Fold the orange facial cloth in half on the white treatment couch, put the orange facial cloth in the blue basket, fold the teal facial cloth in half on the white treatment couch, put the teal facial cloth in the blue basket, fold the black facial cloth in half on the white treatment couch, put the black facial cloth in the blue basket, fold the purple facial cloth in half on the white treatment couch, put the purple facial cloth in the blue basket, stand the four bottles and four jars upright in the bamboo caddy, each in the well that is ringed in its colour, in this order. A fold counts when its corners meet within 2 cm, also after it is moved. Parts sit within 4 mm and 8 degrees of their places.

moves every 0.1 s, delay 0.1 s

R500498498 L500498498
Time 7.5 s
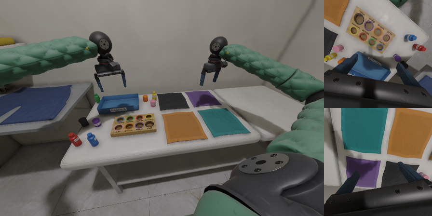C537 R579576417500600500412500452110e665558333 L435569386500600500412500452110e350532293 E471537

R501496498e496509505 L500496499
R501490498e496502506 L499490499e504494505
R501481498e495495506 L499482498e503487504
R500474498e494493507 L499475498e504481504
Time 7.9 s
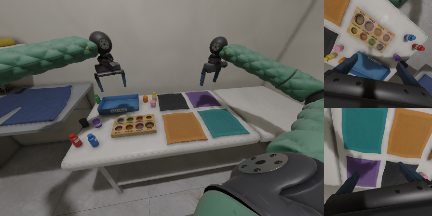C537 R579576417500600500412500452110e665559333 L435569386500600500412500452110e351532293 E471537

R500472498e493495509 L500472498e505479505
R500475498e494496508 L500475499e504482505
R500477498e494492507 L500476499e504481505
R500477498e495489506 L500476499e504480505
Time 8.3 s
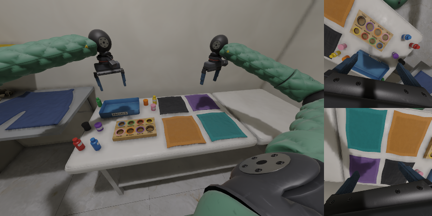C537 R579574417500600500412500452110e665561334 L435568386500600500412500452110e351532293 E471537

R501480498e497486504 L500479498e503482504
R501486498e498488503 L499487498e503488504
hold
hold
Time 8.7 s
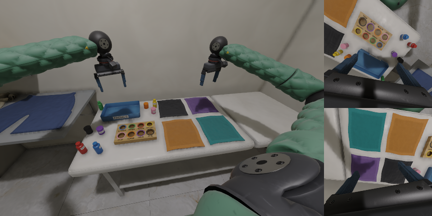C537 R579576417500600500412500452110e665558333 L435569386500600500412500452110e350532293 E471537

hold
hold
L500497498
B500499497
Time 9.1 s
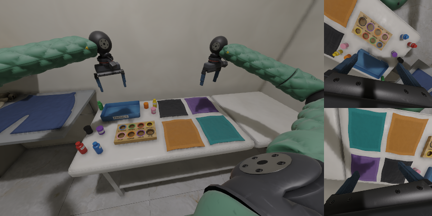C537 R579575417500600500412500452110e665557333 L435569386500600500412500452110e350531293 E471537

B500494485
B501487469
B501480454
B501475443
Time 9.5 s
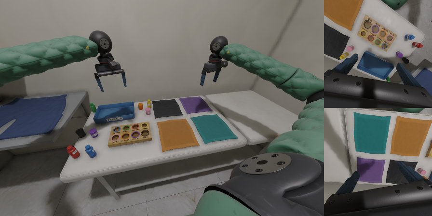C537 R580575418500600500412500452110e664557335 L436569386500600500412500452110e350531291 E471537

B501471434
B501471432
B500474438
B500477446
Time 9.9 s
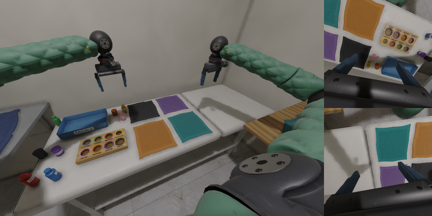C537 R579576417500600499412499452110e661556334 L436569385500600499412499452110e347531288 E471537

B500482459
B501490475
hold
hold
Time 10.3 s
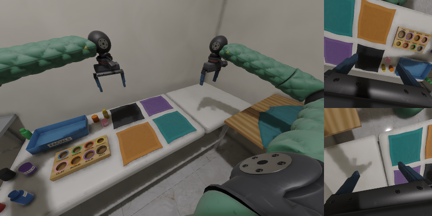C537 R578576417500600500412500452110e663558333 L434569385499600500412499452110e348531291 E471537

hold
hold
hold
hold
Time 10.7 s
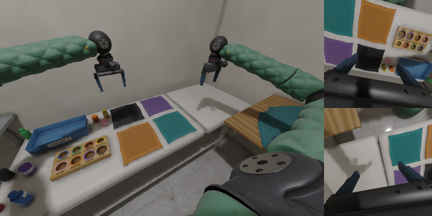C537 R579575417500600500412500452110e666557333 L436569386500600500412500452110e351531293 E471537

hold
hold
hold
hold
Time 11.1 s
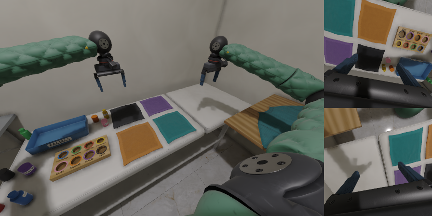C537 R579575417500600500412500452110e665557333 L435569386500600500412500452110e350531293 E471537

E507502
R501499498 E530507
E561513
E588519
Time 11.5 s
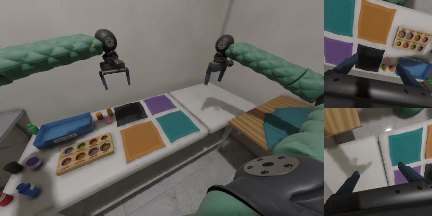C538 R590575412500600500409500458110e672557323 L445569390500600500409500458110e355531302 E475538

E598521
E585519
E555512
hold
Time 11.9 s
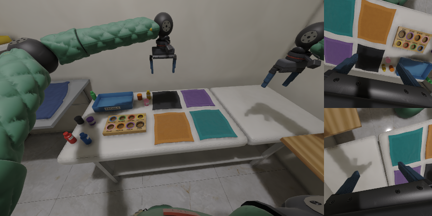C543 R652573367500600500400500494110e695555254 L509567400500600500400500494110e393529352 E497542

hold
hold
hold
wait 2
R492500501500502500500 L498501498500498500500
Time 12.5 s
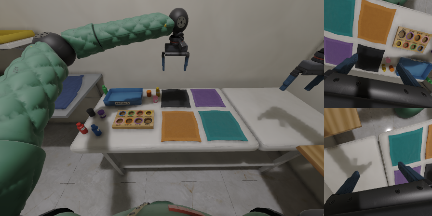C543 R660573358500600500400500500110e696555243 L519567399500600500400500500110e400529359 E500543

R483502504500504500495e496529524 L496504498500496500495
R474506508500507500500e495529528 L495507498500493500500
R469507510500509500491e494525530 L494509498500491500491
R462509512500510500500e492525535 L492511497500489500500
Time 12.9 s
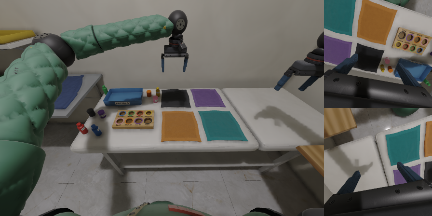C543 R654575361500600500400500506105e695561249 L518569399500600500400500494110e399530358 E500543

R456510514500512500495e491519538 L492513496500488500486
R452512515500514500500e490512539 L492516496500487500500
R449513517500515500494e489511540 L491518496500485500483
R448515518501516500500e488509540 L490518496500484499500
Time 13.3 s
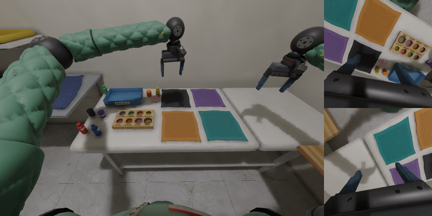C543 R637580367500600499403500524096e692567262 L516575398499600500403499477096e396532358 E500543

R449516517501516500495e486511540 L490519496501484500495
R450517516500517500500e485510540 L491521495501483500500
R454517515500517500494e484509538 L492519496500483500494
R455517515500517500500e483511537 L492520496500483500500
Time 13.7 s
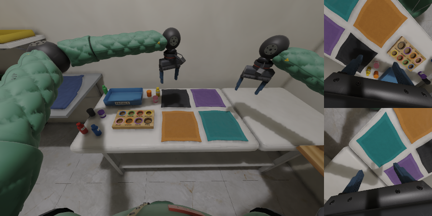C543 R615587374500600500411500546085e687570278 L512584396500600500411500454085e392536356 E500543

R455518515500517501494e482507537 L493521496500483500495
R457518514500517501500e482509534 L493521497500484499500
R461518513501516500495e480513533 L492521497500484500494
R463519512501516500500 L493521497500483500500
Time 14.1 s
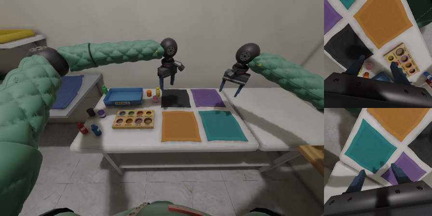C543 R597596381500600499426500567073e680573292 L509593395500600500425500433074e389540356 E500543

R465519511500517500494 L494521497500483500494
R468519510500517500500 L494521497500484500500
R469520509500517500495 L495522497500483500495
R472520508501516500500 L495522498501483500500
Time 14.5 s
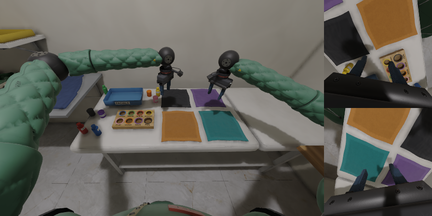C543 R582605386500600499445501584062e672579304 L507603394500600499444499417062e387544355 E500543

R474520507501516500494 L496522498501484500494
R478520506500516500500 L496522497500484500500
R480521506500517500495 L496523497500483499495
R482521505501517500500 L497523498500483499500
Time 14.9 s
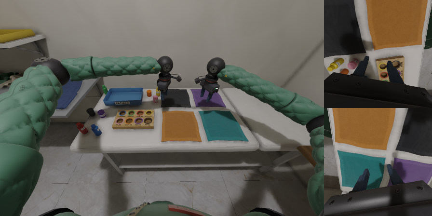C543 R572614390500600499467501594051e666585311 L505613394499600500467500406051e386550355 E500543

R484521504501517500494 L497523499500483500494
R488521502500516500500 L498522499500484500500e505512502
R490522501500516500500 L499522499500485500500
R492522501500510500500 L499523499501490500500
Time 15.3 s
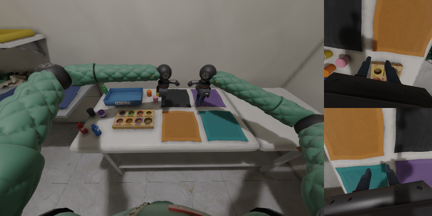C543 R565624392500600500491500600040e661591314 L505624393500600499491499400040e385555354 E500543

R493522500 L499524499
R494523500 L499524499
R495521500 L499522499
R496521500 L499521499
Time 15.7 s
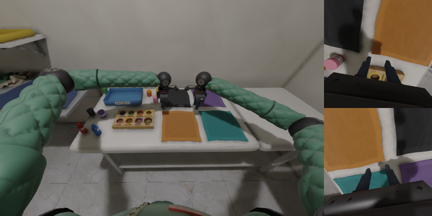C543 R562634393500600499500501600040e659596314 L505634394500600500500500400040e386560354 E500543

R497520499 L500519499
R498517499 L500516499500500500500
R498514500 L499514499
R498510499 L499511499
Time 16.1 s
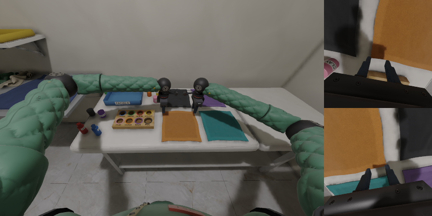C543 R561643393500600499500501600040e658600313 L505643393500600500500500400040e387565354 E500543

R499507499 L499507499
R499503499 L500503499
hold
hold
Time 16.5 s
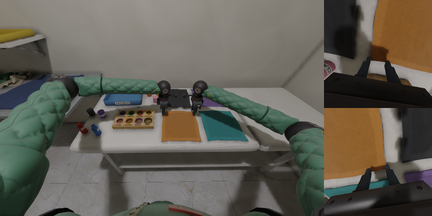C543 R561647393500600499500501600040e658601313 L505647393500600500500500400040e387567354 E500543

L499498499
hold
hold
R499497499 L499498499
R499496498 L499497498
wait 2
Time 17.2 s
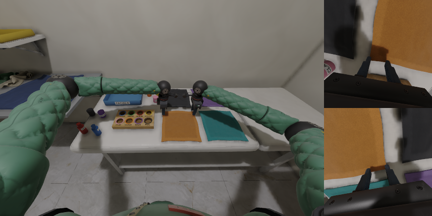C543 R561647393500600500500500600040e658601313 L505647393500600500500500400040e387567354 E500543

hold
R500500500 L499500499
R500502499 L500502499
R499504499 L500504499
R499504499 L500504499
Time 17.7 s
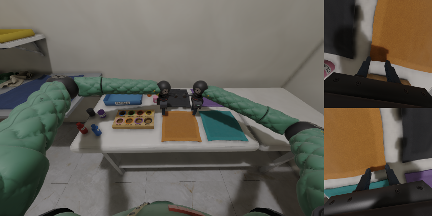C543 R561647393500600499500501600040e658601312 L505647393500600500500500400040e387567354 E500543

R499504499 L500505499
R500504499 L500505499
R500505499 L499505499
R500505499 L499504500
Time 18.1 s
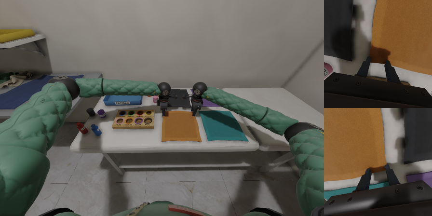C543 R561650393500600500500500600040e658602312 L505650393500600500500500400040e387569354 E500543

R499504499 L500504500
R499503499 L500503499
hold
hold
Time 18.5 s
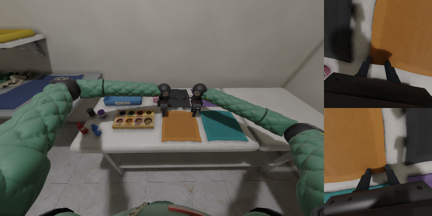C543 R561652393500600500500500600040e658603312 L505652393500600500500500400040e388570354 E500543

R499501498500500500496 L500501498500500500496
R499500497500500500492 L500501497500500500492
hold
R499500497500500500496 L499500496500500500493
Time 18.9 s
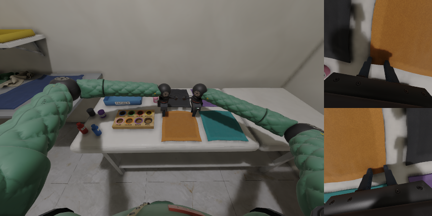C543 R561652392500600500500500600032e658603312 L505652393500600500500500400032e388570354 E500543

R499501496 L499501496
R499501496500500500496 L499501496500500500496
R500500495 L499500495
R500500495500500500496 L499501496500500500496
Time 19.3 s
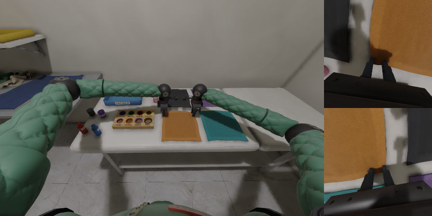C543 R561652392500600500500500600025e658603311 L505652392500600500500500400024e388570354 E500543

R499500495 L499501496
R499501496500500500497 L499501496500500500497
hold
hold
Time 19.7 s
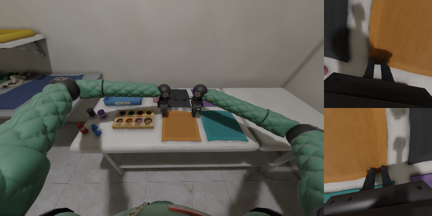C543 R561652391500600501500499600018e659603311 L505652391500600501500501400018e387570354 E500543

hold
R499500497499500499497 L499501497499500500497
R499500497499500499496
R500501497499500500497 L499501497500500500497
hold
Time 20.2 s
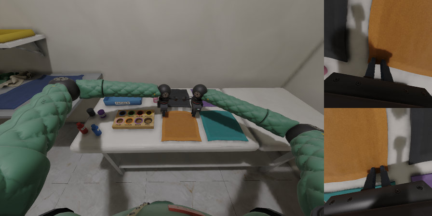C543 R561652390500600500500500600014e659603311 L505652391500600500500500400015e387570354 E500543

R500500497500500500494 L499501496499501500494
R500500496500500500494 L499501496499501500494
R500501497500500500495 L499501496500500500495
hold
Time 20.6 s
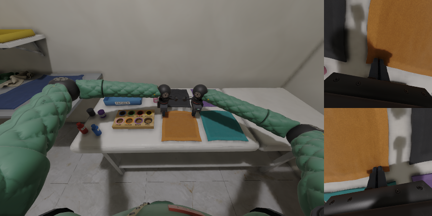C543 R561652390500600500500500600003e659603310 L505652391500600500500500400004e387570354 E500543

hold
hold
R499498498 L499498498
R499495497500500500510 L499495497499500500510
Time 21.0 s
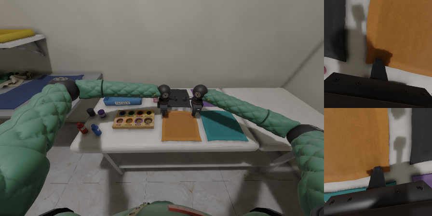C543 R561652390500600500500500600000e659603310 L505652390500600501500501400000e387570354 E500543

R499492496 L499492497
R500489496500500499522 L499489496500500500522e501495501
R500488495 L500489495
R499490492500500500523 L500490492500500500523
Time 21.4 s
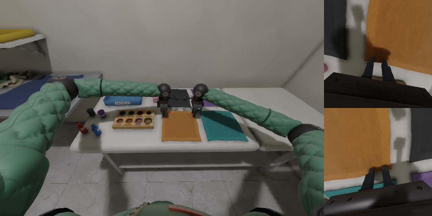C543 R561649388500600500500500600022e660602310 L505649389500600500500500400022e386568354 E500543

R499492487 L500492487
R500493482500500500521 L500493482500500500521
R500494478 L500495478
R500497478500500500510 L499497477500500500510
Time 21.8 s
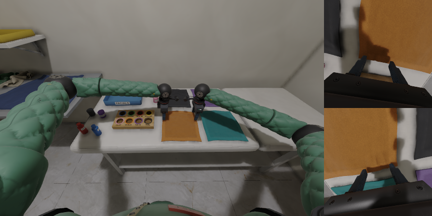C543 R561646382500600500500500600064e662601308 L505646383500600500500500400063e385567353 E500543

R500498478 L499499477
R500500478499500500509 L499500478500500500509
R500501479 L499501478
R500503480500500500505 L500503479500500500505
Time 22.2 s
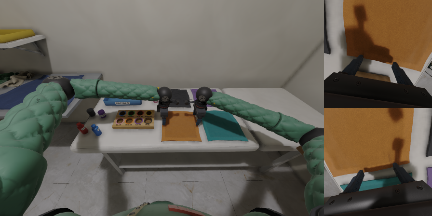C543 R562646373500600500500500600083e665600304 L505646374500600500500500400083e383567353 E500543

R499503483 L500503483
R499502488 L499502488
R499500493 L499501493
hold
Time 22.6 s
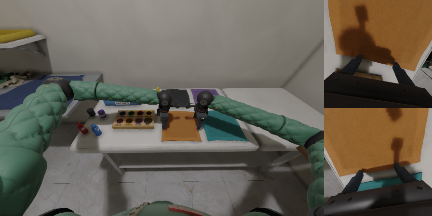C543 R562648367500600500500500600088e668601300 L505648368500600500500500400088e382569352 E500543

hold
hold
R499501499 L499500499
R499503499 L499502499
R499504499 L500504499e502503501
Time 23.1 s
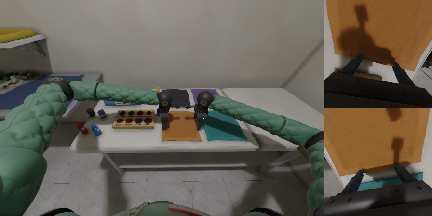C543 R562648367500600500500500600088e668601300 L505648367500600500500500400088e382569352 E500543

R499505499 L500505499e502503501
R499505498 L500506499e503504501
R499505498 L500506499
R499504499 L500505499
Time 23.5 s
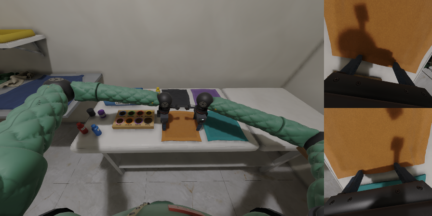C543 R561651367500600500500500600088e668602300 L505651367500600500500500400088e383570352 E500543

R499503499 L499503499
hold
R499501499
R499501499500500500494 L499501499500500500494
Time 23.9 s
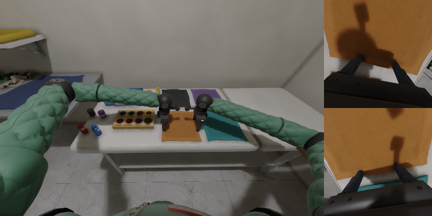C543 R561652367500600500500500600088e668602300 L505652368500600500500500400088e383571353 E500543

hold
hold
hold
R499501499500500500493 L499501499500500500494
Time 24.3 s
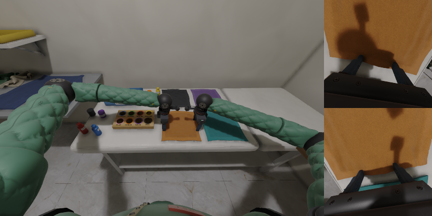C543 R561652367500600500500500600083e668602300 L505652368500600500500500400082e383571353 E500543

hold
R499501499500500500494 L499501500500500500493
hold
R499501500500500500497
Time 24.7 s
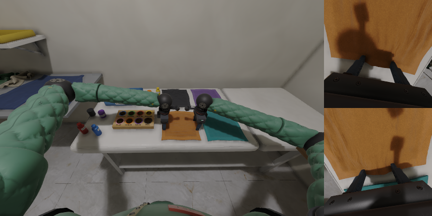C543 R561652367500600500500500600071e668602300 L505652368500600500500500400071e383571353 E500543

R499501500500500500493 L499501499500500500493
hold
R500501499500500500493 L499501499500500500493
hold
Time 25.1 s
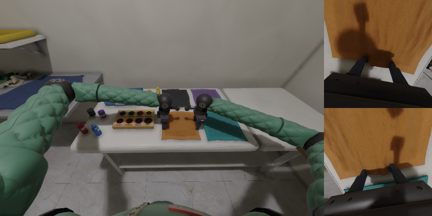C543 R561652367500600500500500600059e667602300 L505652368500600500500500400058e383571353 E500543

hold
R499501499500500499493 L499501499500500500494
hold
hold
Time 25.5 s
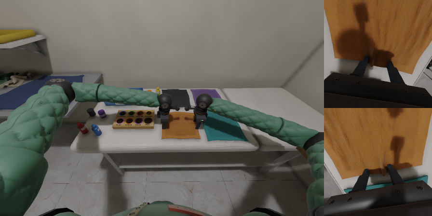C543 R561652367500600500500500600053e667602300 L505652368500600500500500400053e383571353 E500543

hold
hold
hold
R499501499500500500493 L499501500500500500493
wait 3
R500501499500500500493 L499501499500500500493
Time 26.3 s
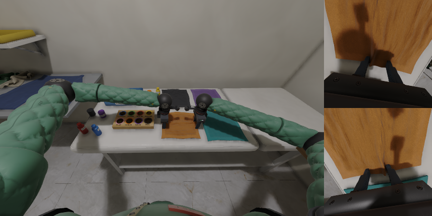C543 R561652367500600500500500600047e667602300 L505652368500600500500500400047e383571353 E500543

hold
hold
hold
R499501499500500500494 L499501499500500500493
hold
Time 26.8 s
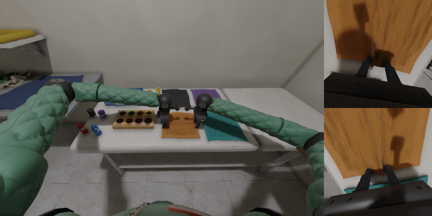C543 R561652367500600500500500600041e667602300 L506652368500600500500500400040e383571353 E500543

R499501499500500500497
hold
R500501499500500500495 L499501499500500500494
hold
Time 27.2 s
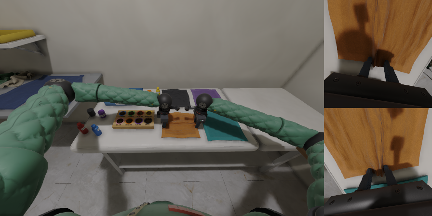C543 R561652367500600500500500600033e667602300 L505652368500600500500500400034e383571353 E500543

hold
hold
R499501499500500499493 L499501499500500500493
hold
hold
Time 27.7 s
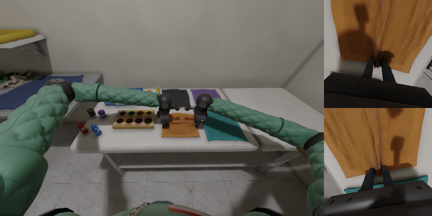C543 R561652367500600500500500600023e667602300 L506652368500600500500500400023e383571353 E500543

hold
hold
hold
R500501499500500500494 L499501499500500500494
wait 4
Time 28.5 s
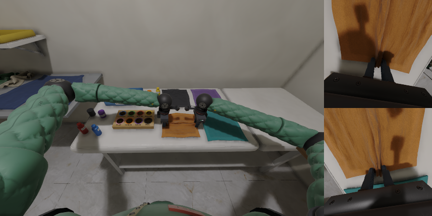C543 R561652367500600500500500600023e667602300 L506652368500600500500500400017e383571353 E500543

R499501499
R499501499500500500494 L499501499500500500495
hold
L499501499500500500497
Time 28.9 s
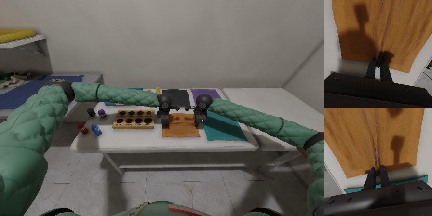C543 R561652367500600500500500600013e667602300 L506652368500600500500500400013e383571353 E500543

hold
R499501499500500500493 L499501499500500500494
R499501499500500500493 L499501499500500500494
hold
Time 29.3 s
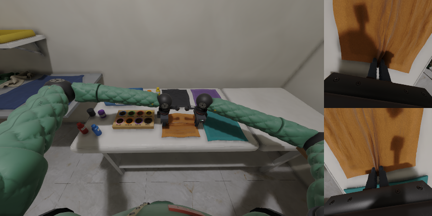C543 R561652367500600500500500600008e667602300 L506652368500600500500500400007e383571352 E500543

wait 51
R500498499 L499498500
R500495499 L499495500
R500490499 L499490500
R500485499 L498485499
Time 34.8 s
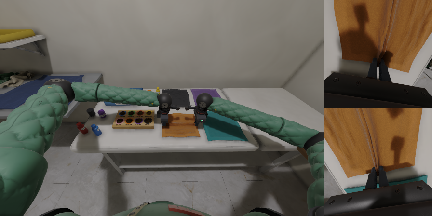C543 R562651367500600500500500600008e668602299 L505651367500600500500500400007e383570352 E500543

R500482500 L498482499
R500481501 L499482500
R500481502 L499482502
R500482503 L498482502
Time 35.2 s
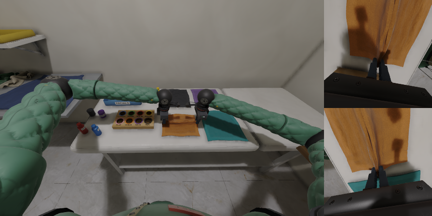C543 R562644367500600500500500600008e668600301 L505644368500600500500500400007e382567352 E500543

R499482503 L498482502
R499482504 L499482503
R500482505 L499483505
R500482507 L499482507
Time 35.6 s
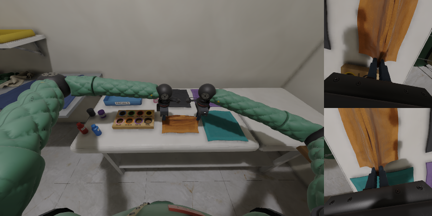C543 R562637369500600500500500600008e668597302 L505637369500600500500500400007e381564352 E500543

R500483508 L499483508
R499483509 L499484509
R499484510 L499485510e503493502
R499485511 L499485511e503492502
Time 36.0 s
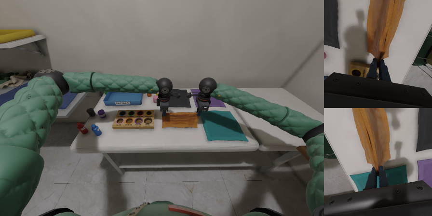C543 R562630373499600500500500600008e666595305 L505631373500600500500500400007e382560353 E500543

R500488511 L499487511
R500488512 L499488512
R499490512 L499490512
R499491512 L499491512
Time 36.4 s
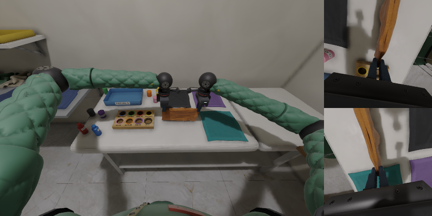C543 R562626378500600500500500600008e665594309 L505626378500600500500500400007e382557353 E500543

R499493509 L499494509
R499494506 L499496506
R500496503 L499497503
hold
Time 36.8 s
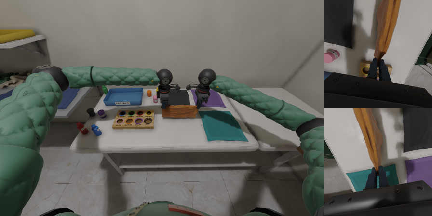C543 R562624382500600499500501600008e663593311 L505624382500600500500500400007e383556353 E500543

hold
hold
hold
hold
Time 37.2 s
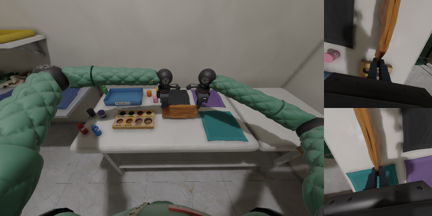C543 R562624382500600500500500600008e663593311 L505624382500600500500500400007e383555353 E500543

hold
hold
hold
hold
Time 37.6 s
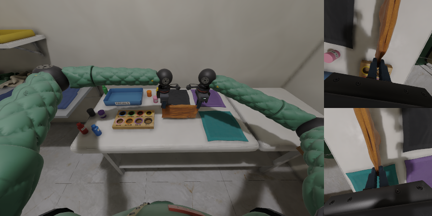C543 R562624382500600500500500600008e663593311 L505624382500600500500500400007e383555353 E500543

hold
hold
hold
hold
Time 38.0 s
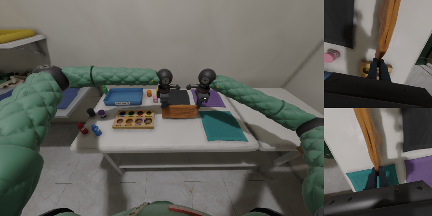C543 R562624382500600500500500600008e663593311 L505624382500600500500500400007e383555353 E500543

hold
hold
hold
hold
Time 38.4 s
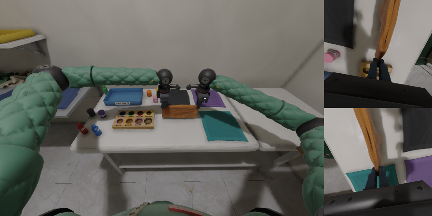C543 R562624382500600500500500600008e663593311 L505624382500600500500500400007e383555353 E500543

hold
hold
R499500498 L498500497
R499502496501500500500 L498502496
R499504493502500499500 L499504494501500500500
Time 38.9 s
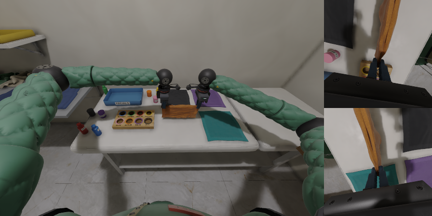C543 R562624382500600500500500600008e663593311 L505624382500600500500500400007e383556353 E500543

R500505491 L499505492502500500500
R500506490502500500500 L499507489502500500500
R499507489503500500500 L499507488503500500500
R499507487504500500500 L499507487504499500500
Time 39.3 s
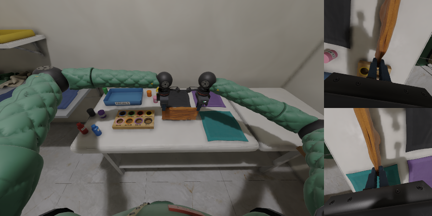C543 R562627379500600502500498600008e664594309 L505627379500600502499502400007e382557353 E500543

R500506485505500500500 L499505486505499500500
R500505486506500500500 L499505486506500500500
R499505485506500500500 L499505486506500501500
R499505486506500500500 L498506486506500501500
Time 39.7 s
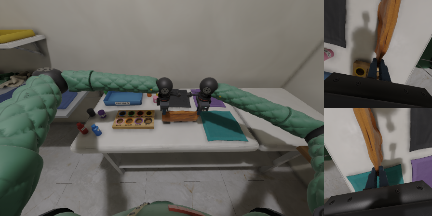C543 R562630374500600509500491600008e668595304 L505630374500600509500509400007e381558352 E500543

R500506487506500500500 L499506486506500500500e500503500
R500507486506500500500 L499507486506500500500e502503501
R499507486506500500500e506504490 L499507487506500500500e502504500
R499508487506500499500 L499508487506500500500
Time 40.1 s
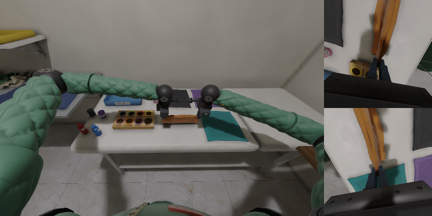C543 R562633368500598518500482598008e671595299 L505633368500598517500517402007e381558353 E500543

R499506489506500499500 L499507488506500500500
R500510488505500500500 L499510487506500500500
R500509488505500500500 L499509488506500500500
R500509488505500500500 L499509489505500500500
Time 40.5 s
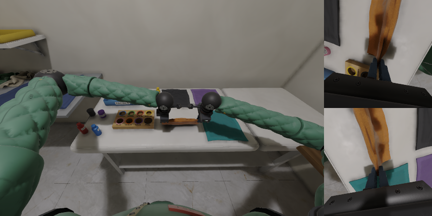C543 R562637363500597525500475597008e674596294 L505637363500597526500526403007e382561353 E500543

R499510489506500500500 L499511489505500500500
R499510490506500500500 L499511489505500500500
R500511489505500500500 L499510489505500500500
R500510490505500500500 L499510490505500500500
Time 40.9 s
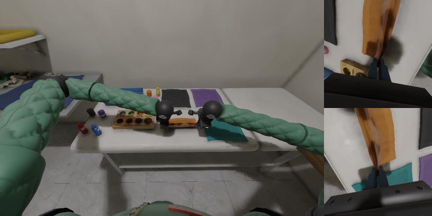C543 R562642359500594533500467594008e676597289 L505642359500595533500533405007e383564353 E500543

R499510491504500500500 L499511491504500500500
R499509492503501500500 L499510492504500500500
R500508493503501500500 L499507493
R500505495 L499505494502500500500
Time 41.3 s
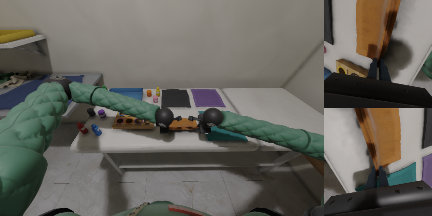C543 R561647355500592538500462592008e677599285 L505647356500592538500538408007e384568353 E500543

R500503496502500499500 L499504496502500500500
hold
hold
hold
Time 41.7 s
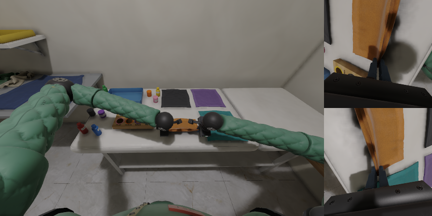C543 R562649354500591540500460591008e677600284 L505649354500592540500540408007e384570353 E500543

R499498499500500500510 L499498499501500500511
R499497498500500500520 L499497498500500500521e501497501
R500496498 L499496498
R500496498498500500524 L499496498498500500528
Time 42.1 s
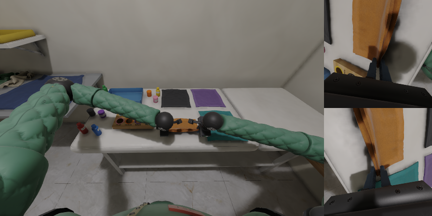C543 R562648354500592540500460592024e677600284 L505648354500592540500540408020e385569353 E500543

R499496498497500500500 L499496498497500500500
R499495498495500500508 L499495499496500500508
R499494499492500500500 L499494499493500500500
R499493500490500500506 L500493499489500500506
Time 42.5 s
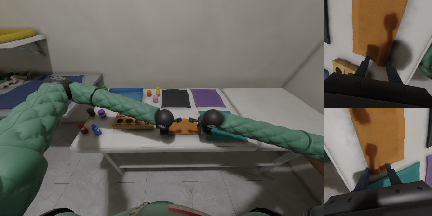C543 R562647353500594535501465594046e677599285 L505647353500594535500535406046e384568353 E500543

R499493500488500500500 L500493499487500500500
R499493500487500500504 L500493500487500500504
R499493501487500500500 L499494501487500500500
R499494501487500500500 L499494502488500500500
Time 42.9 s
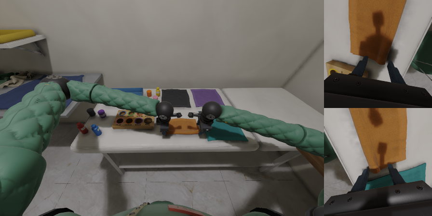C543 R562645353500598518501482598056e675598289 L505645353500598517500517402056e382567353 E500543

R499495501488500499500 L499496501488500500500
R499496500489500499500 L499497500489500500500
R499498500493500500500 L499498500493500500500
hold
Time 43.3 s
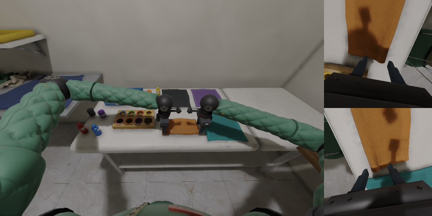C543 R562644354500600501501499600056e672598294 L505644354500600501500501400056e381567352 E500543

hold
R500498499
L500499499
R499500498501500500500 L500501497501500500500
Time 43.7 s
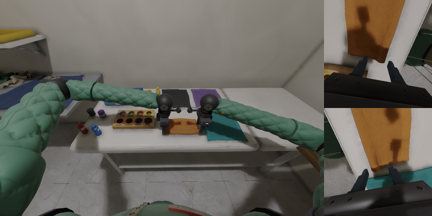C543 R562644354500600500500500600056e672598295 L505643354500600500500500400056e381567352 E500543

R499502496502500500496 L500502496502500500496
R499504494504500500500 L500504495504500500500
R499505494505500500494 L500506495505500499493e503501501
R498507495505500500500 L499507495504500499500e501503500
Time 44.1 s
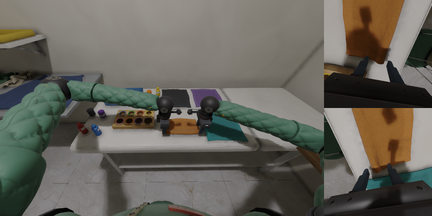C543 R562645352500600504500496600050e673599293 L505645353500600504500504400049e382568352 E500543

R498508496504500500500 L499507497504500500500
R499509498503500500500 L499509498504500500500
R500509499503500499500 L500510498503500500500
R499508499 L499509499
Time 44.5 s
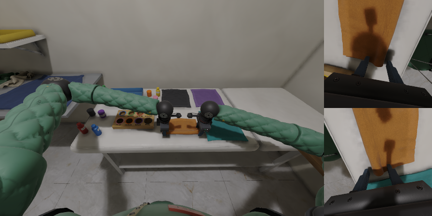C543 R562649352500600509500491600050e674600291 L505649352500600509500509400049e382569352 E500543

R498507499501500500497 L499507499
L499503499
R500500500 L500500500500500500493
R500499501500500500495 L500499501501500500500
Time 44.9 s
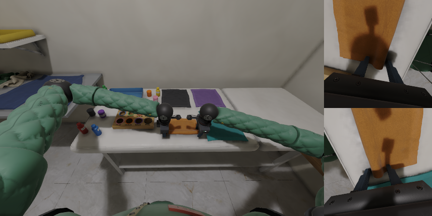C543 R561652352500599511501489599047e674601290 L505652352500599510500510401049e382571352 E500543

R499499502501500500489 L500500502501500500492
R499499503 L499500503502500500500
R499499503502500500495 L499499503502500500495
R499499503503500500500 L499499503503500500500
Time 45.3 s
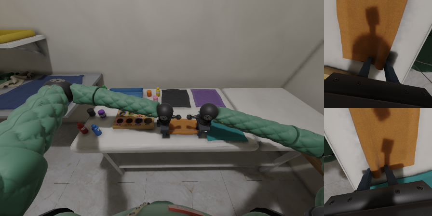C543 R561652353500599512500488599031e674601290 L505652353500599512500512401031e383571353 E500543

R500500502503500500494 L499500503503500500493
R500499503503500500500 L499500503503500500500
R499499503503500500497 L499499503503500500500
hold
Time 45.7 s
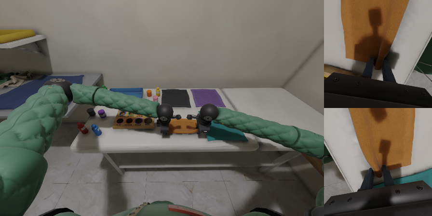C543 R561652354500599517500483599022e674601290 L505652355500599516500516401024e383571353 E500543

R500500500501500499500
L499500500501500500500
R499499499
hold
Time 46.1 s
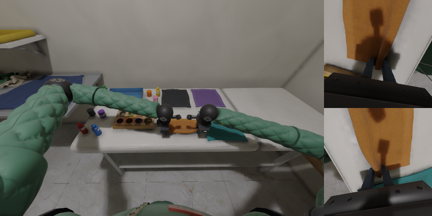C543 R561652355500598518500482598022e674601290 L505652355500598518500518402024e383570353 E500543

R499499500500500500496 L499499500500500500494
R499499501503500500500 L499499501502500500500
R500499502505500500490e501498499 L499499502505500500490
R500499502507500500500 L499500503508500500500
R500499502508500500494 L499500503509500500492
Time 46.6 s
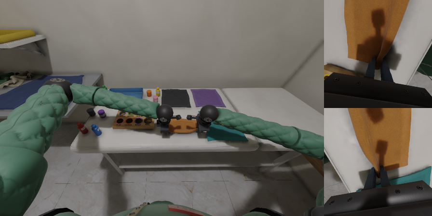C543 R561652355500598522500478598012e674601289 L505652356500598521500521402015e383570353 E500543

R500500502508500500494 L500499502508500500492
R500499502506500500500 L500499502506500500494
L499500501503500500494
L499500500501500500495
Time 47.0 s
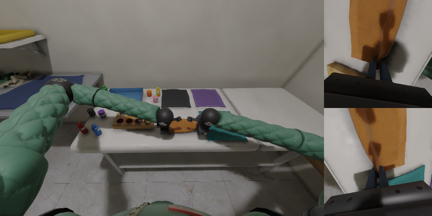C543 R561652357499595532500468595008e676600287 L506652357500595532499532405011e384571353 E500543

hold
hold
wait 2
R500496500499500499500 L498495501499500500500
R500491501498500499500 L498491502498500500500e501491501
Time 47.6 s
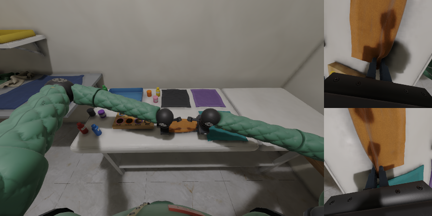C543 R561652357499595532500468595008e676600287 L506652357500595532499532405010e384571353 E500543

R500485503497500499500 L498486503496499500500e499488501
R500482504496500500500 L499483503495500500500e497490500
R500479505496500500500 L499479505495500500500
R499478506495500500500 L499478506495500500500
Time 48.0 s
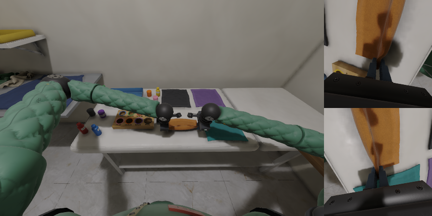C543 R562646358500596527500473596008e675599289 L505646358500596527500527404010e383566353 E500543

R499479508494500500500 L499479507494500500500
R499480509494500500500 L500480508494500500500
R499480510494500499500 L500481510494500500500
R500480511493500499500 L499481511494500500500
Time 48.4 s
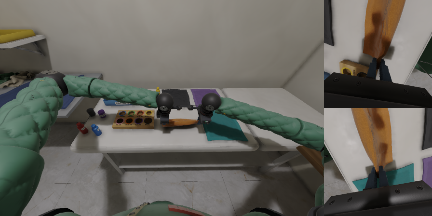C543 R562637362500598519500481598008e673596294 L505637362500598519500519402010e382561353 E500543

R500482512493500500500 L498482512494500500500
R499482512494501500500 L499482513494500500500
R499482513494500500500 L499483513494500500500
R500484514494500500500 L499484513494500500500
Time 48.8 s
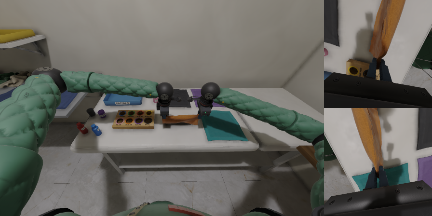C543 R562630367500600509500491600008e670594300 L505630368500600509500509400010e381558353 E500543

R499486514495500500500 L499486514495500500500
R499487513496500499500 L499487513495500500500
R499489511496500499500 L499490511496500500500
R499492508497500500500 L499492508498500500500
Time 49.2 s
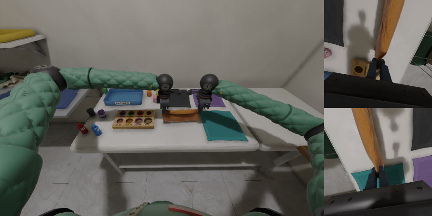C543 R562625373500600502500498600008e667593306 L505625373500600501500501400010e381555353 E500543

R499495503
L500497500
hold
hold
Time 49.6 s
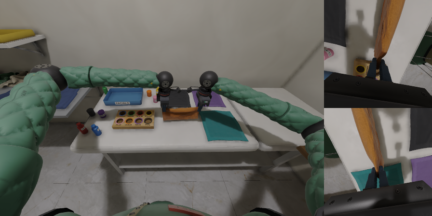C543 R562623375500600500500500600008e665592308 L505624375500600500500500400010e382555353 E500543

hold
hold
L499499500
L498500500
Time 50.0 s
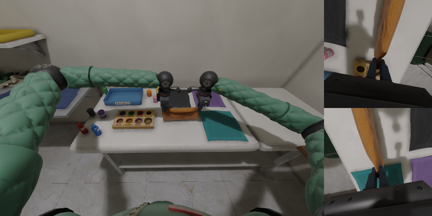C543 R562624375500600500500500600008e665592308 L505624375500600500500500400010e382555353 E500543

hold
hold
hold
hold
hold
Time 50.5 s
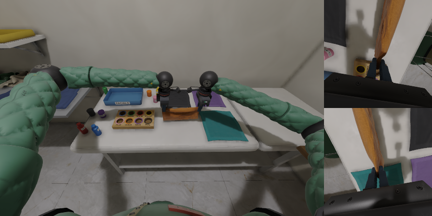C543 R562624375500600500500500600008e665592308 L505624375500600500500500400010e382555353 E500543

hold
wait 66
R498496500 L498495500e502497501
R496493502 L496492501
R493489503e492497511 L493489503
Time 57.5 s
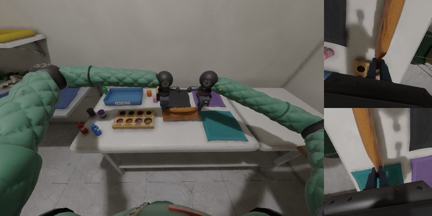C543 R561623375500600500500500600008e665592308 L505623376500600500500500400010e382554353 E500543

R490487505e493489514 L490488504
R487484506e493482517 L487485506
R485483507e490485519 L485483507
R483481509e487486521 L483482509
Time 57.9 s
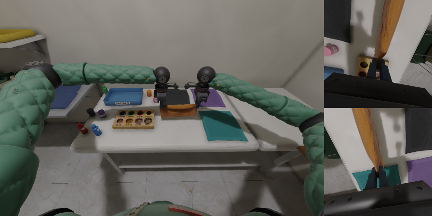C543 R557618378500600500500500600008e663587313 L500618378500600500500500400010e378551351 E500543

R481482511e485483523 L481482511
R478482513e481486525 L478482512
R475484513e477492526 L475485513
R473488514e477486526 L473488514
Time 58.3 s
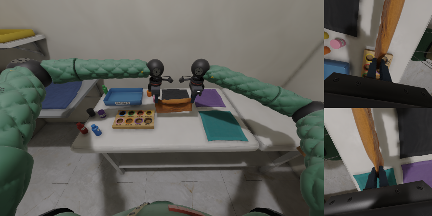C543 R549611383500600500500500600008e658580322 L492611383500600500500500400010e372547348 E500543

R471490516e475484527 L471490516
R467491518e470491528 L467492518
R463493519 L463494519
R460494520 L460494520
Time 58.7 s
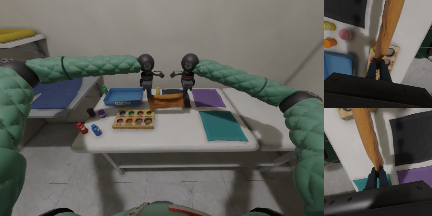C543 R536607391500600500500500600008e648575333 L479608391500600500500500400010e364546342 E500543

R458494522 L457494521
R455494523e455489531 L455494522
R453494524e455479530 L454494523
R454494524e454485527 L454495523
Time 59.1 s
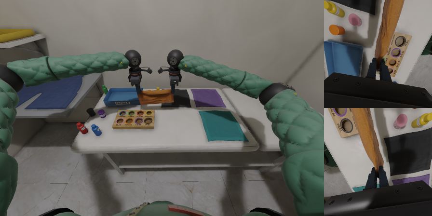C543 R518606401500600500500500600008e632572345 L461606400500600500500500400010e355546334 E500543

R454495525 L453495524
R456496525 L456496524
R457496525 L457496525e493500493
R460497525 L459496524
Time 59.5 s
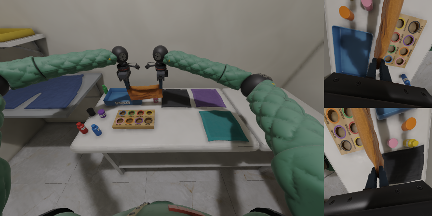C543 R498604412500600500500500600008e613566355 L442604411500600500500500400010e348546327 E500543

R462498524 L462496524
R464497524 L465496524
R468498523 L468498523
R470498525 L469499524
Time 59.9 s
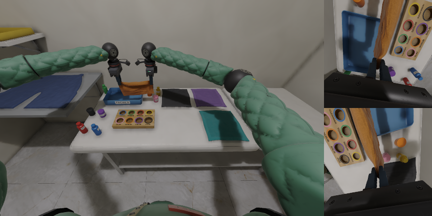C543 R482603423500600500500500600008e594564362 L425603422500600500500500400010e345545324 E500543

R470499525 L469499525
R469501526 L469500525
R470502526 L470501525e510503511
R472502526 L471502526e511503511
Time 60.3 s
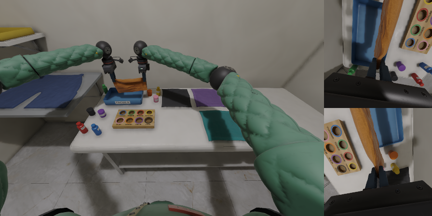C544 R468603434500600499500501600008e576562364 L412604433500600500500500400010e345546324 E500543

R474502526 L473502525e513504513
R476504525 L475503523
R478503523 L478502522
R483503519 L483503519
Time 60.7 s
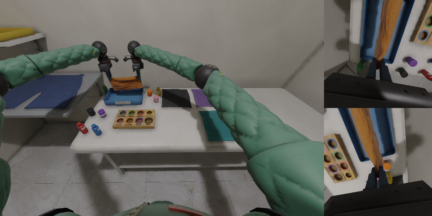C544 R457606445500600499500501600008e557560365 L400606444500600500500500400010e348547327 E500543

R486504517 L486503518
R492505514 L491504514
R495506511 L494505511
R497508509 L496508509
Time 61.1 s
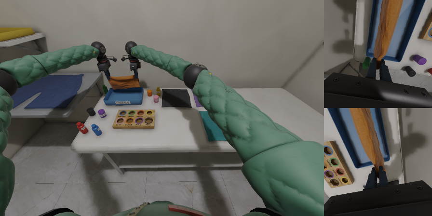C544 R451609453500600500500500600008e543559363 L395609451500600500500500400010e352548330 E500543

R497510507 L497510508
R499513506 L498512507
R499514505 L499513506
R500513503 L500513504
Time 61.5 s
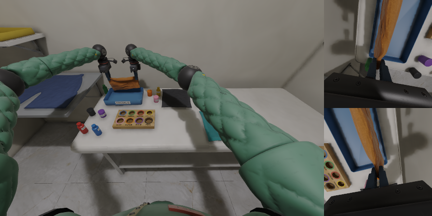C544 R450614457500600500500500600008e537560362 L393614455500600500500500400010e355550333 E500543

R501511501 L500512501
R502511499 L500511500
R501510498 L501510499
R501509498 L501509499
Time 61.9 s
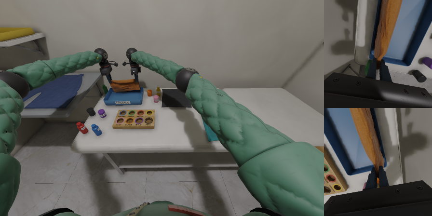C544 R450620458500600500500500600008e534562361 L393620456500600500500500400010e356553334 E500543

R501509498 L501508499
R502508498 L501507500
R502505497 L501505499
R502503497 L501503499
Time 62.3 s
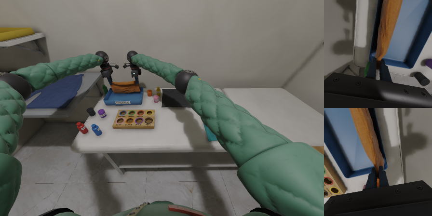C544 R449624458500600500500500600008e533565361 L393625456500600500500500400010e356555334 E500543

R501502498 L501502498
R501500498
L501499499
hold
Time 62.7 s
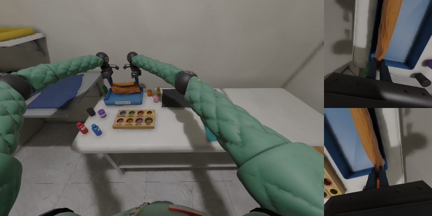C544 R449626458500600500500500600008e533566361 L393626456500600500500500400010e356556334 E500543

hold
hold
hold
L501497498
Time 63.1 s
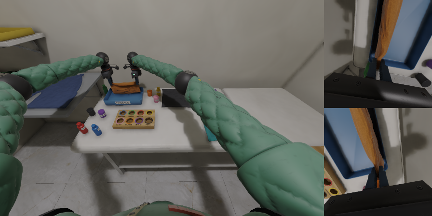C544 R449626458500600500500500600008e533566361 L393626456500600500500500400010e356556334 E500543

L503496498
hold
hold
hold
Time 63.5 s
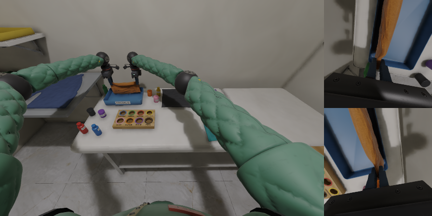C544 R449626458500600500500500600008e533566361 L393626456500600500500500400010e356556334 E500543

hold
hold
hold
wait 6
R501500496 L501500498
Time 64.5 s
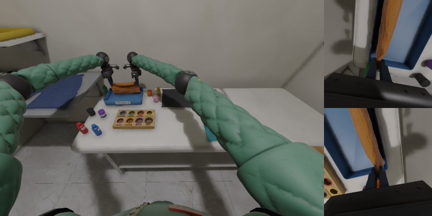C544 R449626458500600500500500600008e533566361 L393626456500600500500500400010e356556334 E500543

R501503495 L501503497
R502506494501500500500 L501505495501500500500
R502507493502500500500 L500506493502500500500
R501508491503500500500 L500507491503500500500
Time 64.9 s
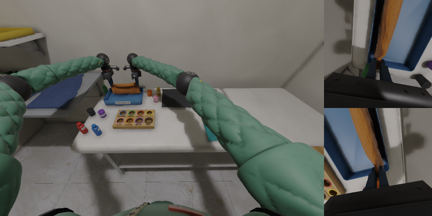C544 R449628457500600501500499600008e535567361 L394628455500600501500501400010e356557334 E500543

R501508489503500500500 L501507489504500500500
R501507487504500500500 L501507488504500500500
R502506487505500501500 L500507487504500500500
R501506487505500501500 L501506487505500500500
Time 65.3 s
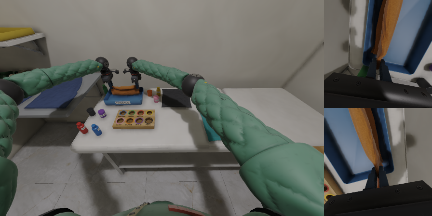C544 R449632452500600507500493600008e543570362 L393632451500600507500507400010e350558329 E500543

R501507486504500500500 L501506486505500500500e492505491
R500506486505500500500 L501506486505500500500
R502506487505500500500 L500506487505500500500
R501507487505500500500 L501508488505501500500
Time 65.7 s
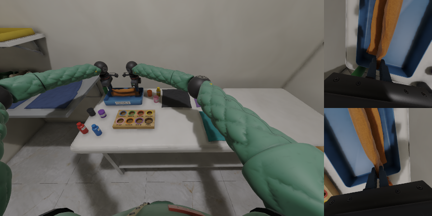C544 R449636447500599514500486599008e551573363 L393636446500599514500514401010e344559323 E500543

R501508487505500500500 L501508488506500500500
R501508488505500500500e503514497 L501507488505500500500
R501507488506500500500 L500507487505500500500
R501508488505500500500 L500508488505500500500
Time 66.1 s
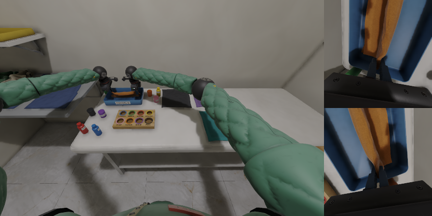C543 R449640442500598522500478598008e557576363 L393640441500598522500522402010e339561317 E500543

R501508488504500500500 L501508488504500500500
R501509489504500501500 L501508489504500500500
R501509490505500500500 L501508490504500500500
R501509491505500500500 L501508491504500500500
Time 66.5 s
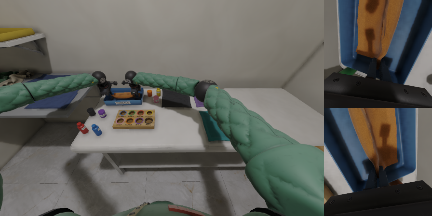C543 R449644438500596528500472596008e561578363 L393644436500596528500528404010e335562312 E500543

R501506493504500500500 L501507493504500500500
R501505495503500500500 L501505495503500500500
R501503496503500500500 L501503497503500500500
R500501498 L501501498
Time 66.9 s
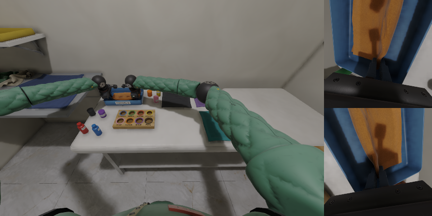C543 R449648436500594533500467594008e563580363 L393648434500594533500533406010e333564309 E500543

hold
R501498499
hold
hold
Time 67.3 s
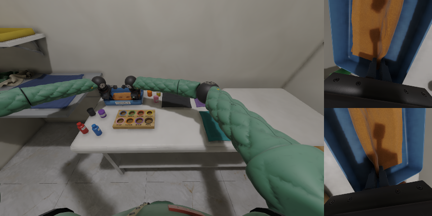C543 R449648436500594534500466594008e563580363 L393648434500594534500534406010e332565308 E500543

R500498497 L501497497
R500498496500500500510 L501497495500500500510
R501498495 L500497495500500500508
R501497496500500500520 L500497496500500500508
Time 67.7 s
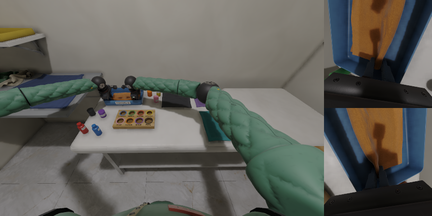C543 R449648435500594534500466594008e564580363 L393648433500594534500534406020e332564307 E500543

R501497497 L501497497499500500500
R501496498498500501508 L501496498498500500518
R501494498495500501500 L501494498496500500500
R501492498494500500506 L501492498494500500506
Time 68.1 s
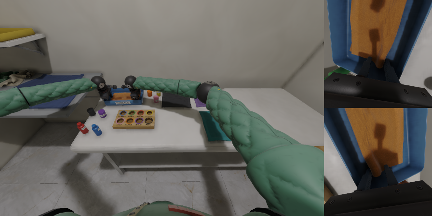C543 R449647434500595532500468595036e564580363 L393647432500595532500532405036e332564307 E500543

R501490498493500500500 L501490499492500500500
R501488499491500500506 L501487499491500500506
R501484500491500500500 L502484499491500500500e513495518
R500481500491500500506 L501481500490501500506e514494519
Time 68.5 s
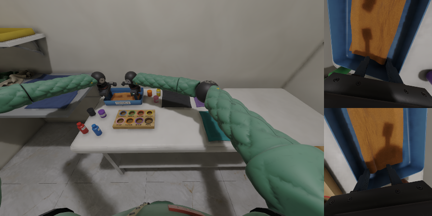C543 R449644434500598520500480598048e562579363 L393643432500598521500521402048e334563310 E500543

R501479500490500500500 L501478501490500500500e514494518
R501479501490500500506 L501479501491500501506
R501479501492500500500 L501478502492500501500
R500482500494500500500 L501482501493500500500
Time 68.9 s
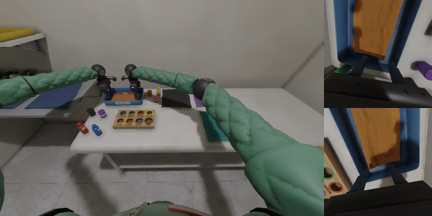C543 R449635434500600506500494600060e558576363 L393635433500600507500507400060e337559315 E500543

R501488500496500500500 L501488500496500500500
hold
hold
hold
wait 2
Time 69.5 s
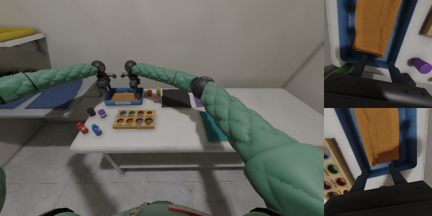C543 R449632435500600502500498600060e556574363 L393632433500600502500502400060e339557318 E500543

R503498499
hold
hold
hold
R501499499 L501500502499500500495
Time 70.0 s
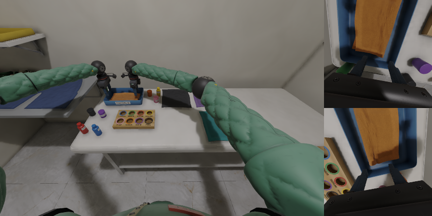C543 R450632435500600502500498600060e556574364 L393632433500600502500502400060e339557318 E500543

L501503507499500500486
L502505511
L502507514500500500490
L502508515
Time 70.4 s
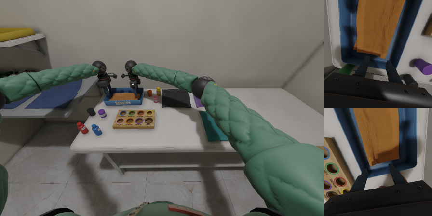C543 R450632435500600502500498600060e556574364 L393634436500600501500501400046e342558321 E500543

L501509515500500500489
L502510514
L502509512500500501493
L502509511
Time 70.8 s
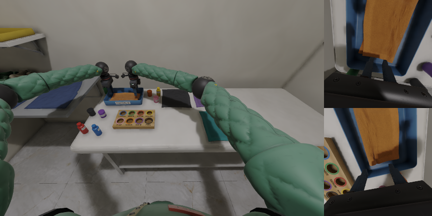C544 R450632435500600502500498600060e556574363 L394638443501600500500500400025e347560326 E500543

L502509510500500500500
L501510509
L501510508500500500496
L501509505
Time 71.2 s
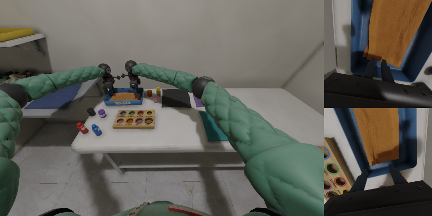C544 R450632435500600502500498600060e556574363 L394643448500600500500500400018e351563330 E500543

L501508503
L501507501
L501507500
L501505500
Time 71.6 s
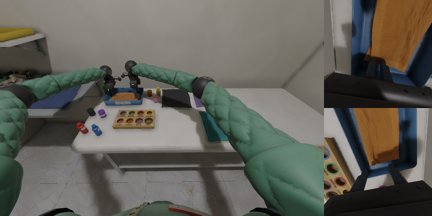C544 R450632434500600502500498600060e556574363 L394648450500600500500500400014e353565331 E500543

L501503499
L501500499
hold
hold
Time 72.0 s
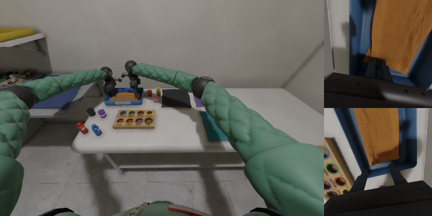C544 R450632435500600502500498600060e556574363 L394650450500600500500500400014e354566332 E500543

L501499500
L501499501
L501499502
L500499503
L500499503
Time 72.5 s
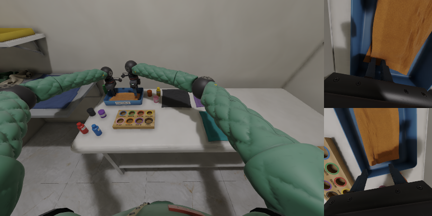C544 R450632435500600502500498600060e556574363 L394650451500600500500500400014e355566332 E500543

L501499503
L501498503
L501498504
L501499503
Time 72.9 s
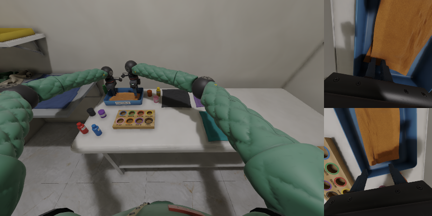C544 R450632435500600502500498600060e556574363 L394650452500600500500500400014e356566334 E500543

L501499502
hold
hold
hold
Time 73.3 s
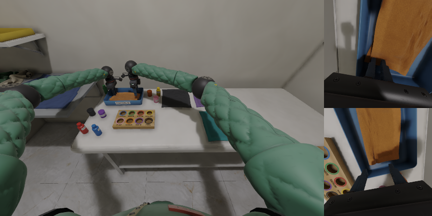C544 R450632435500600502500498600060e556574363 L394650453500600500500500400014e357567334 E500543

L501496499
L501493499
L500490498
L500487496500500500503
L501486494e504497503
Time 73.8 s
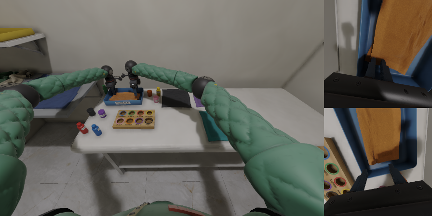C544 R450632434500600502500498600060e556574363 L394648453500600500500500400014e356566334 E500543

L501487492500500500511
R501498499 L500487488
L500489484500500500509
L500490481
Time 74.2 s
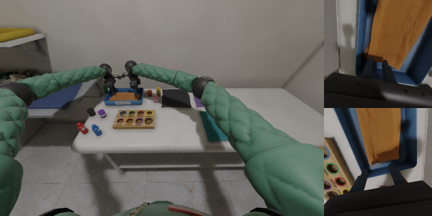C544 R450632434500600502500498600060e556574363 L394644450500600500500500400025e353563331 E500543

L500493479500500500506
L500495479
L500498480500500500507
L501499480
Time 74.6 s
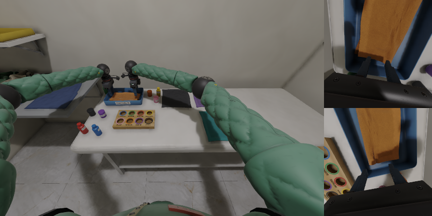C544 R450632435500600502500498600060e556574363 L394641442500600500500500400040e347561325 E500543

L500500480500500500503
L501500484
L501500488
L501499493
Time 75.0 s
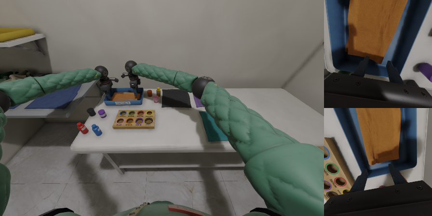C543 R450632435500600502500498600060e556574364 L394642434500600501500501400050e342561320 E500543

hold
hold
hold
L501501499
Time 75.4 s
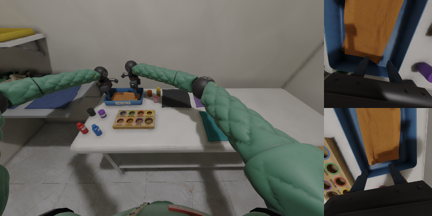C544 R450632435500600502500498600060e556574363 L394642433500600500500500400050e341561319 E500543

L501504500
L501507501
L501508502
L501507503
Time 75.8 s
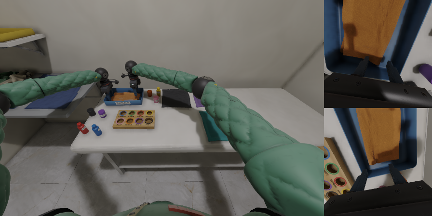C543 R450632435500600502500498600060e556574364 L394645433500600500500500400050e341562320 E500543

L501504504
L500502504
L500500505
L501499505
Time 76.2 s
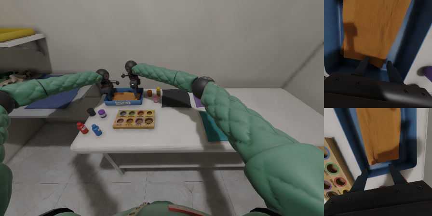C544 R450632435500600502500498600060e556574363 L394648435500600500500500400050e343564321 E500543

L501498505
L501498504
L501498503
L501498503
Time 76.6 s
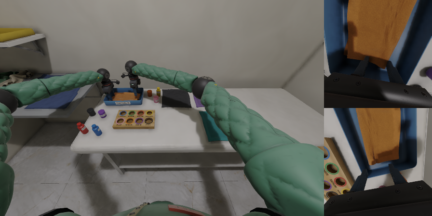C544 R450632435500600502500498600060e556574363 L394648438500600500500500400050e345564323 E500543

hold
L501497500
L500495498
L500491496
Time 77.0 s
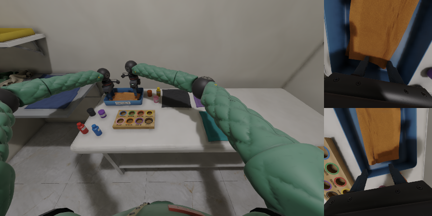C544 R450632435500600502500498600060e556574363 L394648439500600500500500400050e345564324 E500543

L500487494e503498504
L501483494e502495503
L502480495
L502482497
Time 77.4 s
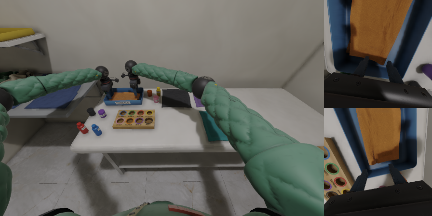C543 R450632435500600502500498600060e556573364 L394642437500600501500501400050e344561322 E500543

L501485498
L500491498
hold
hold
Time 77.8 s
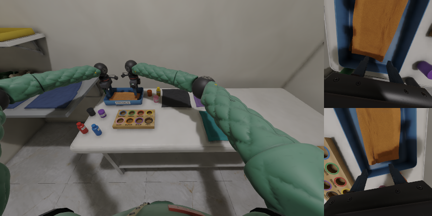C543 R450632435500600502500498600060e556574364 L394637436500600500500500400050e343559321 E500543

hold
R502495498 L502494498
R504491496 L504489497500500500503
R507487495 L506484495
R509485494500500500503 L508480494500500501506
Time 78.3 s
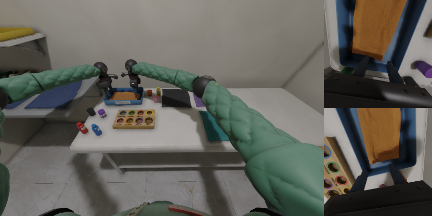C544 R451630434500600502500498600060e558573364 L395635436500600500500500400050e342558321 E500543

R511482493499500500500 L511476493
R514480492 L513474492500500500503
R518479491 L516474490
R519480489 L519475489499500500504
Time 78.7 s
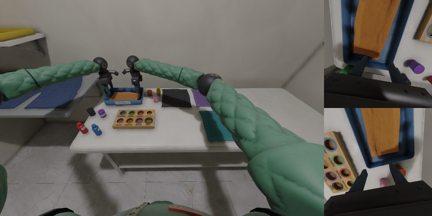C544 R456622431500600501500499600063e564570364 L399626433500600500500500400059e341555320 E500543

R522482488499500500500 L522478488
R524486488499500500503 L523482487
R527491487 L526487486e506498507
R529495486 L528492486500500500504e507499508
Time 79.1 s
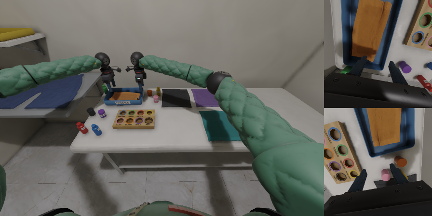C543 R465616427500600501500499600066e574568364 L408618428500600500500500400063e341552320 E500543

R532497485 L532495485e509500510
R536497484499500500504e531509494 L535496484e510502511
R540497483 L540495482e513502514
R543498483 L542496482500500500504e514504515
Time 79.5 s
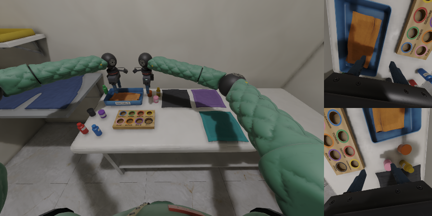C543 R479616420500600500500500600070e589569362 L422617422500600500500500400067e343550322 E500543

R545496482 L545496481e516503516
R548498481500500500504 L548497480e518503518
R550498481 L550496480e521503520
R551498481 L551496481500500500504e524501522
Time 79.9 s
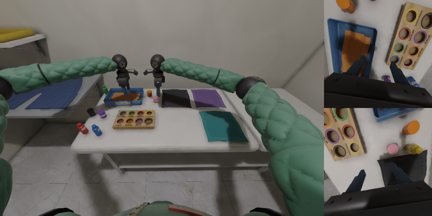C543 R498616413500600501500499600074e609570356 L441616414500600500500500400071e347551327 E500543

R553499480 L552498480
R554498480499500500504 L553497480
R552497481 L552498480
R552498481 L553498480500500499504
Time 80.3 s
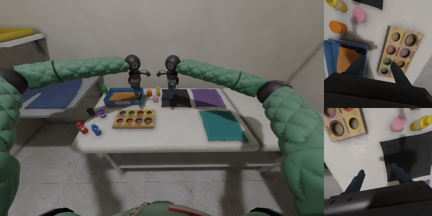C543 R520615405500600500500500600078e629570347 L463614406499600500500500400075e356549335 E500543

R550498481 L551498481e532503523
R549499482500500499503 L549498482e534502523
R548499483 L547499483e535501522
R547500483 L547500483
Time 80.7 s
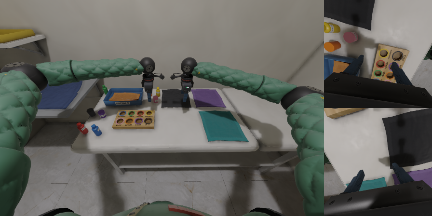C543 R542615397500600500500500600081e648570334 L484615398500600500500500400079e368550345 E500543

R549500483 L549500482
R549500484 L550500482500500500503
R552502482 L551503482
R553503482500501500503e532495461 L552503482500500500504
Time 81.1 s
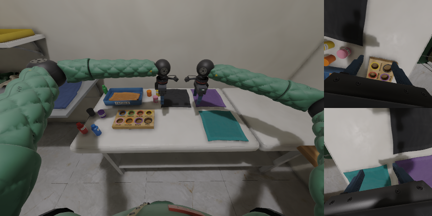C543 R563616390500600500500500600081e663569319 L505615391500600500500500400079e383549353 E500543

R551504483 L551504483
R551504483500500500504 L551505483
R551505483 L551506483e549506515
R551506483 L551506483
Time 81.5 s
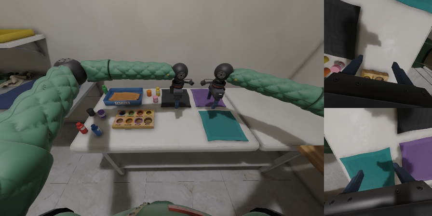C543 R585618383500600500500500600085e677566300 L527618384499600500500500400083e401551360 E500543

R549507484 L549506484
R547507485 L547508484500500499503
R543507486 L544508485
R540507486500500499503 L541508486500500499504
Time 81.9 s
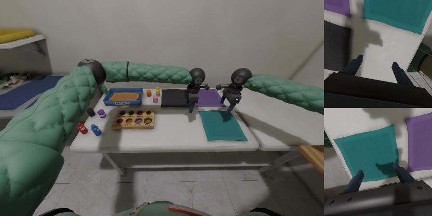C543 R606622377500600500500500600085e686564282 L548622377500600500500500400086e421554365 E500543

R536508487 L537508488
R532509488500500500500 L533509488
R528509490 L529509489
R524509491 L525509490
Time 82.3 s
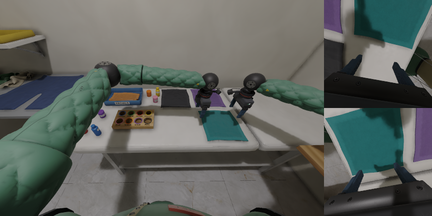C543 R621626372500600500500500600088e690562268 L564626372500600500500500400087e436557366 E500543

R521511491 L523511492
R520513491 L522514492
R517515493 L518515493
R513516494 L514516493
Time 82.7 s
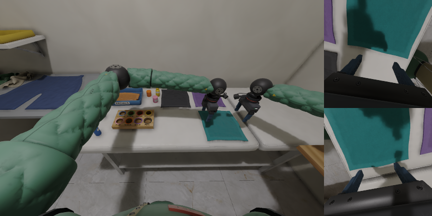C543 R630632369500600500500500600088e692561261 L574632369500600500500500400087e447560366 E500543

R506516496 L508517496
R502516498 L503517498
R500516499e498502508 L500516499
R499515499 L499516499
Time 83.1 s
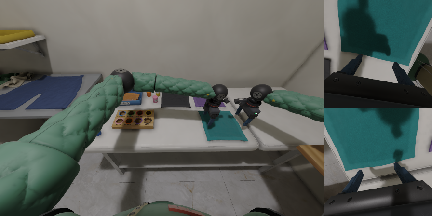C543 R633640368500600500500500600088e693562258 L577640368500600500500500400087e451565365 E500543

R499513499 L499514499
R499513499 L500512499
R500509499 L500509499
R499506499 L499507499
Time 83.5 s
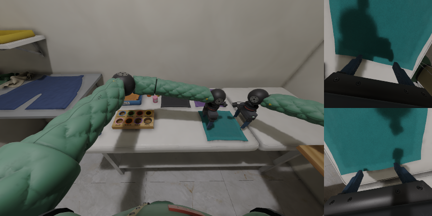C543 R633647368500600500500500600088e693562259 L577646368500600500500500400087e452569365 E500543

R499502499
hold
hold
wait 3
R498498500 L498499499
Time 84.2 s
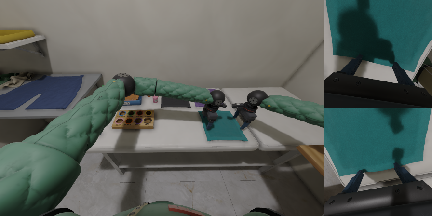C543 R633648368500600500500500600088e692563260 L577648368500600500500500400087e452570365 E500543

R497498500
L498499499
hold
hold
hold
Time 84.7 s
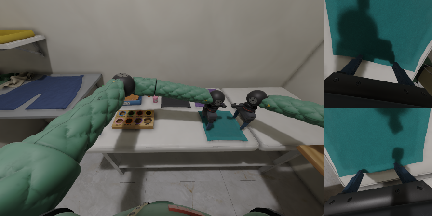C543 R633648368500600500500500600088e692563260 L577648368500600500500500400087e452570365 E500543

R499500499 L499500499
R499502499 L499502500
R499504499 L499504500
R499504499 L499505500
R499505499 L499505499
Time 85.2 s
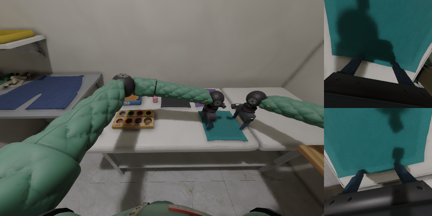C543 R633649368500600500500500600088e692564260 L577649368500600500500500400087e452571365 E500543

R499504499 L500505500
R499504499 L500504500
R499503500 L499503499
hold
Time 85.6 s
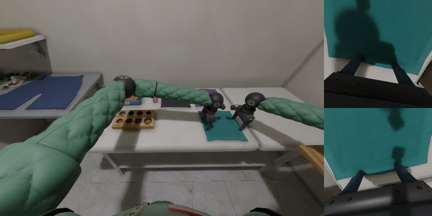C543 R633652368500600500500500600088e692564261 L577652368500600500500500400087e452572365 E500543

hold
R499501499500500500493 L499501500500500500494
hold
hold
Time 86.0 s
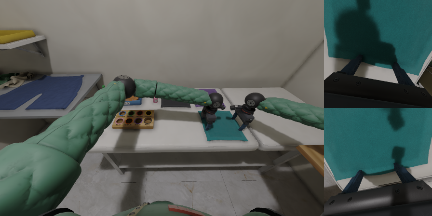C543 R633652368500600500500500600088e692564261 L577652369500600500500500400087e452573365 E500543

L499501499
R499501499500500500493 L499501499500500500492
hold
R499501499500500500492 L499501499500500501492
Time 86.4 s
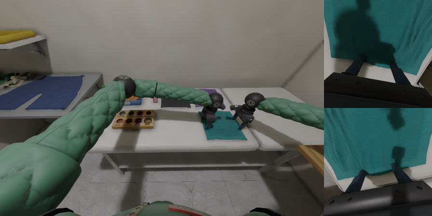C543 R633652368500600500500500600075e692564261 L577652369500600500500500400075e452573365 E500543

hold
L499501499500500500500
R499501499500500500492 L499501499500500500492
hold
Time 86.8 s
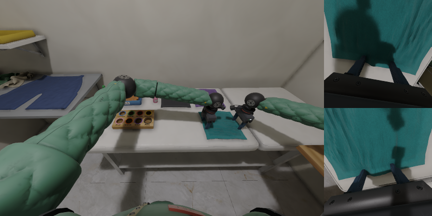C543 R633652368500600500500500600061e692564261 L577652369500600500500500400060e453572365 E500543

R499501499500500500492 L499501499500500500493
hold
R500501499500500500492 L499501499500500500492
hold
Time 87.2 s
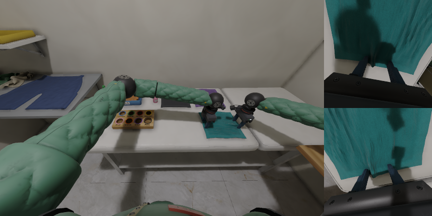C543 R633652368500600500500500600047e692564261 L577652369500600500500500400047e453572365 E500543

R500501499500500500492 L499501499500500500492
hold
R499501499500500500493 L499501499500500500492
hold
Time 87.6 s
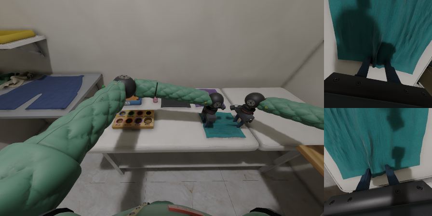C543 R633652368500600500500500600033e692564261 L577652369500600500500500400033e453572365 E500543

R499501499500500500492 L499501499500500500492
hold
R500501498500500500492 L499501499500500500493
hold
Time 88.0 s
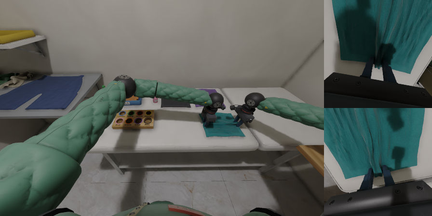C543 R633652368500600500500500600019e692564261 L577652369500600500500500400019e453572365 E500543

hold
R500501499500500500493 L498501499500500500493
hold
hold
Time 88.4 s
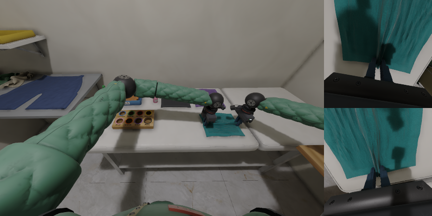C543 R633652368499600500500500600013e692564261 L577652369500600500500500400013e453572365 E500543

R499501499500500499494 L499501499500500500493
R500501499500500499494 L499501499500500500493
hold
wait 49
R500498499 L498498500
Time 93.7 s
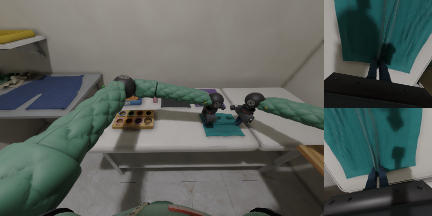C543 R633652368500600500500500600008e692564261 L577652369500600500500500400008e453572365 E500543

R500495499 L498495500
R500490499 L498490500
R500485499 L498485499
R500482499 L498482500
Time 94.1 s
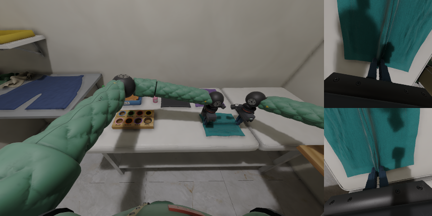C543 R633650368500600500500500600008e692564260 L576650369500600500500500400008e452571364 E500543

R500481500 L498482500
R500481502 L498482501
R500481503 L499482502
R499482503 L499482503
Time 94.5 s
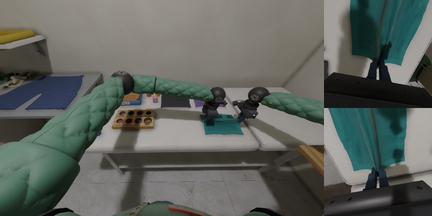C543 R633642369500600500500500600008e693562260 L576642369500600500500500400008e451567365 E500543

R499483504 L499482504
R500482505 L498482505
R500481507 L498482507
R499482508 L498483508
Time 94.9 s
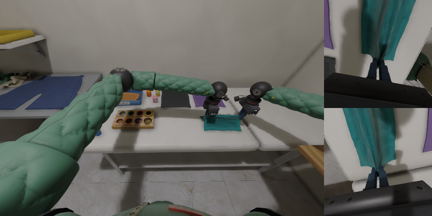C543 R633635371500600500500500600008e692562260 L576635371500600500500500400008e451564366 E500543

R499484509 L499484509
R500485510 L499485510
R500485511 L499486511
R500486512 L498487512
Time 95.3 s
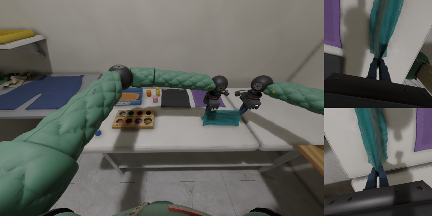C543 R633629375500600500500500600008e692561263 L576629376500600500500500400008e451560366 E500543

R499488512 L498488513
R499490512 L498489513
R500491511 L499491511
R500493509 L499493509
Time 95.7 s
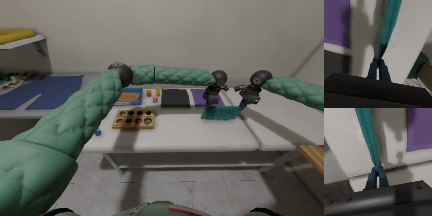C543 R633625381500600500500500600008e691562268 L576625381500600500500500400008e451558366 E500543

R500495506 L499495506
R500498501 L499498501
R500501497 L499501496501500500500
R499503493502500500500 L499504492
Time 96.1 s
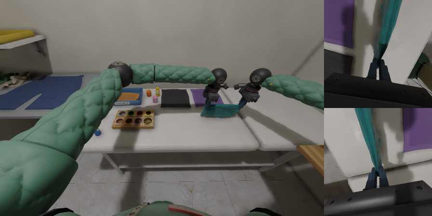C543 R633624383500600500500500600008e690562270 L576624383500600500500500400008e451557366 E500543

R499505490 L498506490502500500500
R500506488503500500500 L498507488503500500500
R499507487503500500500 L499507488503500500500
R500506487504500499500 L499506487504500500500
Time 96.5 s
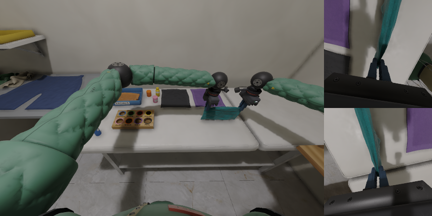C543 R633627379500600503500497600008e691562266 L576627379500600503499503400008e451558366 E500543

R500505487506500499500 L499505487506500500500
R499504486507500500500 L498504487506499500500
R500504486507500500500 L499504487506500501500
R499505487506500500500 L499505487506500501500
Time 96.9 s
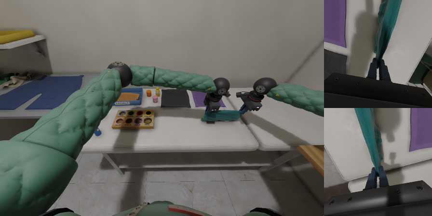C543 R633630374500599511500489599008e693560258 L576630374500599511500511401008e450557366 E500543

R500506487506500500500 L499506487507500500500
R499507487506500500500 L498506487507500500500
R500507486507500500500 L498507487506500500500
R500507487507500500500 L499507488506500500500
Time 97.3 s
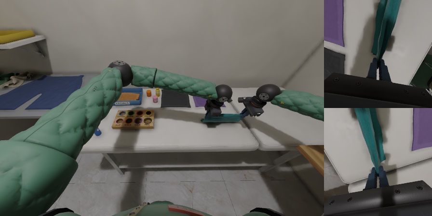C543 R633633369500598520500480598008e694559251 L576633369500598521500521402008e452556366 E500543

R500508487507500500500 L499507488506500500500
R500509487506500500500 L499508488507500500500
R500509487507500499500 L499509488507500500500
R500509488507501499500 L499509488506500500500
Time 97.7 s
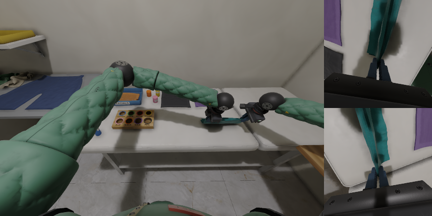C543 R633637364500596529500471596008e695556243 L576637365500596529500529404007e454556366 E500543

R499510488506500500500 L499510488506500501500
R499511489506500500500 L499511489507500501500
R500511489507500500500 L499511490507500500500
R499511489506500500500 L498511489506500500500e513502498
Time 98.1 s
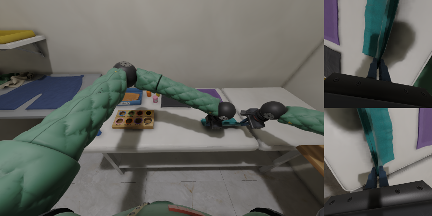C543 R633642360500593538500462593008e696554237 L576642360500592538500538408007e457557366 E500543

R499510490505500500500 L498510490505500500500e512504498
R500509491505500500500 L499509492505500500500e511506498
R500509492505500500500 L499508493504500500500e510508498
R500506494 L499506494503500500500e510505498
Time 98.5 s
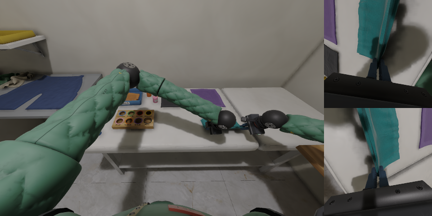C543 R633647356500590544500456590008e696552233 L576647357500589545500545411007e460557365 E500543

R499504496502500499500 L499504495502500500500
hold
R499499498
hold
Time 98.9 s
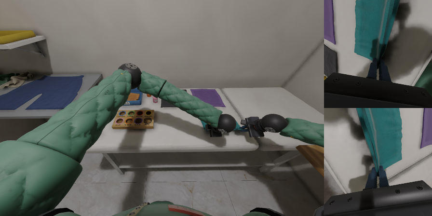C543 R633649355500589546500454589008e696552232 L576649355500589547500547411007e462558365 E500543

R500498499
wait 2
R500497499501500500510 L499498499501500500510
R499496498500500500520 L498497498500500500520
R499496498498500500500 L498496498498500500500
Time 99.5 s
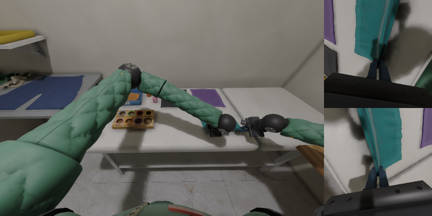C543 R633649355500588547500453588012e696552231 L576649355500588547500547412007e462558365 E500543

R499495498496500500508 L499495498497499500526
R499495498495501500500 L500495498495500500500
R499495498493501500506 L500494498493500500506
R499494498490500500500 L499494498490500500500
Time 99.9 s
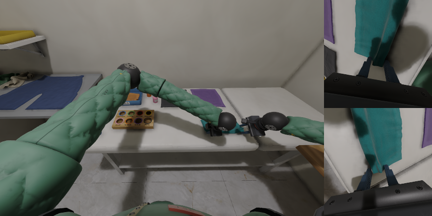C543 R633648354500591542500458591036e696552232 L576648355500591542500542409036e461558365 E500543

R499493498487499500500 L499493498487500500500
R499492499486500500500 L499493499486500500500
R499492500486500500500 L499493500486500500500
R499493500488500499500 L500493499488500500500
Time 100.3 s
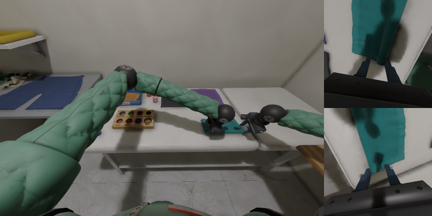C543 R633646354500597526501474597042e696554237 L576645355500597526500526403042e456561366 E500543

R499494499491500499503 L500494499491500499503
R499496498495500500500 L499496498495500499500
L499498499498500500500
R500498499
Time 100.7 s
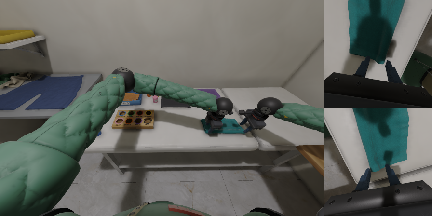C543 R633644353500599512500488599045e695556242 L576644354500599512500512401045e453564365 E500543

hold
hold
hold
R498501496 L499501496
R498504493 L499504493
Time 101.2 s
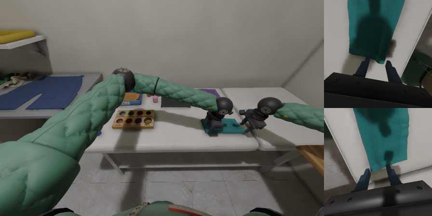C543 R633644354500599512500488599045e695556242 L576644354500599512500512401045e454564366 E500543

R498507492 L500508492
R499509493 L500509493
R499511495499500500500 L499510495
R499510497 L499510497
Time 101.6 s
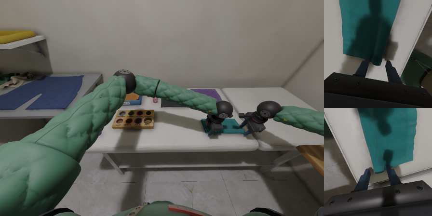C543 R633648351500599512500488599045e696556241 L576648352500599512500512401045e454566365 E500543

R498509498 L499510498
R499507499 L499508499
R499503499 L500503499
R499500499501500500493 L500500499500500500493
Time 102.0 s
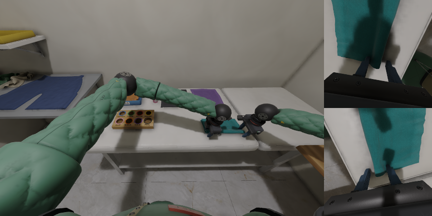C543 R632652350500599511500489599045e695557242 L576652351500599512500512401045e455569365 E500543

R499499501 L499499501
R499499502501500500487 L499499502501500500487
R499499503502500500500 L499500503503500500500
R500499503503500500494 L499499503503500500494
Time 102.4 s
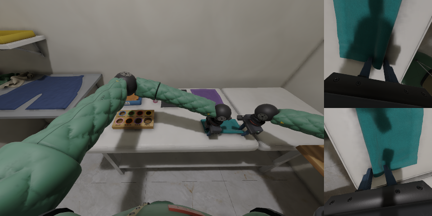C543 R632652351500599513500487599032e695557242 L576652352500599513500513401032e455568365 E500543

R500499503503500500500 L499499503503500500500
R499499502504500499495 L499500503504500500496
R499499503504500499500 L499499503504500500500
R499499503505500500490 L499499503505500500490
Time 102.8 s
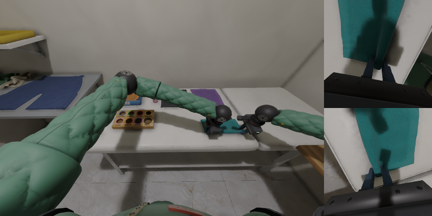C543 R632652353500598518500482598021e696557242 L576652353500598518500518402022e456567365 E500543

R499498504507500500500 L500499504507500500500
R500498504509500500493 L500499504509500500493
R500499504509500500493 L499499503508500500493
R499499503507500500494 L499499502506500500494
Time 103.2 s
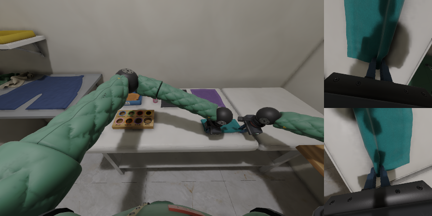C543 R632652354500596528500472596012e696556239 L577652355500596528500528404012e458565365 E500543

R499499501503500500494 L499499502504500500494
R500499500501500500494 L499499501502500500494
hold
hold
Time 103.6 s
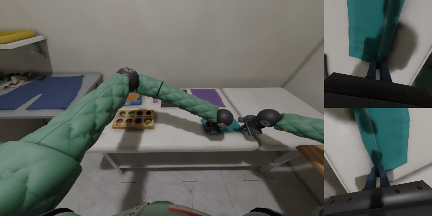C543 R632652355500595532500468595011e696555238 L577652356500595533500533405010e459563365 E500543

R499498500
R500494500499500499500 L499495501499500500500
R500490502498500500500 L498490502497500500500
R500484504496500500500 L498484504496500500500
R499479505495500500500 L498480505495500500500
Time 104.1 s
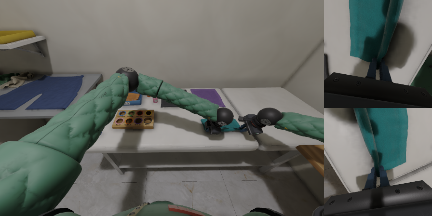C543 R632650355500595531500469595010e696555238 L576650356500595531500531405010e458562365 E500543

R499476506494500500500 L499476506494500500500
R500476507494500499500 L499476506494500500500
R500476509493500499500 L499476508494500500500
R499476511493500500500 L498477510494500500500
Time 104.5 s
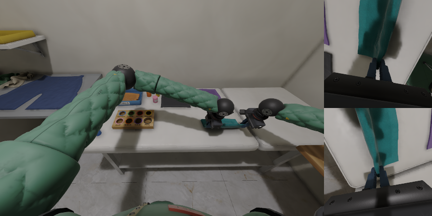C543 R633641358500597523500477597010e696556241 L576641359500597523500523403010e455559366 E500543

R499477511493500500500 L498478512493500500500
R499478512494500500500e498505523 L499478511493500500500
R498478512494500499500e496504526 L499479512493500500500
R497479513494500499500 L497480512494500500500
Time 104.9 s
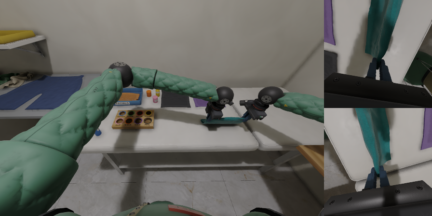C543 R632632363499599513500487599010e695558248 L576632364500599513500513401010e452557366 E500543

R495482513493500500500 L495481513494500500500
R495483513494500500500 L494483513494500500500
R495486511495500500500 L494486511495500499500
R496489508496500500500 L495490507496500500500
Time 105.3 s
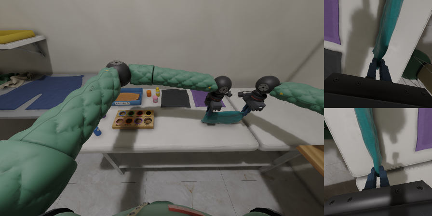C543 R631625369500600503500497600010e693559257 L575625369500600503500503400010e449556366 E500543

R498494504 L497494502
R499497500 L499497500500500500500
hold
L499498499
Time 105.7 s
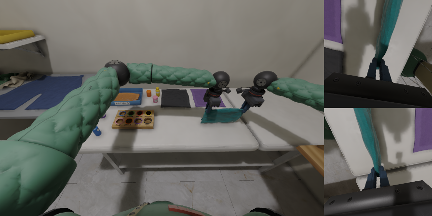C543 R630623371499600500500500600010e692560261 L574623371500600500500500400010e448556366 E500543

hold
hold
hold
hold
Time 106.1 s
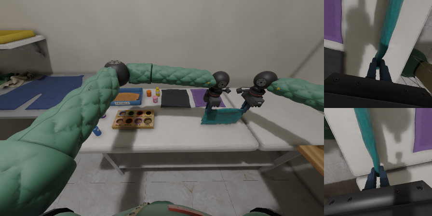C543 R630623371499600500500500600010e692560261 L574623372500600500500500400010e448556366 E500543

hold
R497495500 L497496500
R494492501 L494493501
R490489502 L490489501
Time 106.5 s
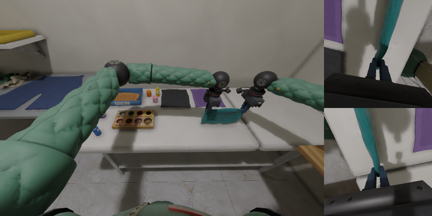C543 R630622371499600500500500600010e692560261 L573622372500600500500500400010e447555366 E500543

R487487503 L487487502
R484485504 L483485503
R481483504 L480484504
R477482505 L476483505
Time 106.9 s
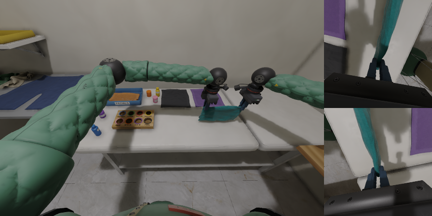C543 R625618373500600500500500600010e691560265 L569618373500600500500500400010e442553366 E500543

R474483506 L473483506
R471486507e490502529 L471486507
R469488508e490501529 L469488507
R465490509 L465490508
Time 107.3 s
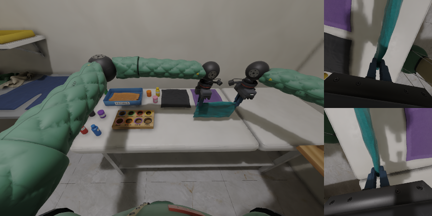C543 R615611376500600500500500600010e689561274 L558611376500600500500500400010e432549366 E500543

R463492508 L463492508
R459493509 L459493509
R457492510 L456493510e466496494
R455493510 L455493510
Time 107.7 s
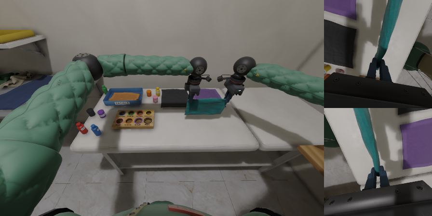C543 R599608380500600500500500600010e684562287 L543608380500600500500500400010e417547364 E500543

R453493511 L453493510
R452494512 L451495510
R452494512 L451495511
R450495512e470504542 L450495512
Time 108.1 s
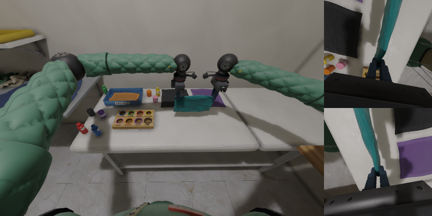C543 R580606385500600500500500600010e675564303 L524606384500600500500500400010e399546360 E500543

R452495512 L452495512
R452496513 L451495513
R453496514 L452496514
R452496515 L452496515e469501484
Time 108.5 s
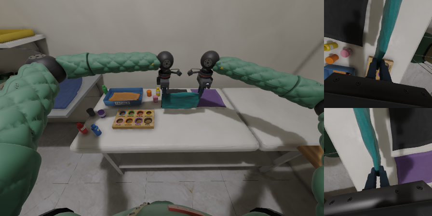C543 R560605390500600500500500600010e663565320 L503605390500600500500500400010e382546353 E500543

R453496515 L453496515e471501484
R452496516 L452496515e472500483
R451496517 L451497516
R450497517 L449496518
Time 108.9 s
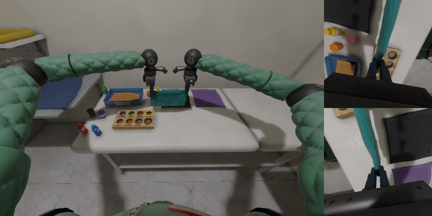C543 R540604398500600500500500600010e647566335 L483604397500600500500500400010e368545345 E500543

R450495518 L450495518
R450496519 L449497519
R451496520 L450497519
R452497521e449497525 L451497520e484502486
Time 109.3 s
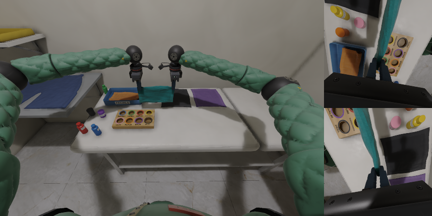C543 R519602406500600499500501600010e629566348 L462602405500600500500500400010e356545336 E500543

R453497522 L453497521e486501488
R456497522 L456497520e490502491
R458498521 L458498520
R461498521 L460497521
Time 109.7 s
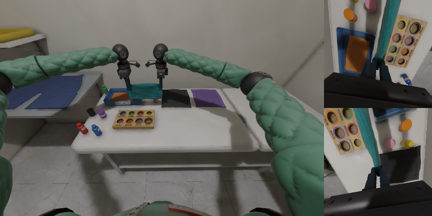C543 R498602415500600499500501600010e609564357 L442603414500600500500500400010e348546328 E500543

R463497522 L462496521
R465498523 L464497522
R467499523 L466499522
R467500525 L466499524
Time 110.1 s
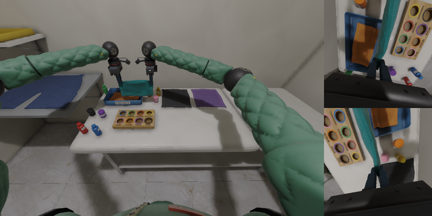C543 R482602425500600499500501600010e591562362 L425602424500600500500500400010e345546325 E500543

R467500527 L466500526e507501507
R468501528 L468500527
R470501528 L469500527
R472502528 L471501526
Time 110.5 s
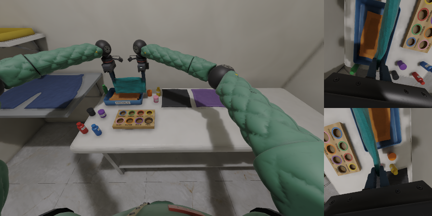C544 R467602436500600499500501600010e571560365 L411603435500600500500500400010e346546325 E500543

R474502527 L473502525
R478503524 L477503523
R483503522 L481503521
R489504519 L487503518
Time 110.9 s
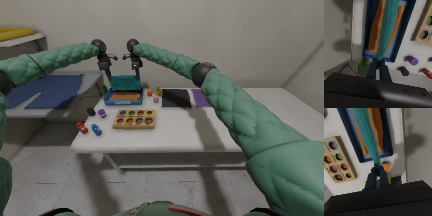C544 R455604448500600499500501600010e551557365 L399605446500600499500499400010e350547329 E500543

R494505515 L492503514
R497507513 L495506512
R498510510 L497510511
R499514509 L498514509
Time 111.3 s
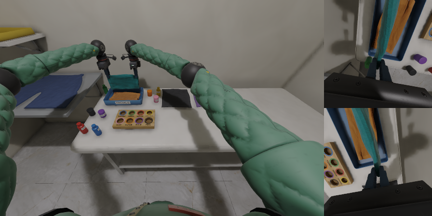C544 R450607455500600499500501600010e539557363 L394607454500600500500500400010e354548332 E500543

R499516506 L498515507
R500515503 L499514504
R501513500 L500512501
R502511499 L501511500
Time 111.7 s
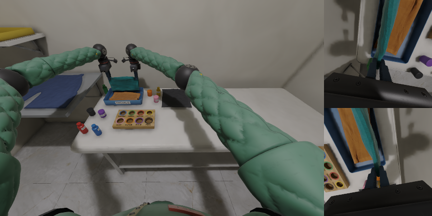C544 R449614459500600500500500600010e533559361 L393614457500600500500500400010e357552334 E500543

R502510498 L501511499
R502509498 L501509499
R502507498 L500507499
R502505498 L501505499
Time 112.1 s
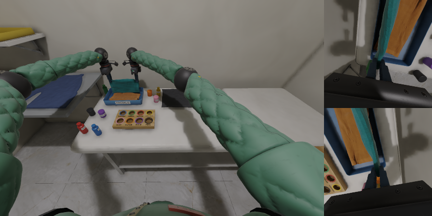C544 R449620459500600500500500600010e532562361 L393620457500600500500500400010e357554335 E500543

R502503497 L501503499
R502501497
hold
hold
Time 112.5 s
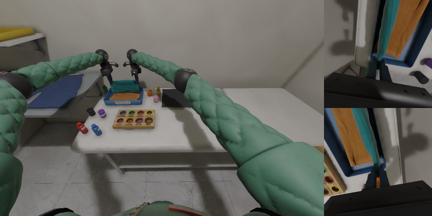C544 R449622459500600500500500600010e532563361 L393622457500600500500500400010e357555335 E500543

hold
hold
hold
L502498499
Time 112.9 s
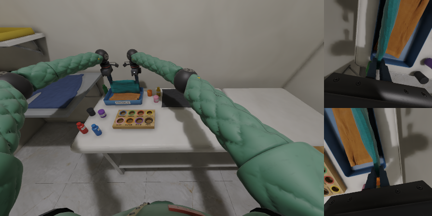C544 R449622459500600500500500600010e532563361 L393622458500600500500500400010e357555335 E500543

hold
hold
hold
hold
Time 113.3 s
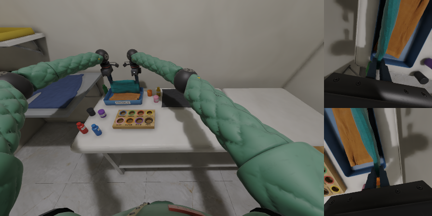C544 R449622459500600500500500600010e532563361 L393622458500600500500500400010e357555335 E500543

hold
hold
hold
L501497498
R502499496 L501498496
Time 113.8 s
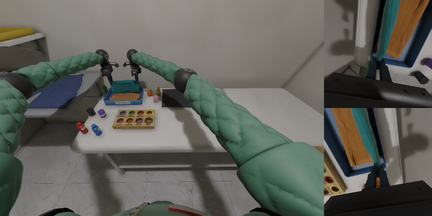C544 R449622459500600500500500600010e532563361 L393622458500600500500500400010e357555335 E500543

R502500494501500500500 L501500495501500500500
R501502491502500500500 L501502492502500500500
R501503489503500500500 L501502490502500500500
R501504488503500500500 L500503488503500500500
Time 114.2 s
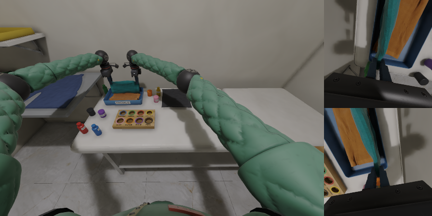C544 R449623457500600502500498600010e535564362 L393623455500600502500502400010e355555333 E500543

R501503488504501500500 L501504488504500500500
R501504487505501500500 L501504488505500500500
R501504487505500500500 L500504487505500500500
R501504487505500500500 L501504487506500500500e492505492
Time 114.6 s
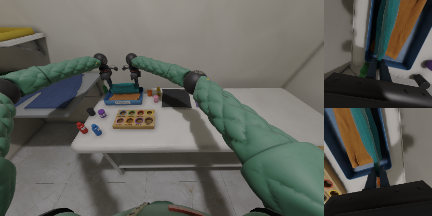C544 R449626452500600508501492600010e544566363 L393626451500600508500508400010e349557328 E500543

R501505487505500500500e505510499 L501505487506500500500e493504491
R502506487505500500500e504513499 L501505487505500500500
R501508487505500501500 L500507488505500500500
R501506488505500501500 L501506488505500500500
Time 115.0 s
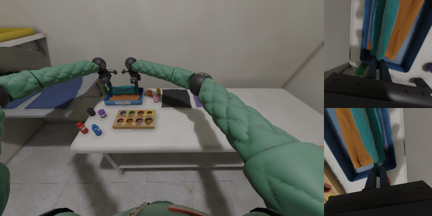C544 R449629447500599516501484599010e552569364 L393629446500599516500516401010e343557322 E500543

R502507488505500500500 L501507487505500500500
R501507487505500500500 L501507487505500500500
R501508487505500500500 L500508487505500500500
R501508488505500500500 L501508488505500500500
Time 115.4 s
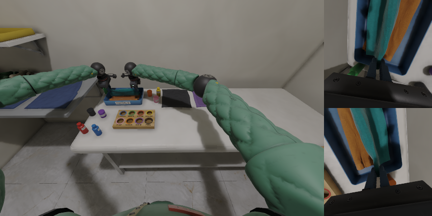C543 R449633442500597523501477597010e558572364 L393633441500597523500523403010e338559316 E500543

R501509488504500500500 L500508488505500500500
R501509488504500500500 L501508489505500500500
R501509489504500500500 L501509489504500500500
R501509490505500500500 L501510489504500500500
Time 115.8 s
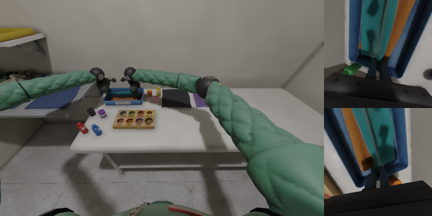C543 R449637438500595530500470595010e562574364 L393637436500595530500530405010e334561310 E500543

R501509491505500500500 L500509491504500500500
R501509492504500500500 L500508492504500500500
R501508493503500500500 L501507493503500500500
R501505495502500500500 L501505495502501500500
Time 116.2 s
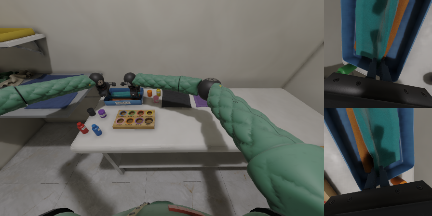C543 R449642435500593536500464593010e565576364 L393642433500594535500535406010e331563306 E500543

R501503496 L501503497502500501500
R501501498501500500500 L500501498
hold
hold
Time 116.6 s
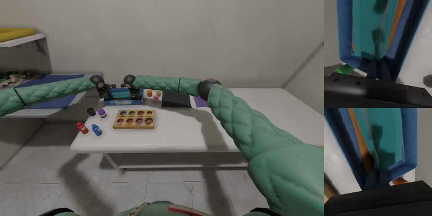C543 R449644434500593537500463593010e565577363 L393644432500593537500537407010e330564305 E500543

hold
hold
L501498499
R503498499
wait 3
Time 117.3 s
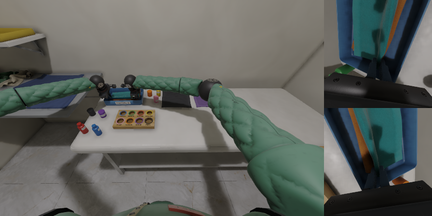C543 R450644434500593537500463593010e566577363 L393644432500593537500537407010e330564305 E500543

R501498499500500500510 L500497499500500500510
R501498498500500500518 L500497499500500500518
R501497498499500500500 L501496498499500500500
R501495498498500500510 L501496498498500500507
R501494499495500500500 L501494499495500500500
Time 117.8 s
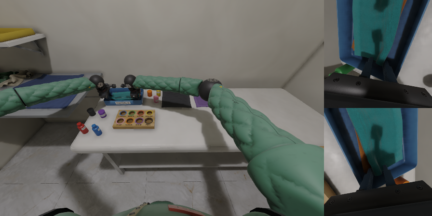C543 R450644433500593537500463593028e566577363 L393643432500593537500537407028e330564305 E500543

R501493499492500500506 L501492499492500500506
R501490499490500500500 L502489500490500500500
R501487500489500500506 L502487500489500500506
R500484501489500500500 L501484501489500500500
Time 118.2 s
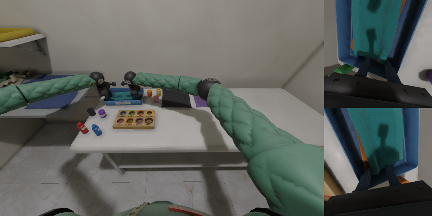C543 R450641433500596527500473596041e564576364 L393641432500596527500527404041e332562308 E500543

R500481502490500500506 L501481502490500500506
R501479503491500500500 L501479504491500500500e516494521
R501478505491500500505 L500479505491500500505e517492522
R501480506492500500500 L501480506492500500500e518496522
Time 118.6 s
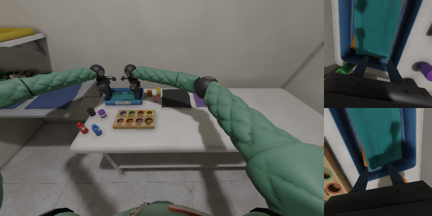C543 R450634435500599512500488599053e560573364 L393634433500599512500512401053e336559314 E500543

R501483506493500500500 L501482506493500501500e518499521
R501485506495501500500 L501485506495500501500e517499520
R501491504497500500500 L500490504497500500500
L501493502498500500500
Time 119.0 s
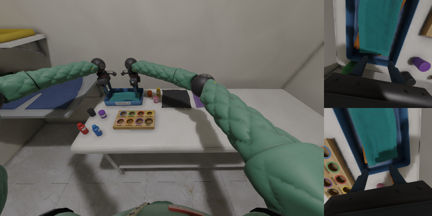C543 R450628438500600501500499600058e554570364 L393628436500600501500501400058e341557320 E500543

R500495500500500500503
hold
R501498499
hold
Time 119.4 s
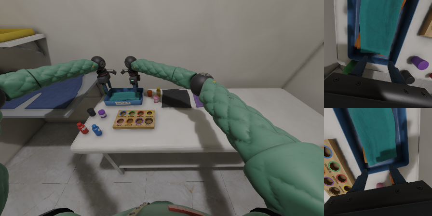C544 R450627438500600500500500600061e553569364 L393627437500600500500500400058e342556321 E500543

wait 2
R505496499 L504496499500500500503
R510493499 L509493499500500500504
R515489500 L515490500
R518487500500500501504 L519488500500500500503
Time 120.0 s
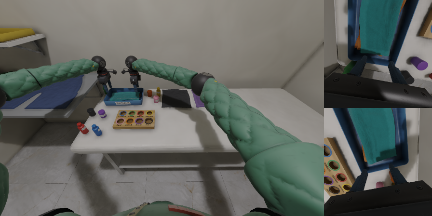C544 R452626438501600500500500600061e556569364 L395626437500600500500500400062e343555321 E500543

R524486501 L524487501
R528486500500500500506 L528486501
R532487500 L533487502
R535489500500500500503 L535488502501500500505
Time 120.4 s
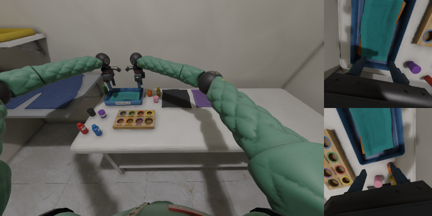C544 R461621439500600500500500600067e565567365 L404621438500600499500499400065e346554325 E500543

R538492501 L538492501
R541495501 L540495501e523500522
R544497501 L544497502
R546498501499500500504 L546496502500500500504
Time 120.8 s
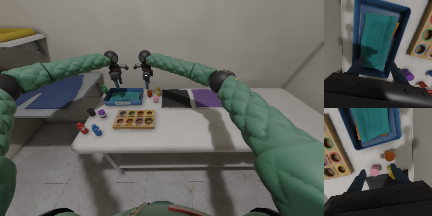C543 R476617440500600501500499600070e579566364 L420618439500600500500500400070e352552331 E500543

R548497501 L549496502
R550498500 L550497502
R552498501 L552498501
R551498501500500500505 L551498501500500500505
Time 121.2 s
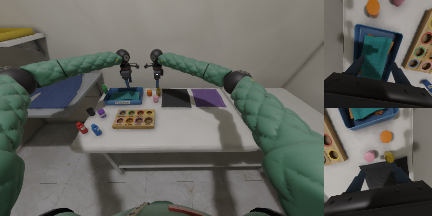C544 R497616440500600500500500600074e596565361 L440616440500600500500500400074e362552339 E500543

R551498501 L551498502
R550498501 L550498502e540503524
R548498501 L548498502e540501523
R547498501500500500504 L547498501500500500504e540503520
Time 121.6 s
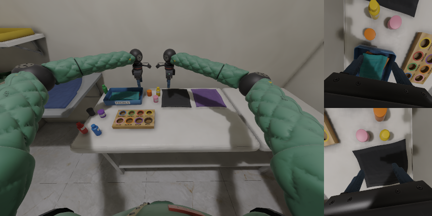C544 R517617441500600500500500600079e612565355 L461617441500600500500500400079e375552348 E500543

R544500501 L545499501
R542500501 L543499502
R543502501 L544502502
R544503501500500500503 L543504502500500500503
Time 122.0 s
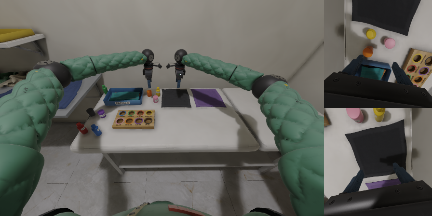C544 R537617442500600500500500600083e624566350 L480617442500600500500500400083e388552355 E500543

R543506502 L542506502
R538508502 L538507502
R529509501 L530508501
R523509500 L523510500
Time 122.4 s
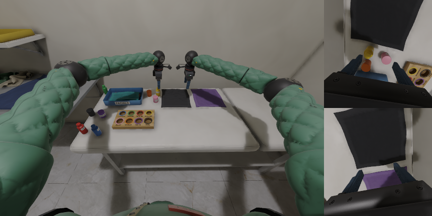C544 R554620443499600500500500600086e634567344 L498620443500600499500499400086e402554360 E500543

R513512500 L513513500
R507516500 L507517500
R501521500 L503521500
R500525500 L502525500
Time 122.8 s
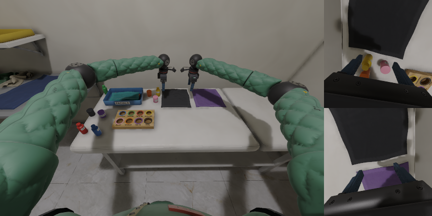C544 R561626443500600500500500600086e637569341 L505626444500600499500499400086e409557362 E500543

R500524499 L500524500
R500523499 L500523499
R499521499 L500521498
R499519499 L499519498
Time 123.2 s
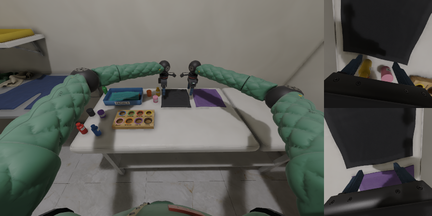C544 R562637444500600500500500600086e636574341 L506637444500600499500499400086e411563361 E500543

R500516499 L499517499
R500515499 L499515499
R499511499 L500511499
R499506499 L499506499
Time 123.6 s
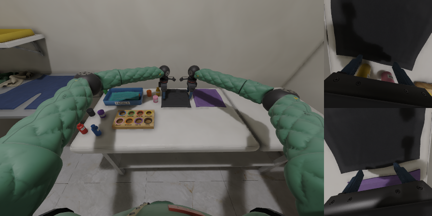C544 R562646444500600500500500600086e636578340 L506646444500600499500499400086e412567361 E500543

R499502499 L499502499
hold
hold
hold
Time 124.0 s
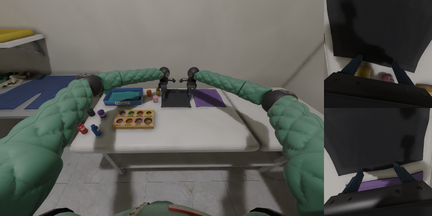C544 R562648444500600500500500600086e635579340 L506648444500600500500500400086e412568361 E500543

hold
hold
R498498499 L498499499
hold
R498498499
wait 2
R499499498 L499500499
R498502498 L499502499
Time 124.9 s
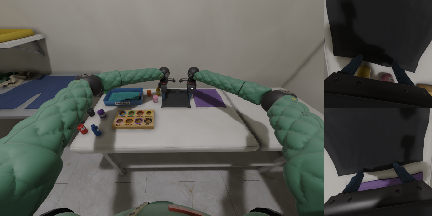C544 R561648444500600500500500600086e635579341 L506648444500600500500500400086e412569361 E500543

R498504499 L499504498
R498504499 L498505498
R498504498 L498505499
R498505498 L498505499
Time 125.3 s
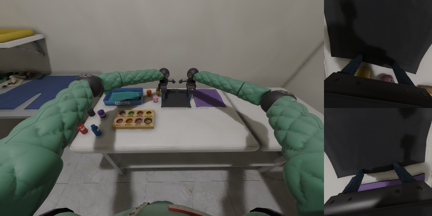C544 R561650443500600500500500600086e635580341 L505650444500600499500499400086e411570361 E500543

R498504499 L499504499
R498502499 L498502499
R498501499 L498501499
hold
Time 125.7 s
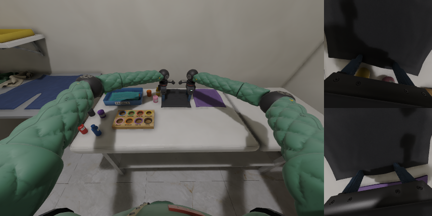C543 R560652443500600500500500600086e634581341 L505652444500600500500500400086e411571361 E500543

hold
R499501499500500500495 L499501499500500500495
hold
hold
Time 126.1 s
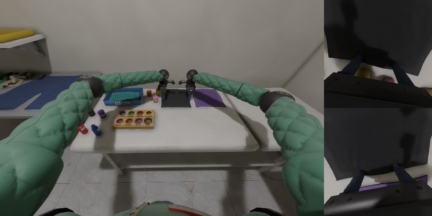C543 R560652444500600500500500600082e634581341 L505652444500600500500500400082e412571361 E500543

hold
R498501499500500500492 L498501499500500500492
hold
hold
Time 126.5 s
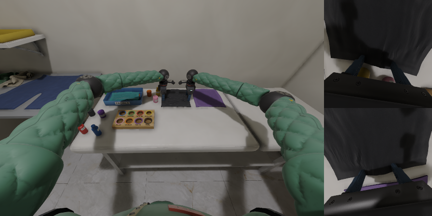C543 R560652444500600500500500600075e634581341 L505652444500600500500500400074e411571361 E500543

hold
R499500499500500500493 L499501499500500501492
hold
R499501499500500500497 L499501499500500500500
hold
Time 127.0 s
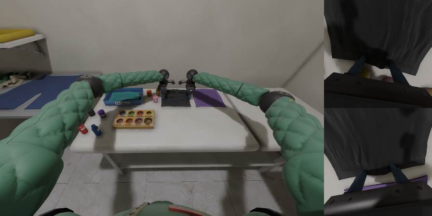C543 R560652444500600500500500600066e634581341 L505652444500600500500500400067e412571361 E500543

R499500499500500500494 L498501498500500500493
hold
L499501499500500500497
hold
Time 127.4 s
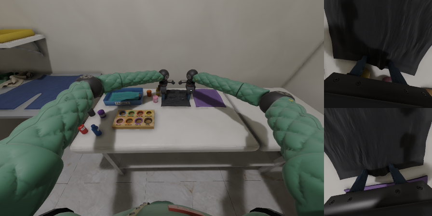C543 R560652444500600500500500600061e634581341 L505652444500600500500500400059e411571361 E500543

R499501499500500500493 L499501499500500500494
hold
R499500499500500500497
hold
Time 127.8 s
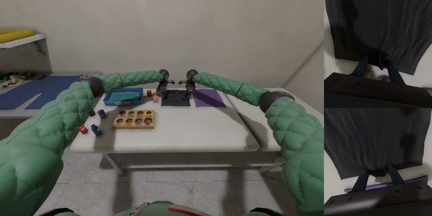C543 R560652444500600500500500600052e634581341 L505652444500600500500500400053e412571361 E500543

R499501499500500500494 L499501499500500500493
hold
L499501498500500500497
hold
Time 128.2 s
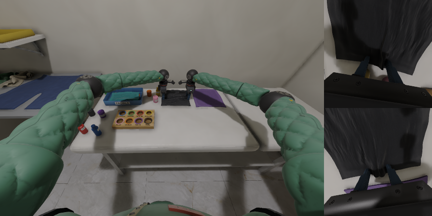C543 R560652444500600500500500600047e634581341 L505652444500600500500500400045e412571361 E500543

R500500499500500499493 L499501499500500500494
hold
R500501499500500500497
hold
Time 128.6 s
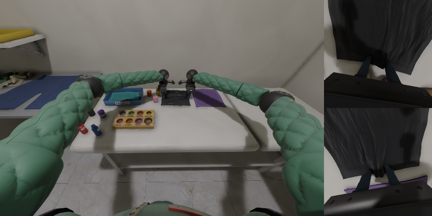C543 R560652444500600500500500600038e634581341 L505652444500600500500500400040e412571361 E500543

R500501499500500500494 L499501499500500501492
hold
hold
hold
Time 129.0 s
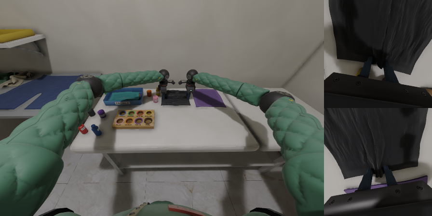C543 R560652444500600500500500600033e634581341 L505652444500600500500500400032e412571361 E500543

R499501499500500500492 L499501499500500500492
hold
hold
hold
R500500499500501499493 L499501499500500500493
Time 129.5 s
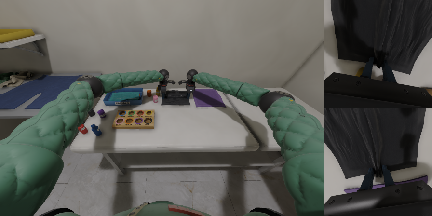C543 R560652444500600500500500600025e634581341 L505652444500600500500500400025e412571362 E500543

hold
R500501499500500500500
hold
R500501499500500500493 L499501499500500500493
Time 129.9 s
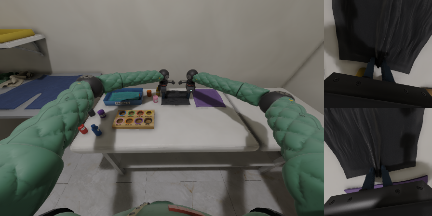C543 R560652444500600500500500600019e634581341 L505652444500600500500500400019e412571361 E500543

hold
hold
hold
R499501499500500499493 L499501499500500500493
R499501499500500499493 L499501499500500500493
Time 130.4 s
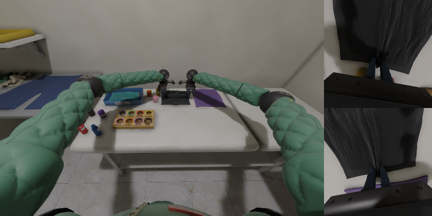C543 R560652444500600500500500600008e634581341 L505652444500600500500500400007e412571362 E500543

hold
R500501499500500500500
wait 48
R500498499 L498499498
R500495499 L498496498
R500492499 L498492499
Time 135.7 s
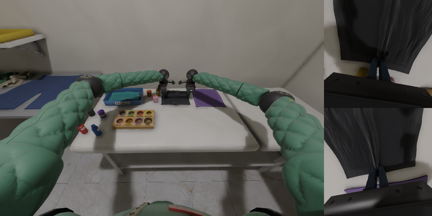C543 R560652444500600500500500600008e634581341 L505652444500600500500500400007e412571361 E500543

R500488498 L498488499
R500484498 L499485499
R500483499 L499484498
R500484499 L499484499
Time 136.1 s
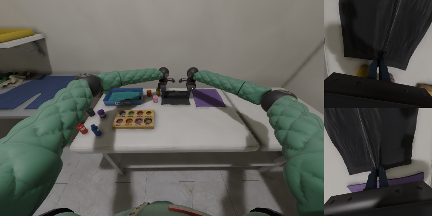C544 R560647443500600500500500600008e635579341 L505647444500600500500500400007e411569361 E500543

R500484499 L498484499
R500484499 L498484499
R500483499 L499484499
R500484499 L499484499
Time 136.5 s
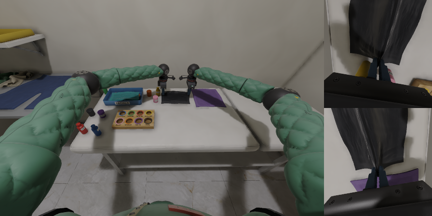C544 R561641443500600500500500600008e636576341 L505641444500600500500500400007e410566361 E500543

R500484499 L499484499
R499484499 L499484499
R499483499 L499484499
R499484499 L498484499
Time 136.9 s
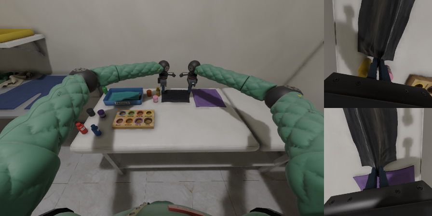C544 R561635443500600500500500600008e636573341 L505635444500600500500500400007e409563361 E500543

R500484499 L498483499
R500484499 L499484499
R500484499 L499485499
R499485499 L499486499
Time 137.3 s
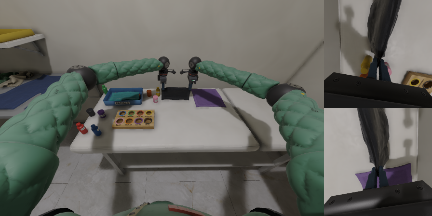C544 R561629443500600500500500600008e637571341 L505629444500600500500500400007e408559361 E500543

R499486500 L499486499
R499489500 L499489499
R500492499 L499492499
R500497497 L499498497501500500500
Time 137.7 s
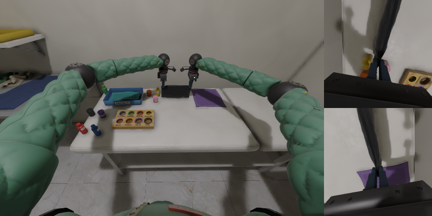C544 R561624443500600500500500600008e637569341 L505624444500600500500500400007e408557361 E500543

R500501495501500500500 L499501495
R499504492 L499504492501500500500e504504501
R499506490502500500500 L499505490502500500500
R499506489503500500500 L498506489503500500500
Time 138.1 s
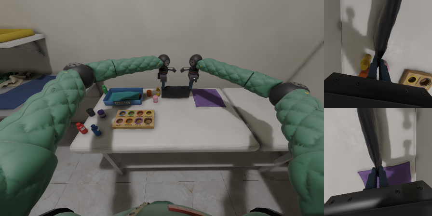C544 R560625441500600501500499600008e638569340 L505625442500600501500501400007e407556361 E500543

R500506488504500500500 L499507488503500500500
R500505487504500499500 L499506487504500500500
R500505486505500499500 L499505486505500500500
R499504487506500500500 L499505486506500500500
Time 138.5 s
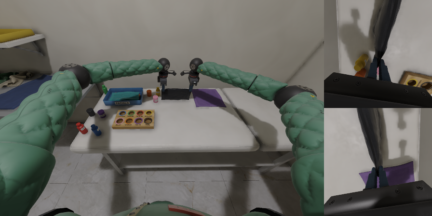C544 R561629436500600506500494600008e643571337 L505628437500600507500507400007e402557360 E500543

R499505487507500500500 L498505486506500500500
R500505487507500500500 L499504488506500500500
R500505487506500500500 L499505488506500500500
R500505487506500500500 L499506487507500500500
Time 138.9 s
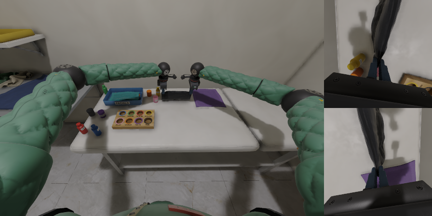C543 R561631431500599516500484599008e649573332 L505631432500599516500516401007e397557359 E500543

R499507488506500500500 L498507487507500500500
R499507488506500500500 L499507487506500500500
R500508488507500500500 L499508488506500500500
R500508488507500500500 L499508488506500500500
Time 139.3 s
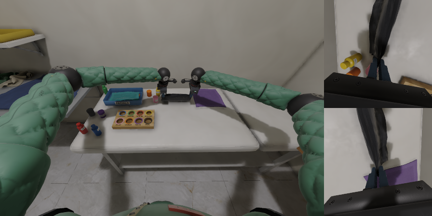C543 R561635426500597525500475597008e653575328 L505635427500597525500525403007e393558357 E500543

R499509488506500500500 L499509488506500500500
R500509488506500500500 L499510488506500500500
R500510489507500499500 L499510489506500500500
R499510489507500499500 L499510489507500500500
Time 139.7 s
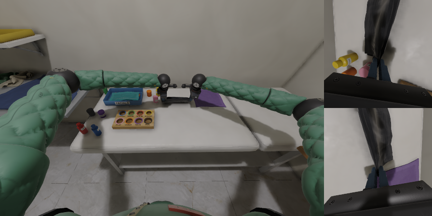C543 R561639422500594534500466594008e657577323 L505639422500594533500533406007e390560356 E500543

R499511489506500500500 L499511489507500500500
R500511489506500500500 L499512489506500500500
R500510491505500500500 L499510491505500500500
R499510491504500500500 L499509492504500500500
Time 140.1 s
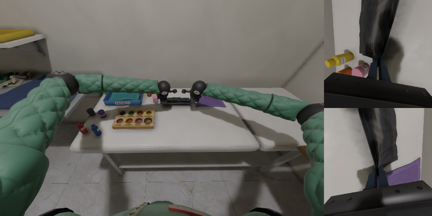C543 R561645417500591542500458591008e660580319 L505645418500591542500542409007e389563355 E500543

R499508493504500500500 L498508493504500500500
R500506494504500500500 L499507494503500500500
R500504496 L499505495502500501500
R500501498
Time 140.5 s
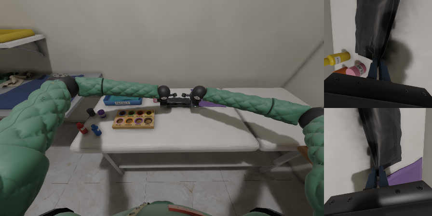C543 R561649415500589546500454589008e662583316 L505648416500589546500546411007e388566355 E500543

L499499499501500500500
hold
R499498499
R499498499501500499510 L499498499500500500511
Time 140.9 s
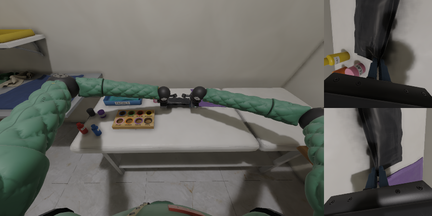C543 R561649415500589546500454589008e662583316 L505649415500588547500547412007e388566355 E500543

R500497499 L499497499
R500496498500500500521 L499496498500500500521
R499495498498500500500 L499496498499500500500
R499495498496500500507 L500495498496500500508
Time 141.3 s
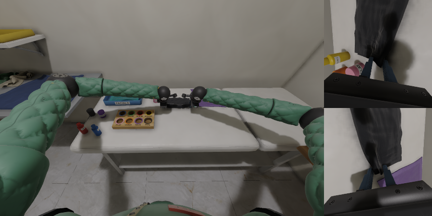C543 R561648414500589546500454589029e662583316 L504648415500589546500546411028e387566354 E500543

R499495498495500500500e494496508 L500495498494500500500
R499495498493501500507 L500495497493500500506
R499494498490500500500 L499494497491500500500e507498503
R499492498487500500500 L499493498488500500500e509497504
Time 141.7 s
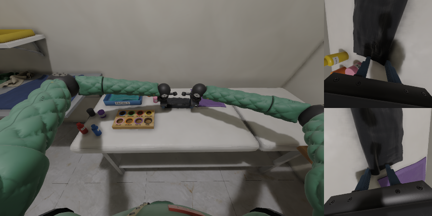C543 R560647414500592538501462592043e661581318 L505647414500593538500538407042e388565355 E500543

R500492498486500500500 L499492499486500500500e509498504
R499493499486500500500 L499493499486500500500
R499493499488500500500 L499493500488500500500
R499494499490500499500 L499495499490500500500
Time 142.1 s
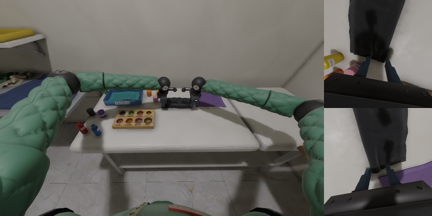C543 R561644414500598519500481598043e658578322 L504644414500598519500519402042e390562356 E500543

L500496498494500500500
R499497499 L500497499
R500498499500500500500
hold
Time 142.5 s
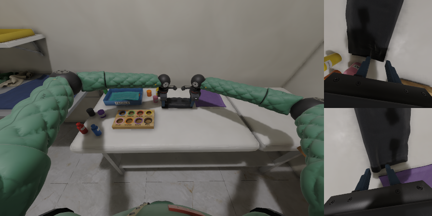C543 R561643413500599512500488599043e656577324 L505643414500599512500512401042e392562356 E500543

R499499499 L499499499
R499501496 L499502497
R499504494 L500505495
R499507493 L501508494
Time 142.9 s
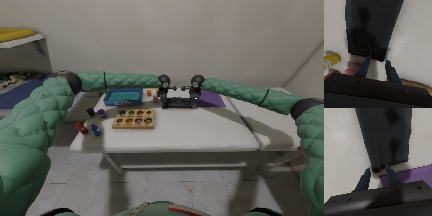C543 R561644413500599512500488599043e656578324 L505644414500599512500512401042e392563356 E500543

R498509493 L501509494
R498511495 L500510496
R499511497 L499510497
R499509499 L499510498
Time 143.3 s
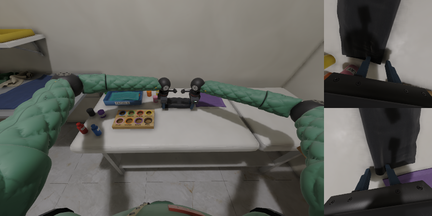C543 R560649411500599512500488599043e656580323 L505649412500599512500512401042e392565356 E500543

R499507499 L499508499
R499503499
R499500499500500500495 L499500499500500500496
R499499500 L499499501
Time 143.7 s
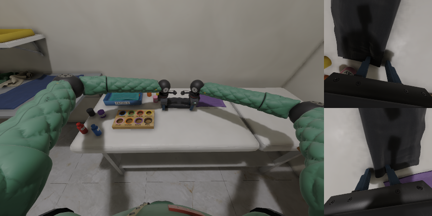C543 R560652411500599512500488599043e656581323 L505652412500599512500512401042e392567356 E500543

R499499502501500500489 L500500502501500500492
R500499503502500500500 L500499503502500500500
R500499503503500500495 L499499503503500499495
R499499503503500500500 L499499503504500499500
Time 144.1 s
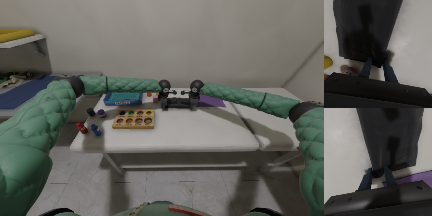C543 R560652412500599514500486599026e656581323 L505652413500599514499514401026e392567356 E500543

R499499502504500500495 L499500503504500500495
R499499502504500500500 L499499503504500500500
R500499503505500500490 L499499503505500500490
R499499504507500500500 L499499504507500500500
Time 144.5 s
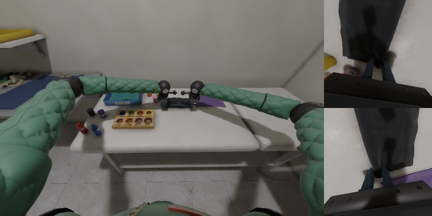C543 R560652413500598520500480598015e657581323 L505651415500598520500520402013e392567356 E500543

R500499505509500500493 L499500504509500500494
R499499504509500500493 L499499504509500500494
R499499502507500500494 L499500502506500500500
R500499501503500499494
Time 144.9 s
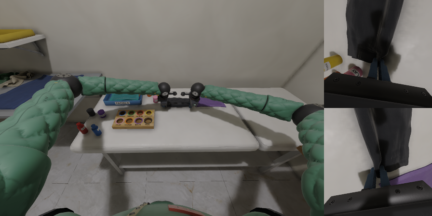C543 R560652415500595531500469595011e658582321 L505651416500595531500531405006e390566356 E500543

R500499501501500499494
L498501500501500501490
hold
hold
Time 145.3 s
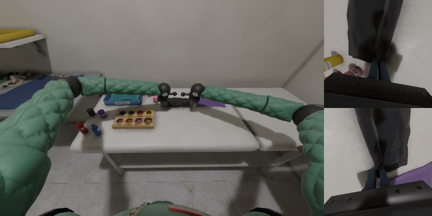C543 R560652415500595532500468595011e659582321 L505651416500595532499532405005e390566356 E500543

R500495501499500500500e496497505 L498497501499500500500
R500491502498500500500 L498493502498500500500
R500486503497501500500 L498488503497499500500
R500483503496501500500 L499483503496499500500
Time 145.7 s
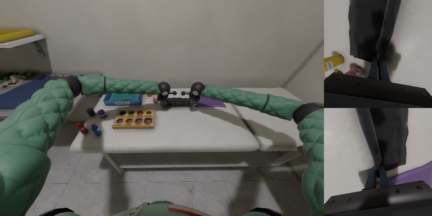C543 R560650416500595530500470595010e658581321 L505650417500595530499530405005e390566356 E500543

R500479504496500500500 L499479504496500500500
R500479504495500500500 L499479504495501500500
R499479505494500500500 L499479504494500500500e509493504
R499480506494500500500 L499480505494500500500e509492504
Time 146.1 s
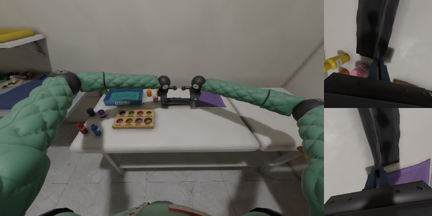C543 R561642418500597524501476597010e657578323 L505642419500597524500524403005e391562356 E500543

R499479507494500499500 L499479506494500500500
R500479506494500499500 L499480506494500500500
R499479505494500500500 L499480506494500500500
R499478505494500500500 L499479505494500500500
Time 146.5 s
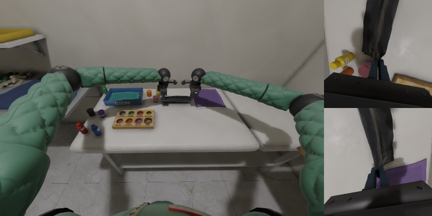C543 R561634421500599515500485599010e654574327 L505634422500599515500515401005e393558357 E500543

R499480504494500500500 L499479503494500500500
R500479503494500500500 L499479503493500500500
R500479502495500500500 L499480502494500500500
R499480502495500499500 L499481501494500500500
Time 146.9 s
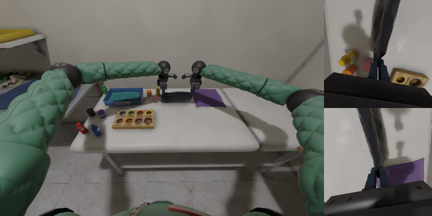C543 R561626423500600506501494600010e651571330 L505626424500600506500506400005e395555358 E500543

R499485501496500499500 L499485500495500500500
R499488500497500500500 L499489500497500500500
R500493500498500500500 L499493500
L499496499499500500500
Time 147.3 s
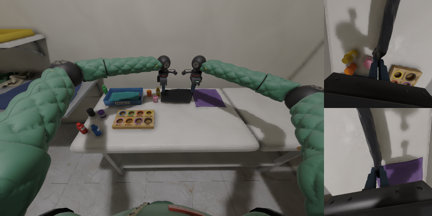C544 R561620423500600500501500600010e649568332 L505621424500600500500500400005e396553358 E500543

hold
hold
hold
hold
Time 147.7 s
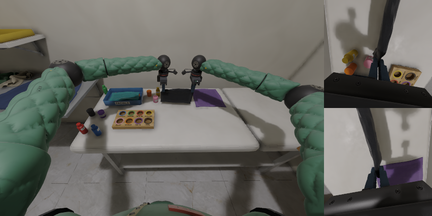C544 R560620424500600500500500600010e649568333 L505620424500600500500500400005e397553358 E500543

hold
hold
hold
hold
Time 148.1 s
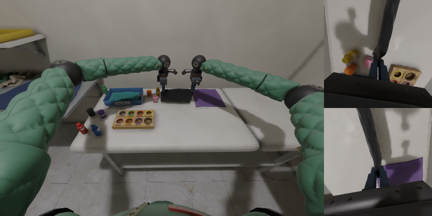C543 R560620424500600500500500600010e649568333 L505620424500600500500500400005e397553358 E500543

hold
hold
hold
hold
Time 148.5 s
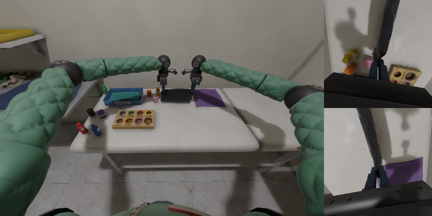C543 R560620424500600500500500600010e649568333 L505620424500600500500500400005e397553358 E500543

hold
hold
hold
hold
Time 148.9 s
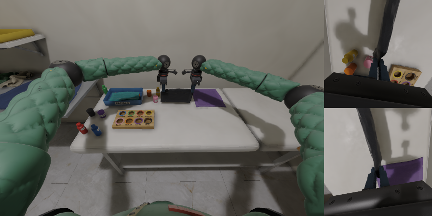C543 R560620424500600500500500600010e649568333 L505620424500600500500500400005e397553358 E500543

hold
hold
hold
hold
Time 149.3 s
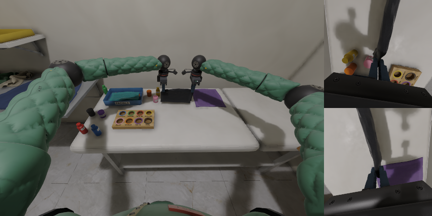C543 R560620424500600500500500600010e649568333 L505620424500600500500500400005e397553358 E500543

R499495499 L499496499
R498491499 L497492498
R496487499 L495487498
R494485498 L494485498
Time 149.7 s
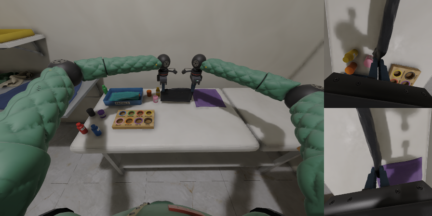C544 R560619423500600500500500600010e649567333 L504619424500600500500500400005e396552358 E500543

R491482498 L492482498
R489481499 L490481498
R486479499 L486480499
R484480499 L484481498
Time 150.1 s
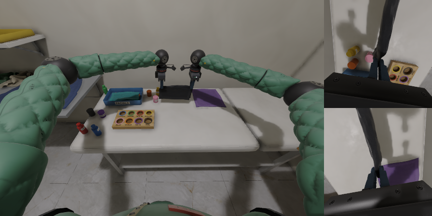C543 R556612423500600500500500600010e647565334 L501612424500600500500500400005e393549357 E500543

R482483499 L482484498
R480486499 L480486498
R476488499 L475488499
R472489499e478495516 L471489499
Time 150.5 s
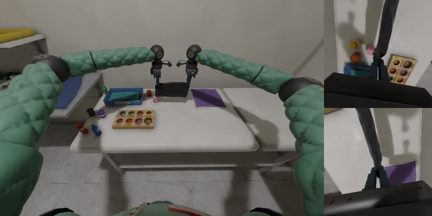C543 R549605423500600500500500600010e643562338 L493605423500600500500500400005e387546355 E500543

R468490499e474496518 L467490498
R465491499 L465491498
R461492499 L461492499
R461493499 L461494499e479500488
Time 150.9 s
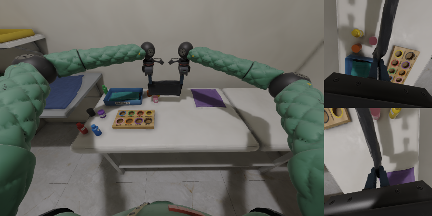C543 R535602423500600500500500600010e635560344 L479602423500600500500500400005e377544350 E500543

R461494499 L461495498e480499488
R462495499 L462495498
R463496500 L463496499
R464498500 L463497500
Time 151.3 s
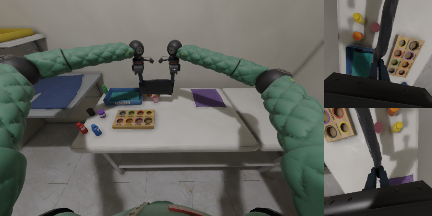C543 R519600424500600500500500600010e623559351 L463600423500600500500500400005e367543343 E500543

R464498500 L464498500
R463498501 L463497500500500501500
R462498502 L462497501
R463498502 L463498501
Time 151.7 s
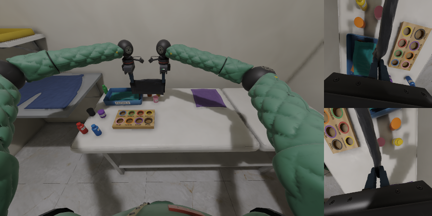C544 R503600424500600500501500600010e611559356 L447600424500600500500500400005e357544336 E500543

R464498502 L463498502e488503490
R465498503 L464498503e489500490
R466498503 L466497503e492502493
R466499504 L466498503
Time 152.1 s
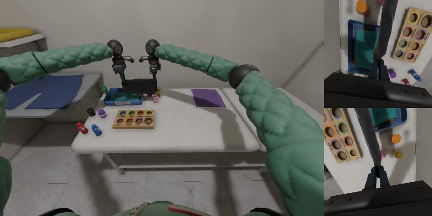C543 R487600426500600500501500600010e597558361 L431600425500600500500500400005e350544329 E500543

R468498505 L467498504
R469499505 L469498504
R472498506 L473498506
R474499509 L473499509
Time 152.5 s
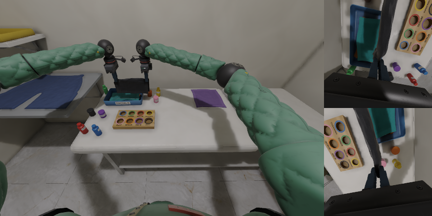C543 R473601429500600499501501600010e583558364 L418601427500600500500500400005e345545324 E500543

R475500514 L474500514
R474501519 L474501519
R474502524 L475502523
R476503527 L476503525
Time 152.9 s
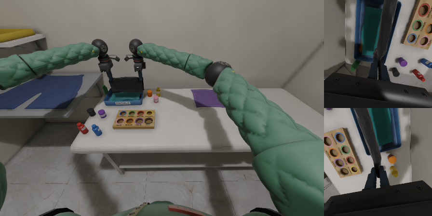C543 R462601436500600499501501600010e569557365 L406601435500600500500500400005e344546323 E500543

R479504527 L479504526
R482504525 L482504525e519503518
R487504522 L486504522
R491505519 L490504518
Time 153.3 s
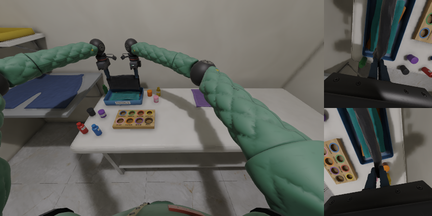C544 R453603448500600499501501600010e551554365 L397603446500600500500500400005e349545327 E500543

R494506516 L494506515
R496509512 L496508513
R498511510 L496511511
R499512509 L498512510
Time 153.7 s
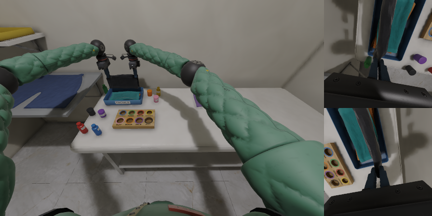C544 R450607455500600500500500600010e540555363 L394607453500600500500500400005e353546331 E500543

R500513506 L500512507
R501513503 L500512504
R502512501 L500512501
R501510499 L501511500
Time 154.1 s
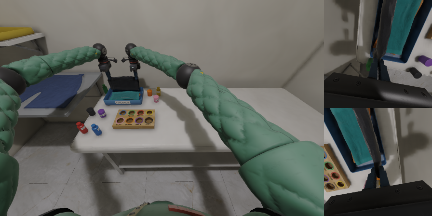C544 R449613458500600500500500600010e534557362 L393613456500600500500500400005e356549334 E500543

R501509498 L501509500
R501508498 L501507499
R501507498 L501506499
R501504498 L501504499
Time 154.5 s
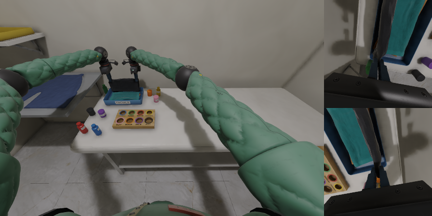C544 R449618458500600500500500600010e533560361 L393618456500600500500500400005e356551334 E500543

hold
hold
hold
hold
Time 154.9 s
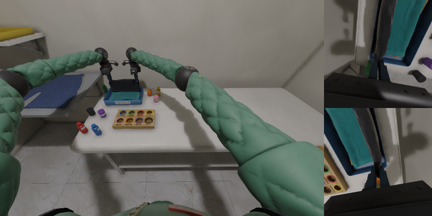C544 R449619458500600500500500600010e533560361 L394619456500600500500500400005e356552334 E500543

hold
L502498499
hold
hold
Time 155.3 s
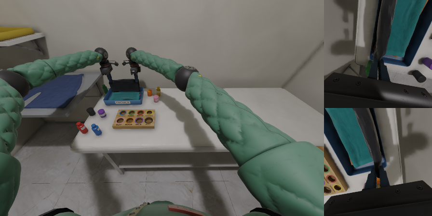C544 R449619458500600500500500600010e533560361 L394619457500600500500500400005e356552334 E500543

hold
hold
R502499496 L501498496
R502500493501500500500 L501499494501500500500
R501501491502500500500 L501501492
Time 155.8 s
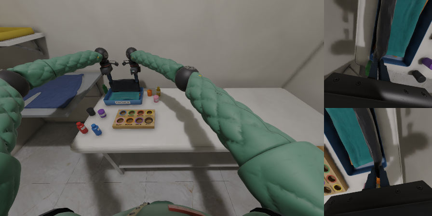C544 R449619458500600500500500600010e534561361 L394619456500600500500500400005e356552334 E500543

R501502489502500500500 L501502489502500500500
R502503488503500500500 L500503488503500500500
R501504487504500501500 L500503487503500500500
R501504487504500501500 L501504487504500500500
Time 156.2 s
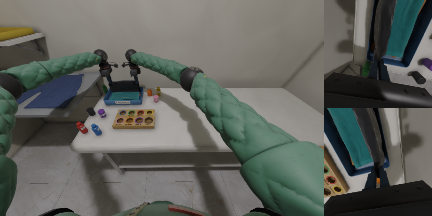C544 R449621454501600503500497600010e541562363 L394621452500600504500504400005e352553330 E500543

R501505487504500500500 L501504487505500500500
R501506487505500500500 L500505487505500500500
R500506487506500500500 L501505488505500500500
R502506487506500500500 L501506488506500500500
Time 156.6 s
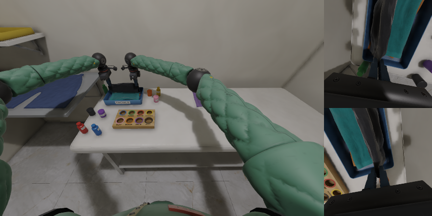C544 R449623449500599510500490599010e549564364 L394623447500599510500510401005e345554324 E500543

R501506487505500500500 L501506488506500500500
R502507487505500500500 L500507487505500500500
R501508487505500500500 L501507487505500500500
R501508488505500500500 L501508487505500500500
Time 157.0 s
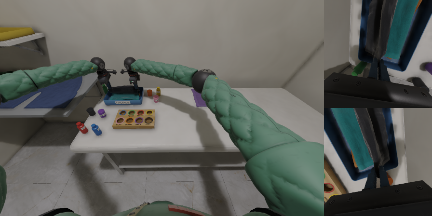C543 R449627444500598519501481598010e556566365 L394627443500598518500518402005e340556318 E500543

R501508488504500500500 L501508487505500500500e494504492
R501507488504500500500 L501508488505500500500
R501508487505500500500 L501508489505500500500
R501509488505500500500 L501509488505500500500
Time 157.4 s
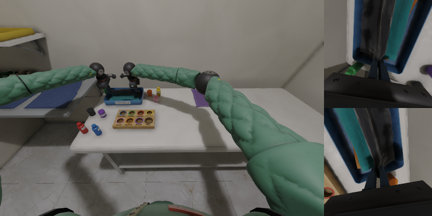C543 R449632439501597525500475597010e560568365 L394632438500597525500525403005e335557313 E500543

R501510489505500501500 L500509489505500500500
R501510490504500501500 L501509490505500500500
R501510490504500500500 L501509491505500500500
R501509492504500500500 L500509492505500500500
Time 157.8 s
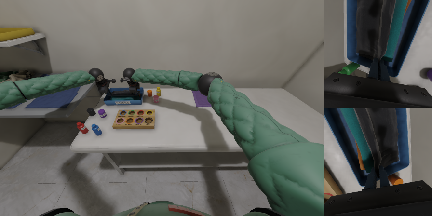C543 R449636435500595532501468595010e564570365 L394636434500595532500532405005e332559308 E500543

R501508493503500500500 L501508493504500500500
R501505495502500500500 L501506495
R501504497 L501503496502500500500
R501501499501500500500
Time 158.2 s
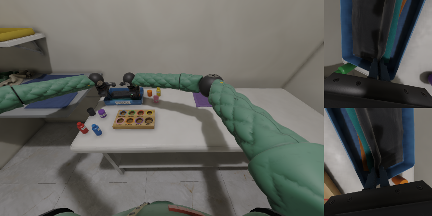C543 R449640432500593537501463593010e566571364 L394640431500593537500537407005e330561305 E500543

L500499499
hold
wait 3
R502498499
R503498499
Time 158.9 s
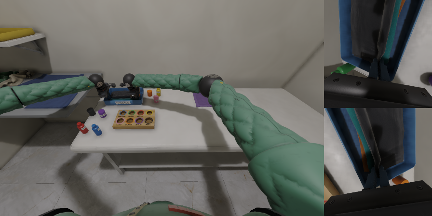C543 R449641432500593537500463593010e565572364 L394641431500593537500537407005e329561304 E500543

hold
hold
hold
R501498499500500500510 L501497499500500500513
R501497499500500500518 L501497499500500500523
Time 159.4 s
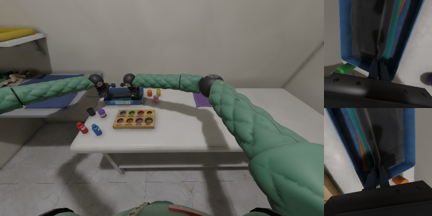C543 R449641432500593537500463593010e566572364 L394641431500593537500537407005e329561304 E500543

R501496498499500500500 L501496498499500500500
R501496498498500500507 L501496498498500500507
R501495498495500500500 L500494499495500500500
R501493499492500500506 L500492499492500501506
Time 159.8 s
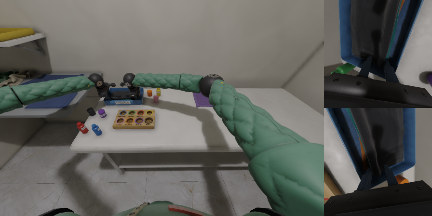C543 R450640432500593536500464593036e566571364 L394640430500593536500536407034e329561305 E500543

R500490500490500500500 L502489499490500500500
R500487500489500500506 L502487500489500500506
R501484500489500500500 L501484501489500500500
R501482501490500500506 L501481502490500500506
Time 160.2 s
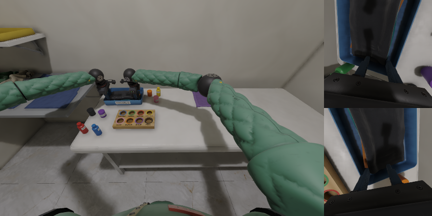C543 R449637432500597522500478597048e563571364 L394637431500597523500523403046e332559309 E500543

R500479504491500500500 L502479504491500500500
R501479505491500500505 L501479505491500500505
R501480506492500500500 L500480506492500501500
R501482507493500500500 L501481507493500501500
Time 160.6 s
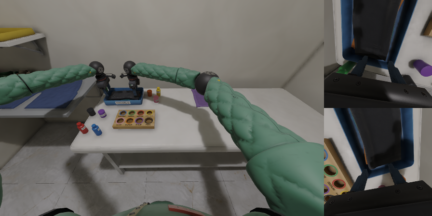C543 R449630434500600508501492600059e559568365 L394630432501600509500509400057e337556315 E500543

R501486506495500501500 L501486506495500500500e516496519
R501489504497500501500 L501490504496500500500
L500493502
R501497499 L501497500500500500503
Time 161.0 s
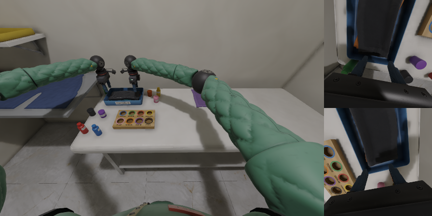C544 R450625437500600500500500600059e555566364 L394625435500600500500500400057e341554320 E500543

R501498499
hold
hold
hold
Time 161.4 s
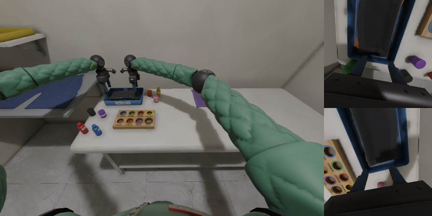C544 R449624437500600500500500600059e555566364 L394624435500600500500500400060e341554320 E500543

hold
R505496499500500500503 L505496499
R509494499 L509494499
R515492499 L515492499
R520491499500500500503 L519490499500500500504
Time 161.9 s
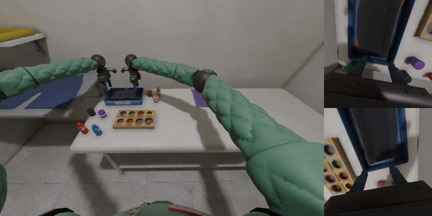C544 R452623437500600500500500600062e556565365 L396623435500600500500500400060e342553321 E500543

R524489499 L523489500
R527488499 L526488500
R531488499e518504500 L530489499
R534490499500500500504 L534490500500500500504
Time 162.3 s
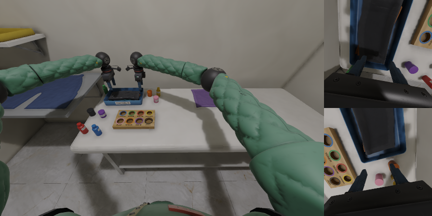C544 R462619437500600500500500600065e566563365 L406619436500600500500500400064e344552324 E500543

R537493499 L536492500e520500521
R539495500 L539494500e522500521
R541497499 L540496500e523503521
R542498499500500500503 L541498500500500500503e524505522
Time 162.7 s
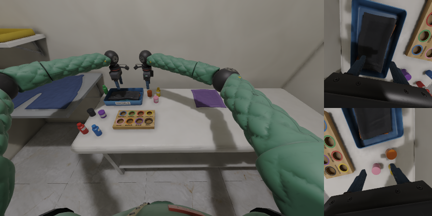C544 R477617437500600500500500600069e580563364 L421617436500600500500500400068e350551330 E500543

R545498500 L544497500e528504523
R545498500 L546497500e529504523
R547498500 L547497500e531505524
R548497500500500500503 L548497500500500500503e533505524
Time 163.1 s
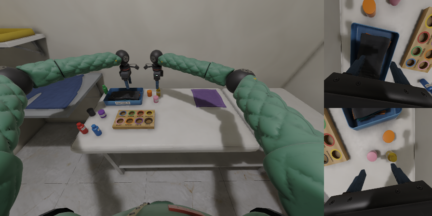C544 R496616437500600500500500600072e596563361 L440616436500600500500500400071e358550337 E500543

R548497499 L548497500e534505524
R548499499 L548498500e535505523
R548498500 L549498501e537505523
R550498501499500500503 L550499500501501500503e540505522
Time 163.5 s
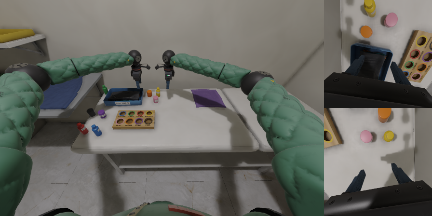C544 R516617437500600501500499600075e612564356 L460617437500600500500500400074e370551345 E500543

R549498500 L549499500
R549498500 L549498501500500500500
R549498500 L549497501
R548499500500500499503 L548498500500500500503
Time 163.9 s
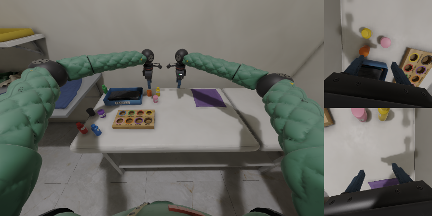C544 R537616438500600500500500600078e626563349 L481616438500600500500500400077e384550353 E500543

R548498500 L548498500
R548498501 L548499501
R549499501 L548500502
R551500501 L551500502
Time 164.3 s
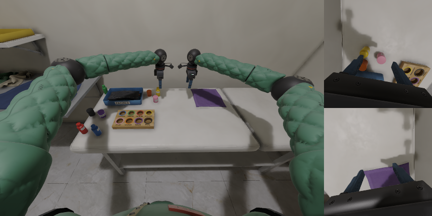C544 R558616439500600500500500600081e637563342 L501616438500600499500499400080e400551359 E500543

R553501502 L553501501
R555502502500500500503 L555502501501500500503
R554503502 L554503502
R555503502500500500504 L555504503500500499504e563506506
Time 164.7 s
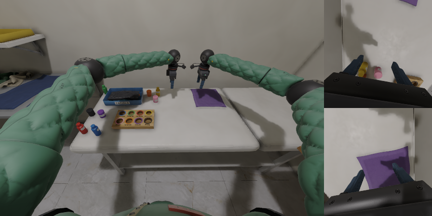C544 R581617440500600500500500600084e648563334 L524617440499600500500500400082e419552364 E500543

R553504502 L553505503e563507503
R552504502 L551505503501500500500e565511501
R549507502e508507491 L549507502
R545506502e505501495 L546505503
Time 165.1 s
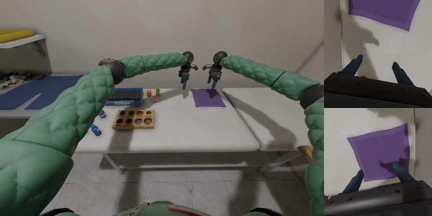C543 R604620441500600499500501600085e656562326 L547620441499600500500500400084e443552366 E500543

R541504503e502502497 L542504502
R536508501501500499504e501508498 L535509501501500499503
R530507502 L530508502
R525508502 L525509502500500500500
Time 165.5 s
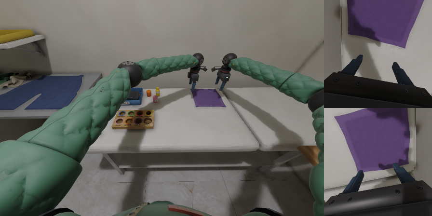C544 R621624442500600500500500600089e660564321 L564624443500600500500500400088e463556363 E500543

R520510502 L520511501
R516512501500500500500 L516513501
R513516501 L513516501
R510519501 L510519500
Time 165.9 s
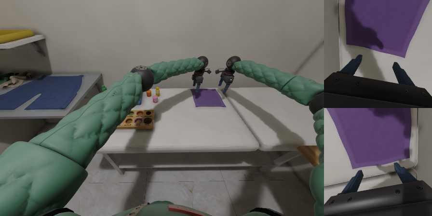C544 R629630443500600500500500600089e661565320 L573630444500600499500499400087e477560360 E500543

R506521501 L506521499
R503519500 L502519499
R500518499 L500518498
R499517499 L498518498
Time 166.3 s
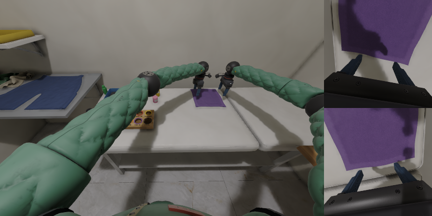C544 R632639444500600500500500600089e660569320 L576639445500600499500499400087e484565357 E500543

R499515499 L498515498
R500512499 L498512497
R499510499 L499510497
R499506499 L498506497
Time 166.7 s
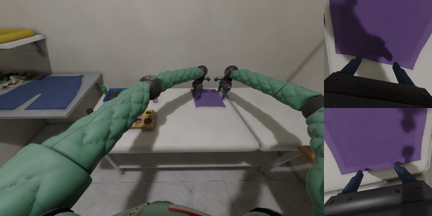C544 R632646444500600500500500600089e659572320 L576646444500600500500500400087e485569356 E500543

R499502499 L498502497
hold
hold
hold
hold
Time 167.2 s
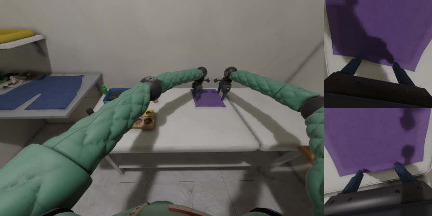C544 R632648444500600500500500600089e659573320 L576648444500600500500500400087e486570356 E500543

hold
R497497499
hold
hold
hold
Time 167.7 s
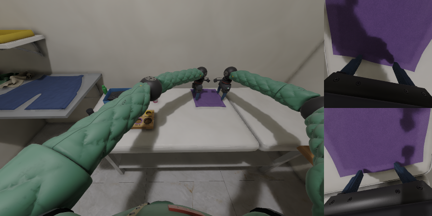C544 R632648444500600500500500600089e659573321 L576648444500600500500500400087e486570356 E500543

R499500499 L498499498
R499502499 L498501498
R499503499 L498504498
R499504500 L498504497
R499505500 L498504497
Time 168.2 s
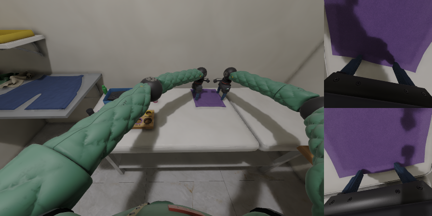C544 R632649444500600500500500600089e659573321 L576649445500600500500500400087e487571356 E500543

R499505499 L498504498
R499503499 L498504498
R499502499 L498503497
R499501499
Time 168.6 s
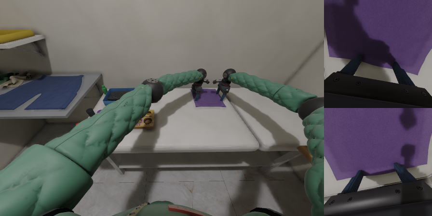C544 R631652444500600500500500600089e658574321 L576652445500600500500500400087e488573355 E500543

hold
hold
hold
R499501499500500500493 L498500497500500500494
hold
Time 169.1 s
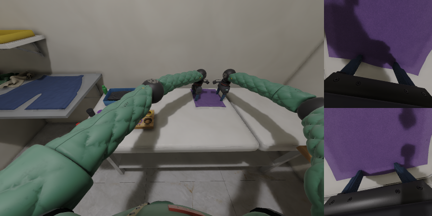C543 R632652445500600500500500600089e658575322 L576652445500600500500500400087e488573355 E500543

L498500497500500500494
L498500497500500500497
R499500499500500500497
hold
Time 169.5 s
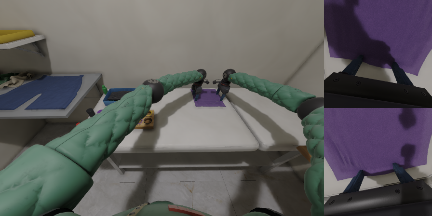C543 R632652445500600500500500600080e658575322 L576652445500600500500500400082e488573355 E500543

L498500497500500500509
hold
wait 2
R499500498500500500495 L498500497500500500494
hold
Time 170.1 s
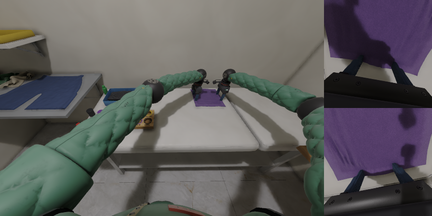C543 R631652445500600500500500600080e658575322 L576652445500600500500500400080e488573355 E500543

R499501499500500500495 L498500497500500500494
L497500497500500500497
R499500499500500500497
hold
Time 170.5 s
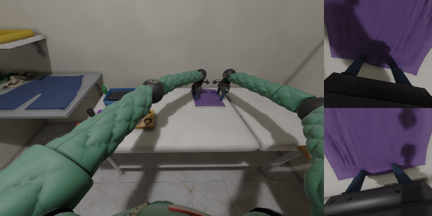C543 R631652445500600500500500600075e658575322 L576652445499600500500500400073e488573355 E500543

R500500498500500500494 L498500497500500500494
hold
hold
R499501498500500499493 L498500497500500500492
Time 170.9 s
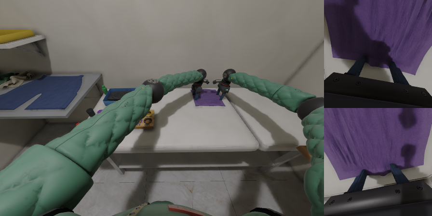C543 R632652445499600500500500600067e658575322 L576652445500600500500500400067e488573355 E500543

hold
R499500499500500500497
R499500499500500500492 L498500497500500500493
hold
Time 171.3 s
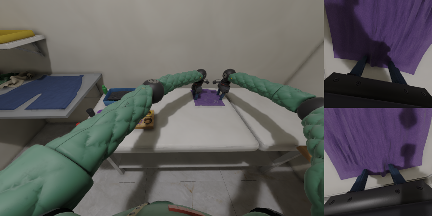C543 R631652445500600500500500600059e658575322 L576652445499600500500500400060e489573355 E500543

hold
R500501498500500500493 L498500497500500500492
hold
R500500498500500500497
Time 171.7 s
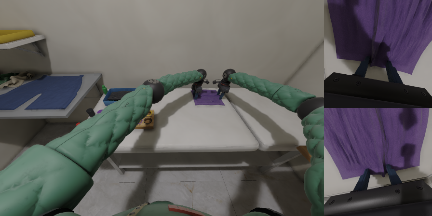C543 R631652445500600500500500600047e658575322 L576652445499600500500500400046e489573355 E500543

R500500498500500500492 L498500497500500499493
hold
L497500497500500500497
hold
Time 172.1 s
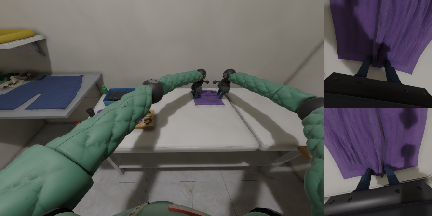C543 R631652445500600500500500600040e658575322 L576652445500600500500500400040e488573355 E500543

R500501499500500500493 L498500497500501500495
hold
R499500499500500499497 L498500496500500500497
hold
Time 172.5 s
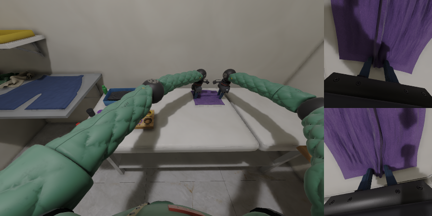C543 R631652445499600500500500600033e658575322 L576652445500600500499500400033e489573355 E500543

R499500499500500500494 L498500497500500500495
hold
R500501498 L498500497500500500497
hold
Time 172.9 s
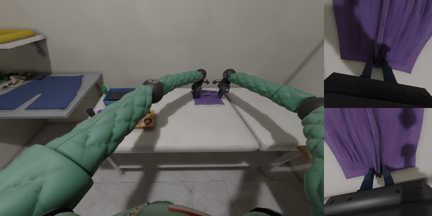C543 R631652445500600500500500600025e658575322 L576652445500600500500500400026e488573355 E500543

R500500498500500500493 L498500497500500500494
hold
hold
hold
R499501499500501499493 L497500497500500500494
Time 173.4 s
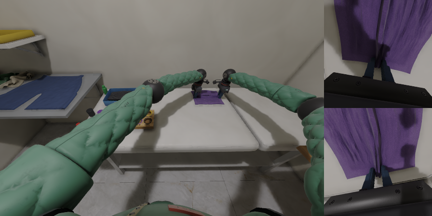C543 R631652445499600500500500600019e658575322 L576652445500600500500500400018e489573355 E500543

hold
R499500499500500500500 L498500497500500500497
hold
R500501498500500500494 L498500496500500500494
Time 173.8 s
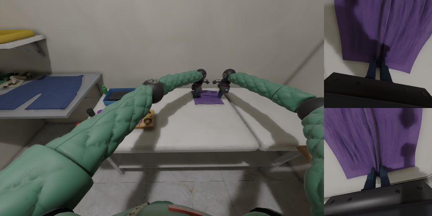C543 R631652445500600500500500600013e658575322 L576652445500600500500500400011e489573355 E500543

R500501498500500500494 L498500496500500500494
hold
hold
hold
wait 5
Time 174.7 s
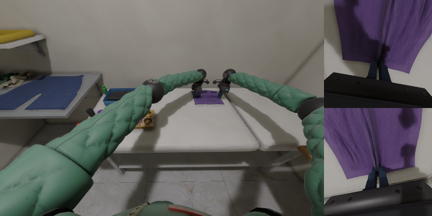C543 R631652445499600500500500600008e658575321 L576652445500600500500500400007e488573355 E500543

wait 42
R500498498 L498498497
R500495498 L498495497
R500492499 L498491497
R499487499 L497487497
R499484499 L497485497
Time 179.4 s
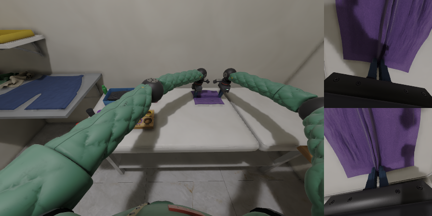C544 R631651444500600500500500600008e658574321 L576650445500600499500499400007e488572355 E500543

R499483498 L497483497
R500483499 L499483497
R500483499 L498483498
R500484499 L499484498
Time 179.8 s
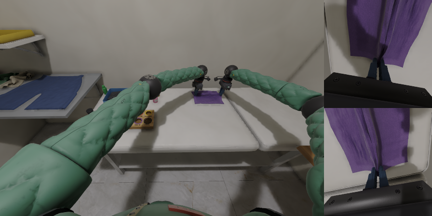C543 R632644444500600500500500600008e659572321 L576644445500600500500500400007e485569357 E500543

R499484499 L498484498
R499484499 L498484498
R499483499 L498483498
R500482499 L498483498
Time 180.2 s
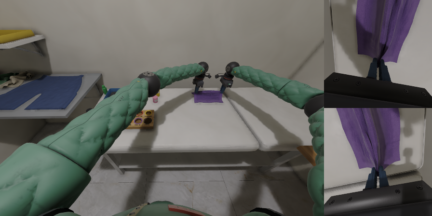C544 R631638444500600500500500600008e660570320 L576638445500600500500500400007e484565357 E500543

R500483499 L498484498
R500484499 L498483498
R499484499 L498483498
R499483499 L498483499
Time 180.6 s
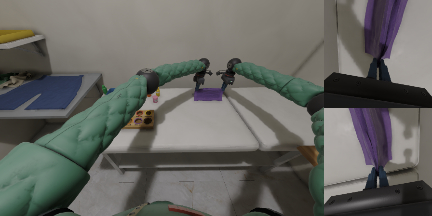C544 R632632444500600500500500600008e661567320 L576632445500600500499500400007e483562358 E500543

R499483499 L499484498
R499484499 L499486497
R499486499 L498487498
R499489499 L498489499
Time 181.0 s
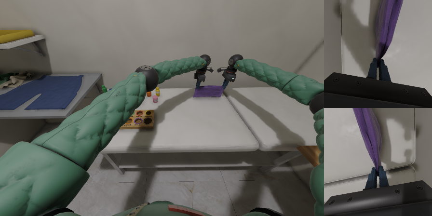C544 R632626444500600500500500600008e661565320 L576626445500600500500500400007e482559358 E500543

R499492499e493497508 L499492498
R499496497e494499507 L499496496
R499500495e495505505 L498500494501500500500
R499504492501500499500 L498504492502500500500
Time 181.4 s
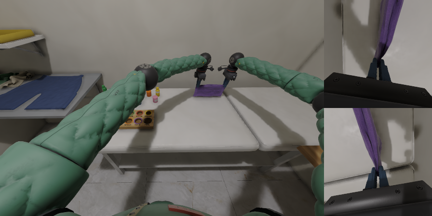C544 R632624444500600500500500600008e661563320 L576624444500600500500500400007e482557359 E500543

R500505490502500499500 L499506490502500500500
R500505489503500500500 L498506488502499500500
R500506488503500500500 L499506487503500500500
R499506487504500500500 L499506487505500500500
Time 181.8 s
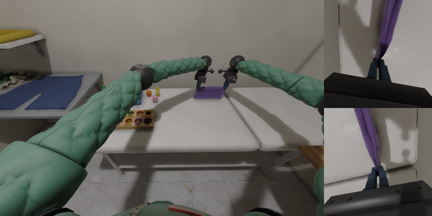C544 R632627440500600503500497600008e665564316 L576627440500600503500503400007e476558360 E500543

R499505486506500500500 L498505487506500500500
R499503487507500500500 L499503486506500500500
R499503487506500500500 L499503486506500500500
R499504487506500500500 L499504487506500499500
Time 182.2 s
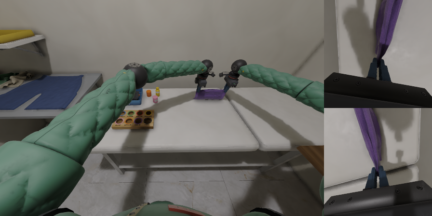C543 R632630435500599512500488599008e670565308 L576630435499599511499511401007e469557362 E500543

R500506487506500500500 L498506487506499499500
R499506488506500500500 L499507487506500500500
R500506488507500500500 L499507487506500500500
R499506487507500501500 L499506488506500500500
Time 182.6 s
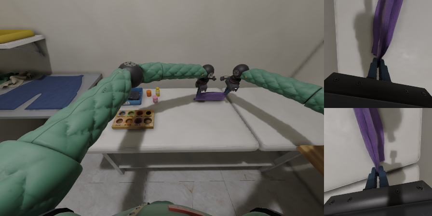C543 R631633430500598520500480598008e675566301 L576633430500598520500520402007e463556364 E500543

R500507487506500500500 L498507488507500500500
R499507488506500500500 L499508488507500500500
R499509489506500500500 L499508488506500500500
R499510488507500500500 L499509488506500500500
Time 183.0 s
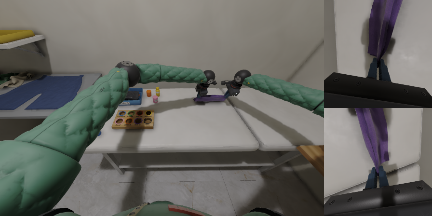C543 R631637425500596529500471596008e679568293 L576637426500596529500529404007e460556364 E500543

R500509488507500500500 L499510488507500500500
R500510488506500500500 L499510489507500500500
R500510489506500500500 L499510489506500500500
R499510490506500500500 L499510490506500500500
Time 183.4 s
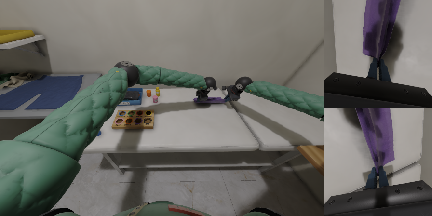C543 R632642420500593538500462593008e683569286 L576642421500592538500538408007e458556365 E500543

R499510491506500500500 L498510490506500500500
R499509492505500500500 L499509491505500500500
R499508492504500500500 L499508493504500500500
R499506494503500500500 L499507494503500500500
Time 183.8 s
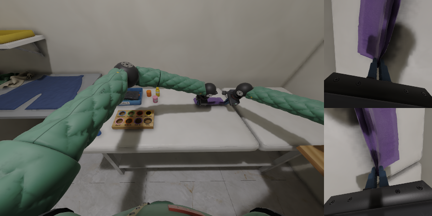C543 R632647417500590545500455590008e685570281 L576647418500589545500545411007e458557365 E500543

R500503496502500500500 L499504496
R500501498 L499501498501500500500
hold
R499498499
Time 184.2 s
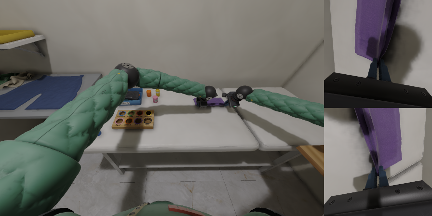C543 R632649416500589546500454589008e686570279 L576649416500588547500547412007e458558365 E500543

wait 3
L498498499
L497498499
hold
hold
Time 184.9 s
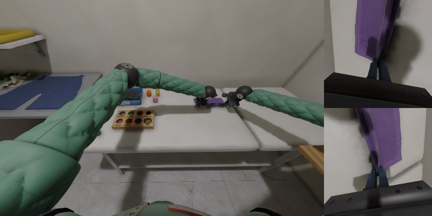C543 R631649416500589546500454589008e686570279 L575649416500588547500547412007e458558365 E500543

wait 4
R500497499501500500510 L499497499501500500511
R500496498500500500520 L499496498500500500521
R499495498498500500500 L498495498498500500500
R498494498497500500508 L499495498496500500529
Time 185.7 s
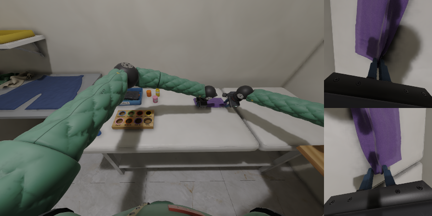C543 R632648416500589546500454589028e686570279 L575648416500589546500546411017e458558365 E500543

R499495498495500499500 L499495498495500500500
R500495498493500499506 L500495497494500500506
R499493498490500500500 L499494498490500500500
R498492498487500500500e491498521 L499493498487500500500
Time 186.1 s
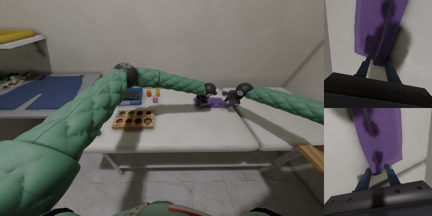C543 R632647415500592538500462592042e685570281 L575647416500592538500538408042e457558365 E500543

R498492499486500500500 L499492499486500500500
R499492500487500500500 L500493498487500500500
R499493499488500500500 L500493498488500500500
R500494499490500500503 L499494498490500500500
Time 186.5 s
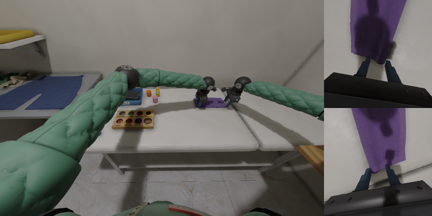C543 R632645415500598519500481598042e682569288 L576645415500598519500519402042e458560364 E500543

R499495498494500500500 L499496499
hold
L499498499500500500500
hold
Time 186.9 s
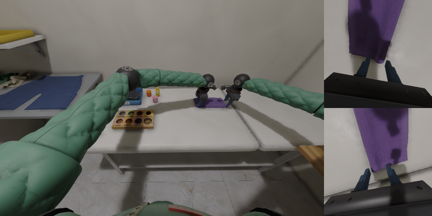C543 R632644414499599512500488599045e680568292 L576644415500599512499512401042e459562364 E500543

hold
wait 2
R499501497 L499501496
R499504494 L499504494
R499507493 L499508493
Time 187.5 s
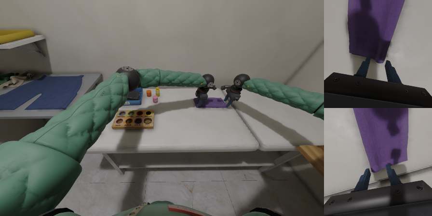C543 R632644414500599512500488599045e680569292 L575644415500599512500512401042e459562364 E500543

R499509493 L500509493
R499510495 L500510495
R499510497 L499509497
R499509499 L499509498
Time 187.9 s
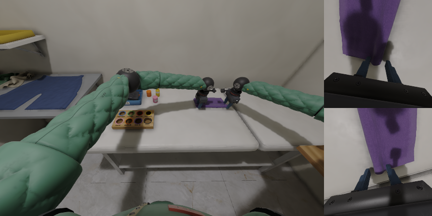C543 R632649412500599512500488599045e681570290 L576649413500599512499512401042e459564364 E500543

R499507499 L499507499
R499503499 L499503499
R499500499500500499493 L499500499500500500496
R499499501 L499499501
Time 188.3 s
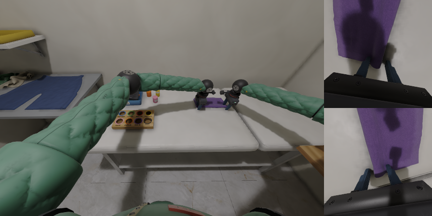C543 R631652412500599512500488599045e680571291 L576652412500599512500512401042e459566364 E500543

R499499502501500500494 L499500502501500500490
R499499502502500500500 L499499503502500500500
R500499502503500500494 L499499502503500500494
R500499503504500500500 L499499503504500500500
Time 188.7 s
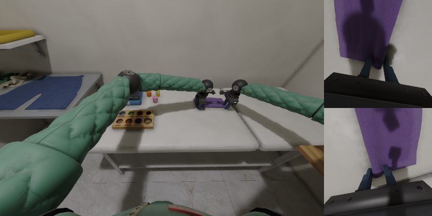C543 R631652413500599514500486599032e680571291 L576652413500599514499514401032e459566364 E500543

R499499503504500500495 L499499503504500500495
R499498503504500500500 L499499503504500500500
R499498503504501500490 L499499503504500500490
R499498504507501500500 L499499504507500500500
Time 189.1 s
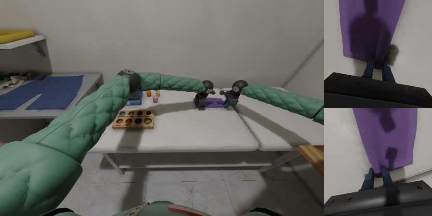C543 R632652414500598519500481598021e681571290 L576652415500598519499519402021e459565364 E500543

R499499505510500500493 L499499505510500500493
R500498504509500500493 L499498504509500500493
R500498502506500500494 L499499503506500500494
R500498501503500500494 L498500502503500500494
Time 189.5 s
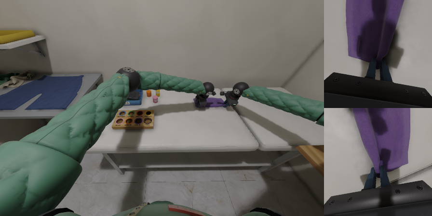C543 R631652416500596530500470596012e682572287 L576652416500595530499530405012e459563365 E500543

R499499500502500500494 L498499501502500500494
hold
hold
R500494501499500500500 L499495500499500500500
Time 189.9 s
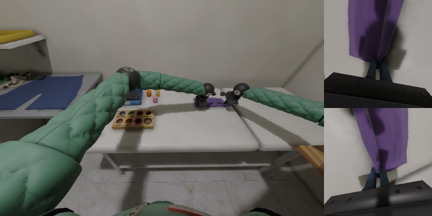C543 R631652416500594533500467594011e683572286 L576652417500595533499533405011e459562365 E500543

R500489502497500500500 L498490501497500500500
R499484503496500500500 L498484503496499500500
R499480503495500499500 L498480504496499500500
R500477503495500499500e493495516 L499477504495500500500
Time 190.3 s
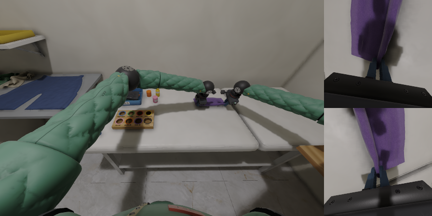C543 R631649417499596529500471596010e682571287 L575649418500596529500529404010e459561364 E500543

R500475504494500500500e492494518 L499476504494501500500
R499476505493500500500 L499476505493500500500
R499476507493500500500 L498476506493500500500
R499477507494500500500 L498478506494500500500
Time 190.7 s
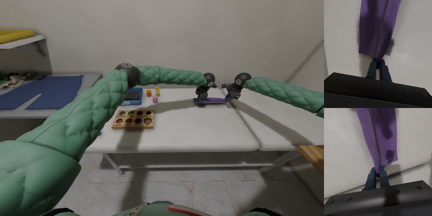C543 R632639419500598521500479598010e680567292 L575639420500598521500520402010e459558365 E500543

R499477506493500500500 L499478506494500500500
R498476505493500499500 L498477505493500500500
R497477504493500499500 L497476504493500500500
R496477503494500500500 L495477502494500500500
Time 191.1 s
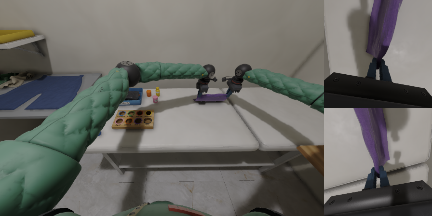C543 R631630422500599511500489599010e677565298 L575630423500599511500511401010e460555364 E500543

R495478502494500500500 L495478501494500500500
R495481501495500499500 L495482501495500500500
R495486501496500499500 L496487500496500500500
R497493500 L497493499
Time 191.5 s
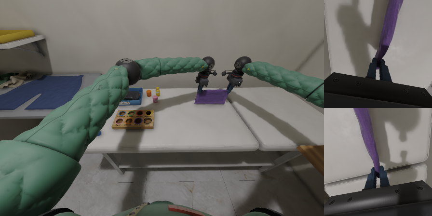C543 R630622424500600502500498600010e674562303 L574622424500600502500502400010e461553364 E500543

L498496499
hold
hold
hold
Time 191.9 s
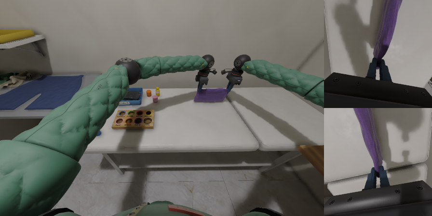C543 R629620424500600500500500600010e673562304 L573620424500600500500500400010e461552364 E500543

hold
hold
hold
hold
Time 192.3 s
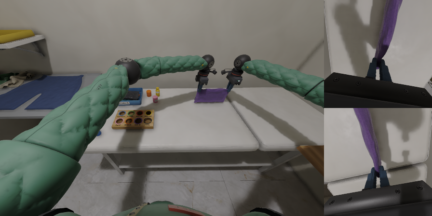C543 R629620424500600500500500600010e673562305 L573620424500600500500500400010e461552364 E500543

hold
hold
hold
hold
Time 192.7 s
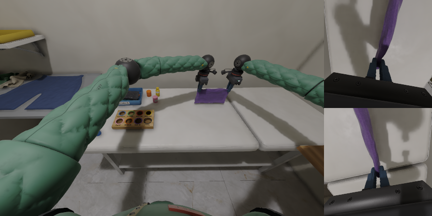C543 R629620424500600500500500600010e673562304 L573620424500600500500500400010e461552364 E500543

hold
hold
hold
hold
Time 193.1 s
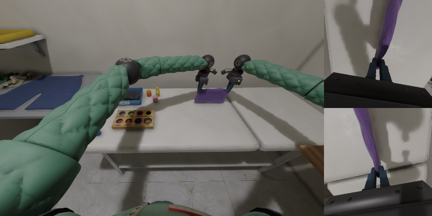C543 R629620424500600500500500600010e673562304 L573620424500600500500500400010e461552364 E500543

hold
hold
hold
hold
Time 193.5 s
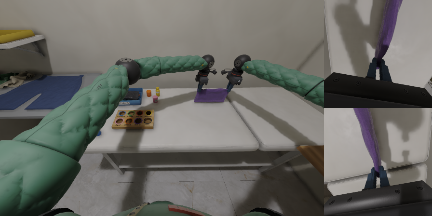C543 R629620424500600500500500600010e673562304 L573620424500600500500500400010e461552364 E500543

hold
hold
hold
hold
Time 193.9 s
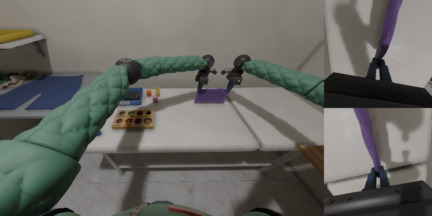C543 R629620424500600500500500600010e673562304 L573620424500600500500500400010e461552364 E500543

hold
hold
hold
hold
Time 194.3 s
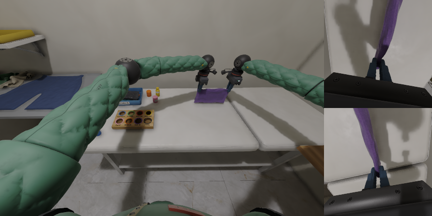C543 R629620424500600500500500600010e673562304 L573620424500600500500500400010e461552364 E500543

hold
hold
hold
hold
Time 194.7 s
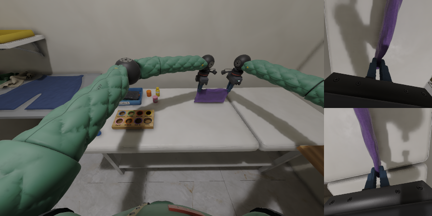C543 R629620424500600500500500600010e673562304 L573620424500600500500500400010e461552364 E500543

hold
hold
R498495499 L497496499
R495491499 L495492499
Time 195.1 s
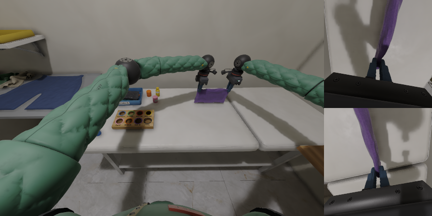C543 R629620424500600500500500600010e673562304 L573620424500600500500500400010e461552364 E500543

R492487499 L492488498
R489485499 L489485498
R486482499 L485482499
R484481498 L483481499
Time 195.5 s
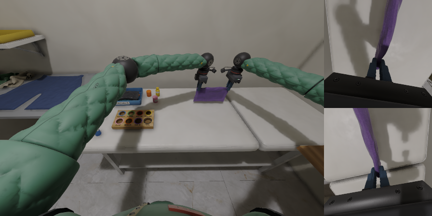C543 R626616424500600500500500600010e673561305 L570617424500600500500500400010e457550364 E500543

R480481498 L479481499
R476482499e490497514 L476482499
R472484499e488497517 L473484499
R470486499e488499516 L469487498
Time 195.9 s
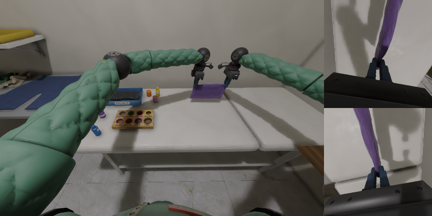C543 R618609424500600500500500600010e671559308 L562610424500600500500500400010e449546365 E500543

R466489499e485501520 L465489498
R461490499e483501522 L461489499
R456491499e482501522 L456491499
R452490499 L452491498
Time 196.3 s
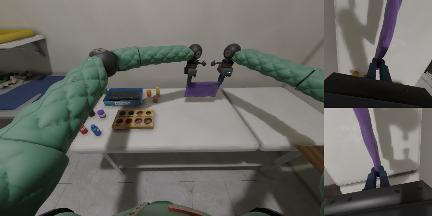C543 R604605424500600500500500600010e667557314 L548605424500600500500500400010e435543365 E500543

R450491499 L450492498
R449493499 L448492498
R447493499 L446493499
R446493499 L445493499
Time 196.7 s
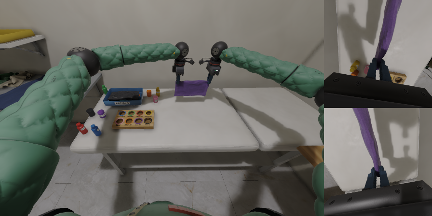C543 R584602424500600500500500600010e660557323 L527602423500600500500500400010e415542363 E500543

R445494498 L444494498
R447495498e469500527 L446494498
R449495499 L448495499
R449495499 L449496499
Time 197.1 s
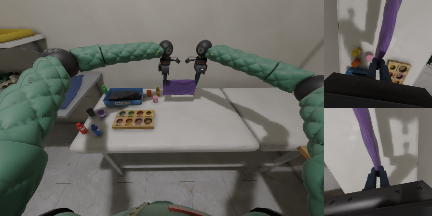C544 R561600423500600500500500600010e649556333 L505600423500600500500500400010e396541357 E500543

R450496499 L451497499
R451497499 L451497499
R451497500 L450497499
R451496500 L450497500e471502484
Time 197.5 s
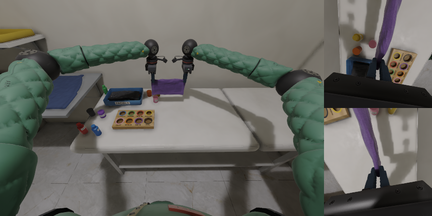C544 R540599424500600500500500600010e637556343 L484599423500600500500500400010e380542350 E500543

R451496500 L451497500
R449497500 L449496500
R451497501 L450498501
R451498502 L450498502
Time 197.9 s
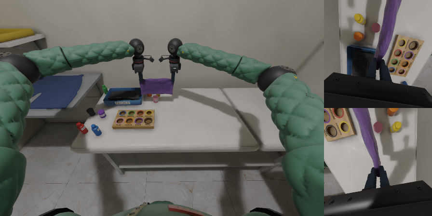C543 R519598424500600500500500600010e622556352 L463598424500600500500500400010e365541342 E500543

R452498502 L452498501
R453498502 L453497501e481502485
R456497502 L455497502
R458497503 L457497503
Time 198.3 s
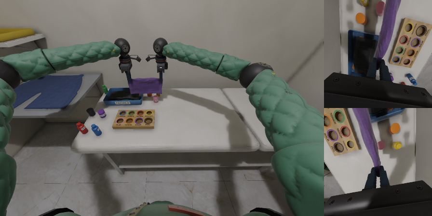C544 R498598425501600500500500600010e605555359 L442598425500600500500500400010e354542333 E500543

R461498503 L461497503
R463498503 L463497503
R466498504 L465498503
R469498505 L468498503
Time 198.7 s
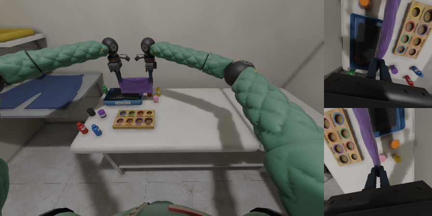C544 R480598427501600500500500600010e589555363 L424598427500600500500500400010e347543326 E500543

R471499507 L471498506e498501498
R474499510 L474499510
R475500515 L475500515
R476501520 L475500519
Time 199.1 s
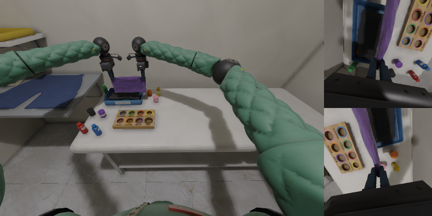C543 R468598431501600500500500600010e576554365 L411598430500600500500500400010e343542322 E500543

R476503523 L476502523
R478503525 L478503525
R481503526 L481503525
R485503525 L484503524
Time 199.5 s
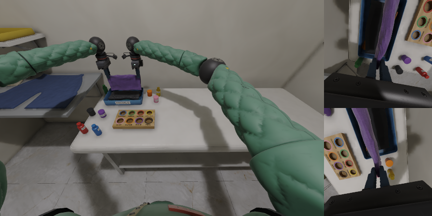C544 R457600441500600499500501600010e559553365 L401600440500600499500499400010e346544325 E500543

R489504522 L488503522
R492504519 L491504518
R495506516 L494505515
R497507513 L496507513
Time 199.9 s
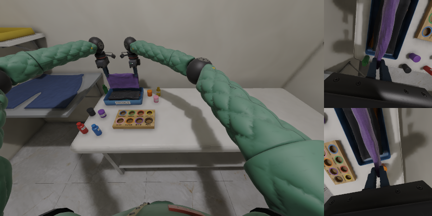C544 R451602451500600499500501600010e545552364 L395602449500600500500500400010e351545329 E500543

R498509511 L497509512
R499510509 L498511510
R500512505 L499511506
R501512503 L499511503
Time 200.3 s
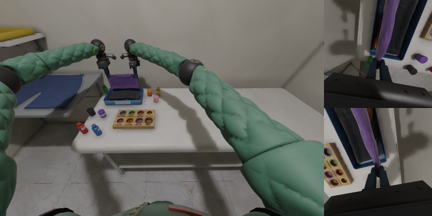C544 R449606457500600500500500600010e536554362 L393607455500600500500500400010e355547333 E500543

R501511501 L500510502
R501510499 L501509501
R502509498 L501509499
R502507498 L501507499
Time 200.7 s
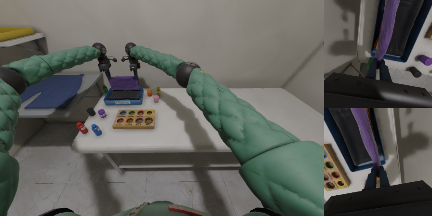C544 R449612458500600500500500600010e534556362 L393612456500600500500500400010e356549334 E500543

R501505498 L501505499
R501503498 L501503499
R502501498
R502499498
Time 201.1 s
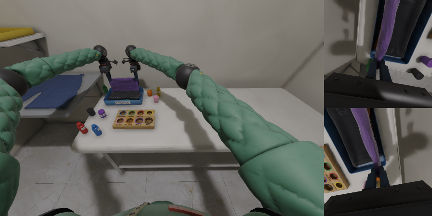C544 R449615458500600500500500600010e534558362 L393616456500600500500500400010e356551334 E500543

hold
hold
hold
L501498499
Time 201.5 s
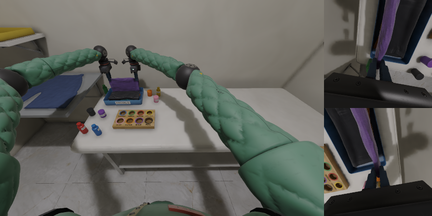C544 R449616458500600500500500600010e534558362 L393616456500600500500500400010e356551334 E500543

L502498499
hold
L502497499
hold
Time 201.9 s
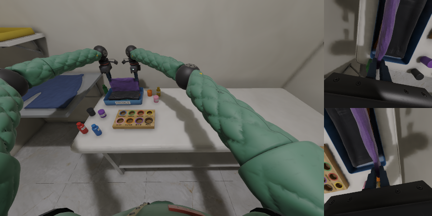C544 R449616458500600500500500600010e534558362 L393616457500600500500500400010e356551334 E500543

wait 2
L501498498
R501498495 L501498496
R501499493 L501499494501500500500e504503504
R502500491502500501500 L500499491502500500500
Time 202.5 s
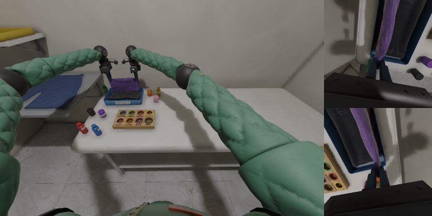C544 R449616458500600500500500600010e534558362 L394616456500600500500500400010e356551334 E500543

R502501488 L500500488502500500500
R502502486502500500500 L501502487502500500500
R501503485503500500500 L501503487503500500500
R501505486504500500500 L500504486504500500500
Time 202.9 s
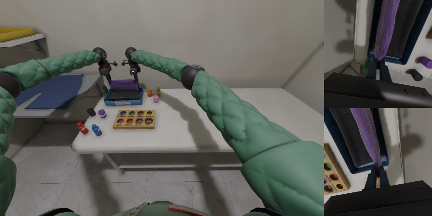C544 R449617454500600503500497600010e541560363 L394617452500600503500503400010e351551330 E500543

R501506486504500500500 L501505485505500500500
R501506486505500500500 L501506486505500500500
R501507486505500500500 L501507486505500500500
R502507486505500500500 L501507486505500500500
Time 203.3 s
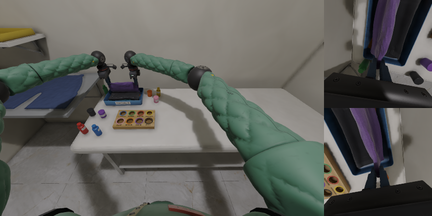C544 R449620448500600510500490600010e550561364 L394620447500600510500510400010e345553324 E500543

R501507486504500500500 L501507487504500500500
R502508487504500500500 L500508487504500500500
R501508488504500500500 L501508488504500500500
R501508488504501501500 L500509488504500500500
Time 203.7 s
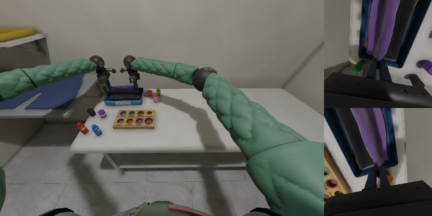C544 R449625443500599516500484599010e556563365 L394624441500599516500516401010e339554318 E500543

R501509488504500501500 L501509488504500500500
R501510488504500500500 L501509487504500500500
R501510488504500500500 L501509488505500500500
R501509488505500500500 L501509489505500500500
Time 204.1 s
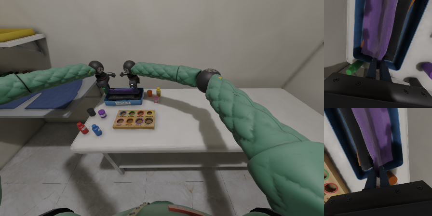C543 R449629438500597522500478597010e561565365 L393629437500597522500522403010e335557313 E500543

R502510489505500500500 L500510489505500500500
R501510490504500500500 L501510490504501500500
R501510491504500500500 L501510491504500500500e498504497
R501509493504500500500 L500509493504500500500e499505498
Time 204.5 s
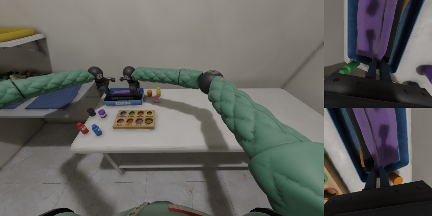C543 R449634434500596529500471596010e564567365 L394634432500596529500529404010e331559308 E500543

R501508494503500500500 L501507493503500500500e499507498
R501505495502500500500 L501506494502500500500e501505501
R501505496 L501504496502500500500e503506504
R501501498501500500500
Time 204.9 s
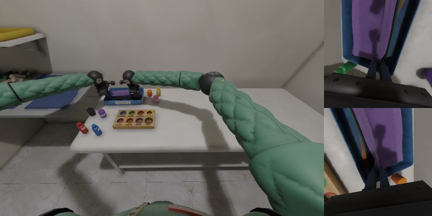C543 R449638432500594533500467594010e566568365 L394638430500594533500533406010e330559305 E500543

hold
hold
hold
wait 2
R503498499
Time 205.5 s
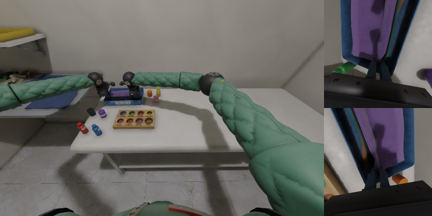C543 R449639431500594534500466594010e566569365 L394639430500594534500534406010e329560304 E500543

hold
hold
hold
R501498499500500500510 L500498499500500500510
R501498499500500500518 L500498499500500500518
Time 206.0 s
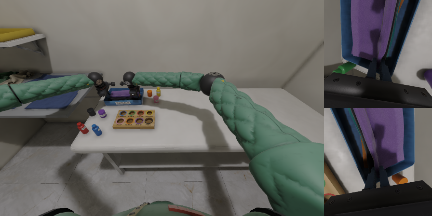C543 R450639431500594534500466594010e566569365 L394639430500594534500534406010e329560304 E500543

R501497499499500500500 L500497499499500500500
R501495499498500500510 L501495499498500500507
R501494499496500500500 L501494499496500501500
R501493499494500500506 L501492499494500501506
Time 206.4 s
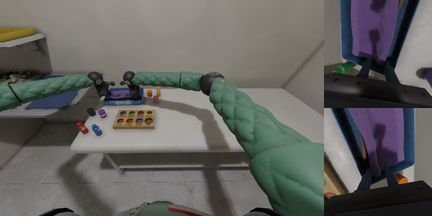C543 R450638431500595533500467595035e566569365 L393638430500594533500533406035e329559305 E500543

R501490500492500500500 L502490500492500500500
R501487500491500500506 L502487501491500500506
R500484501491500501500 L502484501491500500500
R500482502491500500506 L501481502491500500506
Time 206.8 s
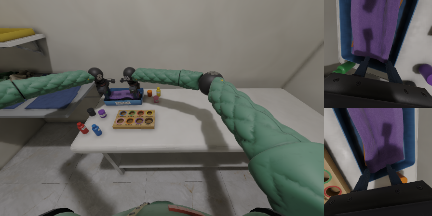C543 R450635432500598522500478598047e564568365 L394635430500597522500522403047e332558309 E500543

R501479503491500500500 L501479504490500500500
R501478505491500500505 L501478505490500500505
R502480506491500500500 L501479506492500500500
R500482506492500500500 L501481506493500500500
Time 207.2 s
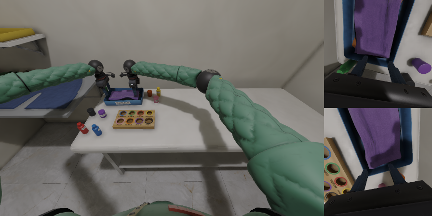C543 R450627433500600509500491600058e560565365 L393627432500600508500508400058e336555314 E500543

R500486504495500500500 L500485505495500500500
R501490503 L501489504497500500500
R502494502499500500500
R501496500500500500503 L501497499500500501503
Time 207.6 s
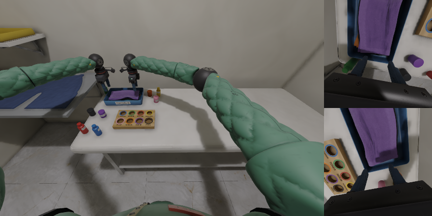C544 R450622436500600500500500600058e556563365 L393622434501600500500500400058e340553319 E500543

hold
L501498499
hold
hold
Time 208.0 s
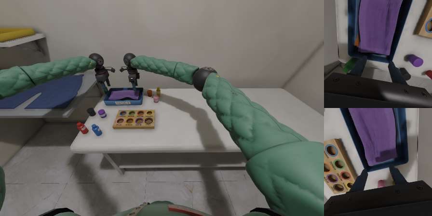C543 R450621436500600500500500600061e556563365 L393621434500600500500500400061e340552319 E500543

hold
R509499503
R518499506
R527499510
R532498512
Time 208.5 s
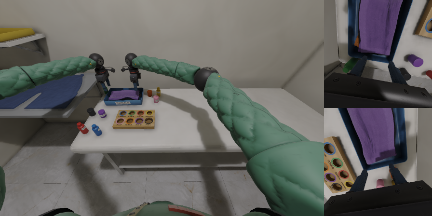C543 R453622438500600500500500600061e558563365 L394621434500600500500500400061e341552319 E500543

R536499514
R537500513
R537500512
R536500511
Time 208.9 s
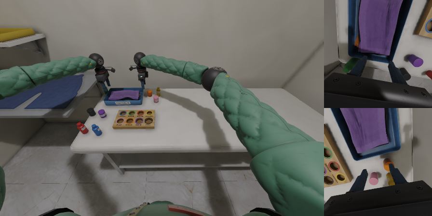C544 R467622443500600500500500600061e568563365 L393621434500600500500500400061e340552319 E500543

R537501511
R537503510
R536506509
R535508508
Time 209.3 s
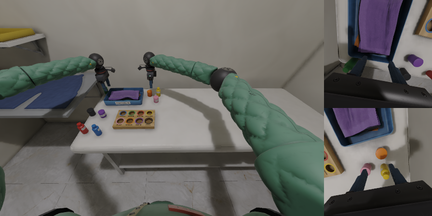C544 R482623448500600500500500600061e578563364 L393621434500600500500500400061e340553319 E500543

R528508506
R520505503
R511502501
hold
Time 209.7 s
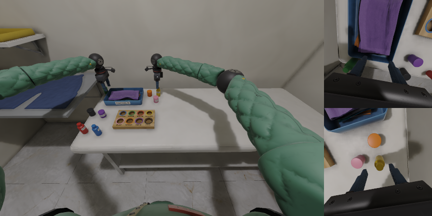C544 R494627451500600500500500600061e586565363 L393621434500600500500500400061e340553319 E500543

hold
hold
R501503500
R501508501
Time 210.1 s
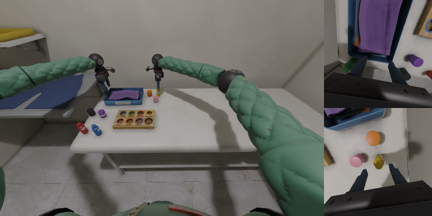C544 R495627452500600500500500600061e587565363 L393621434500600500500500400061e340553319 E500543

R501513501
R501515502500500500497
R501517501
R501517499
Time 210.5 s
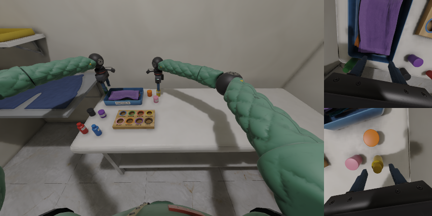C544 R495634453500600500500500600058e585568363 L393621434500600500500500400061e340553319 E500543

R501517498
R501516499500500500496
R501514499
R500510499
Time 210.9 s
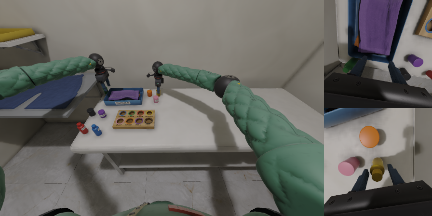C544 R495642453500600500500500600054e584572362 L393621434500600500500500400061e340553319 E500543

R500505498
hold
R501498499
R501498499500500500496
hold
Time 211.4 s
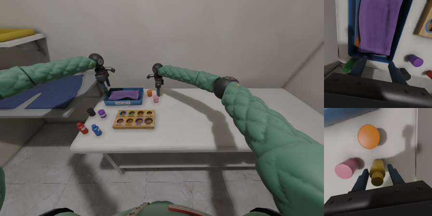C544 R495644453500600500500500600054e584573362 L393621434500600500500500400061e340553319 E500543

hold
R501498499500500501496
hold
R501498499500500500496
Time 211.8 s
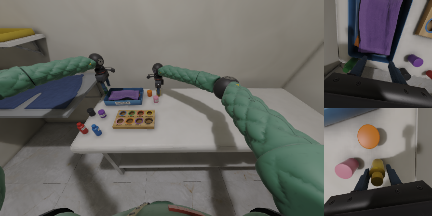C544 R495644453500600500500500600046e584573362 L393621434500600500500500400061e340553319 E500543

hold
R500498499500500500496
hold
R501499499501500500496
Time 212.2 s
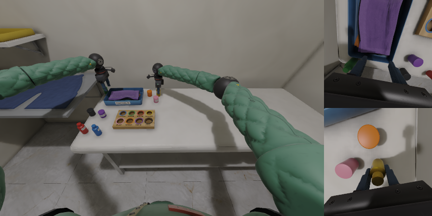C544 R495644453500600500500500600038e584573362 L393621434500600500500500400061e340553319 E500543

hold
hold
R501499499500501500496
hold
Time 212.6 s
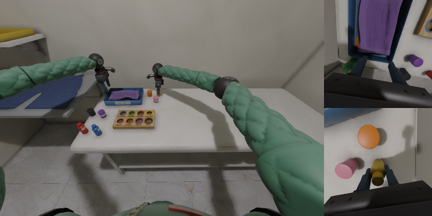C543 R495644453500600500500500600037e584573362 L393621434500600500500500400061e340553319 E500543

R501499499500500500500
hold
R501499499500500500505
R501498499
R501493499
R501487499
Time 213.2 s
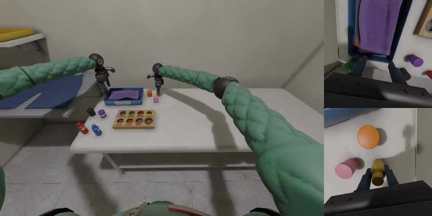C544 R495644453500600500500500600036e584573362 L393621434500600500500500400061e340553319 E500543

R501479499
R500474498
R499470494
R498469488
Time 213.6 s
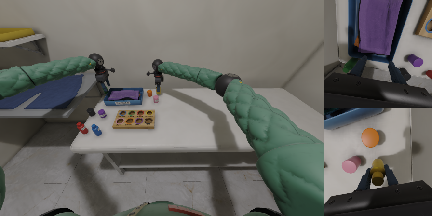C544 R495635452500600500501500600036e585570362 L393621434500600500500500400061e340552319 E500543

R497472480
R495475474
R494481470
R494489470
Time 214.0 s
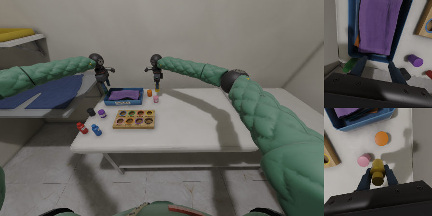C544 R493625444500600501500499600036e590565362 L393621434500600500500500400061e340553319 E500543

R493493467
R492495465
R493496464
R492496462
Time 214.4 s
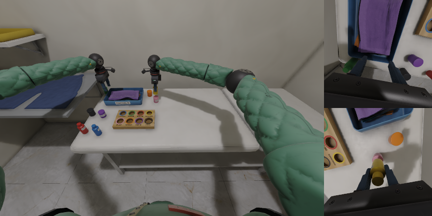C544 R489622430500600500500500600036e596564361 L393621434500600500500500400061e340553319 E500543

R492497463
R493499464
R492501464
R491502464
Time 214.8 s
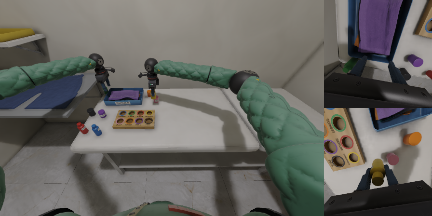C543 R486622415500600500500500600036e600565360 L393621435500600500500500400061e340553319 E500543

R491503463
R493505466
R494507470
R494509473
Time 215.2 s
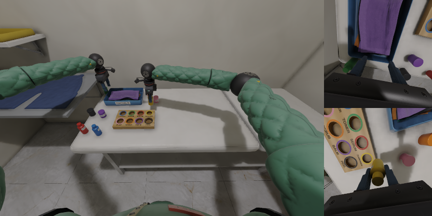C543 R482625400500600500500500600036e602567359 L393621435500600500500500400061e340553319 E500543

R496513478
R497517483
R499516488
R499512492
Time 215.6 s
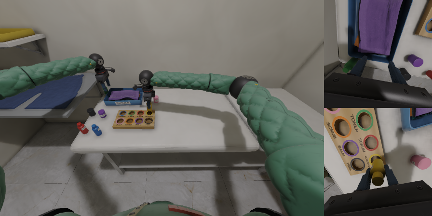C543 R480631392500600500500500600036e602571359 L393621435500600500500500400061e340553319 E500543

R500505496
hold
hold
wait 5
R500500499
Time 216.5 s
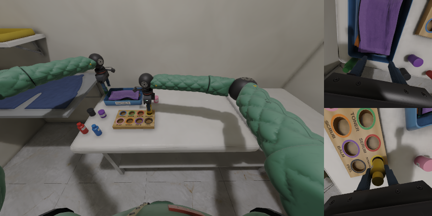C543 R480634390500600500500500600036e602573358 L393621435500600500500500400061e340553319 E500543

R500502499
R500505498
R500506499
R500507499
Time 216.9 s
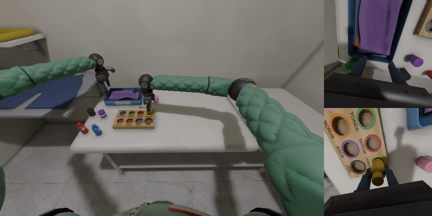C543 R479636390500600500500500600036e602573358 L393621435500600500500500400061e340553319 E500543

R501506499
R501506499
R501507499
R501507499
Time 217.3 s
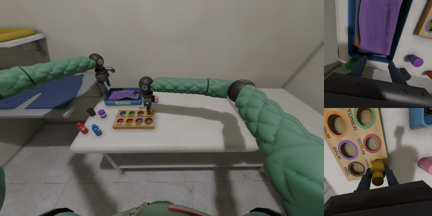C543 R479639390500600500500500600036e601575358 L393621435500600500500500400061e340553319 E500543

R501506499
R500505499
R500503499
hold
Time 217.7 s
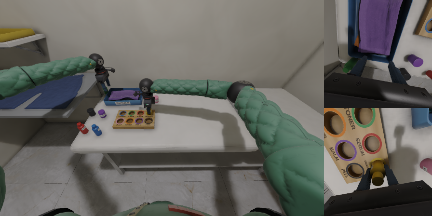C543 R479642390500600500500500600036e601577358 L393621435500600500500500400061e340553319 E500543

hold
R501501499500500500510
R501499499500500500518
hold
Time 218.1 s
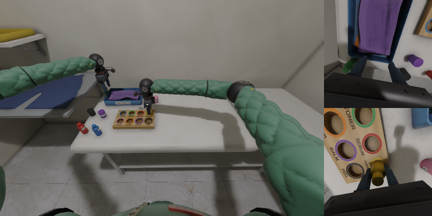C543 R479642390500600500500500600036e601577358 L393621435500600500500500400061e340553320 E500543

hold
hold
R501497499
R500492499
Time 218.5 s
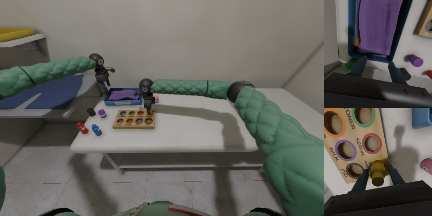C543 R479642390500600500500500600054e601577358 L393621435500600500500500400061e340553319 E500543

R500486499
R501478499
R501472499
R501468501
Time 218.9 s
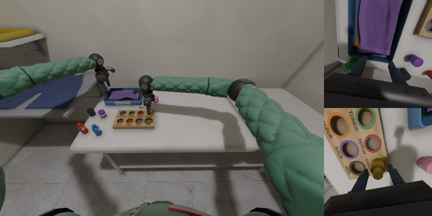C543 R479636390500600500501500600054e601574358 L393621435500600500500500400061e340553319 E500543

R501467504500500500505
R503474512
R505483522500500500510
R507490531
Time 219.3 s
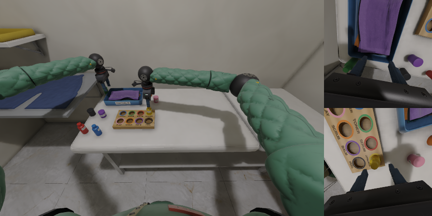C543 R480624394500600500500500600065e602568359 L393621435500600500500500400061e340553319 E500543

R508493536
R509497536
R510501533
R511505532
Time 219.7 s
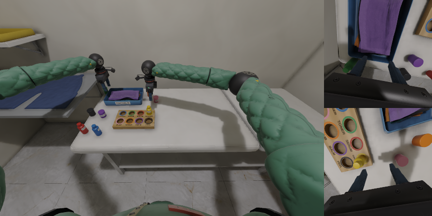C543 R483623409500600499501501600064e600566360 L393621435500600500500500400061e340553319 E500543

R512507532
R511509530
R510511529
R508514524
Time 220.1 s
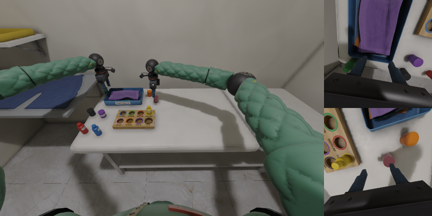C543 R487627423500600500500500600064e598567360 L393621435500600500500500400061e340553319 E500543

R505515519
R503515514
R502511509
R502505504
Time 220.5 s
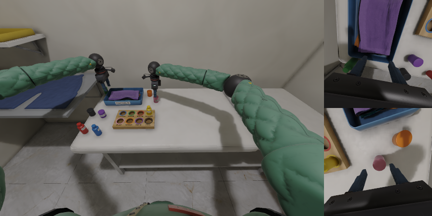C544 R489633431500600500501500600064e595570360 L393621435500600500500500400061e340553319 E500543

hold
hold
L497498503
L494498508
L490499513
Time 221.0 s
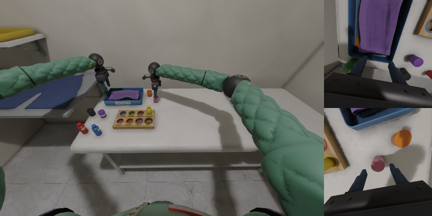C543 R490634432500600500501500600064e595570361 L392621435500600500500500400061e340553319 E500543

L487499517
L484498520500500500500e517501519
L483498520
L483497521
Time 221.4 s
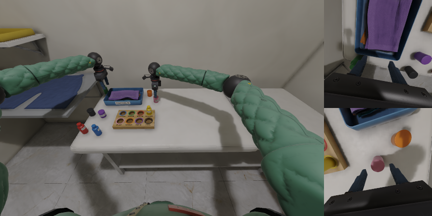C543 R490634432500600500501500600064e595570360 L387621442500600500500500400061e343552323 E500543

L484498521
L483499521
L483501521
L482504522
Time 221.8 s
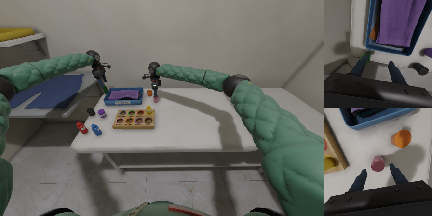C544 R490634432500600500501500600064e595570360 L379621452500600500500500400061e349552328 E500543

L483509521
L487514515
L493518509500500501497
L497523503
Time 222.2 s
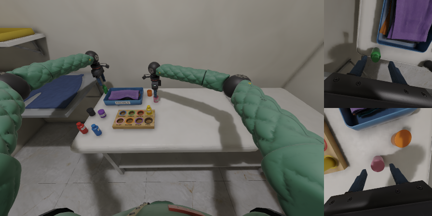C544 R490634432500600500501500600064e595570360 L372626461500600500500500400061e356555334 E500543

L500526500
L500526499501500500500
L501522499501500500496
L501517498
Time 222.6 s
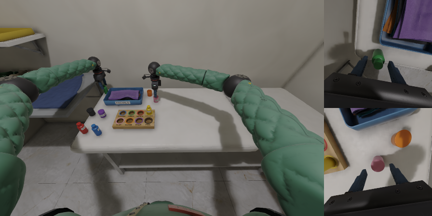C544 R489634432500600500501500600064e595570360 L371637462500600500500500400058e358561336 E500543

L501511499
L501505499
hold
hold
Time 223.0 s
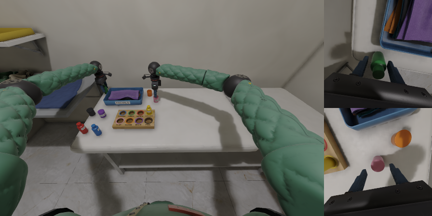C544 R490634432500600500501500600064e595570360 L371644462500600500500500400054e359564336 E500543

L501497499500500500496
hold
hold
L501498498500500500496
hold
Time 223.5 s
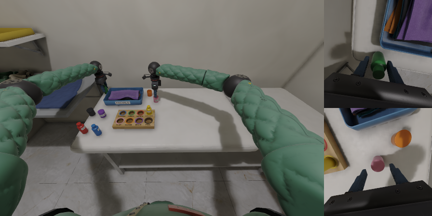C544 R489634432500600500501500600064e595570360 L371643462500600500500500400050e359564336 E500543

L501497499500500500496
L501497499
L501497499500500500496
hold
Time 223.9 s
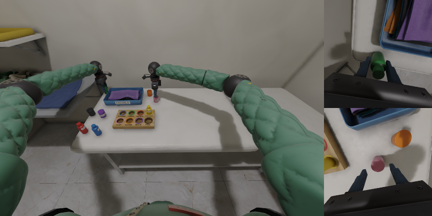C544 R489634432500600500501500600064e595570360 L371643462500600500500500400042e359564337 E500543

L501498499500500500496
hold
L501498498501500500496
hold
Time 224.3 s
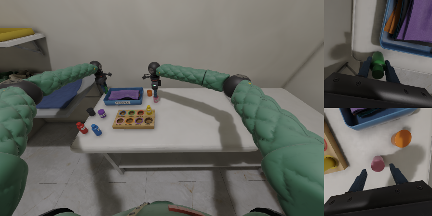C544 R489634432500600500501500600064e595570360 L371643462500600500500500400037e359564337 E500543

L501498499500500500505
L501498499
hold
hold
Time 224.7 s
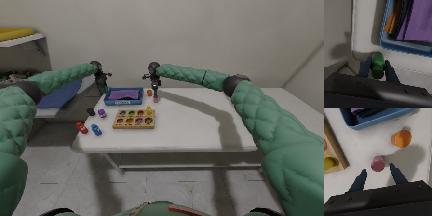C544 R489634432500600500501500600064e595570360 L371643462500600500500500400036e359564337 E500543

L501492499
L501486499
L501479499
L501474498
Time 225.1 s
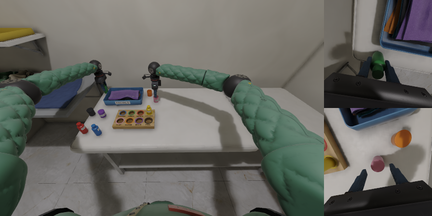C544 R489634432500600500501500600064e595570360 L371641462500600500500500400036e359563336 E500543

L502468496
L504464493
L508465486
L513470481
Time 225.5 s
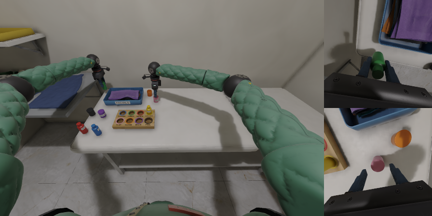C544 R490634432500600500501500600064e595570360 L372629461500600500500500400036e356557334 E500543

L517478477e493492495
L522487476
L525492475
L529494473
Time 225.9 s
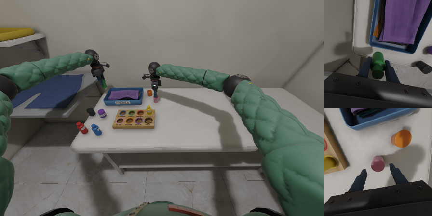C544 R490634432500600500501500600064e595570361 L378620452500600501500501400036e348552328 E500543

L532493471
L535494470
L536495469
L537496469
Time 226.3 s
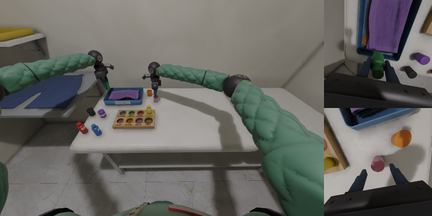C544 R490634432500600500501500600064e595570360 L391619440500600501500501400036e343551322 E500543

L535496470
L534497470e501500501
L533498470
L532499470
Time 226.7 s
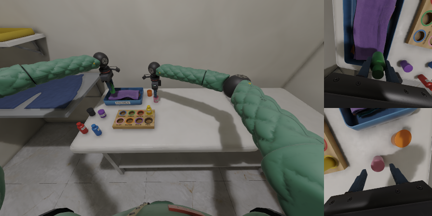C544 R490634432500600500501500600064e595570361 L406618428500600501500501400036e340550319 E500543

L531501470
L531501470
L532502469
L531502470
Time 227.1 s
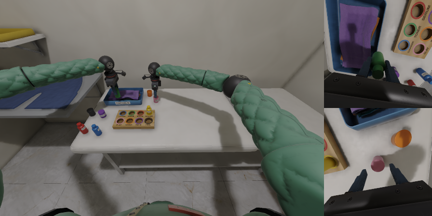C543 R489634432500600500501500600064e595570361 L419619415500600500500500400036e338551318 E500543

L531503470e505503507
L530504472e506503508
L529506473e507504509
L527507474
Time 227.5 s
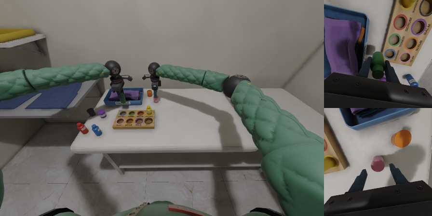C543 R489635432500600500501500600064e594571361 L432622403500600500500500400036e339552318 E500543

L524509477
L522514479
L517517483
L512517488
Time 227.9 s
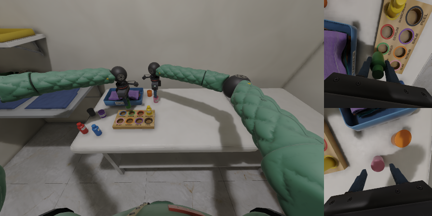C543 R489634432500600500501500600064e594570361 L442627393500600500500500400036e340554320 E500543

L507515493
L503512496
L501506498
hold
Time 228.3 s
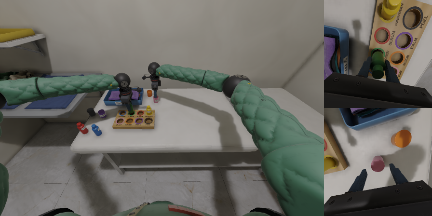C543 R489634432500600500501500600064e594570361 L445634390500600500500500400036e341557321 E500543

hold
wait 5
L501500500
L502502500
L502504500
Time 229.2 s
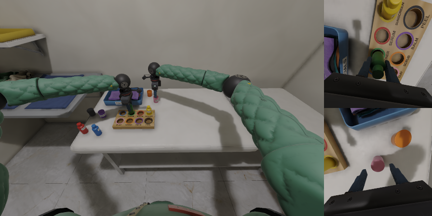C543 R489634432500600500501500600064e594570361 L445635390500600500500500400036e341557321 E500543

L501506500
L501507499
L501507499
L501507499
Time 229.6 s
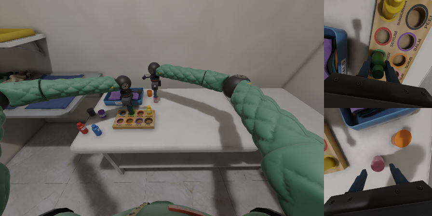C543 R489634432500600500501500600064e594570361 L446638390500600500500500400036e342559322 E500543

L501507499
L501505499e505503505
L501503499
hold
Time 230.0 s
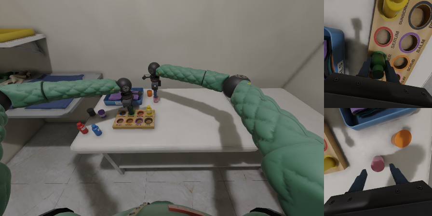C543 R489634432500600500501500600064e594570361 L446641390500600500500500400036e342560322 E500543

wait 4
L501499499
hold
hold
L501500499500500500510
L501499499
hold
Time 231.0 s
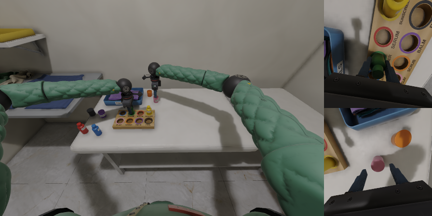C543 R489634432500600500501500600064e594570361 L446642390500600500500500400036e343560322 E500543

hold
hold
hold
L500498499500500500508
hold
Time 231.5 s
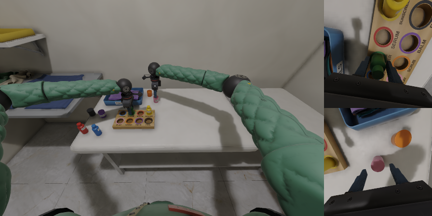C543 R489634432500600500501500600064e594570361 L446642390500600500500500400046e343560322 E500543

hold
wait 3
L501493499
L501488499
L501482499
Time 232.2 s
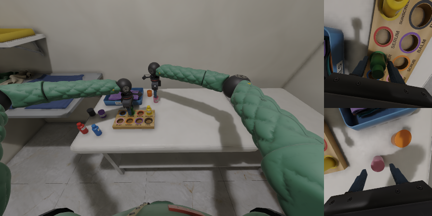C543 R489634432500600500501500600064e594570361 L446641390500600500500500400054e342560322 E500543

L501478499
L500472499
L499468499
Re493504501 L496471497e499489499
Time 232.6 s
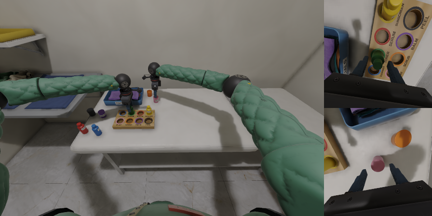C543 R489634432500600500501500600064e594570361 L446633390500600500500500400054e342557321 E500543

L492479494
L485485491
L479490487500500501503
L472493484
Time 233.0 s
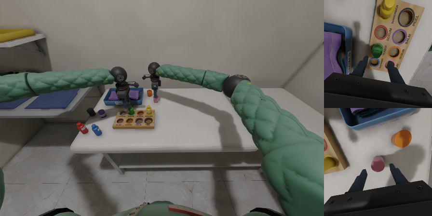C543 R489634432500600500501500600064e594570361 L442623388500600500500500400054e338552317 E500543

L468494482500500500500
L464495480
L462495478e477500466
L461496478e479500465
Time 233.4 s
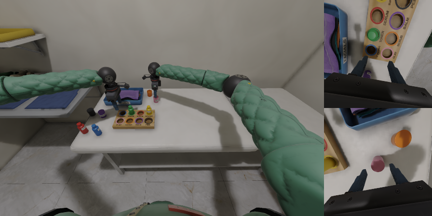C543 R489634432500600500501500600064e594570361 L428621381500600500500500400057e328552304 E500543

L462497479e480501465
L465498480500500500503e484503468
L467498481e485503469
L468499482e486503470
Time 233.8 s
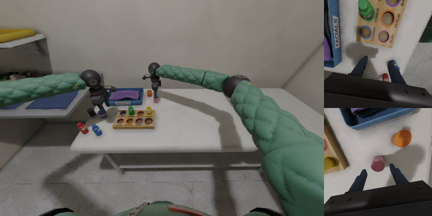C543 R490635432500600500501500600064e595571361 L412621373500600500500500400057e319552287 E500543

L468500482e489503471
L468500482e490502471
L467501481e490502470
L469502482
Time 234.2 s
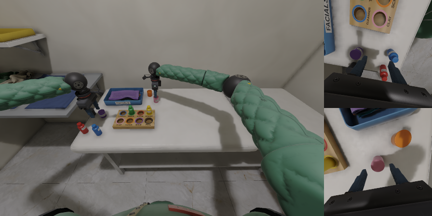C543 R490634432500600500501500600064e595571361 L397621365500600500500500400060e313552271 E500543

L469503483
L469504483
L471507483
L476514486
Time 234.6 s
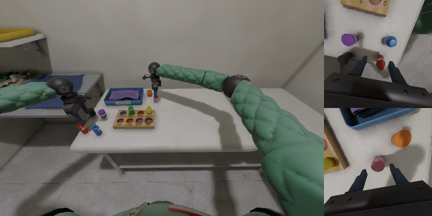C543 R490634433500600500501500600064e595571361 L384623358500600500500500400060e309553256 E500543

L482521490
L491526494
L497528497500500501495
L500525499
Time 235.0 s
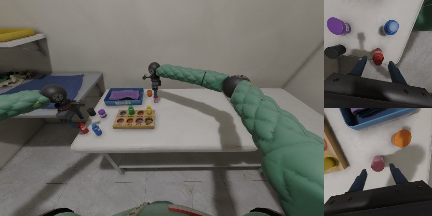C543 R490634433500600500501500600064e595571362 L376632354500600500500500400060e308555249 E500543

L501521499500500500500
L501515499
L501511499
L501505499
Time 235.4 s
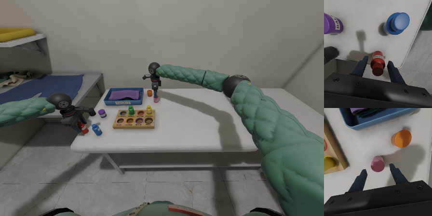C543 R490634433500600500501500600064e595571361 L375642354500600500500500400055e308556251 E500543

hold
hold
L501498499500500500496
hold
hold
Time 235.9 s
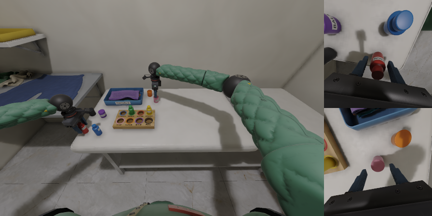C543 R490634433500600500501500600064e595571361 L375644354500600500500500400055e308556251 E500543

L501498500500500500496
hold
L501498499500500500496
hold
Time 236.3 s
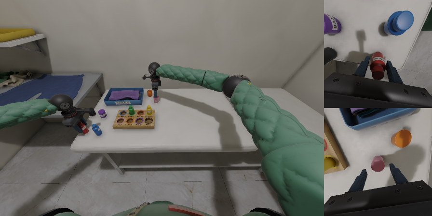C543 R490634433500600500501500600064e595571361 L376644354500600500500500400043e308556251 E500543

L500498499500500501496
hold
L501498499501500500496
hold
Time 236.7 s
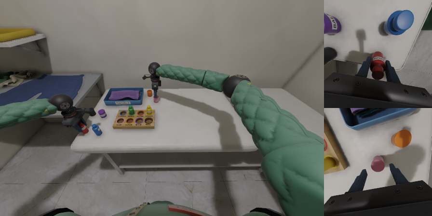C543 R490634433500600500501500600064e595571361 L375644354500600500500500400037e308556251 E500543

L501498499500500500496
hold
L501498500500500500496
hold
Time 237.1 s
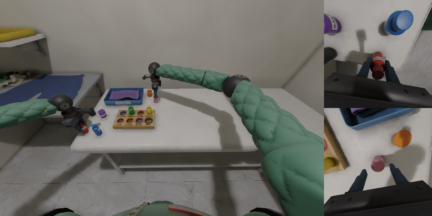C543 R490634433500600500501500600064e595571361 L375644354500600500500500400036e308556251 E500543

hold
L501498499500500500505
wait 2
L500493499
L500487499
L501481499
L502477499
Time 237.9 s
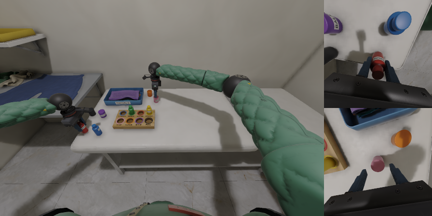C543 R490634433500600500501500600064e595571361 L375642354500600500500500400036e308556251 E500543

L503473499
L505469501
L511466504
Re493503501 L518468507e503494520
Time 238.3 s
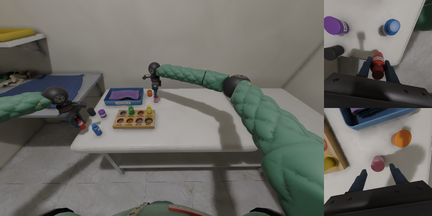C543 R490634433500600500501500600064e595571361 L376631354500600500500500400036e308555249 E500543

L522475509
L525481510
L529485511
L532487512
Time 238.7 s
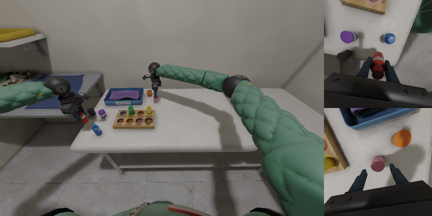C543 R490634433500600500501500600064e595571361 L385621358500600500500500400036e309553257 E500543

L535488513
L537489514
L540491515e515496544
L539493515e517495545
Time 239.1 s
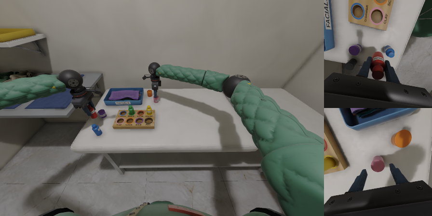C543 R490634433500600500501500600064e595571361 L399616364500600500500500400036e313552272 E500543

L539493516e517496543
L539495515
L537497515
L537497515
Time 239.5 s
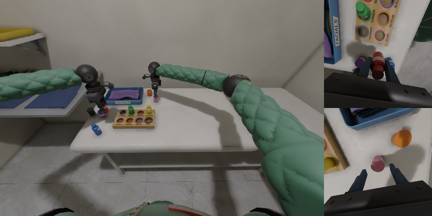C543 R490633432500600500501500600064e595570361 L416613371500600500500500400036e320549289 E500543

L539498514
L539499515
L540499516e526499540
L539500515e527500538
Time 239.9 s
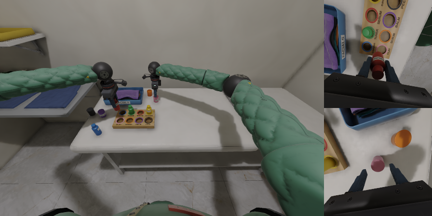C543 R490633432500600500501500600064e595570361 L432613377500600500500500400036e329549305 E500543

L539500515e528501537
L537502514e528503534
L534500514
L531502512
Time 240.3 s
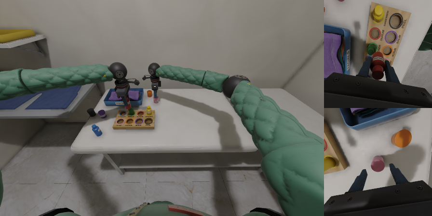C543 R489634432500600500501500600064e594571361 L447616384500600500500500400036e340549319 E500543

L528507511
L525517508
L518524506
L511527503
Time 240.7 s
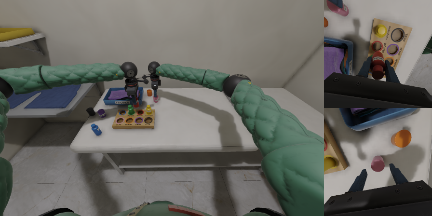C543 R489633432500600500501500600064e594570361 L459619389500600500500500400036e349550329 E500543

L505525501
L503522500e507510506
L502516499e506507505
L502510499e505508504
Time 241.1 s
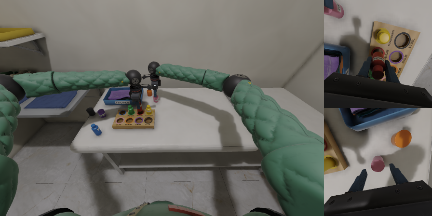C544 R489633432500600500501500600064e594570361 L462630390500600500500500400036e352555332 E500543

L501506499
hold
hold
hold
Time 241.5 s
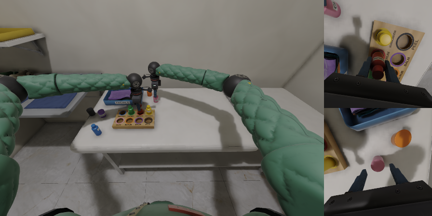C543 R489633432500600500501500600064e594570361 L462634390500600500500500400036e353556332 E500543

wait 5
L500500499
L500502498
L500505498
L500506499
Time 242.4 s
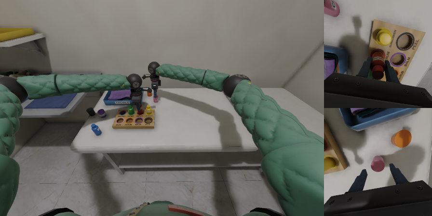C543 R489633432500600500501500600064e594570361 L462635390500600500500500400036e352557332 E500543

L500507499
L501506499
L501506499
L501506500
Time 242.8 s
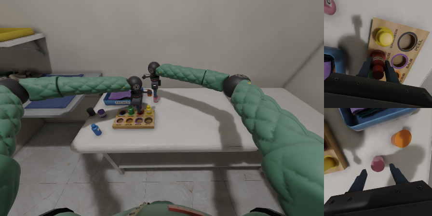C543 R489633432500600500501500600064e594570361 L462639390500600500500500400036e352559332 E500543

L501506499
L501504499
hold
hold
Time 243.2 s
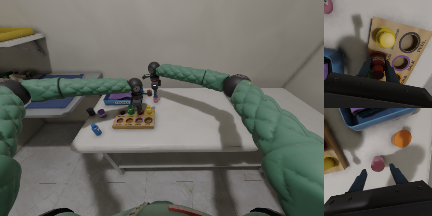C543 R489633432500600500501500600064e594570361 L462641390500600500500500400036e353560332 E500543

L501500499500500500510
L501499499
hold
hold
L501498499500500500508
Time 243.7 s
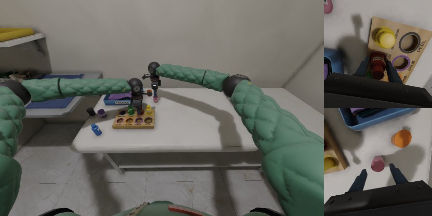C543 R489634432500600500501500600064e594570361 L462641390500600500500500400046e353560332 E500543

hold
hold
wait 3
L500493499
L500488499
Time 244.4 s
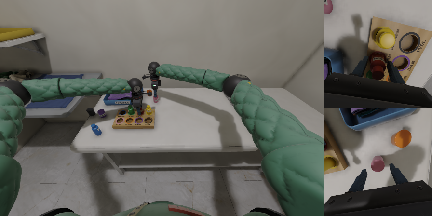C543 R489633432500600500501500600064e594570361 L462641390500600500500500400054e353560332 E500543

L501481499
L501477499
L500470499
L499466498e501486501
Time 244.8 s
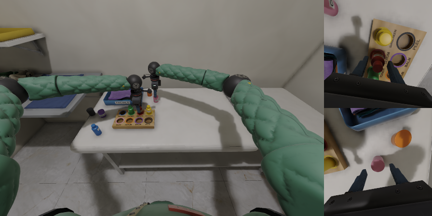C543 R489633432500600500501500600064e594570361 L462635390500600500500500400054e352557332 E500543

L496470496
L491479493
L483488488
L477491484500500500503
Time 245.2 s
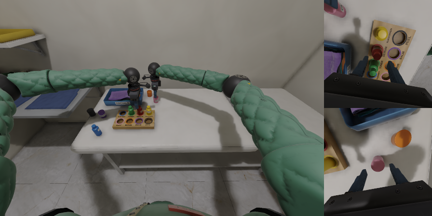C543 R489635432500600500501500600064e594571361 L460624389500600500500500400054e349553329 E500543

L471493480
L468494477500500500504
L464495475
Re493505501 L463496475e474499466
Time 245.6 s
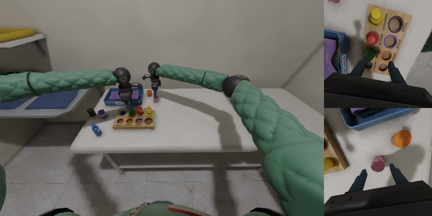C543 R489635432500600500501500600064e594570361 L448622381500600500500500400058e339552318 E500543

L464497475
L466497476
L467498477
L468499479
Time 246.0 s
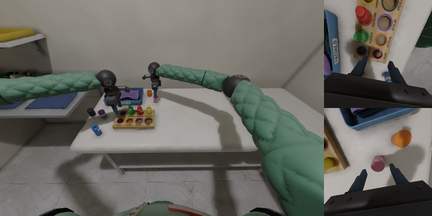C543 R489634432500600500501500600064e594570361 L432621371500600500500500400058e327551302 E500543

L469500478
L469501478
L469502478
L469503479
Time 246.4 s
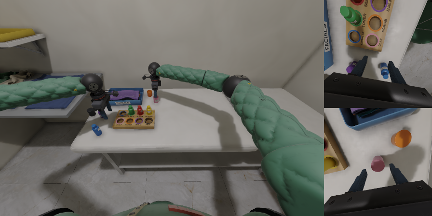C543 R490634432500600500501500600064e595571361 L418621362500600500500500400058e318553286 E500543

L470504480e488501468
L471506480e490500469
L475513483
L481520486
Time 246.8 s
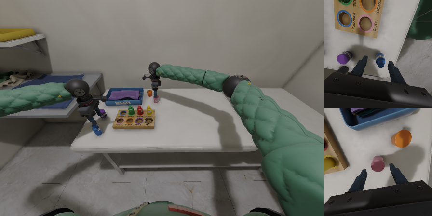C543 R490634432500600500501500600064e595571361 L405624354500600500500500400058e312553269 E500543

L489526492
L496529496500500501497
L500527499
L501523499
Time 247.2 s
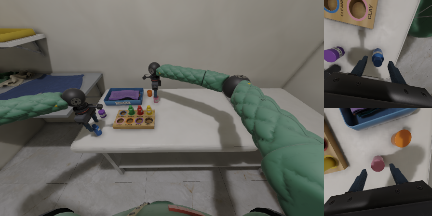C543 R490634433500600500501500600064e595571361 L399635350500600500500500400058e311555264 E500543

L501516499
L501511499
L501505499
hold
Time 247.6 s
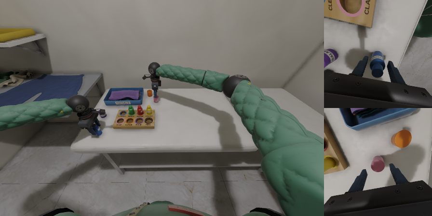C543 R490634433500600500501500600064e595571361 L399643350500600500500500400055e311557265 E500543

hold
L501498499500500500496
hold
hold
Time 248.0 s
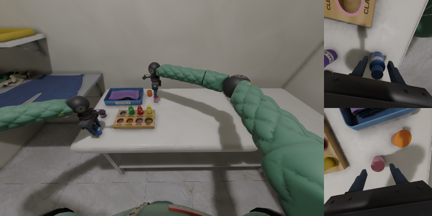C543 R490634433500600500501500600064e595571361 L399644350500600500500500400053e311558265 E500543

L501499499500500500496
hold
L501498499500500500496
hold
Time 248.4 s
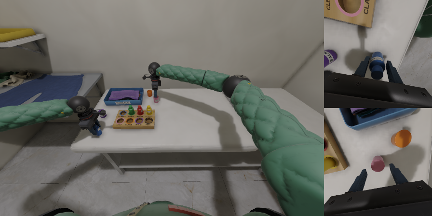C543 R490634433500600500501500600064e595571361 L399644350500600500500500400043e311558265 E500543

L501498499501500500496
hold
L500499499500500500496
hold
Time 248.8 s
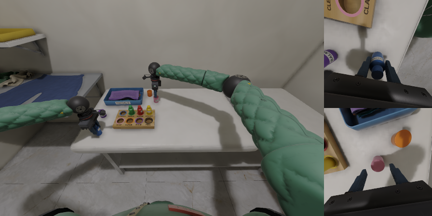C543 R490634433500600500501500600064e595571361 L400644350500600500500500400037e311558265 E500543

L501498499500500500496
hold
L501498500500500500496
hold
hold
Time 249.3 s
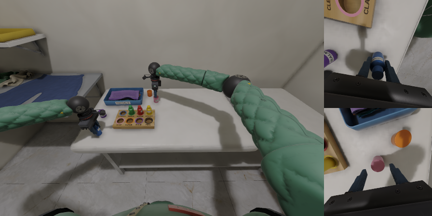C543 R490634433500600500501500600064e595571361 L399644350500600500500500400036e311558265 E500543

hold
L501493499
L501487499
L501481500
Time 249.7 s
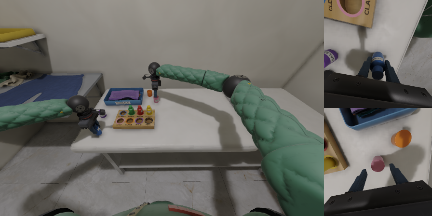C543 R490634433500600500501500600064e595571361 L400642350500600500500500400036e311557265 E500543

L503478503
L509477509e504493517
L514478517e507495526
L516482521e509497531
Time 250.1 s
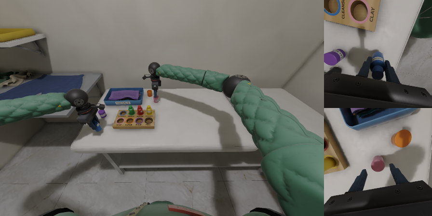C543 R490634433500600500501500600064e595571361 L402634353500600500500500400036e312555266 E500543

L517485522
L519487522
L520489523
L519492524
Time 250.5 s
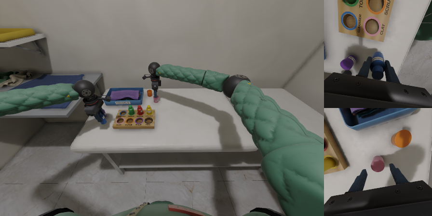C543 R490634432500600500501500600064e595571361 L409628363500600500500500400036e315554278 E500543

L519495524
L520497524
L520499524
L519500524e518501533
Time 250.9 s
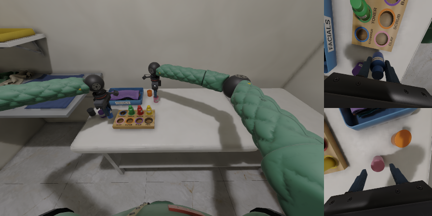C543 R490634432500600500501500600064e595570361 L417627373500600500500500400036e321554291 E500543

L519501524e519499533
L519502524
L519504523
L516506520
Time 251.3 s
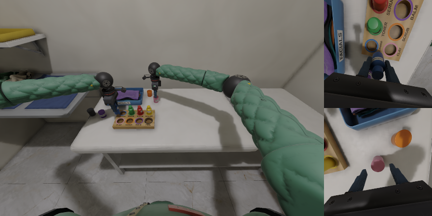C543 R490634432500600500501500600064e594571361 L425629384500600500500500400036e328554303 E500543

L513509515
L508510509
L504509503
L502505500
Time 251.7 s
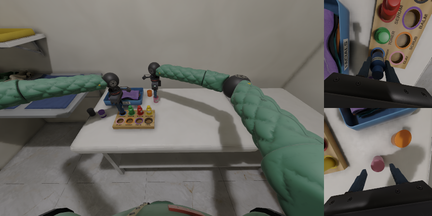C543 R489634432500600500501500600064e594570361 L429633390500600500500500400036e333556310 E500543

hold
hold
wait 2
L500498499
hold
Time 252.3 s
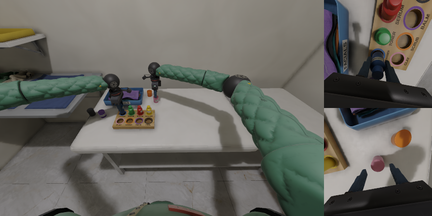C543 R489634432500600500501500600064e594570361 L429635390500600500500500400036e333556311 E500543

hold
L501500499
L501502499
L501505499
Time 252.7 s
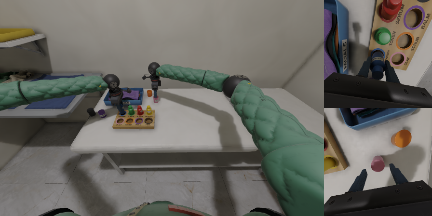C543 R489634432500600500501500600064e594571361 L429635390500600500500500400036e333556311 E500543

L501506499
L501507499
L501506499
L501507499
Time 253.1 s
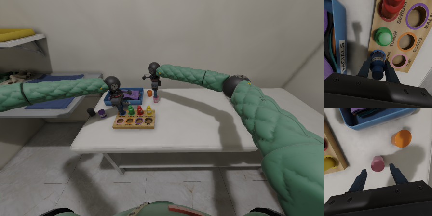C543 R489634432500600500501500600064e594570361 L429639390500600500500500400036e333558311 E500543

L501506499
L500505499
L500503499
L501501499
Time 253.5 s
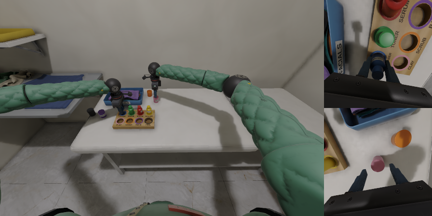C543 R489634432500600500501500600064e594570361 L429642390500600500500500400036e334559311 E500543

hold
hold
hold
L501500499500500500510
L501499499
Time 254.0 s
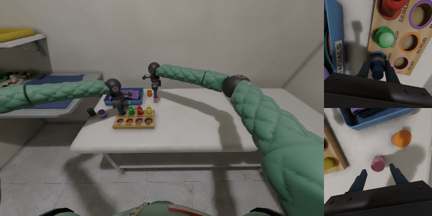C543 R489634432500600500501500600064e594571361 L429642390500600500500500400036e334560312 E500543

hold
hold
L501497499500500500507
hold
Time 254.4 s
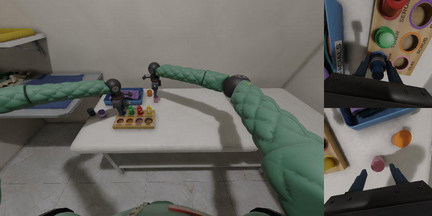C543 R489634432500600500501500600064e594570361 L429642390500600500500500400053e334560312 E500543

L501498499
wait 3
L500493499
L500487499e502496503
L501480499e502493503
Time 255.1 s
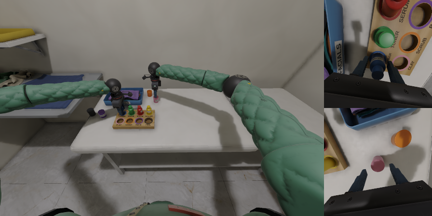C543 R489634432500600500501500600064e594570361 L429641390500600500500500400053e334559311 E500543

L501476499e503492504
L498474499
L493475499500500500506
L485481499
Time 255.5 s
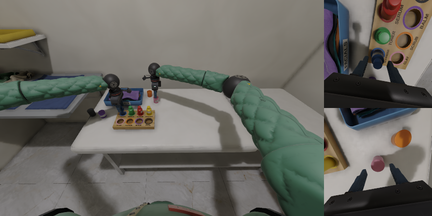C543 R489635432500600500501500600064e594571361 L429633390500600500500500400053e333556311 E500543

L478489498500500500509
L470493498
L466495498
L465497498
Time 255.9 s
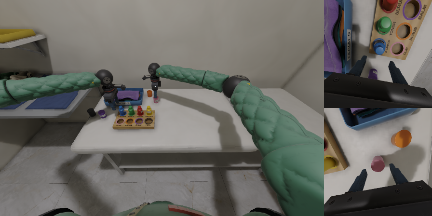C543 R489635432500600500501500600064e594571361 L420628389500600500500500400063e328554304 E500543

L467500498
L469504498
L471508498500500500503e493501488
L471511498
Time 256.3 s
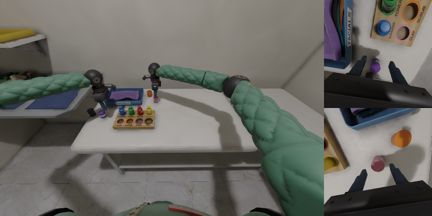C543 R490635432500600500501500600064e595571361 L405629389500600500500500400063e323555295 E500543

L472512498
L478517498
L486522498500500501496
L495523499
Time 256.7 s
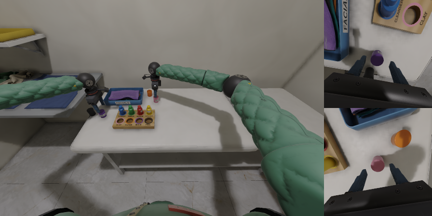C543 R490634432500600500501500600064e595570361 L393634389500600500500500400066e320555288 E500543

L499522499
L501517499
L501512499
L501505499
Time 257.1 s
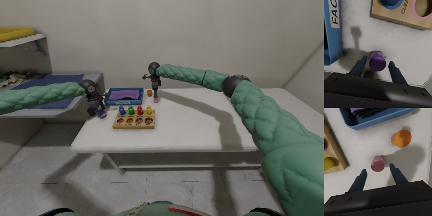C543 R490634432500600500501500600064e595570361 L392644389500600499500499400062e320558289 E500543

L501500499501500500497
hold
L501498499500500500496
hold
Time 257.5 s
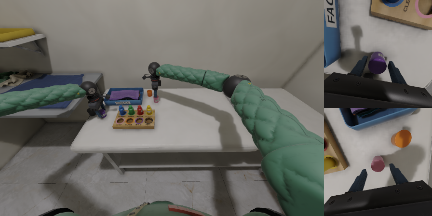C543 R490634432500600500501500600064e595570361 L392646389500600500500500400059e320559289 E500543

L501498500500500500496
hold
L501498499500500500496
hold
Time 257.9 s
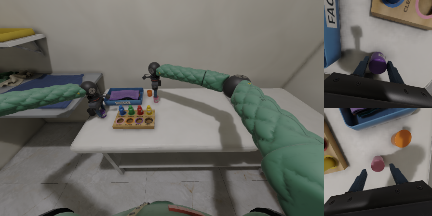C543 R490634432500600500501500600064e595570361 L392646389500600500500500400051e320559289 E500543

L500498499500500500496
hold
L501498499500500500496
hold
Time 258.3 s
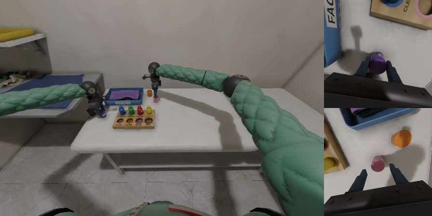C543 R490634432500600500501500600064e595570361 L392646389500600500500500400044e320559289 E500543

L501498499500500500496
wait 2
L501493499
L501486499
L502479498e501494503
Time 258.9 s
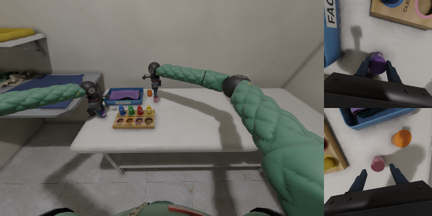C543 R490634432500600500501500600064e595570361 L392645389500600500500500400044e320558289 E500543

L506475497e502492505
L514475492
L523476488
L528479484
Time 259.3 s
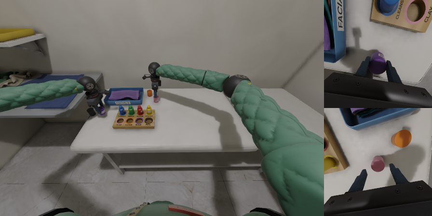C543 R490634432500600500501500600064e595570361 L395636387500600500500500400044e320555288 E500543

L530481481
L531484479
L533486479
L534489481
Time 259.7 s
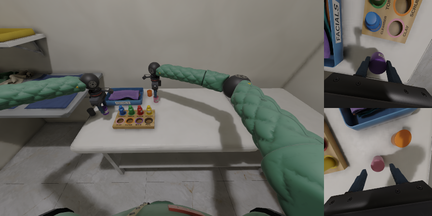C543 R490634432500600500501500600064e595570361 L407629380500600500500500400044e320554289 E500543

L535491484e509496519
L535494489
L536497494
L537500496
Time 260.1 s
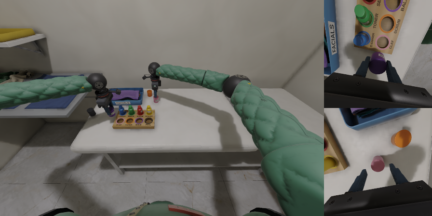C543 R490634432500600500501500600064e595571361 L421626374500600500500500400044e323552296 E500543

L538501497
L539502497
L539502498e522503532
L539503498e525503533
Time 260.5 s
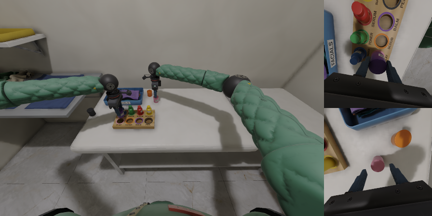C543 R489634432500600500501500600064e594571361 L437627372500600500500500400044e330554307 E500543

L538504498e523505530
L537506498e524508529
L535507498e525508528
L529509498e521507523
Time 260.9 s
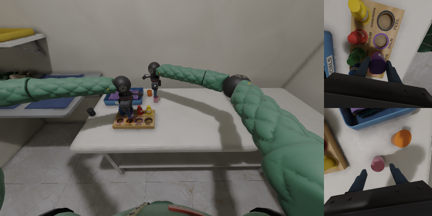C543 R489634432500600500501500600064e594570361 L453629372500600499500499400044e340555319 E500543

L523511498
L514512499
L506511499
L502506499
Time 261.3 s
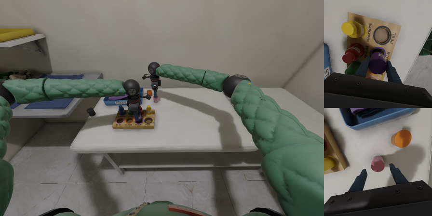C543 R489634432500600500501500600064e594570361 L462634371500600500500500400044e346557327 E500543

hold
hold
hold
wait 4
L500500499
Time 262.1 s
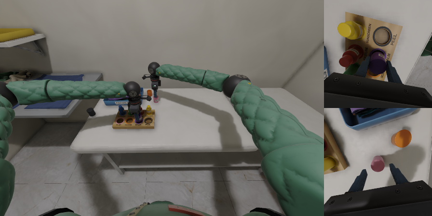C543 R489634432500600500501500600064e594570361 L463636371500600500500500400044e347558327 E500543

L500503499
L501505499
L501506499
L501507499
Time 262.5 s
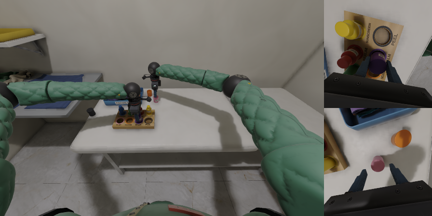C543 R489634432500600500501500600064e594570361 L462638371500600500500500400044e347559327 E500543

L501507499
L501507499
L501507499
L501505499
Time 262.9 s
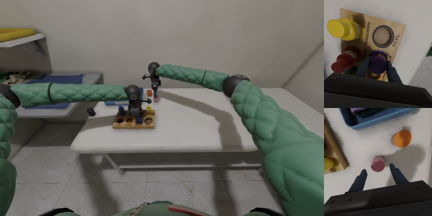C543 R489634432500600500501500600064e594570361 L462642371500600500500500400044e347561327 E500543

L500503499
L500501499
hold
hold
L501499499500500500510
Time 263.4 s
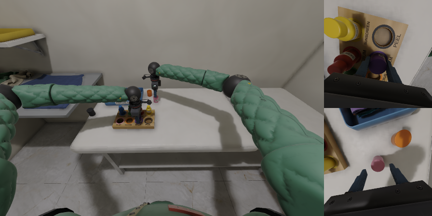C543 R489634432500600500501500600064e594570361 L462644372500600500500500400044e347562327 E500543

L501499499500500500505
hold
hold
L501498499500500500508
hold
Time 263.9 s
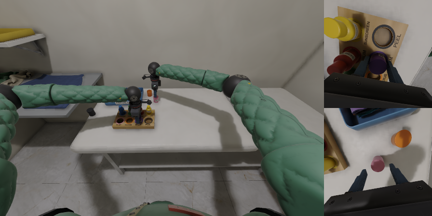C543 R489634432500600500501500600064e594570361 L462644371500600500500500400049e347562327 E500543

hold
hold
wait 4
L501494499
L501488499
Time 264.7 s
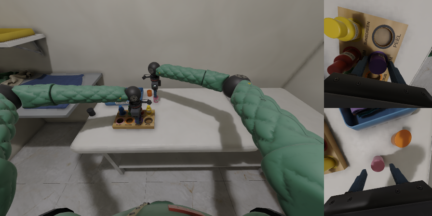C543 R489634432500600500501500600064e594570361 L462644371500600500500500400057e347562327 E500543

L500481499
L500475499
L500468500e500485501
L498465500
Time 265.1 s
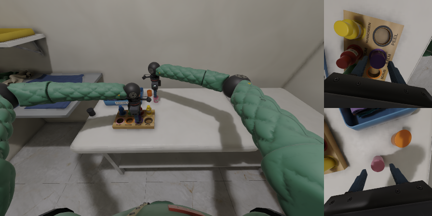C543 R489634432500600500501500600064e594570361 L462637371500600500500500400057e347559326 E500543

L493472501
L487483502500500501503
L478488504
L471490506
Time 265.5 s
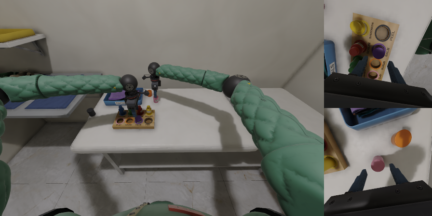C543 R489634432500600500501500600064e594570361 L459626372500600500500500400059e344554324 E500543

L464492508
L459493508500500500503
L454494509e478498473
L453495510e481498473
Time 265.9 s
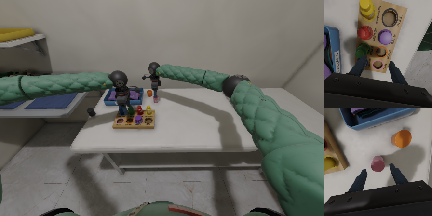C543 R489634432500600500501500600064e594570361 L444623376500600500500500400063e335553314 E500543

L453496510e482499474
L453496510501500500503e485501476
L455496510
L458498509
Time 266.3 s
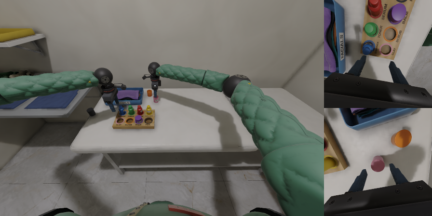C543 R489634432500600500501500600064e594570361 L424622380500600500500500400066e326551301 E500543

L461500508
L461501508
L460503509
L461504509e495501491
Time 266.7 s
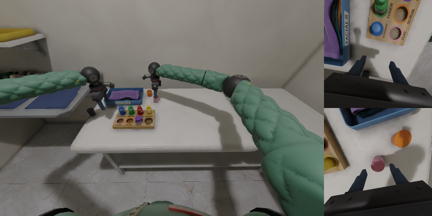C543 R490634432500600500501500600064e595571361 L406622385500600500500500400066e321552291 E500543

L462506508e496500492
L461507508
L462507507
L463509507
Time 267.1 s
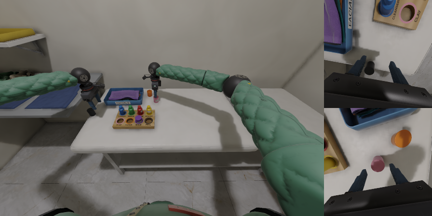C543 R490634432500600500501500600064e595571361 L389625389500600500500500400066e318552284 E500543

L464511508
L466514507
L476520505
L487525502500500501496
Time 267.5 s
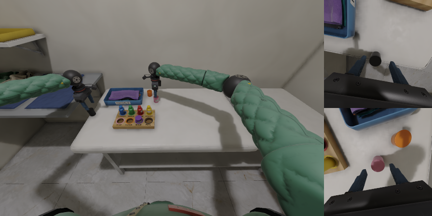C543 R490634432500600500501500600064e595571361 L373631392501600500500500400066e316554280 E500543

L497525500e505506512
L500523499
L501517499
L501513499
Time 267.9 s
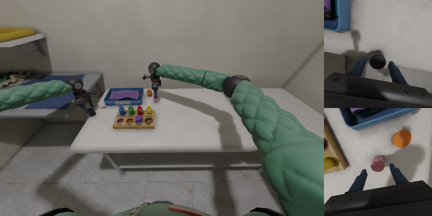C543 R490634432500600500501500600064e595571361 L370642393500600500500500400062e317557281 E500543

hold
L501500499
L501498499500500500497
L501498499500500500496
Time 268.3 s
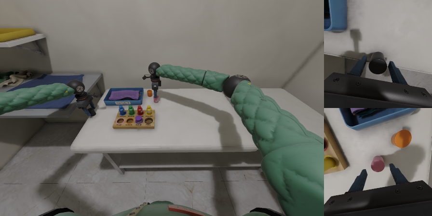C543 R490634432500600500501500600064e595571361 L370646393500600500500500400062e317558282 E500543

hold
L500498499500500500496
hold
L501498499500500500496
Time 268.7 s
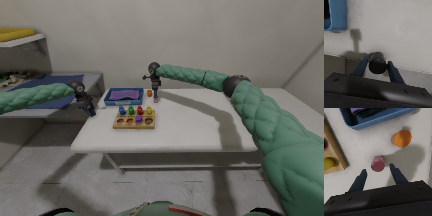C543 R490634432500600500501500600064e595571361 L370646393500600500500500400054e317558282 E500543

hold
L501498499500500500496
hold
L501498499500500500496
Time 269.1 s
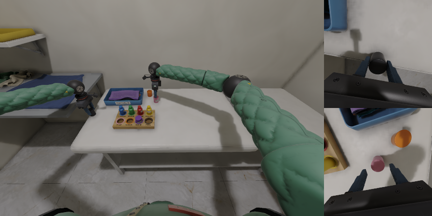C543 R490634432500600500501500600064e595571361 L370646393500600500500500400046e317558282 E500543

hold
L501498499500500500496
hold
L501498499500500500496
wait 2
L500492499
L501486499
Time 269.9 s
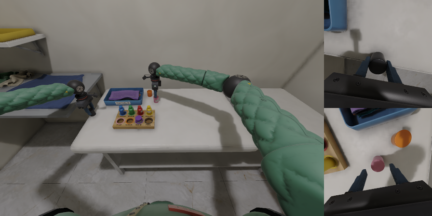C543 R490634432500600500501500600064e595571361 L370646393500600500500500400044e317558282 E500543

L502479499
L505475498
L513473495
L522474491
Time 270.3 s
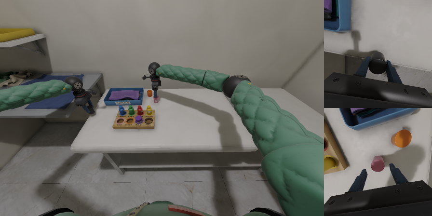C543 R490634432500600500501500600064e595571361 L370639393500600500500500400044e316556281 E500543

L528478488
L532482487e503495509
L535485484
L538485482
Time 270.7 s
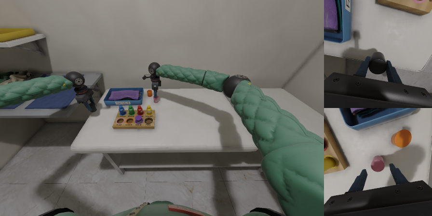C543 R490634432500600500501500600064e595571361 L381630388500600500500500400044e316554281 E500543

L539487481
L540489481
L542490482
L543491483e509498521
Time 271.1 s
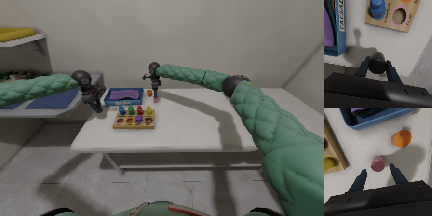C543 R490634432500600500501500600064e595571361 L397625381500600500500500400044e318553284 E500543

L542493485e511497524
L543494487e513499526
L544496491e515501530
L542497495e517501532
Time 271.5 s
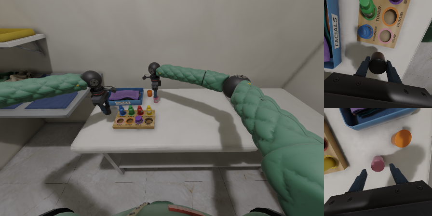C543 R490634432500600500501500600064e595571361 L415623375500600500500500400044e321552292 E500543

L542498496e519502533
L543498497e522503535
L545499497e524503537
L547499498e527503538
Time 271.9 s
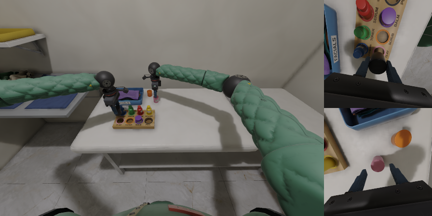C543 R490634432500600500501500600064e594571361 L433623373500600500500500400044e328552304 E500543

L545499498e527502536
L544500498
L544501498
L544501498
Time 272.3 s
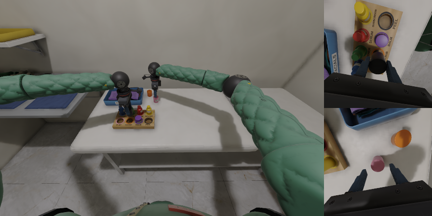C543 R489634432500600500501500600064e594570361 L452623372500600500500500400044e339552319 E500543

L540501498
L539503498
L535509498e530506526
L531514498
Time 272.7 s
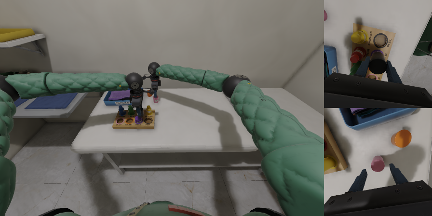C543 R489634432500600500501500600064e594570361 L469625372500600499500499400044e351554331 E500543

L521518498
L511519499
L504518499
L502514499
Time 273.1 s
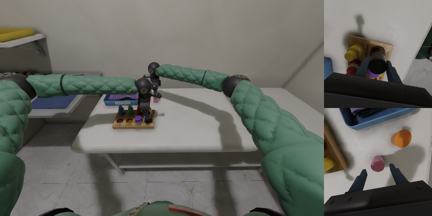C543 R489634432500600500501500600064e594570361 L478632371500600500500500400044e359557337 E500543

L501506499
L501501499
hold
hold
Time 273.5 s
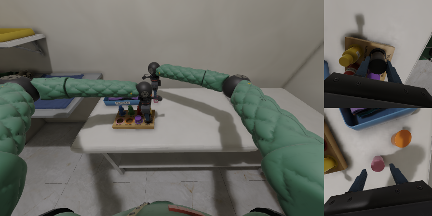C543 R489634432500600500501500600064e594570361 L479637371500600500500500400044e359560338 E500543

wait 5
L501500499
L501503499
L501505499
L501506499
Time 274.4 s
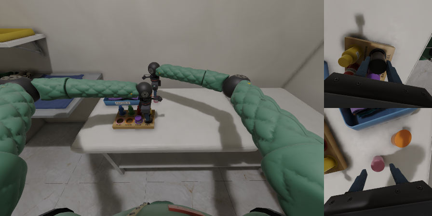C543 R489634432500600500501500600064e594570361 L479637371500600500500500400044e359560338 E500543

L501507499
L501507499
L501506500
L501506500
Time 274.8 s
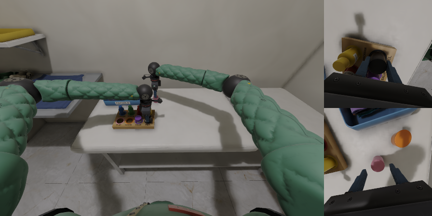C543 R489634432500600500501500600064e594570361 L479641371500600499500499400044e360562338 E500543

L501505499
L501504498
hold
hold
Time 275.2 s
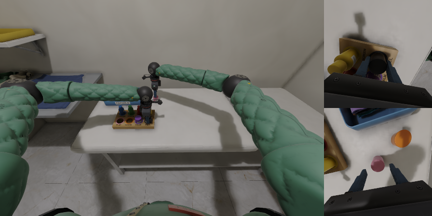C543 R489634432500600500501500600064e594570361 L479644371500600500500500400044e360564338 E500543

L501500499500500500510
L501499499500500500505
hold
hold
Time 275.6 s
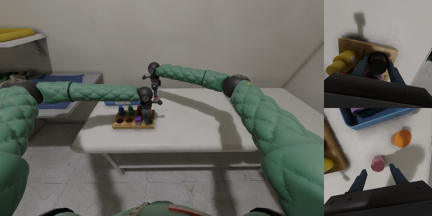C543 R489634432500600500501500600064e594570361 L479644371500600500500500400050e360564338 E500543

L500498499501500500508
hold
hold
hold
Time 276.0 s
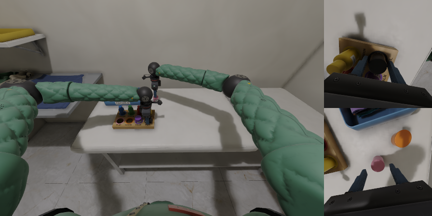C543 R489634432500600500501500600064e594570361 L479644371500600500500500400057e360564338 E500543

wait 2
L501492499
L501485499
L501477499e502490502
L501472499e501485502
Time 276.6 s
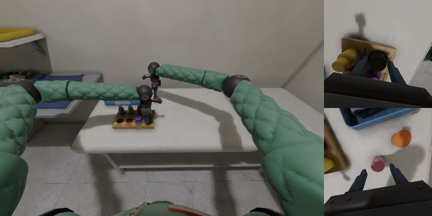C543 R489634432500600500501500600064e594570361 L479640371500600500500500400057e360563338 E500543

L498466500
L494463501
L487467502
L479476503
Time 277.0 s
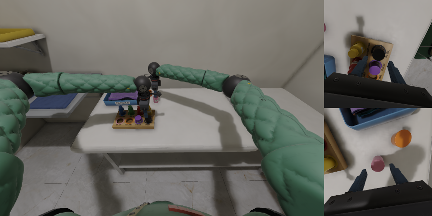C543 R489634432500600500501500600064e594570361 L477626372501600501499501400057e358555337 E500543

L469482506
L461486509499500501503
L454487511e474495475
L450488512e473496472
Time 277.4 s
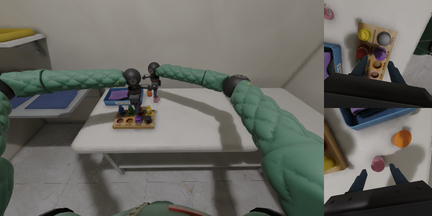C543 R489634432500600500501500600064e594570361 L462620375500600500499500400059e348552329 E500543

L448490513e474498471
L450492513e476501472
L453492513e480499475
L455492512
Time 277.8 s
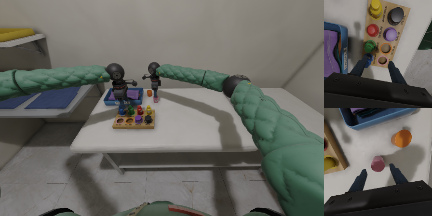C543 R489634432500600500501500600064e594570361 L440615381500600500499500400060e336549315 E500543

L456492513
L458494512
L458494513
L458494513e491501486
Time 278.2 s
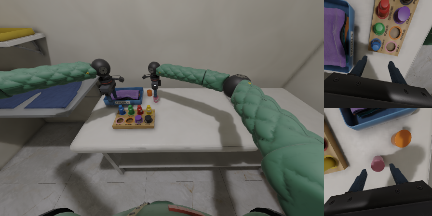C543 R489633432500600500501500600064e595570361 L421613387500600499499499400060e328548304 E500543

L457494514e493499488
L457494514e492499487
L458494515e494503490
L458493516e496502493
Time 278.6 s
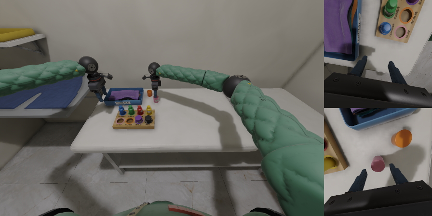C543 R490635432500600500501500600064e595571361 L402612394500600499500499400060e324549296 E500543

L459496515e498501496
L458496515
L460496515
L463496514501500500500
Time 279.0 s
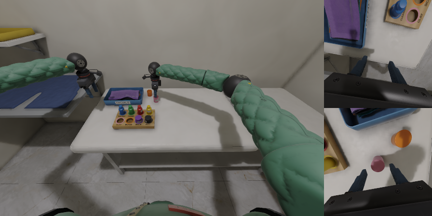C543 R490634432500600500501500600064e595570361 L384610401500600499499499400060e321548291 E500543

L468496513
L473497511
L480498508
L486498505
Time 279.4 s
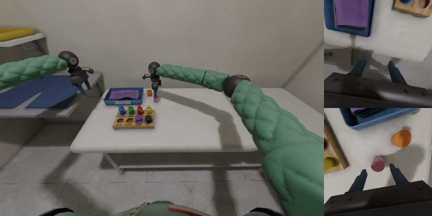C543 R490634432500600500501500600064e595570361 L371610406501600500499500400060e320549290 E500543

L493498502
hold
hold
hold
R501503499
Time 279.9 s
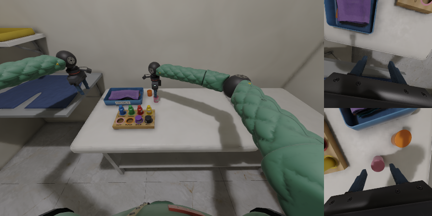C543 R490634432500600500501500600064e595570361 L368610407500600500499500400060e320549289 E500543

R500508499
R500512498
R500513498500500500497
R501515499
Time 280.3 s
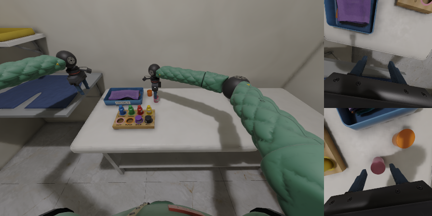C543 R490638432500600500501500600064e595572361 L368610407500600500499500400060e320549289 E500543

R501515499
R501512499
R500508499
R500504499
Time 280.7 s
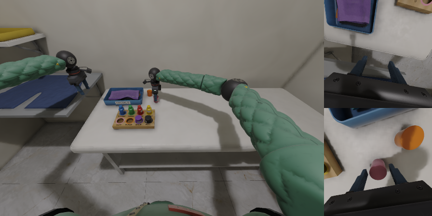C543 R490644432500600500500500600061e594575360 L368610407500600500499500400060e320549289 E500543

hold
R501499499
R501499499500500500496
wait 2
R501498499500500500496
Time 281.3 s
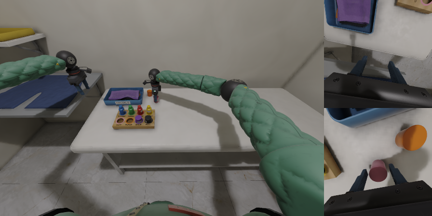C543 R490645432500600500500500600059e594576360 L368610407500600500499500400060e320549289 E500543

hold
R501498499500500501496
hold
R501498499500500500496
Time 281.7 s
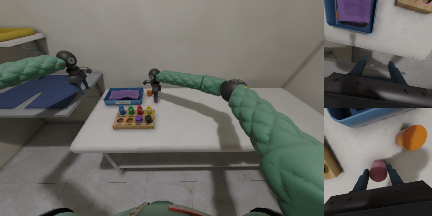C543 R490645432500600500500500600051e594576360 L368610407500600500499500400060e320549289 E500543

hold
R500498499501500500496
hold
R501499499500500500496
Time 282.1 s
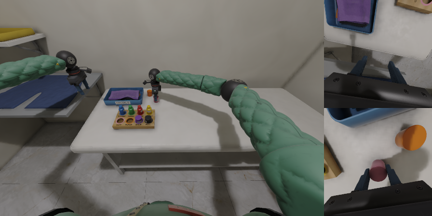C543 R490645432500600500500500600044e594576360 L368610407500600500499500400060e320549289 E500543

hold
R501499499500500500496
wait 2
R501494499
R501488499
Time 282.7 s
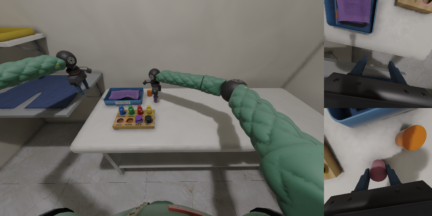C543 R490645432500600500500500600044e594576360 L368610408500600500499500400060e320549289 E500543

R501481499
R500476499
R498471497
R496469494
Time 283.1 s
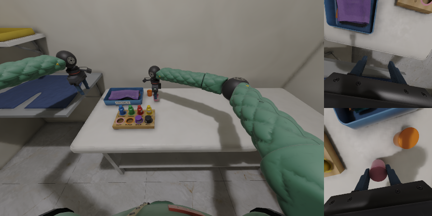C543 R489639432500600500501500600044e595573361 L368610407500600500499500400060e320549289 E500543

R492469489
R487470485
R483475481
R481478479
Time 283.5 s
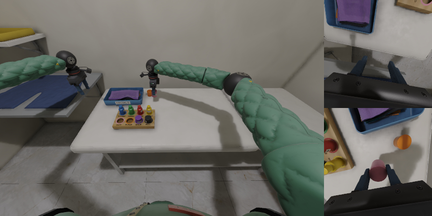C543 R486626428500600500500500600044e594567361 L368610407500600500499500400060e320549289 E500543

R478481476
R476483475
R474485472
R474486472
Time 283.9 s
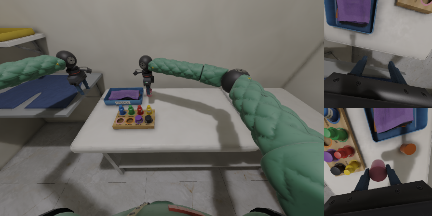C543 R476619419500600500500500600044e590564363 L368610407500600500499500400060e320549289 E500543

R474488471
R473490470
R474493472
R474495472
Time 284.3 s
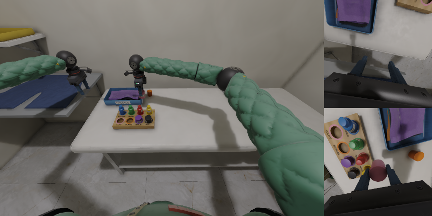C543 R465614407500600500501500600044e584562364 L368610408500600500499500400060e321549290 E500543

R474498471
R473499470
R472500470
R472500470
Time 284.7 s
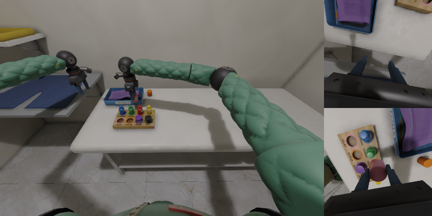C543 R453614395500600500500500600044e576562365 L369610408500600500499500400060e321549290 E500543

R473502470
R474502471
R476503473
R478505476
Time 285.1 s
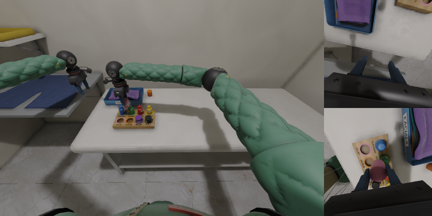C543 R441615383500600500500500600044e566563365 L369610408500600500500500400060e321549290 E500543

R481512479
R483520481
R489525487
R493527491
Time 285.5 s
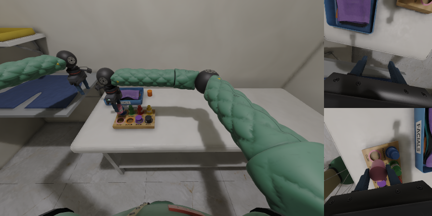C543 R432621374500600500500500600044e558567365 L369610408500600500499500400060e321549290 E500543

R498525495
R499522497
R500516499
R501511499
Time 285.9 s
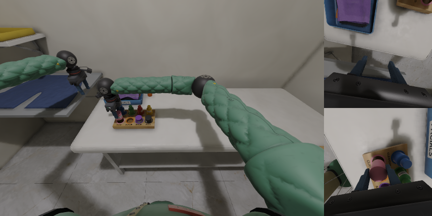C543 R430632371500600500500500600044e556573364 L369610408500600500499500400060e321549290 E500543

R501505499
hold
hold
hold
hold
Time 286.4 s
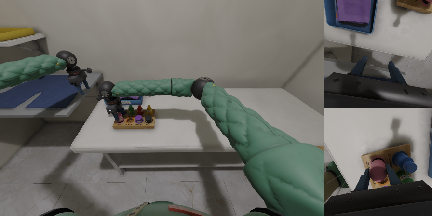C543 R430636371500600500500500600044e556575364 L369610408500600500499500400060e321549290 E500543

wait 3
R501500499
R501502500
R501505500
R501506499
R501507499
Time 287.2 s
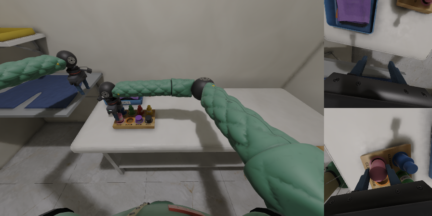C543 R430637372500600500500500600044e556576364 L369610408500600500499500400060e321549290 E500543

R501507499
R501507499
R501507499
R501505499
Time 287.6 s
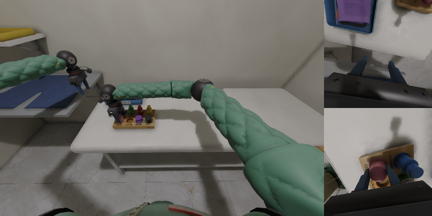C543 R430641372500600500500500600044e556577363 L369610408500600500499500400060e321549290 E500543

R501503499
hold
hold
R501499499500500500510
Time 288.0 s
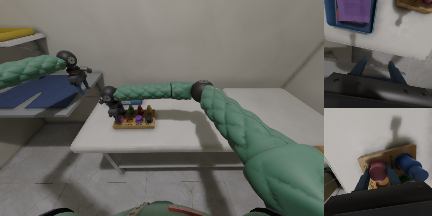C543 R430643372500600500500500600044e556578363 L369610408500600500499500400060e321549290 E500543

R501499499500500500505
hold
hold
hold
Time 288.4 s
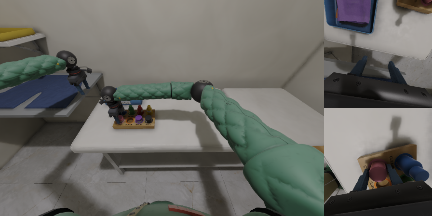C543 R430643371500600500500500600049e556579363 L369610408500600500499500400060e321549290 E500543

hold
R500498499500500500508
hold
R501498499
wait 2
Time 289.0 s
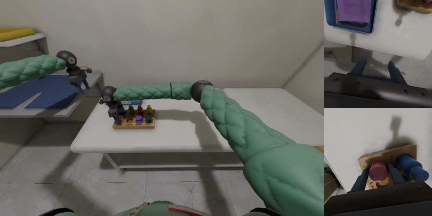C543 R430643371500600500500500600057e556579363 L369610408500600500499500400060e321549290 E500543

hold
R501493499
R501487499
R501480499
R501476499
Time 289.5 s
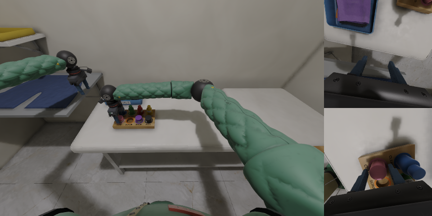C543 R430641371500600500500500600057e556577363 L369610408500600500499500400060e321549290 E500543

R501469500
R501465501
R503466503
R506473507500500500503
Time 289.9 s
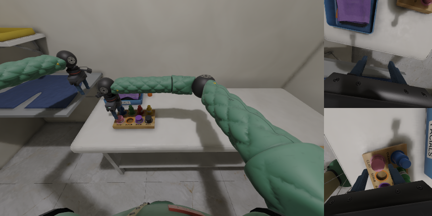C543 R430629372500600500500500600057e556571364 L369610408500600500499500400060e321549290 E500543

R509483514
R512490521500500500504
R517493529
R520493534
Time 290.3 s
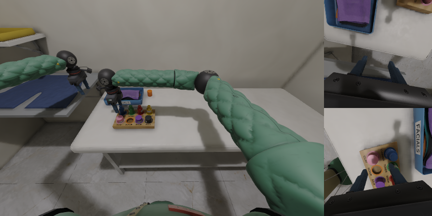C543 R434621378500600500500500600061e560566365 L369610408500600500499500400060e321549290 E500543

R523494539
R524495542501500500504
R525497543
R525497543
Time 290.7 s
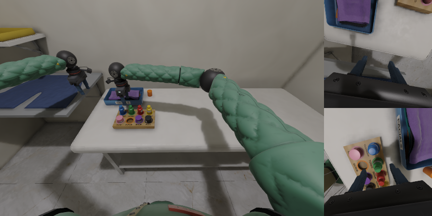C543 R442619394500600500500500600065e566564365 L369610408500600500500500400060e321549290 E500543

R524497541
R521498538
R521500537
R520502534
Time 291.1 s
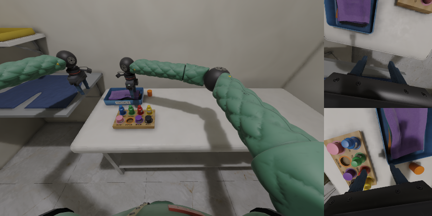C543 R452619413500600500500500600065e570563365 L369610408500600500500500400060e321549290 E500543

R521504535
R521506535
R520508535
R519509534500500500500
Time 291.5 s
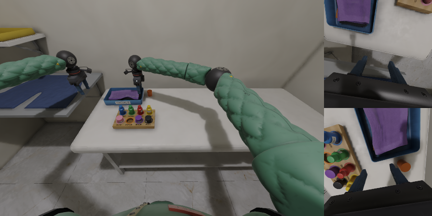C543 R461621428500600500500500600065e572563365 L369610407500600500499500400060e321549290 E500543

R519510533
R520512533
R520514532
R518516530
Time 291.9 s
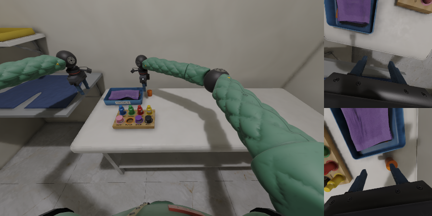C543 R469627443500600499500501600065e569565365 L369610407500600500499500400060e321549289 E500543

R513521521
R507525511501500500497
R503525503
R502523500
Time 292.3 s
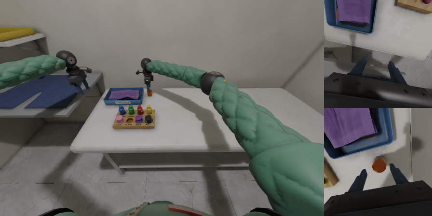C543 R474636453500600500500500600065e566569365 L369610407500600500500500400060e321549289 E500543

R501517499
R501512499
R501506499
hold
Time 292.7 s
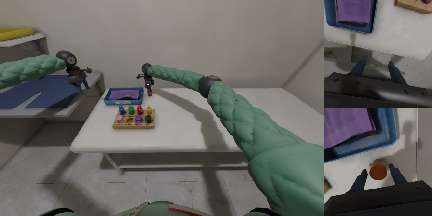C543 R474645453500600500500500600062e565573364 L369610407500600500500500400060e321549289 E500543

R501498498500500500497
R501498498500500500496
hold
R501498499500500501496
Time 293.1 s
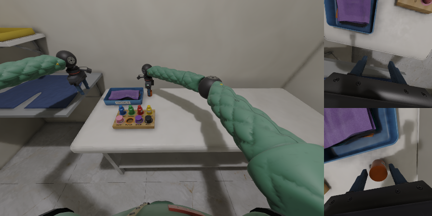C543 R475645453501600500500500600058e565574364 L369610407500600500499500400060e321549289 E500543

hold
R501498499500500500496
hold
R500498499500500500496
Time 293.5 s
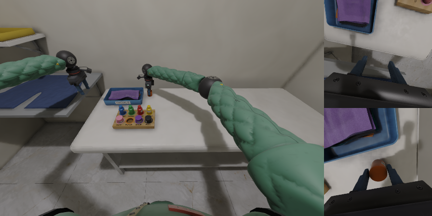C543 R475645453500600500500500600050e565574364 L369610407500600500499500400060e321549289 E500543

hold
R501498499500500500496
hold
R501498498500500500496
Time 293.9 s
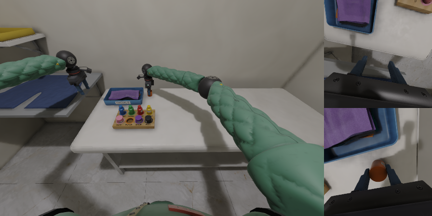C543 R474645453500600500500500600044e565574364 L369610407500600500499500400060e321549289 E500543

hold
R501498499501500500496
hold
hold
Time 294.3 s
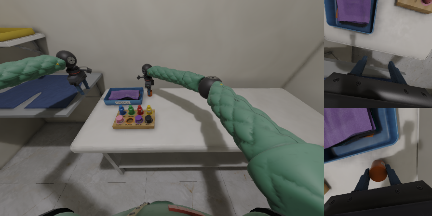C543 R474645453500600500500500600044e565574364 L369610407500600500499500400060e321549289 E500543

R501493499
R501488499
R501481499
R501477498
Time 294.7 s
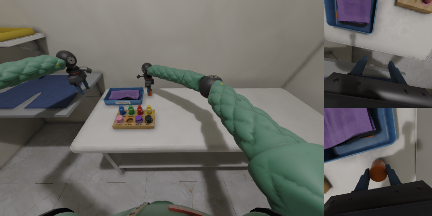C543 R474642453500600500500500600044e565573364 L369610407500600500499500400060e321549289 E500543

R499472494
R497470489
R495471482
R493474477499500500500
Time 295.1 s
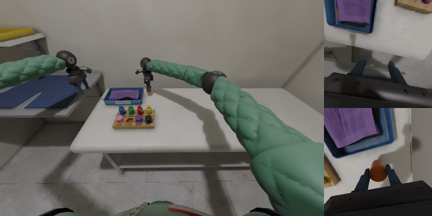C543 R473631450500600501500499600044e568567365 L369610407500600500499500400060e321549289 E500543

R492475473
R491477470
R490479468
R489480466
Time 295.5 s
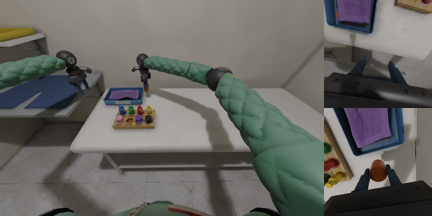C543 R469622439500600500500500600044e573563365 L369610407500600500499500400060e321549289 E500543

R489482464
R489484463
R489487463e497504500
R488490463
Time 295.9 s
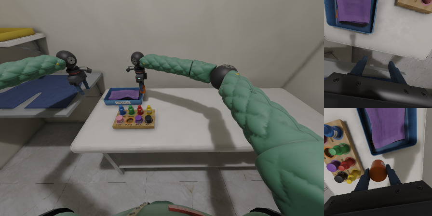C543 R464615424500600500500500600044e577560365 L369610407500600500499500400060e321549289 E500543

R488494464
R488496463
R489498462
R488499461
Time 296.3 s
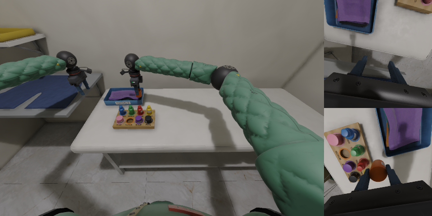C543 R459614408500600500500500600044e578561365 L369610407500600500499500400060e321549290 E500543

R488500461
R488500460
R488501461
R488501464
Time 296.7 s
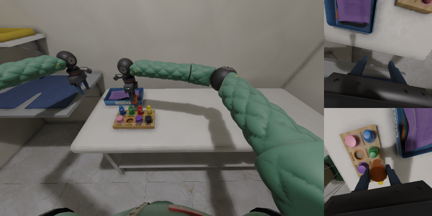C543 R453615392500600500500500600044e577562365 L369610408500600500499500400060e321549290 E500543

R489502467
R491505470
R492513473
R493521476
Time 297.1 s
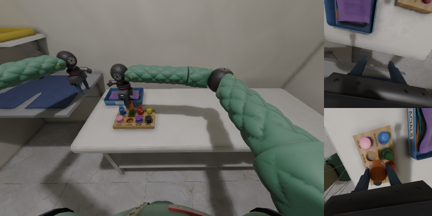C543 R449617378500600500500500600044e575564365 L369610408500600500499500400060e321549290 E500543

R495526483
R498528489
R500526494
R500521497
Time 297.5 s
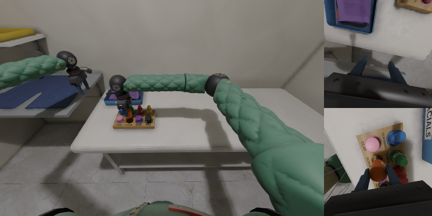C543 R447629372500600499500501600044e573570365 L369610408500600500499500400060e321549290 E500543

R501516499
R501512498
R501505499
R500500499
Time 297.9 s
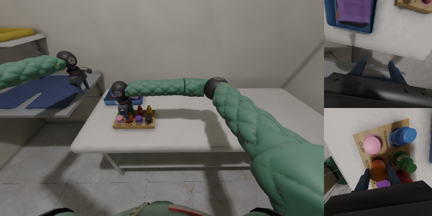C543 R446636372500600499500501600044e572575364 L369610408500600500499500400060e321549290 E500543

hold
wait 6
R501500499
R501503499
R501505499
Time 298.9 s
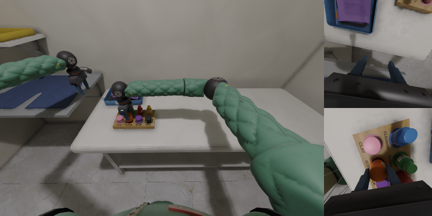C543 R446637372500600500500500600044e572575364 L369610408500600500499500400060e321549290 E500543

R501506499
R501507499
R501507499
R501507499
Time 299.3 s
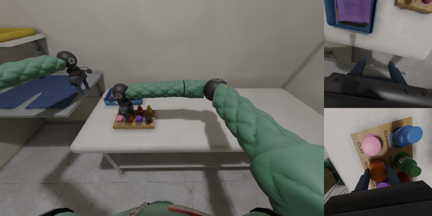C543 R446640372500600500500500600044e572577364 L369610408500600500499500400060e321549290 E500543

R501507499
R501505499
R501503499
hold
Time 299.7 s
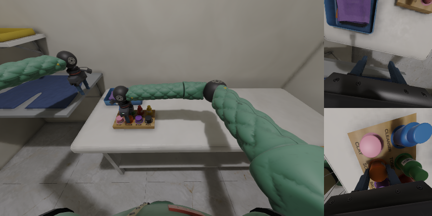C543 R446643372500600500500500600044e572579363 L369610408500600500499500400060e321549290 E500543

hold
R500499499500500500510
R500499499500500500505
hold
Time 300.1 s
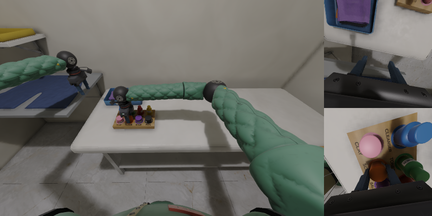C543 R446644372500600499500501600049e572579363 L369610408500600500499500400060e321549290 E500543

hold
hold
hold
R501498500501500500508
hold
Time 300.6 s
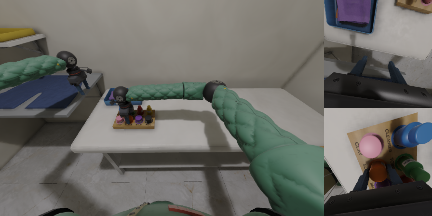C543 R446644372500600500500500600049e572579363 L369610408500600500499500400060e321549290 E500543

R501498499
hold
hold
hold
R501492499
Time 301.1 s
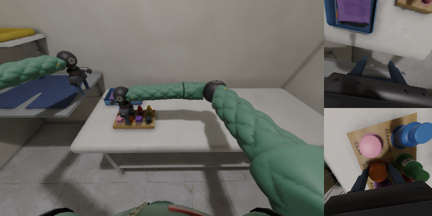C543 R446644372501600500500500600057e572579363 L369610408500600500499500400060e321549290 E500543

R501485499
R501476499
R501471499
R503465499
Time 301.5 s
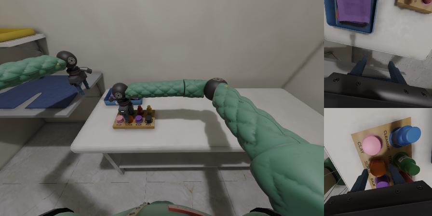C543 R446637372500600500500500600057e572576364 L369610408500600500499500400060e321549290 E500543

R506462499
R513465499
R521472499
R530477499
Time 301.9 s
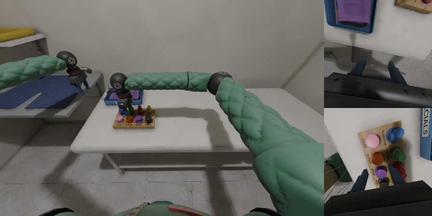C543 R450623372500600500500500600057e575568365 L369610408500600500499500400060e321549290 E500543

R538480499500500500503
R544483498
R545485497
R543488498499500500500
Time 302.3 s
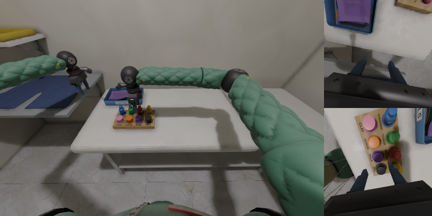C543 R466615371500600501500499600060e590564363 L369610408500600500499500400060e321549290 E500543

R542489498
R541490498
R540491498
R540491498
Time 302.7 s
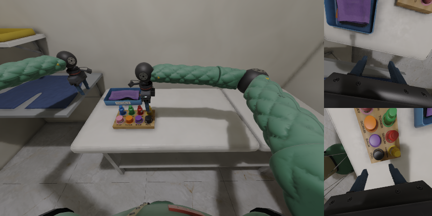C543 R484611371500600500500500600060e607562358 L368610408500600500499500400060e320549290 E500543

R541492498
R542492499
R539494498
R536496498
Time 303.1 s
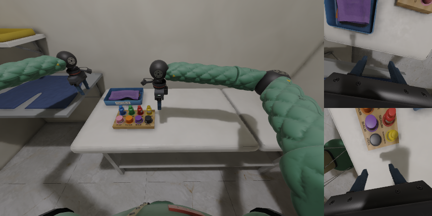C543 R501608370500600500500500600060e623561352 L368610408500600500499500400060e320549290 E500543

R532497499
R526497499
R518498498
R510499499
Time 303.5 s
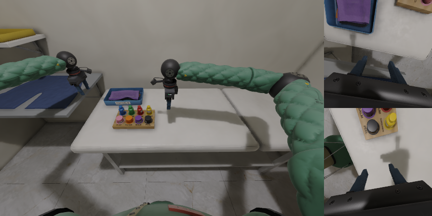C543 R513607370500600500500500600060e635560345 L368610408500600500499500400060e320549290 E500543

R503499499
hold
hold
hold
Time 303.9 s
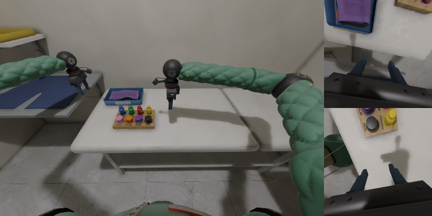C543 R514607370500600500500500600060e637560344 L368610408500600500500500400060e320549290 E500543

hold
hold
hold
hold
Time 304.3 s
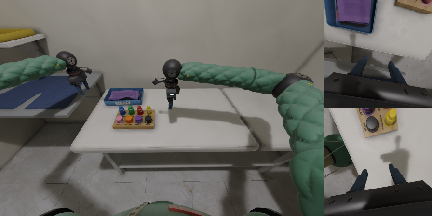C543 R514607370500600500500500600060e637560344 L368610408500600500499500400060e320549290 E500543

done
